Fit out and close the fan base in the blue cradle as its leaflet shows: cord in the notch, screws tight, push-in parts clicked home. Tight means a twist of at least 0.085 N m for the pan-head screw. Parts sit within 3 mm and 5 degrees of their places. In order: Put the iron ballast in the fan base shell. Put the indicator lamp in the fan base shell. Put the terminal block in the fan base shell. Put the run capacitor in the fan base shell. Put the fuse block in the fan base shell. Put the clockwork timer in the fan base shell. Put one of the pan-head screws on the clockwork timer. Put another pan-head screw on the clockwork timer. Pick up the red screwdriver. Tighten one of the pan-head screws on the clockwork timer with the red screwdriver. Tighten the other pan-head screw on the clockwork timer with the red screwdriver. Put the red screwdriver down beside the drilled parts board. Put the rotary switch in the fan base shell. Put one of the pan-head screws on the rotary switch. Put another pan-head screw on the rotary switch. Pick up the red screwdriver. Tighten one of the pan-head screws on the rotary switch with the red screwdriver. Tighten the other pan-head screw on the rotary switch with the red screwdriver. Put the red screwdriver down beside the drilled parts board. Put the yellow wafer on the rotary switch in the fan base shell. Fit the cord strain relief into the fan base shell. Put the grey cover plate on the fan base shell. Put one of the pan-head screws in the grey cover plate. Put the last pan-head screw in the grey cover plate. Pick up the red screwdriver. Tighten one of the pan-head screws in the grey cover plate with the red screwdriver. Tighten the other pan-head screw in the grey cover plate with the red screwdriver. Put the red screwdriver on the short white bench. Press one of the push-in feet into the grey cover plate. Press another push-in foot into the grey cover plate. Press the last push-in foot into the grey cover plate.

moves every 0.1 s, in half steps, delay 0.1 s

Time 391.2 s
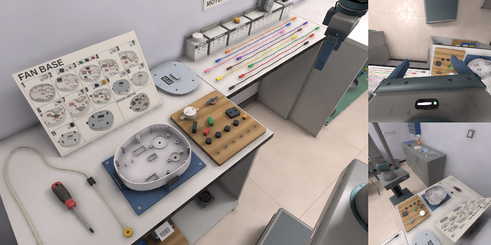C549 R598600398500600500436500423110e629522318

hold
B500500502
B500500509
B500500519
B500500529
B500500538
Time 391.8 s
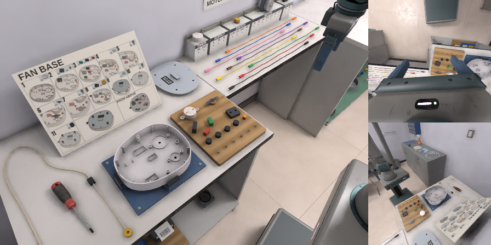C549 R595600397500600500438500421110e628522318

B500500546
R497500499 B500500554
B500500561
B500500567
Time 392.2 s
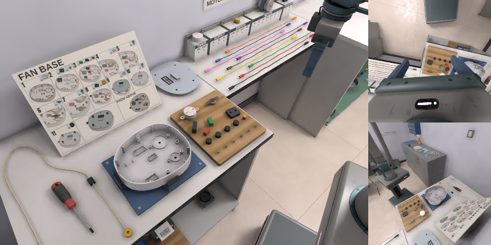C549 R585600391500600500448500415110e627522316

B500500573
B500500577
B500500582
B500500585
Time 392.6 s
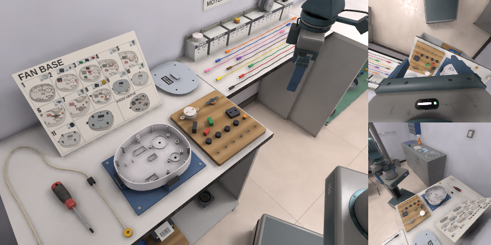C549 R566600376500600500469500405110e625522312

B500500587
B500500587
B500500587
B500500586
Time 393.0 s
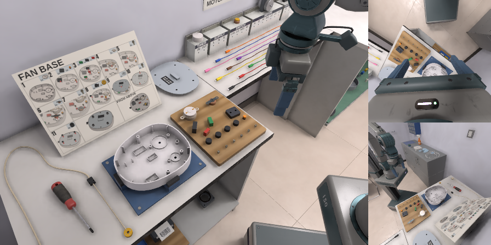C549 R551600355500600500493500400110e623522308

B500500584
B500500580
B500500576
B500500571
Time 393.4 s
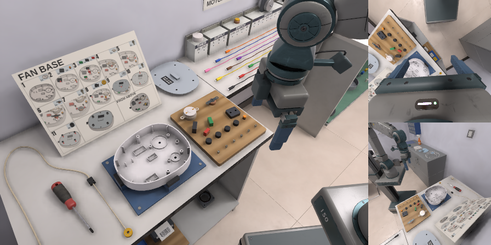C549 R542600333500600500516500401110e623522304

B500500564
B500500557
B500500549
B500500541
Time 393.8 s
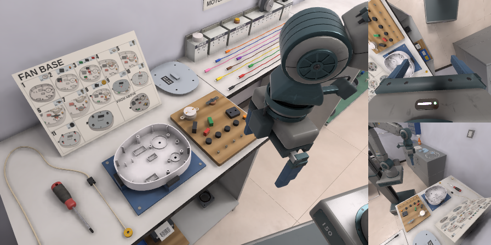C549 R538600314500600500534500406110e623522301

B500500532
B500500523
R501500503 B500500514
B502500505
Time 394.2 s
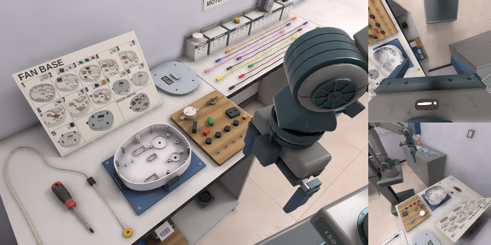C549 R538600305500600500542500409110e624522300

B512500500
B528500498
B543500499
B551500499
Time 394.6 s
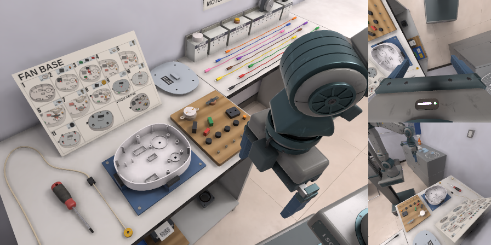C549 R534600304500600500542500409110e619522298

B549500499
B539500499
B522500500
B507500498
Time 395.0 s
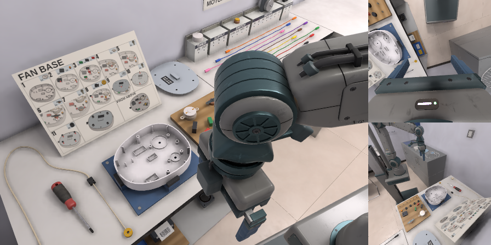C549 R514600295501600500542500409110e600522289

B500500492
B501500484
B504500475
R497500501 B506500467
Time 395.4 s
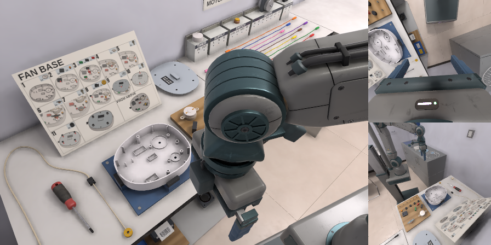C549 R514600297500600500540500408110e599522289

B507500459
R501500503 B509500452
B510499445
B511499439
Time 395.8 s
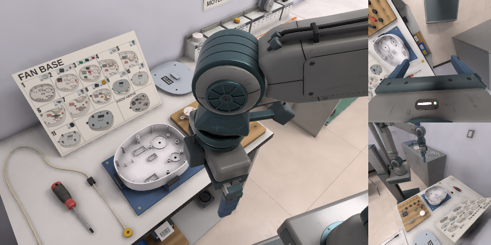C549 R512600309500600500528500404110e595522290

B512499433
B513499429
B514499424
B514499420
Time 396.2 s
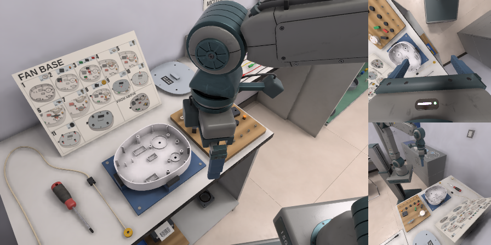C549 R512600325500600500512500401110e591522292

B515499416
B515499413
R500500502 B516498412
B516498411
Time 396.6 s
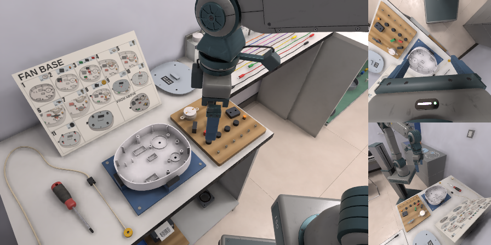C549 R517600350500600500485500401110e585522298

B516498412
B515498413
B515498414
B515498417
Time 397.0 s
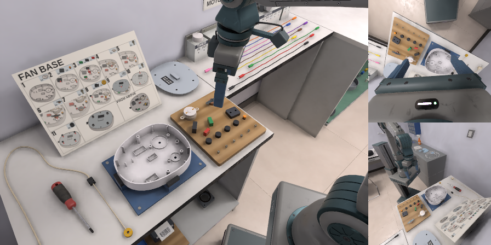C549 R529600371500600500461500408110e580522304

B515498420
B514499424
B512499429
B511499434
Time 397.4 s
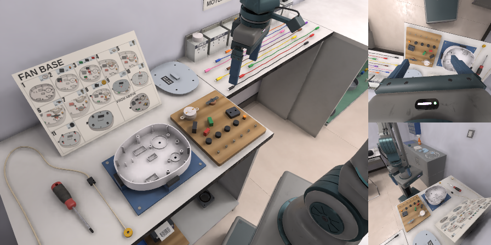C549 R541600386500600500443500418110e578522309

B511499438
B510499444
B509499451
R499500498 B507499459
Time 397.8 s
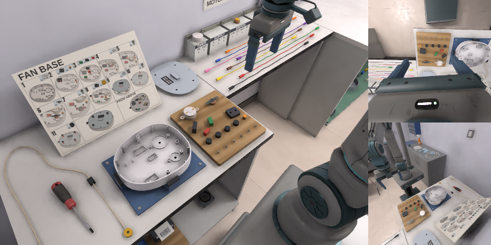C549 R556600398500600500428500431110e577522315

B506499467
B504499475
B503499482
B502499489
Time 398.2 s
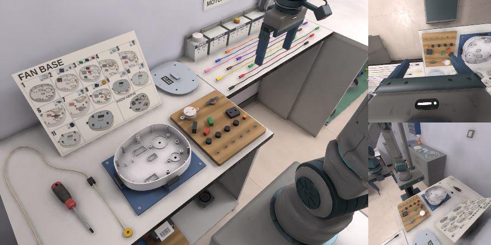C549 R562600402500600500422500437110e577522317

R499498498
hold
hold
hold
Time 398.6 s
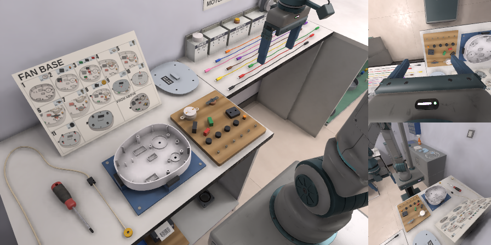C549 R564600402500600500421500439110e577522318

hold
R495522507500484500500 B500500500
R489548512500464500500
R482576522500444500500
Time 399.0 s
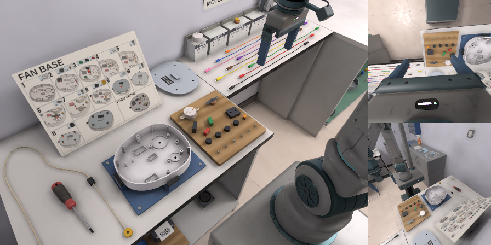C549 R563603403500600500426500433110e577522318

R479592527500432500460
R479602530500424500460
R479604530500422500460
R477604528503422500481
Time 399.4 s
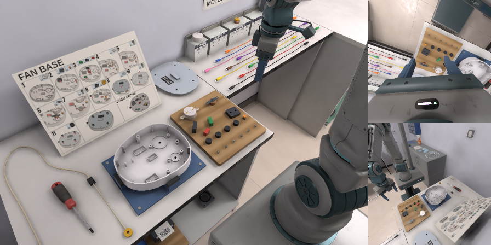C549 R558625409500600499473499404065e572524334

R477602528503424500500
R479602530500424500500
R479602530500424500500
R480602529500434500500
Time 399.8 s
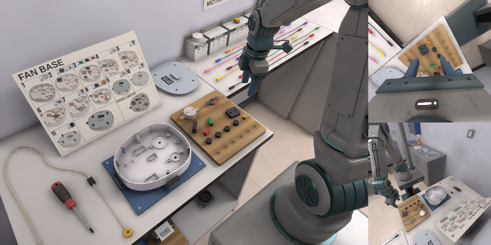C549 R553646415500600499528499404055e568529351

R480598526503450500500
R482592524503472500500
R483584520
R491570514500498500500
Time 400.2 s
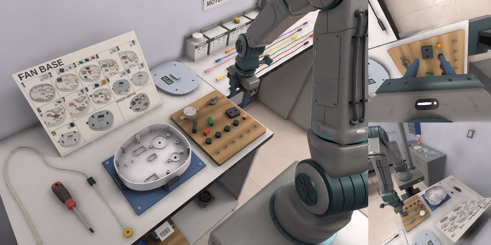C549 R549666420500600500550500413055e565538367

R495554507
R500532503
R500514500
hold
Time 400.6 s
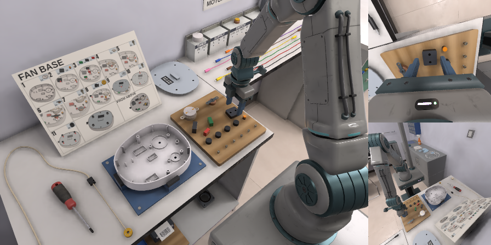C549 R549673421500600500550500413055e563543372

hold
hold
R499512499500502500500
R497522497
R499526499
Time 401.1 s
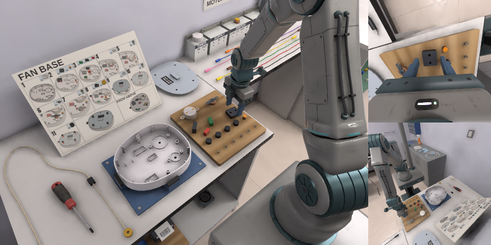C549 R549676421500600500549500413055e563544374

R500522500
hold
hold
hold
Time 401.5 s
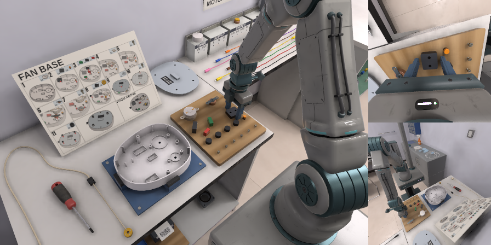C549 R549679421500600500549500413055e562546375

R500500500500500500460
R500500500500500500460
R500500500500500500460
hold
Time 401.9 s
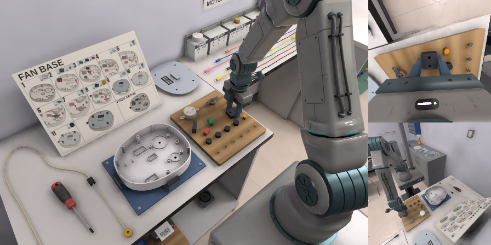C549 R549679421500600500549500413040e562546375

R500484500
R500458500
R497426497
R492404494
R471412483
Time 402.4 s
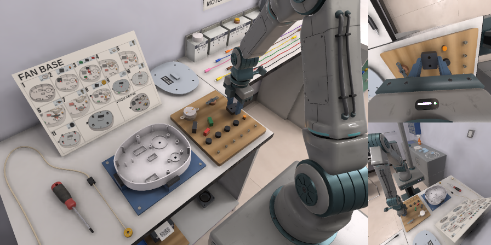C549 R548671421500600500549500413040e564541370

R440444463500496500500
R415476444500494500500
R406492440500494500500
R407498438500494500500
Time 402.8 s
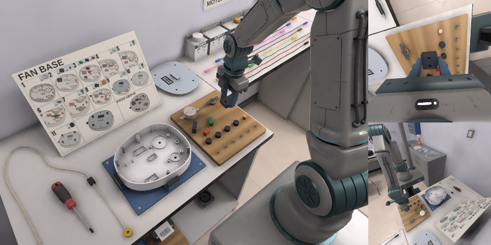C549 R538658414500600500551500414040e562534359

R406500440499494501500
R406500440499494501500
R406498440500494500500
R406498440500494500500
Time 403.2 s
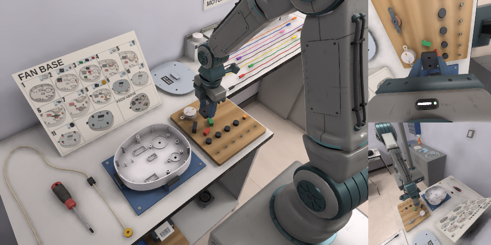C549 R516658399500600500555500416040e552534353

R406498437500494500500
R407500438499494501500
R406500440499494501500
R406498440501494501500e450510477
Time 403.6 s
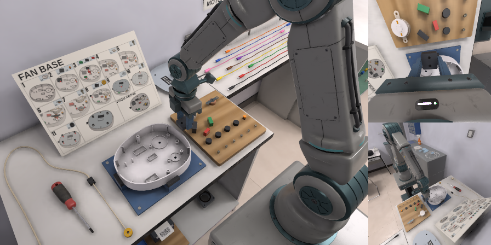C549 R499658388500600500558500419040e546534350

R406498440501494501500e450512475
R407498438500494500500
R407500441500494500500
R406498439500494500500
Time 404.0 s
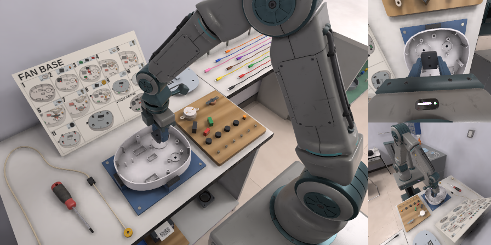C549 R478658373500600500562500421040e533538344

R407498438
R422506449
R448520466
R474524483
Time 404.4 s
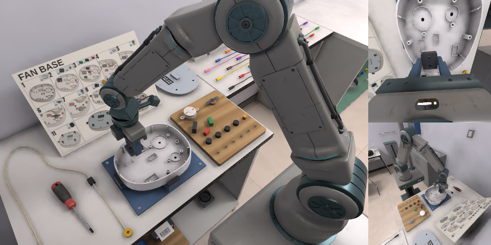C549 R460659361501600500563500423040e523543342

R489514494
R496504498
hold
hold
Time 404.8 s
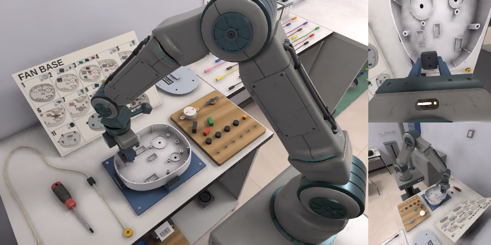C549 R458662360500600500563500423040e521545342

hold
R500514497
R499530496
R500538497
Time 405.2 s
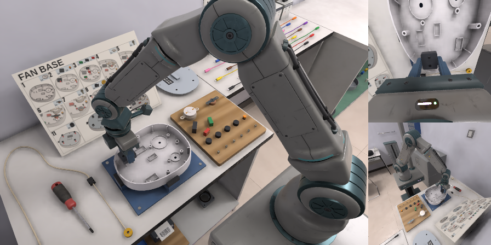C549 R458664359500600500563500423040e521545342

R500534500
R500528500
R500522500
R500518500
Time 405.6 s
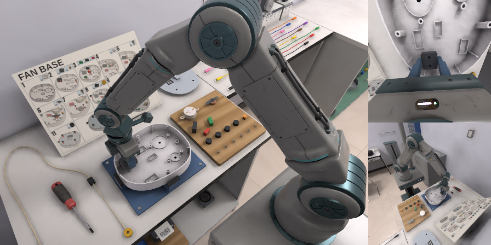C549 R458671359500600500563500423040e517549343

R500516500
hold
R500502500
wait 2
R500502500500500500510
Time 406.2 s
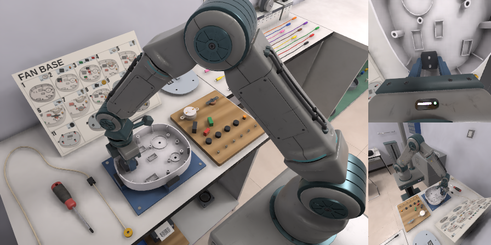C549 R458674359500600500563500423040e516550344

R500502500501500501508
hold
hold
R501482501
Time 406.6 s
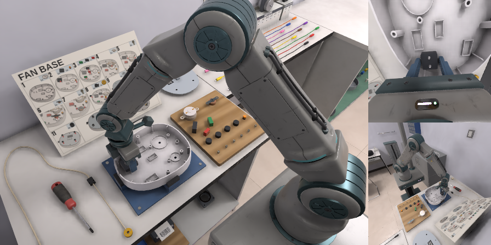C549 R458674359500600500563500423048e516550344

R501454501
R514432506
R537426518
R565444533
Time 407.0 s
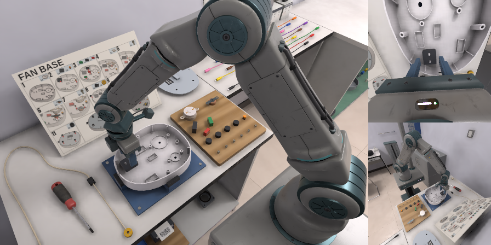C549 R461662361500600501563501423048e523543342

R587472546499500499500
R598494552499500499480
R600500555
R602500554
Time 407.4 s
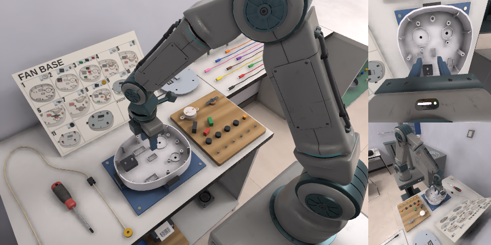C549 R480659371500600500563500423028e536537345

R602500554
R602500554e548482508
R602500554
R602500551
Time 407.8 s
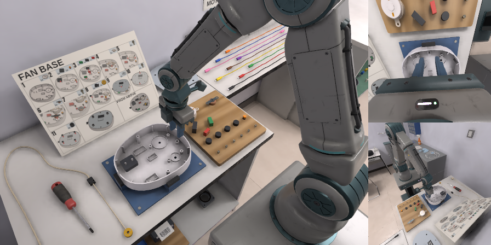C549 R501659383500600500564500423028e546533347

R601500552
R602500554
R602500554
R602500554
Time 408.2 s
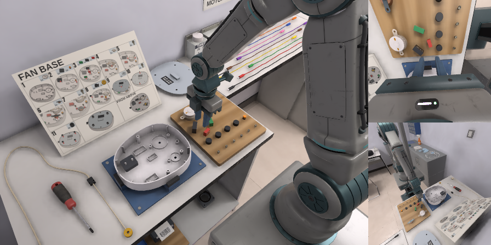C549 R521659394499600500564500423028e556531351

R602500554
R602500554
R602500554
R598502552
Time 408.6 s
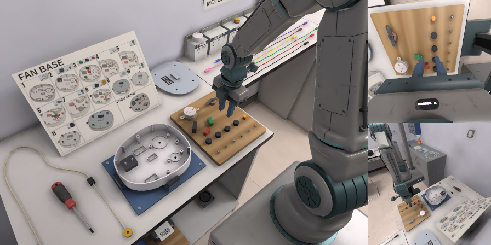C549 R542659406499600500564500423028e565532355

R595508549
R576524540
R548546527
R522558513
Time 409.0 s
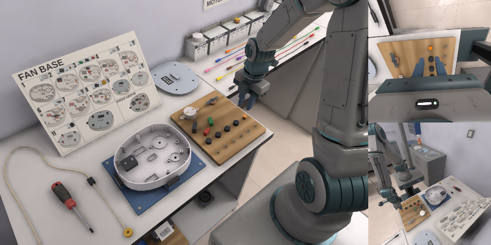C549 R558664414499600500563500423028e571535362

R510558505
R503544500
R500524500
R500508500
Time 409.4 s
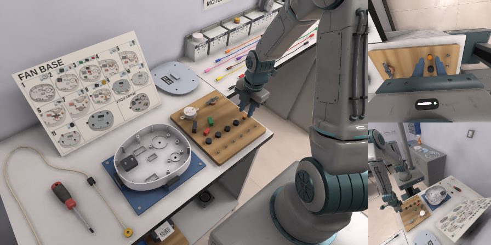C549 R559673415500600500563500423028e571539369

hold
hold
hold
R499512499
R499522499
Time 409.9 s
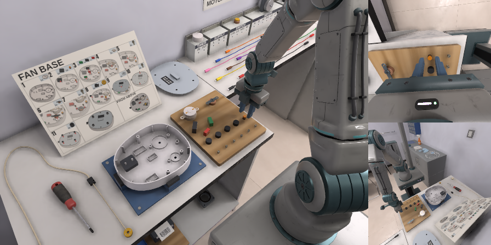C549 R559674415500600500563501423028e570540370

R500526500499500499500
R500522500
R500514500
hold
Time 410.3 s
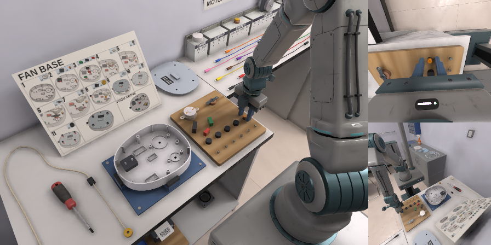C549 R559678415500600500563500423028e570542373

R500500500
R500500500500500500472
hold
hold
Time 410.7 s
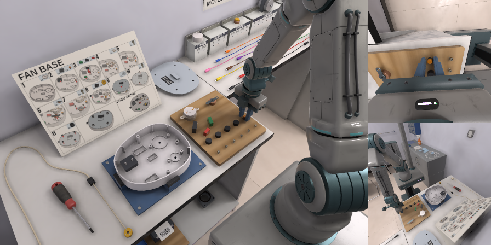C549 R559679415500600500563500423012e569543373

hold
R500494500
R500472500
R499442499e501468456
R496414498e504456435
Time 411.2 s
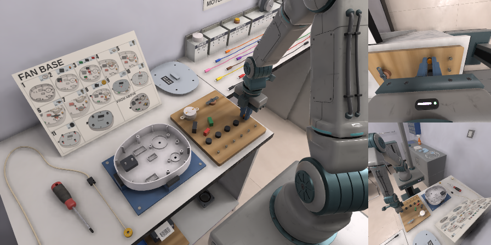C549 R559675415500600500563500423012e570539369

R488404495e504454427
R461422481
R430452464
R409480452
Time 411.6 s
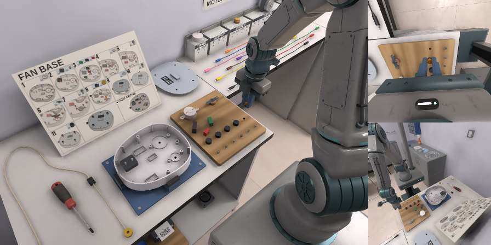C549 R556659413500600500563500423012e570533358

R404494449
R402500451
R401500449
R400500448
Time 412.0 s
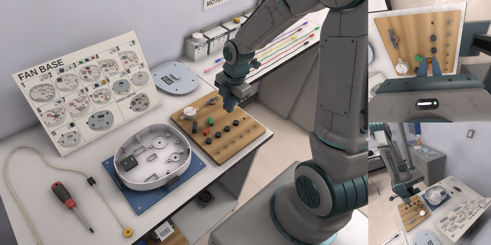C549 R534656401501600500563500423012e561531351

R402500448
R401500449
R401500449500500503500
R401500449
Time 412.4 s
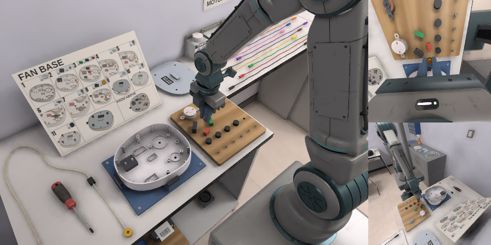C549 R516656392501600500563499423012e555531349

R409504452
R431514465
R459524478
R481522490
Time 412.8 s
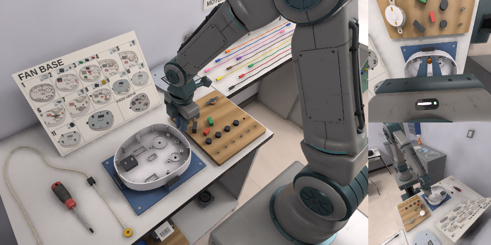C549 R497658381500600500563500423012e545534348

hold
R499502499
R500500500
hold
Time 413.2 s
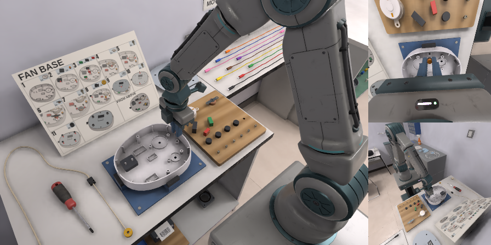C549 R496660380500600500563500423012e544535349

hold
hold
R501518501
R501536501
R500542500
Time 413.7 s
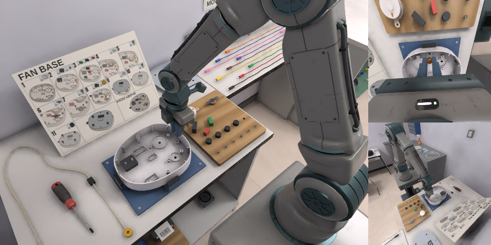C549 R496663381500600500563500423012e542536350

R500534500
R500526500
R501524501
R500522500
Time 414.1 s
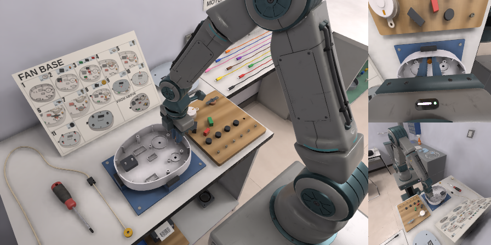C549 R495670381500600500564500423012e538539353

R500520500
R500520500
hold
R500502500
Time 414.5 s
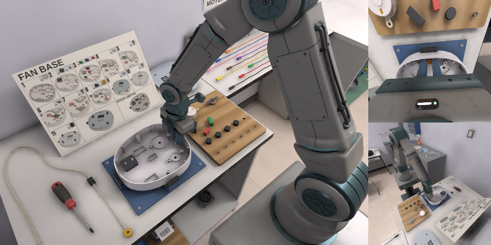C549 R495671381499600500564500423012e538540354

R500492500
R500490500
hold
R501496501
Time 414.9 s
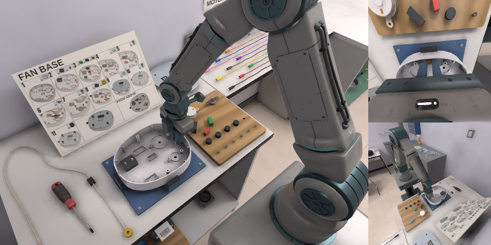C549 R495670381500600500564500423012e538539353

R501496501500500500500
R500498500
R500504500
R500508500500500500510
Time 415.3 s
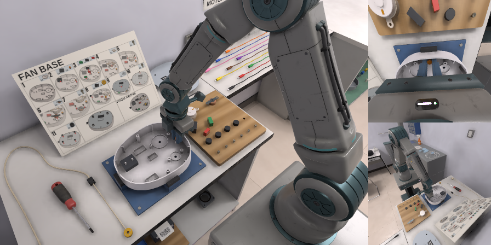C549 R496670381500600500564500423012e538539353

R500506500500500500508
hold
hold
R500496500
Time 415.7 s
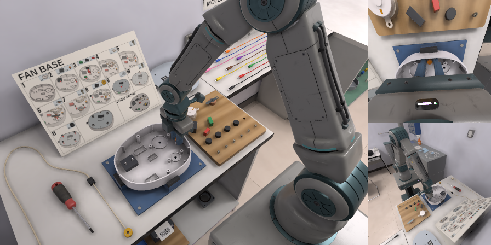C549 R495671381500600500564500423020e538540354

R501472499
R504448502500496500500
R515440514500482500500e538472477
R527448524500464500500
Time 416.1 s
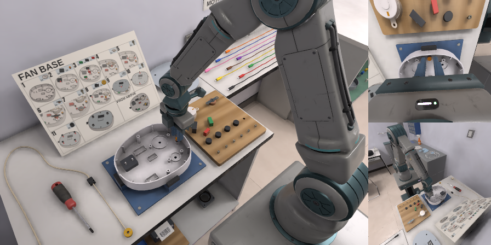C549 R496664381500600500565500424020e541537351

R540470539500444500500
R551488545499428499510
R557500551499420499500
R558500553500416500500
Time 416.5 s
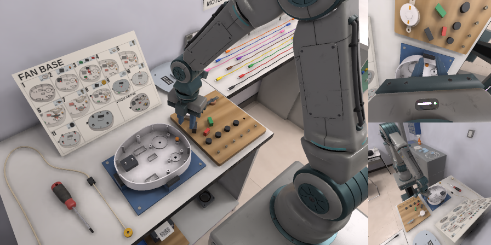C549 R506659391500600500594500465030e552534354

R559500554500416500500
R559500554500422500500
R561502556499442499500
R561506556500466500500
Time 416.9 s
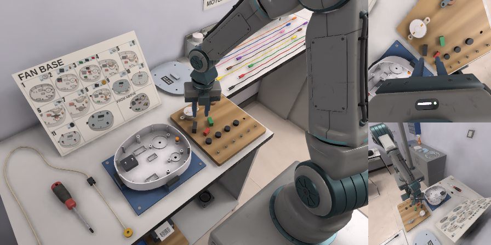C549 R518659402500600500599500517030e562535361

R547526544500484500500
R531546529
R515554514
R505548506
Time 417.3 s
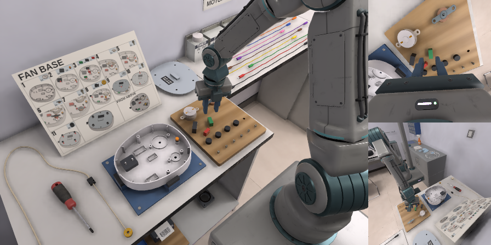C549 R525666409500600500597500524030e564540368

R500530500
R500514500
hold
hold
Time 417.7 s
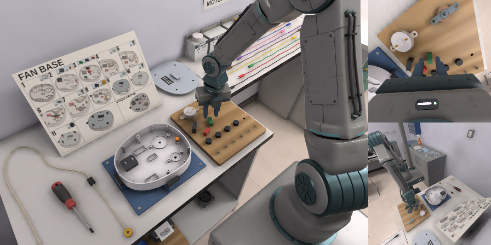C549 R526670409500600500597500524030e563542371

hold
R499512499
R500526497
R500532497
R499528499
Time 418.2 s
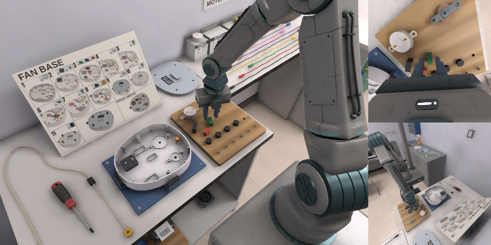C549 R526674409500600500597500524030e561544373

R500516500
R500506500500500500470
hold
hold
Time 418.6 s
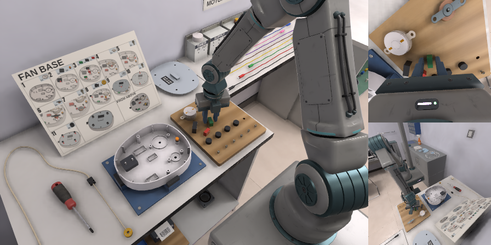C549 R526677409500600500597500524014e560545374

hold
R500494500
R500468500
R499438499
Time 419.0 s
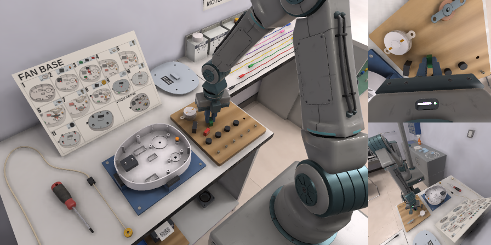C549 R525676409500600500597500524013e561545374

R493410493
R485402481500506500500
R466428456500526500500
R444466429500548500500
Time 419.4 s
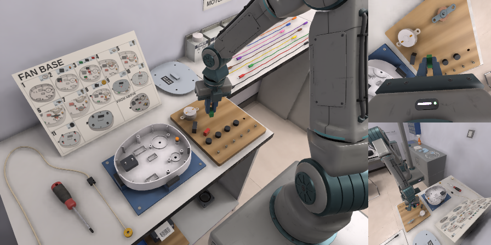C549 R524658406500600501598500520013e565535360

R428492414500558500500
R427498410500560500500
R429500408499558501500e452490455
R427500407499558501500
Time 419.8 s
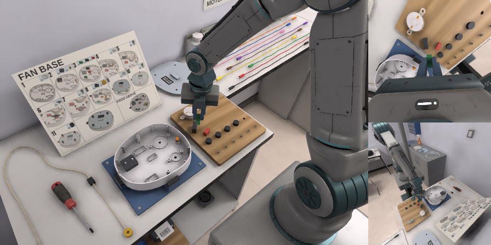C549 R511656391500600501599500485013e558532353

R426500405500558500500
R426500408500558500500
R427500410499558501500
R427500410499554501500
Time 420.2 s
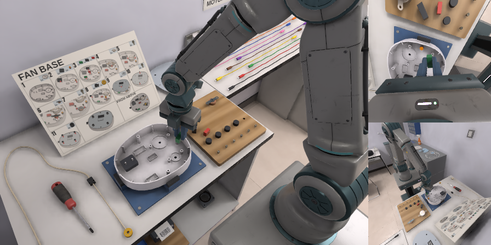C549 R495656369500600500582500442013e546531342

R429500408500540500500
R433502413500526500500
R447514435
R467526460499504501500
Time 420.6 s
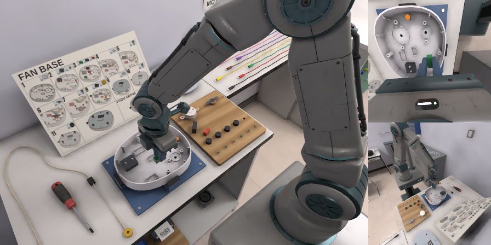C549 R482656352501600500565500424013e539532336

R484522482
R493510493
hold
hold
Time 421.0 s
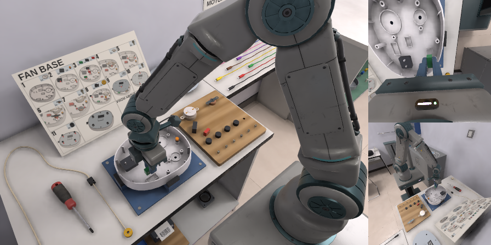C549 R478660346500600500564500423013e534535336

hold
R501520501
R504540502
R503550503
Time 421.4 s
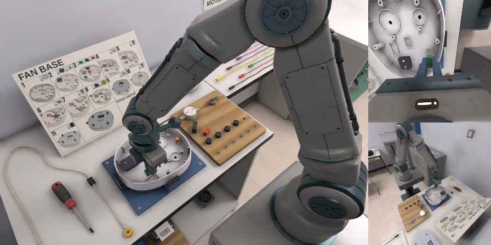C549 R478663347500600500564500423013e534535336

R501544501
R500534500
R500526500
R500524500
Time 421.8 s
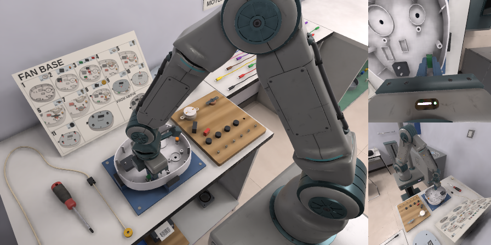C549 R478672347500600500564500423013e527540339

R500522500
R501522501
R501520501
R501508501
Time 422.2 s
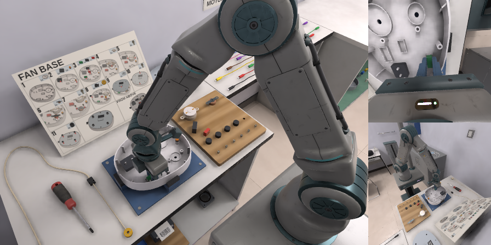C549 R478672347500600500564500423013e526540339

R500498500
R500496500
hold
hold
R501498501
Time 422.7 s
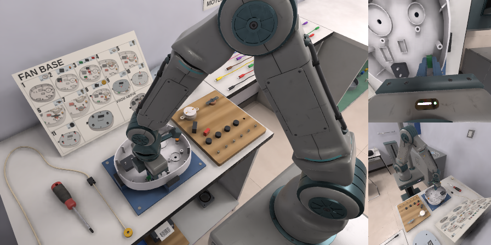C549 R478672347500600500564500423013e527540339

R501500501500500500510
R500502500500500500507
hold
hold
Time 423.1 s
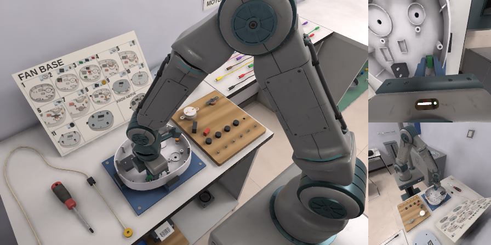C549 R478672347500600500564500423020e527540339

R500494500
R501468501
R505442506500498500500
R521436529500486500500
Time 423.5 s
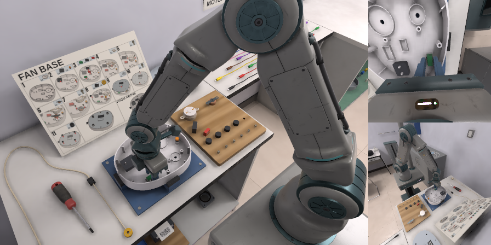C549 R478666347500600500564500423020e531537338

R538448557500472500500
R551470581500460500500
R560488591500454500511
R561500595501450499500
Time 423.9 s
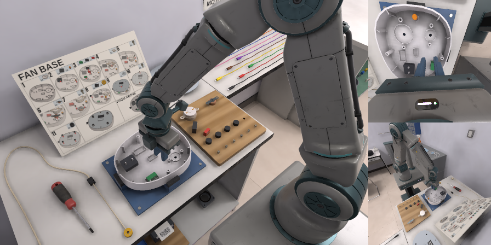C549 R486659360500600500579500438020e540533341

R561500598501450499500
R563500597500450500500
R563500597500452500500
R563500597500460500500e533508540
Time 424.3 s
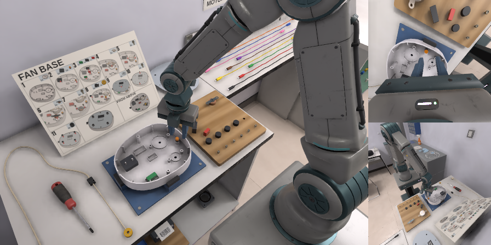C549 R500659382500600500597500474031e551534353

R559504592501472499500e529512538
R550520576501486499500e519518542
R537538556e505524544
R520550531e491526541
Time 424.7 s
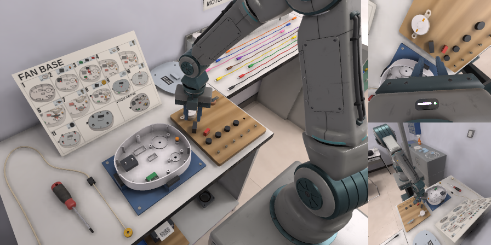C549 R510663399500600500599500486031e555537362

R508550512e484524530
R501534501500500500500e486516518
R500514500
hold
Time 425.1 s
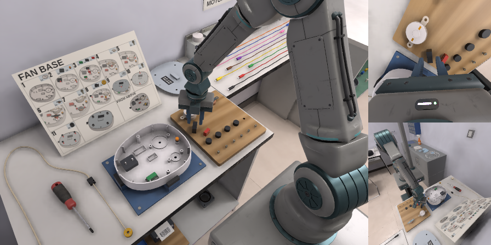C549 R511670400500600500599500487031e553541366

hold
hold
R500514500500498500500
R500526500500496500500
R500532500
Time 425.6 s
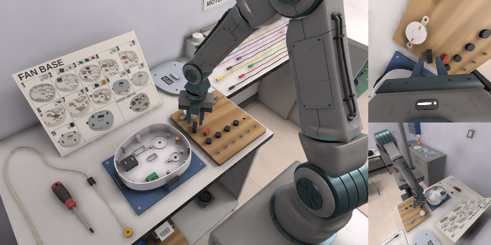C549 R511672400500600500599500488031e552542368

R500526500
R500514500
R500504500500500500469
hold
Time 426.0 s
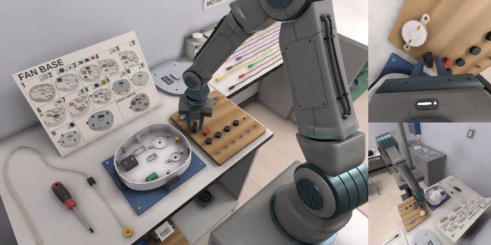C549 R511676400500600500599500488029e550544370

hold
hold
R500496500
R500470500
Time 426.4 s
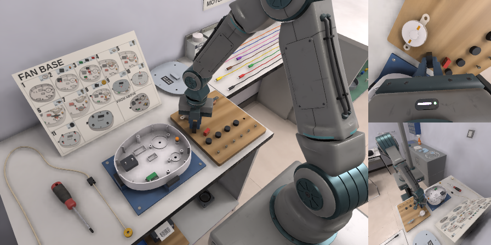C549 R511676400500600500599500488015e550544370

R499438499
R492408494
R479402489500504500500
R451430472500528500500
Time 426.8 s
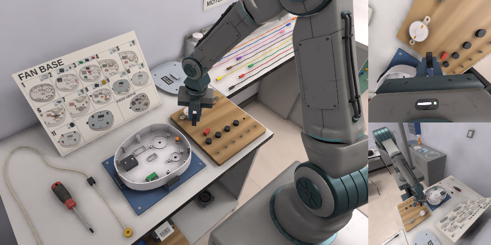C549 R509659399500600501599500487015e556536361

R420468453500554500500
R401492444500564500500
R398498441500564500500
R398500441499562501500
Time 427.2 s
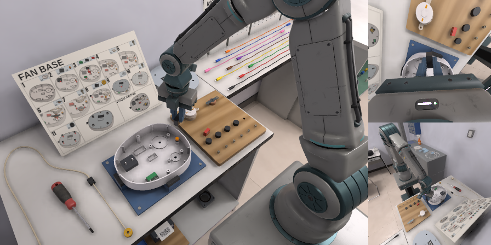C549 R491655388500600500586500449015e546536354

R398500441499558501500
R398500441501544501500
R404502444501528501500
R427514458
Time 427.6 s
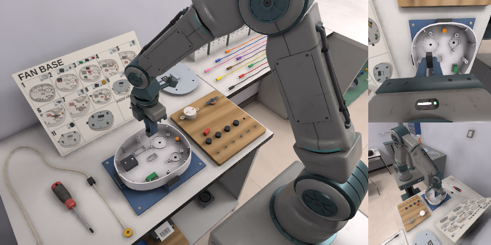C549 R471655376500600500565500424015e533540349

R455526473500504500500
R479522489
R492510494
hold
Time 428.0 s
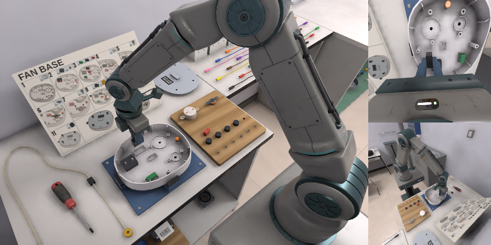C549 R464659372500600500564500423015e528543349

hold
hold
R500520503
R501540504
R500548503
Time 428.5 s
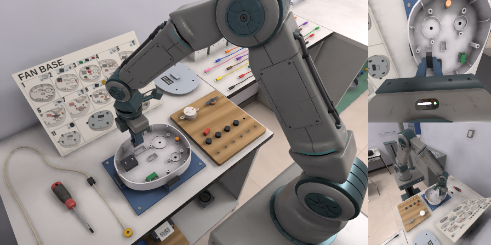C549 R465661372500600500564500423015e527544349

R501542501
R501532499
R501528499
R500524500
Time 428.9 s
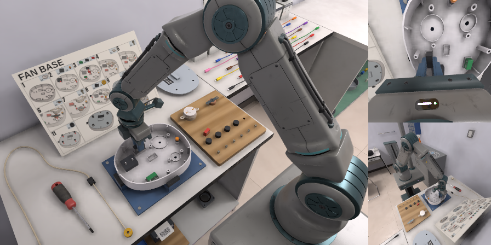C549 R465670372500600500564500423015e523548352

R500530500
hold
R500518500
R500508500
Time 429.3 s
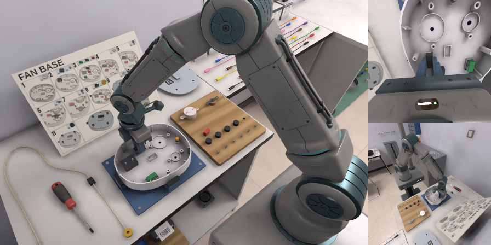C549 R465671372500600500564500423015e522549352

R500496500
R500494500
hold
hold
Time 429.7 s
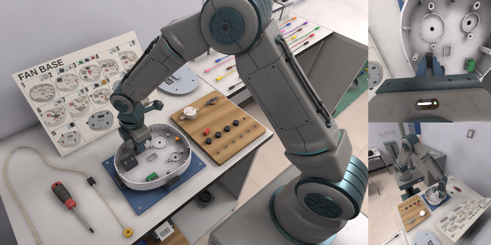C549 R465671372500600500564500423015e523549352

R500498500
R500502500500502500510
R500502500500502500508
hold
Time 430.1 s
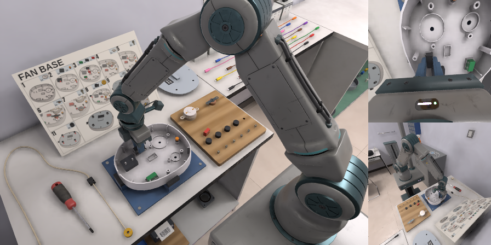C549 R465671372500600500563500423025e522549352

hold
R500494500
R503468500
R508442503500498500500
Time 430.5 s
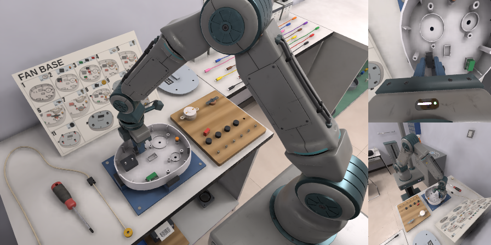C549 R464670372500600500563500422023e522549352

R540438515499494501500
R574452528499490501500e561458493
R596474538500486500500
R604490538500484500504
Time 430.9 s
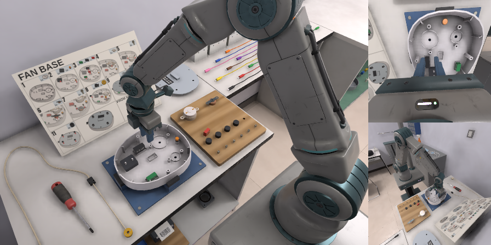C549 R475659376500600500567500426023e532541350

R608500543499484499500
R609500544499484499500
R610500541500484500500
R608500540500486500500
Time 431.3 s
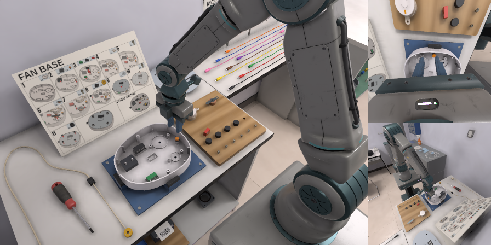C549 R499659386500600500576500435027e548534352

R607502541501490499500
R600508540500494497500
R576528528
R547550517
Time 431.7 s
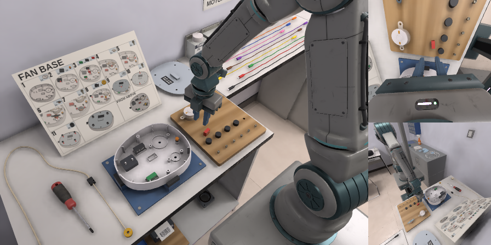C549 R519661394500600500580500439027e557533355

R521560508500500500500
R508554503
R501534501
R499516501
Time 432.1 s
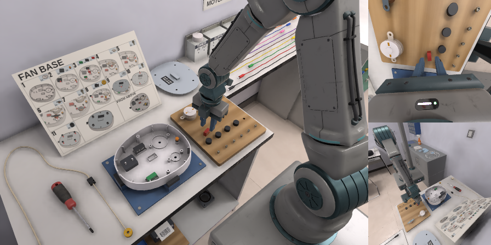C549 R522672395500600500580500439027e555538362

hold
hold
hold
R500510500
R500520500
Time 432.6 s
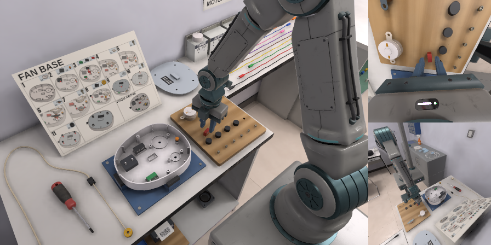C549 R522673395500600500580500439027e554538363

R500524500
R500520500
R500512500
hold
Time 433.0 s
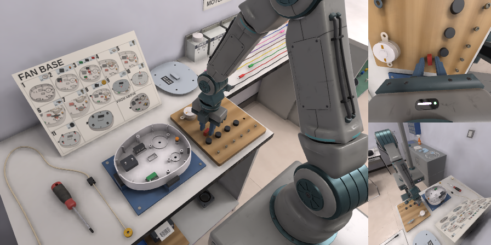C549 R522677395500600500579500439027e552541365

hold
R500500500500500500473
hold
hold
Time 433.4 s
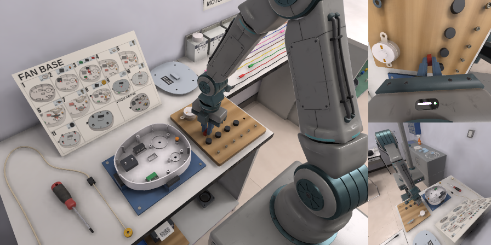C549 R522677395500600500579500439011e552541366

hold
R500494500
R500468500
R499438499
R493410495
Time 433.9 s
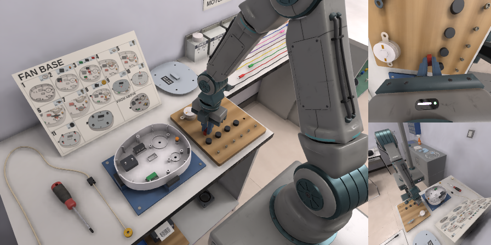C549 R522673396500600500580500439011e555537362

R481402488500502500500
R449428467500510500500
R419466449500516500500
R401492441499518499500
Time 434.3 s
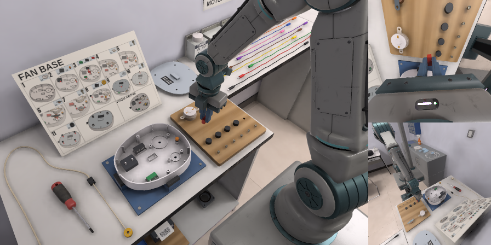C549 R515656391500600501577500436011e556531350

R399500438499518501500
R400502436499518501500
R400500436500518500500
R400500439500514500500
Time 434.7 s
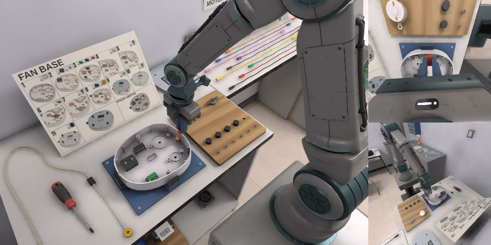C549 R497656379500600500569500428011e548533348

R405502442501508501500
R429514456
R455526471
R480522486499500501500
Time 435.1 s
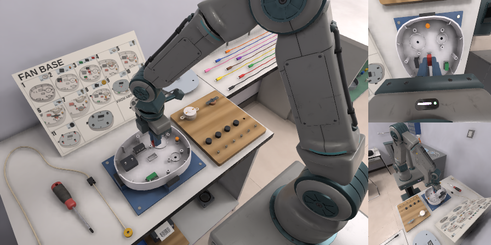C549 R478657367500600501564500423011e537536346

R493510495
hold
R500500500
hold
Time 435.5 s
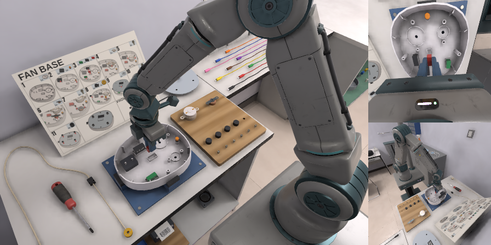C549 R476660366500600500564500423011e534538346

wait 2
R500520500
R501540501
R501550501
R501544501
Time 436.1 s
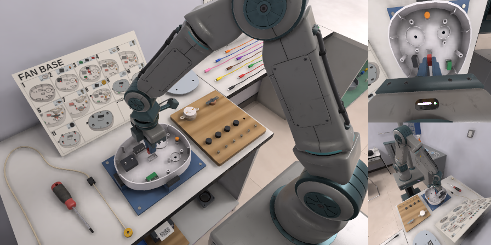C549 R476665366500600500564500423011e531541349

R500534500
R500526500e480512499
R500524500e482512498
R500522500e486510502
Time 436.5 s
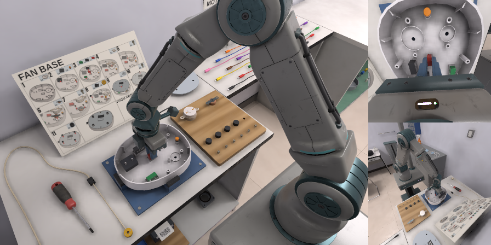C549 R476672366500600500564500423011e527543349

Re490512507
hold
R500508500
R500498500
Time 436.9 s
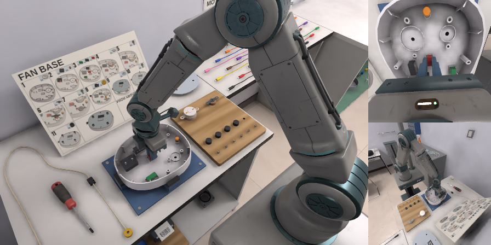C549 R476672366500600500564500423011e527544349

R500494500
R500494500500500500500
hold
hold
R500498500
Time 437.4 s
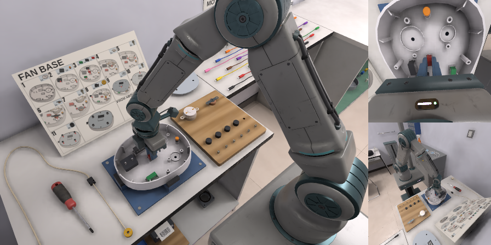C549 R476672366500600500564500423011e527543349

R500502500500500500510
R500502500500500500508
hold
hold
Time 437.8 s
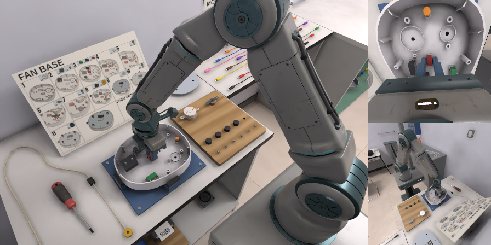C549 R476672366500600500564500423019e527544349

R501494499
R501470499
R504444504
R518436529
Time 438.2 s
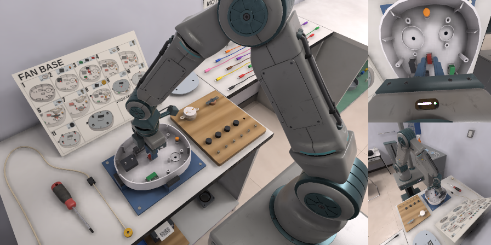C549 R476668366500600500564500423019e529542348

R535444557
R549466579
R556488590500502500540
R558500595500502500540
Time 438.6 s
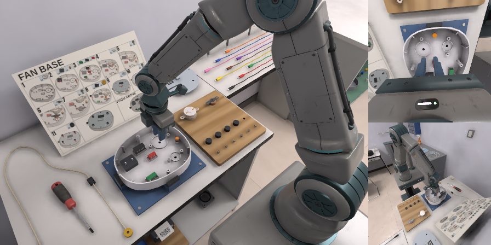C549 R485658381500600500563500423021e540537351

R560502597500502500540
R561500595500500500515
R560500594
R558500595
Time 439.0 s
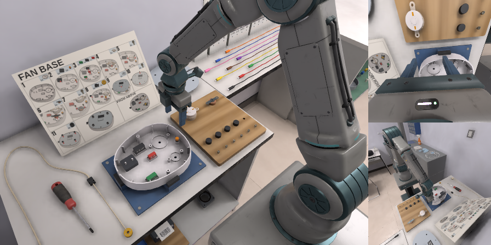C549 R495658398500600500563500422067e545539358

R556504592500502500500
R546522572
R531542550
R516552526501500499500
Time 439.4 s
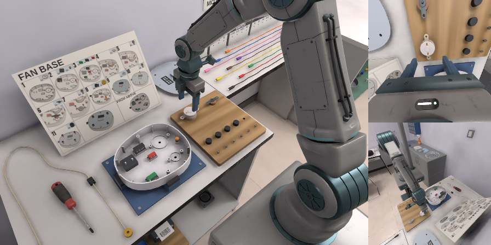C549 R506663416500600500562500422067e550544369

R507548510
R501532501
R500514500
R500504500
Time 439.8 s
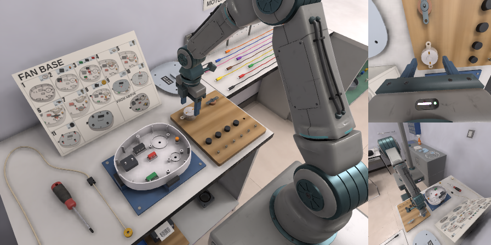C549 R507670418500600500562500422067e548547372

hold
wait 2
R500516500
R500534500
R500538500
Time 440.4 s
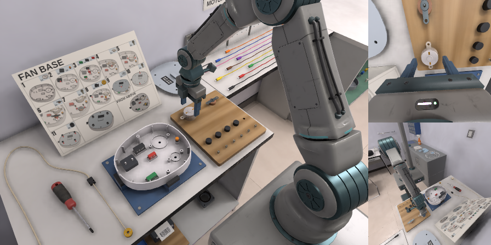C549 R507671417500600500562500422067e547548373

R500530500
R501516499
hold
R500500500
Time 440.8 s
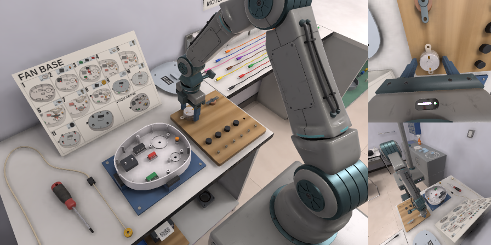C549 R507678417500600500562500422067e546551375

R500498500500500500460
R500500500500500500460
R500500500500500500460
R500500500500500500490
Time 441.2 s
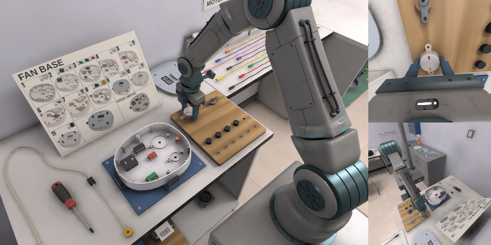C549 R507677417500600500562500422051e546551375

R500496500500500500490
R500472500500500500490
R500444500
R500416500
R496402496
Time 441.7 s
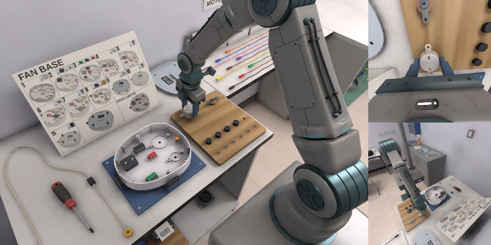C549 R507670417500600500562500422051e549546371

R481410476
R466430453
R449462431500498500500
R439486420
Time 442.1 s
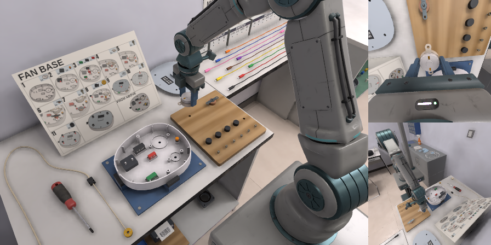C549 R503654413500600500562500422051e551540363

R435500413499498499500
R433500413497498500500
R434500414499498501500
R438502419
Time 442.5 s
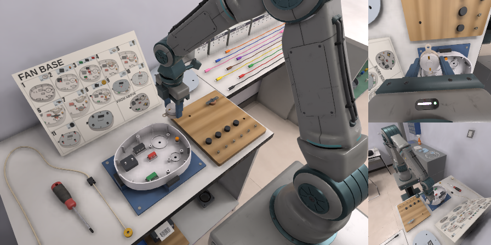C549 R491653395501600500563500423051e546537356

R455514438
R472526463
R489522485
R496510496
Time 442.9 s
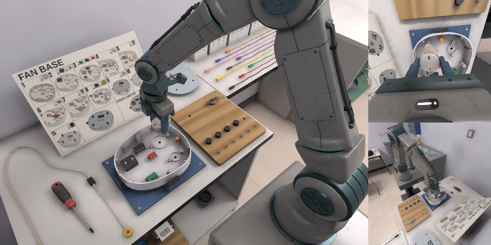C549 R481656382500600500564500423051e539538352

hold
R500500500
hold
hold
R500520500
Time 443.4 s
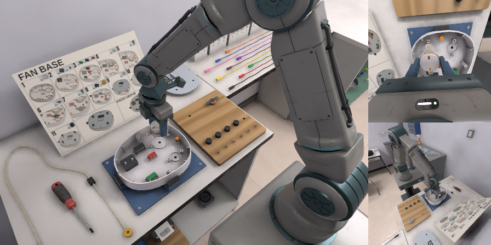C549 R480657381500600500564500423051e539538352

R500540500
R500554500
R500552500
R500542500
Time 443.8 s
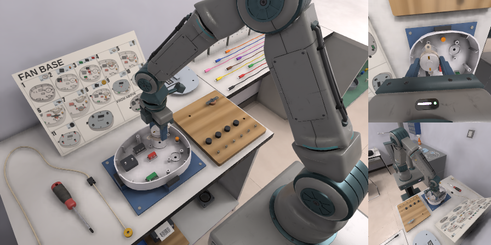C549 R480665381500600500564500423051e535543356

R500530500
R501522501
R501520501
R500514500
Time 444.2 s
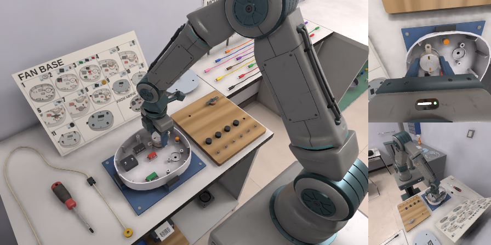C549 R480671381500600500564500423051e532545358

hold
hold
R500502500500500500510
R501502499500500500507
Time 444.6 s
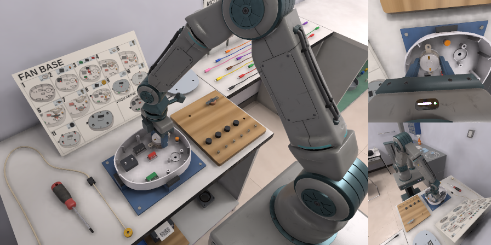C549 R480672381500600500564500423053e532546358

R500496500
R500472500
R504446499
R529432496
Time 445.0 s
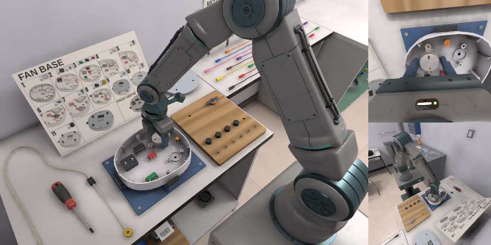C549 R480669381500600500564500423058e534543356

R556436490
R580460487
R599486484500500500466
R606500483
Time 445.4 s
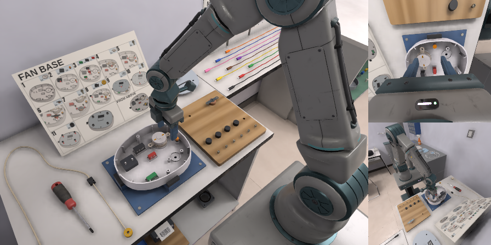C549 R493658380500600500564501423057e547534350

R607500482
R606500483
R604502482
R596510484
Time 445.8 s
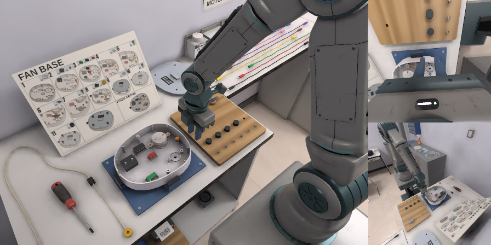C549 R512658377499600501564501423024e556529345

R583522488
R556542493
R529554496
R511558498
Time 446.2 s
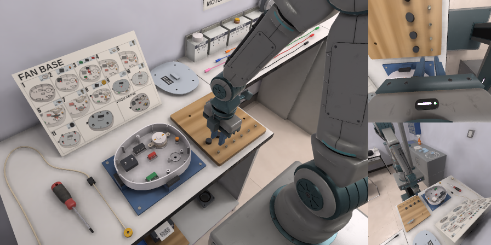C549 R530665374499600500564501423024e560529347

R504550499
R500532500
R499514501
hold
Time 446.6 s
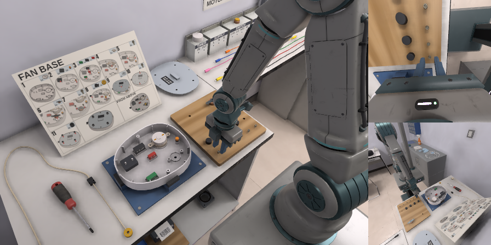C549 R530673374500600500564500423024e555533353

hold
hold
R503510500
R503518500
R501522501499500499500
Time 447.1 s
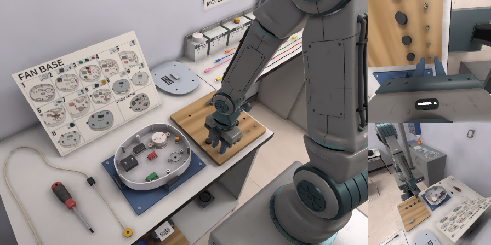C549 R531674374499600500564501423024e555533353

R500518500
R500510500
hold
hold
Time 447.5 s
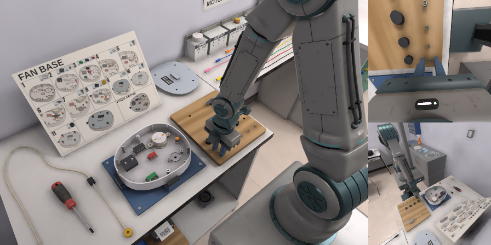C549 R531678374500600500564500423024e552535356

R500500500500500500476
hold
hold
hold
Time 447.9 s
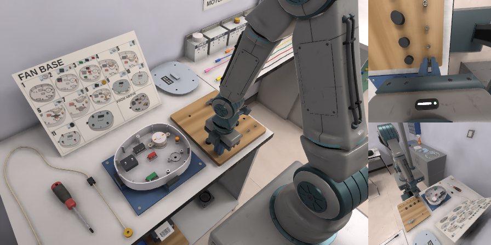C549 R531678374500600500564500423008e552535356

R500486500
R500460500
R500430500e544460439
R499408499
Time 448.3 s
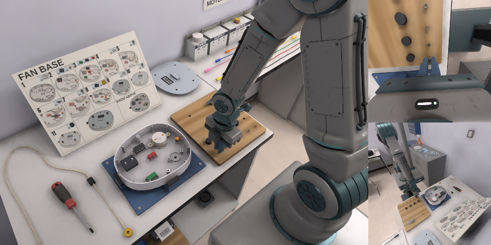C549 R531672374500600500564500423008e554533354

R477410499
R448430501
R415460504
R398484506
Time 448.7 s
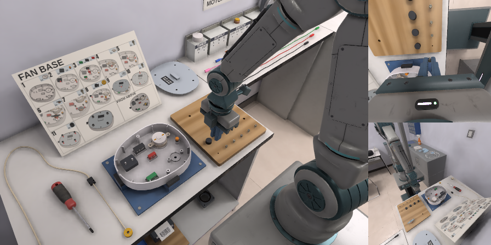C549 R524656374500600500564500423008e562526339

R392496505
R391500504
R391502504
R391502504
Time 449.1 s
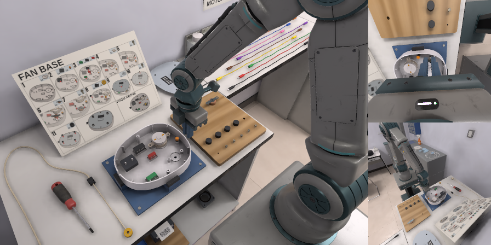C549 R499655375501600500564499423008e550531345

R392500505
R394500504
R411508502
R440522502
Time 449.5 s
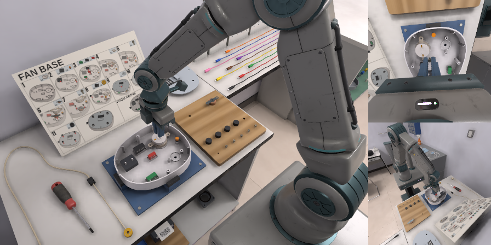C549 R478656375501600500564499423008e538538350

R469524501501500501500
R487516501
hold
hold
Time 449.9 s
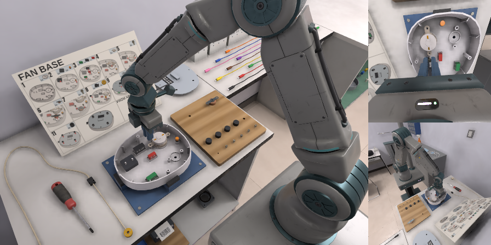C549 R473659375500600500564500423008e534541352

R501500501
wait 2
R500500500
hold
R500508500
R500522500
R500532500
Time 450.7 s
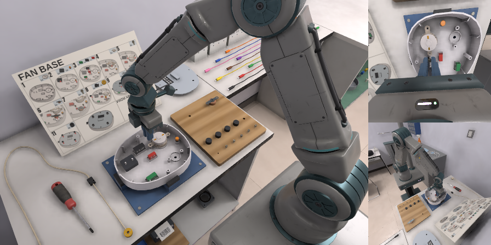C549 R473660376500600500564500423008e533542352

R500534500
R501530501
R501524501
R500514500
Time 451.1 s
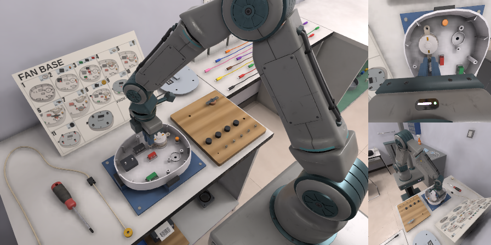C549 R473666376500600500564500423008e530544354

hold
hold
hold
R500504500
R500510500500500500510
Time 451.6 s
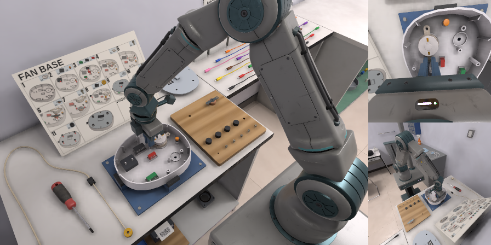C549 R473668376500600500564500423008e530545355

R500508500500500500505
hold
hold
R500496500
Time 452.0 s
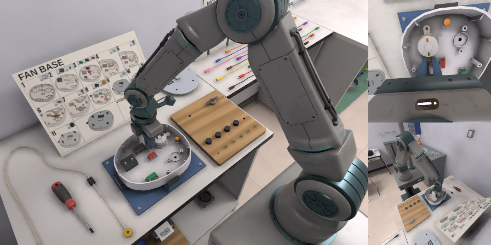C549 R473669376500600500564500423013e529545355

R503472500
R511448501
R541444501500498500500
R575460503
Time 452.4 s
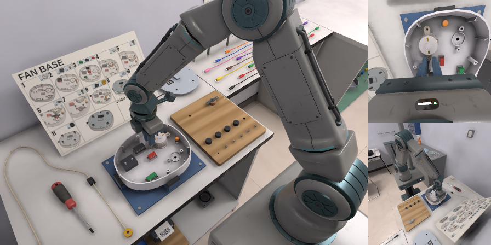C549 R475662376500600500564500423013e535540352

R596478505500496500500
R604492506500494500511
R606500504499494499500
R609500505499496499500
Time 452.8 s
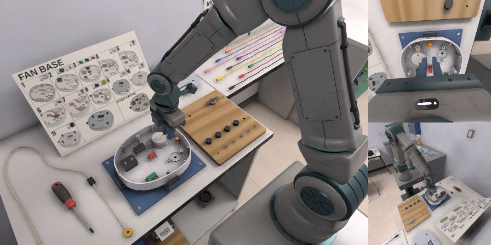C549 R494659377500600501567501425024e548533349

R609500505500496500500
R609500505500494500500
R606500504
R604502506499496499500
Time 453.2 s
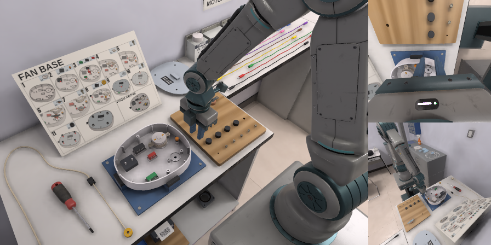C549 R514659378499600500569501427024e557529346

R595510504
R582524505
R554542503
R528554502
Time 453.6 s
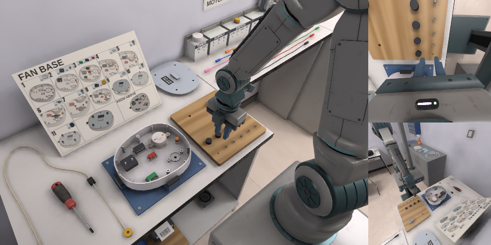C549 R535662380500600500570500429024e565528347

R511556501
R506548500
R501530499
R500514500
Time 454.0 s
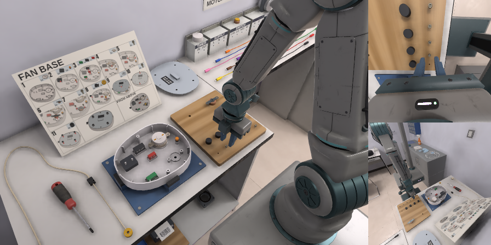C549 R538673380500600500570500429024e560533355

hold
hold
hold
R500508500
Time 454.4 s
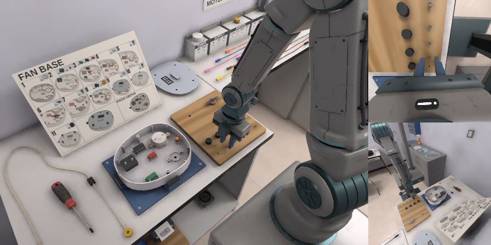C549 R538674380500600500570500429024e560533356

R500516500
R499520501
R500516500
R500510500
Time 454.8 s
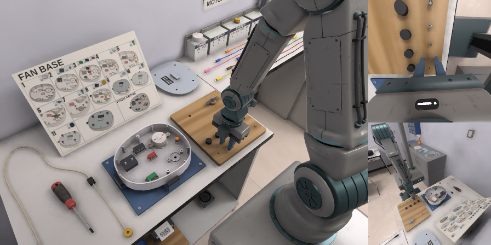C549 R538677380500600500570500429024e557535359

hold
hold
R500500500500500500476
hold
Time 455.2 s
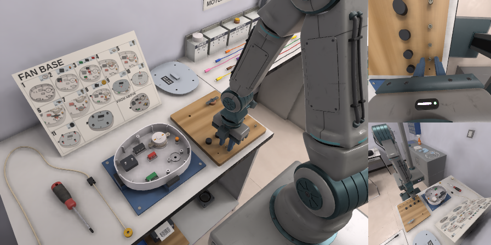C549 R538678380500600500570500429013e557535359

hold
hold
R500496500
R500470500
R500440500
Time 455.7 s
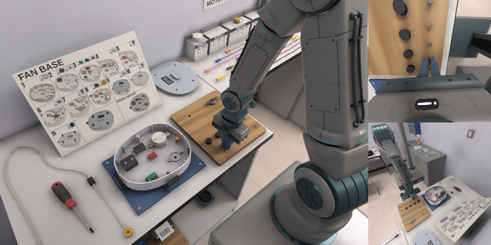C549 R538677380500600500570500429008e559534357

R499410499
R487400501
R454420506500496500500
R418452514500494500500
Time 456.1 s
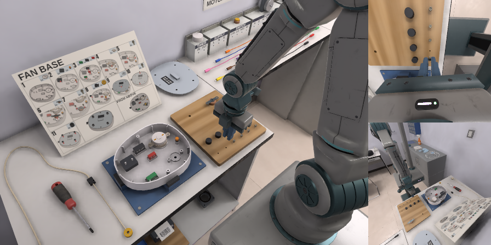C549 R536659380500600501570500429008e567526342

R393482518499492499500
R386494519500492500500
R384500518500492500500
R386500516499494501500
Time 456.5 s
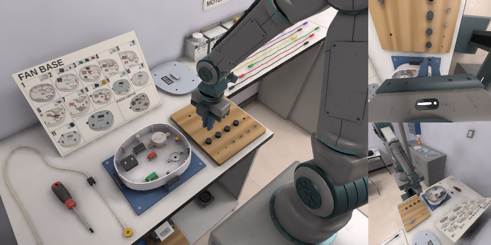C549 R517655383501600500574500432008e561529346

R387502518499496501500
R394504517501496501500
R420514513
R450524507
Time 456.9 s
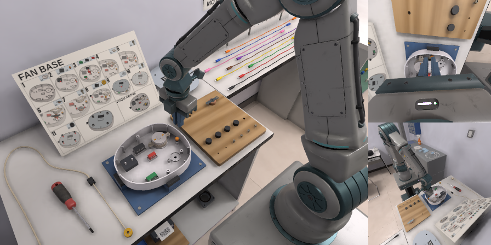C549 R492655386501600500576500435008e547537356

R477522504
R491510502
R497502500
hold
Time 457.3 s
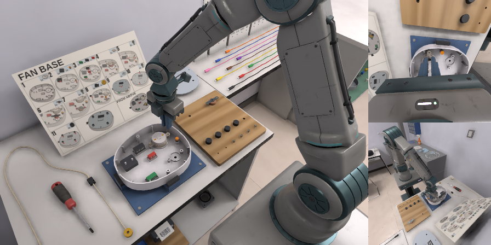C549 R487659387500600500576500435008e544539358

hold
hold
R500518500
R499538501
R499542501
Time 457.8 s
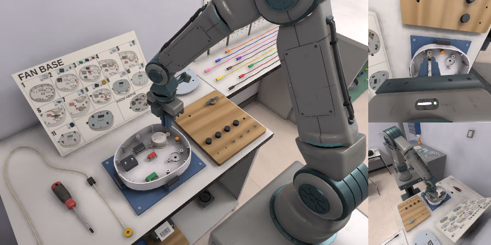C549 R487660387500600500576500435008e543539358

R500530500
R503516500
hold
R500504500
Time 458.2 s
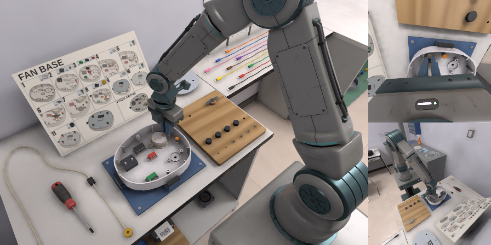C549 R487667387500600500576500435008e540543361

R500506500
hold
hold
hold
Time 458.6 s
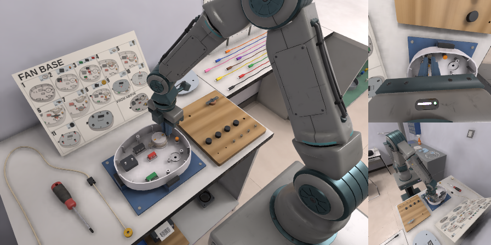C549 R487667387500600500576500435008e540543361

R500502500500500500510
R500502500500500500506
hold
hold
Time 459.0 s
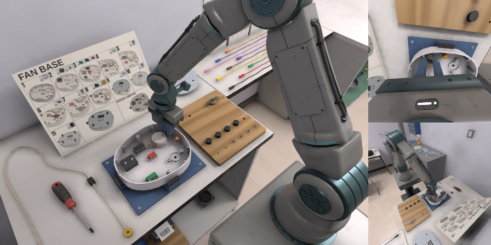C549 R487667387500600500576500435014e540543361

R499488499
R493462495
R477446486500512500500
R449458470500534500500
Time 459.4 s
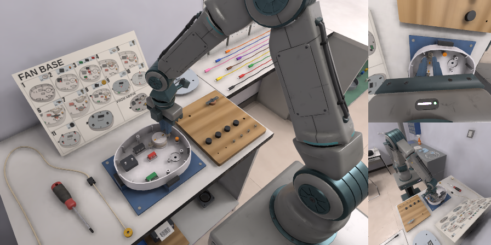C549 R485661386500600500574500433014e541540358

R426480456500554500500
R411494448500562500500
R405498445500564500537
R402500445500564500500e430524458
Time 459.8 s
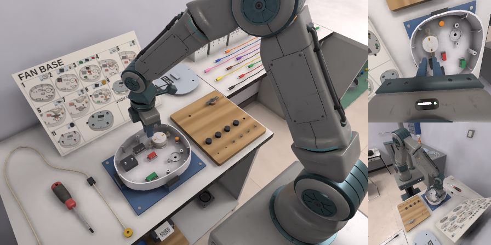C549 R468658376500600500541500409025e531543351

R401500444500566500500
R403498442501564501500
R404500444501564501500
R405500445501564501500
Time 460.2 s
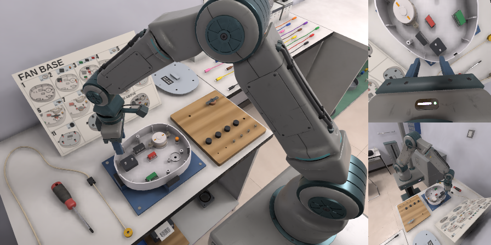C549 R448658364500600500496500400051e517549342

R404500444501564501500
R404500444500564503500
R404500444499564501500
R405500445499564501500
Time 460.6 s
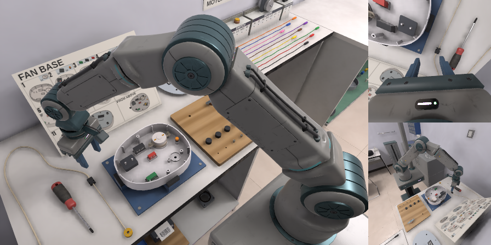C549 R431659353500600500457500410051e507556335

R407502447501554501500
R411508448
R426522456501508501500
R451542472
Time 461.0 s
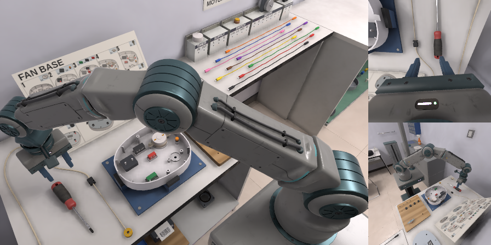C549 R411661341501600500432501427051e493574327

R475554487
R490556495
R496544498
R500526500
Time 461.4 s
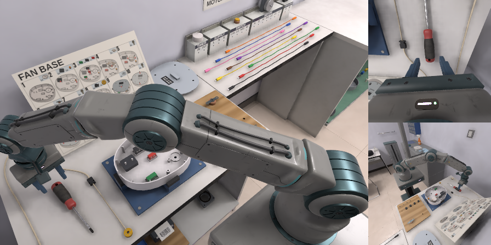C549 R407671339500600500432501427051e489582326

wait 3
R500500500
hold
hold
R501514499500502500500
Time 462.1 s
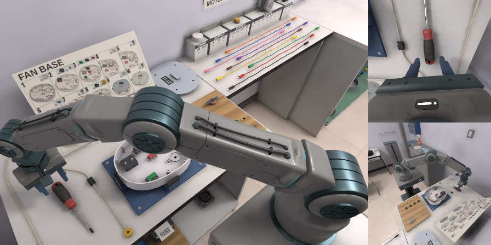C549 R407672339500600500432500427051e489583326

R503528500
R503538500499502499500
R500536500
R500530500
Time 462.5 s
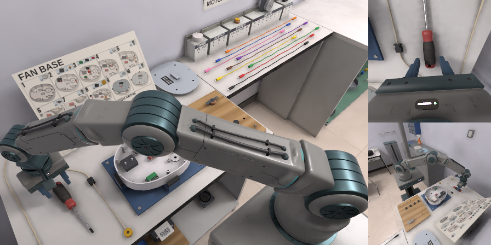C549 R408679339501600500431500428051e488586326

R500522500
hold
R500504500500500500460
R500500500501500501460
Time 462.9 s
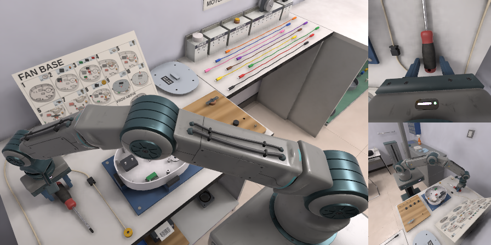C549 R407682339500600500431500428033e487588327

R500500500500500500467
hold
R500496500
R501472499
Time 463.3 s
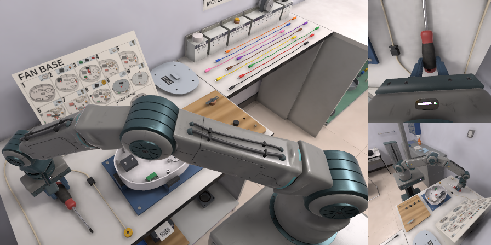C549 R407682339501600500431500428033e487588327

R503446497501498501500
R506432492504486504500
R509434484508472509500
R511444479511452515500
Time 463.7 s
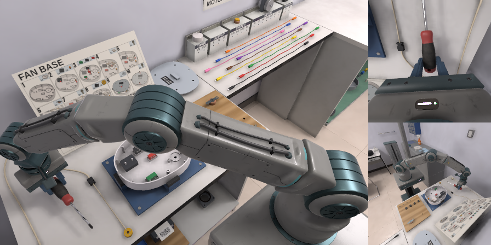C549 R408670337497600503438500421033e491577324

R511454477512436522500
R512460471511428528500
R513458467508426530500
R516456461505426530500
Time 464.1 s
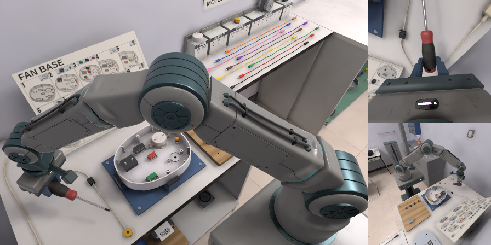C549 R411661331476597504483499401033e501560325

R516456458500426530500
R517458456494426529500
R517460456491426529500
R518464460489430526500
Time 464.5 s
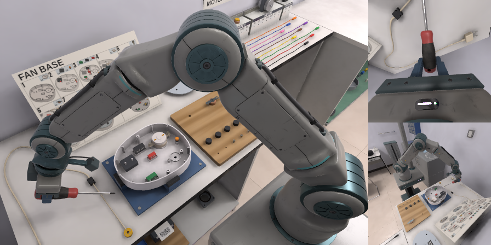C549 R414652322458589484535500406033e512551339

R516470467487438522500
R519484483489458515500
R521496497493478507500
R517502501496492501500
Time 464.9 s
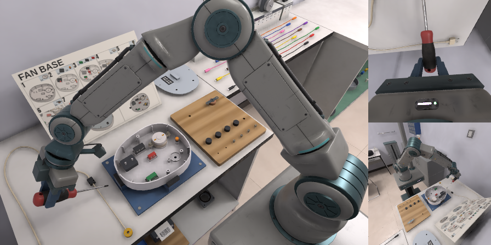C549 R418648318455582465562501422033e517554354

hold
hold
hold
R508504506
R516508512
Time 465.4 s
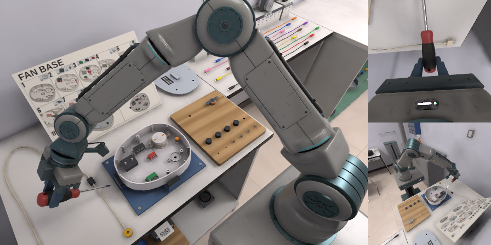C549 R419648318456582463564500423033e519555357

R518508514
R516502512501500499500
R523480520509500489500
R535460527515500481500
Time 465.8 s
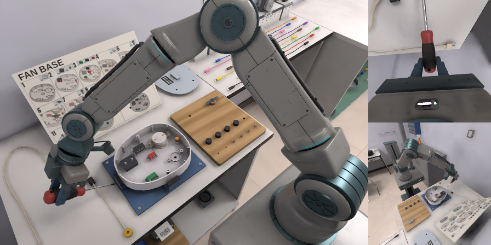C549 R423650321457583464563500423033e522553357

R542450532518500476500
R543456536520500474500
R543462536520500477500
R546468537520500477500
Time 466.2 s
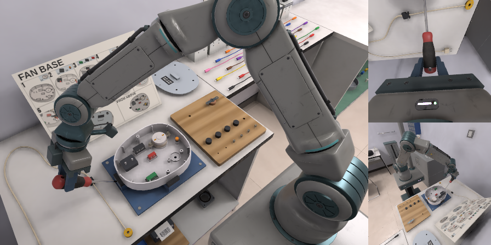C549 R431641328470592475564500423032e526544349

R545474535520500477500
R541480533517500477500
R538484530515500481500
R538486530514500482500
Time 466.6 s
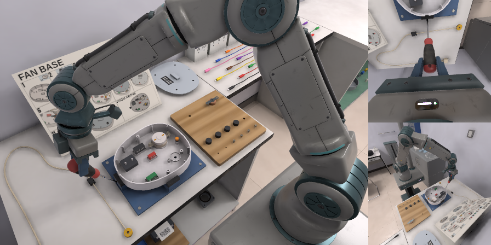C549 R439636335484598487564500423032e529541345

R535490527514500482500
R531492526512500484500
R528496523511500485500
R526496520511500488500
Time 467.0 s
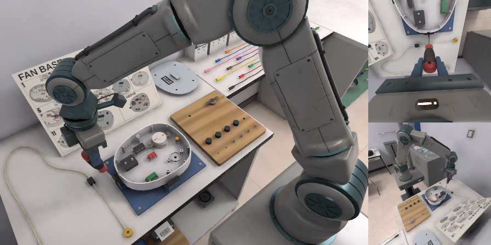C549 R445634340493600494564500423032e530539343

R522498515509500489500
R518498514508500491500
R514498509
R508496506503500495500
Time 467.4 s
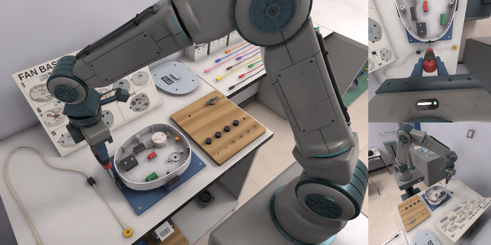C549 R449633343499600500564500423032e530539342

R503478500
R496458496500500497500
R495442494
R501440501
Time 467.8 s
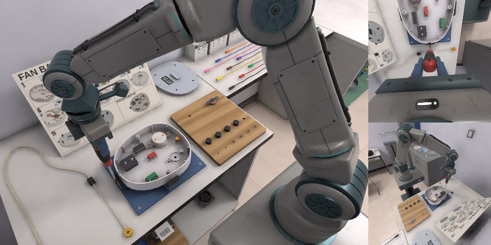C549 R450628343502600501563500423031e532538341

R517454522
R533472546499498501500
R549488566499496501500
R557496578
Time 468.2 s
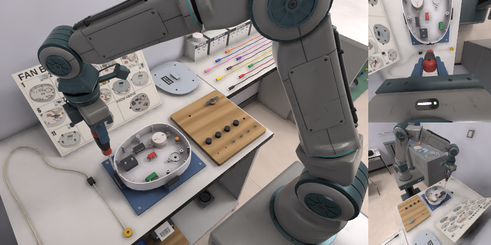C549 R454620349501600500564500423031e538534341

R561498583500496500500
R561500583500496500500
R559500578500496500500
R554502570500496500500
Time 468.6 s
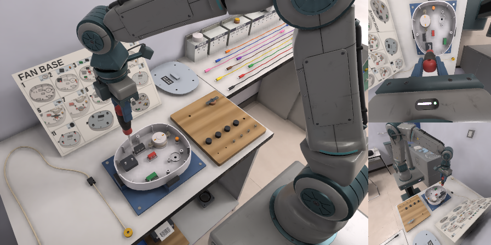C549 R466620366500600500566500425031e547532344

R537508550
R521514529
R509514513
hold
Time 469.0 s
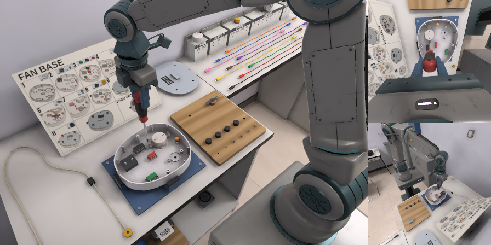C549 R472621375500600500568500426031e549531345

R501502501
hold
hold
hold
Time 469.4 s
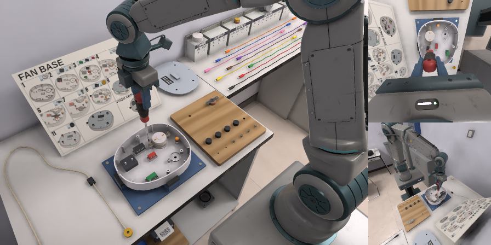C549 R473622376500600500568500426031e549532345

R504502502
R504508504
R503512503
R501514501
R500514500
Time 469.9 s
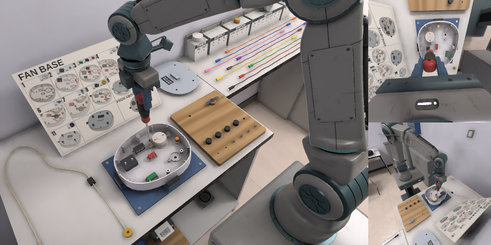C549 R473624377501600500568500426031e549532346

R500514500500506500500
R501510499500544500500
R504504499500584500500
R503504497500606500500
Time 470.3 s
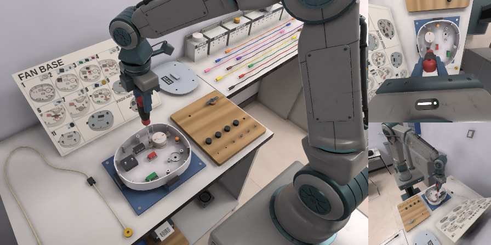C549 R473626377500600500552500414031e548532345

R503504497500612500500
R502504496500612500500
R502504496500612500500
R502504496499612501500
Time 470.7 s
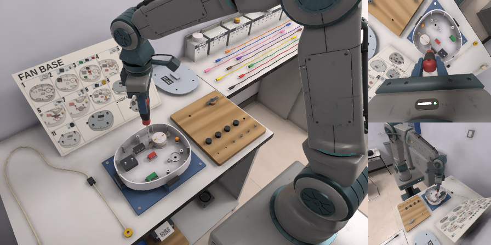C549 R474626376500600500486500401031e547531342

R502504496499614501500
R499502496499614501500
R497502494500612500500
R496502496500612500500
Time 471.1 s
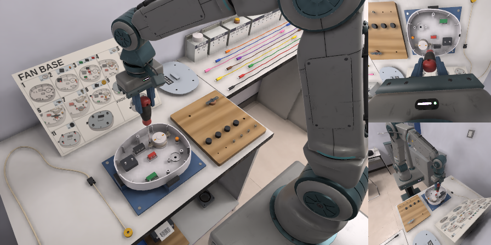C549 R474626375500600500414500450031e545531338

R496502496500612503500
R496502498500612503500
R496502498500612503500
R494502500500612503500
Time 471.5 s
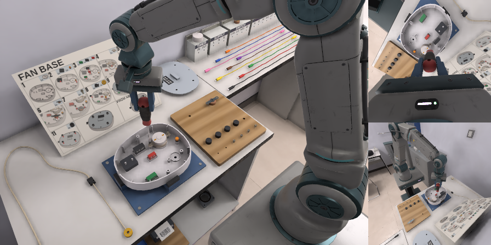C549 R474626375501600500401501517031e543530335

R494502500500610503500
R494502500500610503500
R496502501500612503500
R496502501500612503500
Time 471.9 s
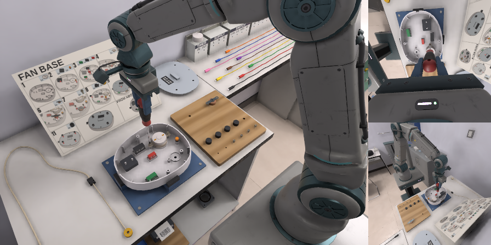C549 R473627375501600500451500587031e540531332

R496502501500604503500
R496502501501566501500
R497502500501526501500
R499502501
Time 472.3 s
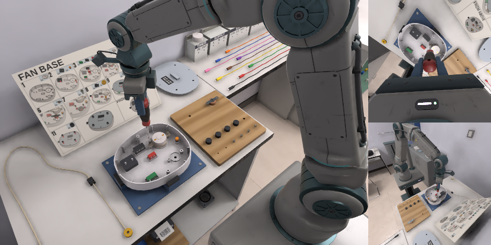C549 R472627375501600500508500600031e539531330

hold
R499500501
R499494501499488501500
R500488500500472503500
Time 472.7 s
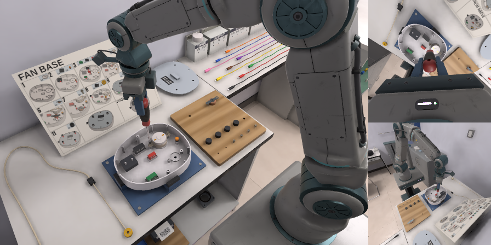C549 R472627375501600500509500600031e539531330

R501490499500438503500
R504494496500406500500
R504500499501388499500
R504500499500384500500
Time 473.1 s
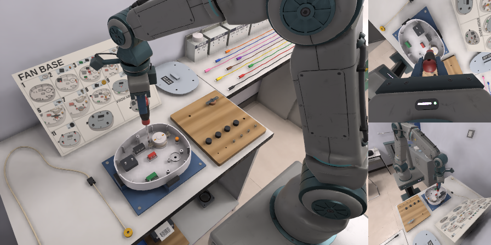C549 R473625375500600500459500591031e541530332

R504500499500382500500
R504500499499382499500
R504500502499384499500
R504500502500384500500
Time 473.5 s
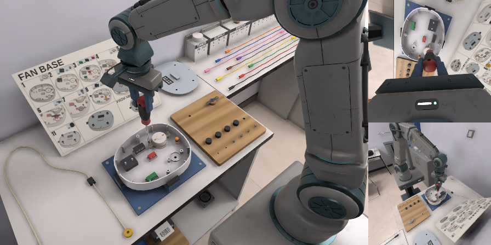C549 R473625374500600500405500530031e543530335

R504500504500384500500
R503500503500382500500e513500521
R501500504500382500500
R503500506500384500500
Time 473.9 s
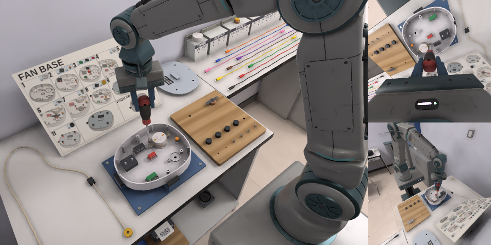C549 R474625375500600500414500450031e546530339

R500498503500384500500
R500498503500382500500
R500500503501382499500
R498500504500384500500
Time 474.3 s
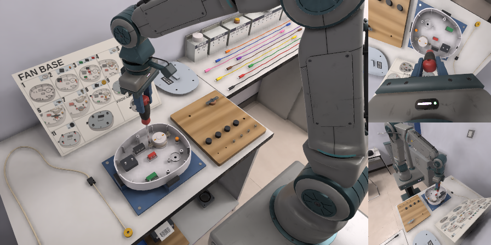C549 R474625376500600500480500402031e547531342

R497500503500384500500
R497500503500384500500
R496500501500382500500
R496500501500382500500
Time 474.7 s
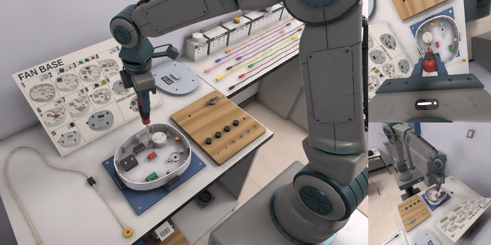C549 R474625376500600500550500413031e548531345

R497500500500382500500
R497500500500390500500
R497508500500420500500
R499514499500462500500
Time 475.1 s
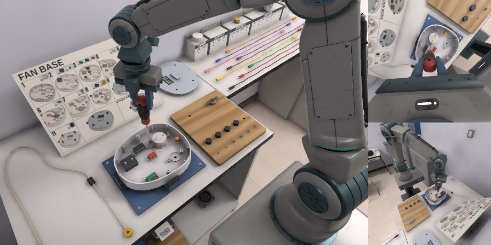C549 R473625376500600500599500486031e550533350

R501510499500526500500
R503506500500582500500
R504506502500612500500
R504506499500618500500
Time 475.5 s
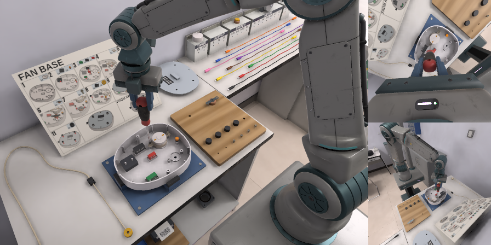C549 R473626377500600500595500469031e549533349

R504506499500620500500
R504506499500620500500
R503506497499620501500
R503506497499620501500
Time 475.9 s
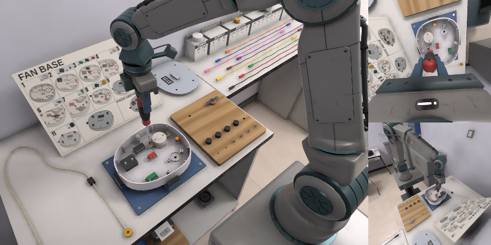C549 R474626377500600500532500405031e547531343

R502506496500620500500
R500506494500620500500
R500504494500620500500
R500504494500620503500
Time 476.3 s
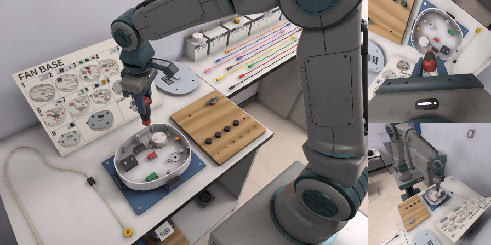C549 R474627376501600500451501413031e545531339

R499504496499620501500
R497504497499620501500
R496504496499620501500
R496504496500620503500
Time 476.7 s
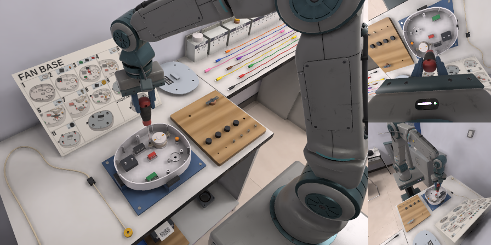C549 R474627375501600500405501468031e544531337

R495504497500620503500
R494504500499620501500
R494504500499620501500
R494504500500620503500
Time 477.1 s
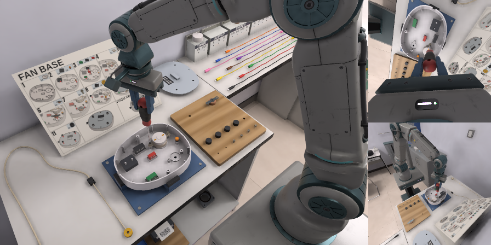C549 R473627375501600500413501549031e542531334

R496504501501620501500
R496504501500612503500
R496504501500574503500
hold
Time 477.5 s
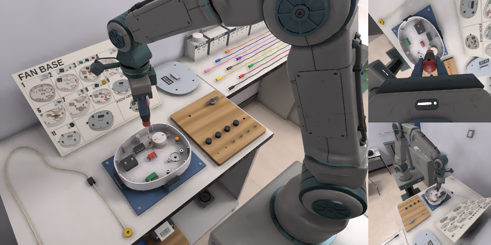C549 R472627375500600500484500599031e539531331

hold
R500504500
R500502500
R500496500500492500500
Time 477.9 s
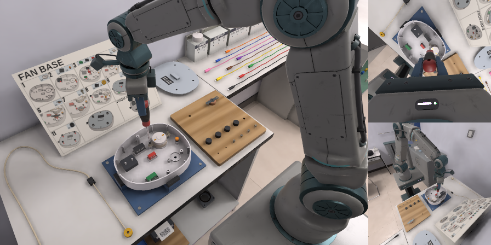C549 R472627375500600500489500599031e539531331

R500490500500476500500
R503490497500438500500
R506494497500404500500
R503500497500388500500
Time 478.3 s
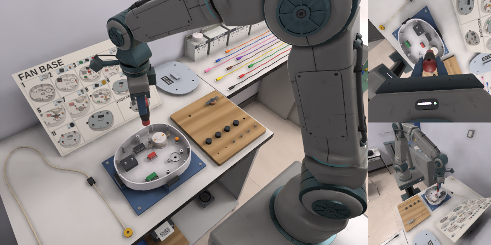C549 R473626374500600500460500592031e541531332

R504500499500384500500
R506500500500384500500
R506500500499384499500
R504500502499384499500
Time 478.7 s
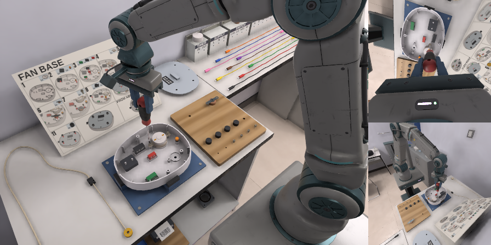C549 R474626374500600500405500533031e543530334

R504500502500382500500
R505500503500382500500
R504500504500384500500
R503500506500384500500
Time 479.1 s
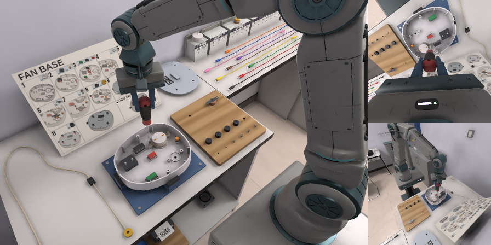C549 R474626375500600500413500451031e545530337

R500500506500382500500e510502523
R501498504500382500500
R500500506501384499500
R498500504501384499500
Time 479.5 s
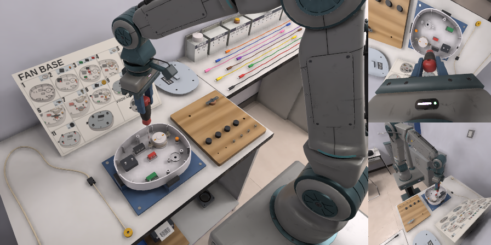C549 R474626376500600500468500405031e547530340

R497500503500382500500
R496500504500382500500
R497500503500384500500
R496500501500384500500
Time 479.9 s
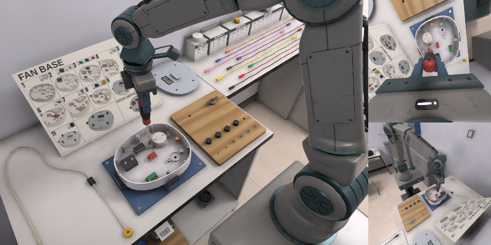C549 R474626377500600500558500418031e548531345

R494500500500382500500
R494500500500382500500
R496500498500390500500
R499506499500420500500
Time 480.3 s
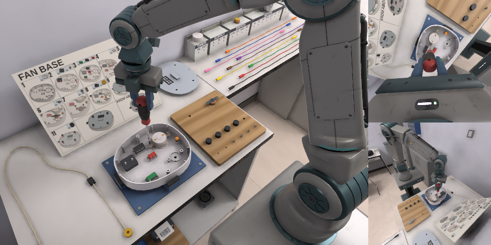C549 R473626377500600500599500488031e550533350

R500512500500460500500
R500510500500526500500
R503506500500584500500
R504506502500612500500
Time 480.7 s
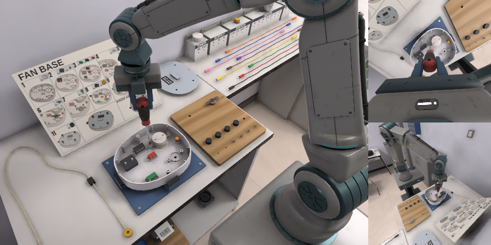C549 R473626377500600500600500498031e549533350

R506506500500618500500
R506506500500620500500
R506506497500620500500
R504506496500620500500
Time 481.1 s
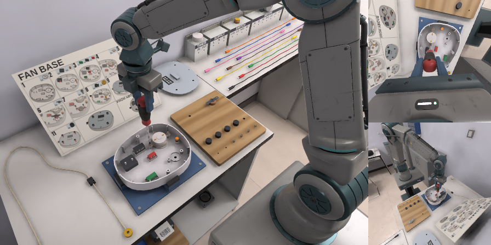C549 R474627377500600500566500425031e548531345

R504506496500620500500
R502506496499620501500
R502506496499620501500
R500506494499620501500
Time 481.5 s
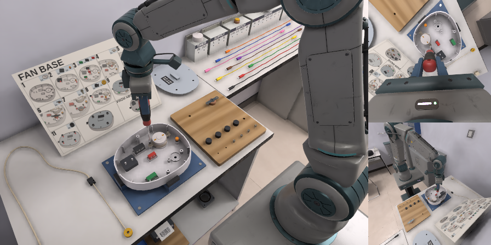C549 R474627376500600500499500400031e547531341

R500506494500620500500
R497506494500620500500
R497504494499620501500
R497504497499620501500
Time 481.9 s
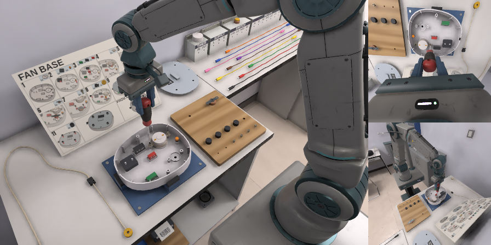C549 R474627375500600501425501434031e545530338

R497504497499620501500
R495504497499620501500
R495504497500620500500
R494504500500620500500
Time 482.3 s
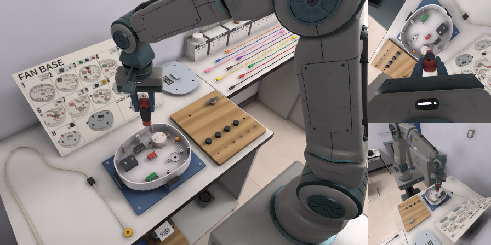C549 R474627374500600500402500522031e542530334

R494504500499620501500
R496504501500620503500
R496504501501612501500
R496504501500574500500
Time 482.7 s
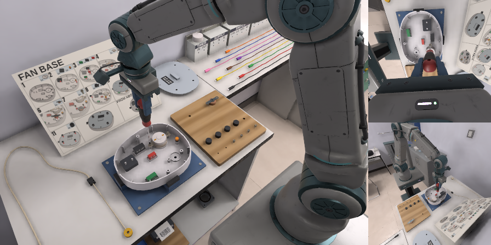C549 R473627374500600500450500587031e540531331

R499504501499532501500
hold
hold
R500496500500490500500
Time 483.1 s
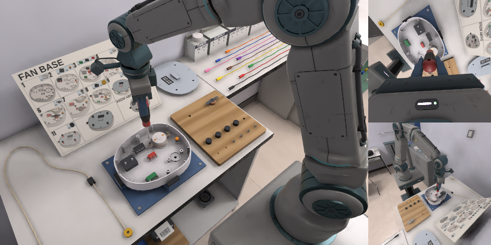C549 R473627375500600500471500596031e539531331

R500492500500474500500
R501490499500440500500
R503494497500406500500
R504498499500388500500
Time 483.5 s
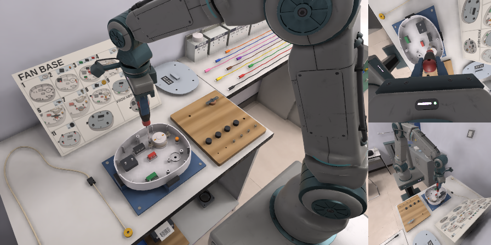C549 R473626374500600500443500583031e541530332

R506500500500384500500
R506500500500382500500
R506500500499382499500
R504500502499384499500
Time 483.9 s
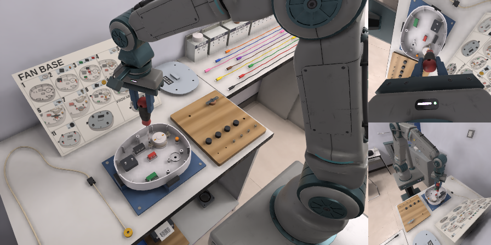C549 R474626374500600500403500524031e543530334

R504500504500384500500
R504500504500382500500
R501500504500382500500
R500500506500384500500
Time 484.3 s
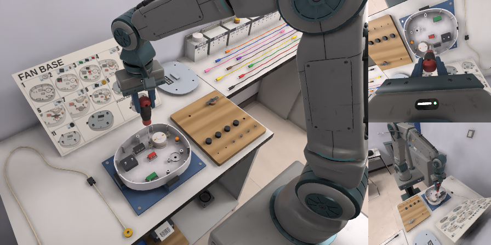C549 R474626375500600500417500444031e545530337

R500500506500384500500
R501498504501382499500
R498500504501382499500
R497500503500384500500
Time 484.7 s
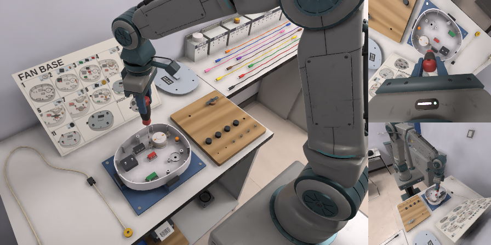C549 R474626376500600500486500401031e546530340

R497500503500384500500e510506526
R497500503500382500500
R496500501500382500500
R494500500500384500500
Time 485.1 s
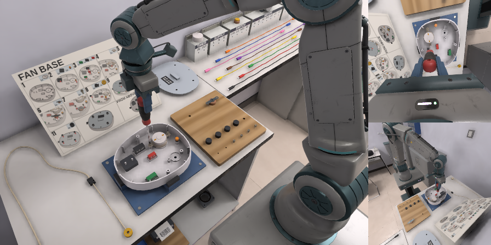C549 R474626377500600500572500431031e548532346

R494500500500384500500
R497500500499384499500
R496502498499388499500
R497506497500418500500
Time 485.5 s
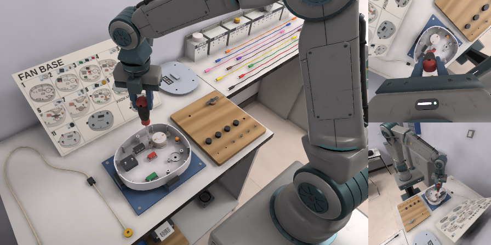C549 R473626377500600500600500497031e549533350

R499510499500462500500
R503508500500528500500
R504506502500582500500
R504506502500612500500
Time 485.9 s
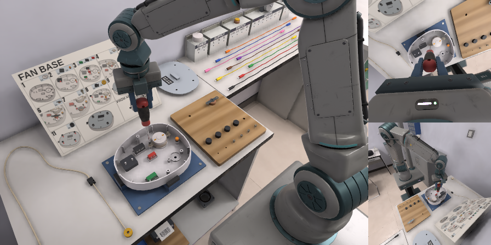C549 R472627377500600500599500517031e549533351

R504506502500620500500
R506506500500620500500
R504506499500620500500
R506506497500620500500
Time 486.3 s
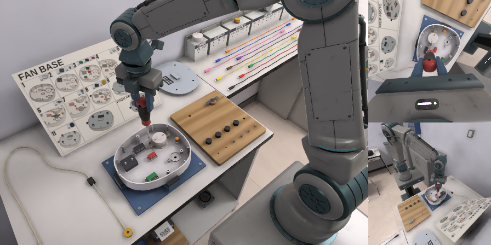C549 R473627377500600500585500448031e548532347

R504506496500620500500
R504506496500620500500
R502506496499620501500
R502506496499620501500
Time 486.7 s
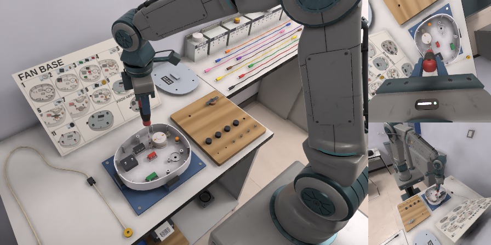C549 R474627376500600500508500400031e546531341

R500506494499620501500
R500506494500620500500
R497504494499620501500
R497504494499620501500
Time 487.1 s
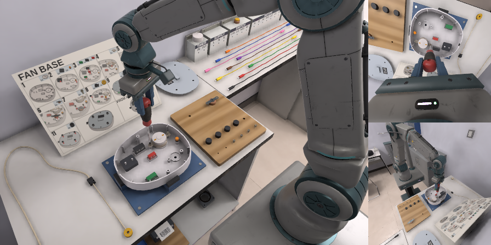C549 R474627375500600500431501427031e545530338

R496504496499620501500
R496504496499620501500
R495504497499620501500
R495504497499620501500
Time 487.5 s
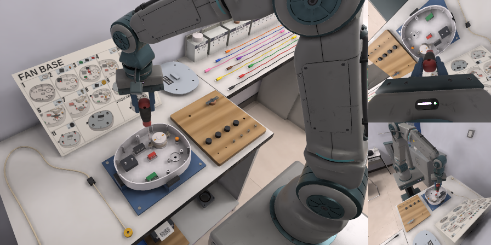C549 R474627374500600500400500503031e542530334

R494504500499620501500
R494504500500620503500
R494504500500612503500
R497504500500574500500
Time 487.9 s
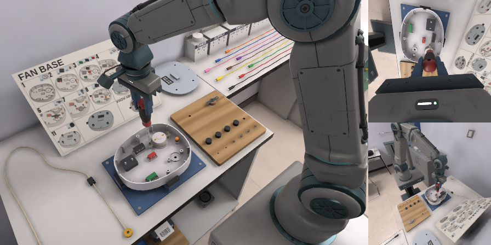C549 R473627374500600500427500569031e541531332

R497504500499532501500
hold
hold
R500496500499490501500
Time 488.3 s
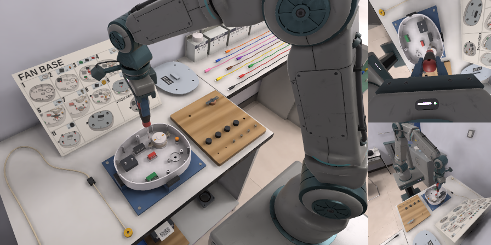C549 R473627374500600500453500588031e539531331

R500492500499474501500
R501490499499440501500
R504494499500406500500
R507498499500388500500
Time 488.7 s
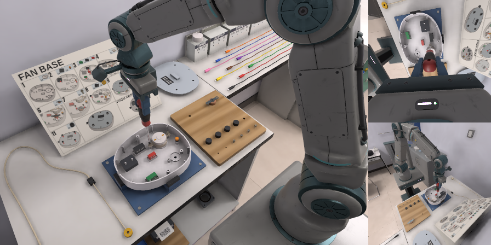C549 R473626374500600500429500570031e541530332

R506500500500384500500
R504500502500382500500
R504500502500382500500
R504500504500384500500
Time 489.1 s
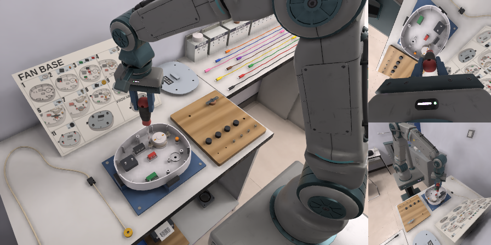C549 R474626374500600500400500494031e544530335

R504500504500384500500
R501500504501382499500
R501500504501382499500
R501500504500384500500
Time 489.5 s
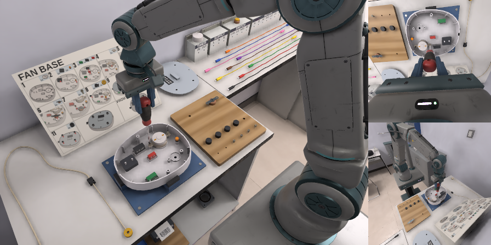C549 R474626375500600500437500422031e545530338

R500500506500384500500
R498500504500382500500
R497498503500382500500
R497498503500384500500
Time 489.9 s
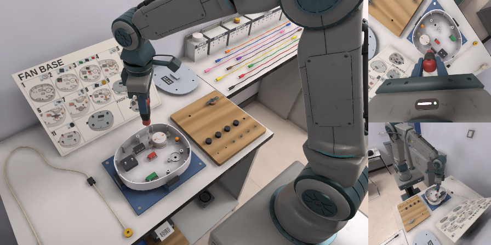C549 R474626376500600500516500401031e547531342

R496500504500384500500
R497502503500382500500
R496500501500382500500
R496500498500384500500
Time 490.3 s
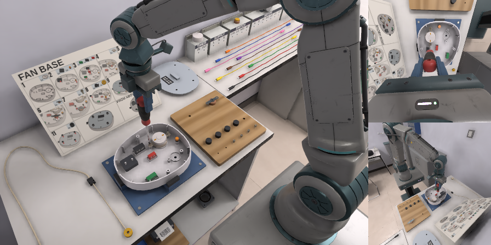C549 R473626377500600500578500437031e548532345

R496500498500384500500
R496500498500384500500
R497500497500388500500
R497506497500418500500
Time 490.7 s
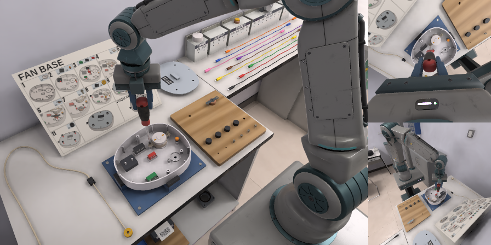C549 R472626376500600500599500516031e549533350

R499512499500462500500
R500510500500528500500
R503506500500582500500
R504506502500612500500
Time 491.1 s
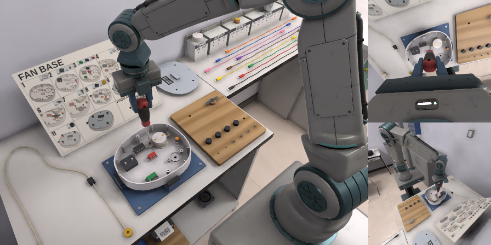C549 R472627376500600500590500543031e549534352

R504506502499618501500
R504506502499620501500
R504506499500620500500
R504506499500620500500
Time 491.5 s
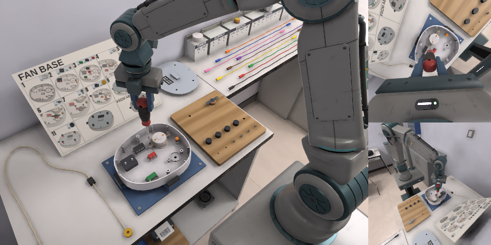C549 R473627377500600500594500465031e548532347

R506506497500620500500
R506506497499620501500
R504506496500620500500
R502506496500620500500
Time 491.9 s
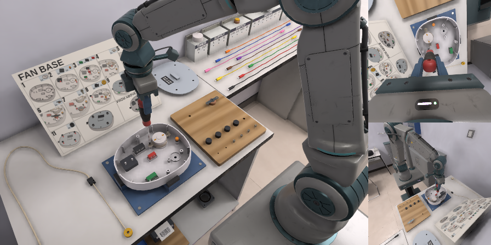C549 R474627376500600500537500407031e546531342

R500504494500620500500
R500504494499620501500
R500504494499620501500
R499504496499620501500
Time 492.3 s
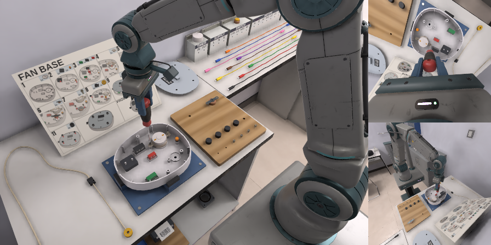C549 R474627375500600501446500416031e544530338

R497504494499620501500
R496504496499620501500
R496504496499620501500
R495504497499620501500
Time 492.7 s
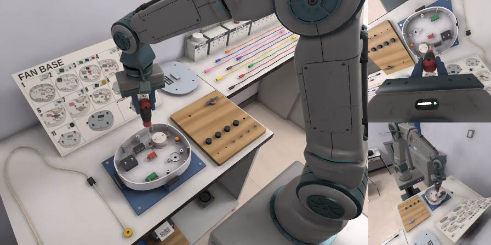C549 R474628375500600500401500484031e542530334

R495504497499620501500
R493504498499620501500
R494504500499612501500
R497504500499574501500
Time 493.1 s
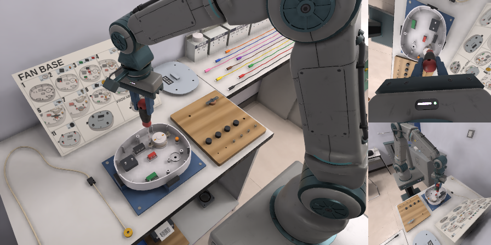C549 R473628374501600500422500562031e540531332

hold
R499504499
hold
R499502499
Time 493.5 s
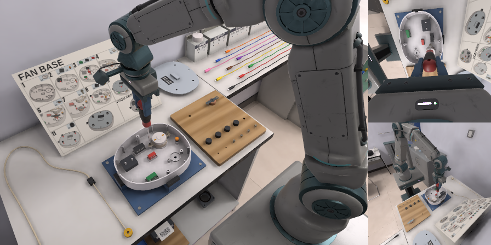C549 R473628374500600500437500577031e540531331

R499496499499492501500
R501490499499476501500
R501490499499440501500
R506494500500406500500
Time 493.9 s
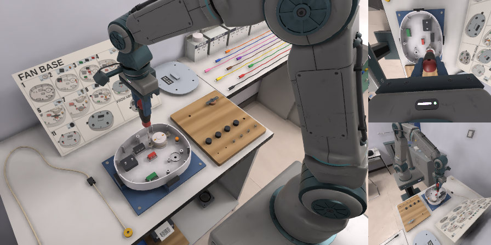C549 R473627374500600500431500572031e540531331

R506500500500386500500
R504500502500384500500
R505500503500384500500
R504500504500384500500
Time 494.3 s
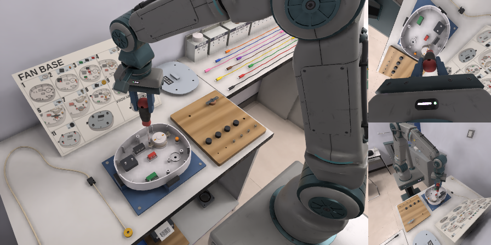C549 R474626374500600500400500497031e543530334

R503500503500382500500
R501500504500382500500
R501500504501382499500
R501500504501384499500
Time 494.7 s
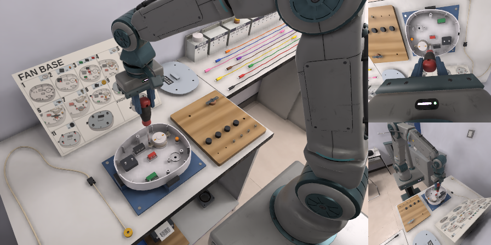C549 R474626375500600500428500430031e544530337

R500500506500384500500
R500500506500384500500
R498498504500382500500
R497498503500382500500
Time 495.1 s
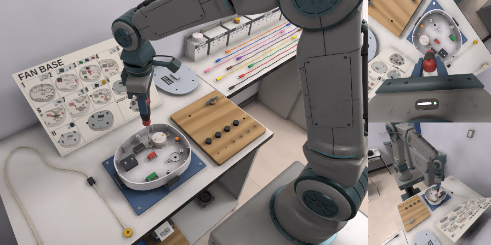C549 R474627376500600500514500401031e546531341

R496500504500384500500
R494502503500384500500
R494500500500382500500
R496500498500382500500
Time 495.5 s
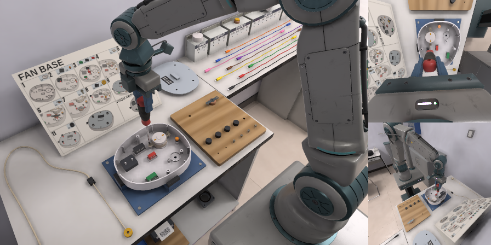C549 R473627377500600500583500444031e547532345

R496500498500384500500
R496500498500384500500
R497500497500384500500e513508529
R499500496500388500500
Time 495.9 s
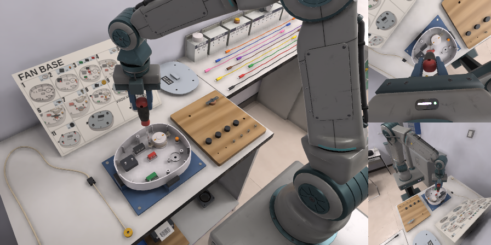C549 R472627376500600500597500524031e549533350

R500506497500418500500
R499512499500460500500
R500510500500526500500
R501508501499580501500
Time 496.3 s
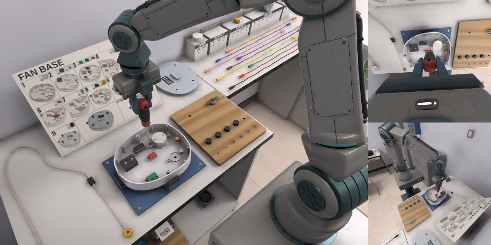C549 R472627376500600500576500565031e550534353

R503506503499608501500
R503506503500614500500
R504506502500616500500
R506506500500616500500
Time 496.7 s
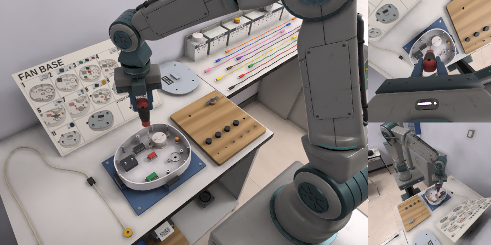C549 R473627377500600500600500497031e548533348

R504506499499616501500
R504506499499614501500
R503506497500614500500
R503506497500616500500
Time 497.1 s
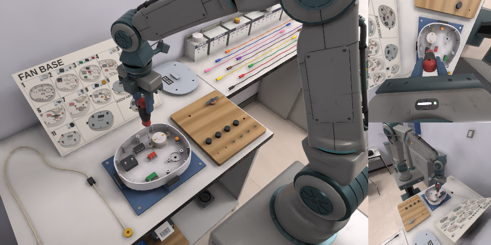C549 R474628377500600500574500433031e547532345

R503506497499616501500
R503506497499616501500
R502506496499616501500
R500506494500616500500
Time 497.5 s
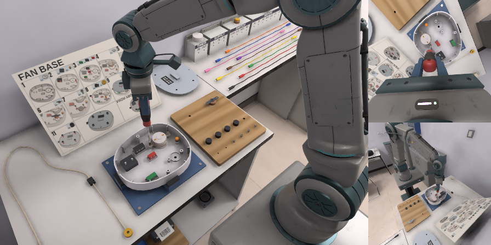C549 R474628376500600500493500400031e545531340

R500506494500614500500
R500504494499614501500
R499504496499616501500
R497504494499608501500
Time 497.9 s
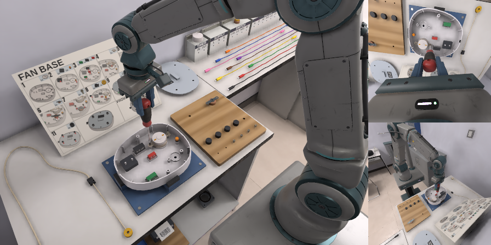C549 R474628375500600500423500436031e544530336

R497504497499570501500
R499504499499530501500
R499504499499510501500
hold
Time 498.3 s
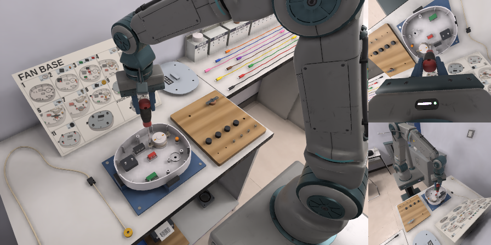C549 R474628375500600500405500470031e543530335

hold
R500502500499488501500
R500494500499474501500
R501474501499478501500
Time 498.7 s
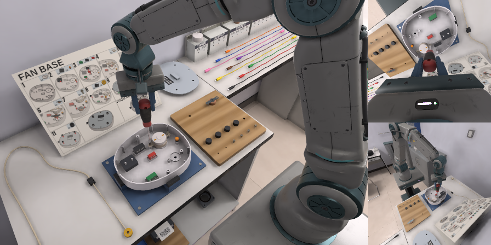C549 R474628375500600501405500468031e543530335

R503454503499486501500
R509460508500466500500
R515480514500434500500
R520494520500408500500
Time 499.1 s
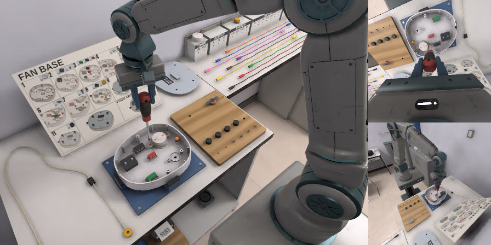C549 R475621376500600500417500445031e547529335

R524498524500398500500
R524500524501394499500
R524500524501392499500
R524500524500392500500
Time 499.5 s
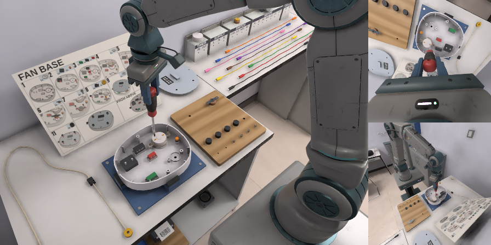C549 R480621380500600500474500403031e550529338

R525498525500392500500
R524500524500392500500
R523500523501398499500
R520504520501422499500
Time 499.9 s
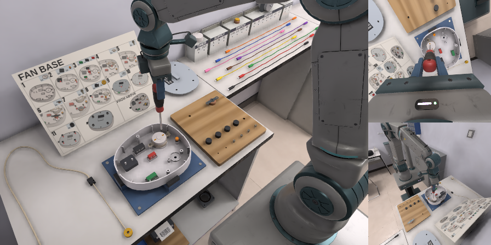C549 R485621385500600500549500413031e553528341

R515504514500450500500
R509504508500476500500
R504502504
R501502501500498500500
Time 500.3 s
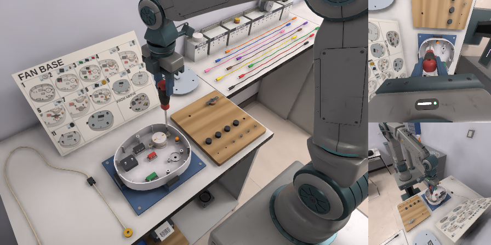C549 R487621388500600500573500432031e554528342

R501500501
hold
hold
hold
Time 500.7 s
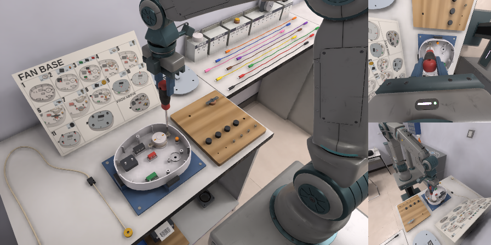C549 R488621388500600500574500433031e554529342

R500508500
R500514500
R501518501
R501516501
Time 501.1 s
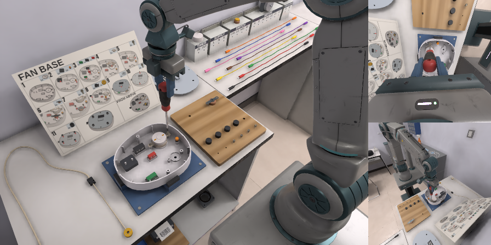C549 R488623388500600500574500433031e554529342

R500516500
R500514500500508500500
R501508499500544500500
R503504497500582500500
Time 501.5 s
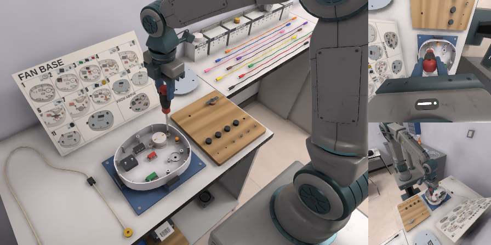C549 R488626388500600500571500429031e553529343

R504504496500604500500
R504504496500610500500
R502504496499612501500
R502504496499610501500
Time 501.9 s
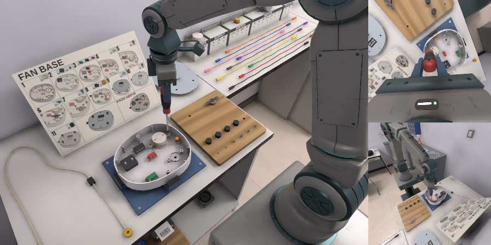C549 R489626388500600501506501400031e552529341

R500504494499610501500
R499504493499612501500
R497504494499612501500
R497504494499610501500
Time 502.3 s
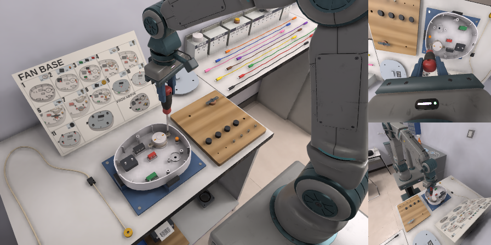C549 R489626387500600501433500426031e551528338

R496504496499610501500
R496504496499610501500
R495504497499612501500
R495504497499612501500
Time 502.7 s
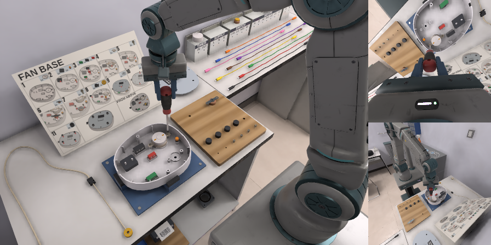C549 R488626386501600501400501504031e548528335

R495504497499610501500
R494504500500610503500
R494504500500610503500
R493504501499610501500
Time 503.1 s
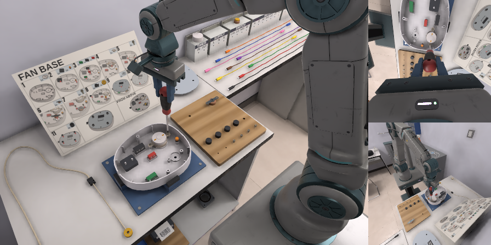C549 R487626386501600500432500573031e546529334

R494504503499612501500
R494504503500612503500
R497504503500610503500
R497504503500604503500
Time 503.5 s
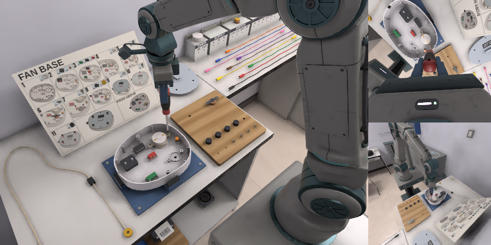C549 R486627387501600500503500600031e543529332

R497504503500568503500
hold
hold
hold
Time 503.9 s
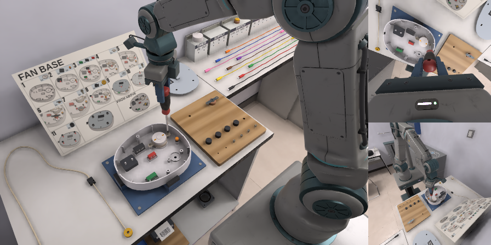C549 R486627387501600500532500595031e543530331

R499496499500490503500
R499490499500474503500
R499490499500438500500
R502494496500404500500
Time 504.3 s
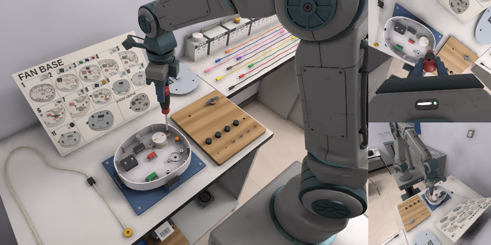C549 R486625387500600500512500599031e544529331

R503500497500388500500
R504500496500384500500
R504500496500384500500
R504500499500384500500
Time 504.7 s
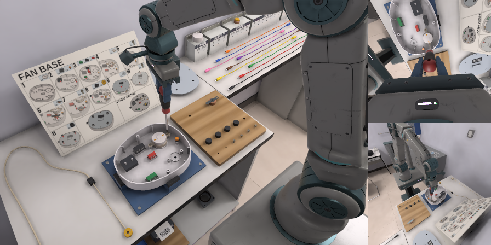C549 R487625386500600500444500583031e546529333

R506498500500384500500
R506498500500382500500
R506498500500382500500
R504500502501382499500
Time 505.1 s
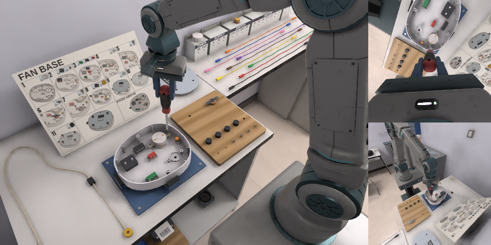C549 R488625386499600500400499503031e549528335

R503500503501384499500
R503500503499384499500
R503500506499384499500
R503500506500382500500
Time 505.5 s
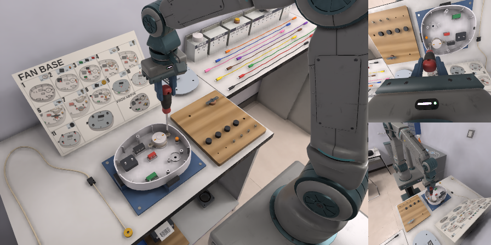C549 R488625387500600499430500428031e551528338

R501500504501382501500
R498500504500382500500
R497500505501384499500
R497500505500384500500
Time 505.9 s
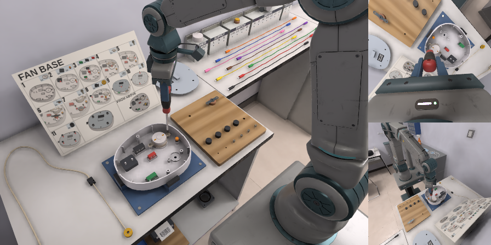C549 R488625388500600500497500400031e552528339

R497500503500384500500
R497500503500382500500
R496500501500382500500
R497500500500388500500
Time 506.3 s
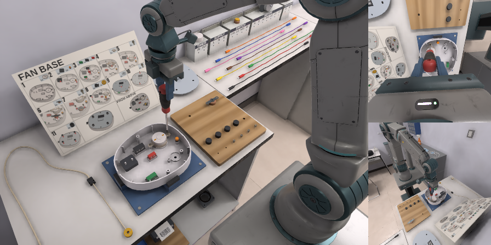C549 R487625388500600500579500439031e553529343

R497506500500420500500
R499512499500462500500
R500510500500526500500
R503506500500582500500
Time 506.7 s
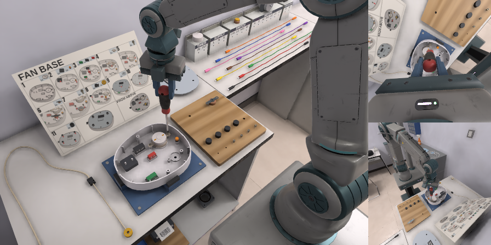C549 R487626388500600500595500469031e554530345

R504506499500612500500
R506506497500620500500
R504506496500620500500
R504506496499620501500
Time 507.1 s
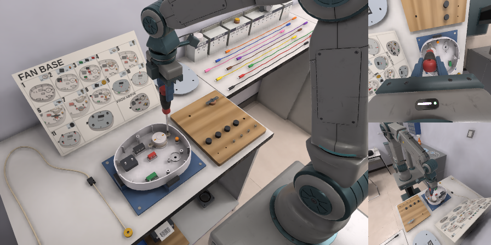C549 R488626388500600500538500407031e552529341

R502506496499620501500
R502506496499620501500
R500504494499620501500
R499504493499620501500
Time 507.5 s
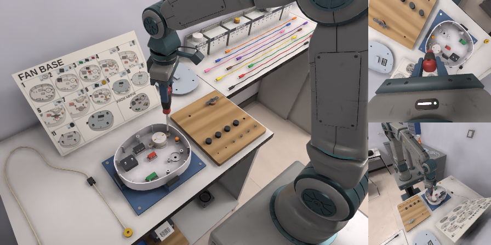C549 R489627388500600500466500406031e551529339

R497504494499620501500
R496504496499620501500
R496504496499618501500
R496504496499618501500
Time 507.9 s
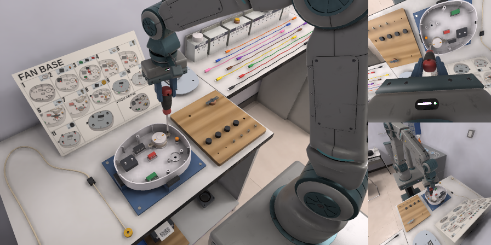C549 R488627387501600501407501462031e549528337

R495504497500620503500
R495504497500620503500
R493504498500620503500
R493504501500620503500
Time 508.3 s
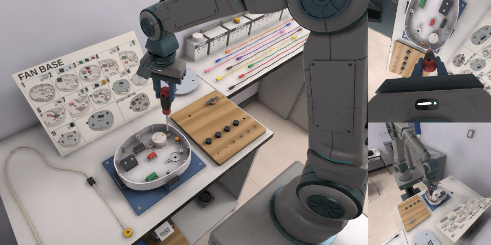C549 R488627386501600501410500543031e547529335

R494504503500620503500
R494504503500620503500
R496504504500620503500
R496504504500612503500
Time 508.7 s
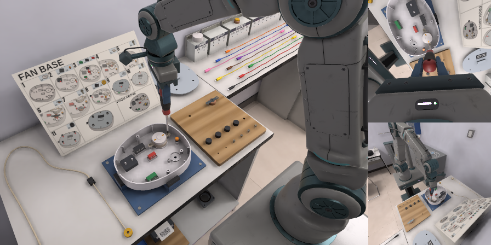C549 R487627387501600500482500598031e544529332

R497504503500574503500
hold
hold
hold
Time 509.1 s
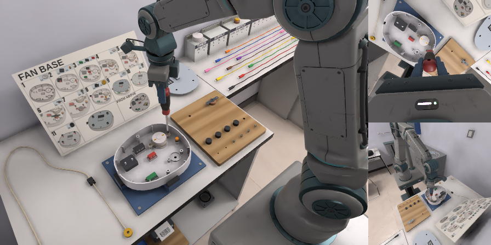C549 R486627387501600500514500599031e543530332

R497496500500492503500
R499492499500476503500
R500490497500440503500
R503494497500404500500
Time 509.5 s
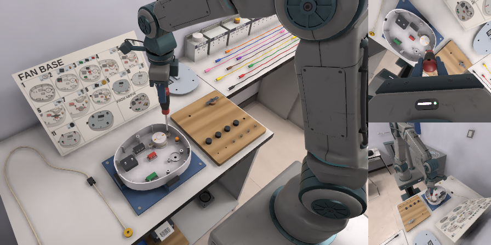C549 R486626387500600500493500600031e544529332

R503498497500386500500
R503500497500384500500
R506500497500384500500
R506500500501384499500
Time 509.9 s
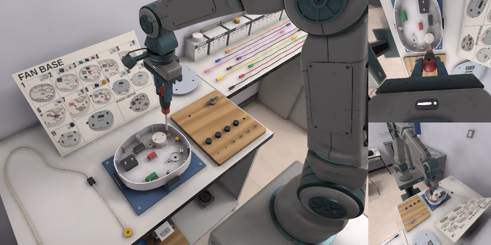C549 R487626386500600500422500563031e547529334

R506500500501384499500
R506498500500382500500
R504498502499382499500
R504500504499384499500
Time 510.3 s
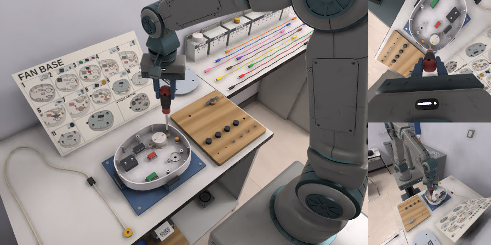C549 R488625386500600500401500484031e549528336

R504500504500384500500
R504500504500382500500
R501500504500382500500
R498500504500382500500
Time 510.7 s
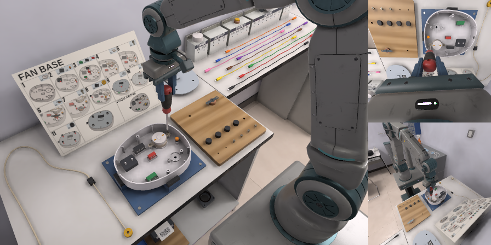C549 R489626387500600500446500416031e551528338

R500500506500384500500
R500498506500384500500
R498500504500384500500
R497500503500382500500
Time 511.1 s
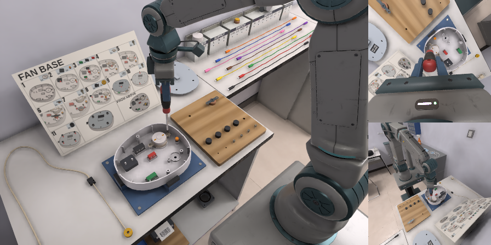C549 R488626388500600500516500401031e552529340

R496500501501382501500
R496500501501382501500
R496500501500384500500
R496500501500390500500
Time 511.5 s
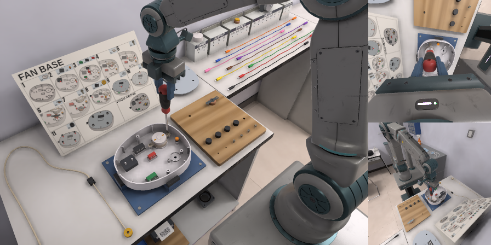C549 R487626388500600500589500455031e554529344

R497506500500418500500
R499512499500460500500
R501510499500526500500
R503506500500584500500
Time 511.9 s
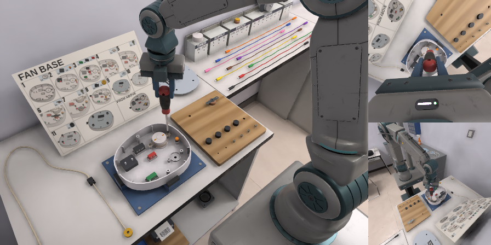C549 R487627389500600500599500489031e554530346

R504506499499612501500
R504506499499618501500
R503506497499620501500
R503506497499620501500
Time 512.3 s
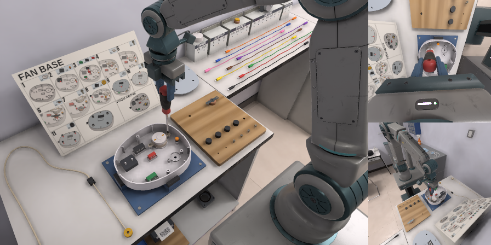C549 R488627388500600500555500417031e552529342

R502506496499620501500
R502506496500620500500
R500506494500620500500
R500506494499620501500
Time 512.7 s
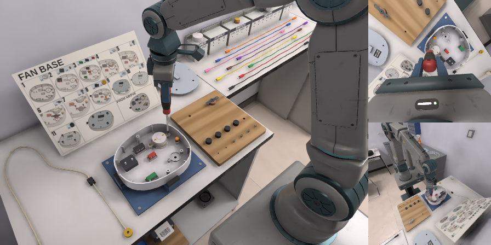C549 R488627388500600500475500403031e551529339

R500506494499620501500
R497504494499620501500
R496504496499620501500
R496504496499620501500
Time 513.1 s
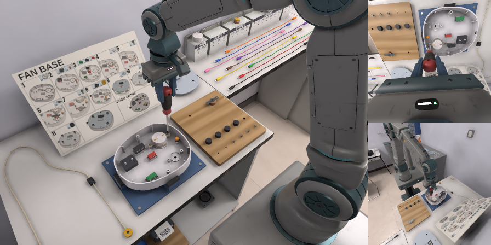C549 R488627387501600500411501454031e549529337

R496504496500620503500
R495504497500620503500
R493504498500620503500
R493504498499620501500
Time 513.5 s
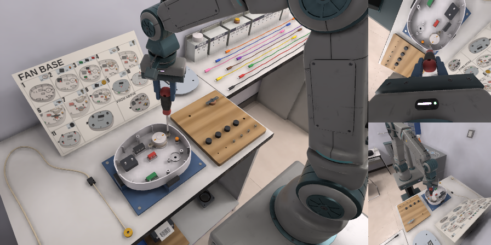C549 R488627386501600500406500535031e547529335

R493504501500620503500
R493504501500618503500
R494504503500618503500
R494504503500612503500
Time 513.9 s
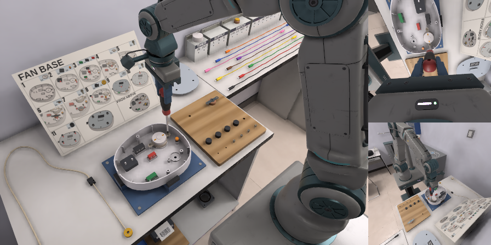C549 R487627386501600500463500593031e544529333

R497504503500574503500
R499504501500532503500
hold
hold
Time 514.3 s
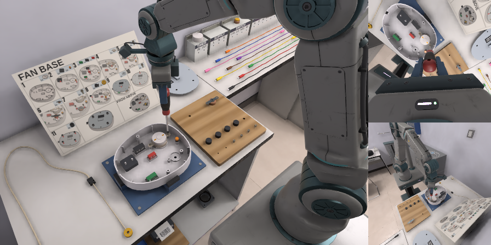C549 R486627387500600500495500600031e543530332

R499498499500490500500
R499492499500474500500
R500490497499438501500
R503494497500406503500
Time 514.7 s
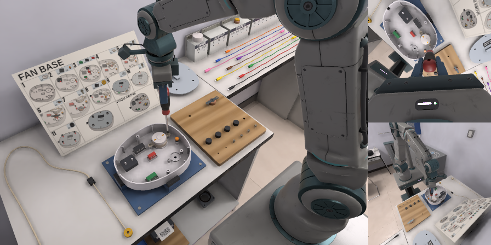C549 R486626386500600500474500596031e544529332

R504498499500388500500
R504500499500384500500
R504500499500382500500
R506500500500382500500
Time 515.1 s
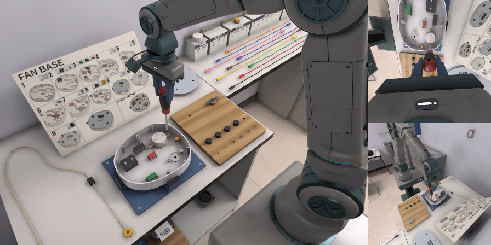C549 R487626386500600500412500547031e547529334

R506498500500384500500
R504498502501384499500
R504500502501382499500
R504500504500382500500
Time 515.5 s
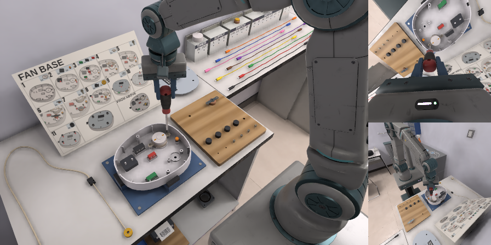C549 R488626386500600500406500465031e549528336

R504500504499384499500
R503500506500384500500
R501500504501382499500
R500500506501382499500
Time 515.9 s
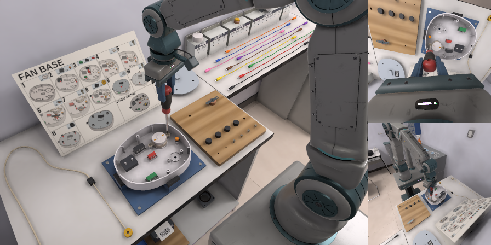C549 R489626387500600500463500407031e551528339

R498498504500384500500
R497500505500384500500
R497500503500384500500
R497500503500382500500
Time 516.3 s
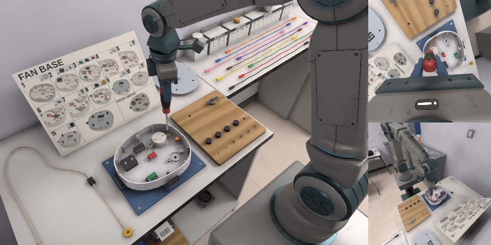C549 R488626388500600500534500406031e552529341

R496500501500382500500
R496500501500384500500
R494500500500384500500e502502509
R496500498500388500500
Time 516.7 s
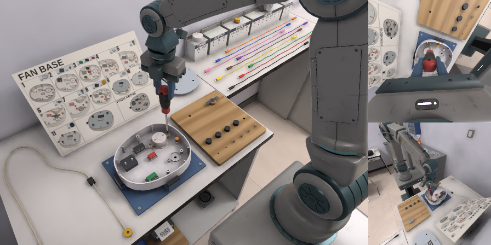C549 R487626389500600500596500472031e553530344

R496506498500418500500
R500512500500462500500
R501510501500526500500
R503506500501582501500
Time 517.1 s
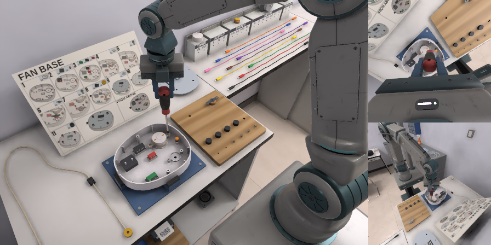C549 R487627388500600500600500501031e553530345

R503506500501612501500
R504506499499620501500
R504506499499620501500
R504506499499620501500
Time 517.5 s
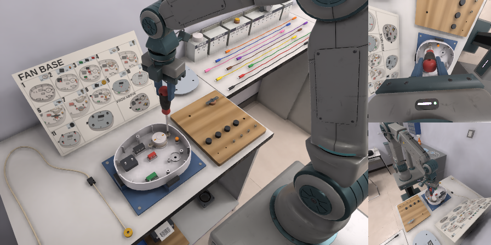C549 R488627389500600500570500428031e552529342

R503506497500620500500
R502506496500620500500
R502504496500620500500
R502504496500620503500
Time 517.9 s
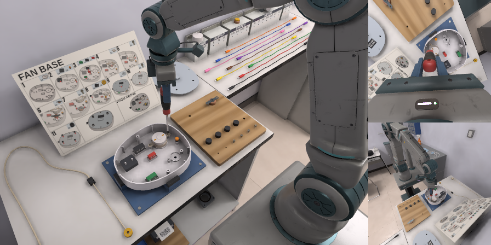C549 R488627388500600500504500400031e551529340

R500504494500620503500
R499504493499620501500
R497504494499620501500
R496504496499620501500
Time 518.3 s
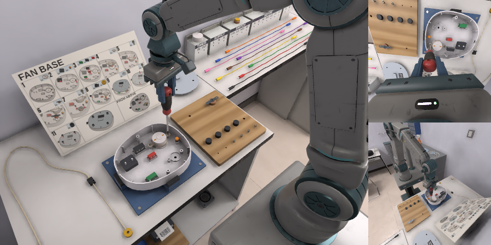C549 R488627387501600500421501438031e549529337

R496504496500620503500
R495504497500618503500
R495504497500618503500
R493504498500620503500
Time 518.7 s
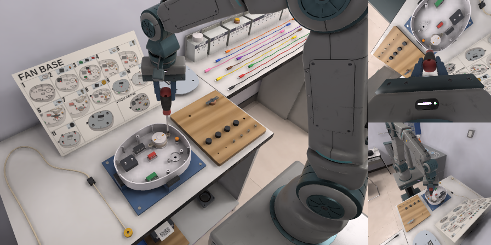C549 R488627386501600501400501506031e547529335

R494504500500620503500
R493504501500620503500
R494504503500620503500
R494504503500612503500
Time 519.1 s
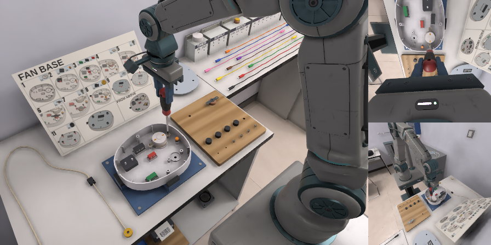C549 R487627386501600500438500578031e545529333

R496504501500574503500
hold
hold
hold
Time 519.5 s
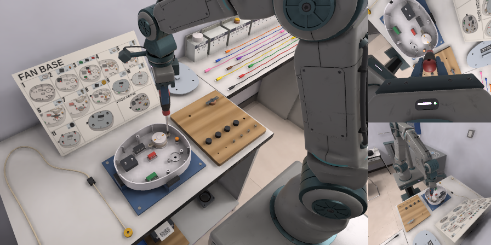C549 R486627386501600500476500597031e543530332

R500496500500492503500
R499492499500474503500
R500490497499440501500
R503494497500406500500
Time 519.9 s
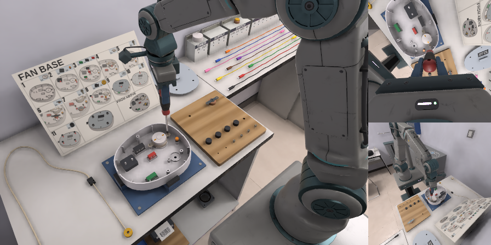C549 R486627386500600500463500593031e544529332

R507498499500388500500
R507500499500382500500
R506500500500382500500
R506500500500384500500
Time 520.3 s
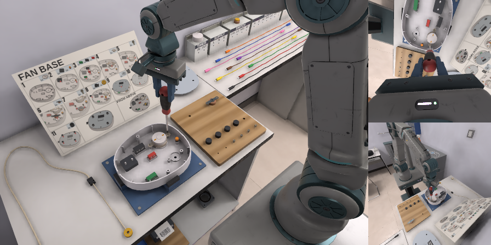C549 R487626386500600500408500539031e547529333

R506500500500384500500
R505498503501382499500
R504500504501382499500
R504500504500384500500
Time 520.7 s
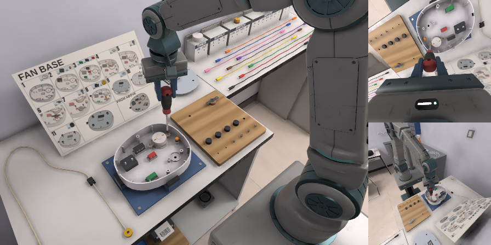C549 R488626386500600500410500457031e549528335

R504500504499384499500
R501498504500384500500
R500500506500382500500
R500500506501382499500
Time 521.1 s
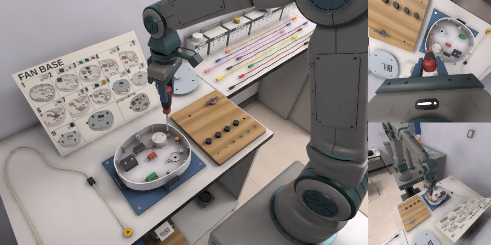C549 R489626387500600500481500402031e551528339

R497500505501384499500
R496500504500384500500
R496500504500382500500
R496500504500382500500
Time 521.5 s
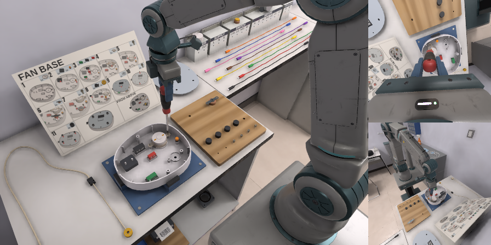C549 R488626388500600500560500420031e552529342

R496500501500384500500
R494500500500384500500
R494498500500382500500
R496500498500388500500
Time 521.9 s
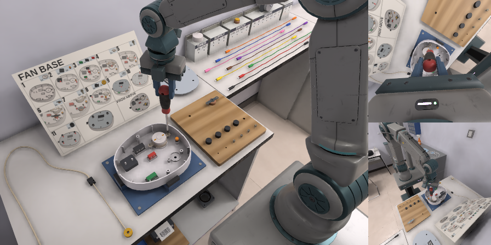C549 R487626389500600500600500492031e554530345

R499506499500420500500
R499512499500462500500
R500510500500526500500
R503506503500582500500
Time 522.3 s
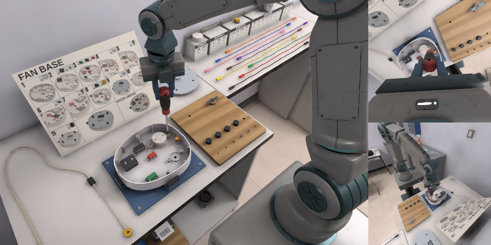C549 R487627388500600500598500520031e554530346

R504506502499612501500
R506506500499618501500
R506506497500620500500
R504506496500620500500
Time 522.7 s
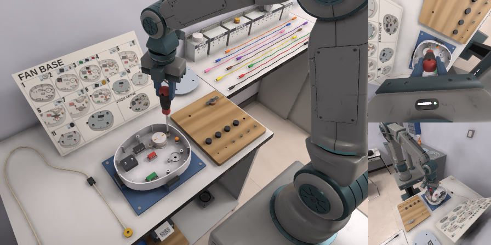C549 R488627389500600500582500443031e552529343

R504506496500620500500
R504506496499620501500
R502506496499620501500
R502506496499620501500
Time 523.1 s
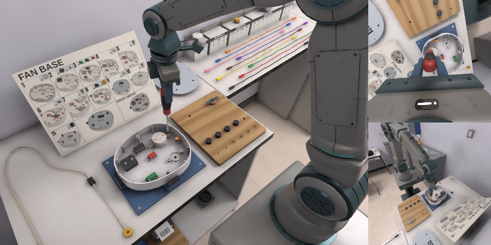C549 R489627388500600500513500401031e551529340

R500504494500620500500
R500504494499620501500
R497504494499620501500
R497504494499620501500e484500482
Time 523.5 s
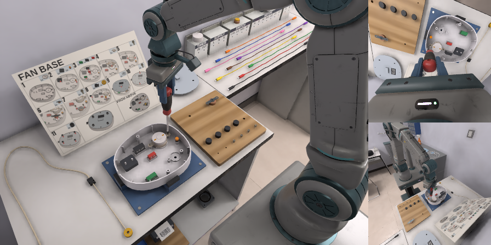C549 R489627387500600500443500418031e550529338

R495504494500620500500
R495504494500620500500
R495504497500620503500
R496504498500620503500
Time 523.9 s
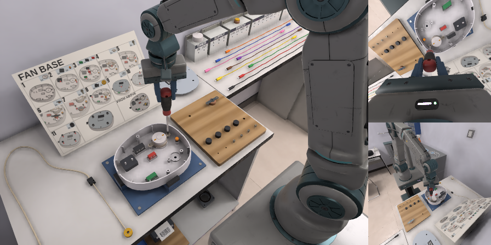C549 R488628386501600500400501498031e547529334

R494504500500620503500
R493504501499620501500
R493504501499618501500
R494504503500612503500
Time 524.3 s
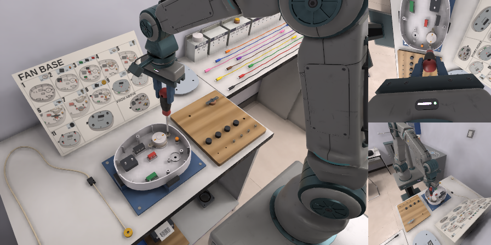C549 R487628386501600500424501565031e545529333

R497504500500574503500
hold
hold
hold
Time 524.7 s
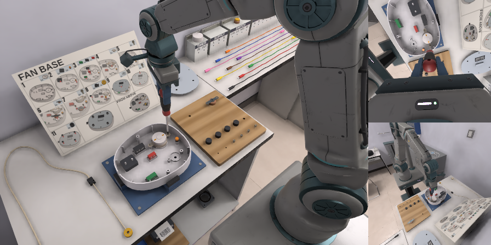C549 R487628386500600500457500590031e543529331

R499496499500492500500
R499492499500476500500
R501490499499444501500
R504494499499414501500
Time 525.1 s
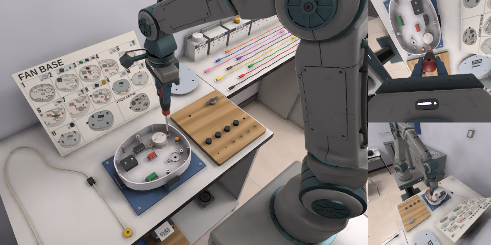C549 R487627386500600500441500580031e544529332

R506498500500398500500
R504500499501394499500
R504500499500394500500
R506500500500394500500
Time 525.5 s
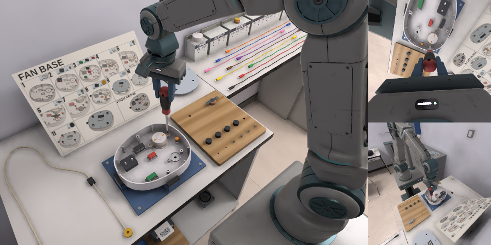C549 R488627386500600500402500519031e547528333

R505500503500394500500
R504500502500394500500
R503500503500394500500
R504498504500394500500
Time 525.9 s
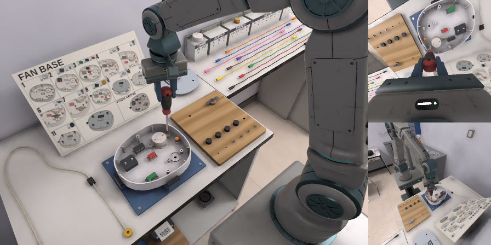C549 R488627386500600500416500446031e549528336

R503498506501394499500
R501500504501394499500
R498500504500394500500
R500500506500394500500
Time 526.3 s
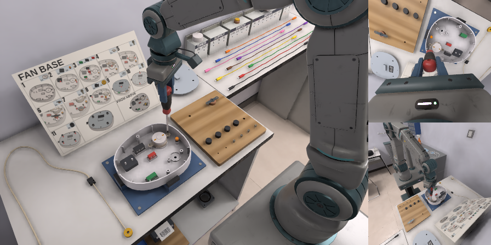C549 R489627387500600500476500403031e550528338

R500500506500394500500
R498500504500400500500
R497506503500426500500
R499512501500464500500
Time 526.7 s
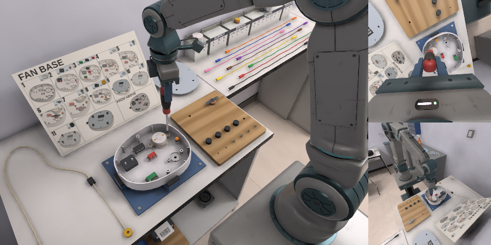C549 R488627388500600500542500409031e551529340

R501510499500526500500
R502504496500580500500
R502504496500610500500
R500504494500616500500
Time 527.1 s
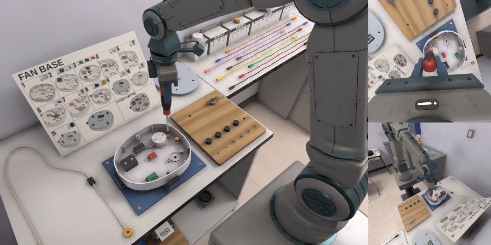C549 R489628388500600500502500400031e550529339

R500504494500618500500
R500504494500618500500
R499504496499616501500
R497504494499616501500
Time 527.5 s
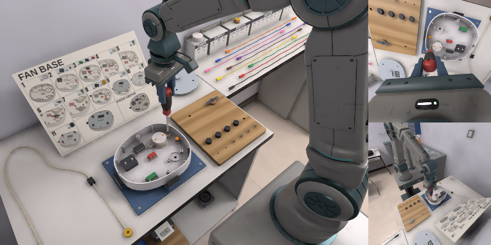C549 R489628387500600500435500424031e549529337

R496504496499618501500
R495504494499618501500
R495504497500618503500
R495504497500618503500
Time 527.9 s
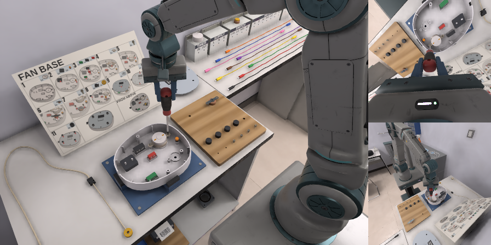C549 R488628386501600500400501506031e547529334

R493504498500616503500
R493504501499616501500
R493504501500618503500
R494504503500610503500
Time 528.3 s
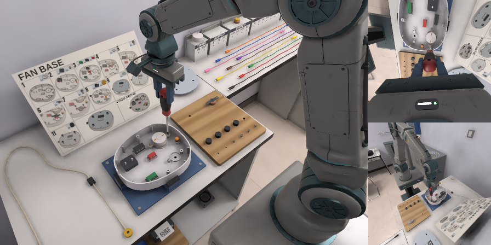C549 R487628386501600500428501570031e544529333

R496504501500572503500
hold
hold
hold
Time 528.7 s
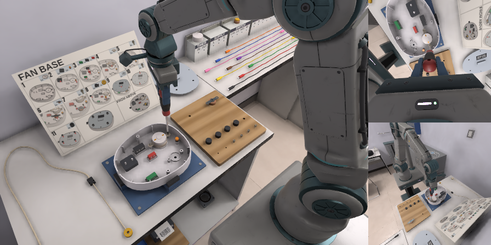C549 R486628386500600500461500592031e543530332

R499500499500490500500
R499492499500476500500
R501468499500480503500
R508446503498490504500
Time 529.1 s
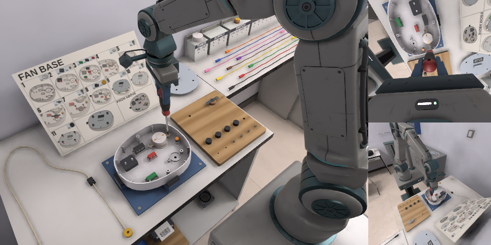C549 R486627386501600500452500588031e543529332

R533454519494494511500
R560480537489492518500
R581498548486490523500
R589504552484490525500
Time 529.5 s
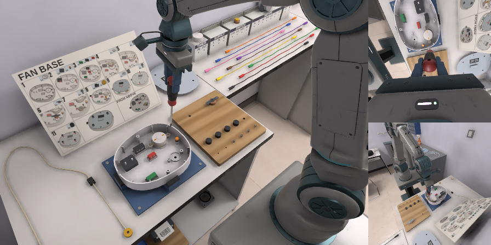C549 R497620393489599493446500584031e553526333

R589510552483490526500
R589512552483490526500
R587516549482488524500
R578524545483488523500e497520559
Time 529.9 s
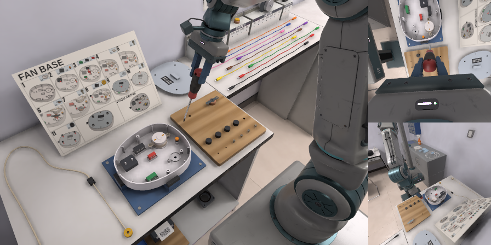C549 R515622403472594479440500580031e557528341

R552550531491492514500
R527572516
R508576503
R505566503
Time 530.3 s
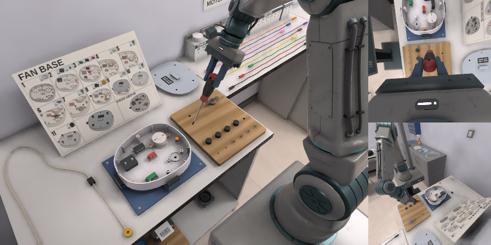C549 R522635408467591474437500578031e554532351

R520556517503500495500
R538550530509500489500
R546544537511500485500
R543546534512500484500
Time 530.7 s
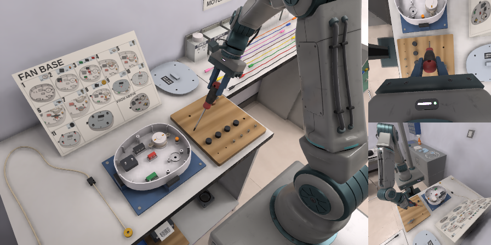C549 R528644412471593477437500578032e552535356

R541544531512500484500
R541542531512500484500
R539544529512500484500
R534544529512500484500
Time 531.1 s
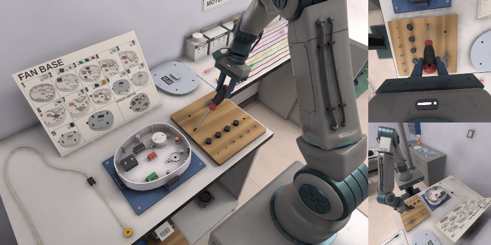C549 R536653419480597484437500578032e550538360

R530544524512500484500
R527544521512500484500
R524546518512500484500
R522544518514500485500
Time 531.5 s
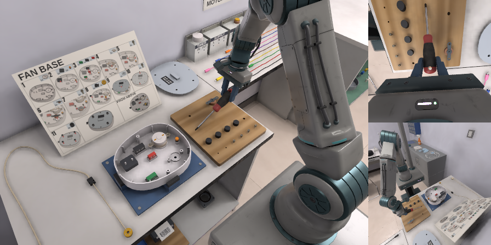C549 R542663424491599492437501578032e546543366

R519542515514500485500
R518542514512500487500
R515540511509500489500
R512538511
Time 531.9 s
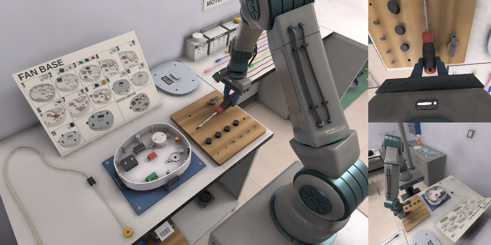C549 R546672427499600499437500578032e542547369

R509532508
R508526506
R505514503
hold
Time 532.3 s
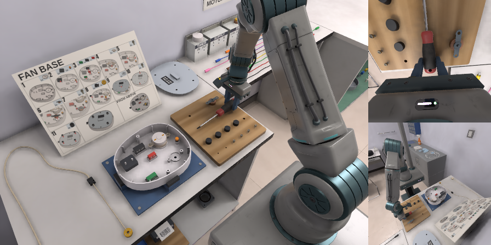C549 R547677428499600500437500578031e542550372

hold
R500502500
R500502500500500497519
hold
R500502500501500499500
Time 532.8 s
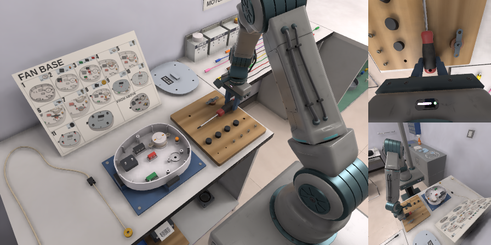C549 R547677428499600499437500578048e542550372

hold
R500496500
R499474501
R493452504
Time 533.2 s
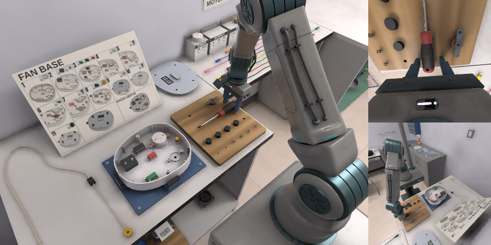C549 R547677428500600500437500578050e542549371

R468446515
R442458525
R423478534
R425496533500500500495
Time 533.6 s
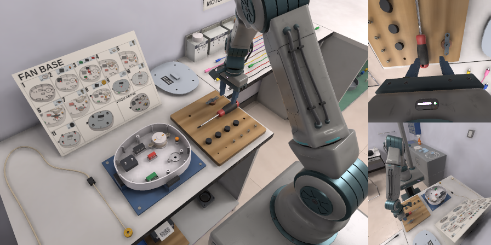C549 R539667431500600500437500578050e538548367

R446518524
R469530514
R490524507
R497512503
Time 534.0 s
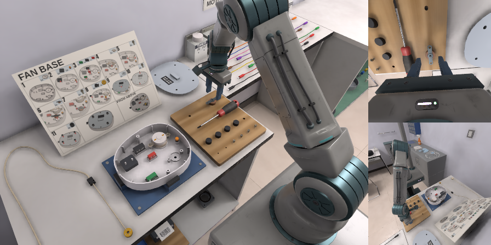C549 R529670435500600500437500578045e534553369

hold
hold
hold
R501516499
R503532497
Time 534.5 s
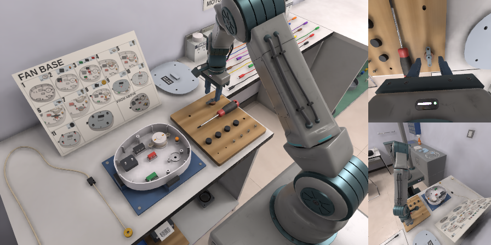C549 R529671436500600500437500578045e533554371

R503538497
R501528499
R500514500
hold
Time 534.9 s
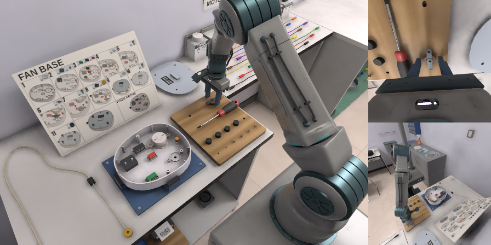C549 R529678435500600500438500578045e533557373

hold
R500500500500500500460
R500500500500500500460
R500500500500500500463
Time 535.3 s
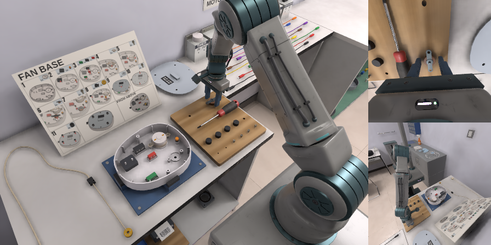C549 R529678436500600500438500578030e532557373

hold
R500496500
R500474500
R500444500
R500416500
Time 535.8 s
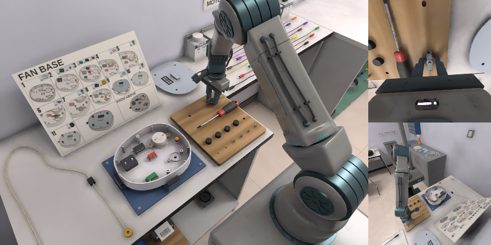C549 R529675436500600500437500578029e533554371

R499402496
R489408475
R476426452
R462458427e494462433
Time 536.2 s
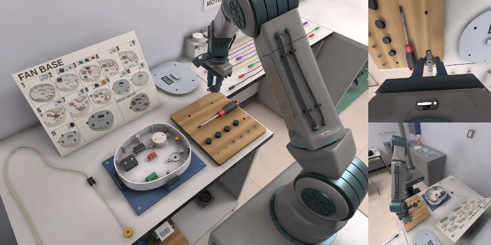C549 R529658434500600500437499578029e536547363

R454484412
R449500404
R449500404
R449500404499498501500
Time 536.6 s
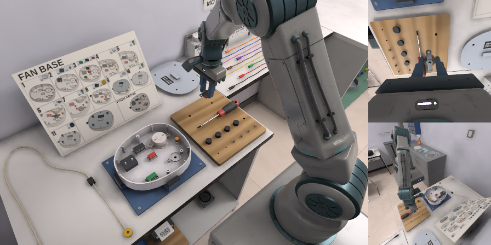C549 R519653414500600501437500578029e535538346

R449500404
R449500404
R449500404
R449500404
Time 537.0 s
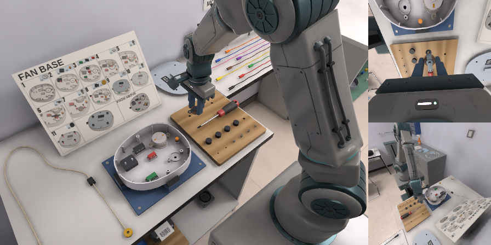C549 R508653394500600500437500577029e536533334

R450500405
R449500406
R453504411
R464514433
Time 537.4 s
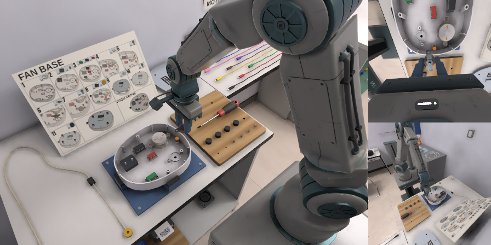C549 R498653374500600500437500577029e536531324

R480524459
R490520482
R496510493
hold
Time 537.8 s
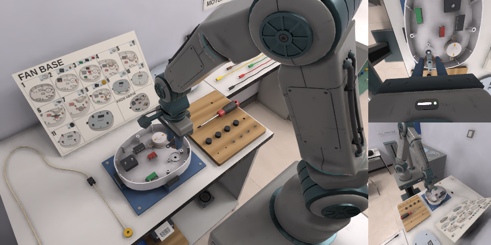C549 R494657367500600500437500577029e534532323

R500502500500498500500
hold
hold
hold
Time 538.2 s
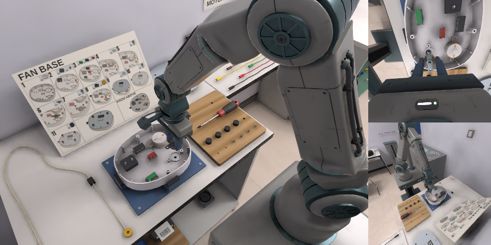C549 R494657366500600500436500577029e534532323

R503520500
R504540502
R503554500
R501554501
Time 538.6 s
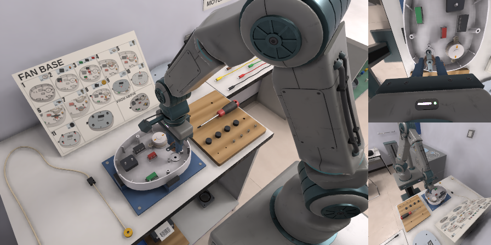C549 R494661366500600500436500577029e531534324

R500542500
R500530500
R500524500
R500522500
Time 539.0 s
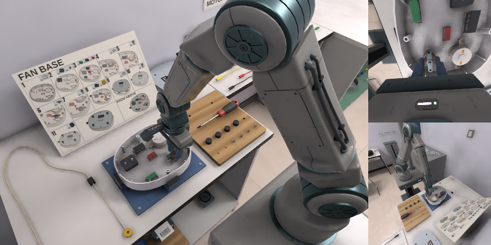C549 R495671366500600500436500577029e524539329

R500514500
hold
hold
hold
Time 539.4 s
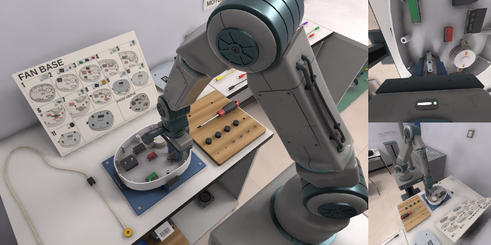C549 R494673366500600500436500577029e523540329

R501500499500500500510
R501500499500500500508
hold
hold
R500496500
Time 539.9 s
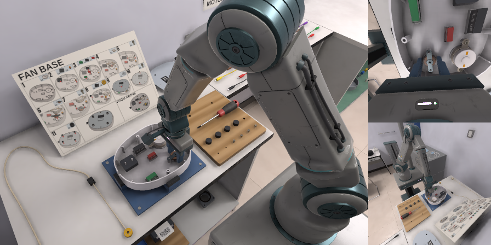C549 R495673366500600500436500577037e523539329

R500470500
R504444502
R528432510
R558438520
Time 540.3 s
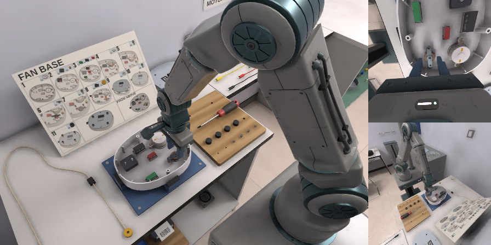C549 R495665367500600500436500577037e527537327

R583462530
R599486535499502499487
R604500538
R605500540
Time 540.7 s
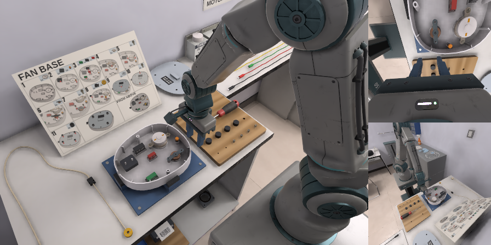C549 R515659374500600500437500577037e542529329

R607500539
R604502538
R600510537
R589518533
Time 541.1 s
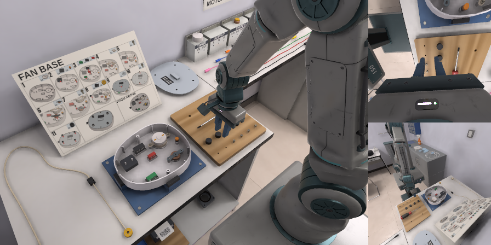C549 R537659383500600500437500577024e550528335

R561538523
R533554513
R512560505
R506552500501500499500
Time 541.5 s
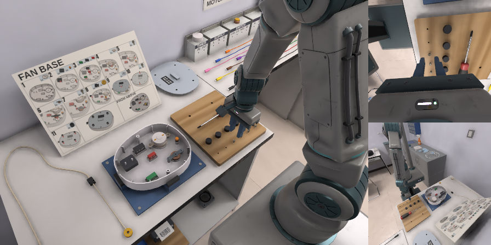C549 R545669386500600499437500577024e548532346

R503532500
R500514500
hold
hold
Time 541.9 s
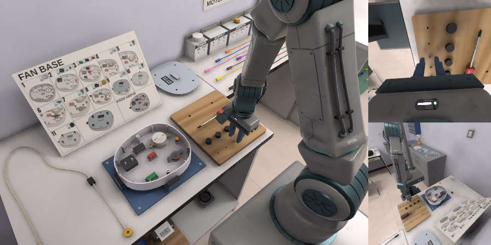C549 R546674386500600500437500577024e546534350

hold
R499510501
R499518501
R500522500
R500518500
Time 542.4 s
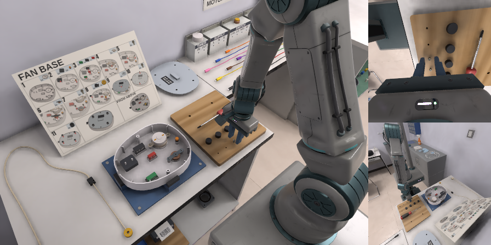C549 R545676386500600500437500577024e546535352

R500512500
hold
hold
R501498499500500500476
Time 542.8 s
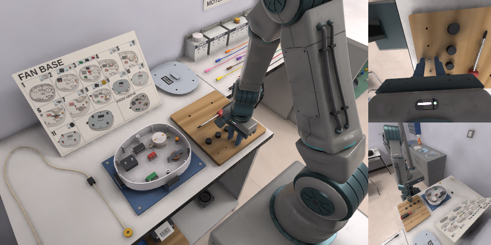C549 R545678386500600500437500577024e545537355

hold
R500500500
hold
R501496501
R500472500
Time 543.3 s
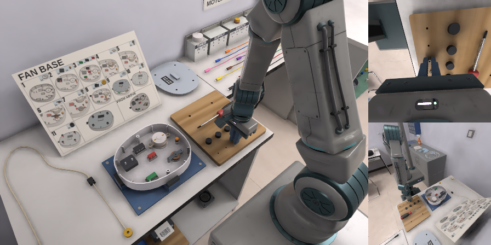C549 R545678386500600500437500577008e545537355

R500442500
R496412498
R490402495
R461422484
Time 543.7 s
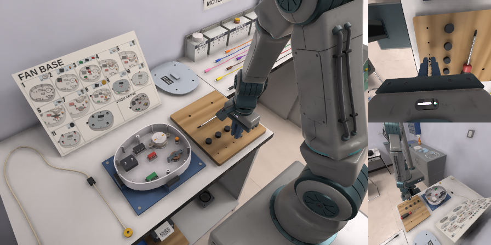C549 R545667386500600500437500577008e548531344

R428452471
R404478462
R396492459499500501500
R396498456
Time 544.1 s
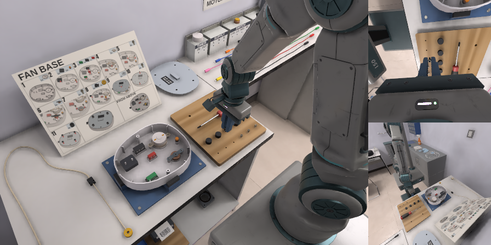C549 R533655381501600500437500577008e551527330

R395500457
R395500457
R395500457
R398500457
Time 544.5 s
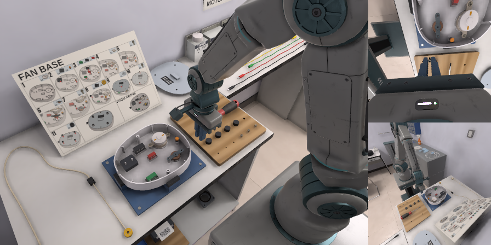C549 R509655370500600500437500577008e541529325

R403502461e452518473
R428514471
R456524481
R481522493
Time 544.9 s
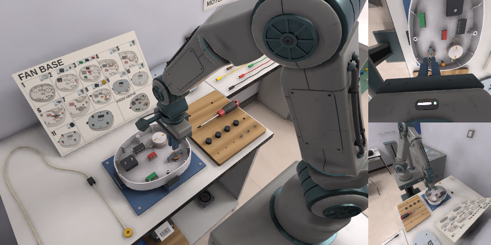C549 R492656363501600500437500577008e533532321

R492510500
hold
hold
hold
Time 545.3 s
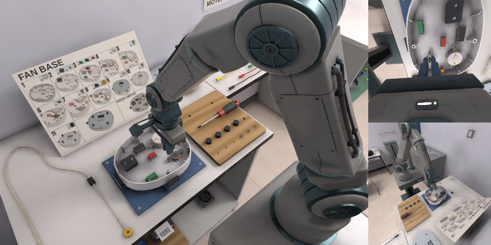C549 R489659362500600500437500577008e530534321

hold
R501514499
R501530499
R500536500
R500532500
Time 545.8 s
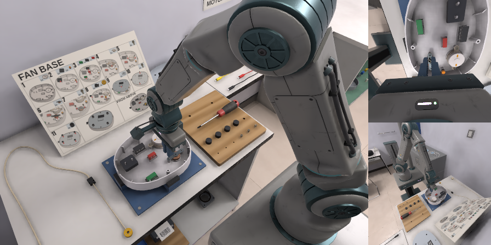C549 R490663362500600500437500577008e528535322

R501524501
R501518501
R500510500
hold
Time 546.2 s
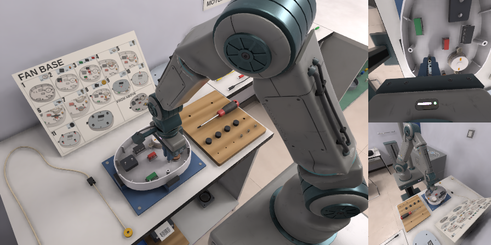C549 R490668362500600499437500577008e525538324

hold
hold
R500506500
R500510500500500500510
R500508500500500500505
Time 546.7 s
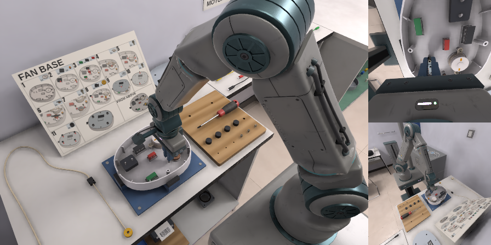C549 R490669362500600500437500577008e524538324

R500498500
R504470502
R512446505
R543444518
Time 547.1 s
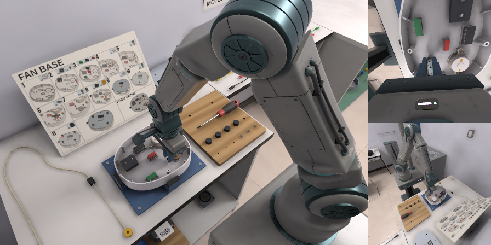C549 R490666362500600500437500577013e528536323

R575462532500502500500
R592482543500506500500
R599494545500506500511
R602500545501506499500
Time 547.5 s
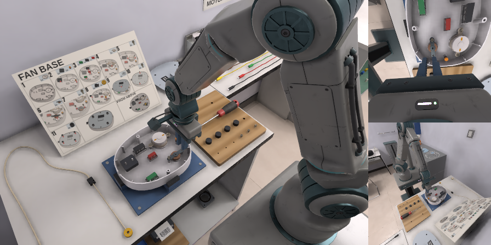C549 R503659368499600500438500578013e537531325

R604500547
R604500547499504499500
R604500547499506499500
R601500547
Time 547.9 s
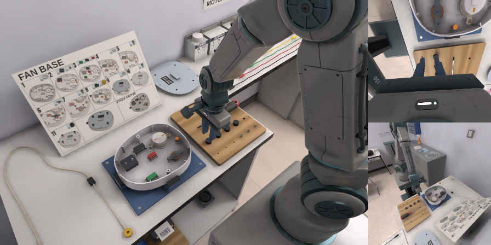C549 R526659379500600500441500581024e547528333

R599502545501504499500
R597508545
R587518540
R561538526
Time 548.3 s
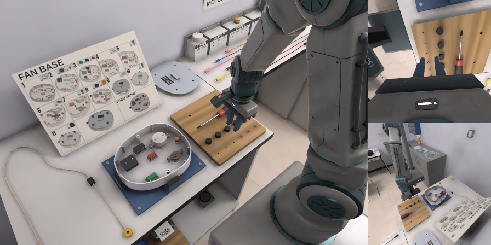C549 R546660389500600500443500582024e551529340

R533554516
R514558506
R505550503
R501532499
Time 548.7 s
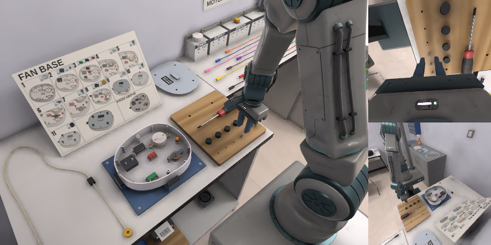C549 R553670392500600500443500582024e549534352

R499516499
hold
R500500500
hold
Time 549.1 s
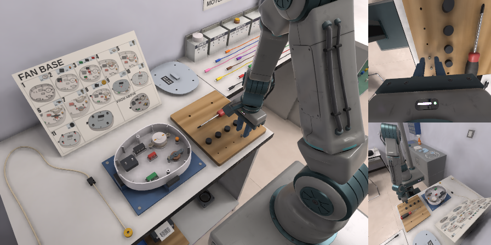C549 R553674392500600500443500582024e549535354

hold
R500510500
R500520500
R501524501
R500518500
R500510500
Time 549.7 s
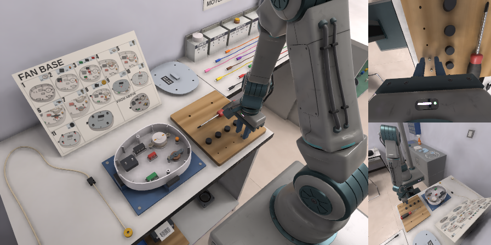C549 R553677392500600500443500582024e549537358

hold
hold
R500500500500500500476
hold
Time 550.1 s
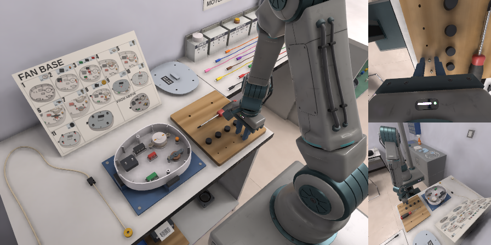C549 R553678392500600500443500582024e549538359

hold
hold
R500494500
R500472500
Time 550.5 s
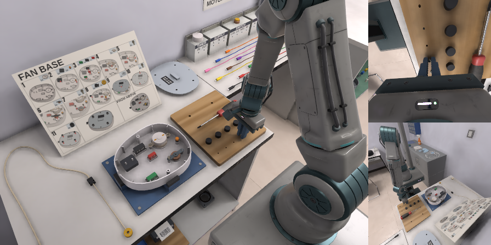C549 R553678392500600500443500582008e549538359

R500444500
R499418499
R493406495
R465420485
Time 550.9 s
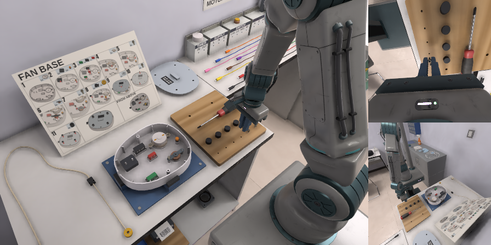C549 R552663392500600500443499582008e551530344

R435446475
R411474467
R402492462
R397500460
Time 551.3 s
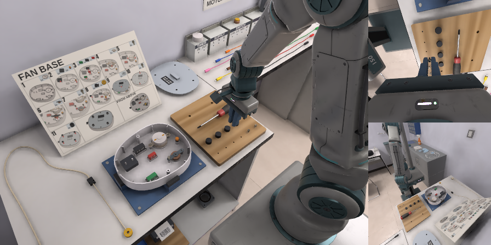C549 R539655387501600500443500582008e552527334

R397500460
R397500460
R400500460
R399500462
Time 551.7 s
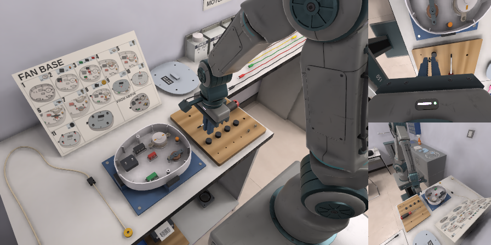C549 R515655377501600500443500582008e543529328

R406502464
R431514473
R458524484
R481520493
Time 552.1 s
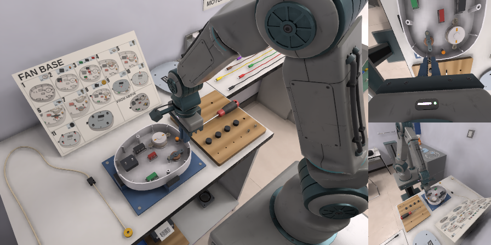C549 R501658371501600500443500582008e535532325

R493510498e487506498
Re495502497
hold
hold
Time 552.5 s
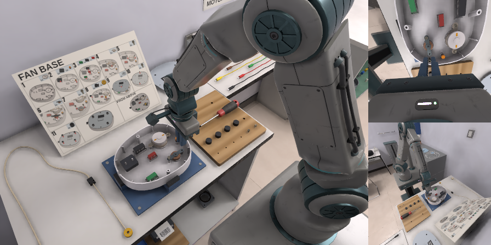C549 R500659370500600500443500582008e533533325

R501514501
R501528501
R501536501
R500534500
R500526500
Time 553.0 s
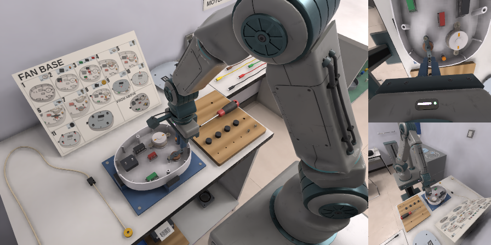C549 R500665371500600500443500582008e529536328

R500518500
R500508500
hold
hold
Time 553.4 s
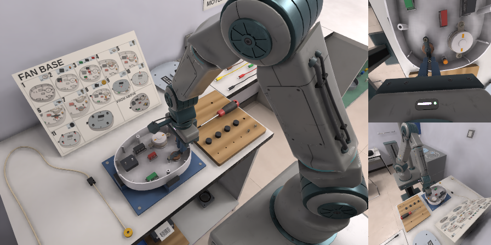C549 R500668371500600500443500582008e527537329

R500506500
R500510500500500500510
R500508500500500500505
hold
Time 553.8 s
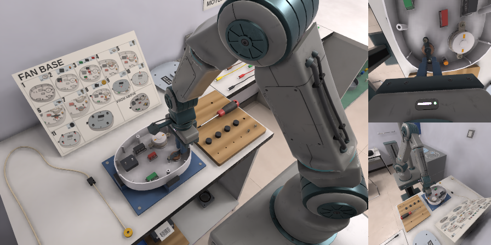C549 R500670371500600500443500582016e527537330

hold
R501496501
R503472503
R507448507
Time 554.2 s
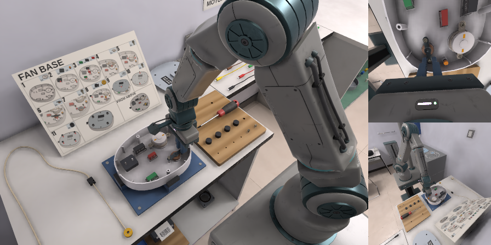C549 R500668371500600500443500582013e528536329

R527444530
R549460555500498500500
R564480574500496500500
R569492580500496500537
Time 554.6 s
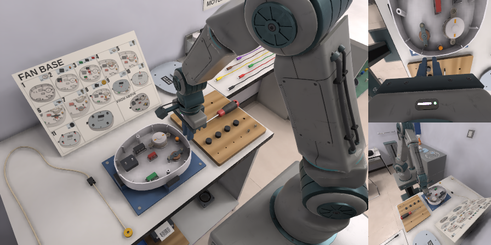C549 R508659381500600500442500581013e536533331

R571500582500496500500
R571500582
R571500582500496500500
R571500582
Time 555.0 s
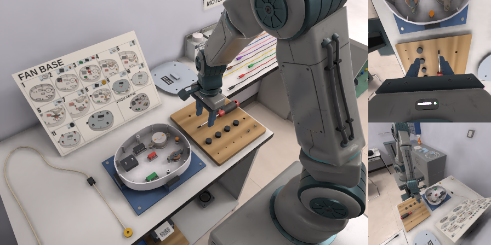C549 R521659396499600500440500580050e538533339

R571500582501496499500
R571500582501496499500
R571500579
R568502579500498500500
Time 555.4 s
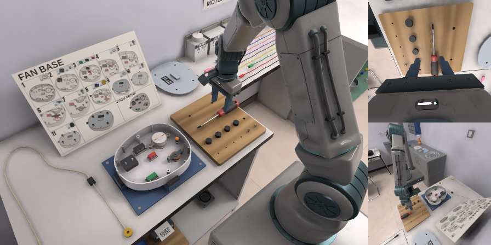C549 R537659415500600500438500578050e542537353

R560512570
R549524558
R531536537
R513542515
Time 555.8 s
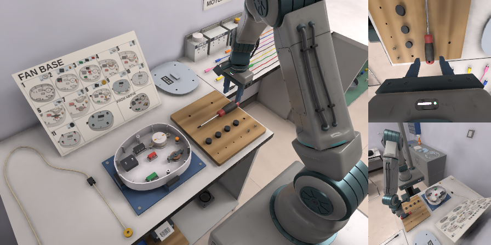C549 R546662427500600500438500578050e544541362

R503530503501500499500
R500514500
hold
hold
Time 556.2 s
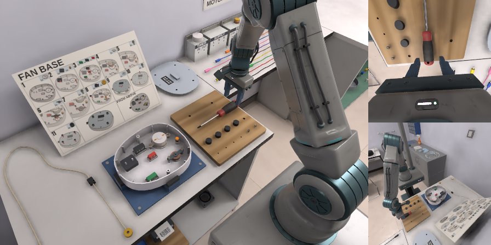C549 R547668428500600500437500578050e543545367

hold
R504514499500502500500
R509528498500506500500
R507538499
R503540500
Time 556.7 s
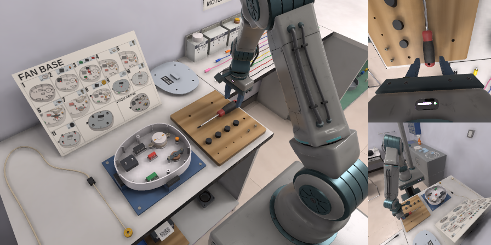C549 R548672427500600500440500580050e543547369

R500534500
R500524500
R500512500
R500504500500500500460
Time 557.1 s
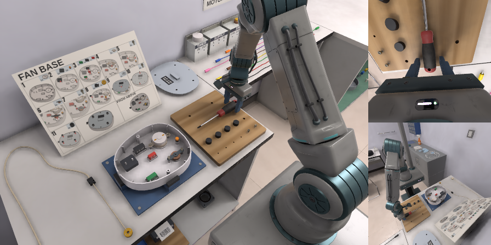C549 R548678427500600500440500580050e542550372

R500500500500500500460
R500500500500500500461
hold
R500494500
R500470500
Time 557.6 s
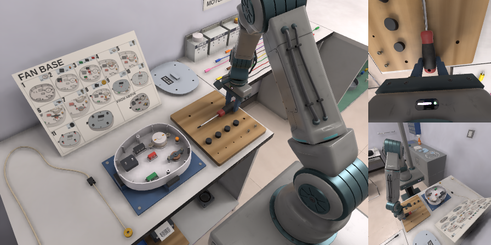C549 R548678427500600500440500580033e542550372

R496442496501500499500
R485422484511498485500
R475416472521498470500
R462422461529496461500
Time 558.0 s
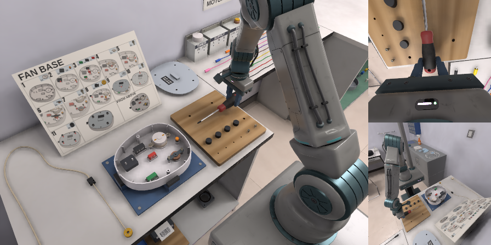C549 R548668426504600503439500579032e541545364

R460432458531496456500e422484371
R460440461534496454500e426498375
R461442462535498455500e425514380
R464458465527498468500e435522400
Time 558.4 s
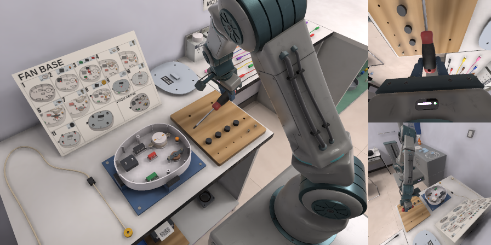C549 R539652417535589528437500577032e522541332

R466484471514498482500e458518438
R478502482
R491504492
hold
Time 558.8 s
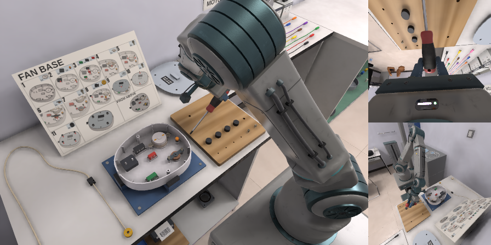C549 R533649412544582537436500577032e517543324

hold
R492504494
R485508489
R482510486
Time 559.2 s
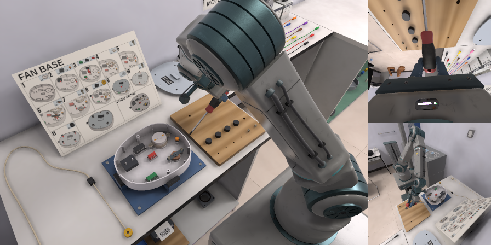C549 R532649411544582536436500577032e516544323

R485504486500500503500
R478482482492500512500
R468460473483500520500
R461452468479500524500
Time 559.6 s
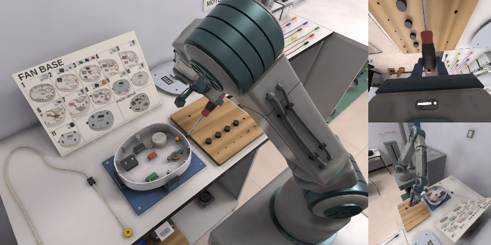C549 R529649408542584535436500577033e518542322

R457458464479500524500
R455464465480500523500
R455470465483500523500
R458476465483500523500
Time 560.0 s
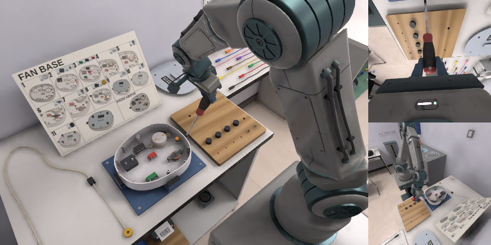C549 R520639401526594522436500577032e535532323

R458480465482500522500
R462484470483500520500
R463488471485500519500
R466490471486500518500
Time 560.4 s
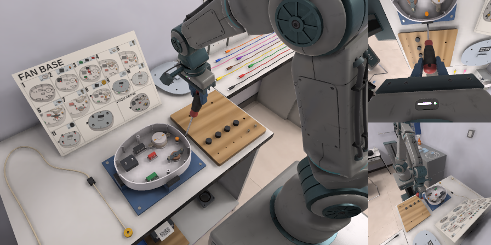C549 R511635394513598511436500577032e542529324

R469492474488500516500
R472494477488500513500
R476496482489500512500
R480498483491500511500
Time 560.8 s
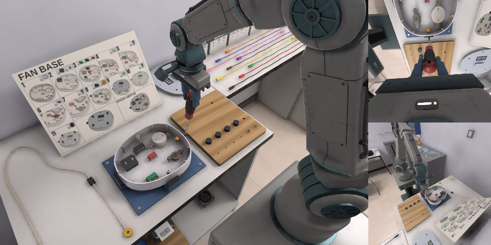C549 R506634389505600503436500577032e544528325

R484500488494500511500
R489500491
hold
hold
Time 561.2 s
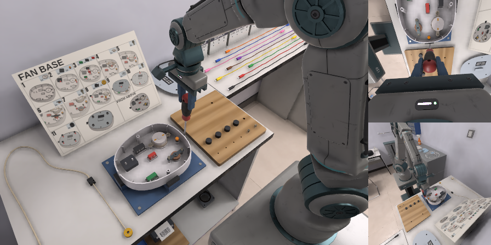C549 R503634387500600500436500577031e545528325

hold
R496500498497500503500
R495496497
R500476500
R505452503
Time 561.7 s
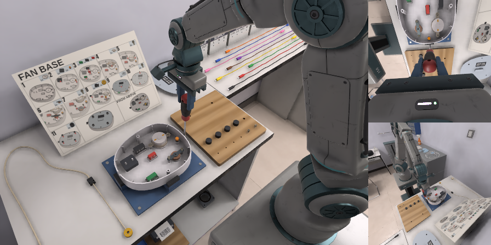C549 R502633386500600500436500577031e545528325

R507436502
R503438497500494500500
R496456493500462500500
R493480490500426500500
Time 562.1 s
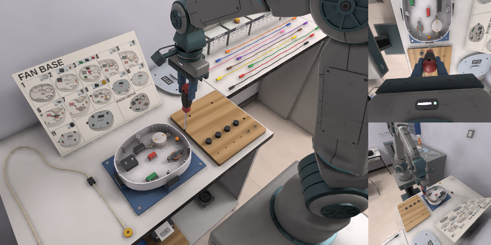C549 R503621386499600499433500574031e553525323

R491494487503402500500
R490498482503394500500
R490498480501390499500
R490500480501390499500
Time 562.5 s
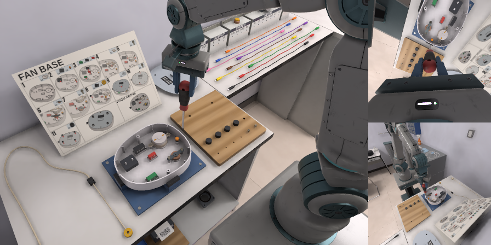C549 R501620384499600500403499523031e555524323

R488500481501390499500
R491500481501390499500
R491500481500390500500
R488500481500388500500
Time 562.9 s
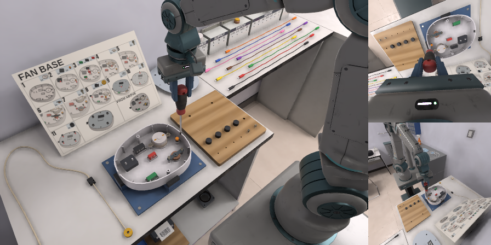C549 R499620379500600500421500439031e557524324

R488500481500388500500
R488500481501390499500
R491500481500390500500
R491498481500390500500
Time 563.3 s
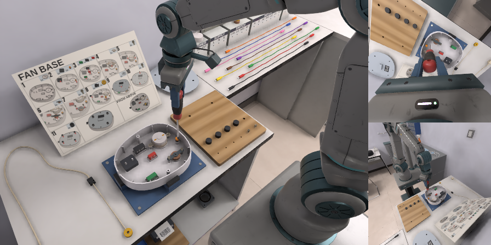C549 R497620375500600500488500401031e558524323

R488498481500390500500
R488500481501388501500
R488500481501388501500
R491498481500390500500
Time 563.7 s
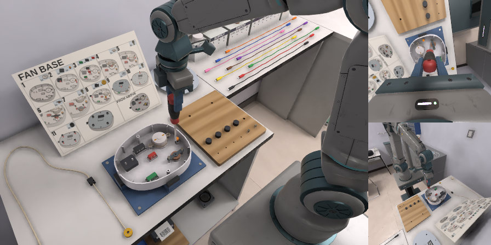C549 R494620371500600500563500422031e559524323

R488498481500390500500
R488500481500388500500e498500491
R490500480501388501500
R490500480500390500500
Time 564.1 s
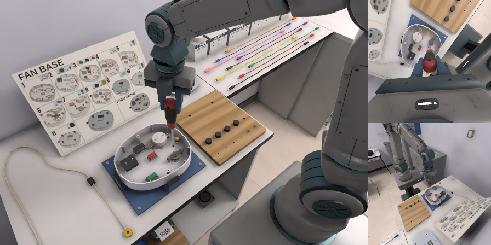C549 R492620367500600500600500490031e559524322

R491498484501394499500
R489502485500400500500
R492508485500430500500
R495514488500462500500
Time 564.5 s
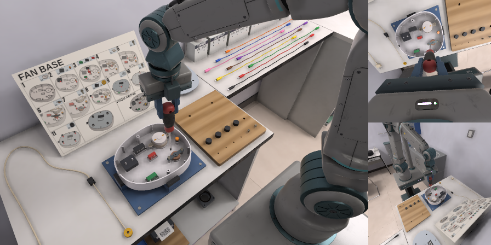C549 R490620363500600500581500559031e558524322

R495512491500484500500
R497508494
hold
hold
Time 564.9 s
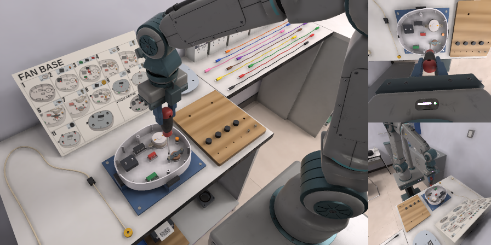C549 R489623362500600500574500568031e558524322

hold
R499506501
R497512503
R497516503
R500514503
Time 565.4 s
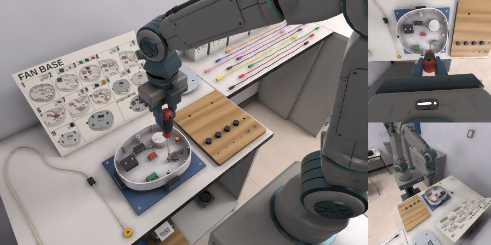C549 R489624362500600500574500568031e556524323

R503514500
R501514499500506500500
R500510500500544500500
R500508503500586500500
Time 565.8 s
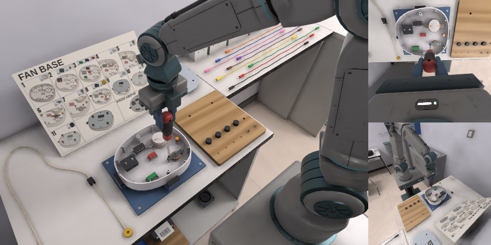C549 R489627362500600500575500567031e555524323

R500508503500610500500
R500508503500616500500
R501508501500616500500
R501508501500616500500
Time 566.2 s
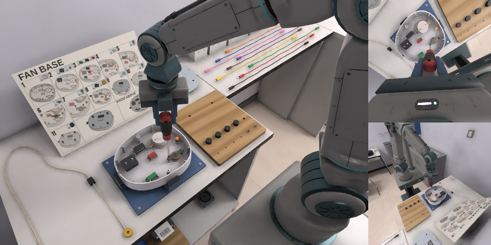C549 R489627363500600500600500504031e555525323

R501508501500616500500
R501508501500616500500
R503508500500616500500e493500490
R503508500500616500500e493500490
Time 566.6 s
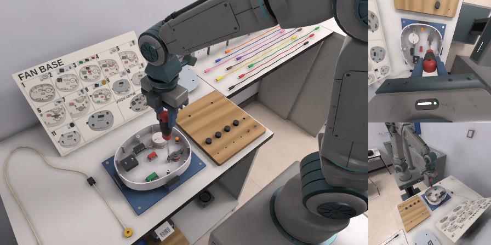C549 R490627363500600500563500423031e554525322

R503508500500616500500e495502491
R503508500499616501500e495502494
R501508499499616501500
R500508497500614500500
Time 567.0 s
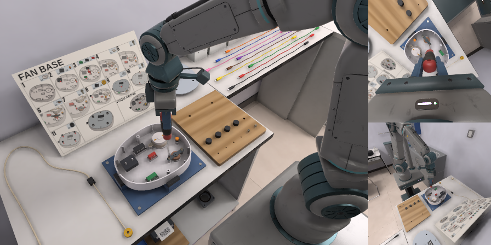C549 R490627363500600500487500401031e554525320

R500508497500614500500
R501508499499616501500
R501508499499616501500
R500508497499616501500
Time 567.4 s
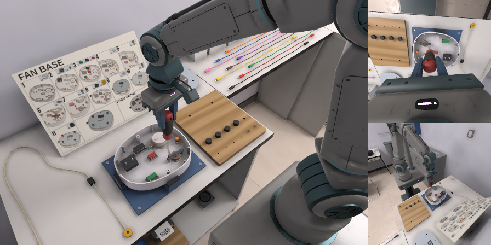C549 R490627363500600500419500442031e554525319

R497508497500616500500
R497508497500616500500
R499508499499616501500e488502487
R499508499499616501500
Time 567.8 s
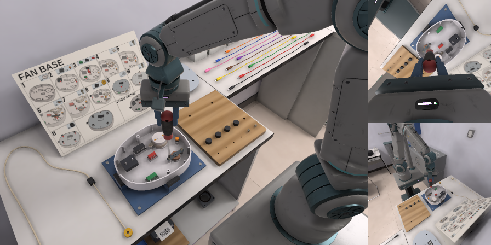C549 R490627362500600500402500519031e552525317

R497508497500616500500
R496508498500616500500
R497508500499616501500
R499508501499616501500
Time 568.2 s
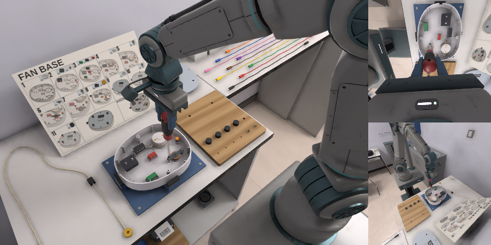C549 R490627362501600500447500585031e550525315

R497508500500616500500
R497508500500608500500
R499506499501570501500
R500506500
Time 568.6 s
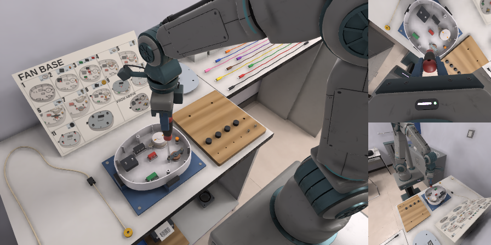C549 R489627362500600500521500598031e549526313

hold
hold
R500500500500490500500
R500494500500474500500
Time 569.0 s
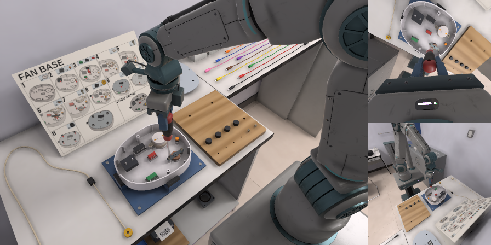C549 R489627362500600500525500597031e549526313

R500494500500438500500
R501494499501404501500
R503498500500388500500
R503500500500384500500
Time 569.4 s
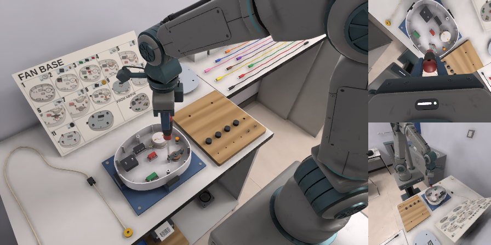C549 R489626362500600501475499597031e552525315

R501500501500384500500e505500506
R503500500500384500500
R503498500500384500500
R501500501500382500500
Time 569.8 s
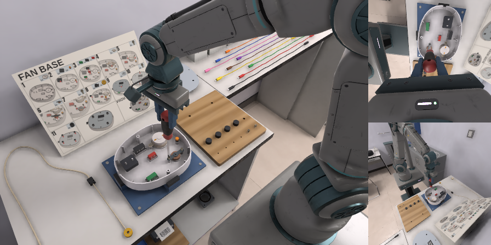C549 R490626362500600500417500556031e553525316

R503500503500382500500
R501500501501384499500
R501500501501384499500
R500500503500382500500
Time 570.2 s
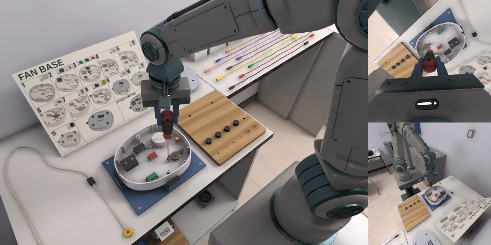C549 R490626362500600500406500466031e554525319

R500498503500382500500
R500498503500384500500
R499500501500384500500
R499500501500382500500
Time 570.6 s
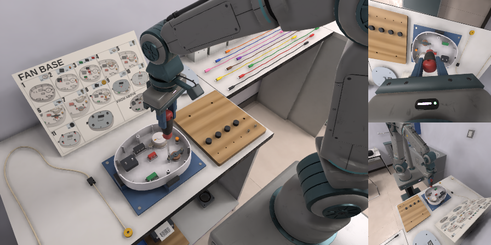C549 R490626363500600500453500412031e555525320

R499500501501382501500
R499498501501384501500e499500499
R499500501501384499500
R497500500501382499500
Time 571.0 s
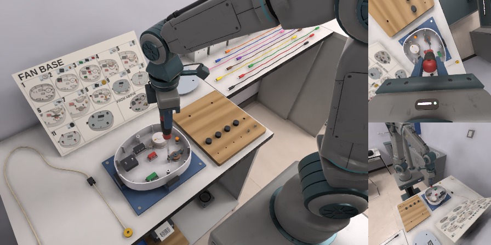C549 R490626363500600500543500410031e554525321

R499500501500382500500
R500500500500388500500
R499504499501420501500
R499510499501462501500
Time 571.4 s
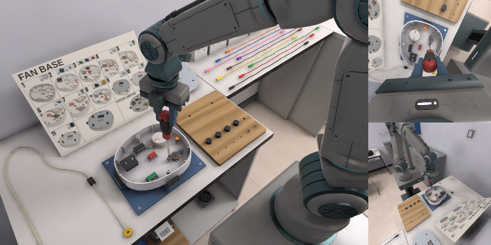C549 R489626363500600500595500469031e555525322

R500508500500526500500
R501506501500582500500
R501506501500612500500
R503506500500618500500
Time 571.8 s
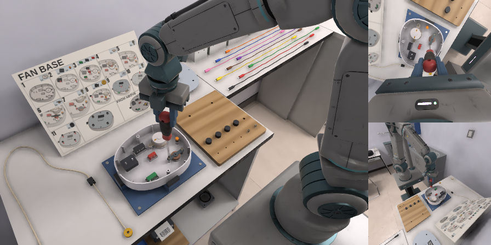C549 R489627363500600500583500444031e554525322

R503506500500620500500
R503506500499620501500
R503506500499620501500
R501506499499620501500e492500488
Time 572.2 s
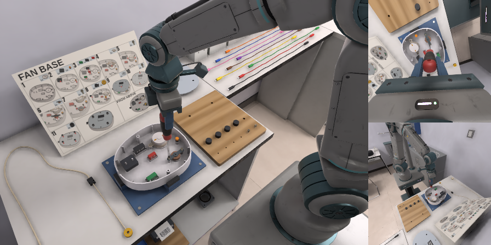C549 R490627363500600500515500401031e554525321

R500506497500620500500
R500506497500620500500
R501506499499620501500
R501506499499620501500
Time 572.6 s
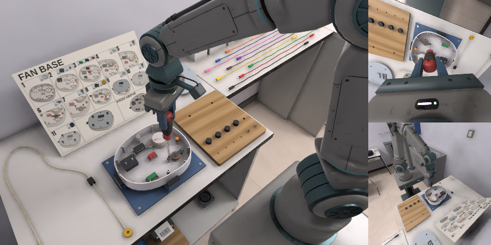C549 R490627363500600500436500423031e553525319

R500506497500620500500
R497506497500620500500
R499506499499620501500
R499506499499620501500e491504487
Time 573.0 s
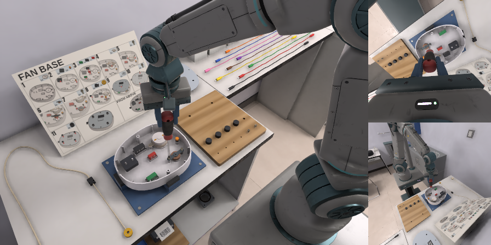C549 R490627362500600500401500486031e553525318

R497506497501618501500
R497506497500618500500
R497506500499620501500
R499506501499620501500
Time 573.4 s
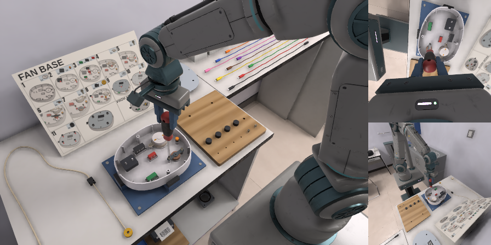C549 R490627362500600500430500571031e551525315

R497506500500620500500e483504481
R497506500501612501500
R497506500501574501500
hold
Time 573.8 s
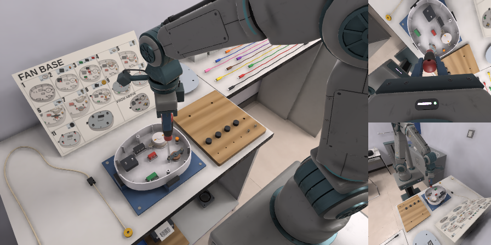C549 R490627362500600500501500600031e548526312

R499504501500508500500
hold
hold
R500498500501490501500
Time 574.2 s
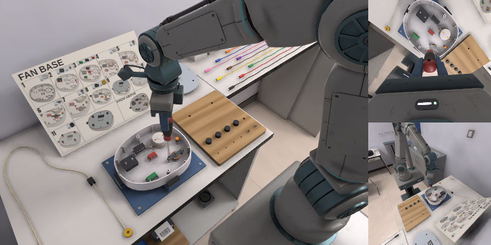C549 R489627362500600500507500600031e548526312

R501492499501474501500
R501492499501438501500
R503496500500406500500
R503498500500388500500
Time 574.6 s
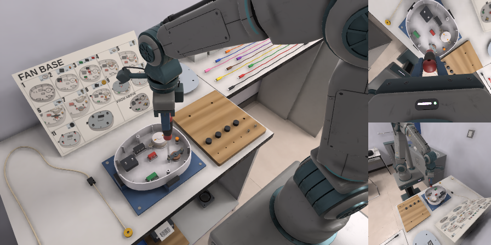C549 R490626362500600501477499597031e551525314

R501500501500384500500
R503500500500382500500
R501500501500382500500
R501498501500384500500
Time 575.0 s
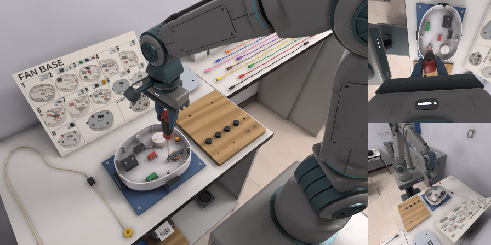C549 R490626362500600500418500557031e552525316

R503498503500384500500
R503500503501384499500
R501500501501382499500
R500500500500382500500
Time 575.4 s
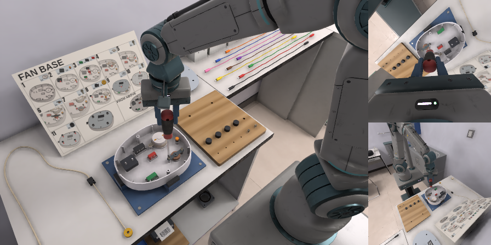C549 R490626362500600500405500468031e554524319

R500500503500384500500e499500501
R500500503500384500500
R499500501501382499500
R500498503501382499500
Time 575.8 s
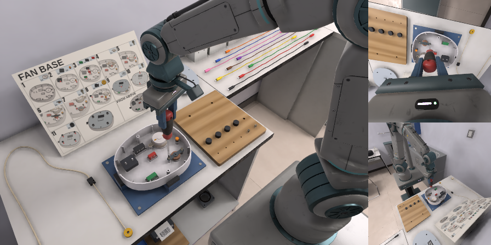C549 R490626362500600500461500408031e554525319

R500498503500384500500
R497500500500384500500
R497500500501382501500
R497500500501382501500
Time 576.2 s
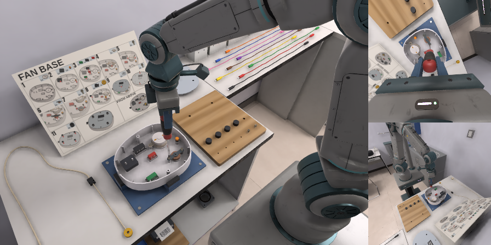C549 R490626363500600500542500409031e554524321

R500498500500384500500
R499500499500384500500
R497500500500388500500
R499506499500418500500
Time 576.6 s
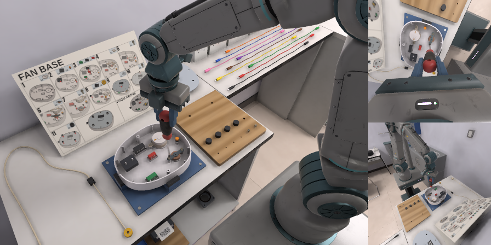C549 R489626363500600500595500470031e555524322

R500510500500460500500
R500510500500526500500
R501504501500582500500e492502491
R501504501500612500500
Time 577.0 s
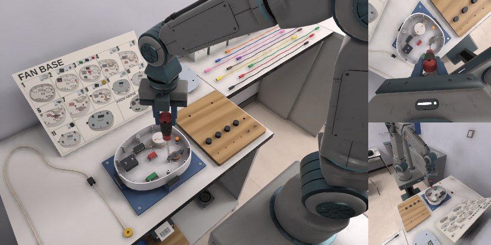C549 R489627363500600500599500489031e554525323

R503504500500620500500
R503504500500620500500
R503504500499620501500
R503504500500620500500
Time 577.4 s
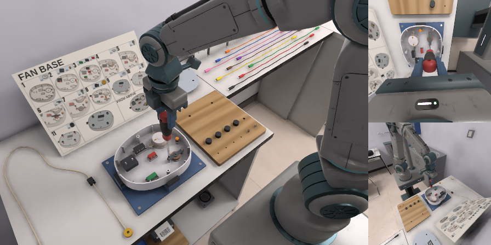C549 R490627363500600500561500420031e554525321

R501504499500620500500
R501504499499620501500
R501504499499620501500e492502488
R501504499499620501500
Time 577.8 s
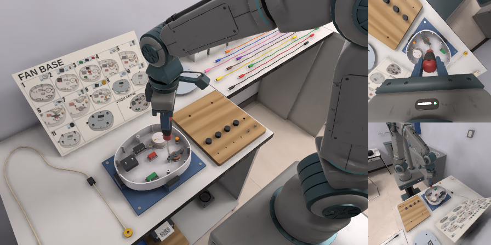C549 R490627363500600500471500404031e553525319

R500504497500620500500
R500504497499620501500
R500504497499620501500
R499504499499620501500
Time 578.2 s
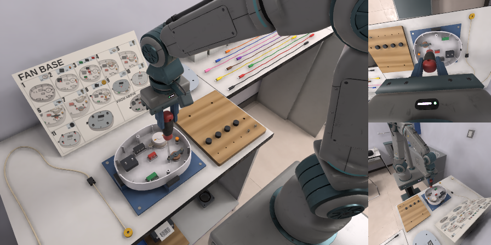C549 R490627362500600500414500448031e553525318

R497504497500618500500
R497504497499618501500e487502485
R499504499499620501500
R497504500499620501500
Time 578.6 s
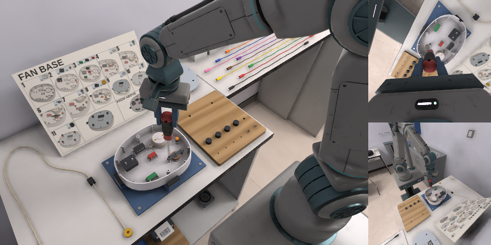C549 R490627362500600500408500538031e551525315

R497504500500620500500
R497504500500620500500
R497504500500612500500
R497504500500574500500
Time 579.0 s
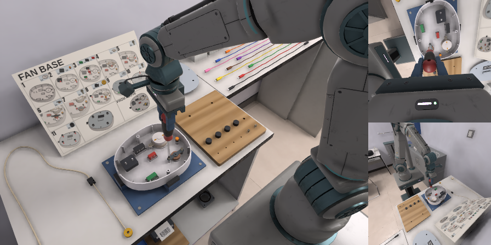C549 R490628362500600500467500594031e548526312

hold
hold
R500504500501502501500
hold
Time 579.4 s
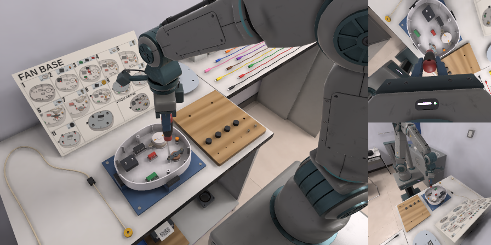C549 R489628362500600500488500599031e547526312

hold
R500498500500490500500
R501492501500474500500
R501490501501440501500
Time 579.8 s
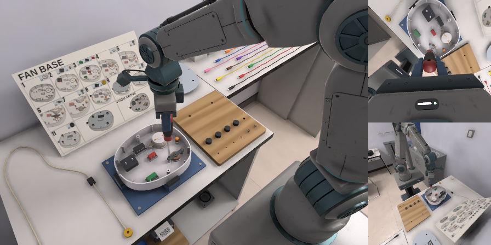C549 R490628362500600500485500599031e548526312

R503494500500406503500
R503498500500388500500
R503500500500384500500
R501500501500382500500
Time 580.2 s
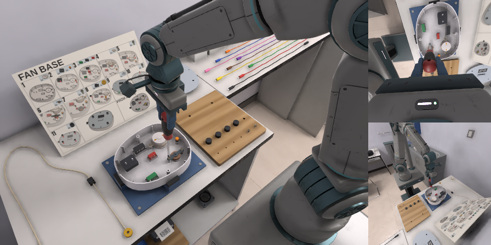C549 R490626362500600500426500567031e552525315

R501500501500382500500
R501500501501384499500e501500504
R501500501501384499500
R501500501500382500500
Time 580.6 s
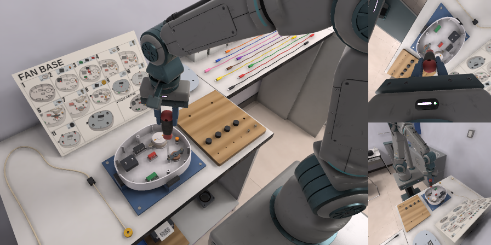C549 R490626362500600500401500490031e553525317

R501498504500382500500
R500498503500384500500
R499500501501384499500
R499500501501382499500
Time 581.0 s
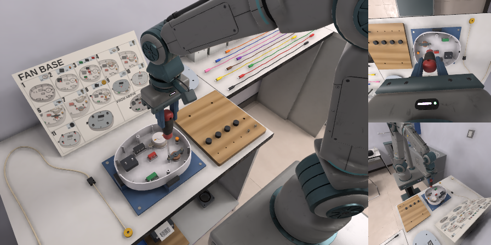C549 R490626363500600500433500426031e553524319

R500500503500382500500
R499498501500384500500
R499500501500384500500
R497500500501382501500
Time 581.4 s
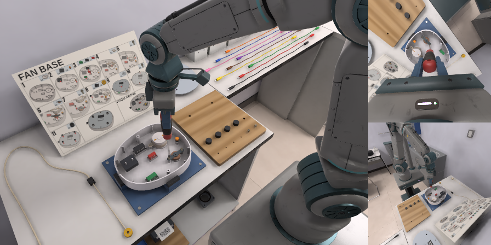C549 R490626363500600500510500401031e554524320

R499500499501382501500e500500500
R499498499500382500500
R499500499500384500500
R499500501500384500500
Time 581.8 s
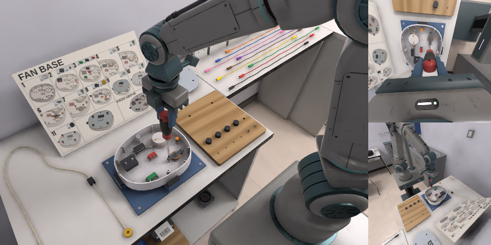C549 R489626363500600500587500450031e554524321

R500500500500388500500
R499506499501418499500
R499512499501462501500
R500510500500528500500
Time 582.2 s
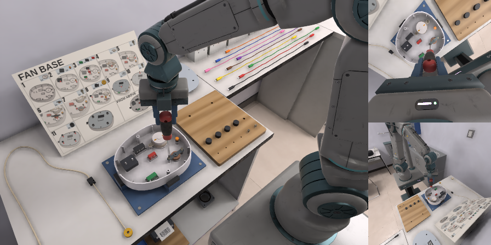C549 R489627363500600500599500512031e554524322

R501504501500582500500
R501506501500612500500
R503504500500618500500
R503504500499620501500e493502490
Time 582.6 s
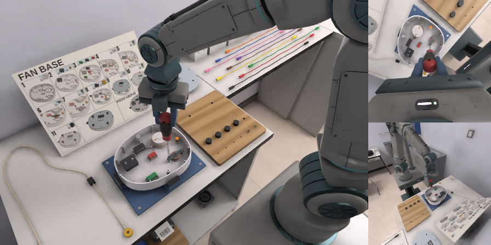C549 R489628363500600500595500470031e554525322

R503504500499620501500
R501504499500620500500
R501504499500620500500
R503504500499620501500
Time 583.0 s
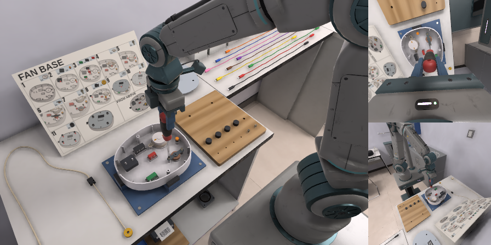C549 R490628363500600500541500409031e553525320

R503504500499620501500
R501504499499620501500
R499504499500620500500
R500504497500620500500e491502487
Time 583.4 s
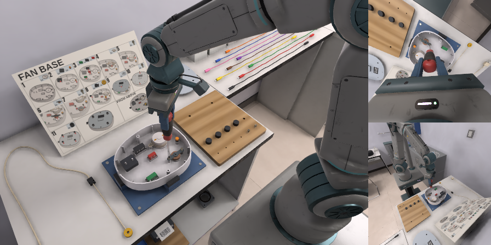C549 R490628363500600500450500413031e553525319

R500504497499620501500
R500504497499618501500
R499504499499618501500
R499504499500620500500
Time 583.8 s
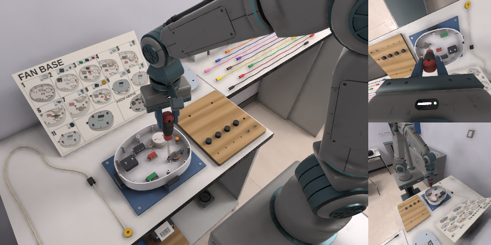C549 R490628362500600500402500478031e551525316

R497504497500620500500
R497504500500620500500e485506481
R497504500500620500500
R497504500500620500500
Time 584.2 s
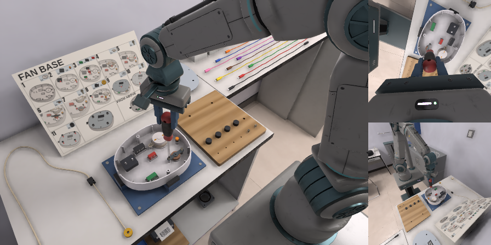C549 R490628362500600500419500558031e549526313

R497504500501612501500
R500504500501574501500
hold
hold
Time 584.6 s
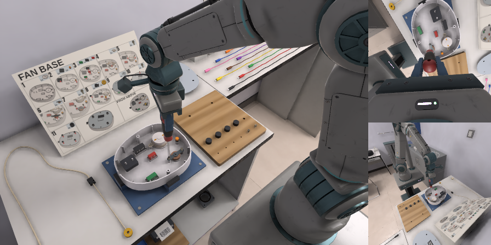C549 R490628362500600500467500594031e548526311

R499504501500502500500
hold
hold
R500498500500490500500
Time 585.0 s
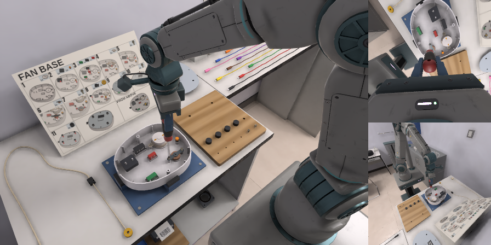C549 R490628362500600500469500595031e548526311

R500492500501474501500
R501490501501440501500
R503494500500406500500
R503500500500388500500
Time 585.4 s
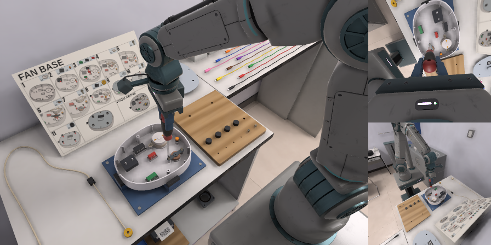C549 R490627362500600500442499582031e550525313

R501500501500384500500
R504498502500382500500e504498507
R501498501500382500500
R500500500501384499500
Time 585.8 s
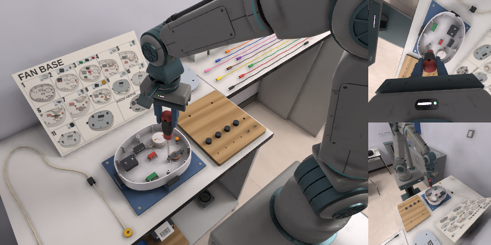C549 R490627362500600500401500512031e552525316

R500500503501384499500
R501500504500382500500
R500500503500382500500
R500500503500384500500
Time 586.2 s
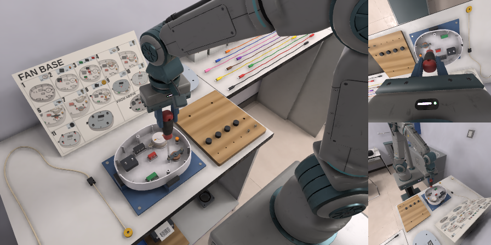C549 R490627362500600500418500442031e552525317

R499498501500384500500
R499500501500382500500
R499500501501382501500
R499500501501384501500
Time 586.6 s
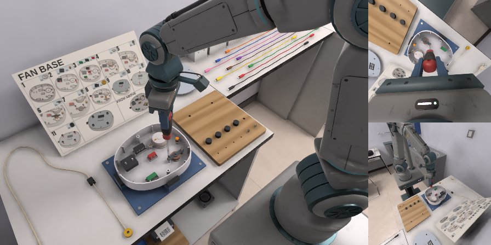C549 R490627363500600500499500400031e554525320

R500498500501384499500
R499498499501382499500
R497500500500382500500e499500499
R497500500500384500500
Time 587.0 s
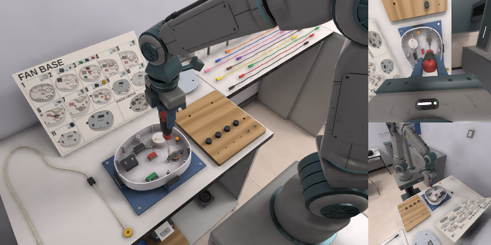C549 R490627363500600500573500432031e554525321

R497500497500384500500
R499500499500382500500
R500500500501388501500
R500506500501418501500
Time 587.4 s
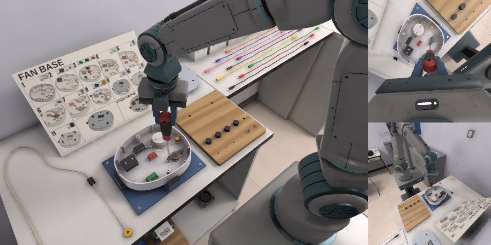C549 R489627363500600500600500498031e554525321

R501510499500462500500
R501508499499526499500
R501504501500582500500
R501504501500612500500
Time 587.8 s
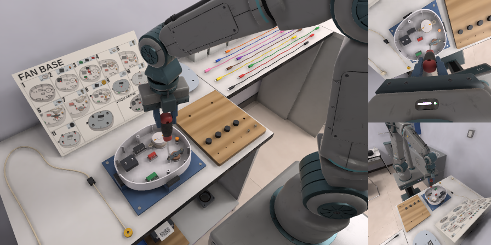C549 R489628363500600500598500519031e554525322

R501504501500620500500
R501504501499620499500
R501504501499620501500e491502490
R503504500499620501500
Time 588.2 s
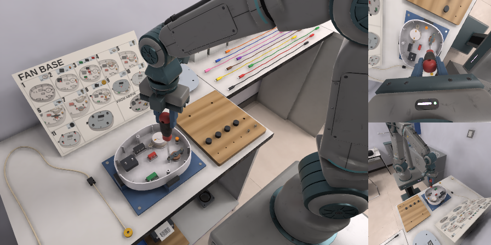C549 R490628363500600500580500440031e553525321

R501504499500620500500
R501504499500618500500
R501504499499618501500
R501504499499620501500
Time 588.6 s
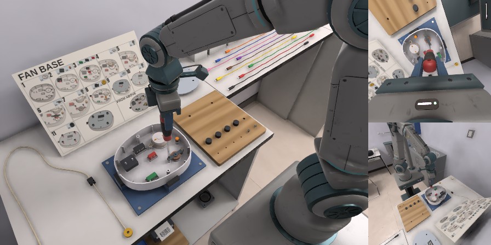C549 R490628363500600500510500400031e553525319

R501504499499620501500
R499504499499620501500e491502487
R500504497500620500500
R499504499500620500500
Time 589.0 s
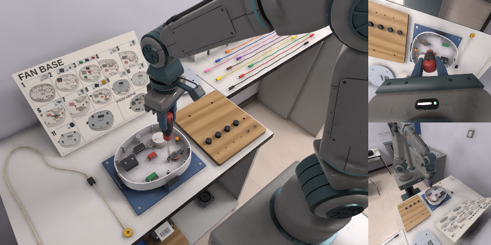C549 R490628363500600500440500420031e552525318

R499504499501620501500
R500504500500620503500
R499504499500620500500
R497504500500620500500e487504482
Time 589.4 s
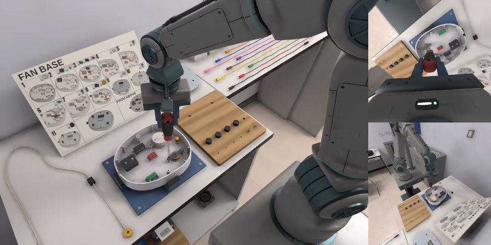C549 R490628362500600500400500501031e550525315

R497504500500620500500
R499504499501618501500
R497504500501612501500e483506478
R499504501500574500500
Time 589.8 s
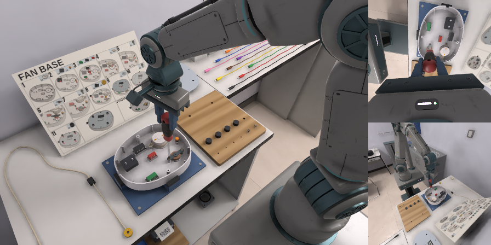C549 R490628362500600500433500575031e548526311

hold
hold
hold
R500496500503492500500
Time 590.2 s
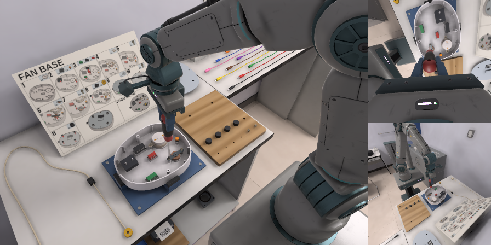C549 R490628362500600499451500587031e547527310

R500492500501476499500
R501490501500444500500
R503496500500416500500
R503498500500402500500
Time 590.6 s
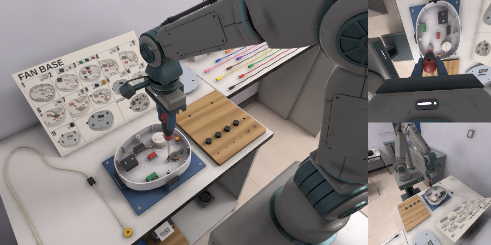C549 R490627362500600500429500571031e549526312

R503500500500398500500
R501498501500398500500
R501500501500398500500
R501500501500398500500
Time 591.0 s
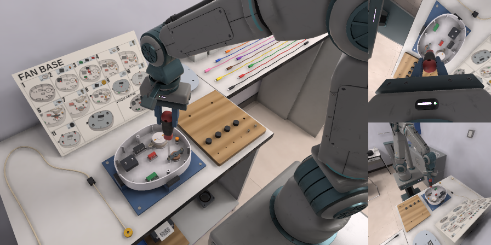C549 R490627362500600500400500506031e552525316

R501500501500402500500
R501506501500428500500
R500510500500464500500
R500510500500522500500e489502491
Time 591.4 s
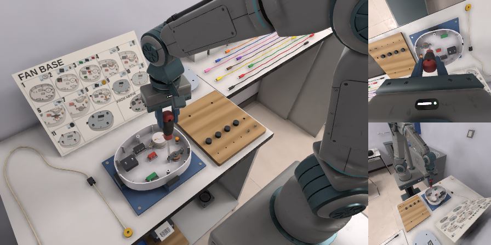C549 R491628362500600500414500449031e552525317

R499504499500574500500
R499504499500600500500
R499504499500606500500
R499504499500608500500
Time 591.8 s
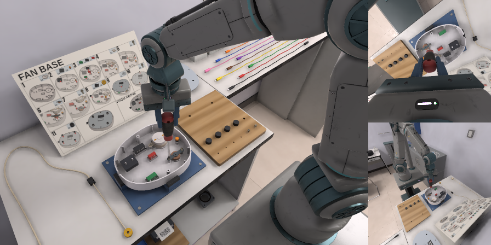C549 R490628362500600500400500496031e550525315

R499504499500608500500
R497504500500608500500e484506479
R497504500500608500500
R497504500500606500500
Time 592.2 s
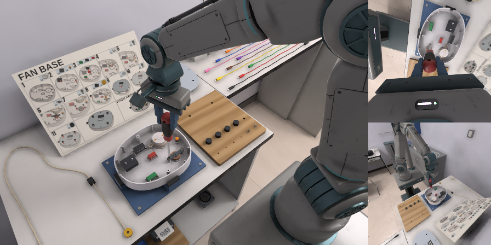C549 R490628362500600499425500566031e548526311

R497504500500600500500
R499504501500566500500
hold
hold
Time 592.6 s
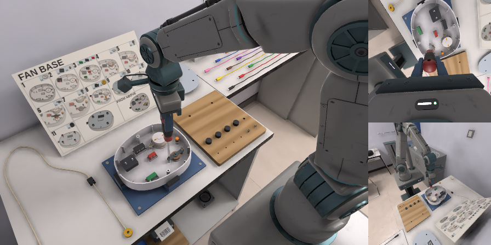C549 R490628362500600500469500595031e546527309

hold
R501500501501490501500
R503494500501476501500
R504474502500480500500
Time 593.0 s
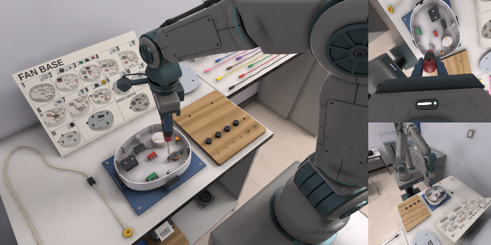C549 R490628362500600500465500594031e547527310

R505454506500484500500
R505462506500456500500
R507484505500418500500e519494512
R508498506500396500500e512496513
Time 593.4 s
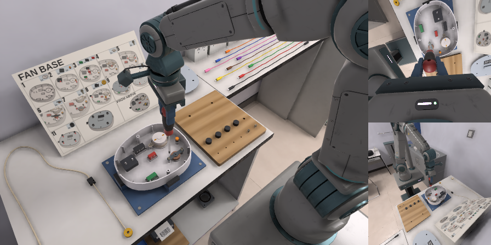C549 R491621363500600500442500581031e552525312

R508498506500388500500e512496513
R511498509500386500500
R511500512500384500500
R511500512503384500500
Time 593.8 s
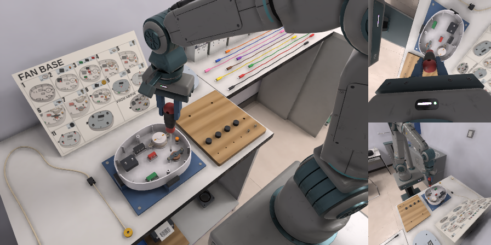C549 R493621364500600500401500515031e555524315

R512498511501386501500
R514498509500386500500
R511500509501384499500
R509500510501384499500
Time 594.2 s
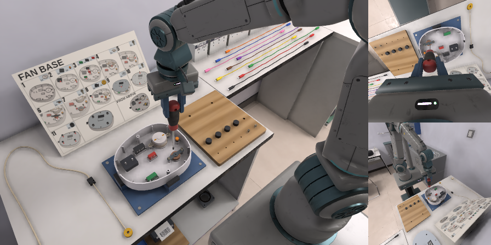C549 R495621367500600500422500438031e558524318

R511500509500384500500
R512500511500386500500
R511500509500386500500
R511500509501384499500
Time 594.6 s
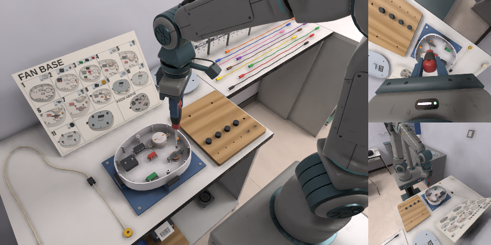C549 R497621369500600500493500400031e559523319

R511500509501388499500
R511502509501408501500
R511504509500434500500
R508504506500466500500
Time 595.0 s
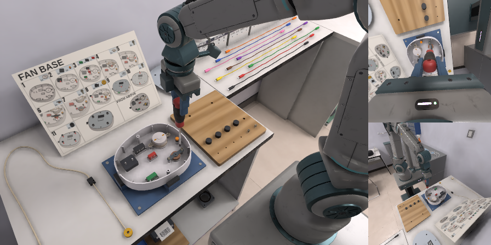C549 R499621370500600500556500417031e560523320

R504502504500488500500
hold
R501500501
hold
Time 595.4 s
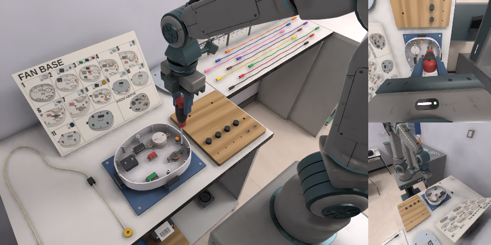C549 R500622371500600500568500427031e560523321

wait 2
R500506500
R499512501e488502495
R499516501
R499514499
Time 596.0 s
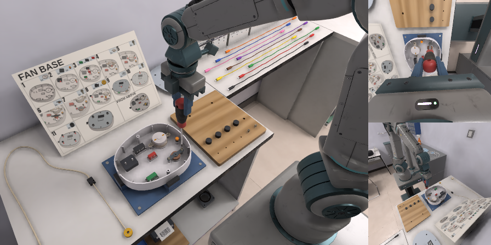C549 R500624372500600500568500426031e558524320

R501514499
R501514499500506500500
R500510500500542500500
R503506500500584500500
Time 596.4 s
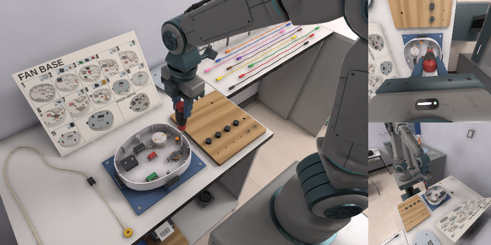C549 R500627371500600500567500425031e557524320

R503506500500606500500
R501506499500610500500
R501506499500612500500e492502491
R501506499499612501500
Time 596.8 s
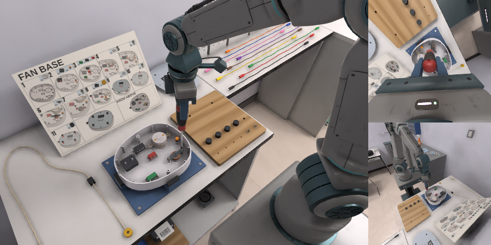C549 R500627371500600500507500400031e557524320

R500506497499612501500
R500506497499612501500
R500506497500612500500
R500506497499612501500e488502487
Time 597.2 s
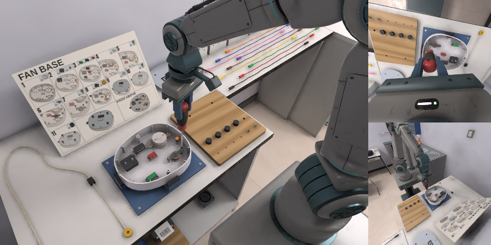C549 R501627371500600500427500432031e556524318

R499506499499612501500
R497506497500612500500
R497506497500610500500
R497506497499610501500
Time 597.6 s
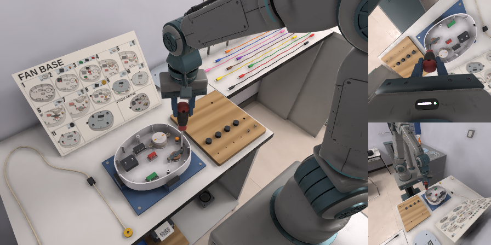C549 R500627370500600500400500504031e553525315

R497506500499612501500e479506479
R496506498499612501500
R496504498500612500500
R497504500500612500500
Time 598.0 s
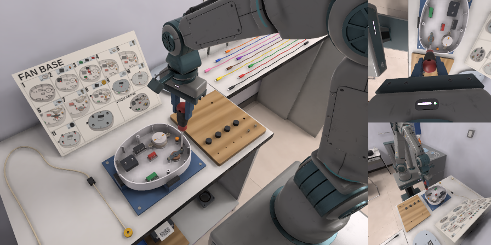C549 R500627370500600500433500574031e549526311

R496504501500612500500e458516462
R496504501500612500500
R496504501500612500500
R499504501501604501500
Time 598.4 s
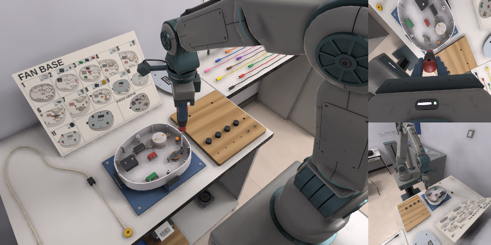C549 R499627370500600500505500600031e540530303

R499504501500566500500
R499504501500528500500
R500504500500506500500
hold
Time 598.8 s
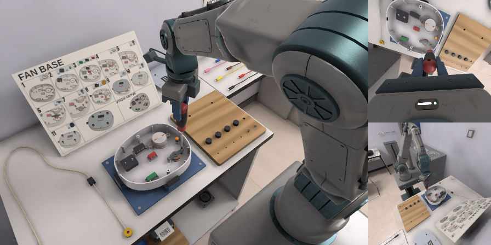C549 R499627371500600500544500590031e536532300

hold
hold
hold
R500496500500490500500
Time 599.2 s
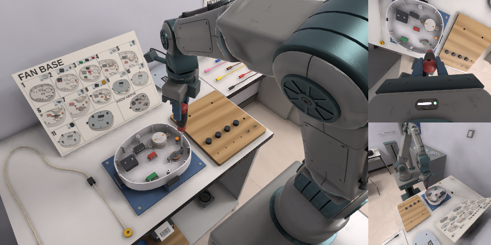C549 R499627370500600500544500590031e536532299

R500492500500472500500
R501492499500436500500
R503496497500404500500
R503498497500388500500
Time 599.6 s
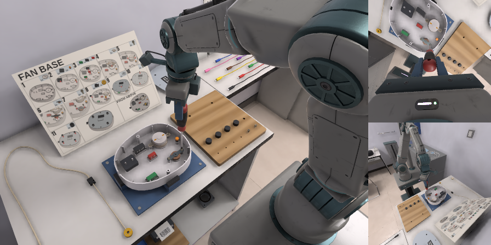C549 R499626370500600500514500599031e540530302

R503500497500386500500
R503500497499384501500
R503500497499384501500e529490530
R504500499500384500500
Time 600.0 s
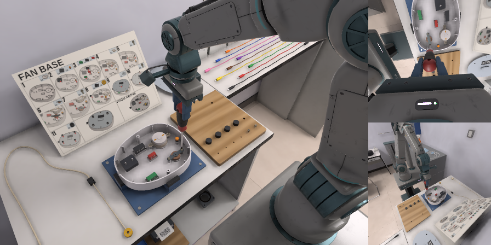C549 R500626370499600500429499570031e552525312

R504500499500384500500
R504500499499384499500
R504498502499384499500
R504500502499382499500
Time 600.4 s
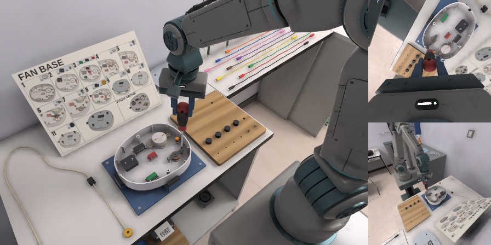C549 R500626370499600500400499505031e555524315

R504500502500382500500
R503500503500384500500
R501500501500384500500
R500500503500382500500e497500503
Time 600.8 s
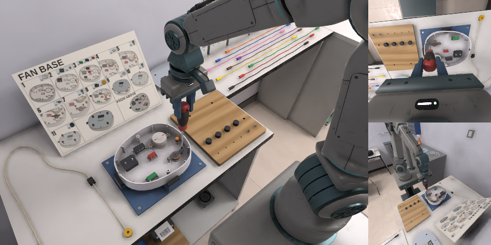C549 R501626371499600500437499422031e558524318

R500500503500382500500
R500500503501384499500
R498500504501384499500
R497500503500382500500
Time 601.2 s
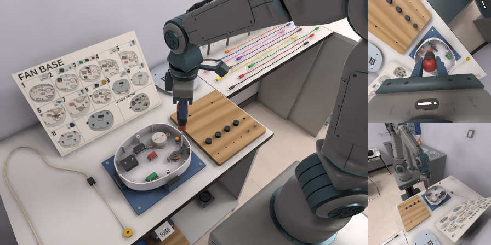C549 R501626371500600500516500401031e558524319

R497500503500382500500
R497500500500382500500
R497500500500390500500
R497506500500420500500
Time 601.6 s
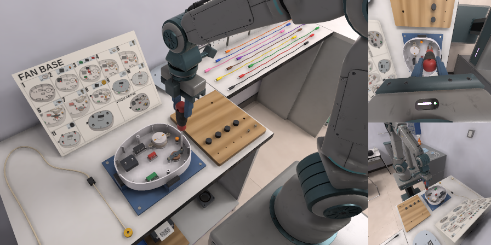C549 R500626372500600500583500445031e558524321

R500512500500460500500
R501510499500526500500e492502494
R504512499499582499500e492502491
R503512497499612499500e491502492
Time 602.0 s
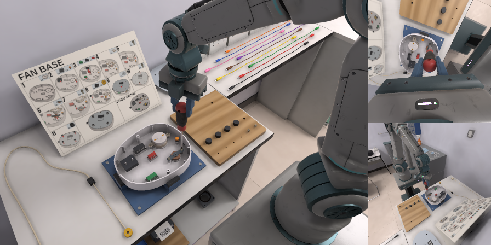C549 R500626372499600500584500446031e557524321

R504512499499620499500e492502494
R503512497499620499500e491502492
R503512497499620499500e492502491
R502512496499620499500e492500491
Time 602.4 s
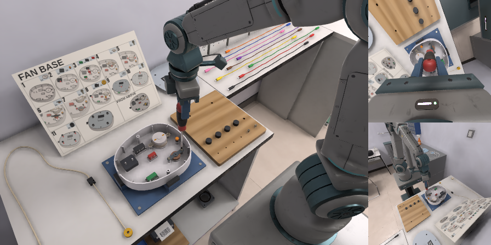C549 R501626371500600500507500400031e557524319

R502512496499620499500e491500492
R502512496499620499500e489502491
R502512496499620499500e489502488
R500512494499620499500e485502486
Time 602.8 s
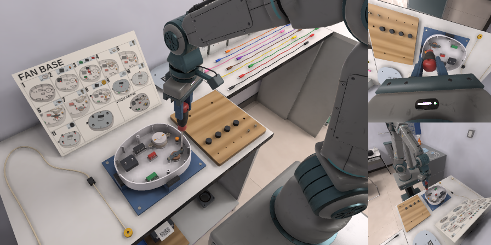C549 R501626370500600500430500428031e556524317

R499512496499620499500e482502486
R499512496499620499500e480504483
R497512497497620500500e477506480
R497512497497620500500e474508477
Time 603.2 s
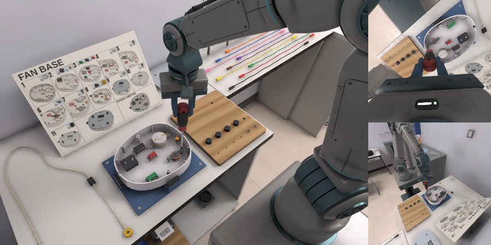C549 R500626370499600500400499504031e553524314

R497510497499620499500e469508474
R496510498499620499500e465510470
R497510500499620499500e458514465
R497510500499620499500e450520459
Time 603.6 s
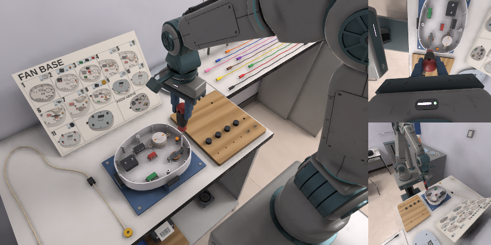C549 R500626370500600500428500570031e549526310

R497510500499620499500e445524453
R497510500499620499500e439530450
R499510501499612499500e439534453
R500508500499574499500e455524468
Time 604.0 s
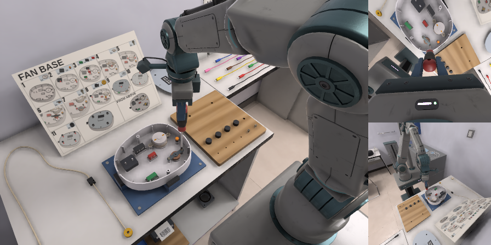C549 R499627370499600500512500599031e537532300

hold
R501508499500508500500
hold
hold
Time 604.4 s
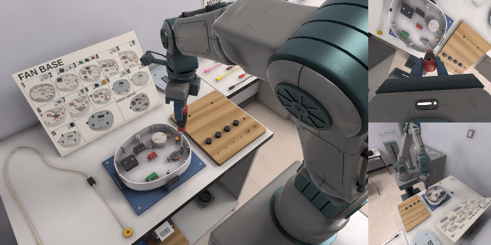C549 R499627370499600500525500597031e535533298

R499502499499494499500
R501492499499486499500
R501476499499486499500
R503462500499486501500
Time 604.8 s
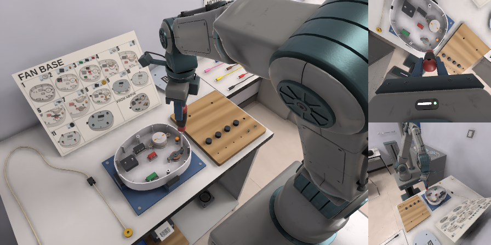C549 R499625370500600500518500598031e537532298

R500472500500454500500
R500488500500414500500
R500498503500392500500
R501500501501390501500
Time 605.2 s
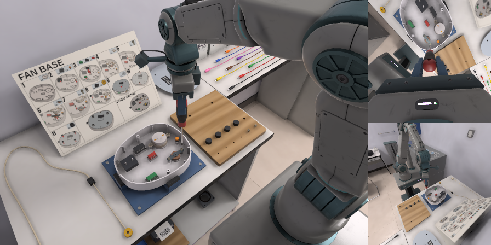C549 R499621370500600499467501595031e546527305

R500500500501390501500
R500498500500390500500
R501498501500390500500
R500498500500388500500
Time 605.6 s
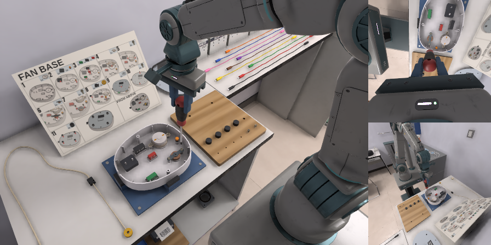C549 R499621371500600500415500552031e552525311

R501500499500388500500e515496514
R500500500500388500500
R499500501500390500500
R500498503501390501500
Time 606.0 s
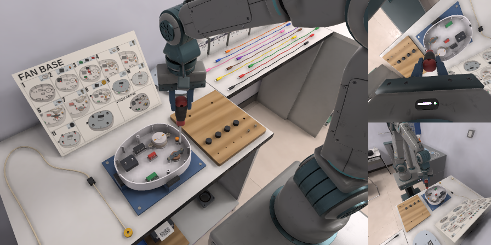C549 R499621370500600500403500475031e556524315

R501498501501388501500
R501500501501388499500
R500500500501388499500
R500500500500388500500
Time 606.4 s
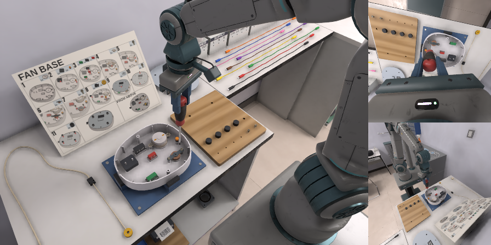C549 R499621371500600500459500409031e558523318

R501500501500388500500e501500501
R501500501500390500500
R499500499501388501500
R501500501501388501500
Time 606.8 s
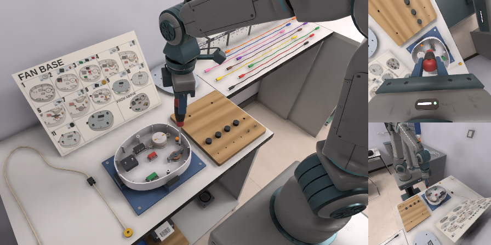C549 R499621371500600500527500404031e558523318

R501500501501388499500
R499500501501390499500
R500502503500388500500
R503504506500394500500
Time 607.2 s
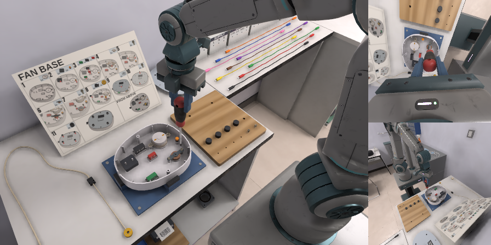C549 R499621371500600500588500453031e559523319

R501504504500430500500
R500502503
hold
R501500501
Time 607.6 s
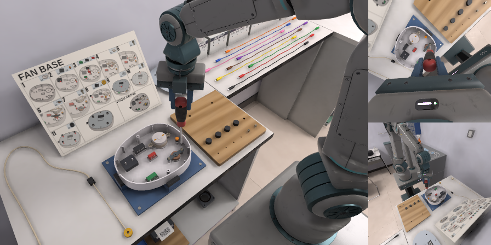C549 R499621372500600500600500492031e559523320

R500500500500500500500
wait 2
R500508500
R500516500
R500518500e488502495
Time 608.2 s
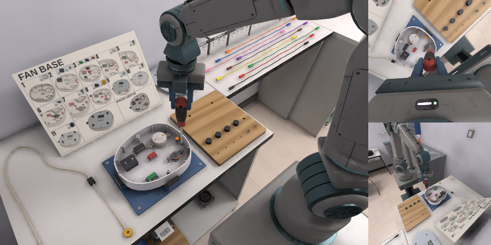C549 R499623372500600500600500492031e558524320

R500514500e488502495
R501514499
R501516501500506500500
R503510500500542500500
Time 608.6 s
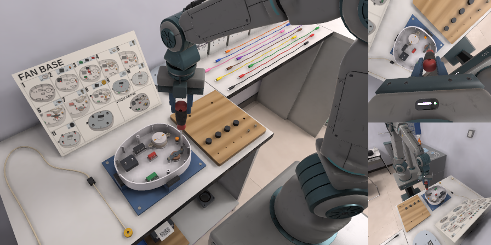C549 R499626372500600500600500492031e556524320

R503504500500584500500
R504504499500606500500
R504504499500610500500
R506504497500610500500e496500490
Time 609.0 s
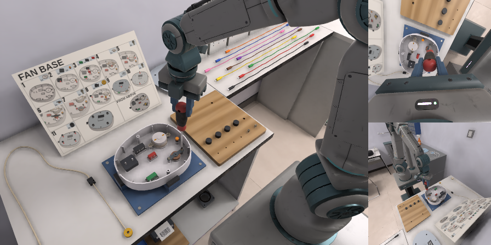C549 R500626372500600500579500438031e556524319

R504504496500610500500
R503504495500612500500
R503504495499612501500
R502504496499610501500e492502488
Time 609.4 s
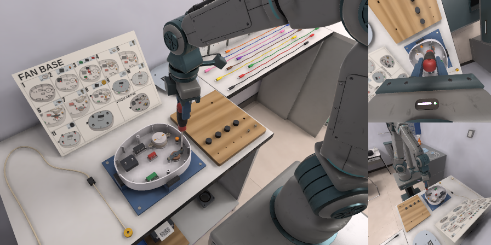C549 R501626371500600501512501401031e556524317

R500504494499610501500
R497504494499612499500
R497504494499612501500
R497504494499610501500e483504481
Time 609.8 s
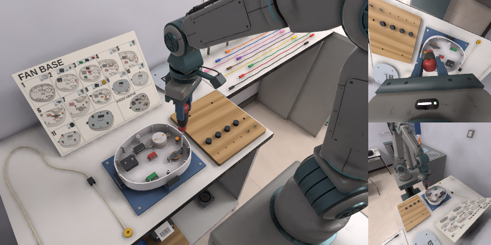C549 R501626370500600500439500421031e554524315

R497504494499610501500
R496504496499610501500
R495504497499612501500e466512468
R495504497499612501500
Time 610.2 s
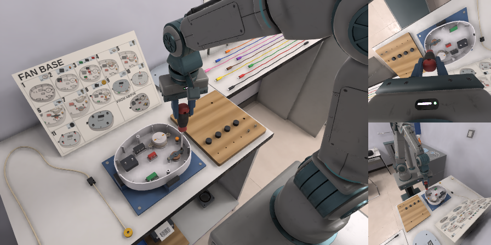C549 R501627370500600501403500477031e551525311

R493504498500610500500
R494504500500610500500
R494504503499612501500e439532453
R494502503500612500500
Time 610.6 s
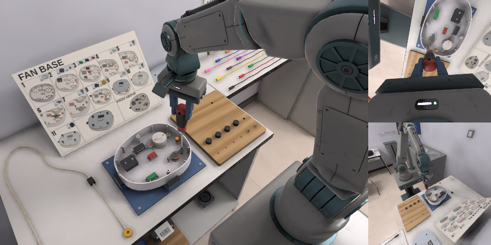C549 R500627369500600500415500553031e542529303

R494502503500610500500
R496502504500610500500
R497502503500610500500
R497502503500610500500
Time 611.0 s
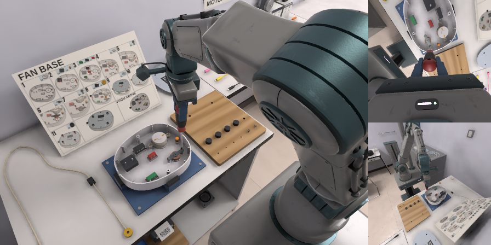C549 R499627370499600500487500599031e527539292

R498502504500602500500
R500502503500566500500
R500500500500528500500
R500500500
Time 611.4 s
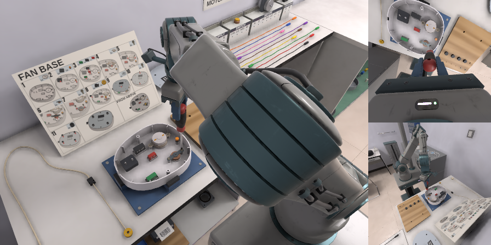C549 R498627371500600500544500590031e519546288

hold
R500500500499498499500
R500494500500488500500
R501488499500472500500
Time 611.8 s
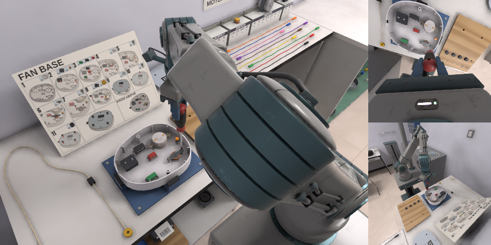C549 R498627371500600500544500590031e519546288

R502490496500438500500
R502496493499406499500
R503500492500388500500
R503500495500384500500
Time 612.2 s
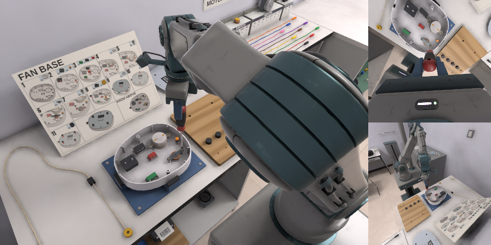C549 R498626370500600500495500600031e529537292

R506500495500384500500
R506500497500384500500
R507500496500384500500
R509500498500384500500e558472547
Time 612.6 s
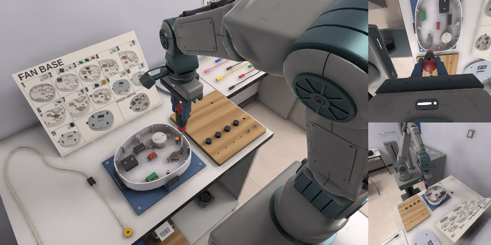C549 R499626369500600500422500563031e544528303

R507500499500384500500e551478543
R508500500500384500500
R508500503500384500500
R507498505501384501500e530492527
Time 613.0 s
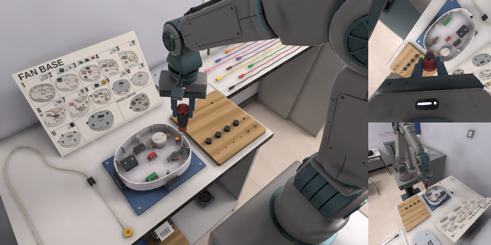C549 R501626368500600500400500495031e551525310

R504498504503384500500e520494520
R504500504501384499500
R504500507501382499500
R502500509500382500500
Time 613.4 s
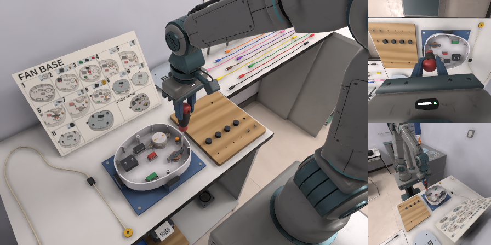C549 R502626369500600500437500423031e556524315

R500498508500384500500
R498500507500384500500
R495500507501382501500
R497500505501382501500e497502503
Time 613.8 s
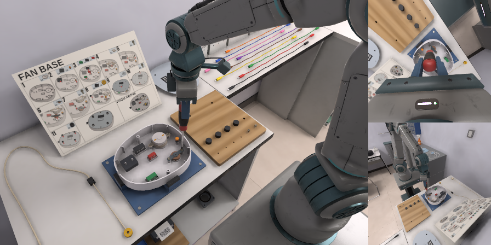C549 R502626371500600500515500401031e557524318

R495498507503384500500
R493500504501390499500
R496506504500418500500
R499514501500460500500
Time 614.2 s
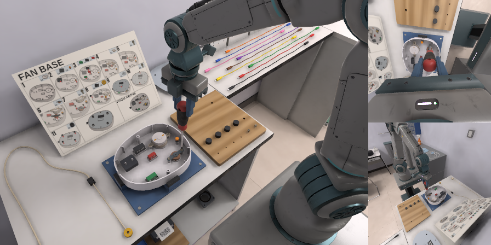C549 R501626372500600500587500450031e556524319

R501512499500526500500
R506506495500582500500
R506506495500612500500
R506508495499620501500e492502488
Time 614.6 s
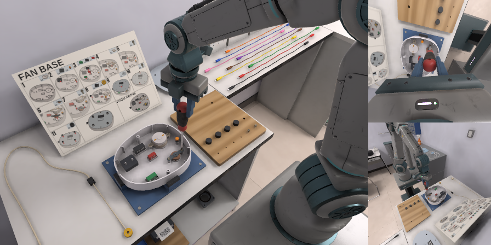C549 R501627372500600501571501429031e556524318

R506508495497620500500
R503506492499620499500
R503506492500620500500
R500506492500620500500e488502484
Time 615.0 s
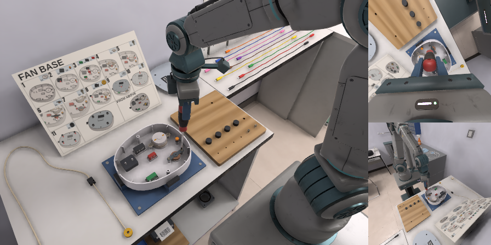C549 R502627371500600500495500400031e556524316

R499506493499620501500
R496506493499620499500
R496506493500620500500e473508473
R496506496500620500500e465512464
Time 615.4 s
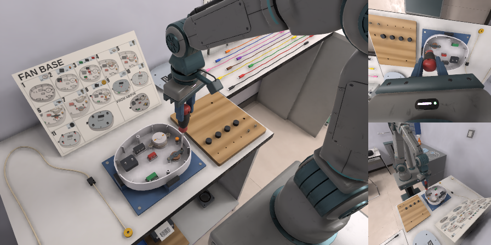C549 R502627369500600500429500429031e554524313

R495506497500620500500
R493506498499620499500
R493506498499620499500e438526448
R494506500500620500500
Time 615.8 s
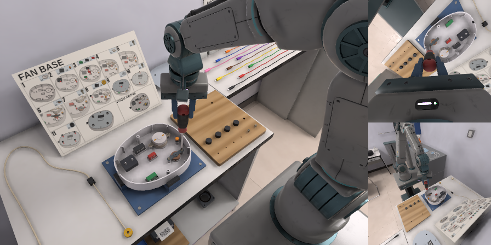C549 R500627369499600500400499505031e547527306

R493506501500620500500
R494504503499618499500
R494504505499618499500e421556450
R497504505499620499500
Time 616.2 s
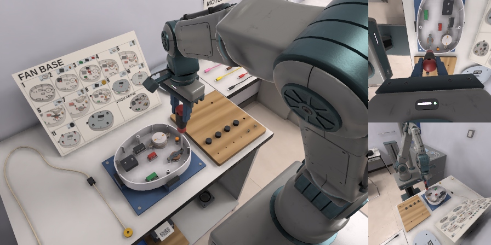C549 R499627369499600499445500584031e530536294

R497504505501620499500
R498504507500612500500
R500502503500572500500
R500502500500530500500
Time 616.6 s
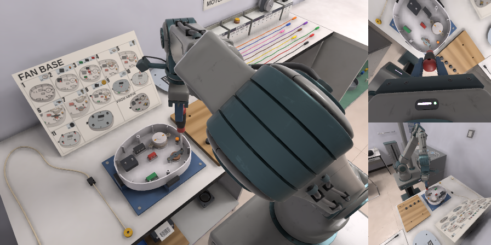C549 R498627370499600500521500598031e518547288

R500502500
hold
hold
R501496499501492499500
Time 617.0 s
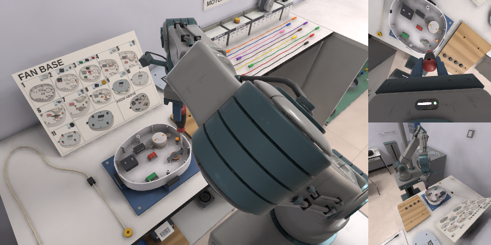C549 R498627370499600500526500596031e518547287

R500490497501474499500
R502490496501440499500
R502496493499406499500
R505500490499388499500
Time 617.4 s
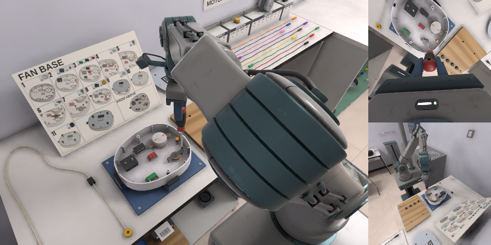C549 R498626370500600501497499600031e525541289

R506500492500384500500
R507500493500384500500
R509500495500382500500
R509500498500384500500e567462550
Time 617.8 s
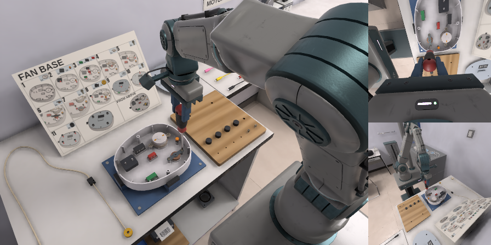C549 R499626368500600500431500572031e536533296

R510500499500384500500e561468550
R508500500500384500500e557476548
R510500502500384500500
R510500505500384500500
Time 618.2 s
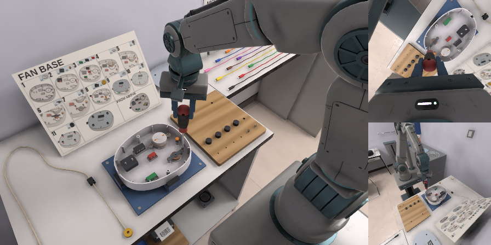C549 R501626368500600500400500497031e549526307

R508500506500384500500e529490530
R505500506503384500500e519494521
R504500507503382500500
R502500509501382499500
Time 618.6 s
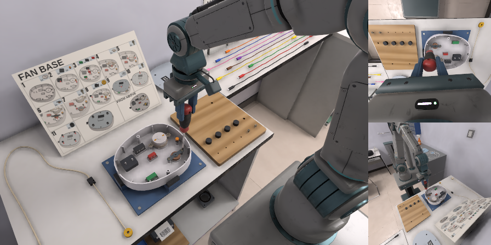C549 R503626369500600500444500417031e557524314

R501500510500384500500
R498500510500384500500
R497500508500384500500
R494498508501382499500
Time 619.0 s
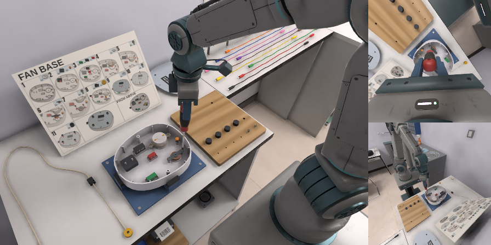C549 R503626371500600500513500401031e557524317

R493498507503382500500e494502503
R494500505501384501500
R493502504500390500500
R494506503500418500500
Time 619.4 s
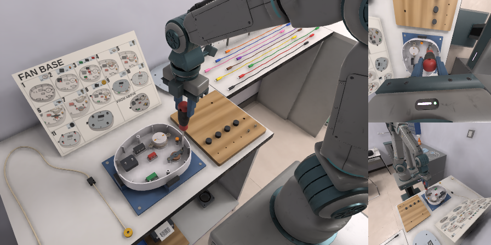C549 R501626372500600500588500452031e556524318

R496512501500460500500
R501514499501526501500
R506514497500584500500
R507514496500612500500
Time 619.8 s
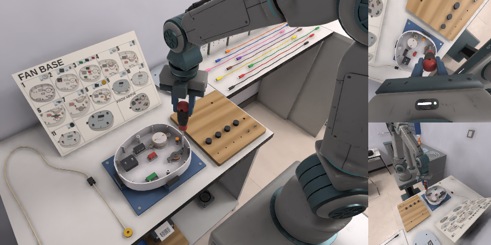C549 R501626372500600500592500462031e556524319

R509514495500618500500e494502487
R507514493500620500500
R506514492501620499500
R503514492501620499500
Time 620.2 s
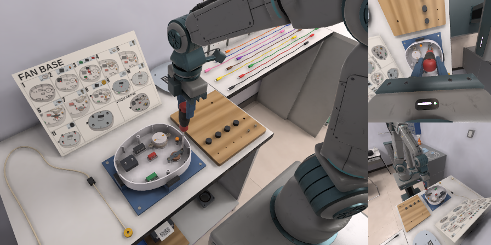C549 R503626371499600500534500406031e556524317

R502514493501620499500e485504481
R500514492500620497500e477506477
R498514491500620497500e475506474
R498514491499620499500e469508471
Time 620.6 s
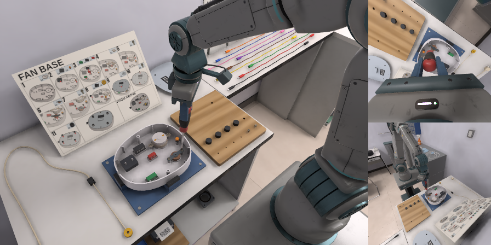C549 R502626369499600500453499412031e555524313

R497514494499620499500e461512462
R495512494500620497500e449518455
R493512495500620497500e439524447
R492512497500620497500
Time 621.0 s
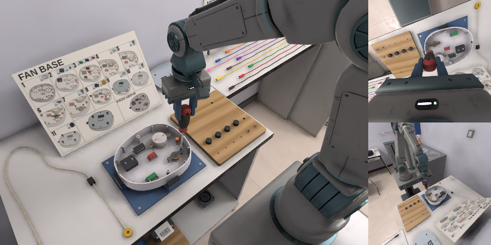C549 R501626368498600500403498475031e547527305

R493512498500620497500
R493512501500620497500
R494510503499620499500
R494510505497620497500
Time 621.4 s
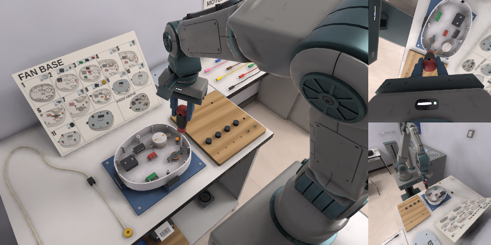C549 R500627368498600501417498555031e534534294

R494510505497620497500e414564458
R497510505499620499500e418566463
R497510505500614500500e429562472
R498510504500574500500e455542486
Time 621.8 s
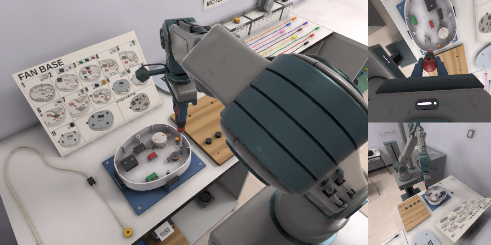C549 R498627369499600500475500597031e522543288

R499510501499530499500
hold
hold
R501510499500502500500
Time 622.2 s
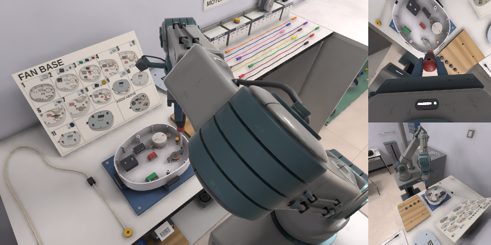C549 R498627370500600500507500600031e517548286

hold
R501504499500498500500
R501496499499490499500
R501476499499488499500
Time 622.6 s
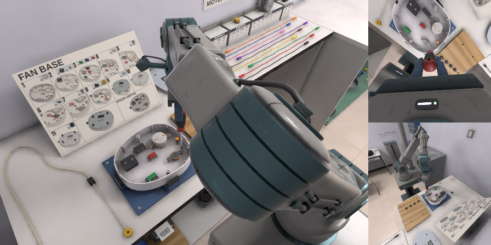C549 R498627370500600500504500600031e518547286

R501450499
R500424500
R501406501
R496400514
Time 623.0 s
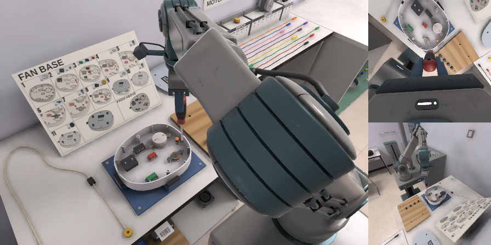C549 R498613370500600500501500600031e522544286

R490404533
R480426561
R471454582
R471480585
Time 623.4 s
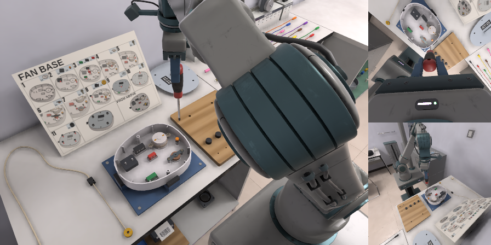C549 R494597381500600500501500600031e521541297

R475494574e468514569
R485498546
R492500521
hold
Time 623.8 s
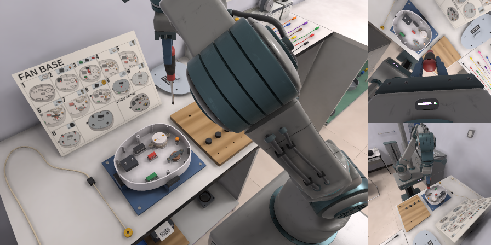C549 R491596391500600500501500600031e517543307

hold
hold
R501502499500498500500
R501506501500496500500
R501514504500490500500e510492505
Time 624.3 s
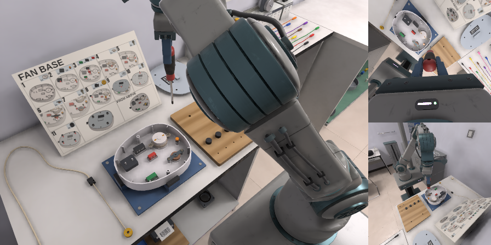C549 R491597391500600500500500600031e517543307

R501522507500484500500e516486509
R501526507500478500500e525480513
R497530505500472500500e532476517
R496532504500466500500e537474520
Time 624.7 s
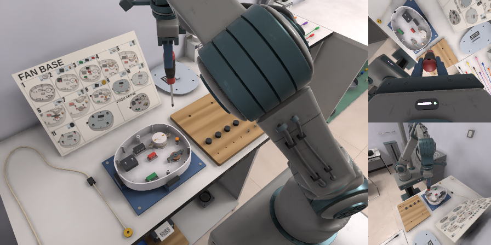C549 R490601392500600500488500599031e519541309

R493530501500462500500e541472525
R490526498500458500500e545470529
R488520495500454500500e546472531
R486514494500454500500e546476531
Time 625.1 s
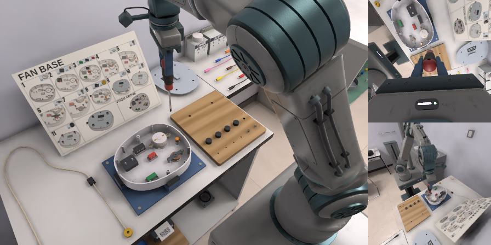C549 R488608392500600500456500590031e530534316

R488508492500454500500e545478532
R492504494500454500500e546480534
R501500499500456500500e546482534
R507494502500460500500e545484532
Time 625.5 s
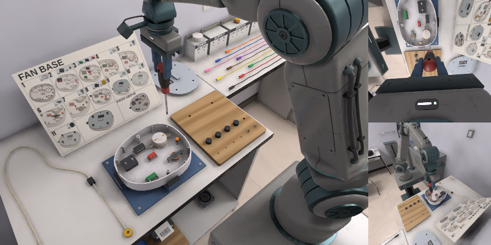C549 R487609391500600500430500571031e539530323

R511488503500462500500e545486529
R510482502500462500500e541488525
R510478502500464500500e537492520
R508474500500466500500e532492517
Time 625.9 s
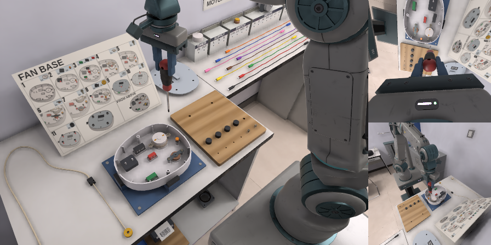C549 R489606392500600500413500549031e547527329

R507472499500470500500e529494514
R507472499500472500500e525494510
R504474499500476500500e519496510
R503476497500480500500e517498507
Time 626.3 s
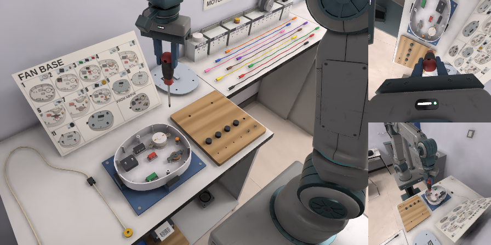C549 R490600391500600500405500531031e553526331

R503480497500482500500e512498505
R504484499500486500500e508498503
R503488500500492500500e505498503
hold
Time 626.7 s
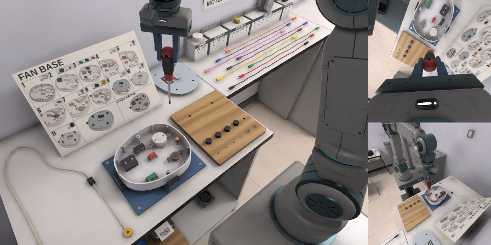C549 R491596391500600500402500521031e555526332

hold
hold
R500526500
R500550500
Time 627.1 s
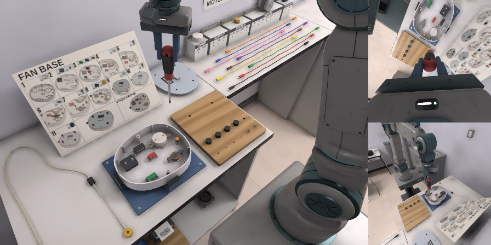C549 R490597391500600500402500521031e555526332

R500566500
R500568500
R501570499
R501566499500494500500
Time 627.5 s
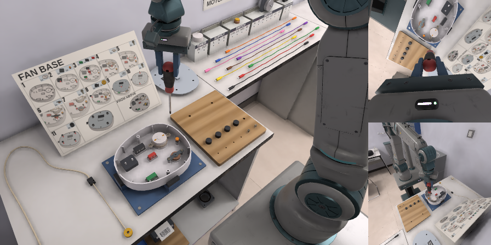C549 R490612391500600500402500521031e552527334

R503552495500472500500
R505534490500446500500
R508518485500418500500
R508506482500398500500
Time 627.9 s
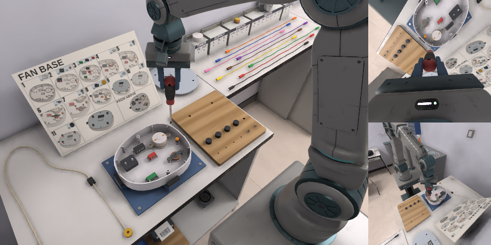C549 R491621389500600500401500485031e552527335

R510500478500388500500
R510498478500386500500
R511500479499386499500
R510498481499386499500
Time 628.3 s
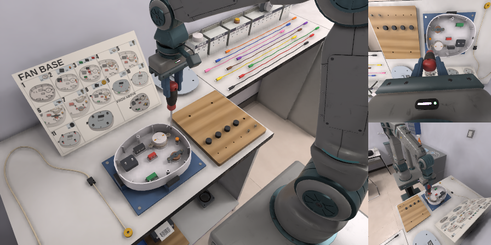C549 R493621385500600500434500425031e555526334

R510498481500384500500
R511500479500384500500
R510500478500386500500
R510500478500386500500
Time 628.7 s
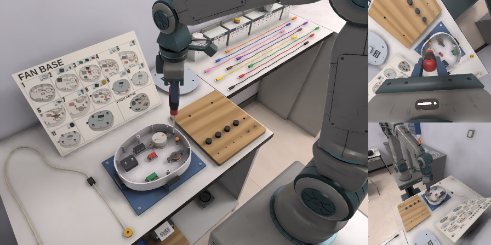C549 R495621381500600500511499401031e558525333

R508498479500384500500
R511500479500384500500
R510500481500386500500
R510500481500390500500
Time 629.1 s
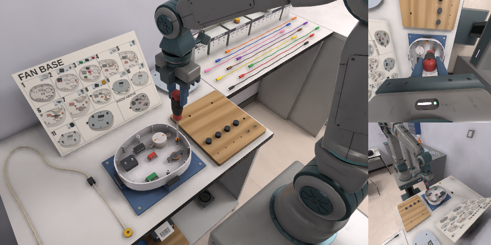C549 R497621376500600500586500449031e562524330

R508502482500410500500
R507504483500436500500
R506504489500466500500
R503502495
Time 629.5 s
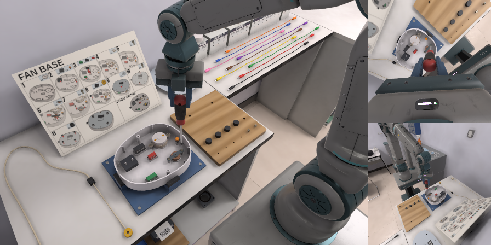C549 R499621373500600500600500495031e563523328

R501500499499498501500
hold
R500500500500500500500
hold
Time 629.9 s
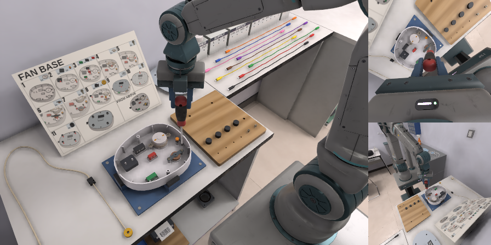C549 R499622373500600500600500496031e564523328

hold
hold
R500510500
R500520500
R500524500
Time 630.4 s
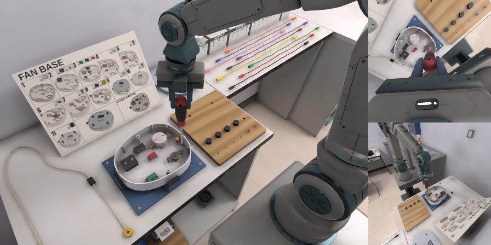C549 R499623373500600500600500496031e563524328

R500518500
R501514499
R501514499500506500500
R504510499500544500500
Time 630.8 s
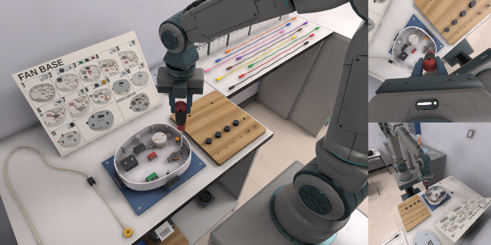C549 R499627373500600500600500496031e562524329

R508508500500586500500
R510508499500608500500
R510508496500614500500
R509508495499614499500
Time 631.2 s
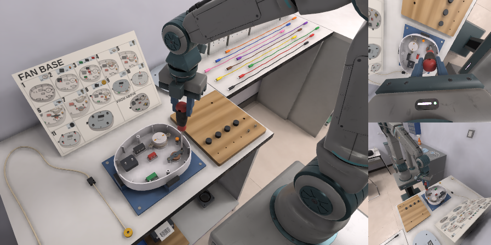C549 R501627373499600500581500441031e563524328

R507508493499614499500
R505508490499614499500
R503508489499614499500
R502506487499614499500
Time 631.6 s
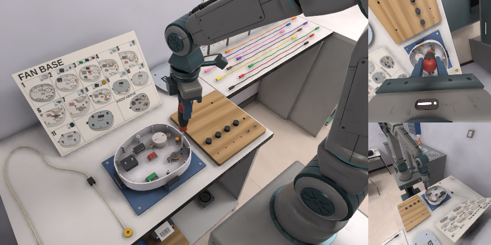C549 R502627371500600501513501401031e563523326

R501506489497614500500
R498506489499614501500
R496506490497614500500
R495506491497614500500
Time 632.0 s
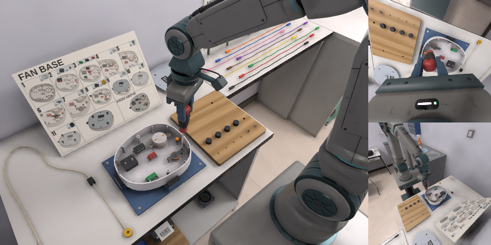C549 R502627369500600501437501422031e563523325

R493506493499606501500
R495506494499568501500
R497506497499528501500
hold
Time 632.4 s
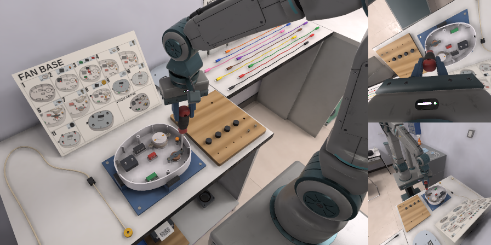C549 R501627368501600501405501470031e563523325

hold
R496506498499530501500
R495506497499556501500
R495506497499546501500
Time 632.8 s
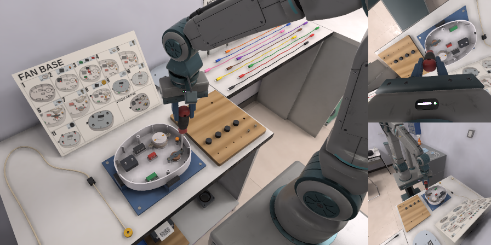C549 R501627368501600501401501486031e563523325

hold
hold
hold
R496504498497530503500
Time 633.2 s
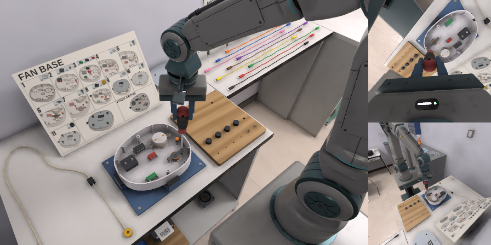C549 R500627368501600501400501500031e563523325

R494504500497554503500
R494504500499544501500
hold
hold
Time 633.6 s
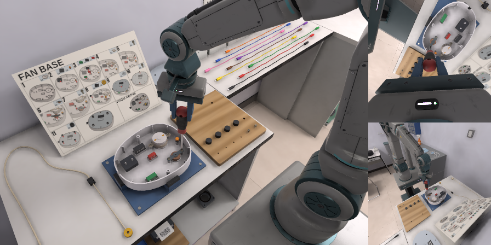C549 R500627368500600500403500524031e562523325

hold
R493504501499546501500
R491506502499586501500
R493506501499570501500
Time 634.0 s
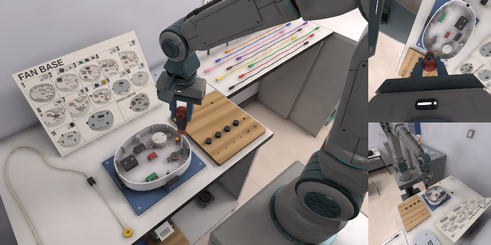C549 R499627368501600500407500536031e562523325

R497504500
hold
hold
R494504503499546501500
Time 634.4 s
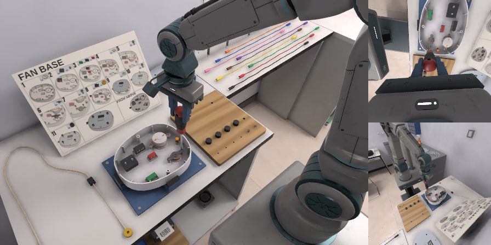C549 R499627368501600500422500563031e561524326

R493504504499586501500
R494506505500570500500
hold
R500504500500506503500
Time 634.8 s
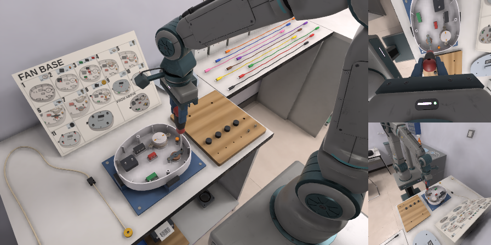C549 R498627369501600500452500588031e560524326

hold
hold
R497504503500520500500
R497504503500534500500
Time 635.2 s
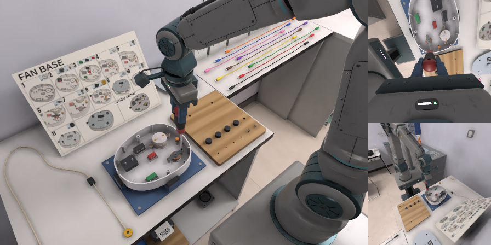C549 R498627369500600500455500589031e560524326

R497504503500528500500
hold
hold
hold
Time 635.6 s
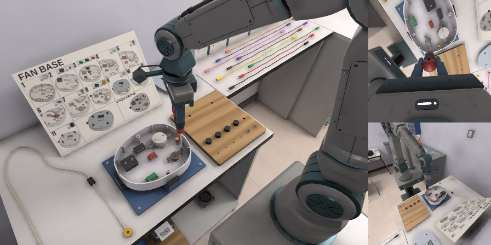C549 R497627369501600500469500595031e560524326

R501502499500486503500
R501494499499474501500
R503468500500478500500
R507446510500490503500
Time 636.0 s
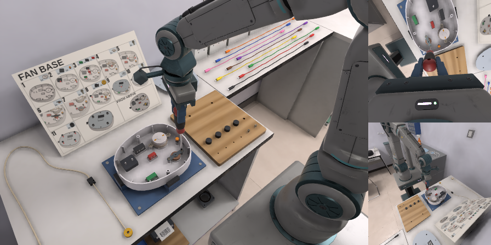C549 R497627369500600500458501591031e561524325

R526458538495492512500
R546484569489488521500
R557504588486484523500
R560508591486484526500
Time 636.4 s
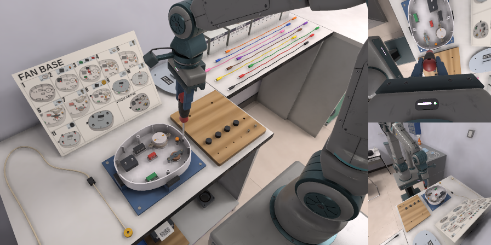C549 R504620378491599494452501588031e565523326

R560510591487484525500
R561510593486484523500
R559514590484484525500
R555522582484484525500
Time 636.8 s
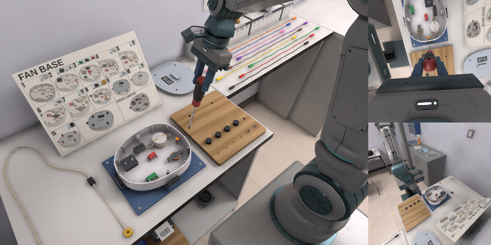C549 R514622395477596483443500582031e564525335

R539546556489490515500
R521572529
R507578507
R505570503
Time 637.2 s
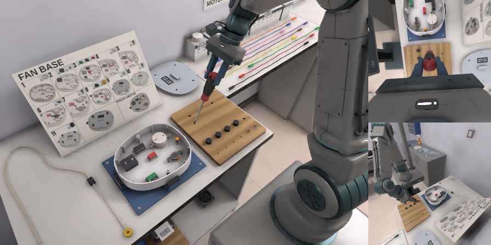C549 R523633408467591473437500578031e560532353

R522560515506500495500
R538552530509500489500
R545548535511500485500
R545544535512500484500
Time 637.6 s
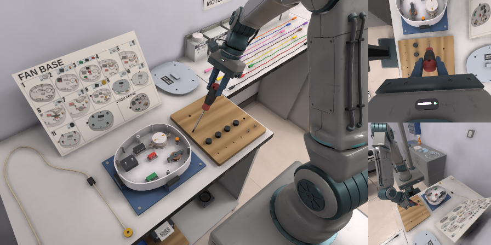C549 R527643411470592476437500578032e559534358

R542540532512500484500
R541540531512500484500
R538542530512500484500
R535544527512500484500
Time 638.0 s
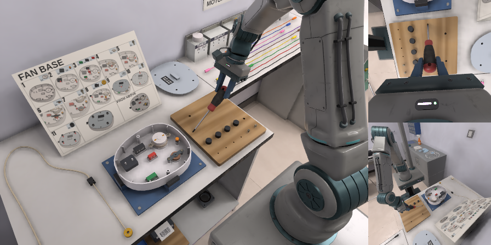C549 R535652418479596483437500578032e557537362

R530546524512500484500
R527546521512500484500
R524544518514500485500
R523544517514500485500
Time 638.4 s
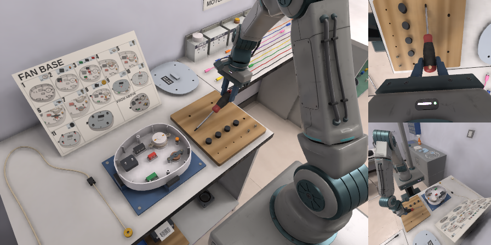C549 R541661423489599490437501578032e554541367

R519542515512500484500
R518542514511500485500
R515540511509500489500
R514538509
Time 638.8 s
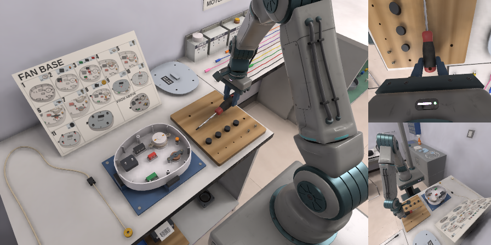C549 R546671426499600499437500578032e549546371

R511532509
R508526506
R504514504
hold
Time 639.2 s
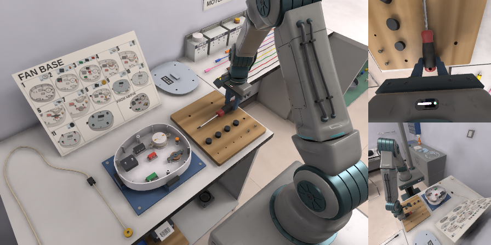C549 R547677428499600500437500578031e549548374

hold
R503508500501500499519
hold
hold
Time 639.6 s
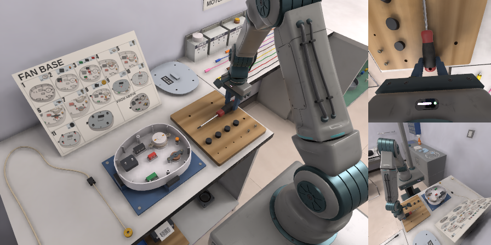C549 R548677428499600500437500578050e549549374

hold
R500482500
R499452501
R493424493
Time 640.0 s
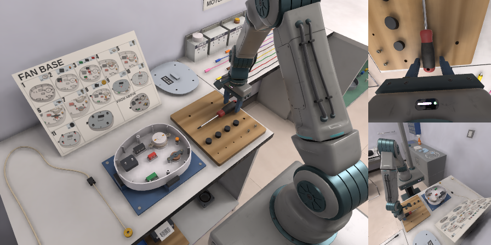C549 R548675428500600500437500578050e549546372

R485408481500498500500
R471424459499486501500
R450458432499468501500
R435488413499456499490
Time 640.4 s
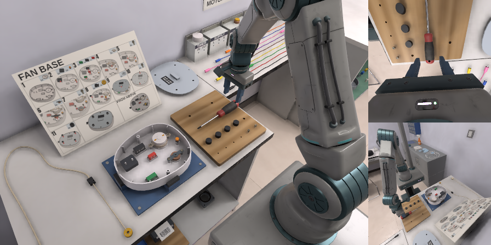C549 R544659422499600500432499574050e551537359

R430500407499456499500
R429502405500458500500
R430500404500458500500
R430500404500458500500
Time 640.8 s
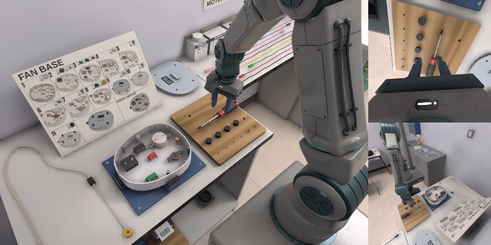C549 R531659405500600500415500552040e549533350

R430500404497458500500
R430500407497458500500
R430500407500458500500
R430500404500460500500
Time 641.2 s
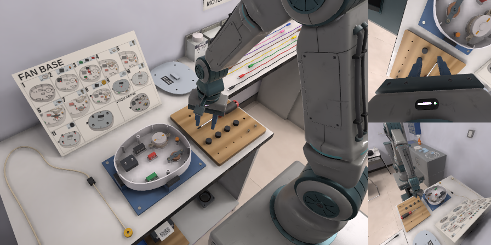C549 R517659385500600500403500524040e548530341

R432500406499460501500
R432500406499458501500
R430500407500458500500
R429500405500460500500
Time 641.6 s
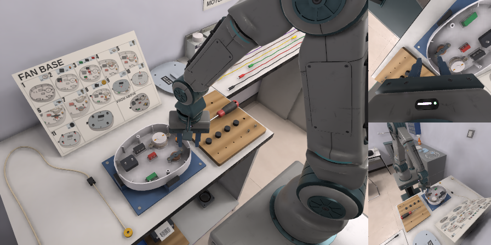C549 R503659365500600500400500495040e545529333

R429500405499460501500
R432500406499458501500
R432500406500458500500
R430500404500458500500
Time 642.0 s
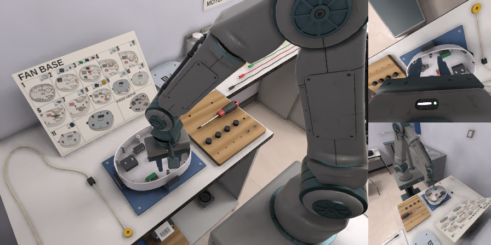C549 R487659343500600500408500462040e538531326

R429500405500458500500
R430500407499462501500
R430500407499470501500
R438510416500480500500
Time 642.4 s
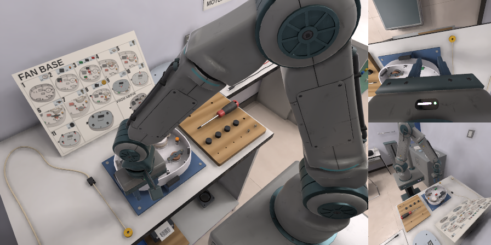C549 R473659323500600500422500438040e530534320

R449528431500490500500
R466548453
R481562476
R493566493
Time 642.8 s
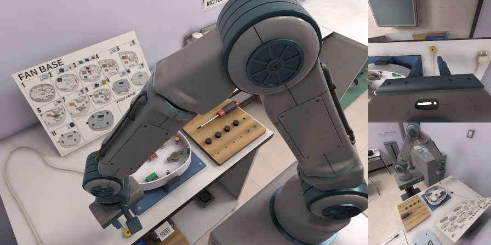C549 R464666310500600500426500433040e519541316

R499562499
R500544500
R501524501
hold
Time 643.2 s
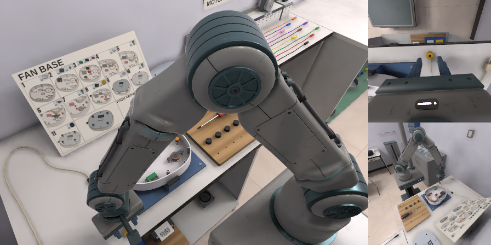C549 R463677309500600500426500433040e513546316

hold
hold
hold
R500514497500502500500
R499528496500504500497
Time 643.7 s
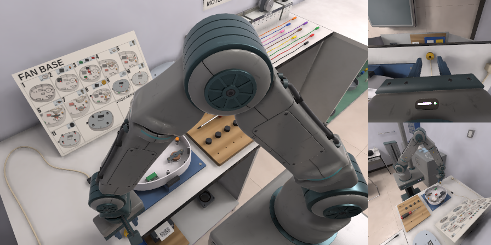C549 R463677310500600500426500433040e513546316

R499534499
R499528501
R501516501
R500506500500500500463
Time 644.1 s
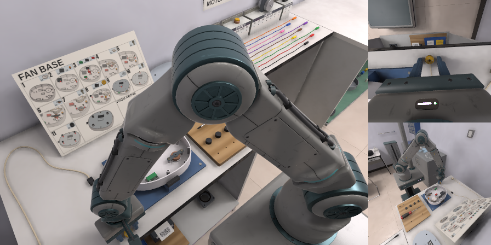C549 R463684309500600500425500434037e509550315

hold
hold
hold
R500494500
R501470504
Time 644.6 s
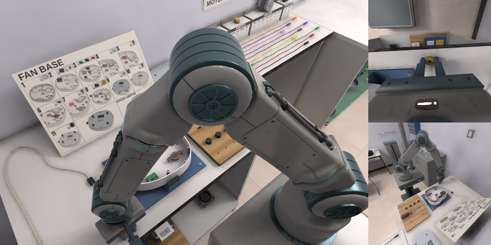C549 R463684309500600500425500434023e509550315

R504442507
R505420512
R505412514
R510416529500492500500
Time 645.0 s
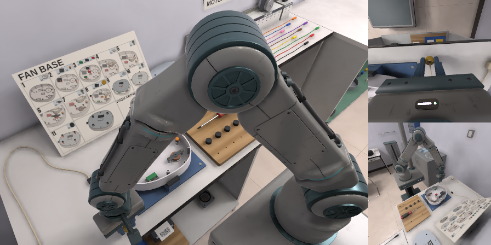C549 R464671311500600500425500434023e519541317

R514430546500478500500
R520456568499454499500
R522480582500434497500
R525494591500426500500
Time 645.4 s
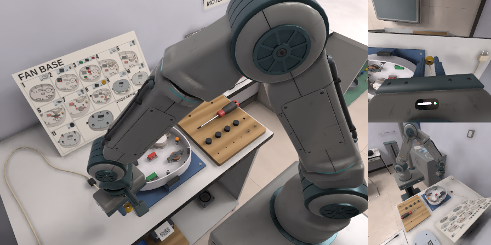C549 R467659322500600500442500419023e528536325

R528500591500426500500
R532500592500424500500
R535502590501424499500
R542500580501432499500
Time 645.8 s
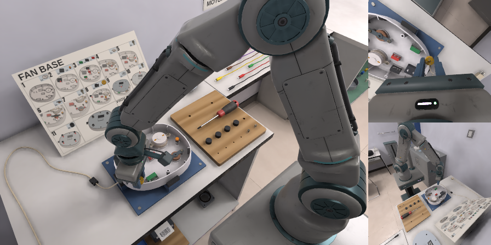C549 R472659341500600499492499400023e533535337

R550502571500440500500
R557500564500446500500
R562502560500446500500
R563502556501446499500
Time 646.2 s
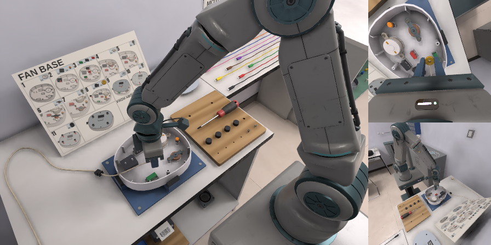C549 R481659354500600500530500404023e539534343

R561504550501448499500
R546512537500462500500
R528520523500480500500
R513520512
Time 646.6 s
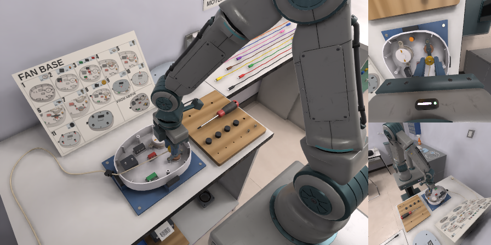C549 R493660364500600500560500420023e547533348

R504510504500498500500
hold
hold
R500500500
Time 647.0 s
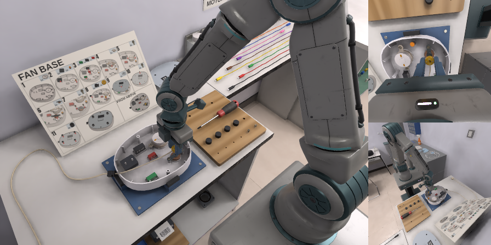C549 R494663366500600500563500422023e546534350

hold
hold
R501512501500498500500
R501524501
R501528501500498500500
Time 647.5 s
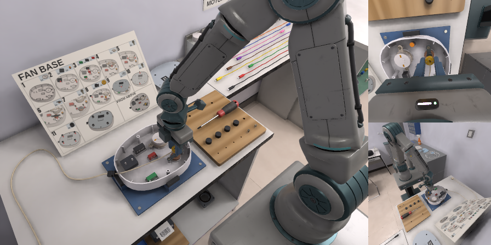C549 R495664366500600500564500423023e546535351

R500524500
R500520500
R500520500
R500520500
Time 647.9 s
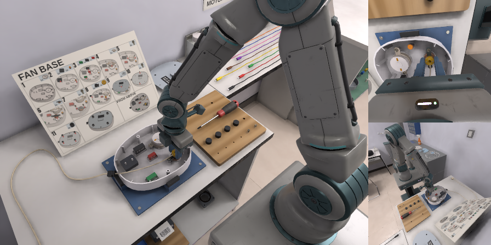C549 R494669366500600500564500423023e543537353

R500520500
R500520500
hold
R501502499
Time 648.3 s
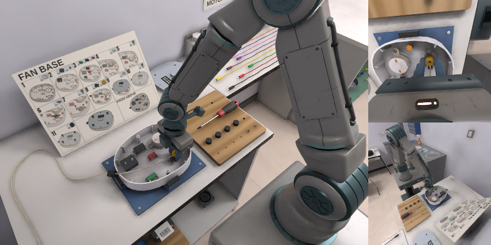C549 R494671366500600500564500423023e541538354

R500490500
R501488499
hold
hold
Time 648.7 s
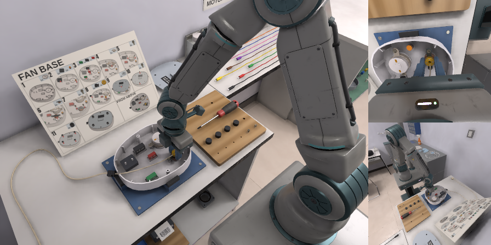C549 R494670366500600500564500423023e542538353

hold
R500500500
R500506500500500500510
R500506500500500500507
hold
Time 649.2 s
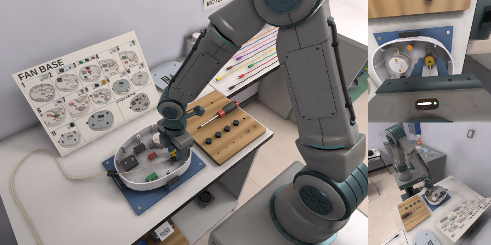C549 R494671366500600500564500423030e541538354

hold
R501496501
R500474500
R496450498500502500500
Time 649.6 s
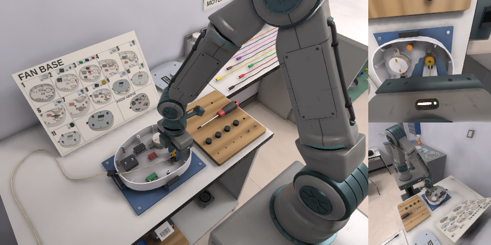C549 R494669366500600500564500423030e543537353

R475442490500516500500
R450450483500534500500
R425470476500550500500
R410488471500560500530
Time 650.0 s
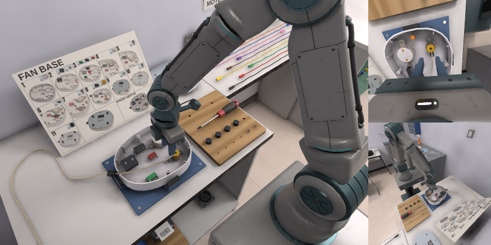C549 R485659363500600500546500411030e543534347

R403500466500564500500
R401502465500566500500
R403500466500566500500
R404500468501562501500
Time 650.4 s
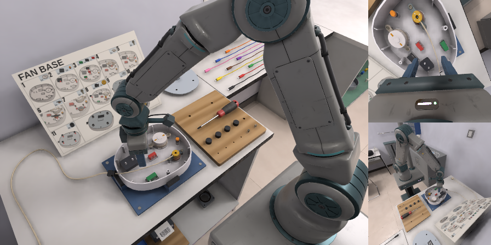C549 R465659356501600500501500400060e529540343

R405500469501540501500
R413502468
R436514479
R462524488
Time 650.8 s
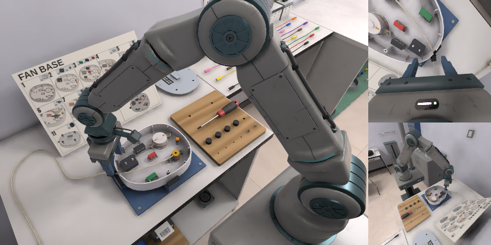C549 R448660349501600500483500401060e517547340

R485522495
R493510498
hold
hold
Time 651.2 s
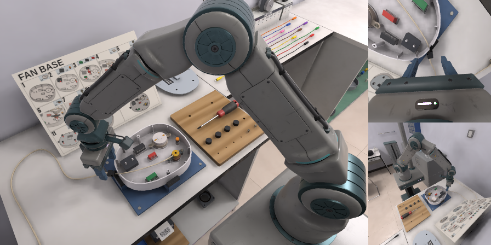C549 R446663349500600500483500401060e515550340

hold
R490498498505498482500
R482500495511496461500
R476508492514494453500
R486514496514494458472
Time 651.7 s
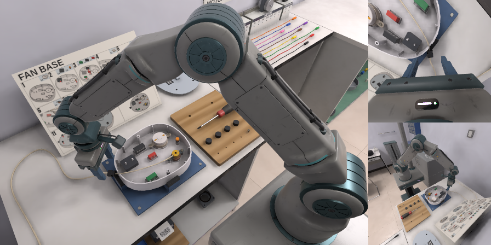C549 R444662348513599504485505401060e509554338

R500526503508496476500
R510538505503500492500
R512538505
R511530503
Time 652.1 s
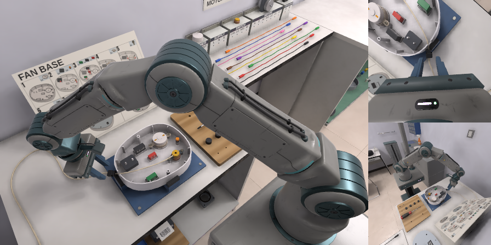C549 R444669348531594510489514402032e499566335

R504516502500500500500
R503504500500500500468
hold
hold
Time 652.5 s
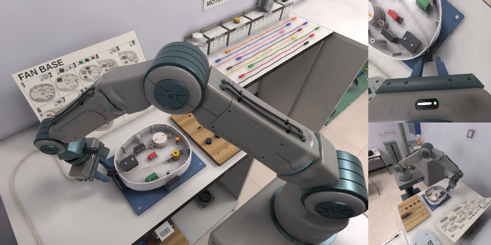C549 R444672349531594510489514402032e499567336

hold
R500500500500496500500
R500494497496484504500
R502486493491468508500
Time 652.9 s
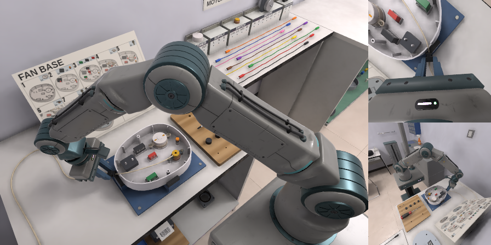C549 R445672349531594511490514402017e499566335

R505478490485450513500
R506474486482436516500
R507472483482430519500
R507472483482432519500
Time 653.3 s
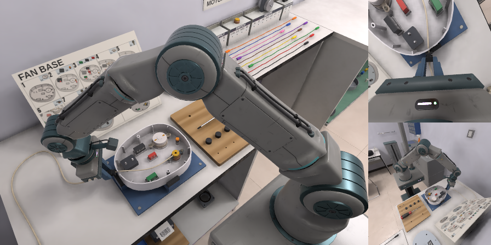C549 R445667346517598510528504404017e508556339

R509478486484442515500
R512484492488456511500
R520492495493476507500
R526496499
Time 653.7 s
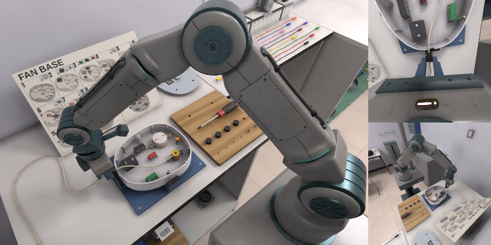C549 R447663344505600504560500420017e514551343

R521500503
R511500501
hold
hold
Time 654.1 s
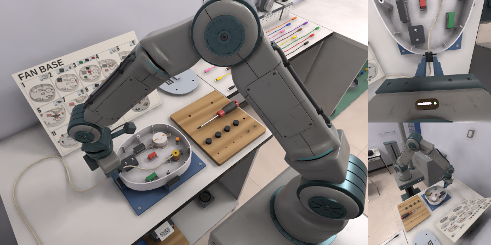C549 R451663344504600503562500422017e517549344

hold
R499502501505498493500
R499502501508498488500
R499506499
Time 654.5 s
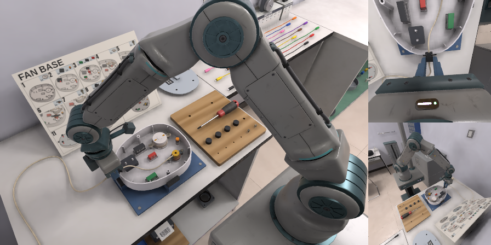C549 R451663344507600505563500422017e517549343

R499508499
R499508499
R499508499
R499510499
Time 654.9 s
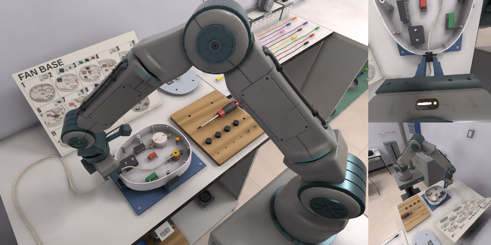C549 R450665344509599507563499422017e514551342

R500512500
hold
R501504501
hold
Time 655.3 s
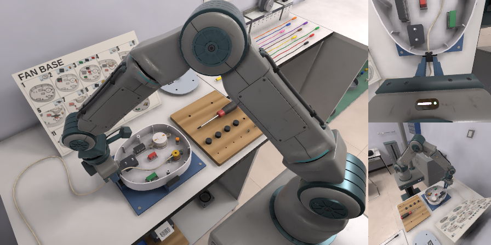C549 R450666344509599507563499422017e513552342

hold
R500508500
R500518500
R500522500
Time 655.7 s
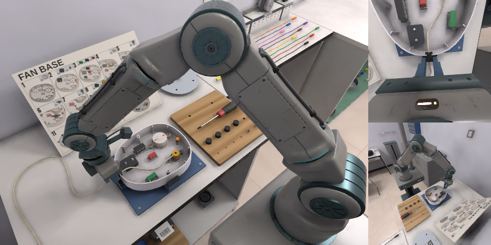C549 R450667344509599507563499422017e513552343

R500522500
R500520500500498500500
hold
R501514501
R501506501
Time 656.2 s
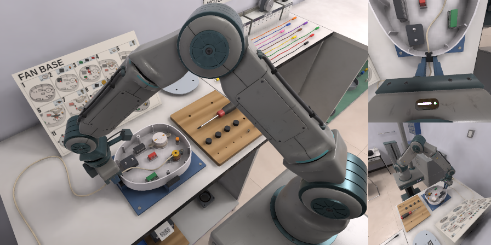C549 R450668344509599507563500422017e512553342

R500500500
R500494500
R500492500
hold
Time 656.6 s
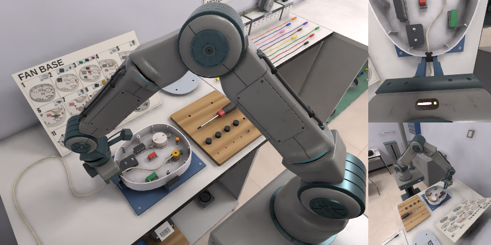C549 R450668344509599507563499423017e513553343

hold
R500496500501500499500
R500498500
R500502500
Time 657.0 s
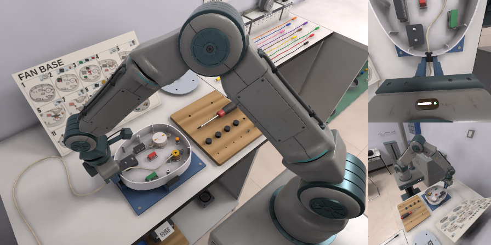C549 R450668344509599506563499422017e513553343

R501504501501500499510
R501502501500500500508
R501496501
R504470504
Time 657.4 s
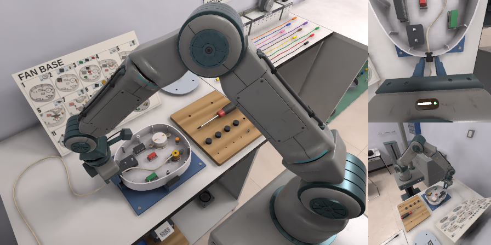C549 R450668344509599507563499422025e512553343

R509444516500502500500
R526446547499516501500
R542468577499532501500
R553488598498542504500
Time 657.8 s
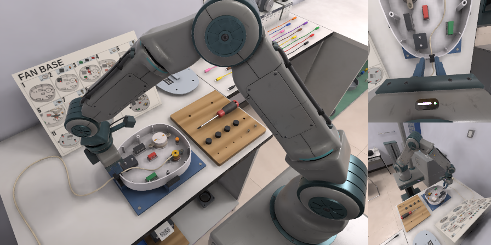C549 R455659353509599505554499416025e520547345

R554496602498542504511
R555500604498542504500
R554500605498540504500
R554500605498540504500
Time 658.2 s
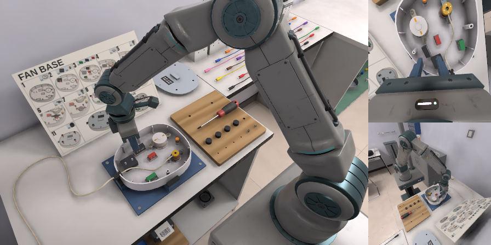C549 R464659371507600502530500405036e526545351

R552500603500540503500
R552502603501540504500
R552500603501540504500
R554500605501542504500
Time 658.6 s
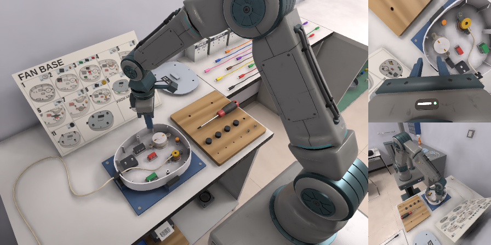C549 R475659393504600500502500400036e532545358

R549504606501544504500
R544506609503546506500
R538508611503548506500
R532510614504540507500
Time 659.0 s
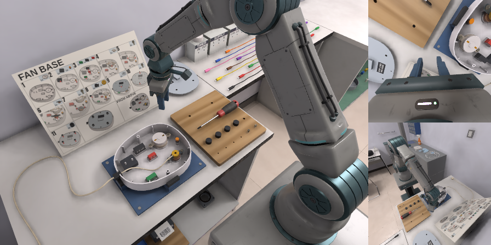C549 R484659416501600500470500405036e537548367

R526514613507530510500
R523518616509526510500
R518520616511526512500
R511522617511526512500
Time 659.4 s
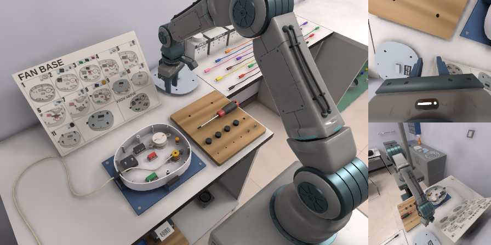C549 R490663442494600505447501415036e539559379

R506522618511528512500
R503524618511528512500
R502524613509528513500
R503520594509524510500
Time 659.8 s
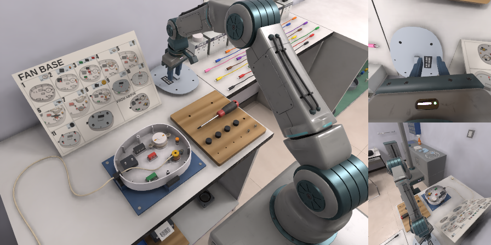C549 R491668467487598513431501428036e539573390

R502514568508518509500
R498506537
R498502515
hold
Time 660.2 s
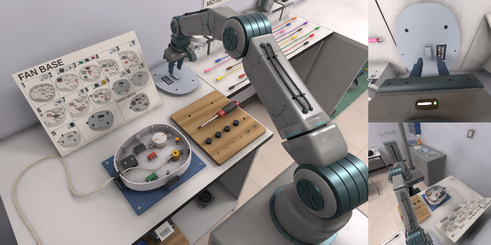C549 R491670476484597517425500434036e539581394

hold
R500500500
R500500500500502500500
hold
R500500500500500500500
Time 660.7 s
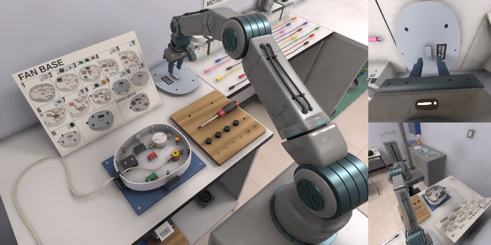C549 R491670476485597518425500434036e539581394

R500502500
R500512503
R501526504501502501500
R501534504
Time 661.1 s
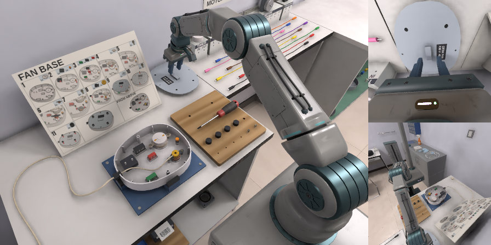C549 R491672477484597518425500434036e539583394

R501534501500502500497
R500528500500500500497
R500522500
R500510500
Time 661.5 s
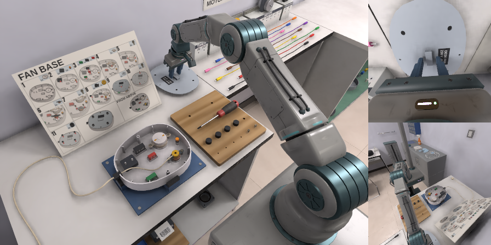C549 R491678477484597518424500435033e539586395

R500504500500500500467
hold
hold
hold
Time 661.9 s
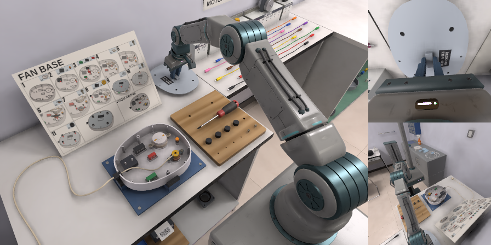C549 R491679477484597518424500435017e539586396

R501496499
R503478497
R506458492
R517440480
R527438465
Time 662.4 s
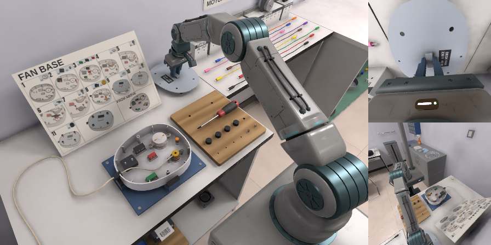C549 R492674476484597518424500435017e540579393

R534438448
R535446434500504500500
R531458421500522500500
R525470411500542500500
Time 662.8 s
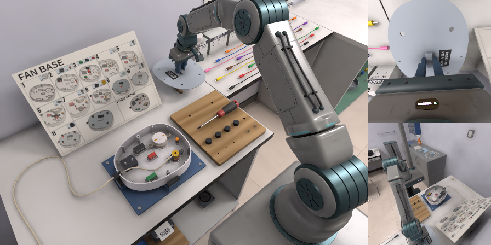C549 R498663467484597519424500435017e544565387

R518482403500552500500
R514488399500552500500
R510492397499550499500
R504492397497550500500
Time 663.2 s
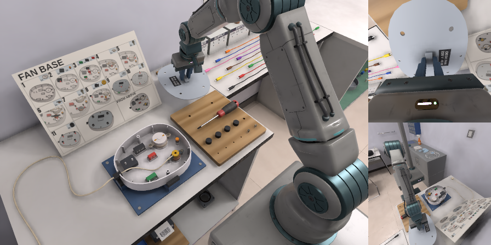C549 R502659447491597523407500463017e541549371

R494494398499550501500
R484496399500550500500
R470498401500548500500
R460498404500548500500
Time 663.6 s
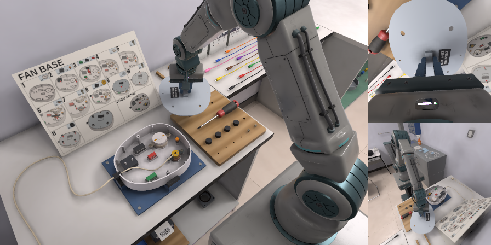C549 R501658423500597524400500503017e531541349

R451498409500548500500e458498433
R445500412499546499500
R442502415499542499500
R438502416500542500500
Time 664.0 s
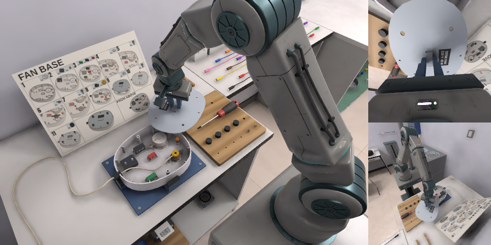C549 R491658404509597523407500536017e523542336

R438500416501542501500
R438500416500542500500
R440500414499542501500
R441502419500540500500
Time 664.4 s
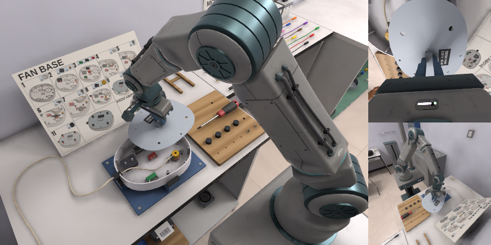C549 R479658387515597519421500562017e515545324

R451502434500532500500
R466502453500524500500
R483500475499514501500
R493500490
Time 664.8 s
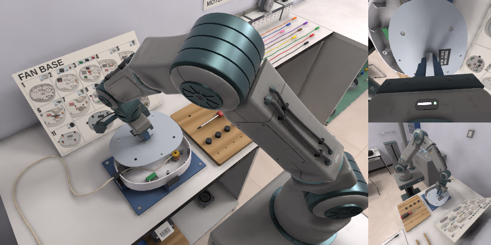C549 R470658374519597516437500577017e511548318

R497498497
hold
hold
hold
R515502484
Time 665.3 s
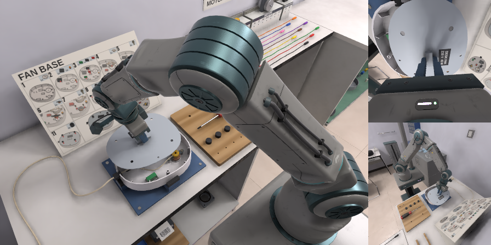C549 R469658373519597515437500578017e511548318

R529502469
R535502461
R530504465
R521514476
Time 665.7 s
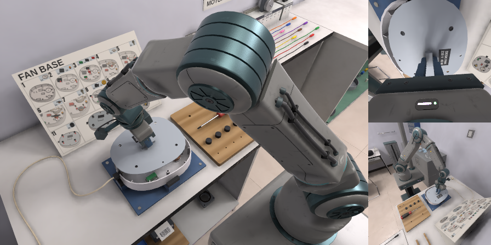C549 R475659367519597515437500578017e515544314

R511518488
R504520496
R501516499
R500510500
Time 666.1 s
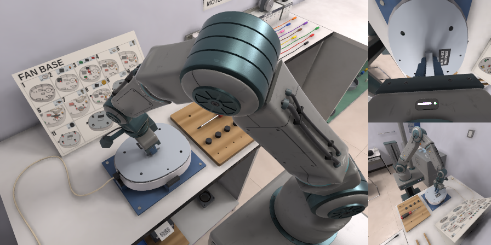C549 R477663365519597515437500578017e514545314

hold
hold
R500500500
R500500500501500501513
hold
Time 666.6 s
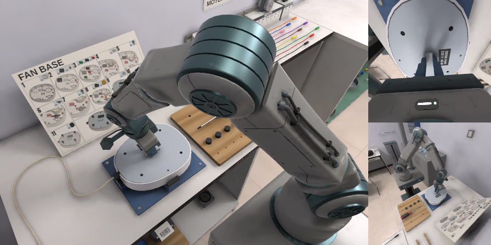C549 R477663365519597515437500578017e514546314

hold
hold
R500494500
R508472503
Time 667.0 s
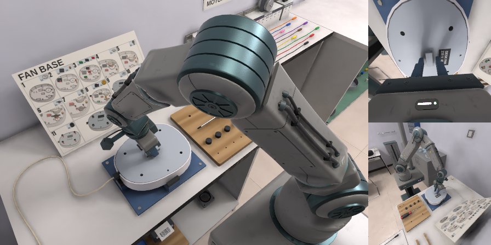C549 R477663365519597516437500578030e514545313

R525452510499500501500
R557458522496500504500
R587478535493500507500
R601494538493500507500
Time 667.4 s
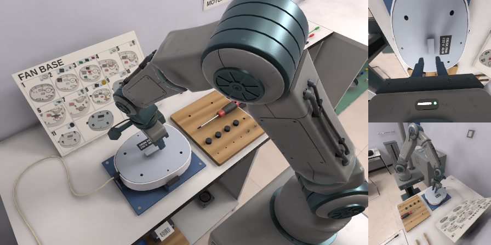C549 R487656369516598513437500578030e524538317

R604500538494500508494
R604502538494500508500
R605500540494500508500
R605500540494500508500
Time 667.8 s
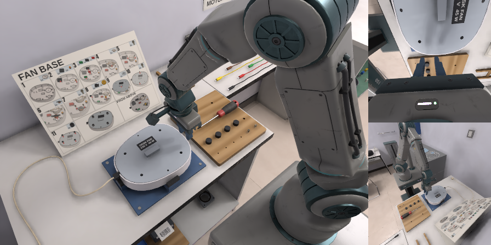C549 R509656378510599509437500578024e536531325

R604500538493500507500
R604500538494500505500
R604500538495500507500
R603500537494500508500
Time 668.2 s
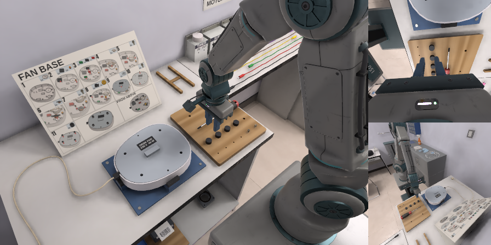C549 R530656386505600504437500578024e547528332

R603500540494500508500
R603500540494500505500
R601504538
R586520533499500501500
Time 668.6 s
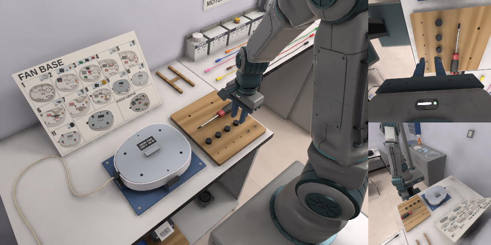C549 R551656394500600500437500578024e555528340

R565540525
R539556516
R518562508
R507560502
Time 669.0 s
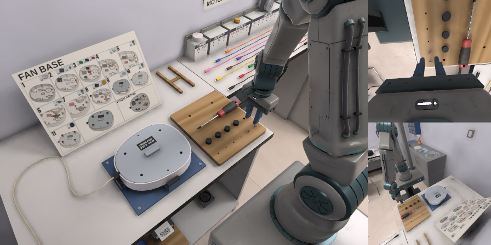C549 R560664398499600500437500578024e555531349

R501552499
R500532500
R499514501
hold
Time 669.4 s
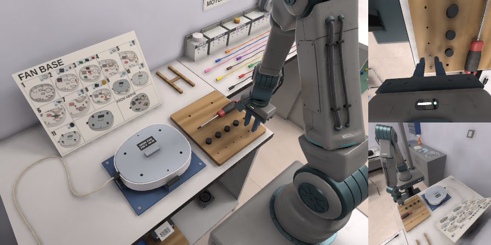C549 R561674398500600500437500578024e554536359

hold
hold
R500510500
R500518500
R500522500
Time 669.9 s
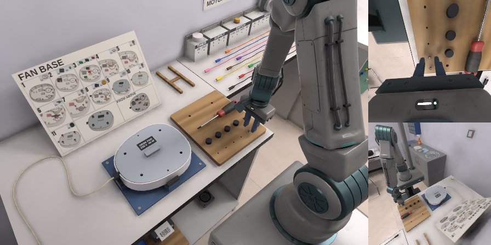C549 R560676398499600500437500578024e554537361

R500518500501500499500
R500510500
R500504500
hold
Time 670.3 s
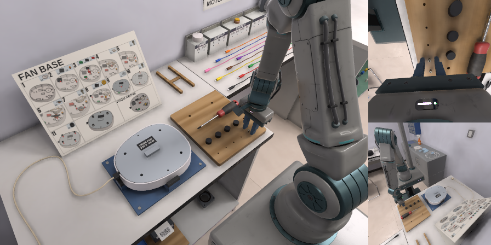C549 R560678398500600501437500578024e553539363

hold
R500500500500500500476
hold
hold
hold
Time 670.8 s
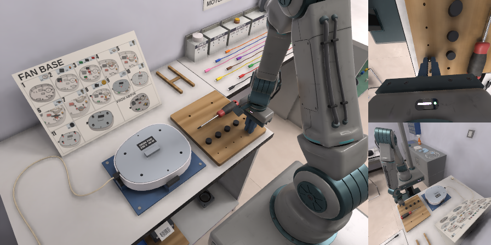C549 R560678398500600501437500578008e553539363

R500494500
R499470499
R499438499
R499408499
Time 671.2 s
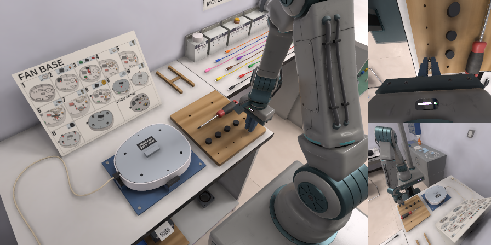C549 R560674398500600501437500578008e553537361

R493396498
R466408495
R434434489497500500500
R403466485
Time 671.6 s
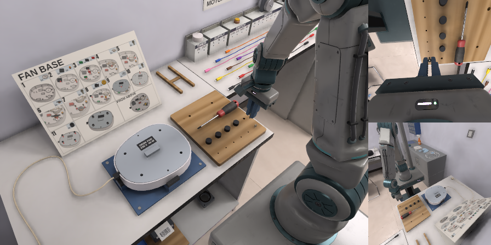C549 R556655397500600501437499578008e556528343

R389488484
R384500481
R384500481
R384500481
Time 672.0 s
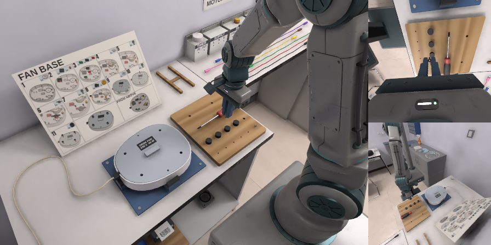C549 R531652393501600500437501578008e548529336

R384500481
R382500482
R382500482
R384500481
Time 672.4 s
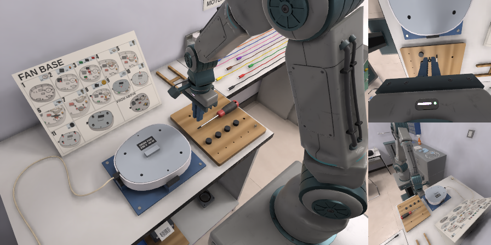C549 R509652389501600500437501578008e541531334

R385500482501500501500
R385498482
R384500481
R384500481
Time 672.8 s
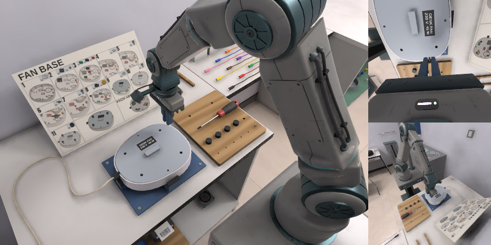C549 R485652385501600500437500578008e529536332

R390502483
R417514488
R448524493
R476522497
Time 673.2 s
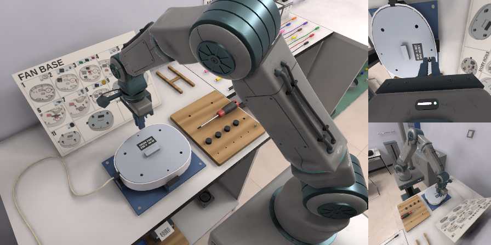C549 R466654381501600500437501578008e518544331

R490510498
hold
hold
hold
R501510501
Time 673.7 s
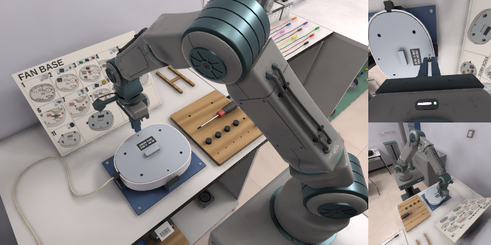C549 R463656381500600500437500578008e515546331

R501522501
R501526501
R501520501
R501516501
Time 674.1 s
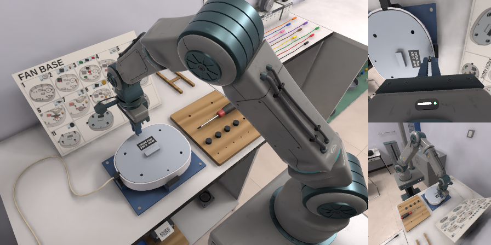C549 R463660381500600500437500578008e514548332

R500516500
hold
hold
hold
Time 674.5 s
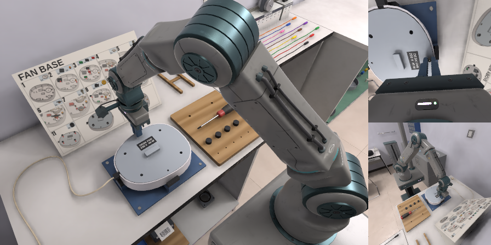C549 R463663381500600500437500578008e513549333

hold
R500506500
R500510500500500500510
R500508500500500500505
hold
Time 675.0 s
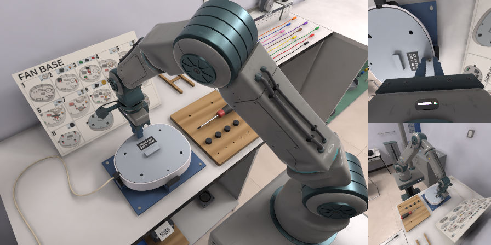C549 R463664381500600500437500578018e512550333

R501500499
hold
hold
R501494501
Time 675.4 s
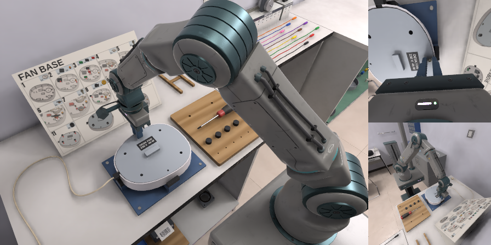C549 R464664381500600500437500578013e512550333

R510470502
R525448504
R562452512
R594476521
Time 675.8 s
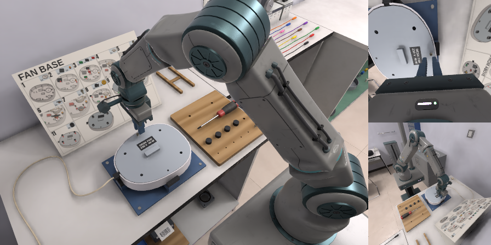C549 R467657382500600500437500578013e516546332

R611494525
R615498523500500500511
R615500523
R615500523
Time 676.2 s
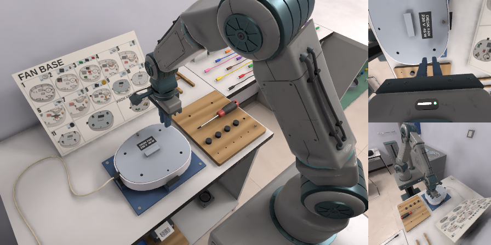C549 R492655387499600500437499578013e530536335

R615500523
R615500523
R615500523
R614500522
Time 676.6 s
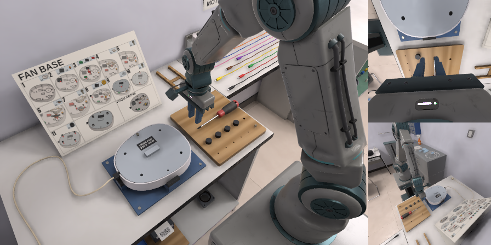C549 R516655393499600500437499578024e541532338

R614500522
R615500523
R615500523
R615500523
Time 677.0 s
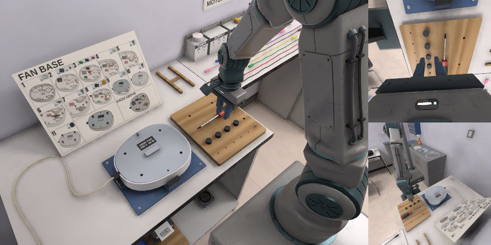C549 R540655398499600500437499578024e551529341

R614500522
R609502523
R595518519
R576538516
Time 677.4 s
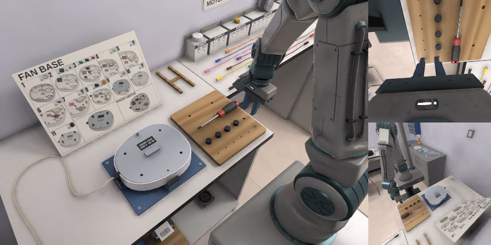C549 R560656402499600500437499578024e557529345

R546556510500500497500
R521564505
R506562500
R501554501
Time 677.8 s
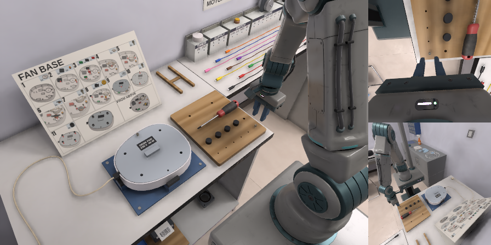C549 R568669404500600500437500578024e557535359

R500534500
R500514500
hold
R500500500
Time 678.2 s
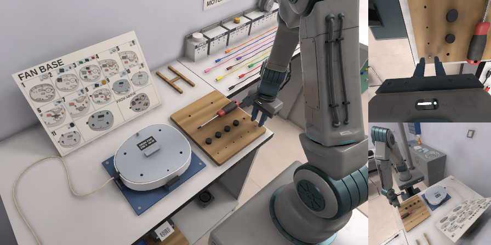C549 R568674404500600500437500578024e557537363

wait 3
R500508500
R500518500
R500524500
R500520500
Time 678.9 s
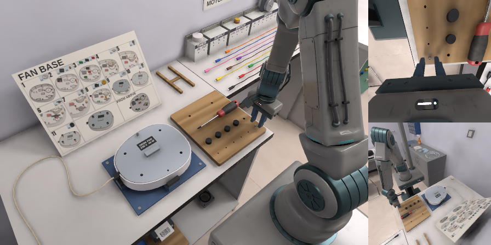C549 R568676404500600500437500578024e557539366

R500512500
hold
hold
R500498500500500500476
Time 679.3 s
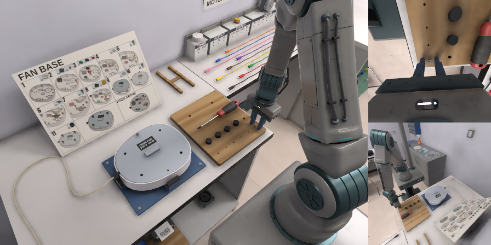C549 R568678404500600500437500578024e557540367

hold
hold
hold
R500496500
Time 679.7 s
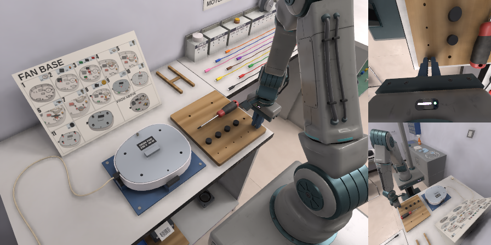C549 R568678404500600500437500578008e557540367

R500470500e487486474
R499440499e487470447
R497410497
R495398497
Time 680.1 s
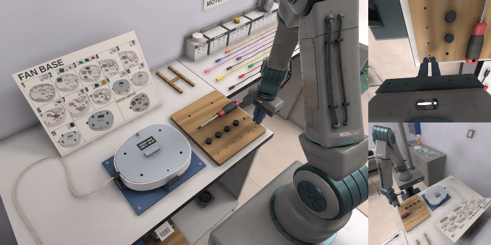C549 R568670404500600501437500578008e556537361

R474408483
R450430465
R425462446497500500500
R410486438
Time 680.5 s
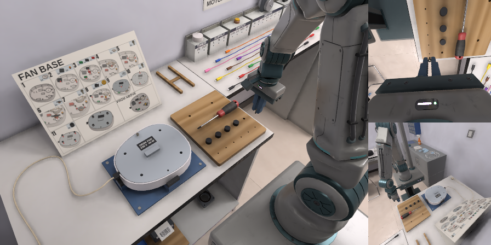C549 R559652397500600500437500578008e559527339

R404500435
R404500435
R406500434
R405500432
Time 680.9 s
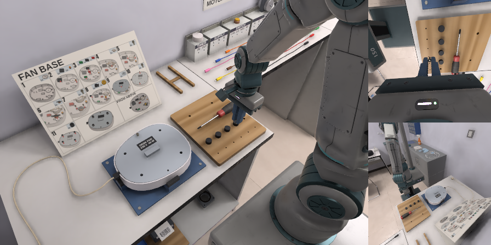C549 R542652385501600500437500578008e558525333

R403500434
R404500435
R404500435
R404500435
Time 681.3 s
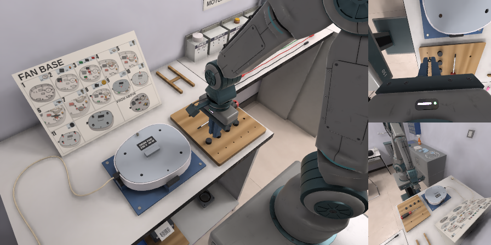C549 R522652371501600500437500578008e555525327

R405500432
R406500434
R404500435
R410502438
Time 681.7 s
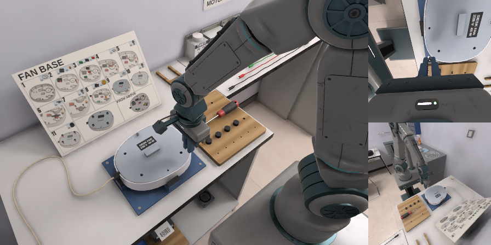C549 R503652357501600500437500578008e548526322

R433514452
R459524472
R481520488
R492510497
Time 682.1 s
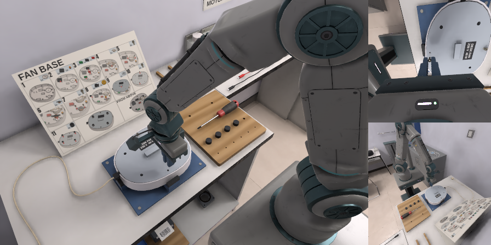C549 R490656348501600500437501578008e539530319

hold
hold
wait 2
R501512499
R503524500
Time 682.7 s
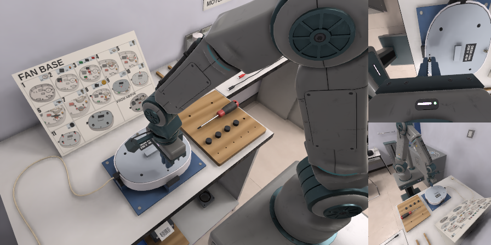C549 R490656348500600500437500578008e538530319

R501526501
R500520503501500501500
R500514500
R500510500
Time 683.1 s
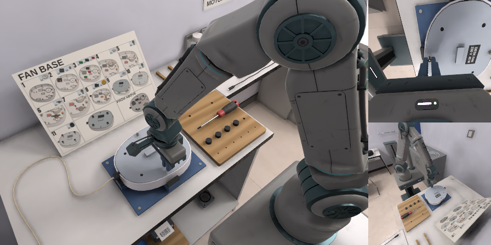C549 R490661349500600500437500578008e535531320

R500506500
R500506500
hold
hold
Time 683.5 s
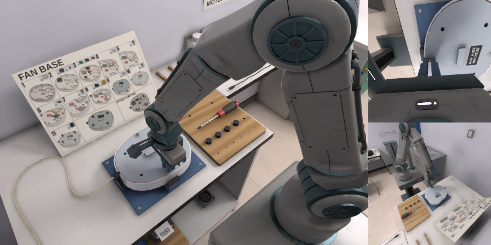C549 R490662348500600500437500578008e533532320

hold
R500506500
R500510500500500500510
R500508500500500500505
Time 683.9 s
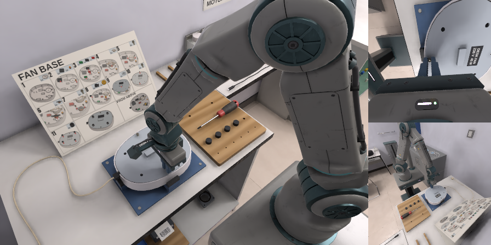C549 R490664348500600500437500578008e532533320

hold
R501500499
R501496501
R505472506
R513450518
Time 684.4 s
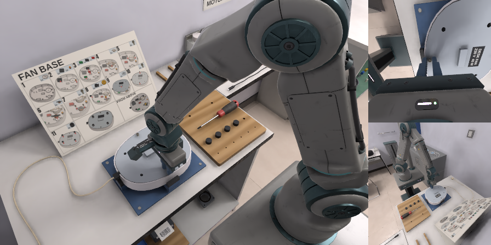C549 R490663349500600500437500578013e534532320

R534454544
R554474572
R565492587
R567498590500500500537
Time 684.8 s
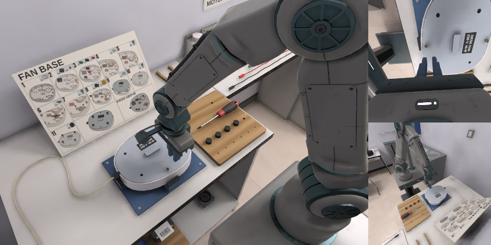C549 R498655359500600500437500578013e542529324

R566500589
R566500589
R567500590
R569500589
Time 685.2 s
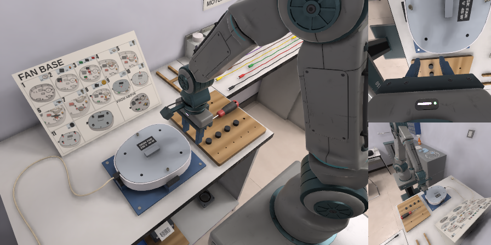C549 R511655378499600500437500578050e544529333

R569500589
R566500589
R566500589
R566498589
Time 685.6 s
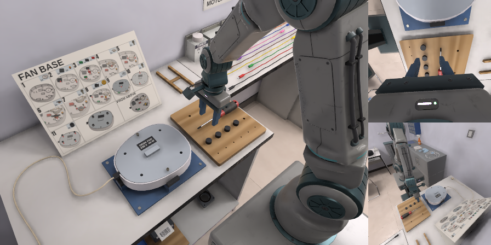C549 R525655397499600500437500578050e546531343

R566498589501502499500
R566500589
R566502589
R565506584
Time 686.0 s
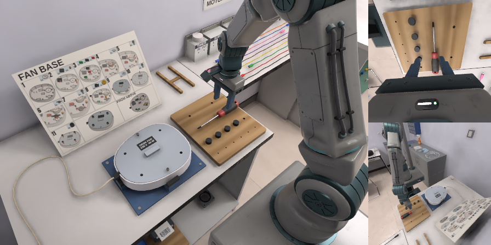C549 R536655413500600500438500578050e547534351

R549524564
R530544540
R513554521
R505550509
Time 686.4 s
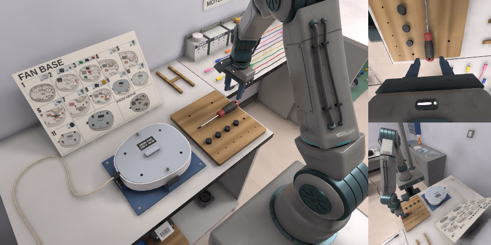C549 R547660427500600500438500578050e548540363

R501532501
R499514499
hold
hold
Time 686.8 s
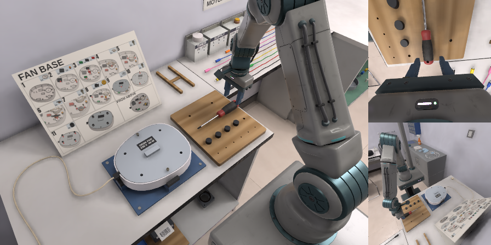C549 R547667428500600500438500578050e547544367

hold
R506514497
R509528495499502499500
R507540496
R500540500500502500500
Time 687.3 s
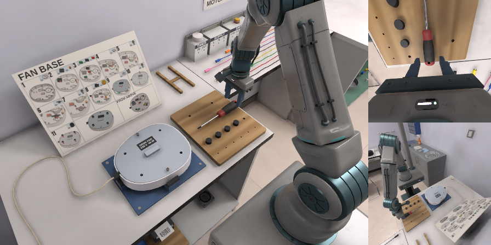C549 R548670427500600500438500579050e547545369

R500536500
R500526500
R500514500
R500504500500500500460
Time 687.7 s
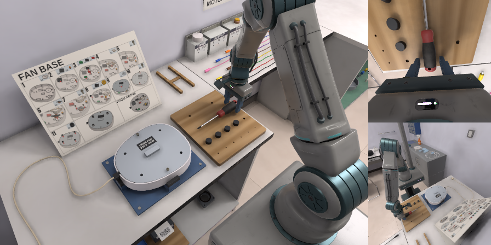C549 R548678427500600500439500579050e546549373

R500498500500500500460
R500498500500500500460
R499500499500500500490
R500494500500500500490
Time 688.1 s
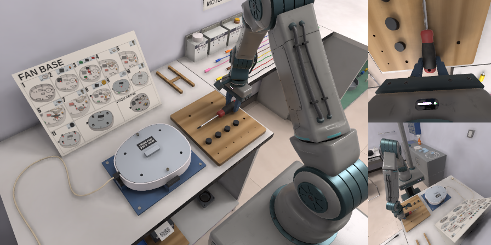C549 R548678427500600500439500579032e546549373

R499470499500500500490
R496442496501500499500
R488422484512500487500
R476418473521500473500
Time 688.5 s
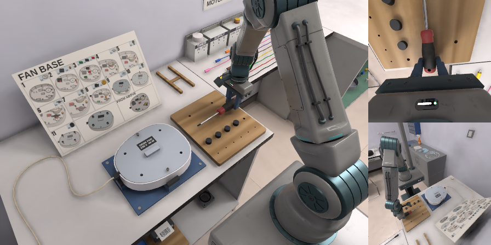C549 R548670426501600501439500579032e544543365

R465424461528498462500
R463432458531498456500e425480377
R464438457532498455500e432492381
R465442461535498455500e430506386
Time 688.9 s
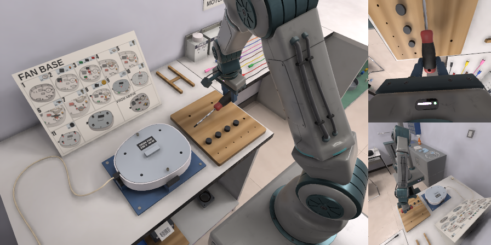C549 R541655419527594521438500578032e530538341

R467456466529498463500e436516404
R468480470517500480500
R479498479
hold
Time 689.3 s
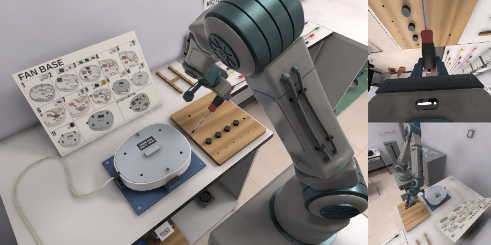C549 R535648412545582536437500578032e521541326

hold
R500502500
hold
R496502496
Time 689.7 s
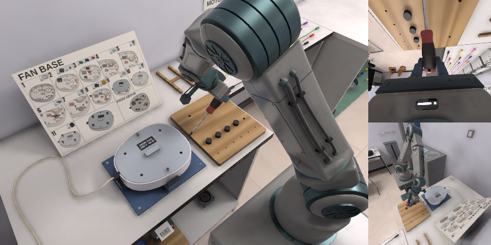C549 R534649411545582536437500578032e521541326

R489506491
R484508488
R485508489
R481494485495500507500
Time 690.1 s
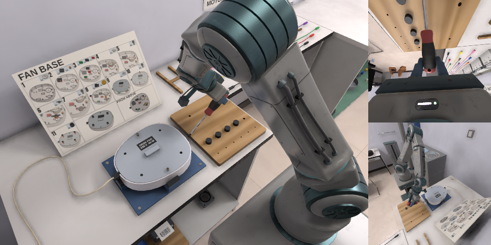C549 R532650409545582536437500578032e520542325

R470470476488500516500
R462454470480500523500
R458454465477500526500
R457462466480500526500
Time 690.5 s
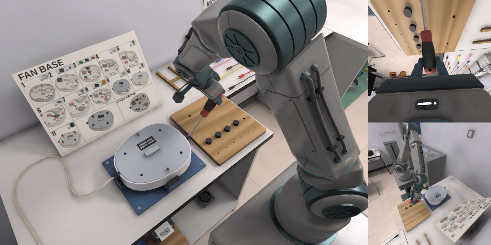C549 R527645405537588530437500578032e529536325

R455468465482500524490
R455472465483500523490
R457478466483500520490
R459482469483500520490
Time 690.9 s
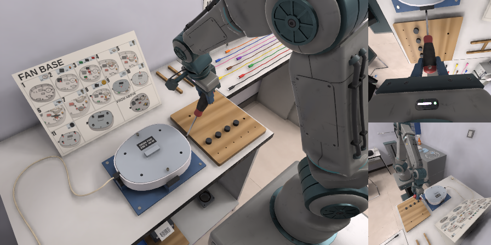C549 R517637397521596517437500578032e542529325

R461486471485500519500
R465488473486500518500
R468492473488500516500
R470494476488500516500
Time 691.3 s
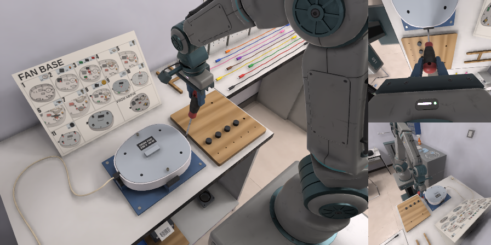C549 R510634391510599508437500578032e546528326

R474496480489500515500
R477498483489500512500
R481498485492500509500
R484500488494500508500
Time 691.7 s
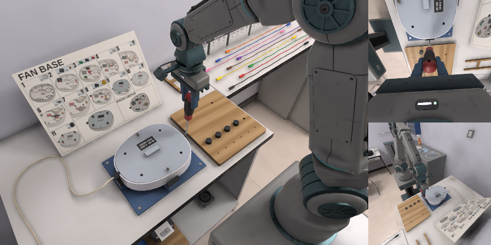C549 R505634387503600502437500578032e547527326

R489500491495500507500
R495486497497500505500
R503462503
R507440505
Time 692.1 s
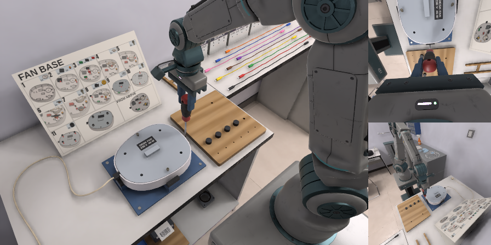C549 R503632386500600499437500578031e549527326

R505430503
R497436500501492499500
R489450499501474499500
R476468497500446500500
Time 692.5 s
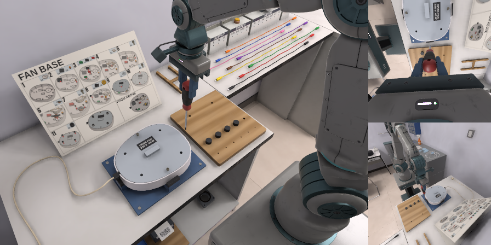C549 R503619386499600500434500575031e555525324

R465486497500414500500
R453496496503394500500
R451500496503386500500
R452498494501384499500
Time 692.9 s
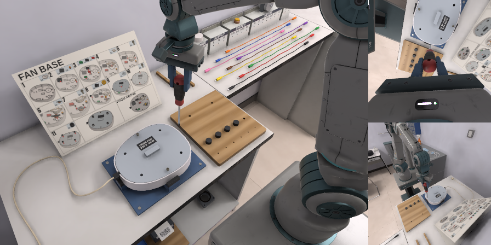C549 R495616385499600500402499522031e551526326

R452500494500384500500
R451500496501386501500
R451500496501386501500
R452498495501384501500
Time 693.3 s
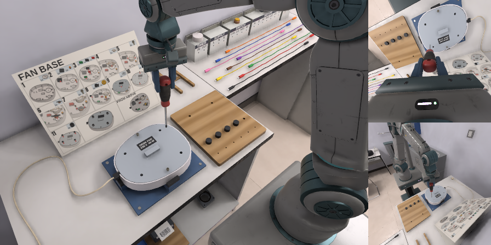C549 R485616384499600499418499443031e546528329

R452500495501384499500
R452500495501384499500e470512511
R449500494501386499500
R451498493501386501500
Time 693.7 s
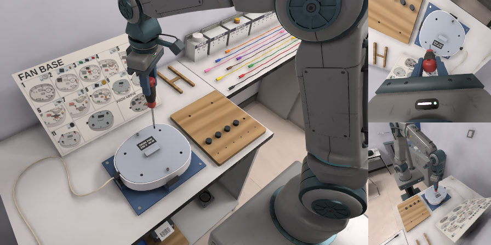C549 R475616383500600500487500401031e540530332

R452500495501386501500
R459502496500400500500
R465504497500426500500
R476504497500454500500
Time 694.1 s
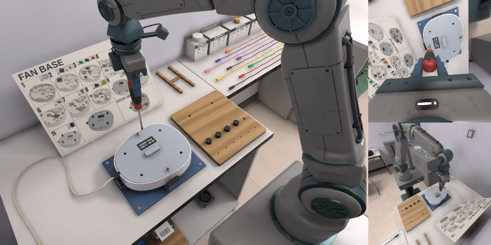C549 R466616382500600500557500418031e536533336

R489502499
R496502498
R499500499500500500500
hold
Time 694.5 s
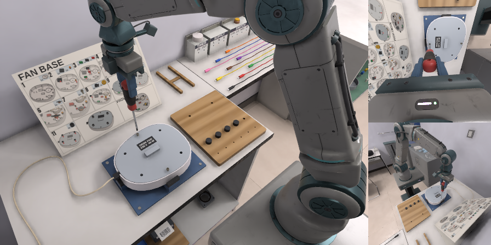C549 R463617381500600500568500427031e535534336

hold
R500500500
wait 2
R499506501
R497510503
R499514501
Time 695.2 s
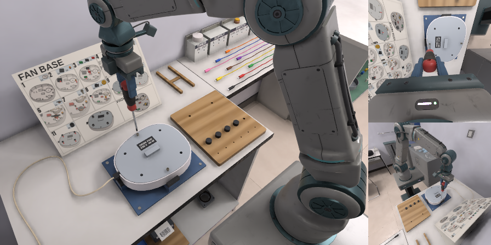C549 R463617381500600500568500427031e535534337

R500514500
R500516500
R501516501500506500500
R501510501500542500500
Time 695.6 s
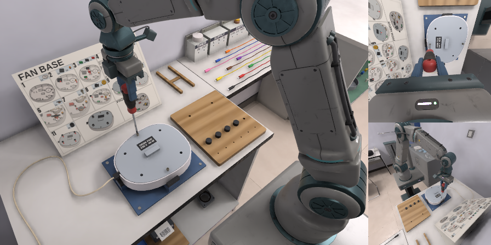C549 R463621382500600500568500427031e534535337

R503502500500580500500
R501502499500602500500
R501502499500606500500
R501502499500608500500
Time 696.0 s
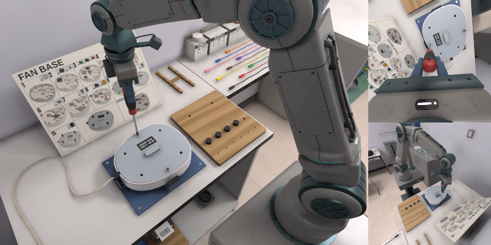C549 R463622382500600500518500402031e533535335

R501502499500606500500e486504478
R501502499500606500500
R501502499500606500500
R501502499499608501500
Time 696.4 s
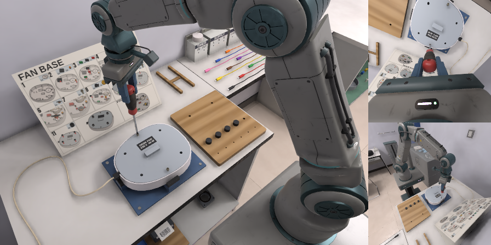C549 R464622381500600500445500416031e530536330

R501502499499606501500
R500502497500606500500
R499502496500606500500
R497500497500606500500e483506475
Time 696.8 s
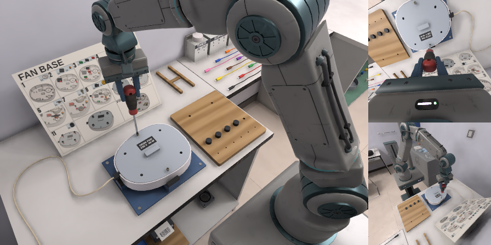C549 R464622381500600500403500477031e528536327

R499500499499606501500
R499500499499606501500
R499500499500606503500
R496500498501606501500
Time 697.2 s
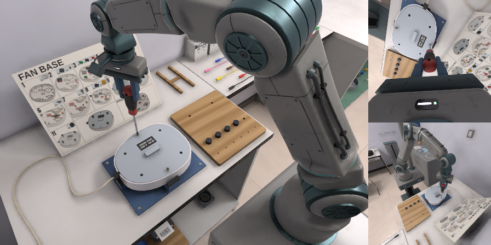C549 R464622381500600500414501551031e525538322

R496500498501608501500
R497500500500606503500e477514475
R499500501500606503500
R496500501500606503500
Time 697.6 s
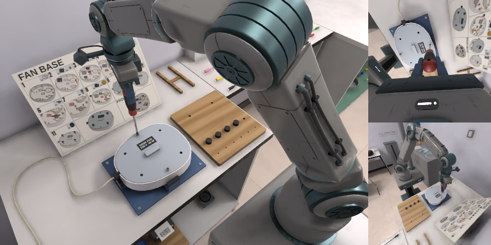C549 R463622381500600500473500596031e520541318

R496500501500600500500
R497500500501564501500
hold
hold
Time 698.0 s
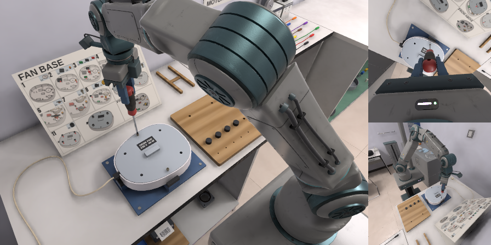C549 R463622381501600500529500596031e517543314

R500500503499500501500
hold
R500500500
R499498499501498501500
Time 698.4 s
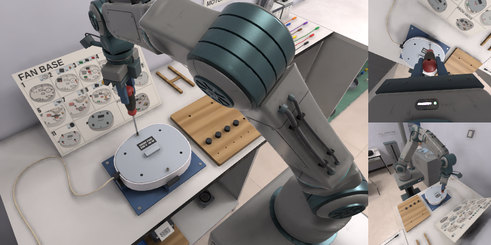C549 R463622381501600499529500596031e517543315

R500492500501490501500
R500486500500474500500
R503490500499438501500
R503496497500404500500
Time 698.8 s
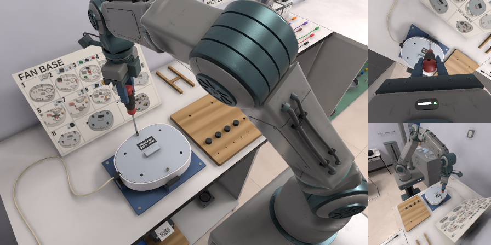C549 R463620381500600500516500599031e519541316

R504500499500388500500
R504500499500384500500
R503500500500384500500
R503498500500384500500
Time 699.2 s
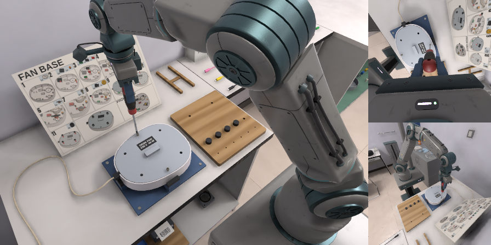C549 R463621380500600500440500580031e524538321

R503498500500384500500e516492518
R504500502500384500500
R503500503500382500500
R503500503501382499500
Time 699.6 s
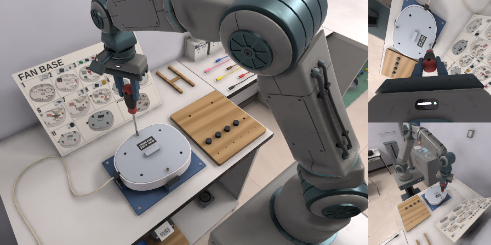C549 R464621380500600500401500510031e528536326

R503498503501384499500
R501500501500384500500
R500500503500384500500
R501500504500382500500
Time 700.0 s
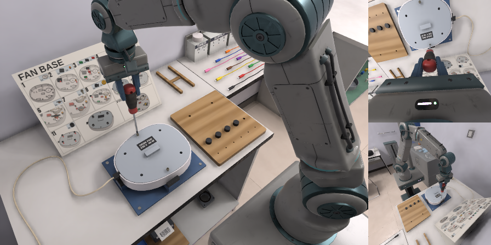C549 R464620381500600500419500441031e530535329

R500498503501382499500
R499498501500384500500
R497500503500384500500e505500514
R497500503500384500500
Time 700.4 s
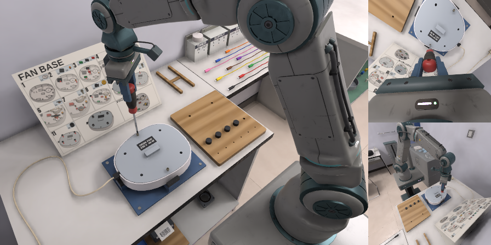C549 R464620381500600500490500401031e533535333

R497500500501382499500
R499500501501382499500
R497500500500384500500
R497502500500390500500
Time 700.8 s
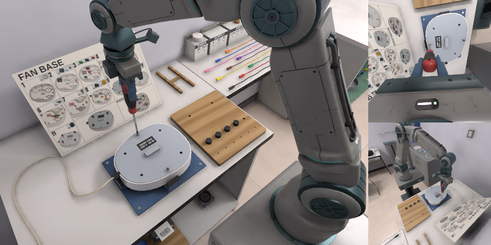C549 R463620382500600500567500426031e534535337

R499508499500418500500
R500514500500460500500
R500512500500526500500
R501506501500584500500
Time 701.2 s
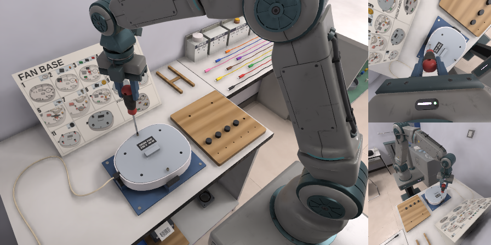C549 R463622382500600500597500475031e535535340

R503506500500614500500e487500477
R503506500500620500500
R503506500500620500500
R503506500500620500500
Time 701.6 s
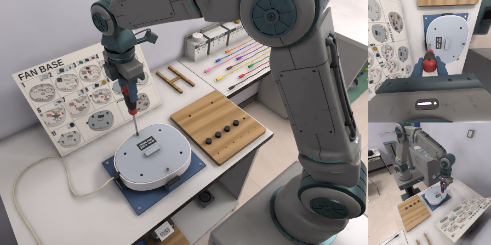C549 R463622382500600500551500414031e533535336

R501506499500620500500
R503506497500620500500
R501506499500618500500
R501506499500620500500
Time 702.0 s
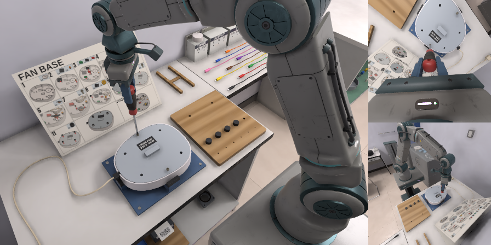C549 R464622381500600500470500405031e531535332

R500506497500620500500e482506473
R500506497500620500500
R499504496500620500500
R497504497500620500500
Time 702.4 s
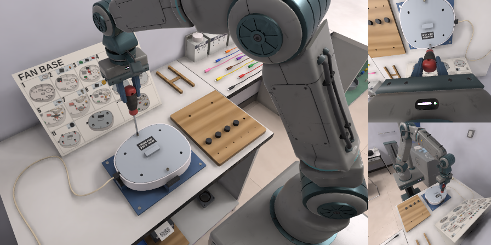C549 R464622381500600500409500458031e528536327

R497504497500620500500
R499504499500620500500
R499504499500620503500
R497504500500620503500e475512472
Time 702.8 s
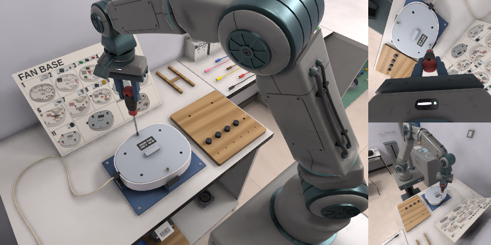C549 R464622380500600500408500540031e525537323

R496504498500620500500
R494504500500620500500
R496504501500620500500
R497504503500612503500
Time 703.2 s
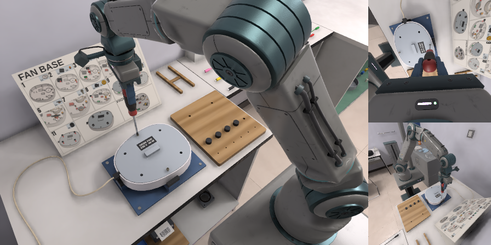C549 R463622380500600500468500595031e520541318

R497502500500572500500
R499502499501530501500
hold
hold
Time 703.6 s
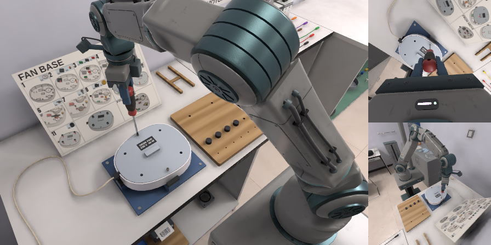C549 R463622380500600500510500600031e518542316

R499496501500492500500
R500490500500474500500
R501490499500438500500
R503494497500406500500
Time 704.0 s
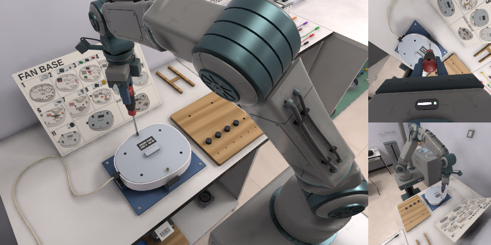C549 R463621380500600500497500600031e520540317

R501500499500388500500
R503500500500384500500
R506500500500384500500e519490521
R506498500500384500500
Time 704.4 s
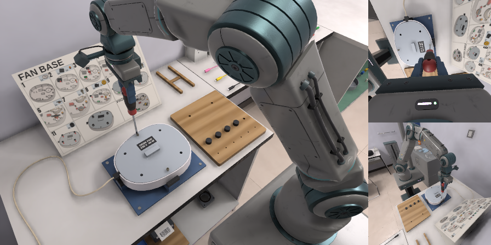C549 R463621380500600500427500568031e525537322

R503500500500382500500
R503498503500382500500
R503500503501384499500
R501500501501384499500
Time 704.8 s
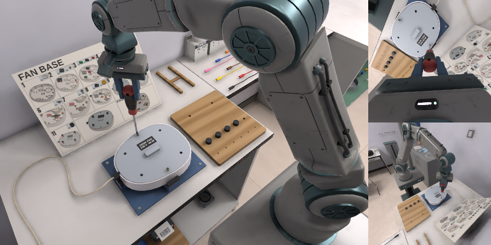C549 R464621381500600500400500491031e529536327

R501500501500384500500
R503500503499382499500
R501500504500382500500e509498516
R500500503500384500500
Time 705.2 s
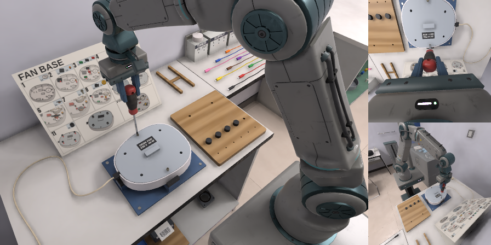C549 R464621381500600500432500427031e531535330

R500498503501384499500
R498498504501382499500
R497500503500382500500
R497500503500384500500
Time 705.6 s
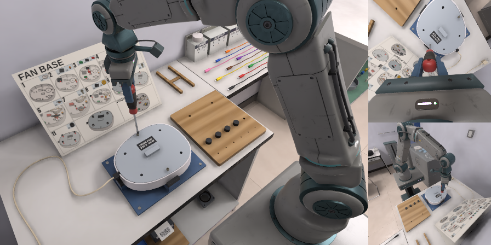C549 R464621382500600500520500402031e533535335

R499500501500384500500
R497498500500384500500
R497500500500382500500
R497500500500388500500e505500512
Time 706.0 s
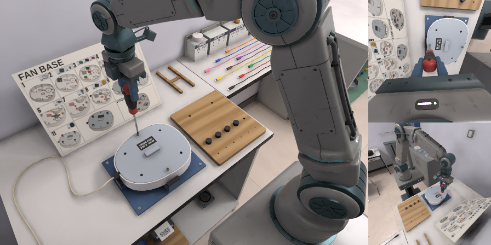C549 R463621382500600500580500440031e535535338

R499506499500420500500
R499512499500462500500
R500512500500526500500
R503508503500582500500
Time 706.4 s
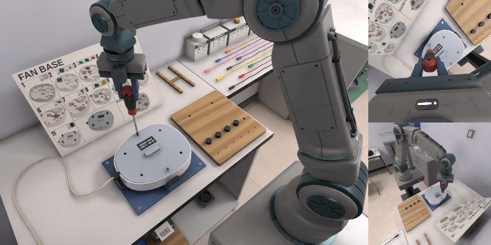C549 R463622382500600500600500492031e535535340

R504508502500612500500
R504508502500620500500
R503508500500620500500
R503508500500620500500
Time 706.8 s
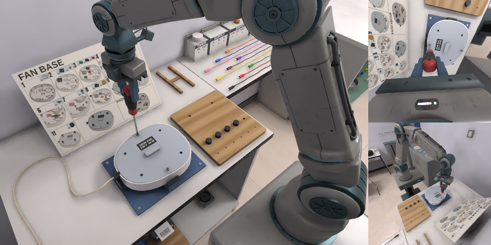C549 R464622382499600500566500425031e534535337

R503506497500620500500
R503506497500620500500e486502475
R503506497500620500500
R503506497500620500500
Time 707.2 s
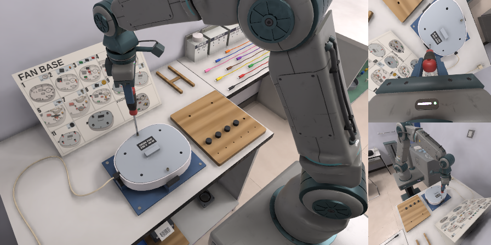C549 R464622381499600500489500401031e532535332

R500506497500620500500
R500506497499620499500
R500506497499620499500
R500506497500620500500e480508475
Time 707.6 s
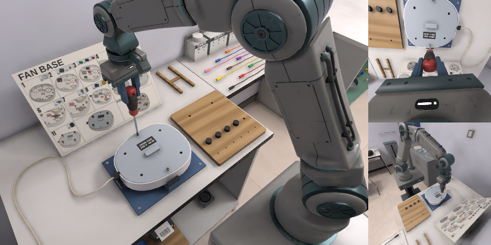C549 R464622381500600500419500442031e529535328

R499506496500620500500
R497506497500620500500
R496506498500620500500
R497506500499620501500
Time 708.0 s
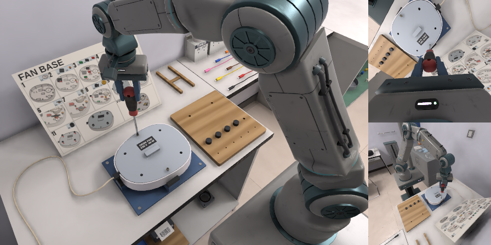C549 R464622380500600500402500522031e526537323

R497504500499620501500e473514473
R497504500500620500500
R494504500500618500500
R496504501500612500500
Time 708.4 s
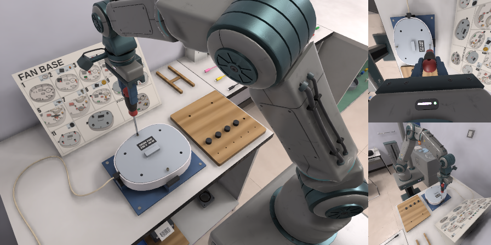C549 R463623380500600500451500587031e521540318

R499504501500574500500
hold
hold
R500504500
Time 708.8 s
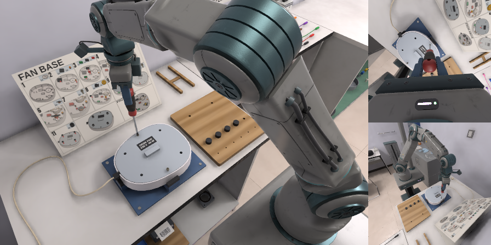C549 R463623380500600500491500600031e519541316

hold
R500498500500492500500
R501492499500476500500
R501490499500440500500
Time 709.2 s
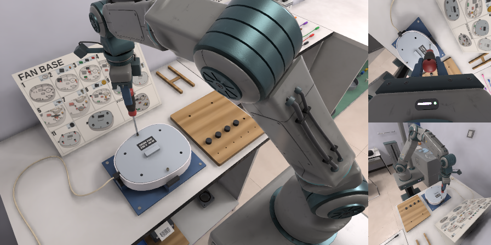C549 R463622380500600500483500599031e520541317

R503494497500404500500
R503498500500386500500
R503500500500384500500
R506500500500384500500
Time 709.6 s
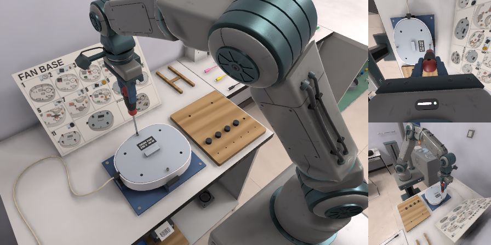C549 R463621380500600500421500561031e524538322

R506500500500384500500e516492518
R504500502500384500500
R501500501499384499500
R503500503501382499500
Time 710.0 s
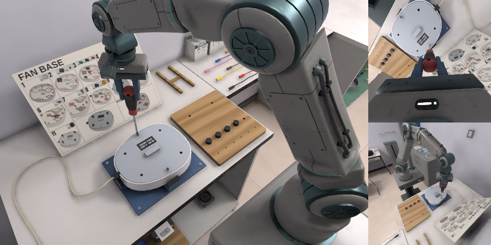C549 R464622380500600500402500482031e528536326

R503498503500382500500
R501498501500384500500
R500500506500384500500
R500500506501382499500
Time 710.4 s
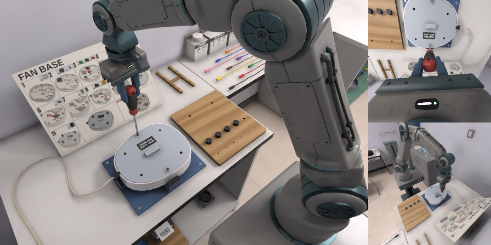C549 R464622381500600500447500415031e531535331

R500500503501382499500
R499500501500384500500
R497500503500384500500e508500515
R497498503500384500500
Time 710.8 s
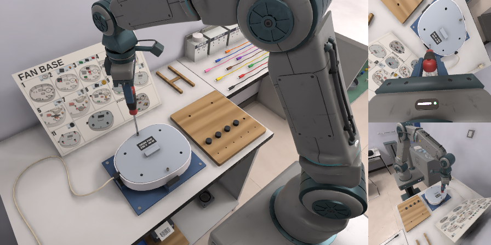C549 R464622382500600500528500404031e533535335

R497500500500382500500
R499500501500382500500
R497500500500384500500
R496498498500384500500
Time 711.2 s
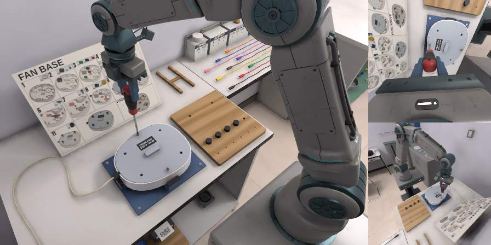C549 R463622382500600500585500448031e534535337

R496500498500388500500
R499506499500418500500
R500512500500462500500
R501510501500528500500e492500491
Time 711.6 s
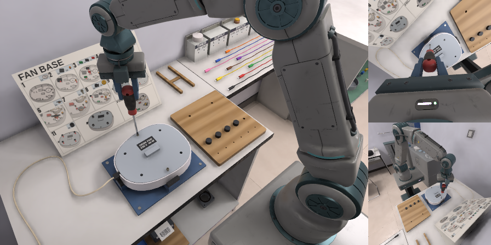C549 R463622382500600500599500512031e536535341

R503508503500582500500
R503508500500612500500
R503508500500620500500
R503508500500620500500
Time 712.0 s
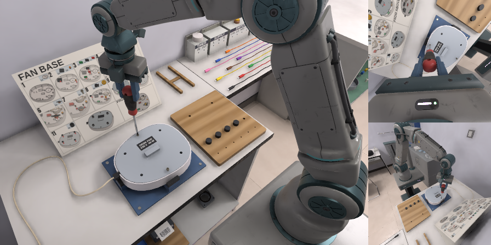C549 R463622382499600500585500448031e534535338

R503508500500620500500
R504508499500620500500
R504508499500620500500
R503508497500620500500e483504475
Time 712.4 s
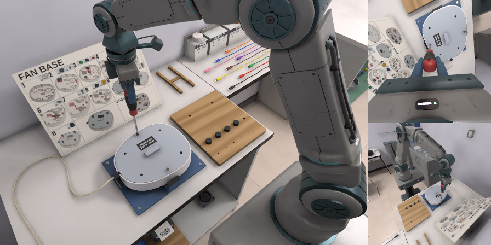C549 R464622382499600500528500404031e533535335

R503506497499620499500e482504473
R502506496499620499500
R502506496499620499500
R502506496500620500500
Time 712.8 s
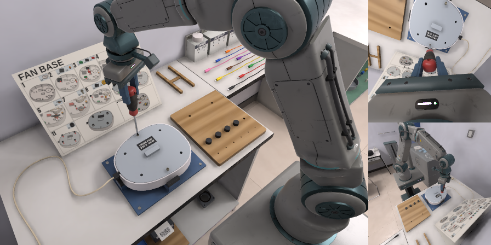C549 R464623381499600500439500421031e530535330

R500506497500620500500
R500506497499620499500
R497506497497620500500
R497506497499620499500e476512473
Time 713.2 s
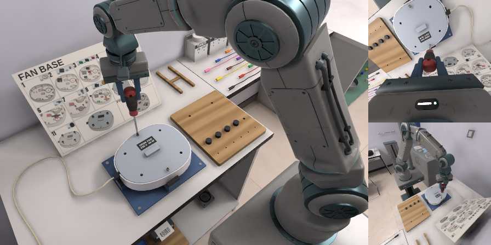C549 R464623381499600500400499492031e528536326

R497506497500620500500
R497506497500620500500
R497506500499620501500
R496506501499620501500
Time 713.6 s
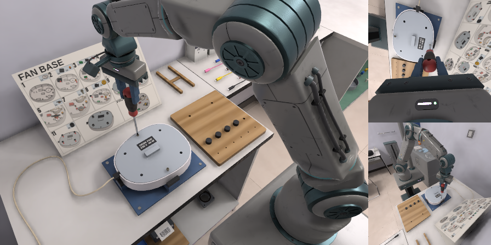C549 R464623380500600500421499561031e524538322

R494504500499612499500e470518473
R496504498500574500500
hold
hold
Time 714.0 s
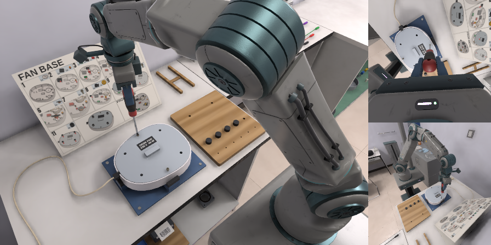C549 R463623380500600500472500596031e520541317

hold
R500498500500492500500
R501492499500476500500
R503492500499440501500
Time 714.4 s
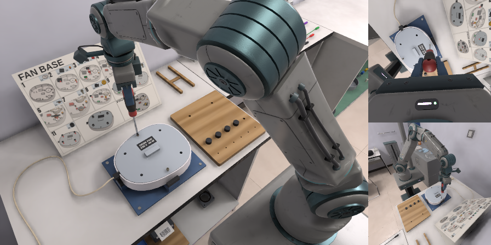C549 R463623380500600500464500593031e520540317

R504494499499406501500
R503498500500388500500
R503500500501384499500
R503500500501382499500
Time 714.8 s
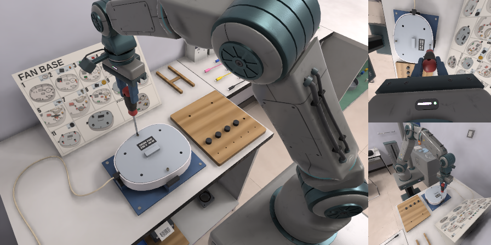C549 R464622380500600500411500545031e525537322

R504500502500382500500e516494518
R504498502499384499500
R503500503499384499500
R501498504500382500500
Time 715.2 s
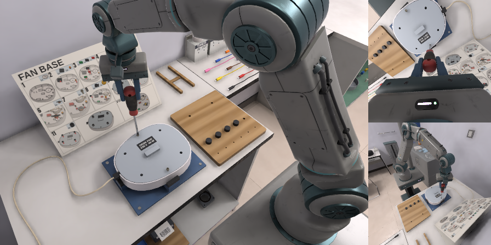C549 R464622380500600500403500474031e527536325

R501500504500382500500
R501500501500384500500
R500500503500384500500
R500500503500384500500
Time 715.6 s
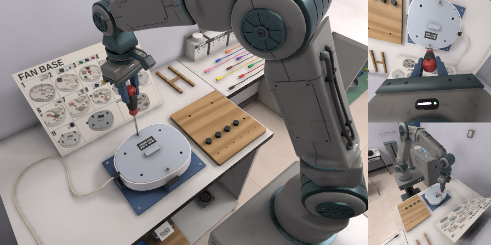C549 R464622381500600499465499407031e531535331

R498500504501382501500
R497500503501382501500e506498513
R499500501500384500500
R497500500501384499500
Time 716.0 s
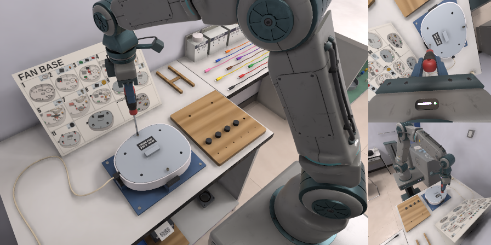C549 R464622382500600500546500411031e533535335

R496500501501384499500
R497498500500382500500
R497498500500382500500
R497498500500384500500
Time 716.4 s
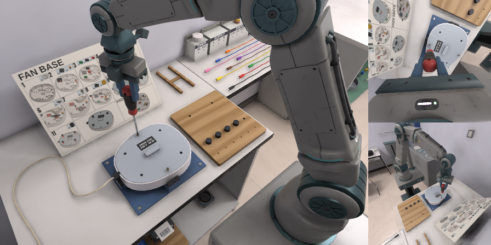C549 R463622382500600500597500475031e535535339

R499500499500390500500
R499508499500418500500
R499512499500460500500
R500510500500526500500
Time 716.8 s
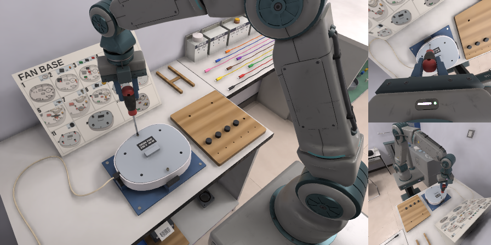C549 R463622381500600500595500532031e536535342

R501508501500584500500
R504508502499614501500e486502478
R504508502500620500500
R503508500500620500500
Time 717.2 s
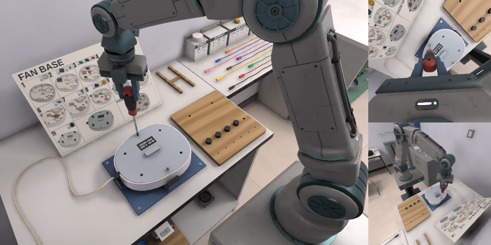C549 R463623382500600500594500465031e534535338

R503508500500620500500
R503508500500620500500
R504508499500620500500
R504506499500620500500
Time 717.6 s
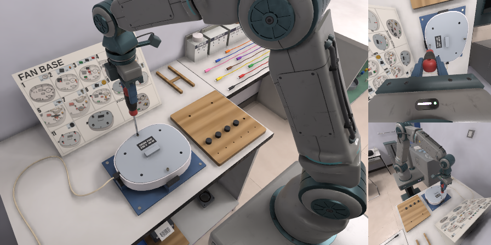C549 R464623382500600500546500411031e533535336

R503506497500620500500
R503506497500620500500e483502475
R502506496500620500500
R500506497500620500500
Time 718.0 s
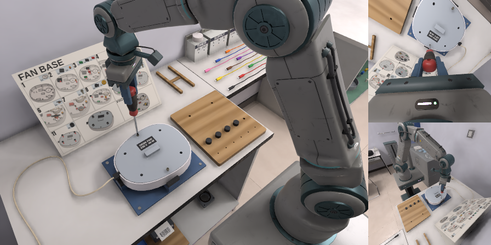C549 R464623381499600500465500406031e531535332

R500506497499620499500
R500506497499620499500
R500506497500620500500
R499506496500620500500e479510473
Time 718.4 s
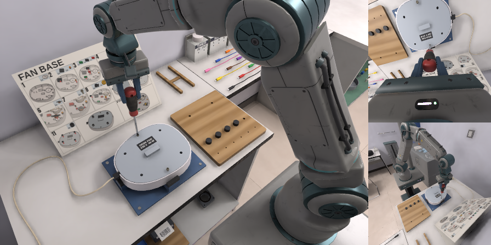C549 R464623381500600500407500463031e529536327

R497506497500620500500
R497506497499620499500
R497506500499620501500
R497504500499620501500
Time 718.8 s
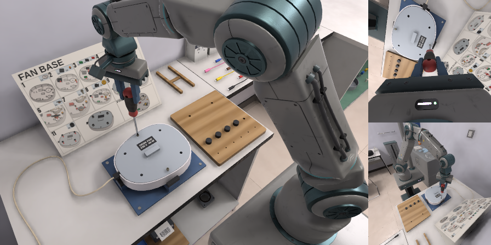C549 R464623380499600500416500554031e524538321

R496504498500612500500e470516473
R496504498499574499500
R499504499
hold
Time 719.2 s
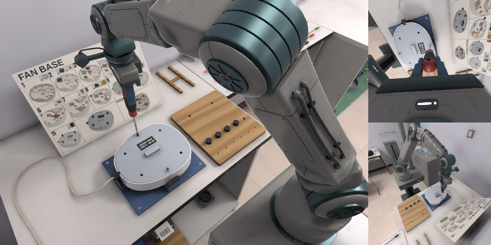C549 R463623380500600500454500589031e520540318

R501504499500502500500
hold
R500504500500510500500
R500504500499542501500
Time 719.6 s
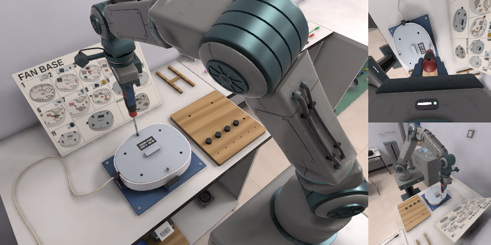C549 R463623380500600500456500590031e520540318

R499504501499578501500
R497504500500600500500
R497504500500604500500
R499504501500606500500
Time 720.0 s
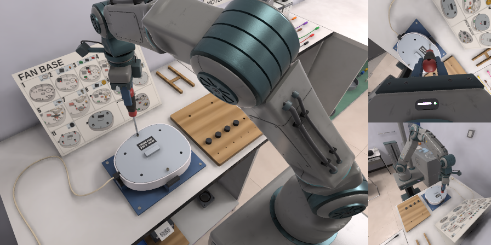C549 R463623381500600500516500599031e517543314

R499504501499598501500
R499504501499564501500e480520483
R499504499500528500500
hold
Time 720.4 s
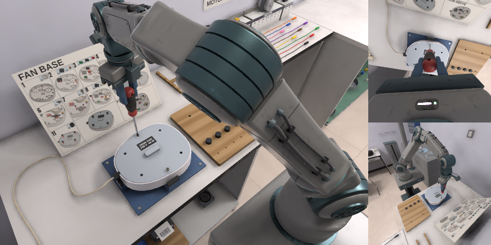C549 R463623381500600500558500581031e513546311

hold
R500496500499490501500
R500490500499474501500
R500490497500444500500
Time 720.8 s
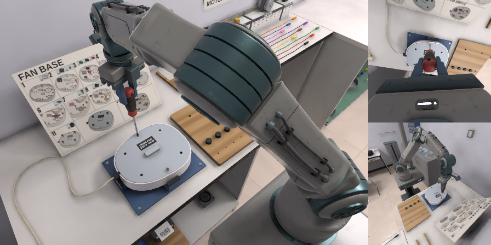C549 R463623381500600500551500586031e514546311

R502496496500414500500
R501498499500398500500
R503500500500394500500
R504500499500394500500
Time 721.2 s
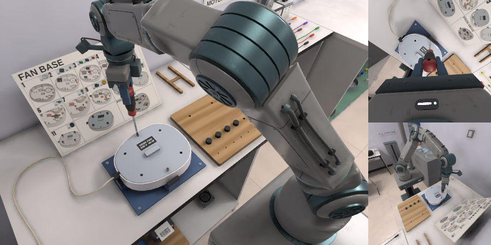C549 R463622380500600500487500599031e519541316

R503500497500396500500
R503498497500396500500
R503498500500394500500
R503500500500394500500e515490516
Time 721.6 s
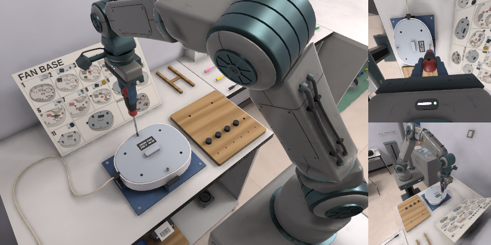C549 R463622380500600500429500570031e523539320

R504500502500394500500
R504500502501394499500
R503498503501394499500
R501500501500394500500
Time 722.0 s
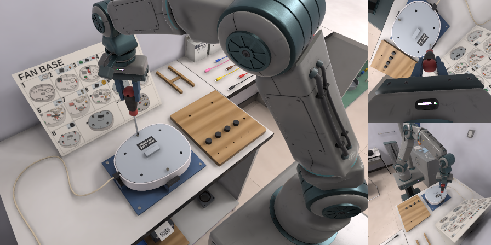C549 R464622380500600500400500492031e527536325

R501500501500394500500
R503500503500394500500
R501500504500400500500
R500506503500426500500
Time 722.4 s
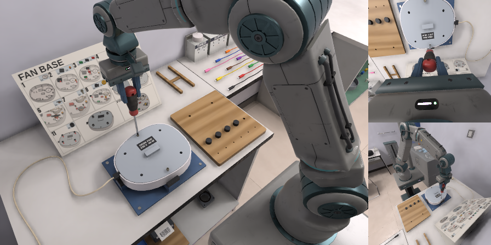C549 R464622381500600500426500432031e529535328

R500512500500464500500
R500510497500524500500
R500506497500576500500e485506481
R500506497499602499500
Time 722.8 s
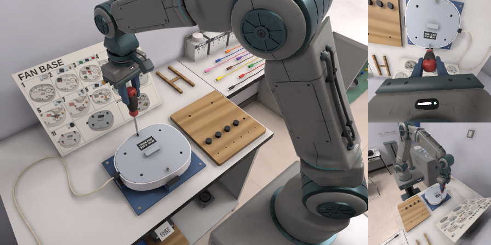C549 R464623381499600500433499426031e530535330

R499506496499608499500
R499506496500610500500
R497506497500610500500
R497506497499610499500
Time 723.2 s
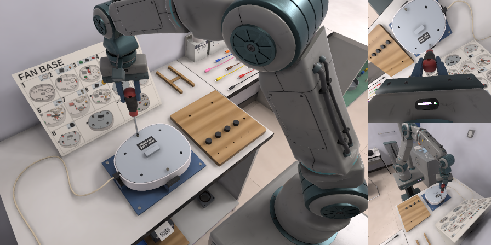C549 R464623380499600500400499492031e527536325

R497506500499610499500e475514475
R497506500499610501500
R497506497500610500500
R496506498500610500500
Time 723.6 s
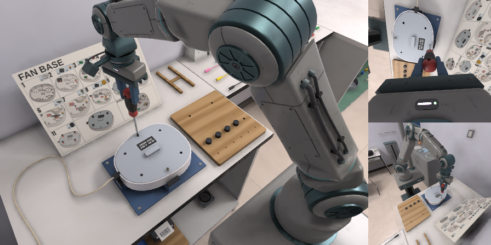C549 R463623380500600500429500571031e522539320

R497506500500604500500
R497506500499568501500
R500506500500530500500
hold
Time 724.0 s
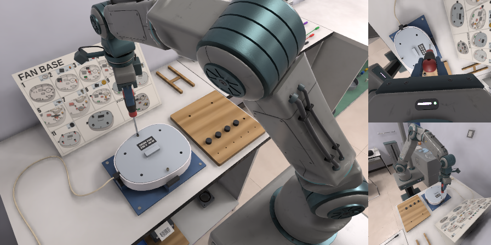C549 R463623380500600500470500595031e520541317

hold
R500502500500488500500
R501494499500474500500
R501472499500478500500
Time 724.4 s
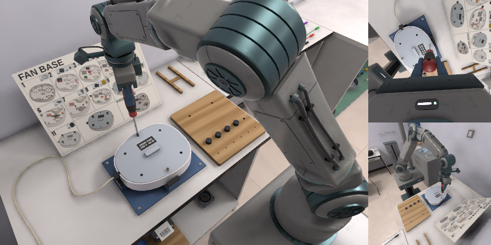C549 R463623380500600501464500593031e520541317

R504452496499486501500
R511458488499462501500
R518478478499426499500e536476498
R526492472501400499500e544474498
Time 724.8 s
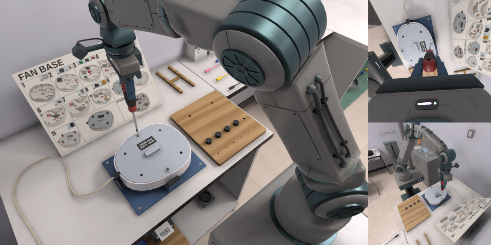C549 R465616378500600500436500577031e526536318

R529498466500388500500e551470500
R532500464500384500500
R532500464499384499500
R529500463500384497500
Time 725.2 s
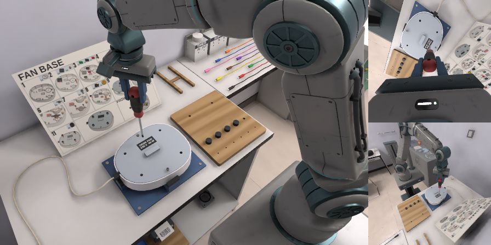C549 R471616371500600500400500506031e537530318

R530500465500384500500
R530500465500382500500
R532500464500382500500
R529500463500384500500
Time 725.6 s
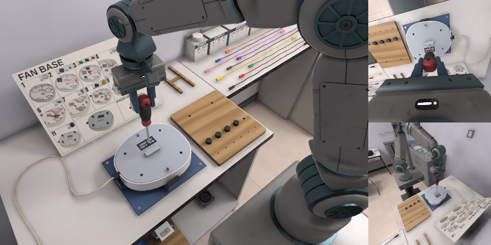C549 R477616363500600500429500430031e548526319

R530500465500384500500
R532500464501382499500
R530500462500382500500
R529498463500384500500
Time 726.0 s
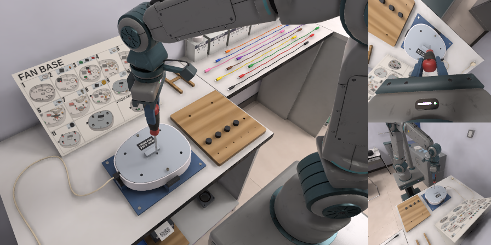C549 R484616356500600500505500400031e557524319

R529500466500388500500
R526502472501410499500
R518506478500438500500
R509504486499468499500
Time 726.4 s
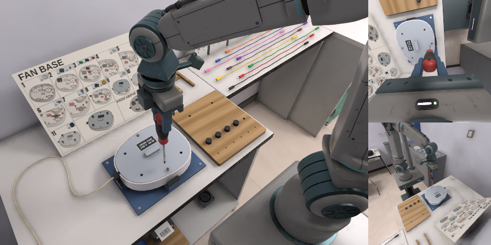C549 R489616350500600500561500421031e563523318

R505502493
R503500497500498500500
hold
hold
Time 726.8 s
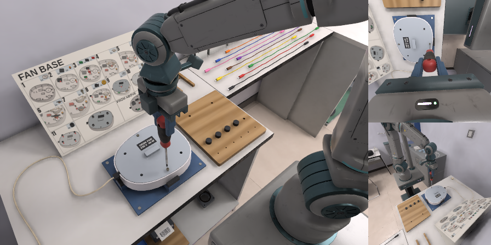C549 R490617349500600500568500427031e564522318

hold
R500508503
R500516503
R501518501
R500516500
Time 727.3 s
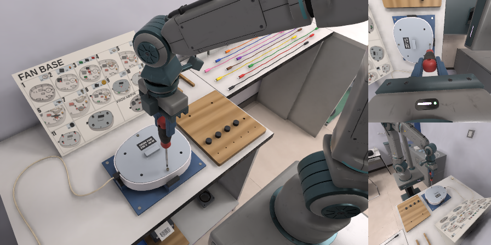C549 R490618349500600500568500427031e564522318

R500516500
R500516500500508500500
R501510499500544500500
R504506499500584500500
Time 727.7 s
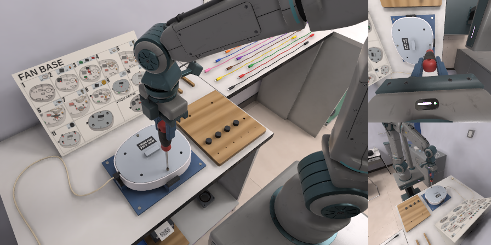C549 R490621349500600500567500425031e562523318

R503506497500608500500
R501506499500614500500
R501506499500614500500
R501506499499614501500
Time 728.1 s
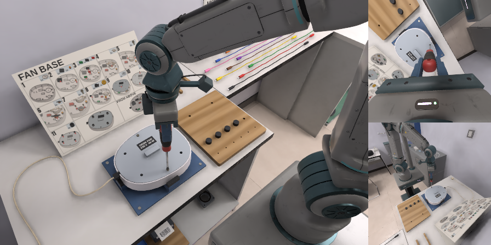C549 R490621349500600500505500400031e563523318

R500506497500614500500
R500506497500614500500
R499506499499614499500
R499506499499614501500
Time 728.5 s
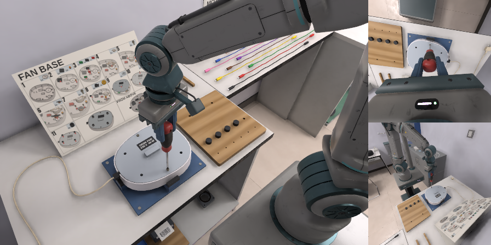C549 R490621348500600500425500434031e563523318

R499506499499614501500
R497506497500614500500
R496506498500616500500
R496506498499616501500e492502491
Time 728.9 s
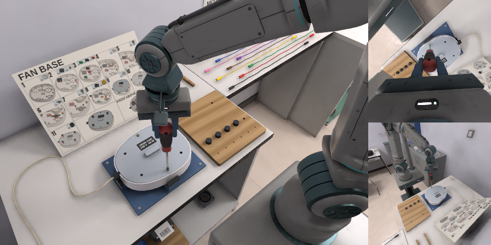C549 R490621348500600500400500509031e562523318

R497506500499614501500
R497506500500616500500
R496506501499616501500
R497506503499614501500
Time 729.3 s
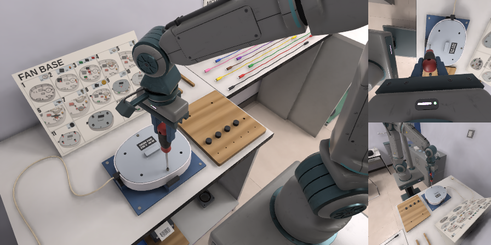C549 R489622348500600500438500578031e561523316

R497506503500614500500
R497506503500606500500
R499506501500570500500
hold
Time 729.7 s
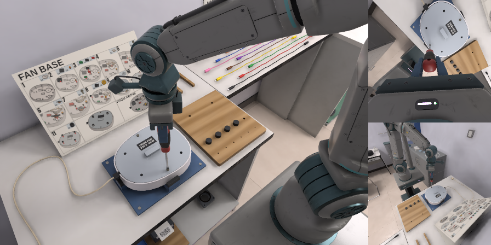C549 R489622348501600500508500600031e560523316

hold
hold
R500500500500490503500
R501494499500474503500
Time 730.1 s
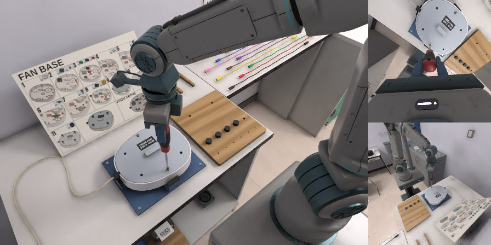C549 R489622348501600500513500599031e561523316

R501492499500438500500
R501494499500406500500
R503498497500388500500
R504500499500384500500
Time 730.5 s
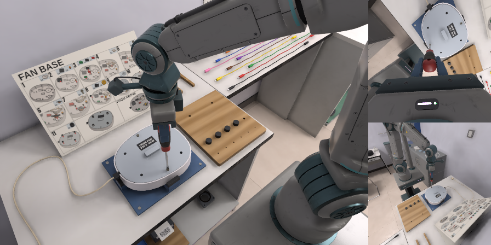C549 R489621348500600500464500593031e562523317

R504500499500382500500
R503500500500382500500
R503500500500384500500
R504498502500384500500
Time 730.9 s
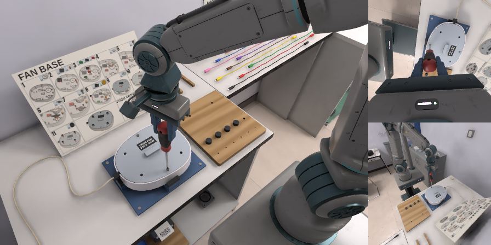C549 R490621348500600500406500535031e563523317

R504498502500382500500
R503500503500382500500
R503500503500384500500
R501500504500384500500
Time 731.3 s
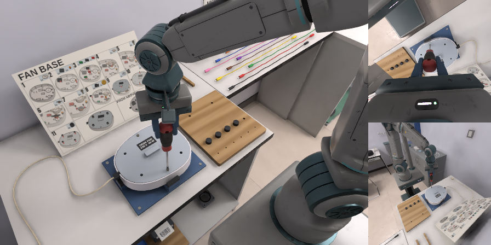C549 R490621348500600500407500464031e563523317

R501500504500382500500
R500500503500382500500
R500500503501384501500
R498498504501384501500
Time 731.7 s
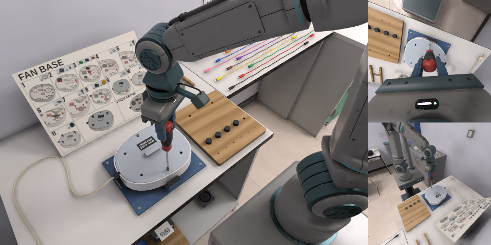C549 R490621349500600499474499403031e563523318

R498498504501382501500
R497500503501382499500
R497500500501382499500
R497500500500384500500
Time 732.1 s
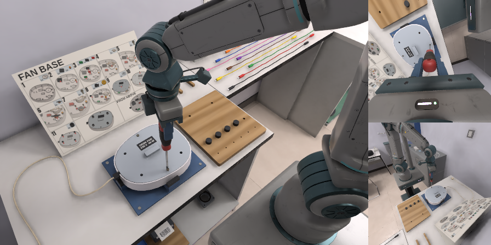C549 R490621349500600500546500411031e563523318

R497500500500384500500
R497500503501388501500
R497504500501418501500
R500510500500462500500
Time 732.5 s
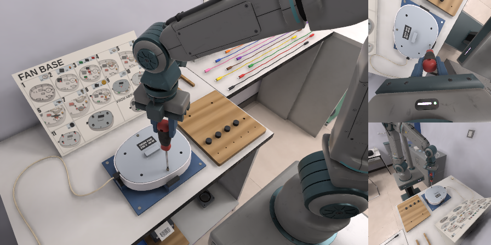C549 R489621350500600500598500481031e562523319

R500510500500526500500
R501506501500582500500
R503506500500612500500
R503506500500618500500
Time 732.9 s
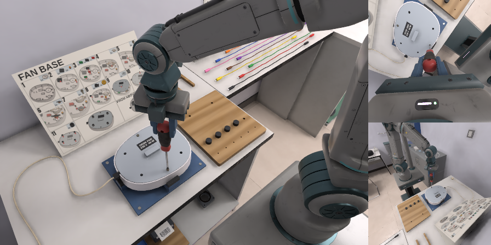C549 R490622349500600500589500455031e562523319

R503506500500620500500
R504506499500620500500
R503506497501620501500e500500492
R503506497500620500500
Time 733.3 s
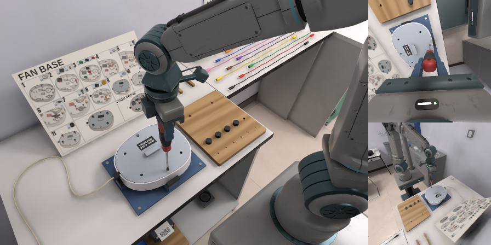C549 R490622349500600500527500404031e562523318

R500506497500620500500
R500506497500620500500
R500506497500620500500
R500506497500620500500
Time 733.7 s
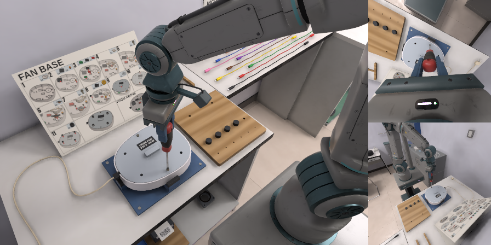C549 R491622348500600500446500416031e562523317

R499506499499620501500
R499506499500618500500
R496506498500618500500
R496506498500620500500
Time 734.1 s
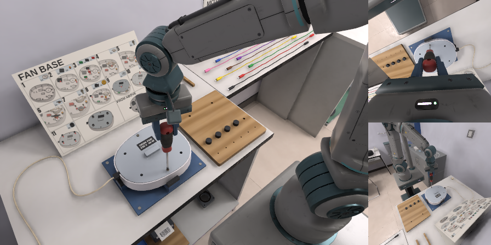C549 R490622348500600500401500483031e562523317

R497506500500620500500
R497506500500620500500
R496506501500620500500
R496506501500620500500
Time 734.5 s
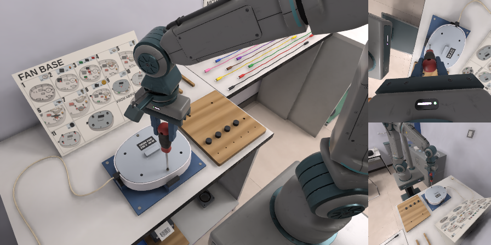C549 R490622348500600500422500562031e562523317

R497506503500620500500
R497506503500612500500
R499506501500572500500
R500506500501530501500
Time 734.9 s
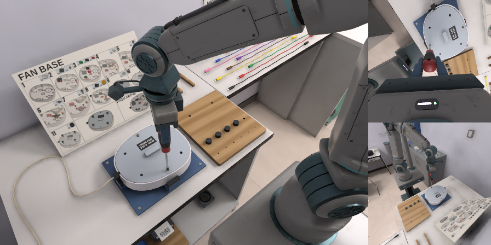C549 R489622348500600500489500599031e561523317

hold
hold
R499498501500490500500
R500492500500474500500
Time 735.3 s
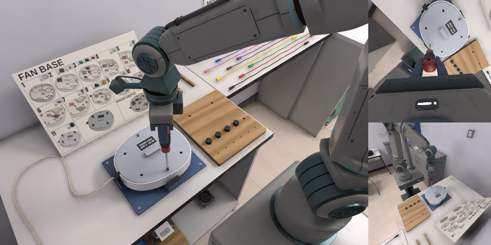C549 R489622348500600500495500600031e561523317

R501492499500440500500
R503496497500406500500
R504500499500386500500
R503500500500382500500
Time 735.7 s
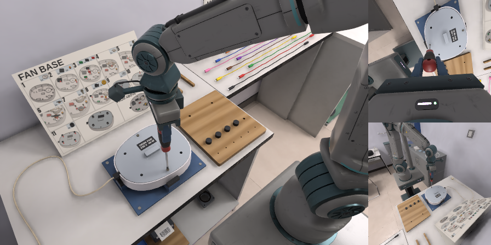C549 R489621348500600500447500585031e562523317

R504498499500384500500
R503498500500384500500
R504500502500384500500
R504500502500382500500
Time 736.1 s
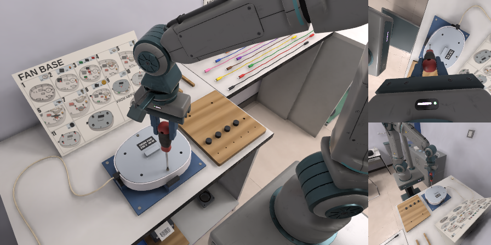C549 R490621348500600500401500517031e563523318

R503500503500382500500
R503498503500384500500
R501500504500384500500
R501500504500382500500
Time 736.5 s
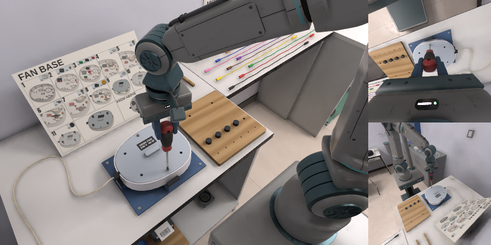C549 R491621348500600500415500447031e563523318

R500500503500382500500
R500498503501382501500
R498498504501384501500
R498500504500384500500e495500494
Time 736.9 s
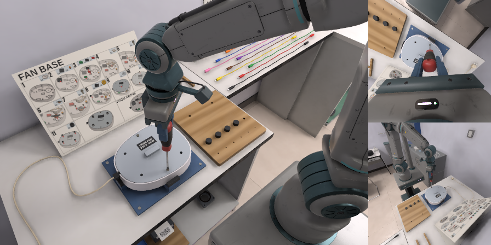C549 R491621349500600500494500400031e563523318

R497500503501384499500
R496500498501382501500
R497498503501382501500
R497500503500382500500
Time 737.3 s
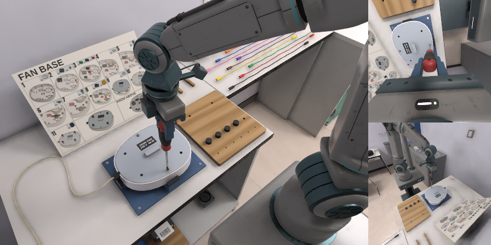C549 R490621349500600500570500428031e562523318

R497500500501382499500
R497502497500390500500
R499506499500420500500
R499510501500460500500
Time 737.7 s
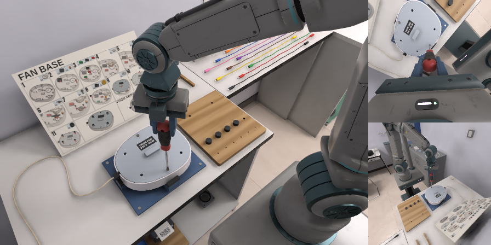C549 R489621349500600500600500492031e562523318

R501508501500526500500
R503504500501582501500
R503506500501612501500
R503506500500620500500
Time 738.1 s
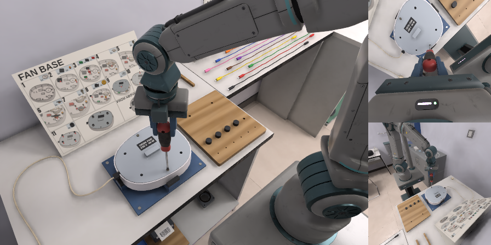C549 R489622349500600500599500483031e561523318

R501506501499620501500
R503506500500620500500
R501506499500620500500
R501506499500620500500
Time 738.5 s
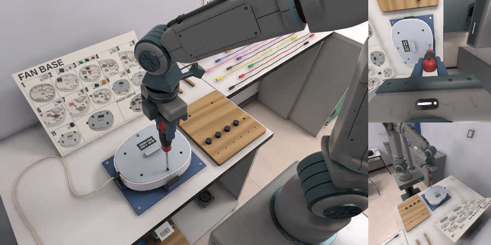C549 R490622349500600500544500410031e562523318

R501506499500620500500
R501506499500620500500
R500506497500620500500
R500506497500620500500
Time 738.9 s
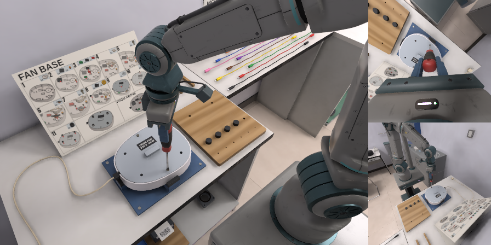C549 R490622349500600500463500407031e562523318

R500506497500618500500
R499506499500618500500
R497506497500620500500
R497506497500620500500e495500491
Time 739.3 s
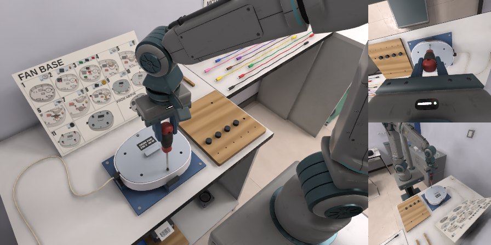C549 R490622348500600499406500465031e562523318

R496506498500620500500
R496506498500620500500
R496506501500620500500
R496506501500620500500
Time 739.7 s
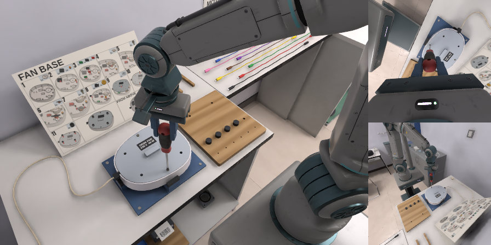C549 R490622348500600500411500546031e561523316

R497506503500620500500
R497504503500612500500
R499504501500572500500
R500504500501530501500
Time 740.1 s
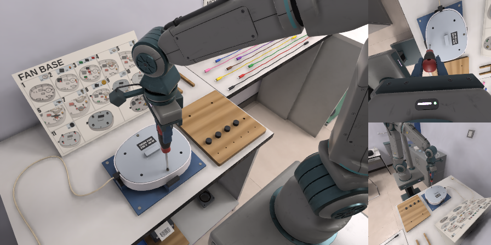C549 R489622348500600500470500596031e560523316

hold
hold
R499498501500492500500
R500492500500474500500
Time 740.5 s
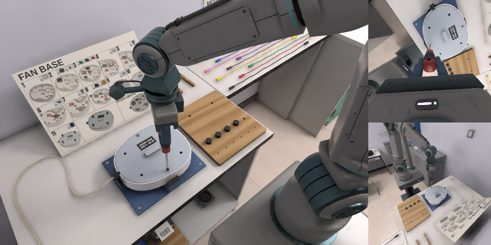C549 R489622348500600500475500597031e561523316

R501492499500438500500
R503494497501406501500
R503498500500388500500
R504500502500384500500
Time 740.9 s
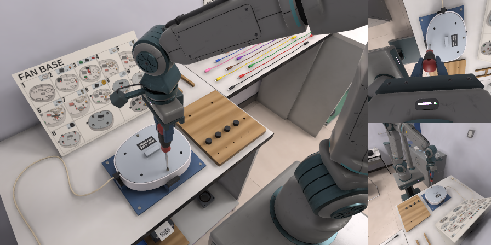C549 R489621348499600500432500573031e562523317

R504500502500382500500
R504500499500382500500
R504498502500382500500
R503500503500384500500
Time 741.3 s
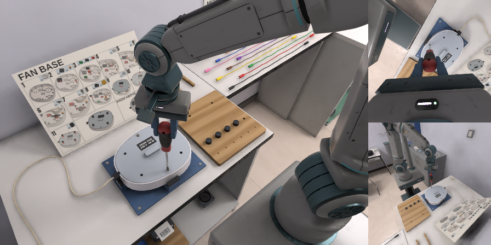C549 R490621348500600500400500498031e563523317

R501500504501384501500
R501500504501384501500
R501498504501382499500
R500498503501382499500
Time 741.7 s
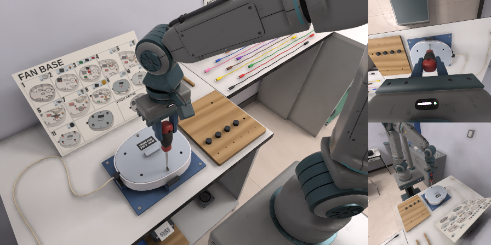C549 R490621349500600500427499432031e563523317

R499500501500382500500
R500500503500384500500
R498500504500384500500
R497500503501382501500
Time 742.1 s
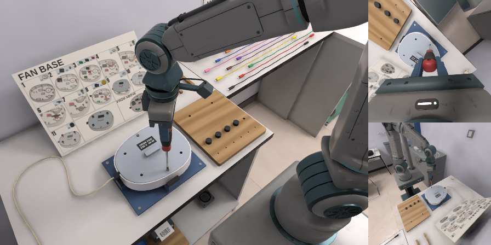C549 R490621349500600500512500401031e562523318

R497500503501382501500
R499498501500384500500
R497498500500384500500
R497500500500382500500
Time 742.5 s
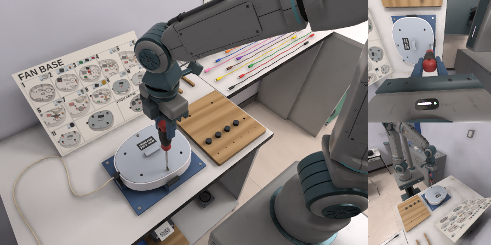C549 R490621350500600500582500443031e562523318

R496500498501382501500e495502494
R497500500501388501500
R497506497500418500500
R501512501500462500500
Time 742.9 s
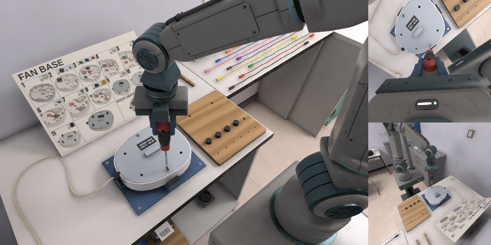C549 R489621349500600500598500519031e561523318

R501510501500528500500
R501504501500582500500
R501504501500612500500
R503504500500618500500
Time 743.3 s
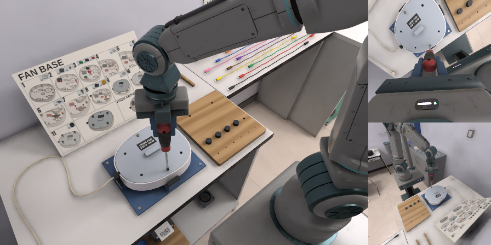C549 R489622349500600500600500502031e561523318

R503504500500620500500
R503504500500620500500
R503504500500620500500
R503504497500618500500
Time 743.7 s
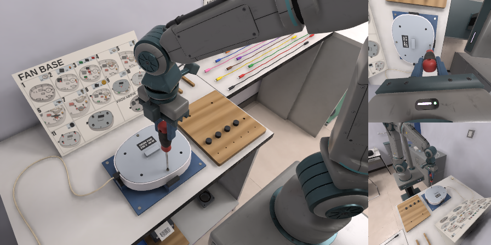C549 R490622350501600500561499420031e561523318

R503504497501618501500
R501504499501620501500
R500504497499620501500
R499504499500620500500
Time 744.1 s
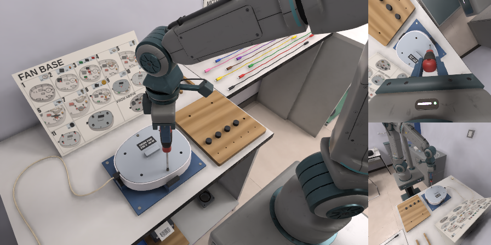C549 R491622349500600500482500402031e562523317

R499504499500620500500
R499504499500620500500
R497504497501620501500
R497504497501620501500
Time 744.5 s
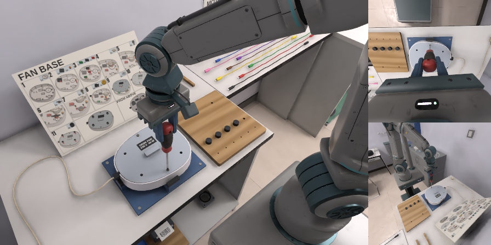C549 R490622348500600499415500448031e562523317

R496504498500620500500
R496504501500620500500e492500491
R496504501500620500500
R497504500501618501500
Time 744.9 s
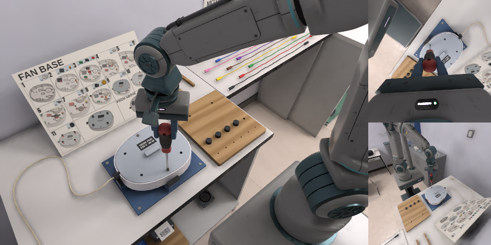C549 R490622348500600499402500519031e561523317

R496504501500618500500
R496504501500612500500
R497504500500574500500
R500504500501530501500
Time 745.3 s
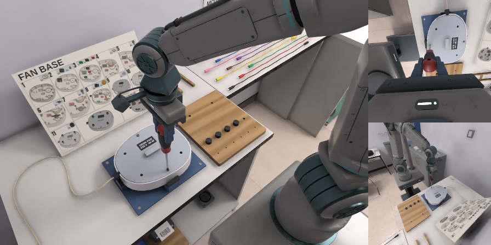C549 R489622348500600499446501584031e560523316

hold
R499504501500502500500
R499504501500500500500
R500498500500492500500
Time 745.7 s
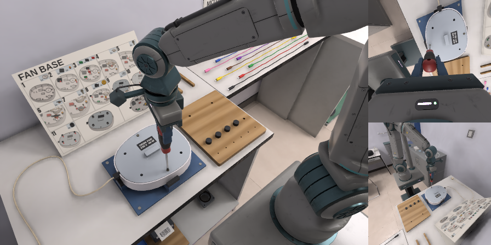C549 R489622348500600500457500590031e560523316

R500492500501476501500
R503490500501440501500
R504494499500404500500
R504500499500386500500
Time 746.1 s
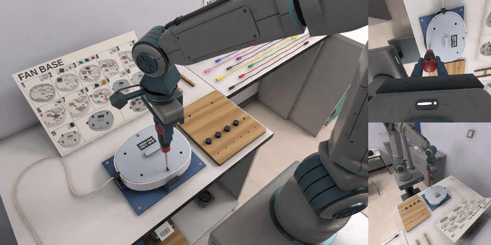C549 R489621348500600500440500580031e562523316

R503500500500384500500
R504498502500384500500
R505498503500384500500
R503500503500382500500
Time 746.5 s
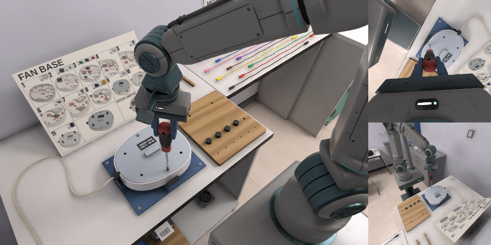C549 R490621348500600500400500500031e563523317

R503500503500382500500
R503500503500382500500
R501498504501384501500
R501498504501384501500
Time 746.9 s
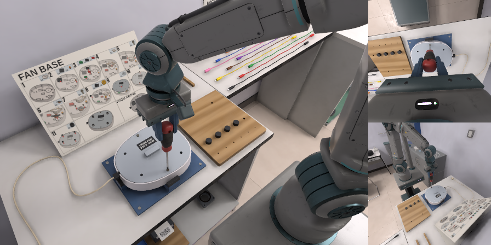C549 R491621348500600499426500433031e563523317

R501500504503382500500
R498500504501382499500
R497500503500384500500
R497500503500384500500
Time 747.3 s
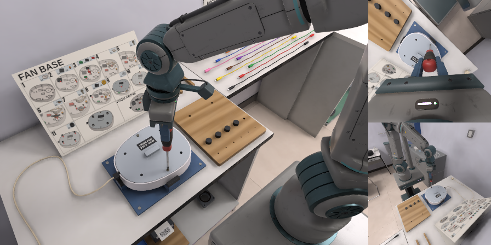C549 R491621349500600500511500401031e562523318

R497500503500382500500
R496498501500382500500
R496500501501384501500
R497500500501384501500
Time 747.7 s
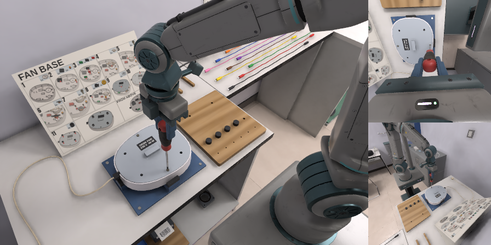C549 R490621350500600500581500441031e562523318

R497500500500382500500
R496500498500382500500e495500494
R497500497500388500500
R499506496501418501500
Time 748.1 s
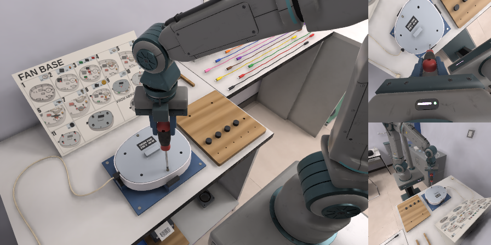C549 R489621350500600500598500521031e561523317

R501510501501462501500
R501510501500526500500
R503504503500582500500
R503504503500612500500
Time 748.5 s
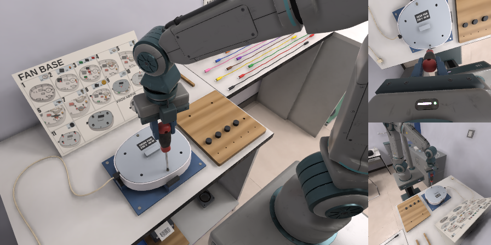C549 R489622349500600500595500531031e561523318

R503504503500620500500
R504504502500620500500
R503504500500618500500
R503504500500618500500
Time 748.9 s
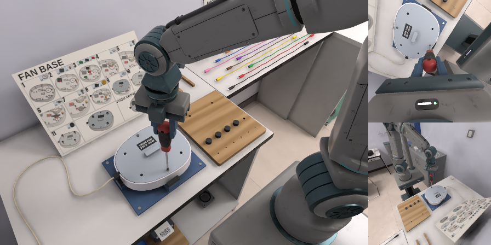C549 R490623350500600500587500451031e561523318

R503504500500620500500
R503504497500620500500
R503504497500620500500
R501504499500620500500
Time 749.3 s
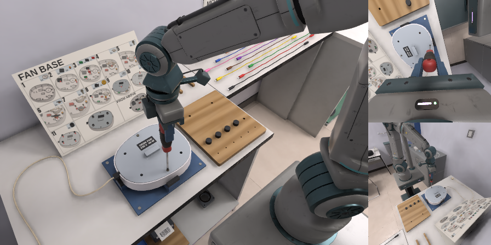C549 R491623349500600500532500405031e562523317

R500504497500620500500
R500504497500620500500
R500504497501620501500
R500504497500620500500
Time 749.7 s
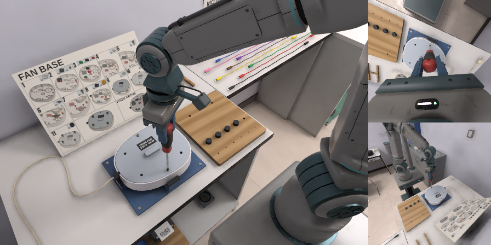C549 R491623349500600500451500413031e562523317

R497504497500620500500
R496504498500620500500e492502491
R496504498500618500500
R496504498500618500500
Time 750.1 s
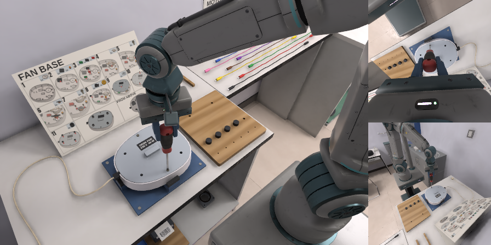C549 R490623348500600499401500489031e561523316

R497504500500620500500
R496504501500620500500
R496504501500612500500
R499504501500574500500
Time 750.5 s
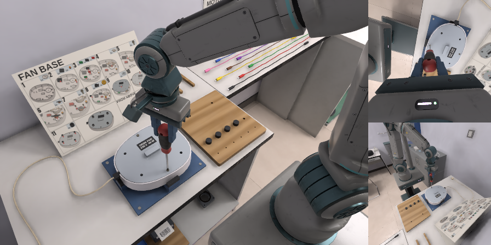C549 R490623348500600499419500558031e561523316

hold
hold
hold
R500498500501492499500
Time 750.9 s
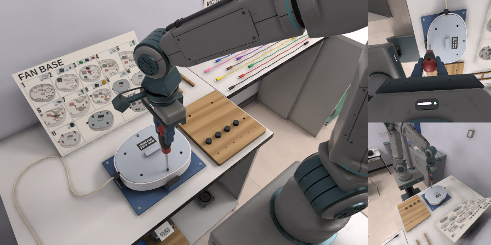C549 R489623348500600500441500581031e561523316

R500492500501474499500
R503490500500438500500
R506494500500406500500
R506498500500388500500
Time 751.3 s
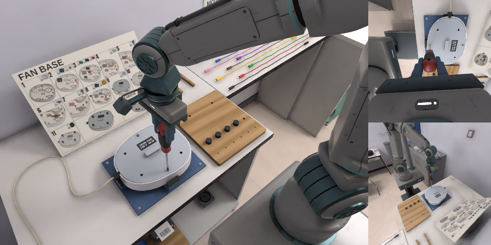C549 R489622348500600500425500566031e561523316

R504500502500384500500
R504500502500382500500
R504500502500384500500
R503498503500384500500
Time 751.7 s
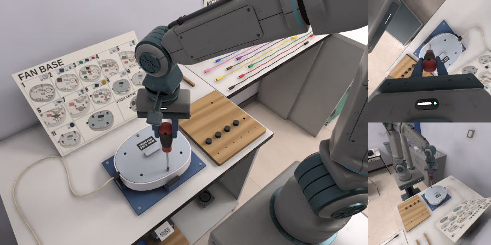C549 R491622348500600500402500480031e563523317

R504498504500382500500
R503500506501382501500
R501500504501384501500
R501500504500384500500
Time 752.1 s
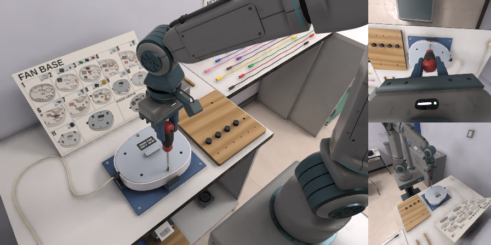C549 R491622349500600500449500414031e563523317

R498500504500382500500
R497500505500382500500
R497498505501382501500
R497498503501384501500
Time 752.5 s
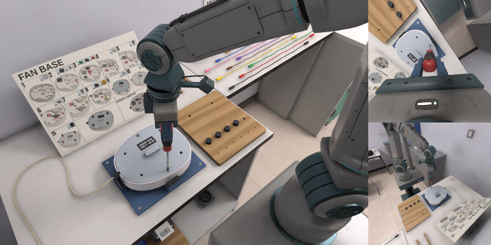C549 R491622350500600499519499402031e562523318

R497498503501384501500
R496500501501382499500
R496500501501382499500e492502494
R496500498500384500500
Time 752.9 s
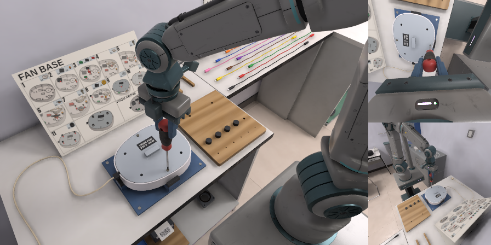C549 R490622350500600500591500458031e561523318

R495500497500382500500
R497500500501382501500
R496500498500388500500
R499506496500420500500
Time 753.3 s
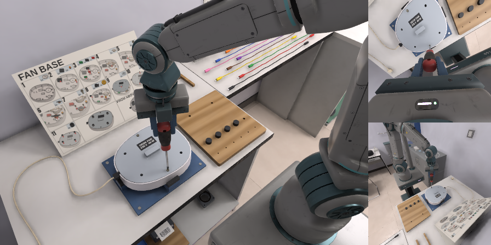C549 R489622350500600500592500539031e561523317

R499512499500462500500
R501510501500524500500
R503504503500576500500
R504504504500606500500
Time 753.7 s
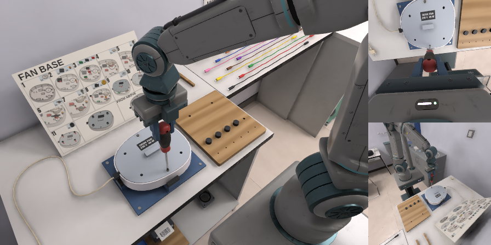C549 R489623349500600500583500556031e560523318

R505504503500612500500
R504504502500614500500
R504504502500614500500
R504504502500612500500
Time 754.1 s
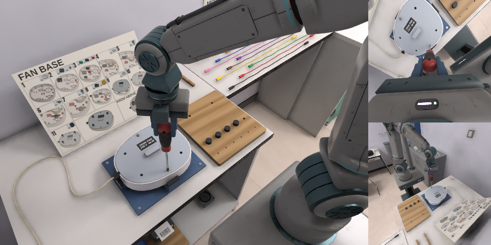C549 R490623350500600500599500483031e561523318

R503504500500612500500
R504504499500614500500
R503504497500614500500
R503504497500614500500
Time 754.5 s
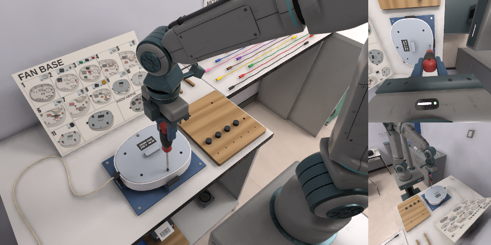C549 R491623350500600499549500413031e562523317

R501504499500612500500
R501504499500612500500
R500504497500614500500e496500493
R500504497501614499500
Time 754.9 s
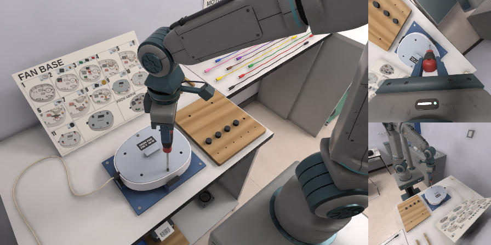C549 R491623349500600499473499404031e562523317

R499504496501612499500
R499504499500614500500
R499504499500606500500
R499504499501570499500
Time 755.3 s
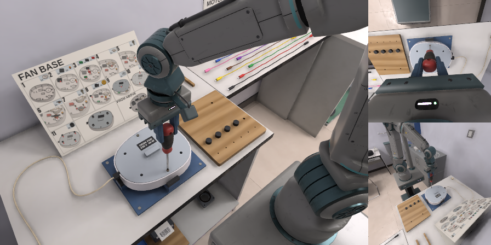C549 R491623348499600499412499452031e562523316

R500504500501530499500
hold
hold
R501500501501488499500
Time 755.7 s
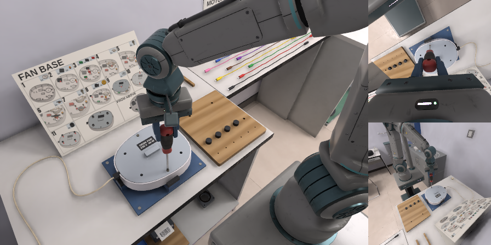C549 R491623348500600499405499470031e562523316

R501494501501474499500
R499470501501480499500
R489450497500492500500
R456462478493492498500
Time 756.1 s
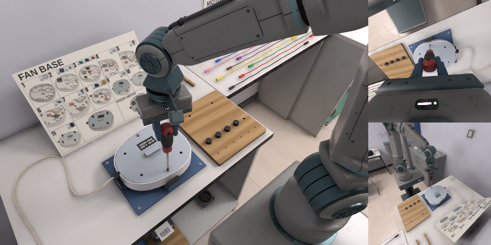C549 R490619348500600500409500459031e564522317

R424488460486486494500
R403504452482482489500e387526473
R401506452484482491500
R404504452484484491500
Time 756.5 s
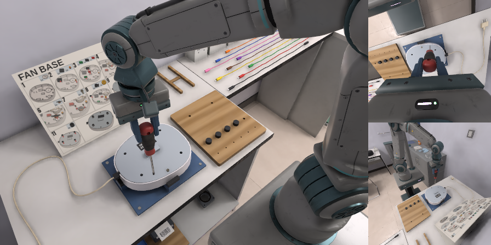C549 R475616340506599490414501450031e544527312

R403506452484484491500
R404506452484482491500
R404506452484484491500
R405506454485484489500
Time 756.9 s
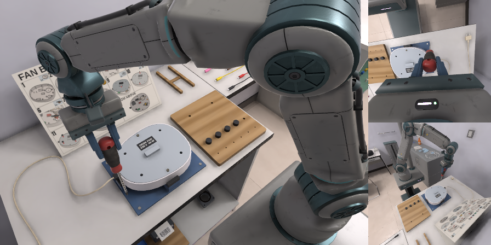C549 R458617331514597482420501441031e528535311

R405508454485484489500
R406510452485482486500
R413516454485482486500
R438544470489488491500
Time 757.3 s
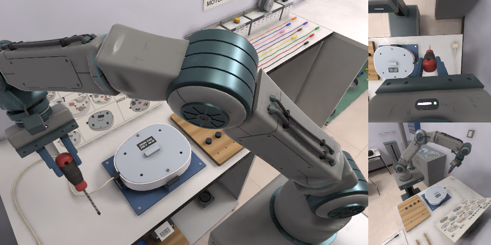C549 R436619320528592473429501430031e502558314

R467568484e459558499
R489582494e479532489
R496584498
R499576501
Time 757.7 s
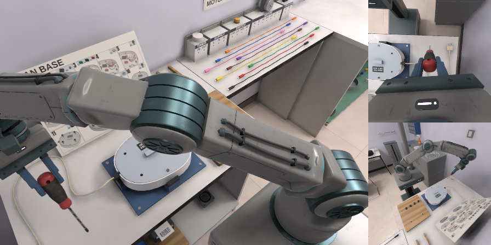C549 R429633316531590471431500428031e495567313

R498562504501500501500
R483552517505500506500
R467550535509500510500
R456544544512500513500
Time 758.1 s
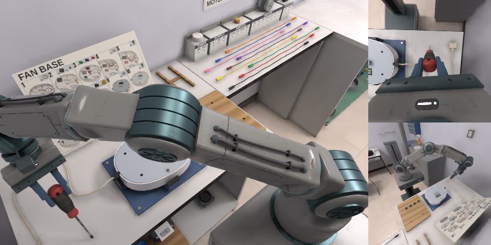C549 R428645317529591472431500428031e494571313

R458546543515500514500
R461544538515500514500
R464544535515500514500
R466544534513500515500
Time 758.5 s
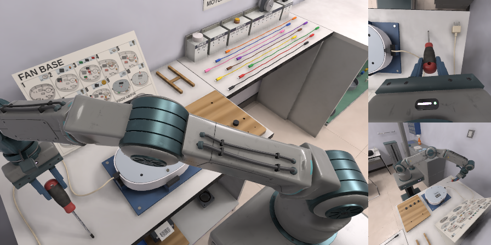C549 R418655327521596480431500428032e489580317

R469544531515500516500
R472544528515500516500
R476544524515500514500
R477544523515500514500
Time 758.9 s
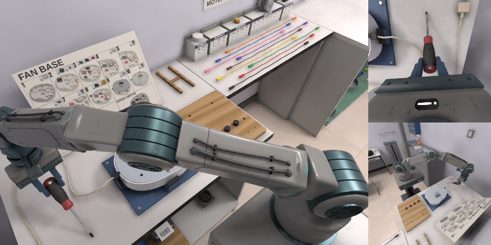C549 R413663332513598488431500428032e488583316

R480544520513500515500
R482542516513500515500
R484542515512500513500
R485540513508500509500
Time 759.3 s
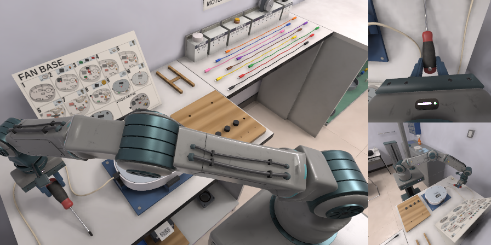C549 R408673336503600497431500428032e487586314

R489538512
R491532511
R493526507
R496514504
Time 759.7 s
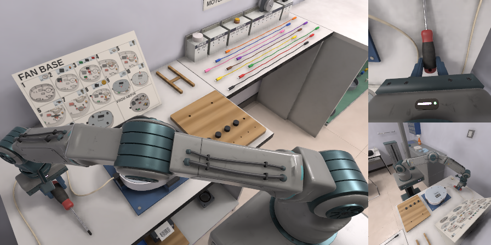C549 R406680338501600499431500428032e485591316

R499506501
hold
hold
R499500501503500500513
hold
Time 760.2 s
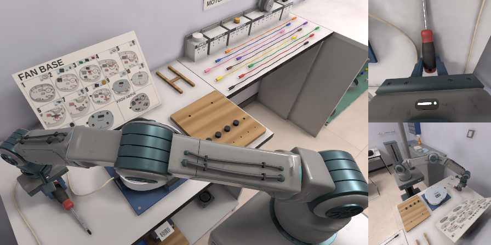C549 R406681339501600499431500428031e485592316

hold
hold
R500484500e503492492
R500454500e508476491
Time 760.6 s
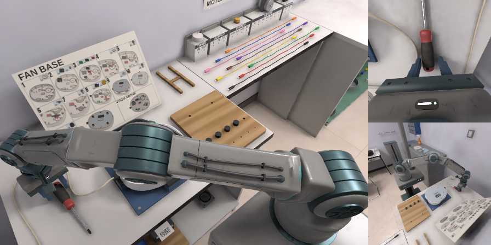C549 R406681339501600500431500428044e485592315

R500422500e514460495
R500398500e519452497
R518398508
R549416518
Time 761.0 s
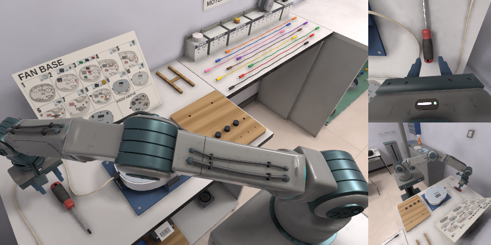C549 R406668339500600500431500428044e487585314

R579446531
R598476538
R608494543500500500493
R612500544
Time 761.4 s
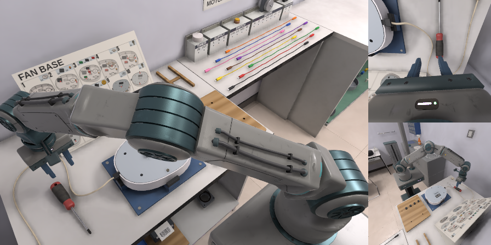C549 R422655345500600500431500428044e499562313

R611500546
R609500544e551442508
R611500543e549448510
R610500541e550452514
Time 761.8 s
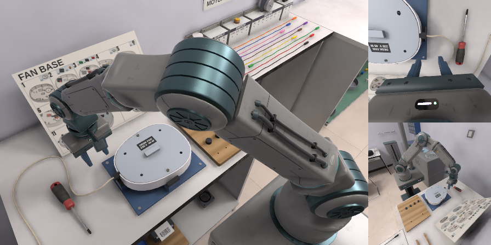C549 R445655355500600500431500427037e510549315

R611500543e551456521
R611500543e551460521
R611500543e550462523
R610500541e548466524
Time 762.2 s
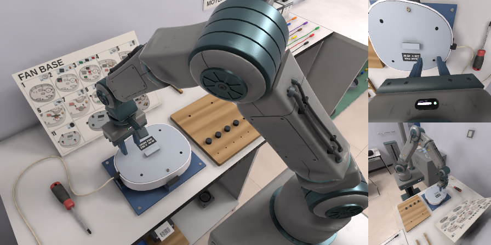C549 R468655364499600501431500427037e521540320

R608500543499500499500e550470525
R611500543e550474525
R611500543
R611500543
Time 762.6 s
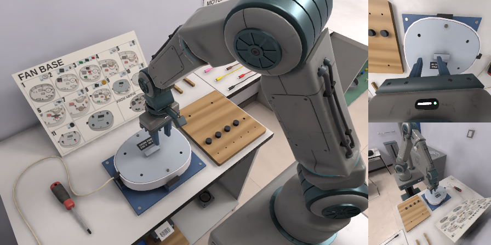C549 R490655373500600500431500427037e532534325

R608500543
R610500541
R601510538
R585528532
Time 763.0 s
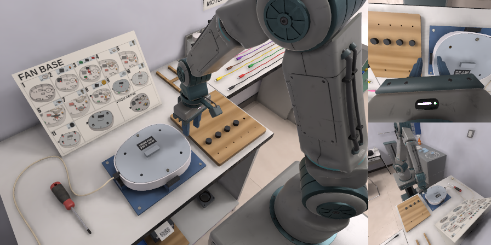C549 R513655382500600500431500427037e541530331

R555548523
R530562513
R512564505
R503560503
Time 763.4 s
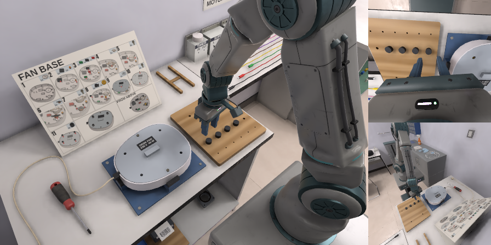C549 R523666386500600500431500427037e537535340

R500544500
R500524500
R500508500
hold
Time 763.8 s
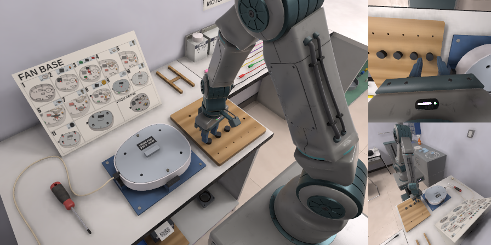C549 R523674386500600500431500427037e534538345

hold
hold
R501510499e489508502
R501522499e484514512
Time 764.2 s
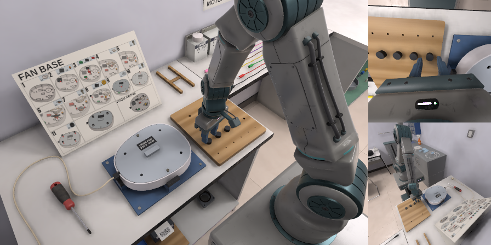C549 R523674386500600500431500427037e533538345

R500526500e486514518
R500522500e492512518
R500512500e497506511
Re498502504
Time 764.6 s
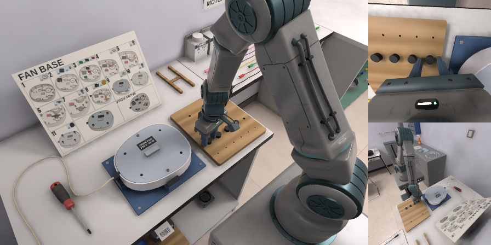C549 R523679386500600500431500427037e531541348

R500500500
hold
R500500500500500500463
hold
hold
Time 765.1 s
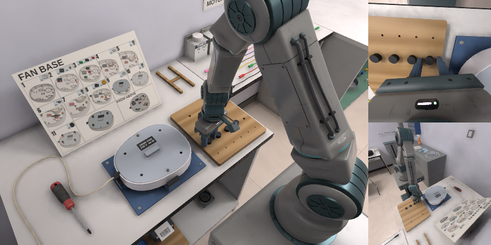C549 R523679386500600500431500427033e531541348

hold
R500496500
R500470500
R500440500
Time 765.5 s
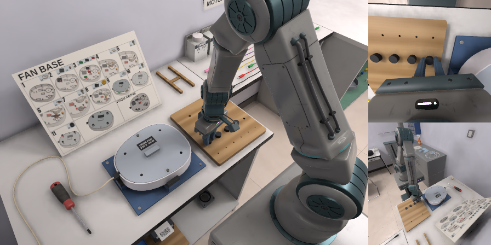C549 R523677386500600500431500427021e532539347

R500412497
R495400497
R469408490
R437432481
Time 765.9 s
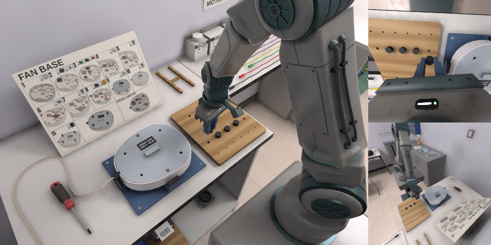C549 R521658385499600500431500427021e541531333

R411464472
R396488467
R389500465
R389500465
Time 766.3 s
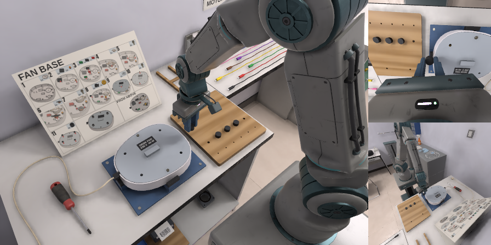C549 R501653378501600500431501427021e536532327

R390500464
R391500466e448528474
R390500464
R390500464
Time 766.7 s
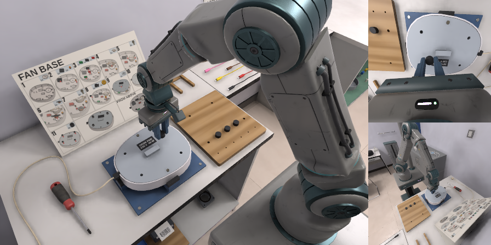C549 R481653372501600500431500427021e528536324

R391500466
R397502469
R422514476
R451524485
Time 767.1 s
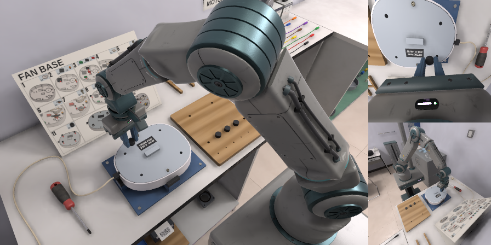C549 R458654364501600500431501427021e515545319

R479520495
R492510500
hold
hold
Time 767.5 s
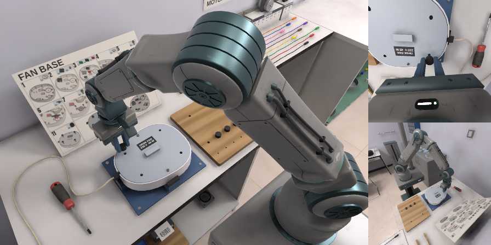C549 R455657363500600500431500427021e512547319

hold
R503512500
R503524500
R501528501
R501524501
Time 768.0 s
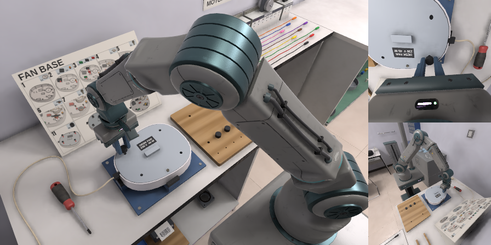C549 R455661363500600500431500427021e511549320

R501520501
R501520501
R500520500
R500522500
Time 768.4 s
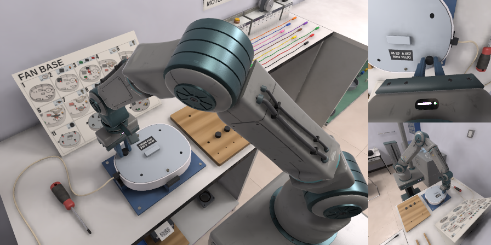C549 R455664363500600500431500427021e509550321

hold
hold
R500508500e495504491
R500496500
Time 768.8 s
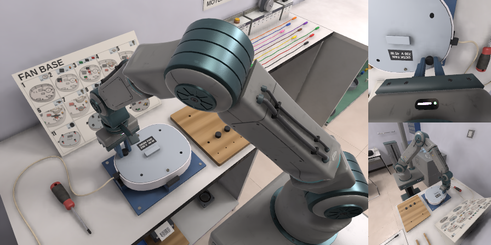C549 R455665363500600500431500427021e509550320

R500494500
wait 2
R500498500
R500500500500500500510
R500500500500500500508
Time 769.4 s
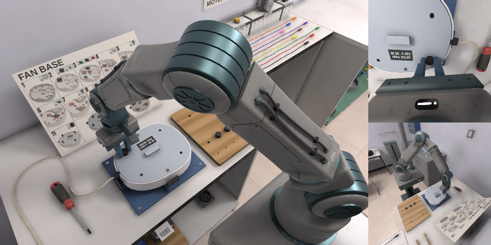C549 R455665363500600500431500427021e509550320

hold
hold
R503496500
R511470503
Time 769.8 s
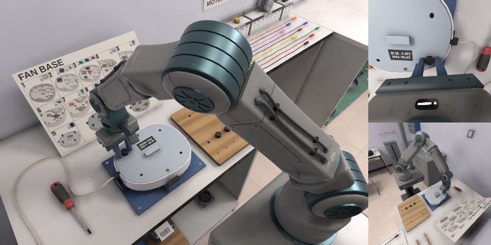C549 R455664363500600500431500427029e509550320

R524448508
R556452520
R589476530
R608492540
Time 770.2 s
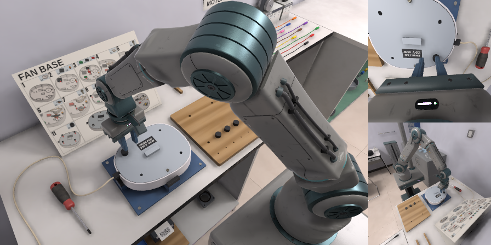C549 R466656367500600500431500427029e518543321

R610498542500502500509
R608500540
R610500539e544476519
R611500540
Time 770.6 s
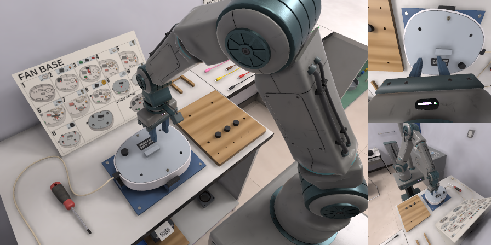C549 R488656376499600500431499428038e528536326

R608500540
R608500540
R610500541
R611500540
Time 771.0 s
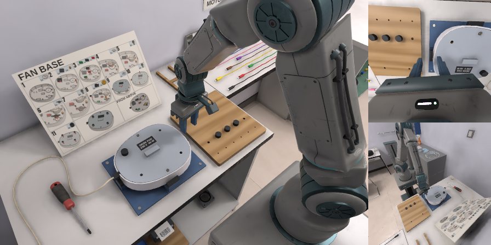C549 R508656384499600500431499428038e536533330

R607504539
R590518532
R569536527500500497500
R542554516
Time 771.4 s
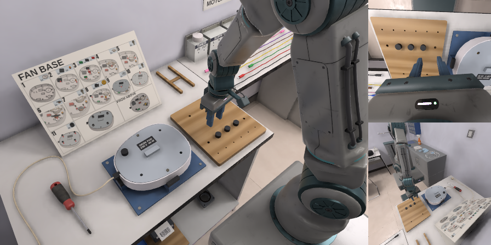C549 R528658391499600500431499428038e543531337

R521564508
R508564503e469530544
R503554500e474528537
R500534500
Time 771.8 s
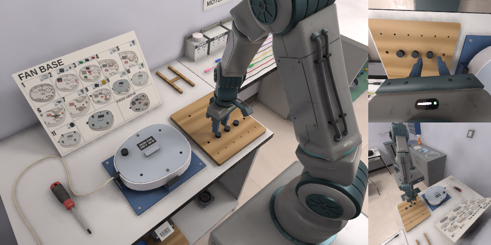C549 R532672393500600500431500428038e537537348

R500514500
hold
R500500500
hold
hold
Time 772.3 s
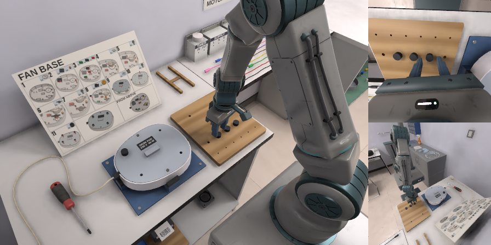C549 R532674393500600500431500428038e537538350

R500510500
R500522500
R500526500
R500522500
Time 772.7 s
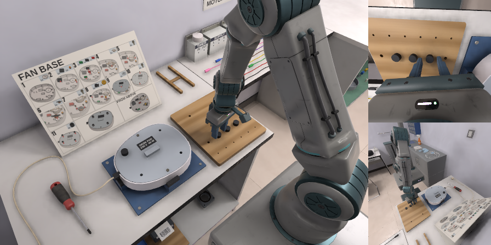C549 R532677393500600500431500428038e536540353

R500512500
hold
R500500500
R500500500500500500463
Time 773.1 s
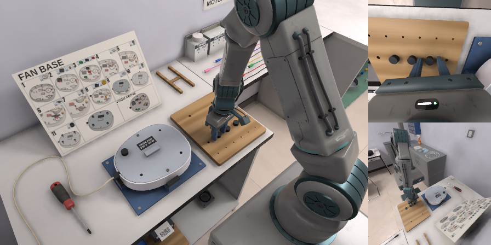C549 R532679393500600500431500428038e536541354

hold
hold
hold
R500496500
R500472500
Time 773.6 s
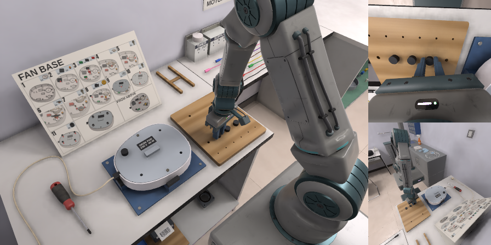C549 R532679393500600500431500428021e536541354

R500444500
R500416500
R496402496
R478410482
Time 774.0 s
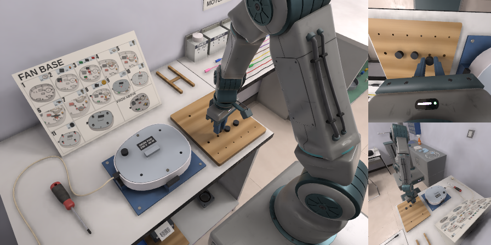C549 R532669393500600500431500428021e539536346

R455430465
R432460448
R420486437
R414500434e479500462
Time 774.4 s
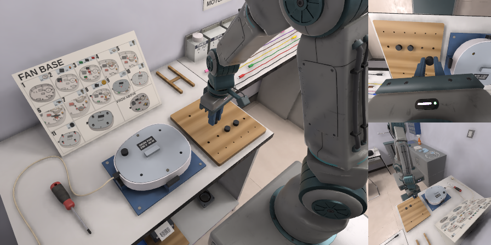C549 R524654387500600500431501428021e545529332

R412502434e475504463
R412500434e474504465
R413498433e475506466
R413500433e472508466
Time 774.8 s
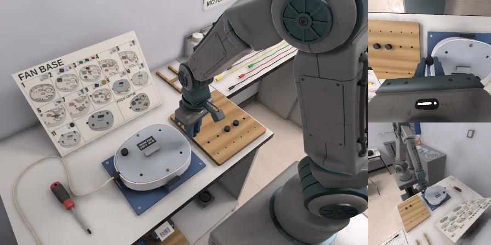C549 R506654373501600501431501428021e540530324

R413500433e471510467
R413500433e468512467
R413500433e468516467
R413500436500498503500e465518467
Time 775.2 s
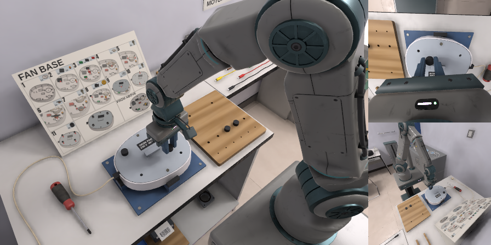C549 R486654357501600500431501428021e532533315

R418502439
R440514454
R463524471
R482520489
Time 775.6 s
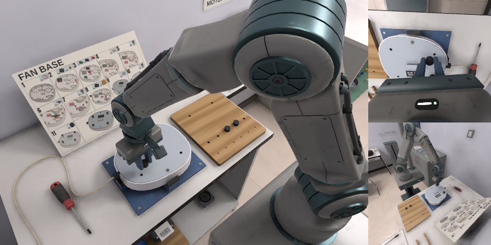C549 R472656345500600500431501427021e525537310

R493510495
hold
R501500501
hold
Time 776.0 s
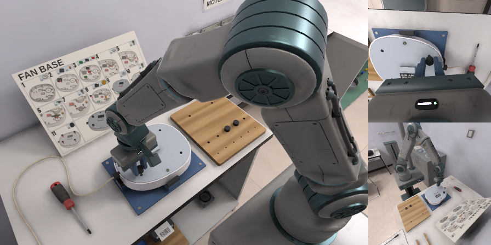C549 R470658344500600500431500427021e524537310

hold
hold
R501512501
R501524501
R501526501
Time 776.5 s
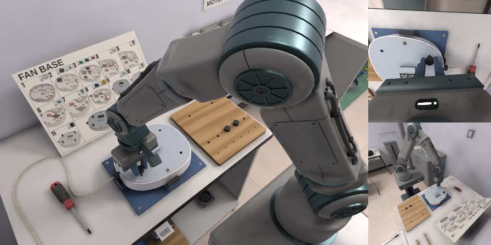C549 R471660345500600500431500427021e523538311

R500522500
R500520500
R500520500
R501520501
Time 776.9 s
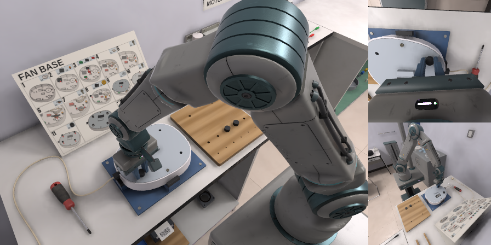C549 R471664344500600500431500427021e520540312

R501520501
R501520501
R501518499
R501506499
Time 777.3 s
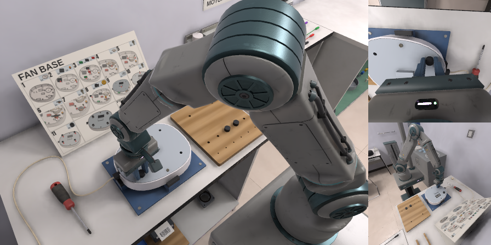C549 R471665344499600500431500427021e520540312

R501494499
R501492499
hold
hold
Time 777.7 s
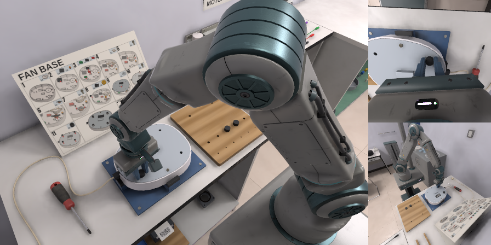C549 R471664344499600500431500427021e521540312

R501498501
R501502501501502499510
R500502500501502499508
R501498499
R507472505
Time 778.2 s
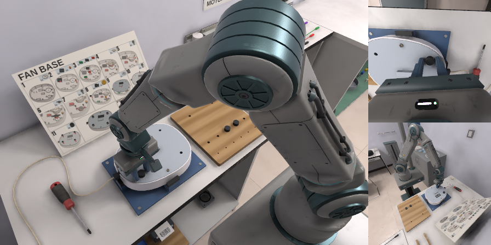C549 R471665345500600500431500428028e520540312

R518448514
R543450534
R572472554
R587490567e541478531
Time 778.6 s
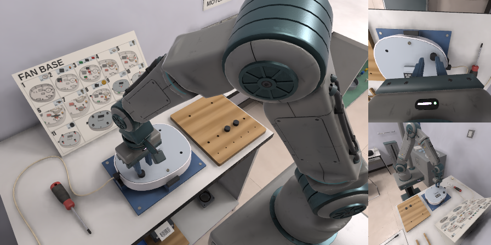C549 R475657347500600501431500428029e527536312

R590498570500500500509e534484532
R590502567
R590500567
R590500567
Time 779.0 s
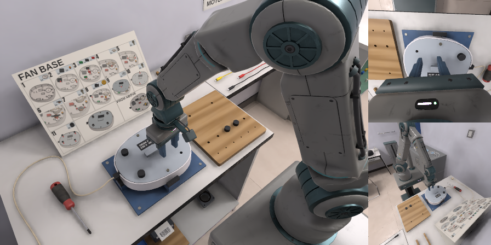C549 R492656362500600500431500428038e535532319

R590500567
R588500569
R590500570
R591500569499500499500
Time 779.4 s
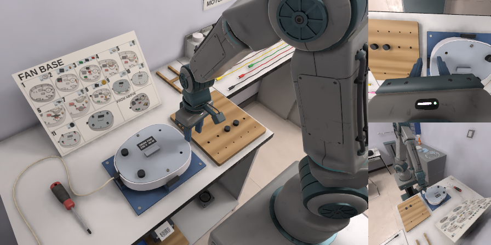C549 R513656378499600500431500428038e542529330

R590500567e514502536
R590500567
R586504566501500499500
R572520556
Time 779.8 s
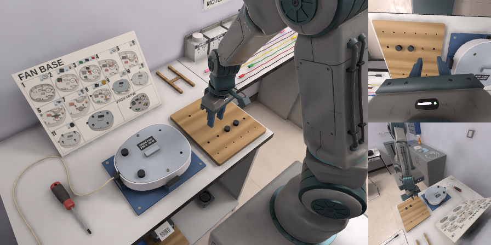C549 R529656391500600499431499428038e545530336

R554540543
R530556524
R513562512
R505560503
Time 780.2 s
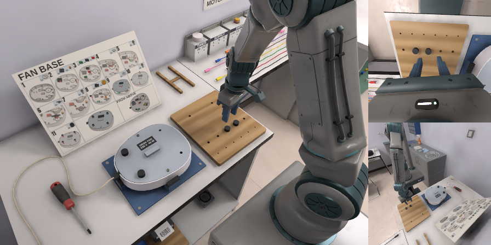C549 R541664400500600500431500428038e543535349

R503552500
R500534500
hold
R500502500
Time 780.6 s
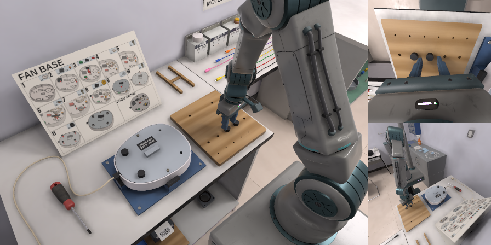C549 R541673400500600500431500428038e541539355

hold
hold
hold
R500512500
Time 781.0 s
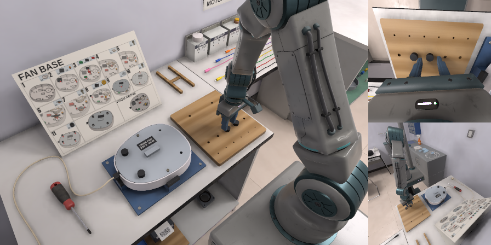C549 R541674400500600500431500428038e541539355

R499522499
R500526500
R500522500
hold
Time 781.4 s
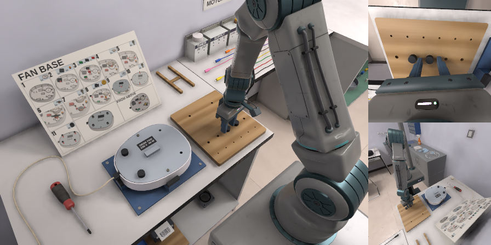C549 R541678400500600500431500428038e540542359

R499504501
R500500500
R500500500500500500463
hold
hold
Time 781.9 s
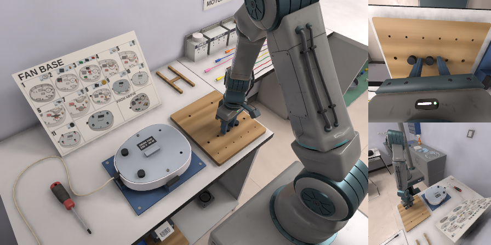C549 R541679400500600500431500428021e540542360

hold
R500484500
R500454500
R499422499e508462434
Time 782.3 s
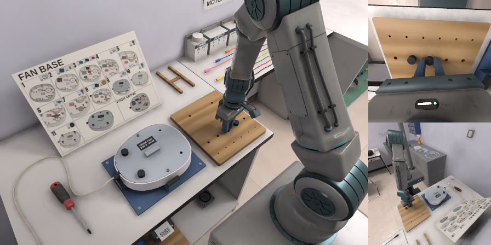C549 R541677400500600500431500428021e541540356

R499400499
R479402495
R450422489
R417454483
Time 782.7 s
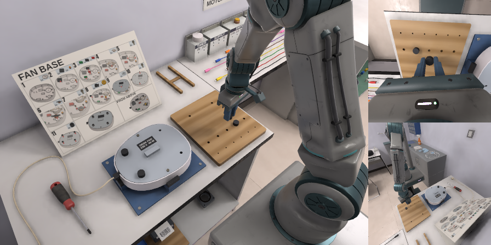C549 R538658400500600500431500428021e545531341

R396480480
R386496478
R384500478
R384500475
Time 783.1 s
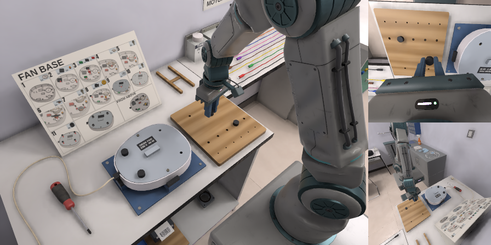C549 R517654395501600500431500428021e537533336

R385500477e447522480
R385500477e444526480
R386500478e446528481
R405508481
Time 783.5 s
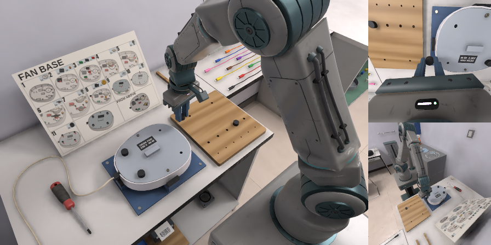C549 R493654390501600500431500428021e526538332

R434522486
R464524492
R485516498
hold
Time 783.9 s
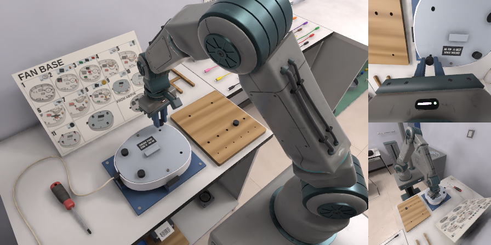C549 R481657387501600500431500428021e520542331

hold
hold
hold
R500512500
R501524501
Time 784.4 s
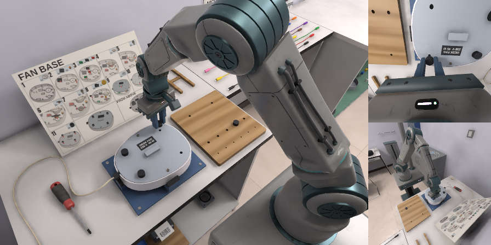C549 R481658387500600500431500428021e520543332

R501528501
R500522500
R501520499
R500520500
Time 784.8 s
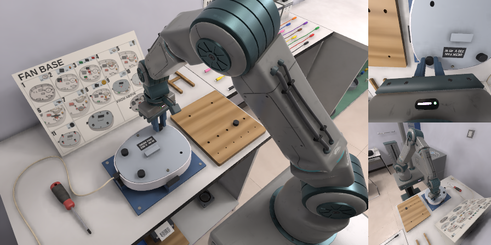C549 R481663387500600500431500428021e518545334

R499518501
R500520500
R500520500
R500518500
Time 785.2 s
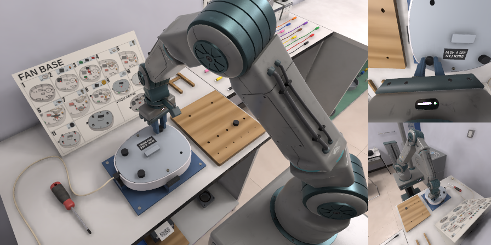C549 R481665387500600500431500428021e517546334

R500506500
R500496500
R500492500
hold
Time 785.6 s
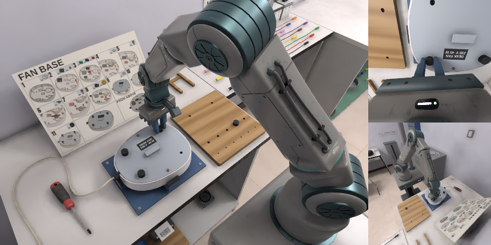C549 R481665387500600500431500428021e517545334

R500494500500500500500
hold
hold
R501500501
R501502501500500500510
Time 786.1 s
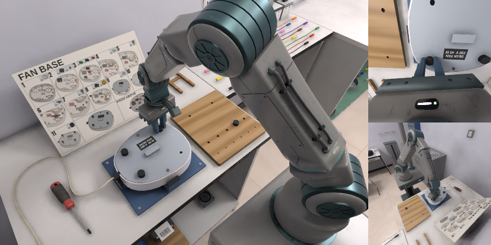C549 R481664387500600500431500428021e517545334

R500502500500500500508
hold
hold
R503496500
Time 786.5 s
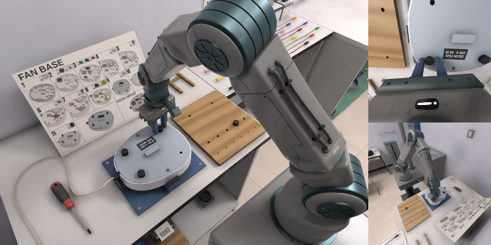C549 R481665387500600500431500428029e517545334

R510470502
R524446506
R559452515
R592476525
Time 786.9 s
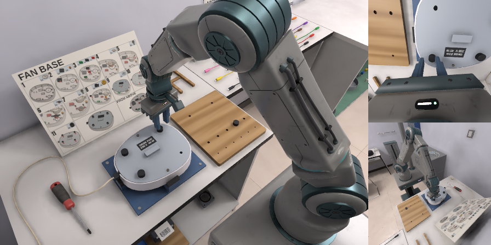C549 R487657388500600501431500427029e524540333

R610492533e547474517
R614496532499500499509e544478519
R613500530e544482522
R614502532e544484525
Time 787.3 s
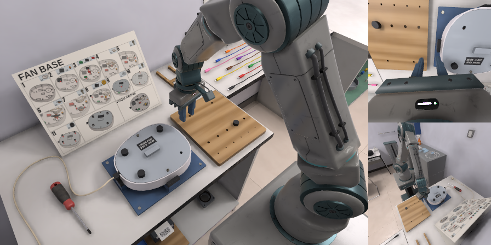C549 R507655394500600500431500427038e531536336

R614500532e544486525
R614500532e542488526
R614500532e541492528
R612502532e537496529
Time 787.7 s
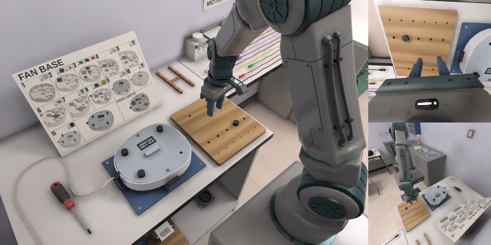C549 R533656402500600500431500427038e543533343

R596516527e526504535
R577536520e512514546
R547556514
R522564507
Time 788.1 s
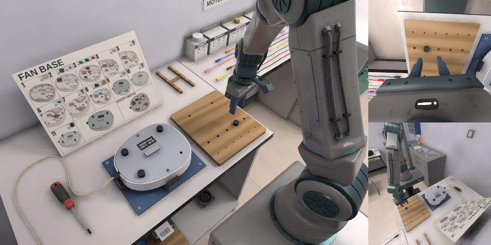C549 R549662407500600500431500427038e546535352

R507564502
R501554501
R500534500
R500514500
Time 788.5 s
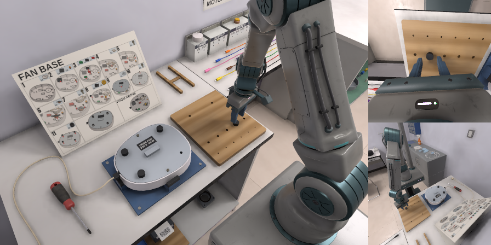C549 R550673408500600500431500427038e544540360

R500504500
hold
hold
hold
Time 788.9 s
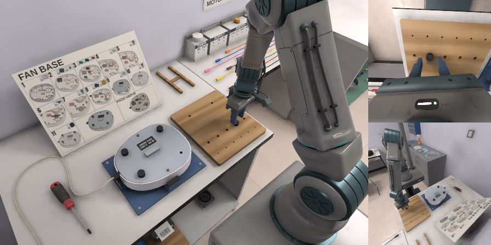C549 R550674408500600500431500427038e544541361

R499510499
R501522499
R501526499
R500522500
hold
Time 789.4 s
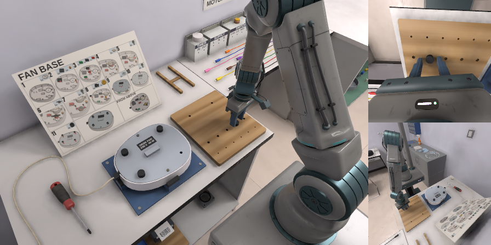C549 R550678407500600500431500427038e544543364

R500504500
hold
R500500500500500500463
hold
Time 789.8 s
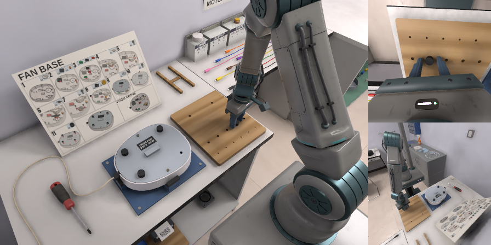C549 R550679407500600500431500427038e544543365

hold
hold
R500486500
R500460500
R500428500
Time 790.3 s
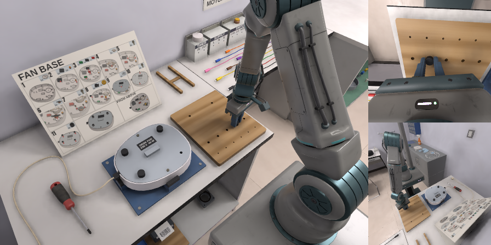C549 R550678407500600500431500427021e544543364

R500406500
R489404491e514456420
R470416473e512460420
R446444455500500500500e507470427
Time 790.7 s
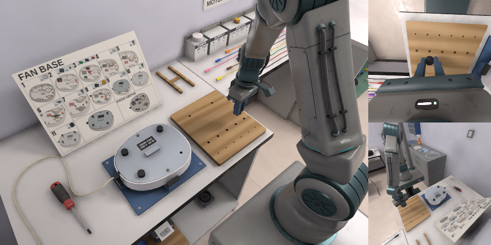C549 R549659406500600500431500427021e547532346

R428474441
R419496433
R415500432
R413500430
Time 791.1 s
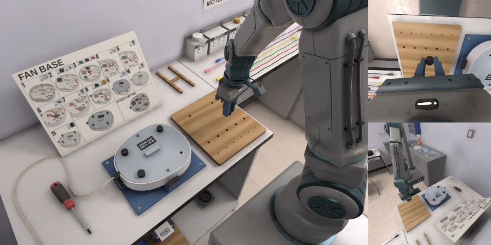C549 R534654394501600501431501427021e547529335

R415500432499500501500
R416502430
R416502430
R416500430
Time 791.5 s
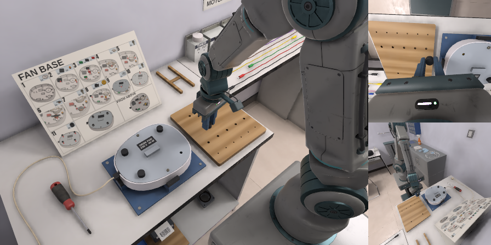C549 R519654381500600500431501428021e545528329

R417500432e475504463
R431508444
R453520462
R476524482
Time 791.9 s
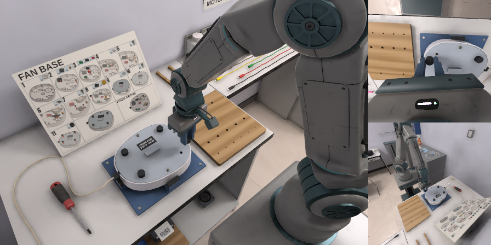C549 R501655366501600500431501428021e538530322

R491516492
hold
hold
R500500500
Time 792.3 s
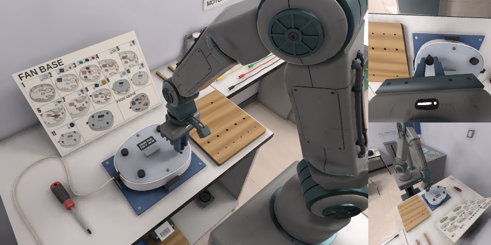C549 R499658364500600500431500428021e536531322

hold
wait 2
R501512501
R500522503
R500526503
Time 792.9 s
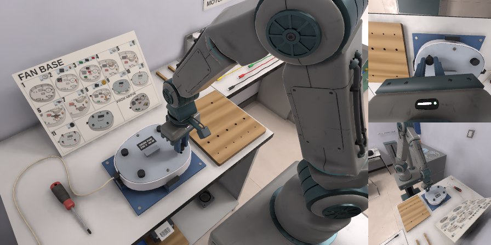C549 R499660365500600500431500427021e534532323

R499522501
R501520499
R500518500
R501518501
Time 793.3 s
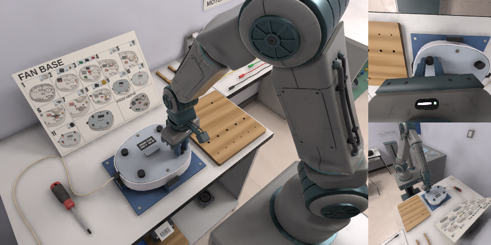C549 R499664365500600500431500428021e532533324

R499522501
R499522501
R499518501
R500502500
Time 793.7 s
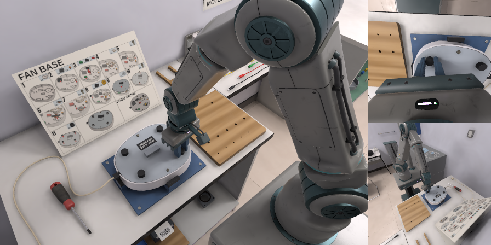C549 R499665365500600500431500427021e531534325

R500492500
R500488500
hold
hold
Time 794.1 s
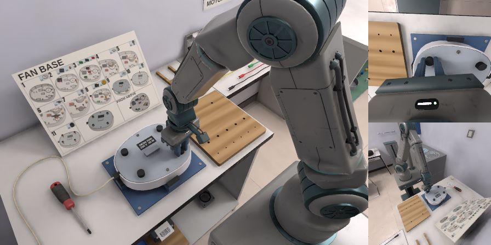C549 R499664365501600500431500427021e531534324

hold
R500502500
R500506500501500501510
R500506500501500501508
hold
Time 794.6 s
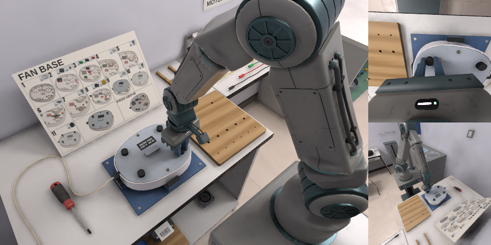C549 R499665365500600500431500428022e531534325

hold
R500494500
R500470500
R501442499
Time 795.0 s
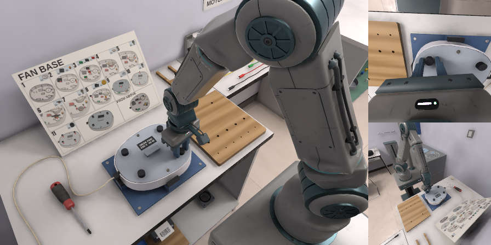C549 R499664365500600501431500428029e533533324

R507420496
R513408491
R521400487497500500500
R527398482497500500531
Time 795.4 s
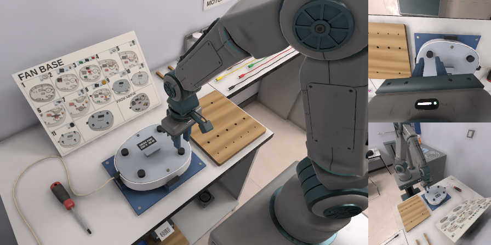C549 R501647364500600501431500427029e550526319

R525414483
R519436488
R509466495
R503488497
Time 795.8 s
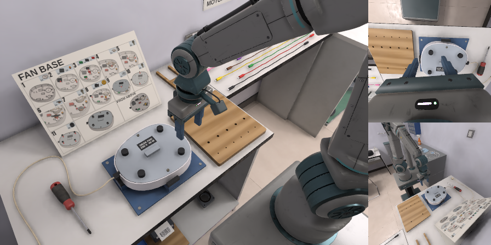C549 R505631361499600500431500428060e566522319

hold
hold
R500500500
hold
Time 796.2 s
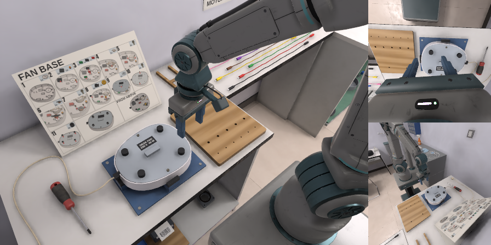C549 R506630361500600500431500427060e566522319

hold
hold
hold
hold
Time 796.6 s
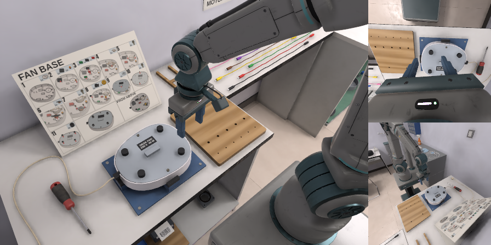C549 R505630361500600500431500427060e566522319

hold
hold
hold
hold
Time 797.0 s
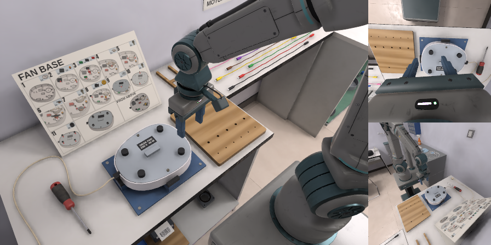C549 R505630361500600500431500427060e566522319

done
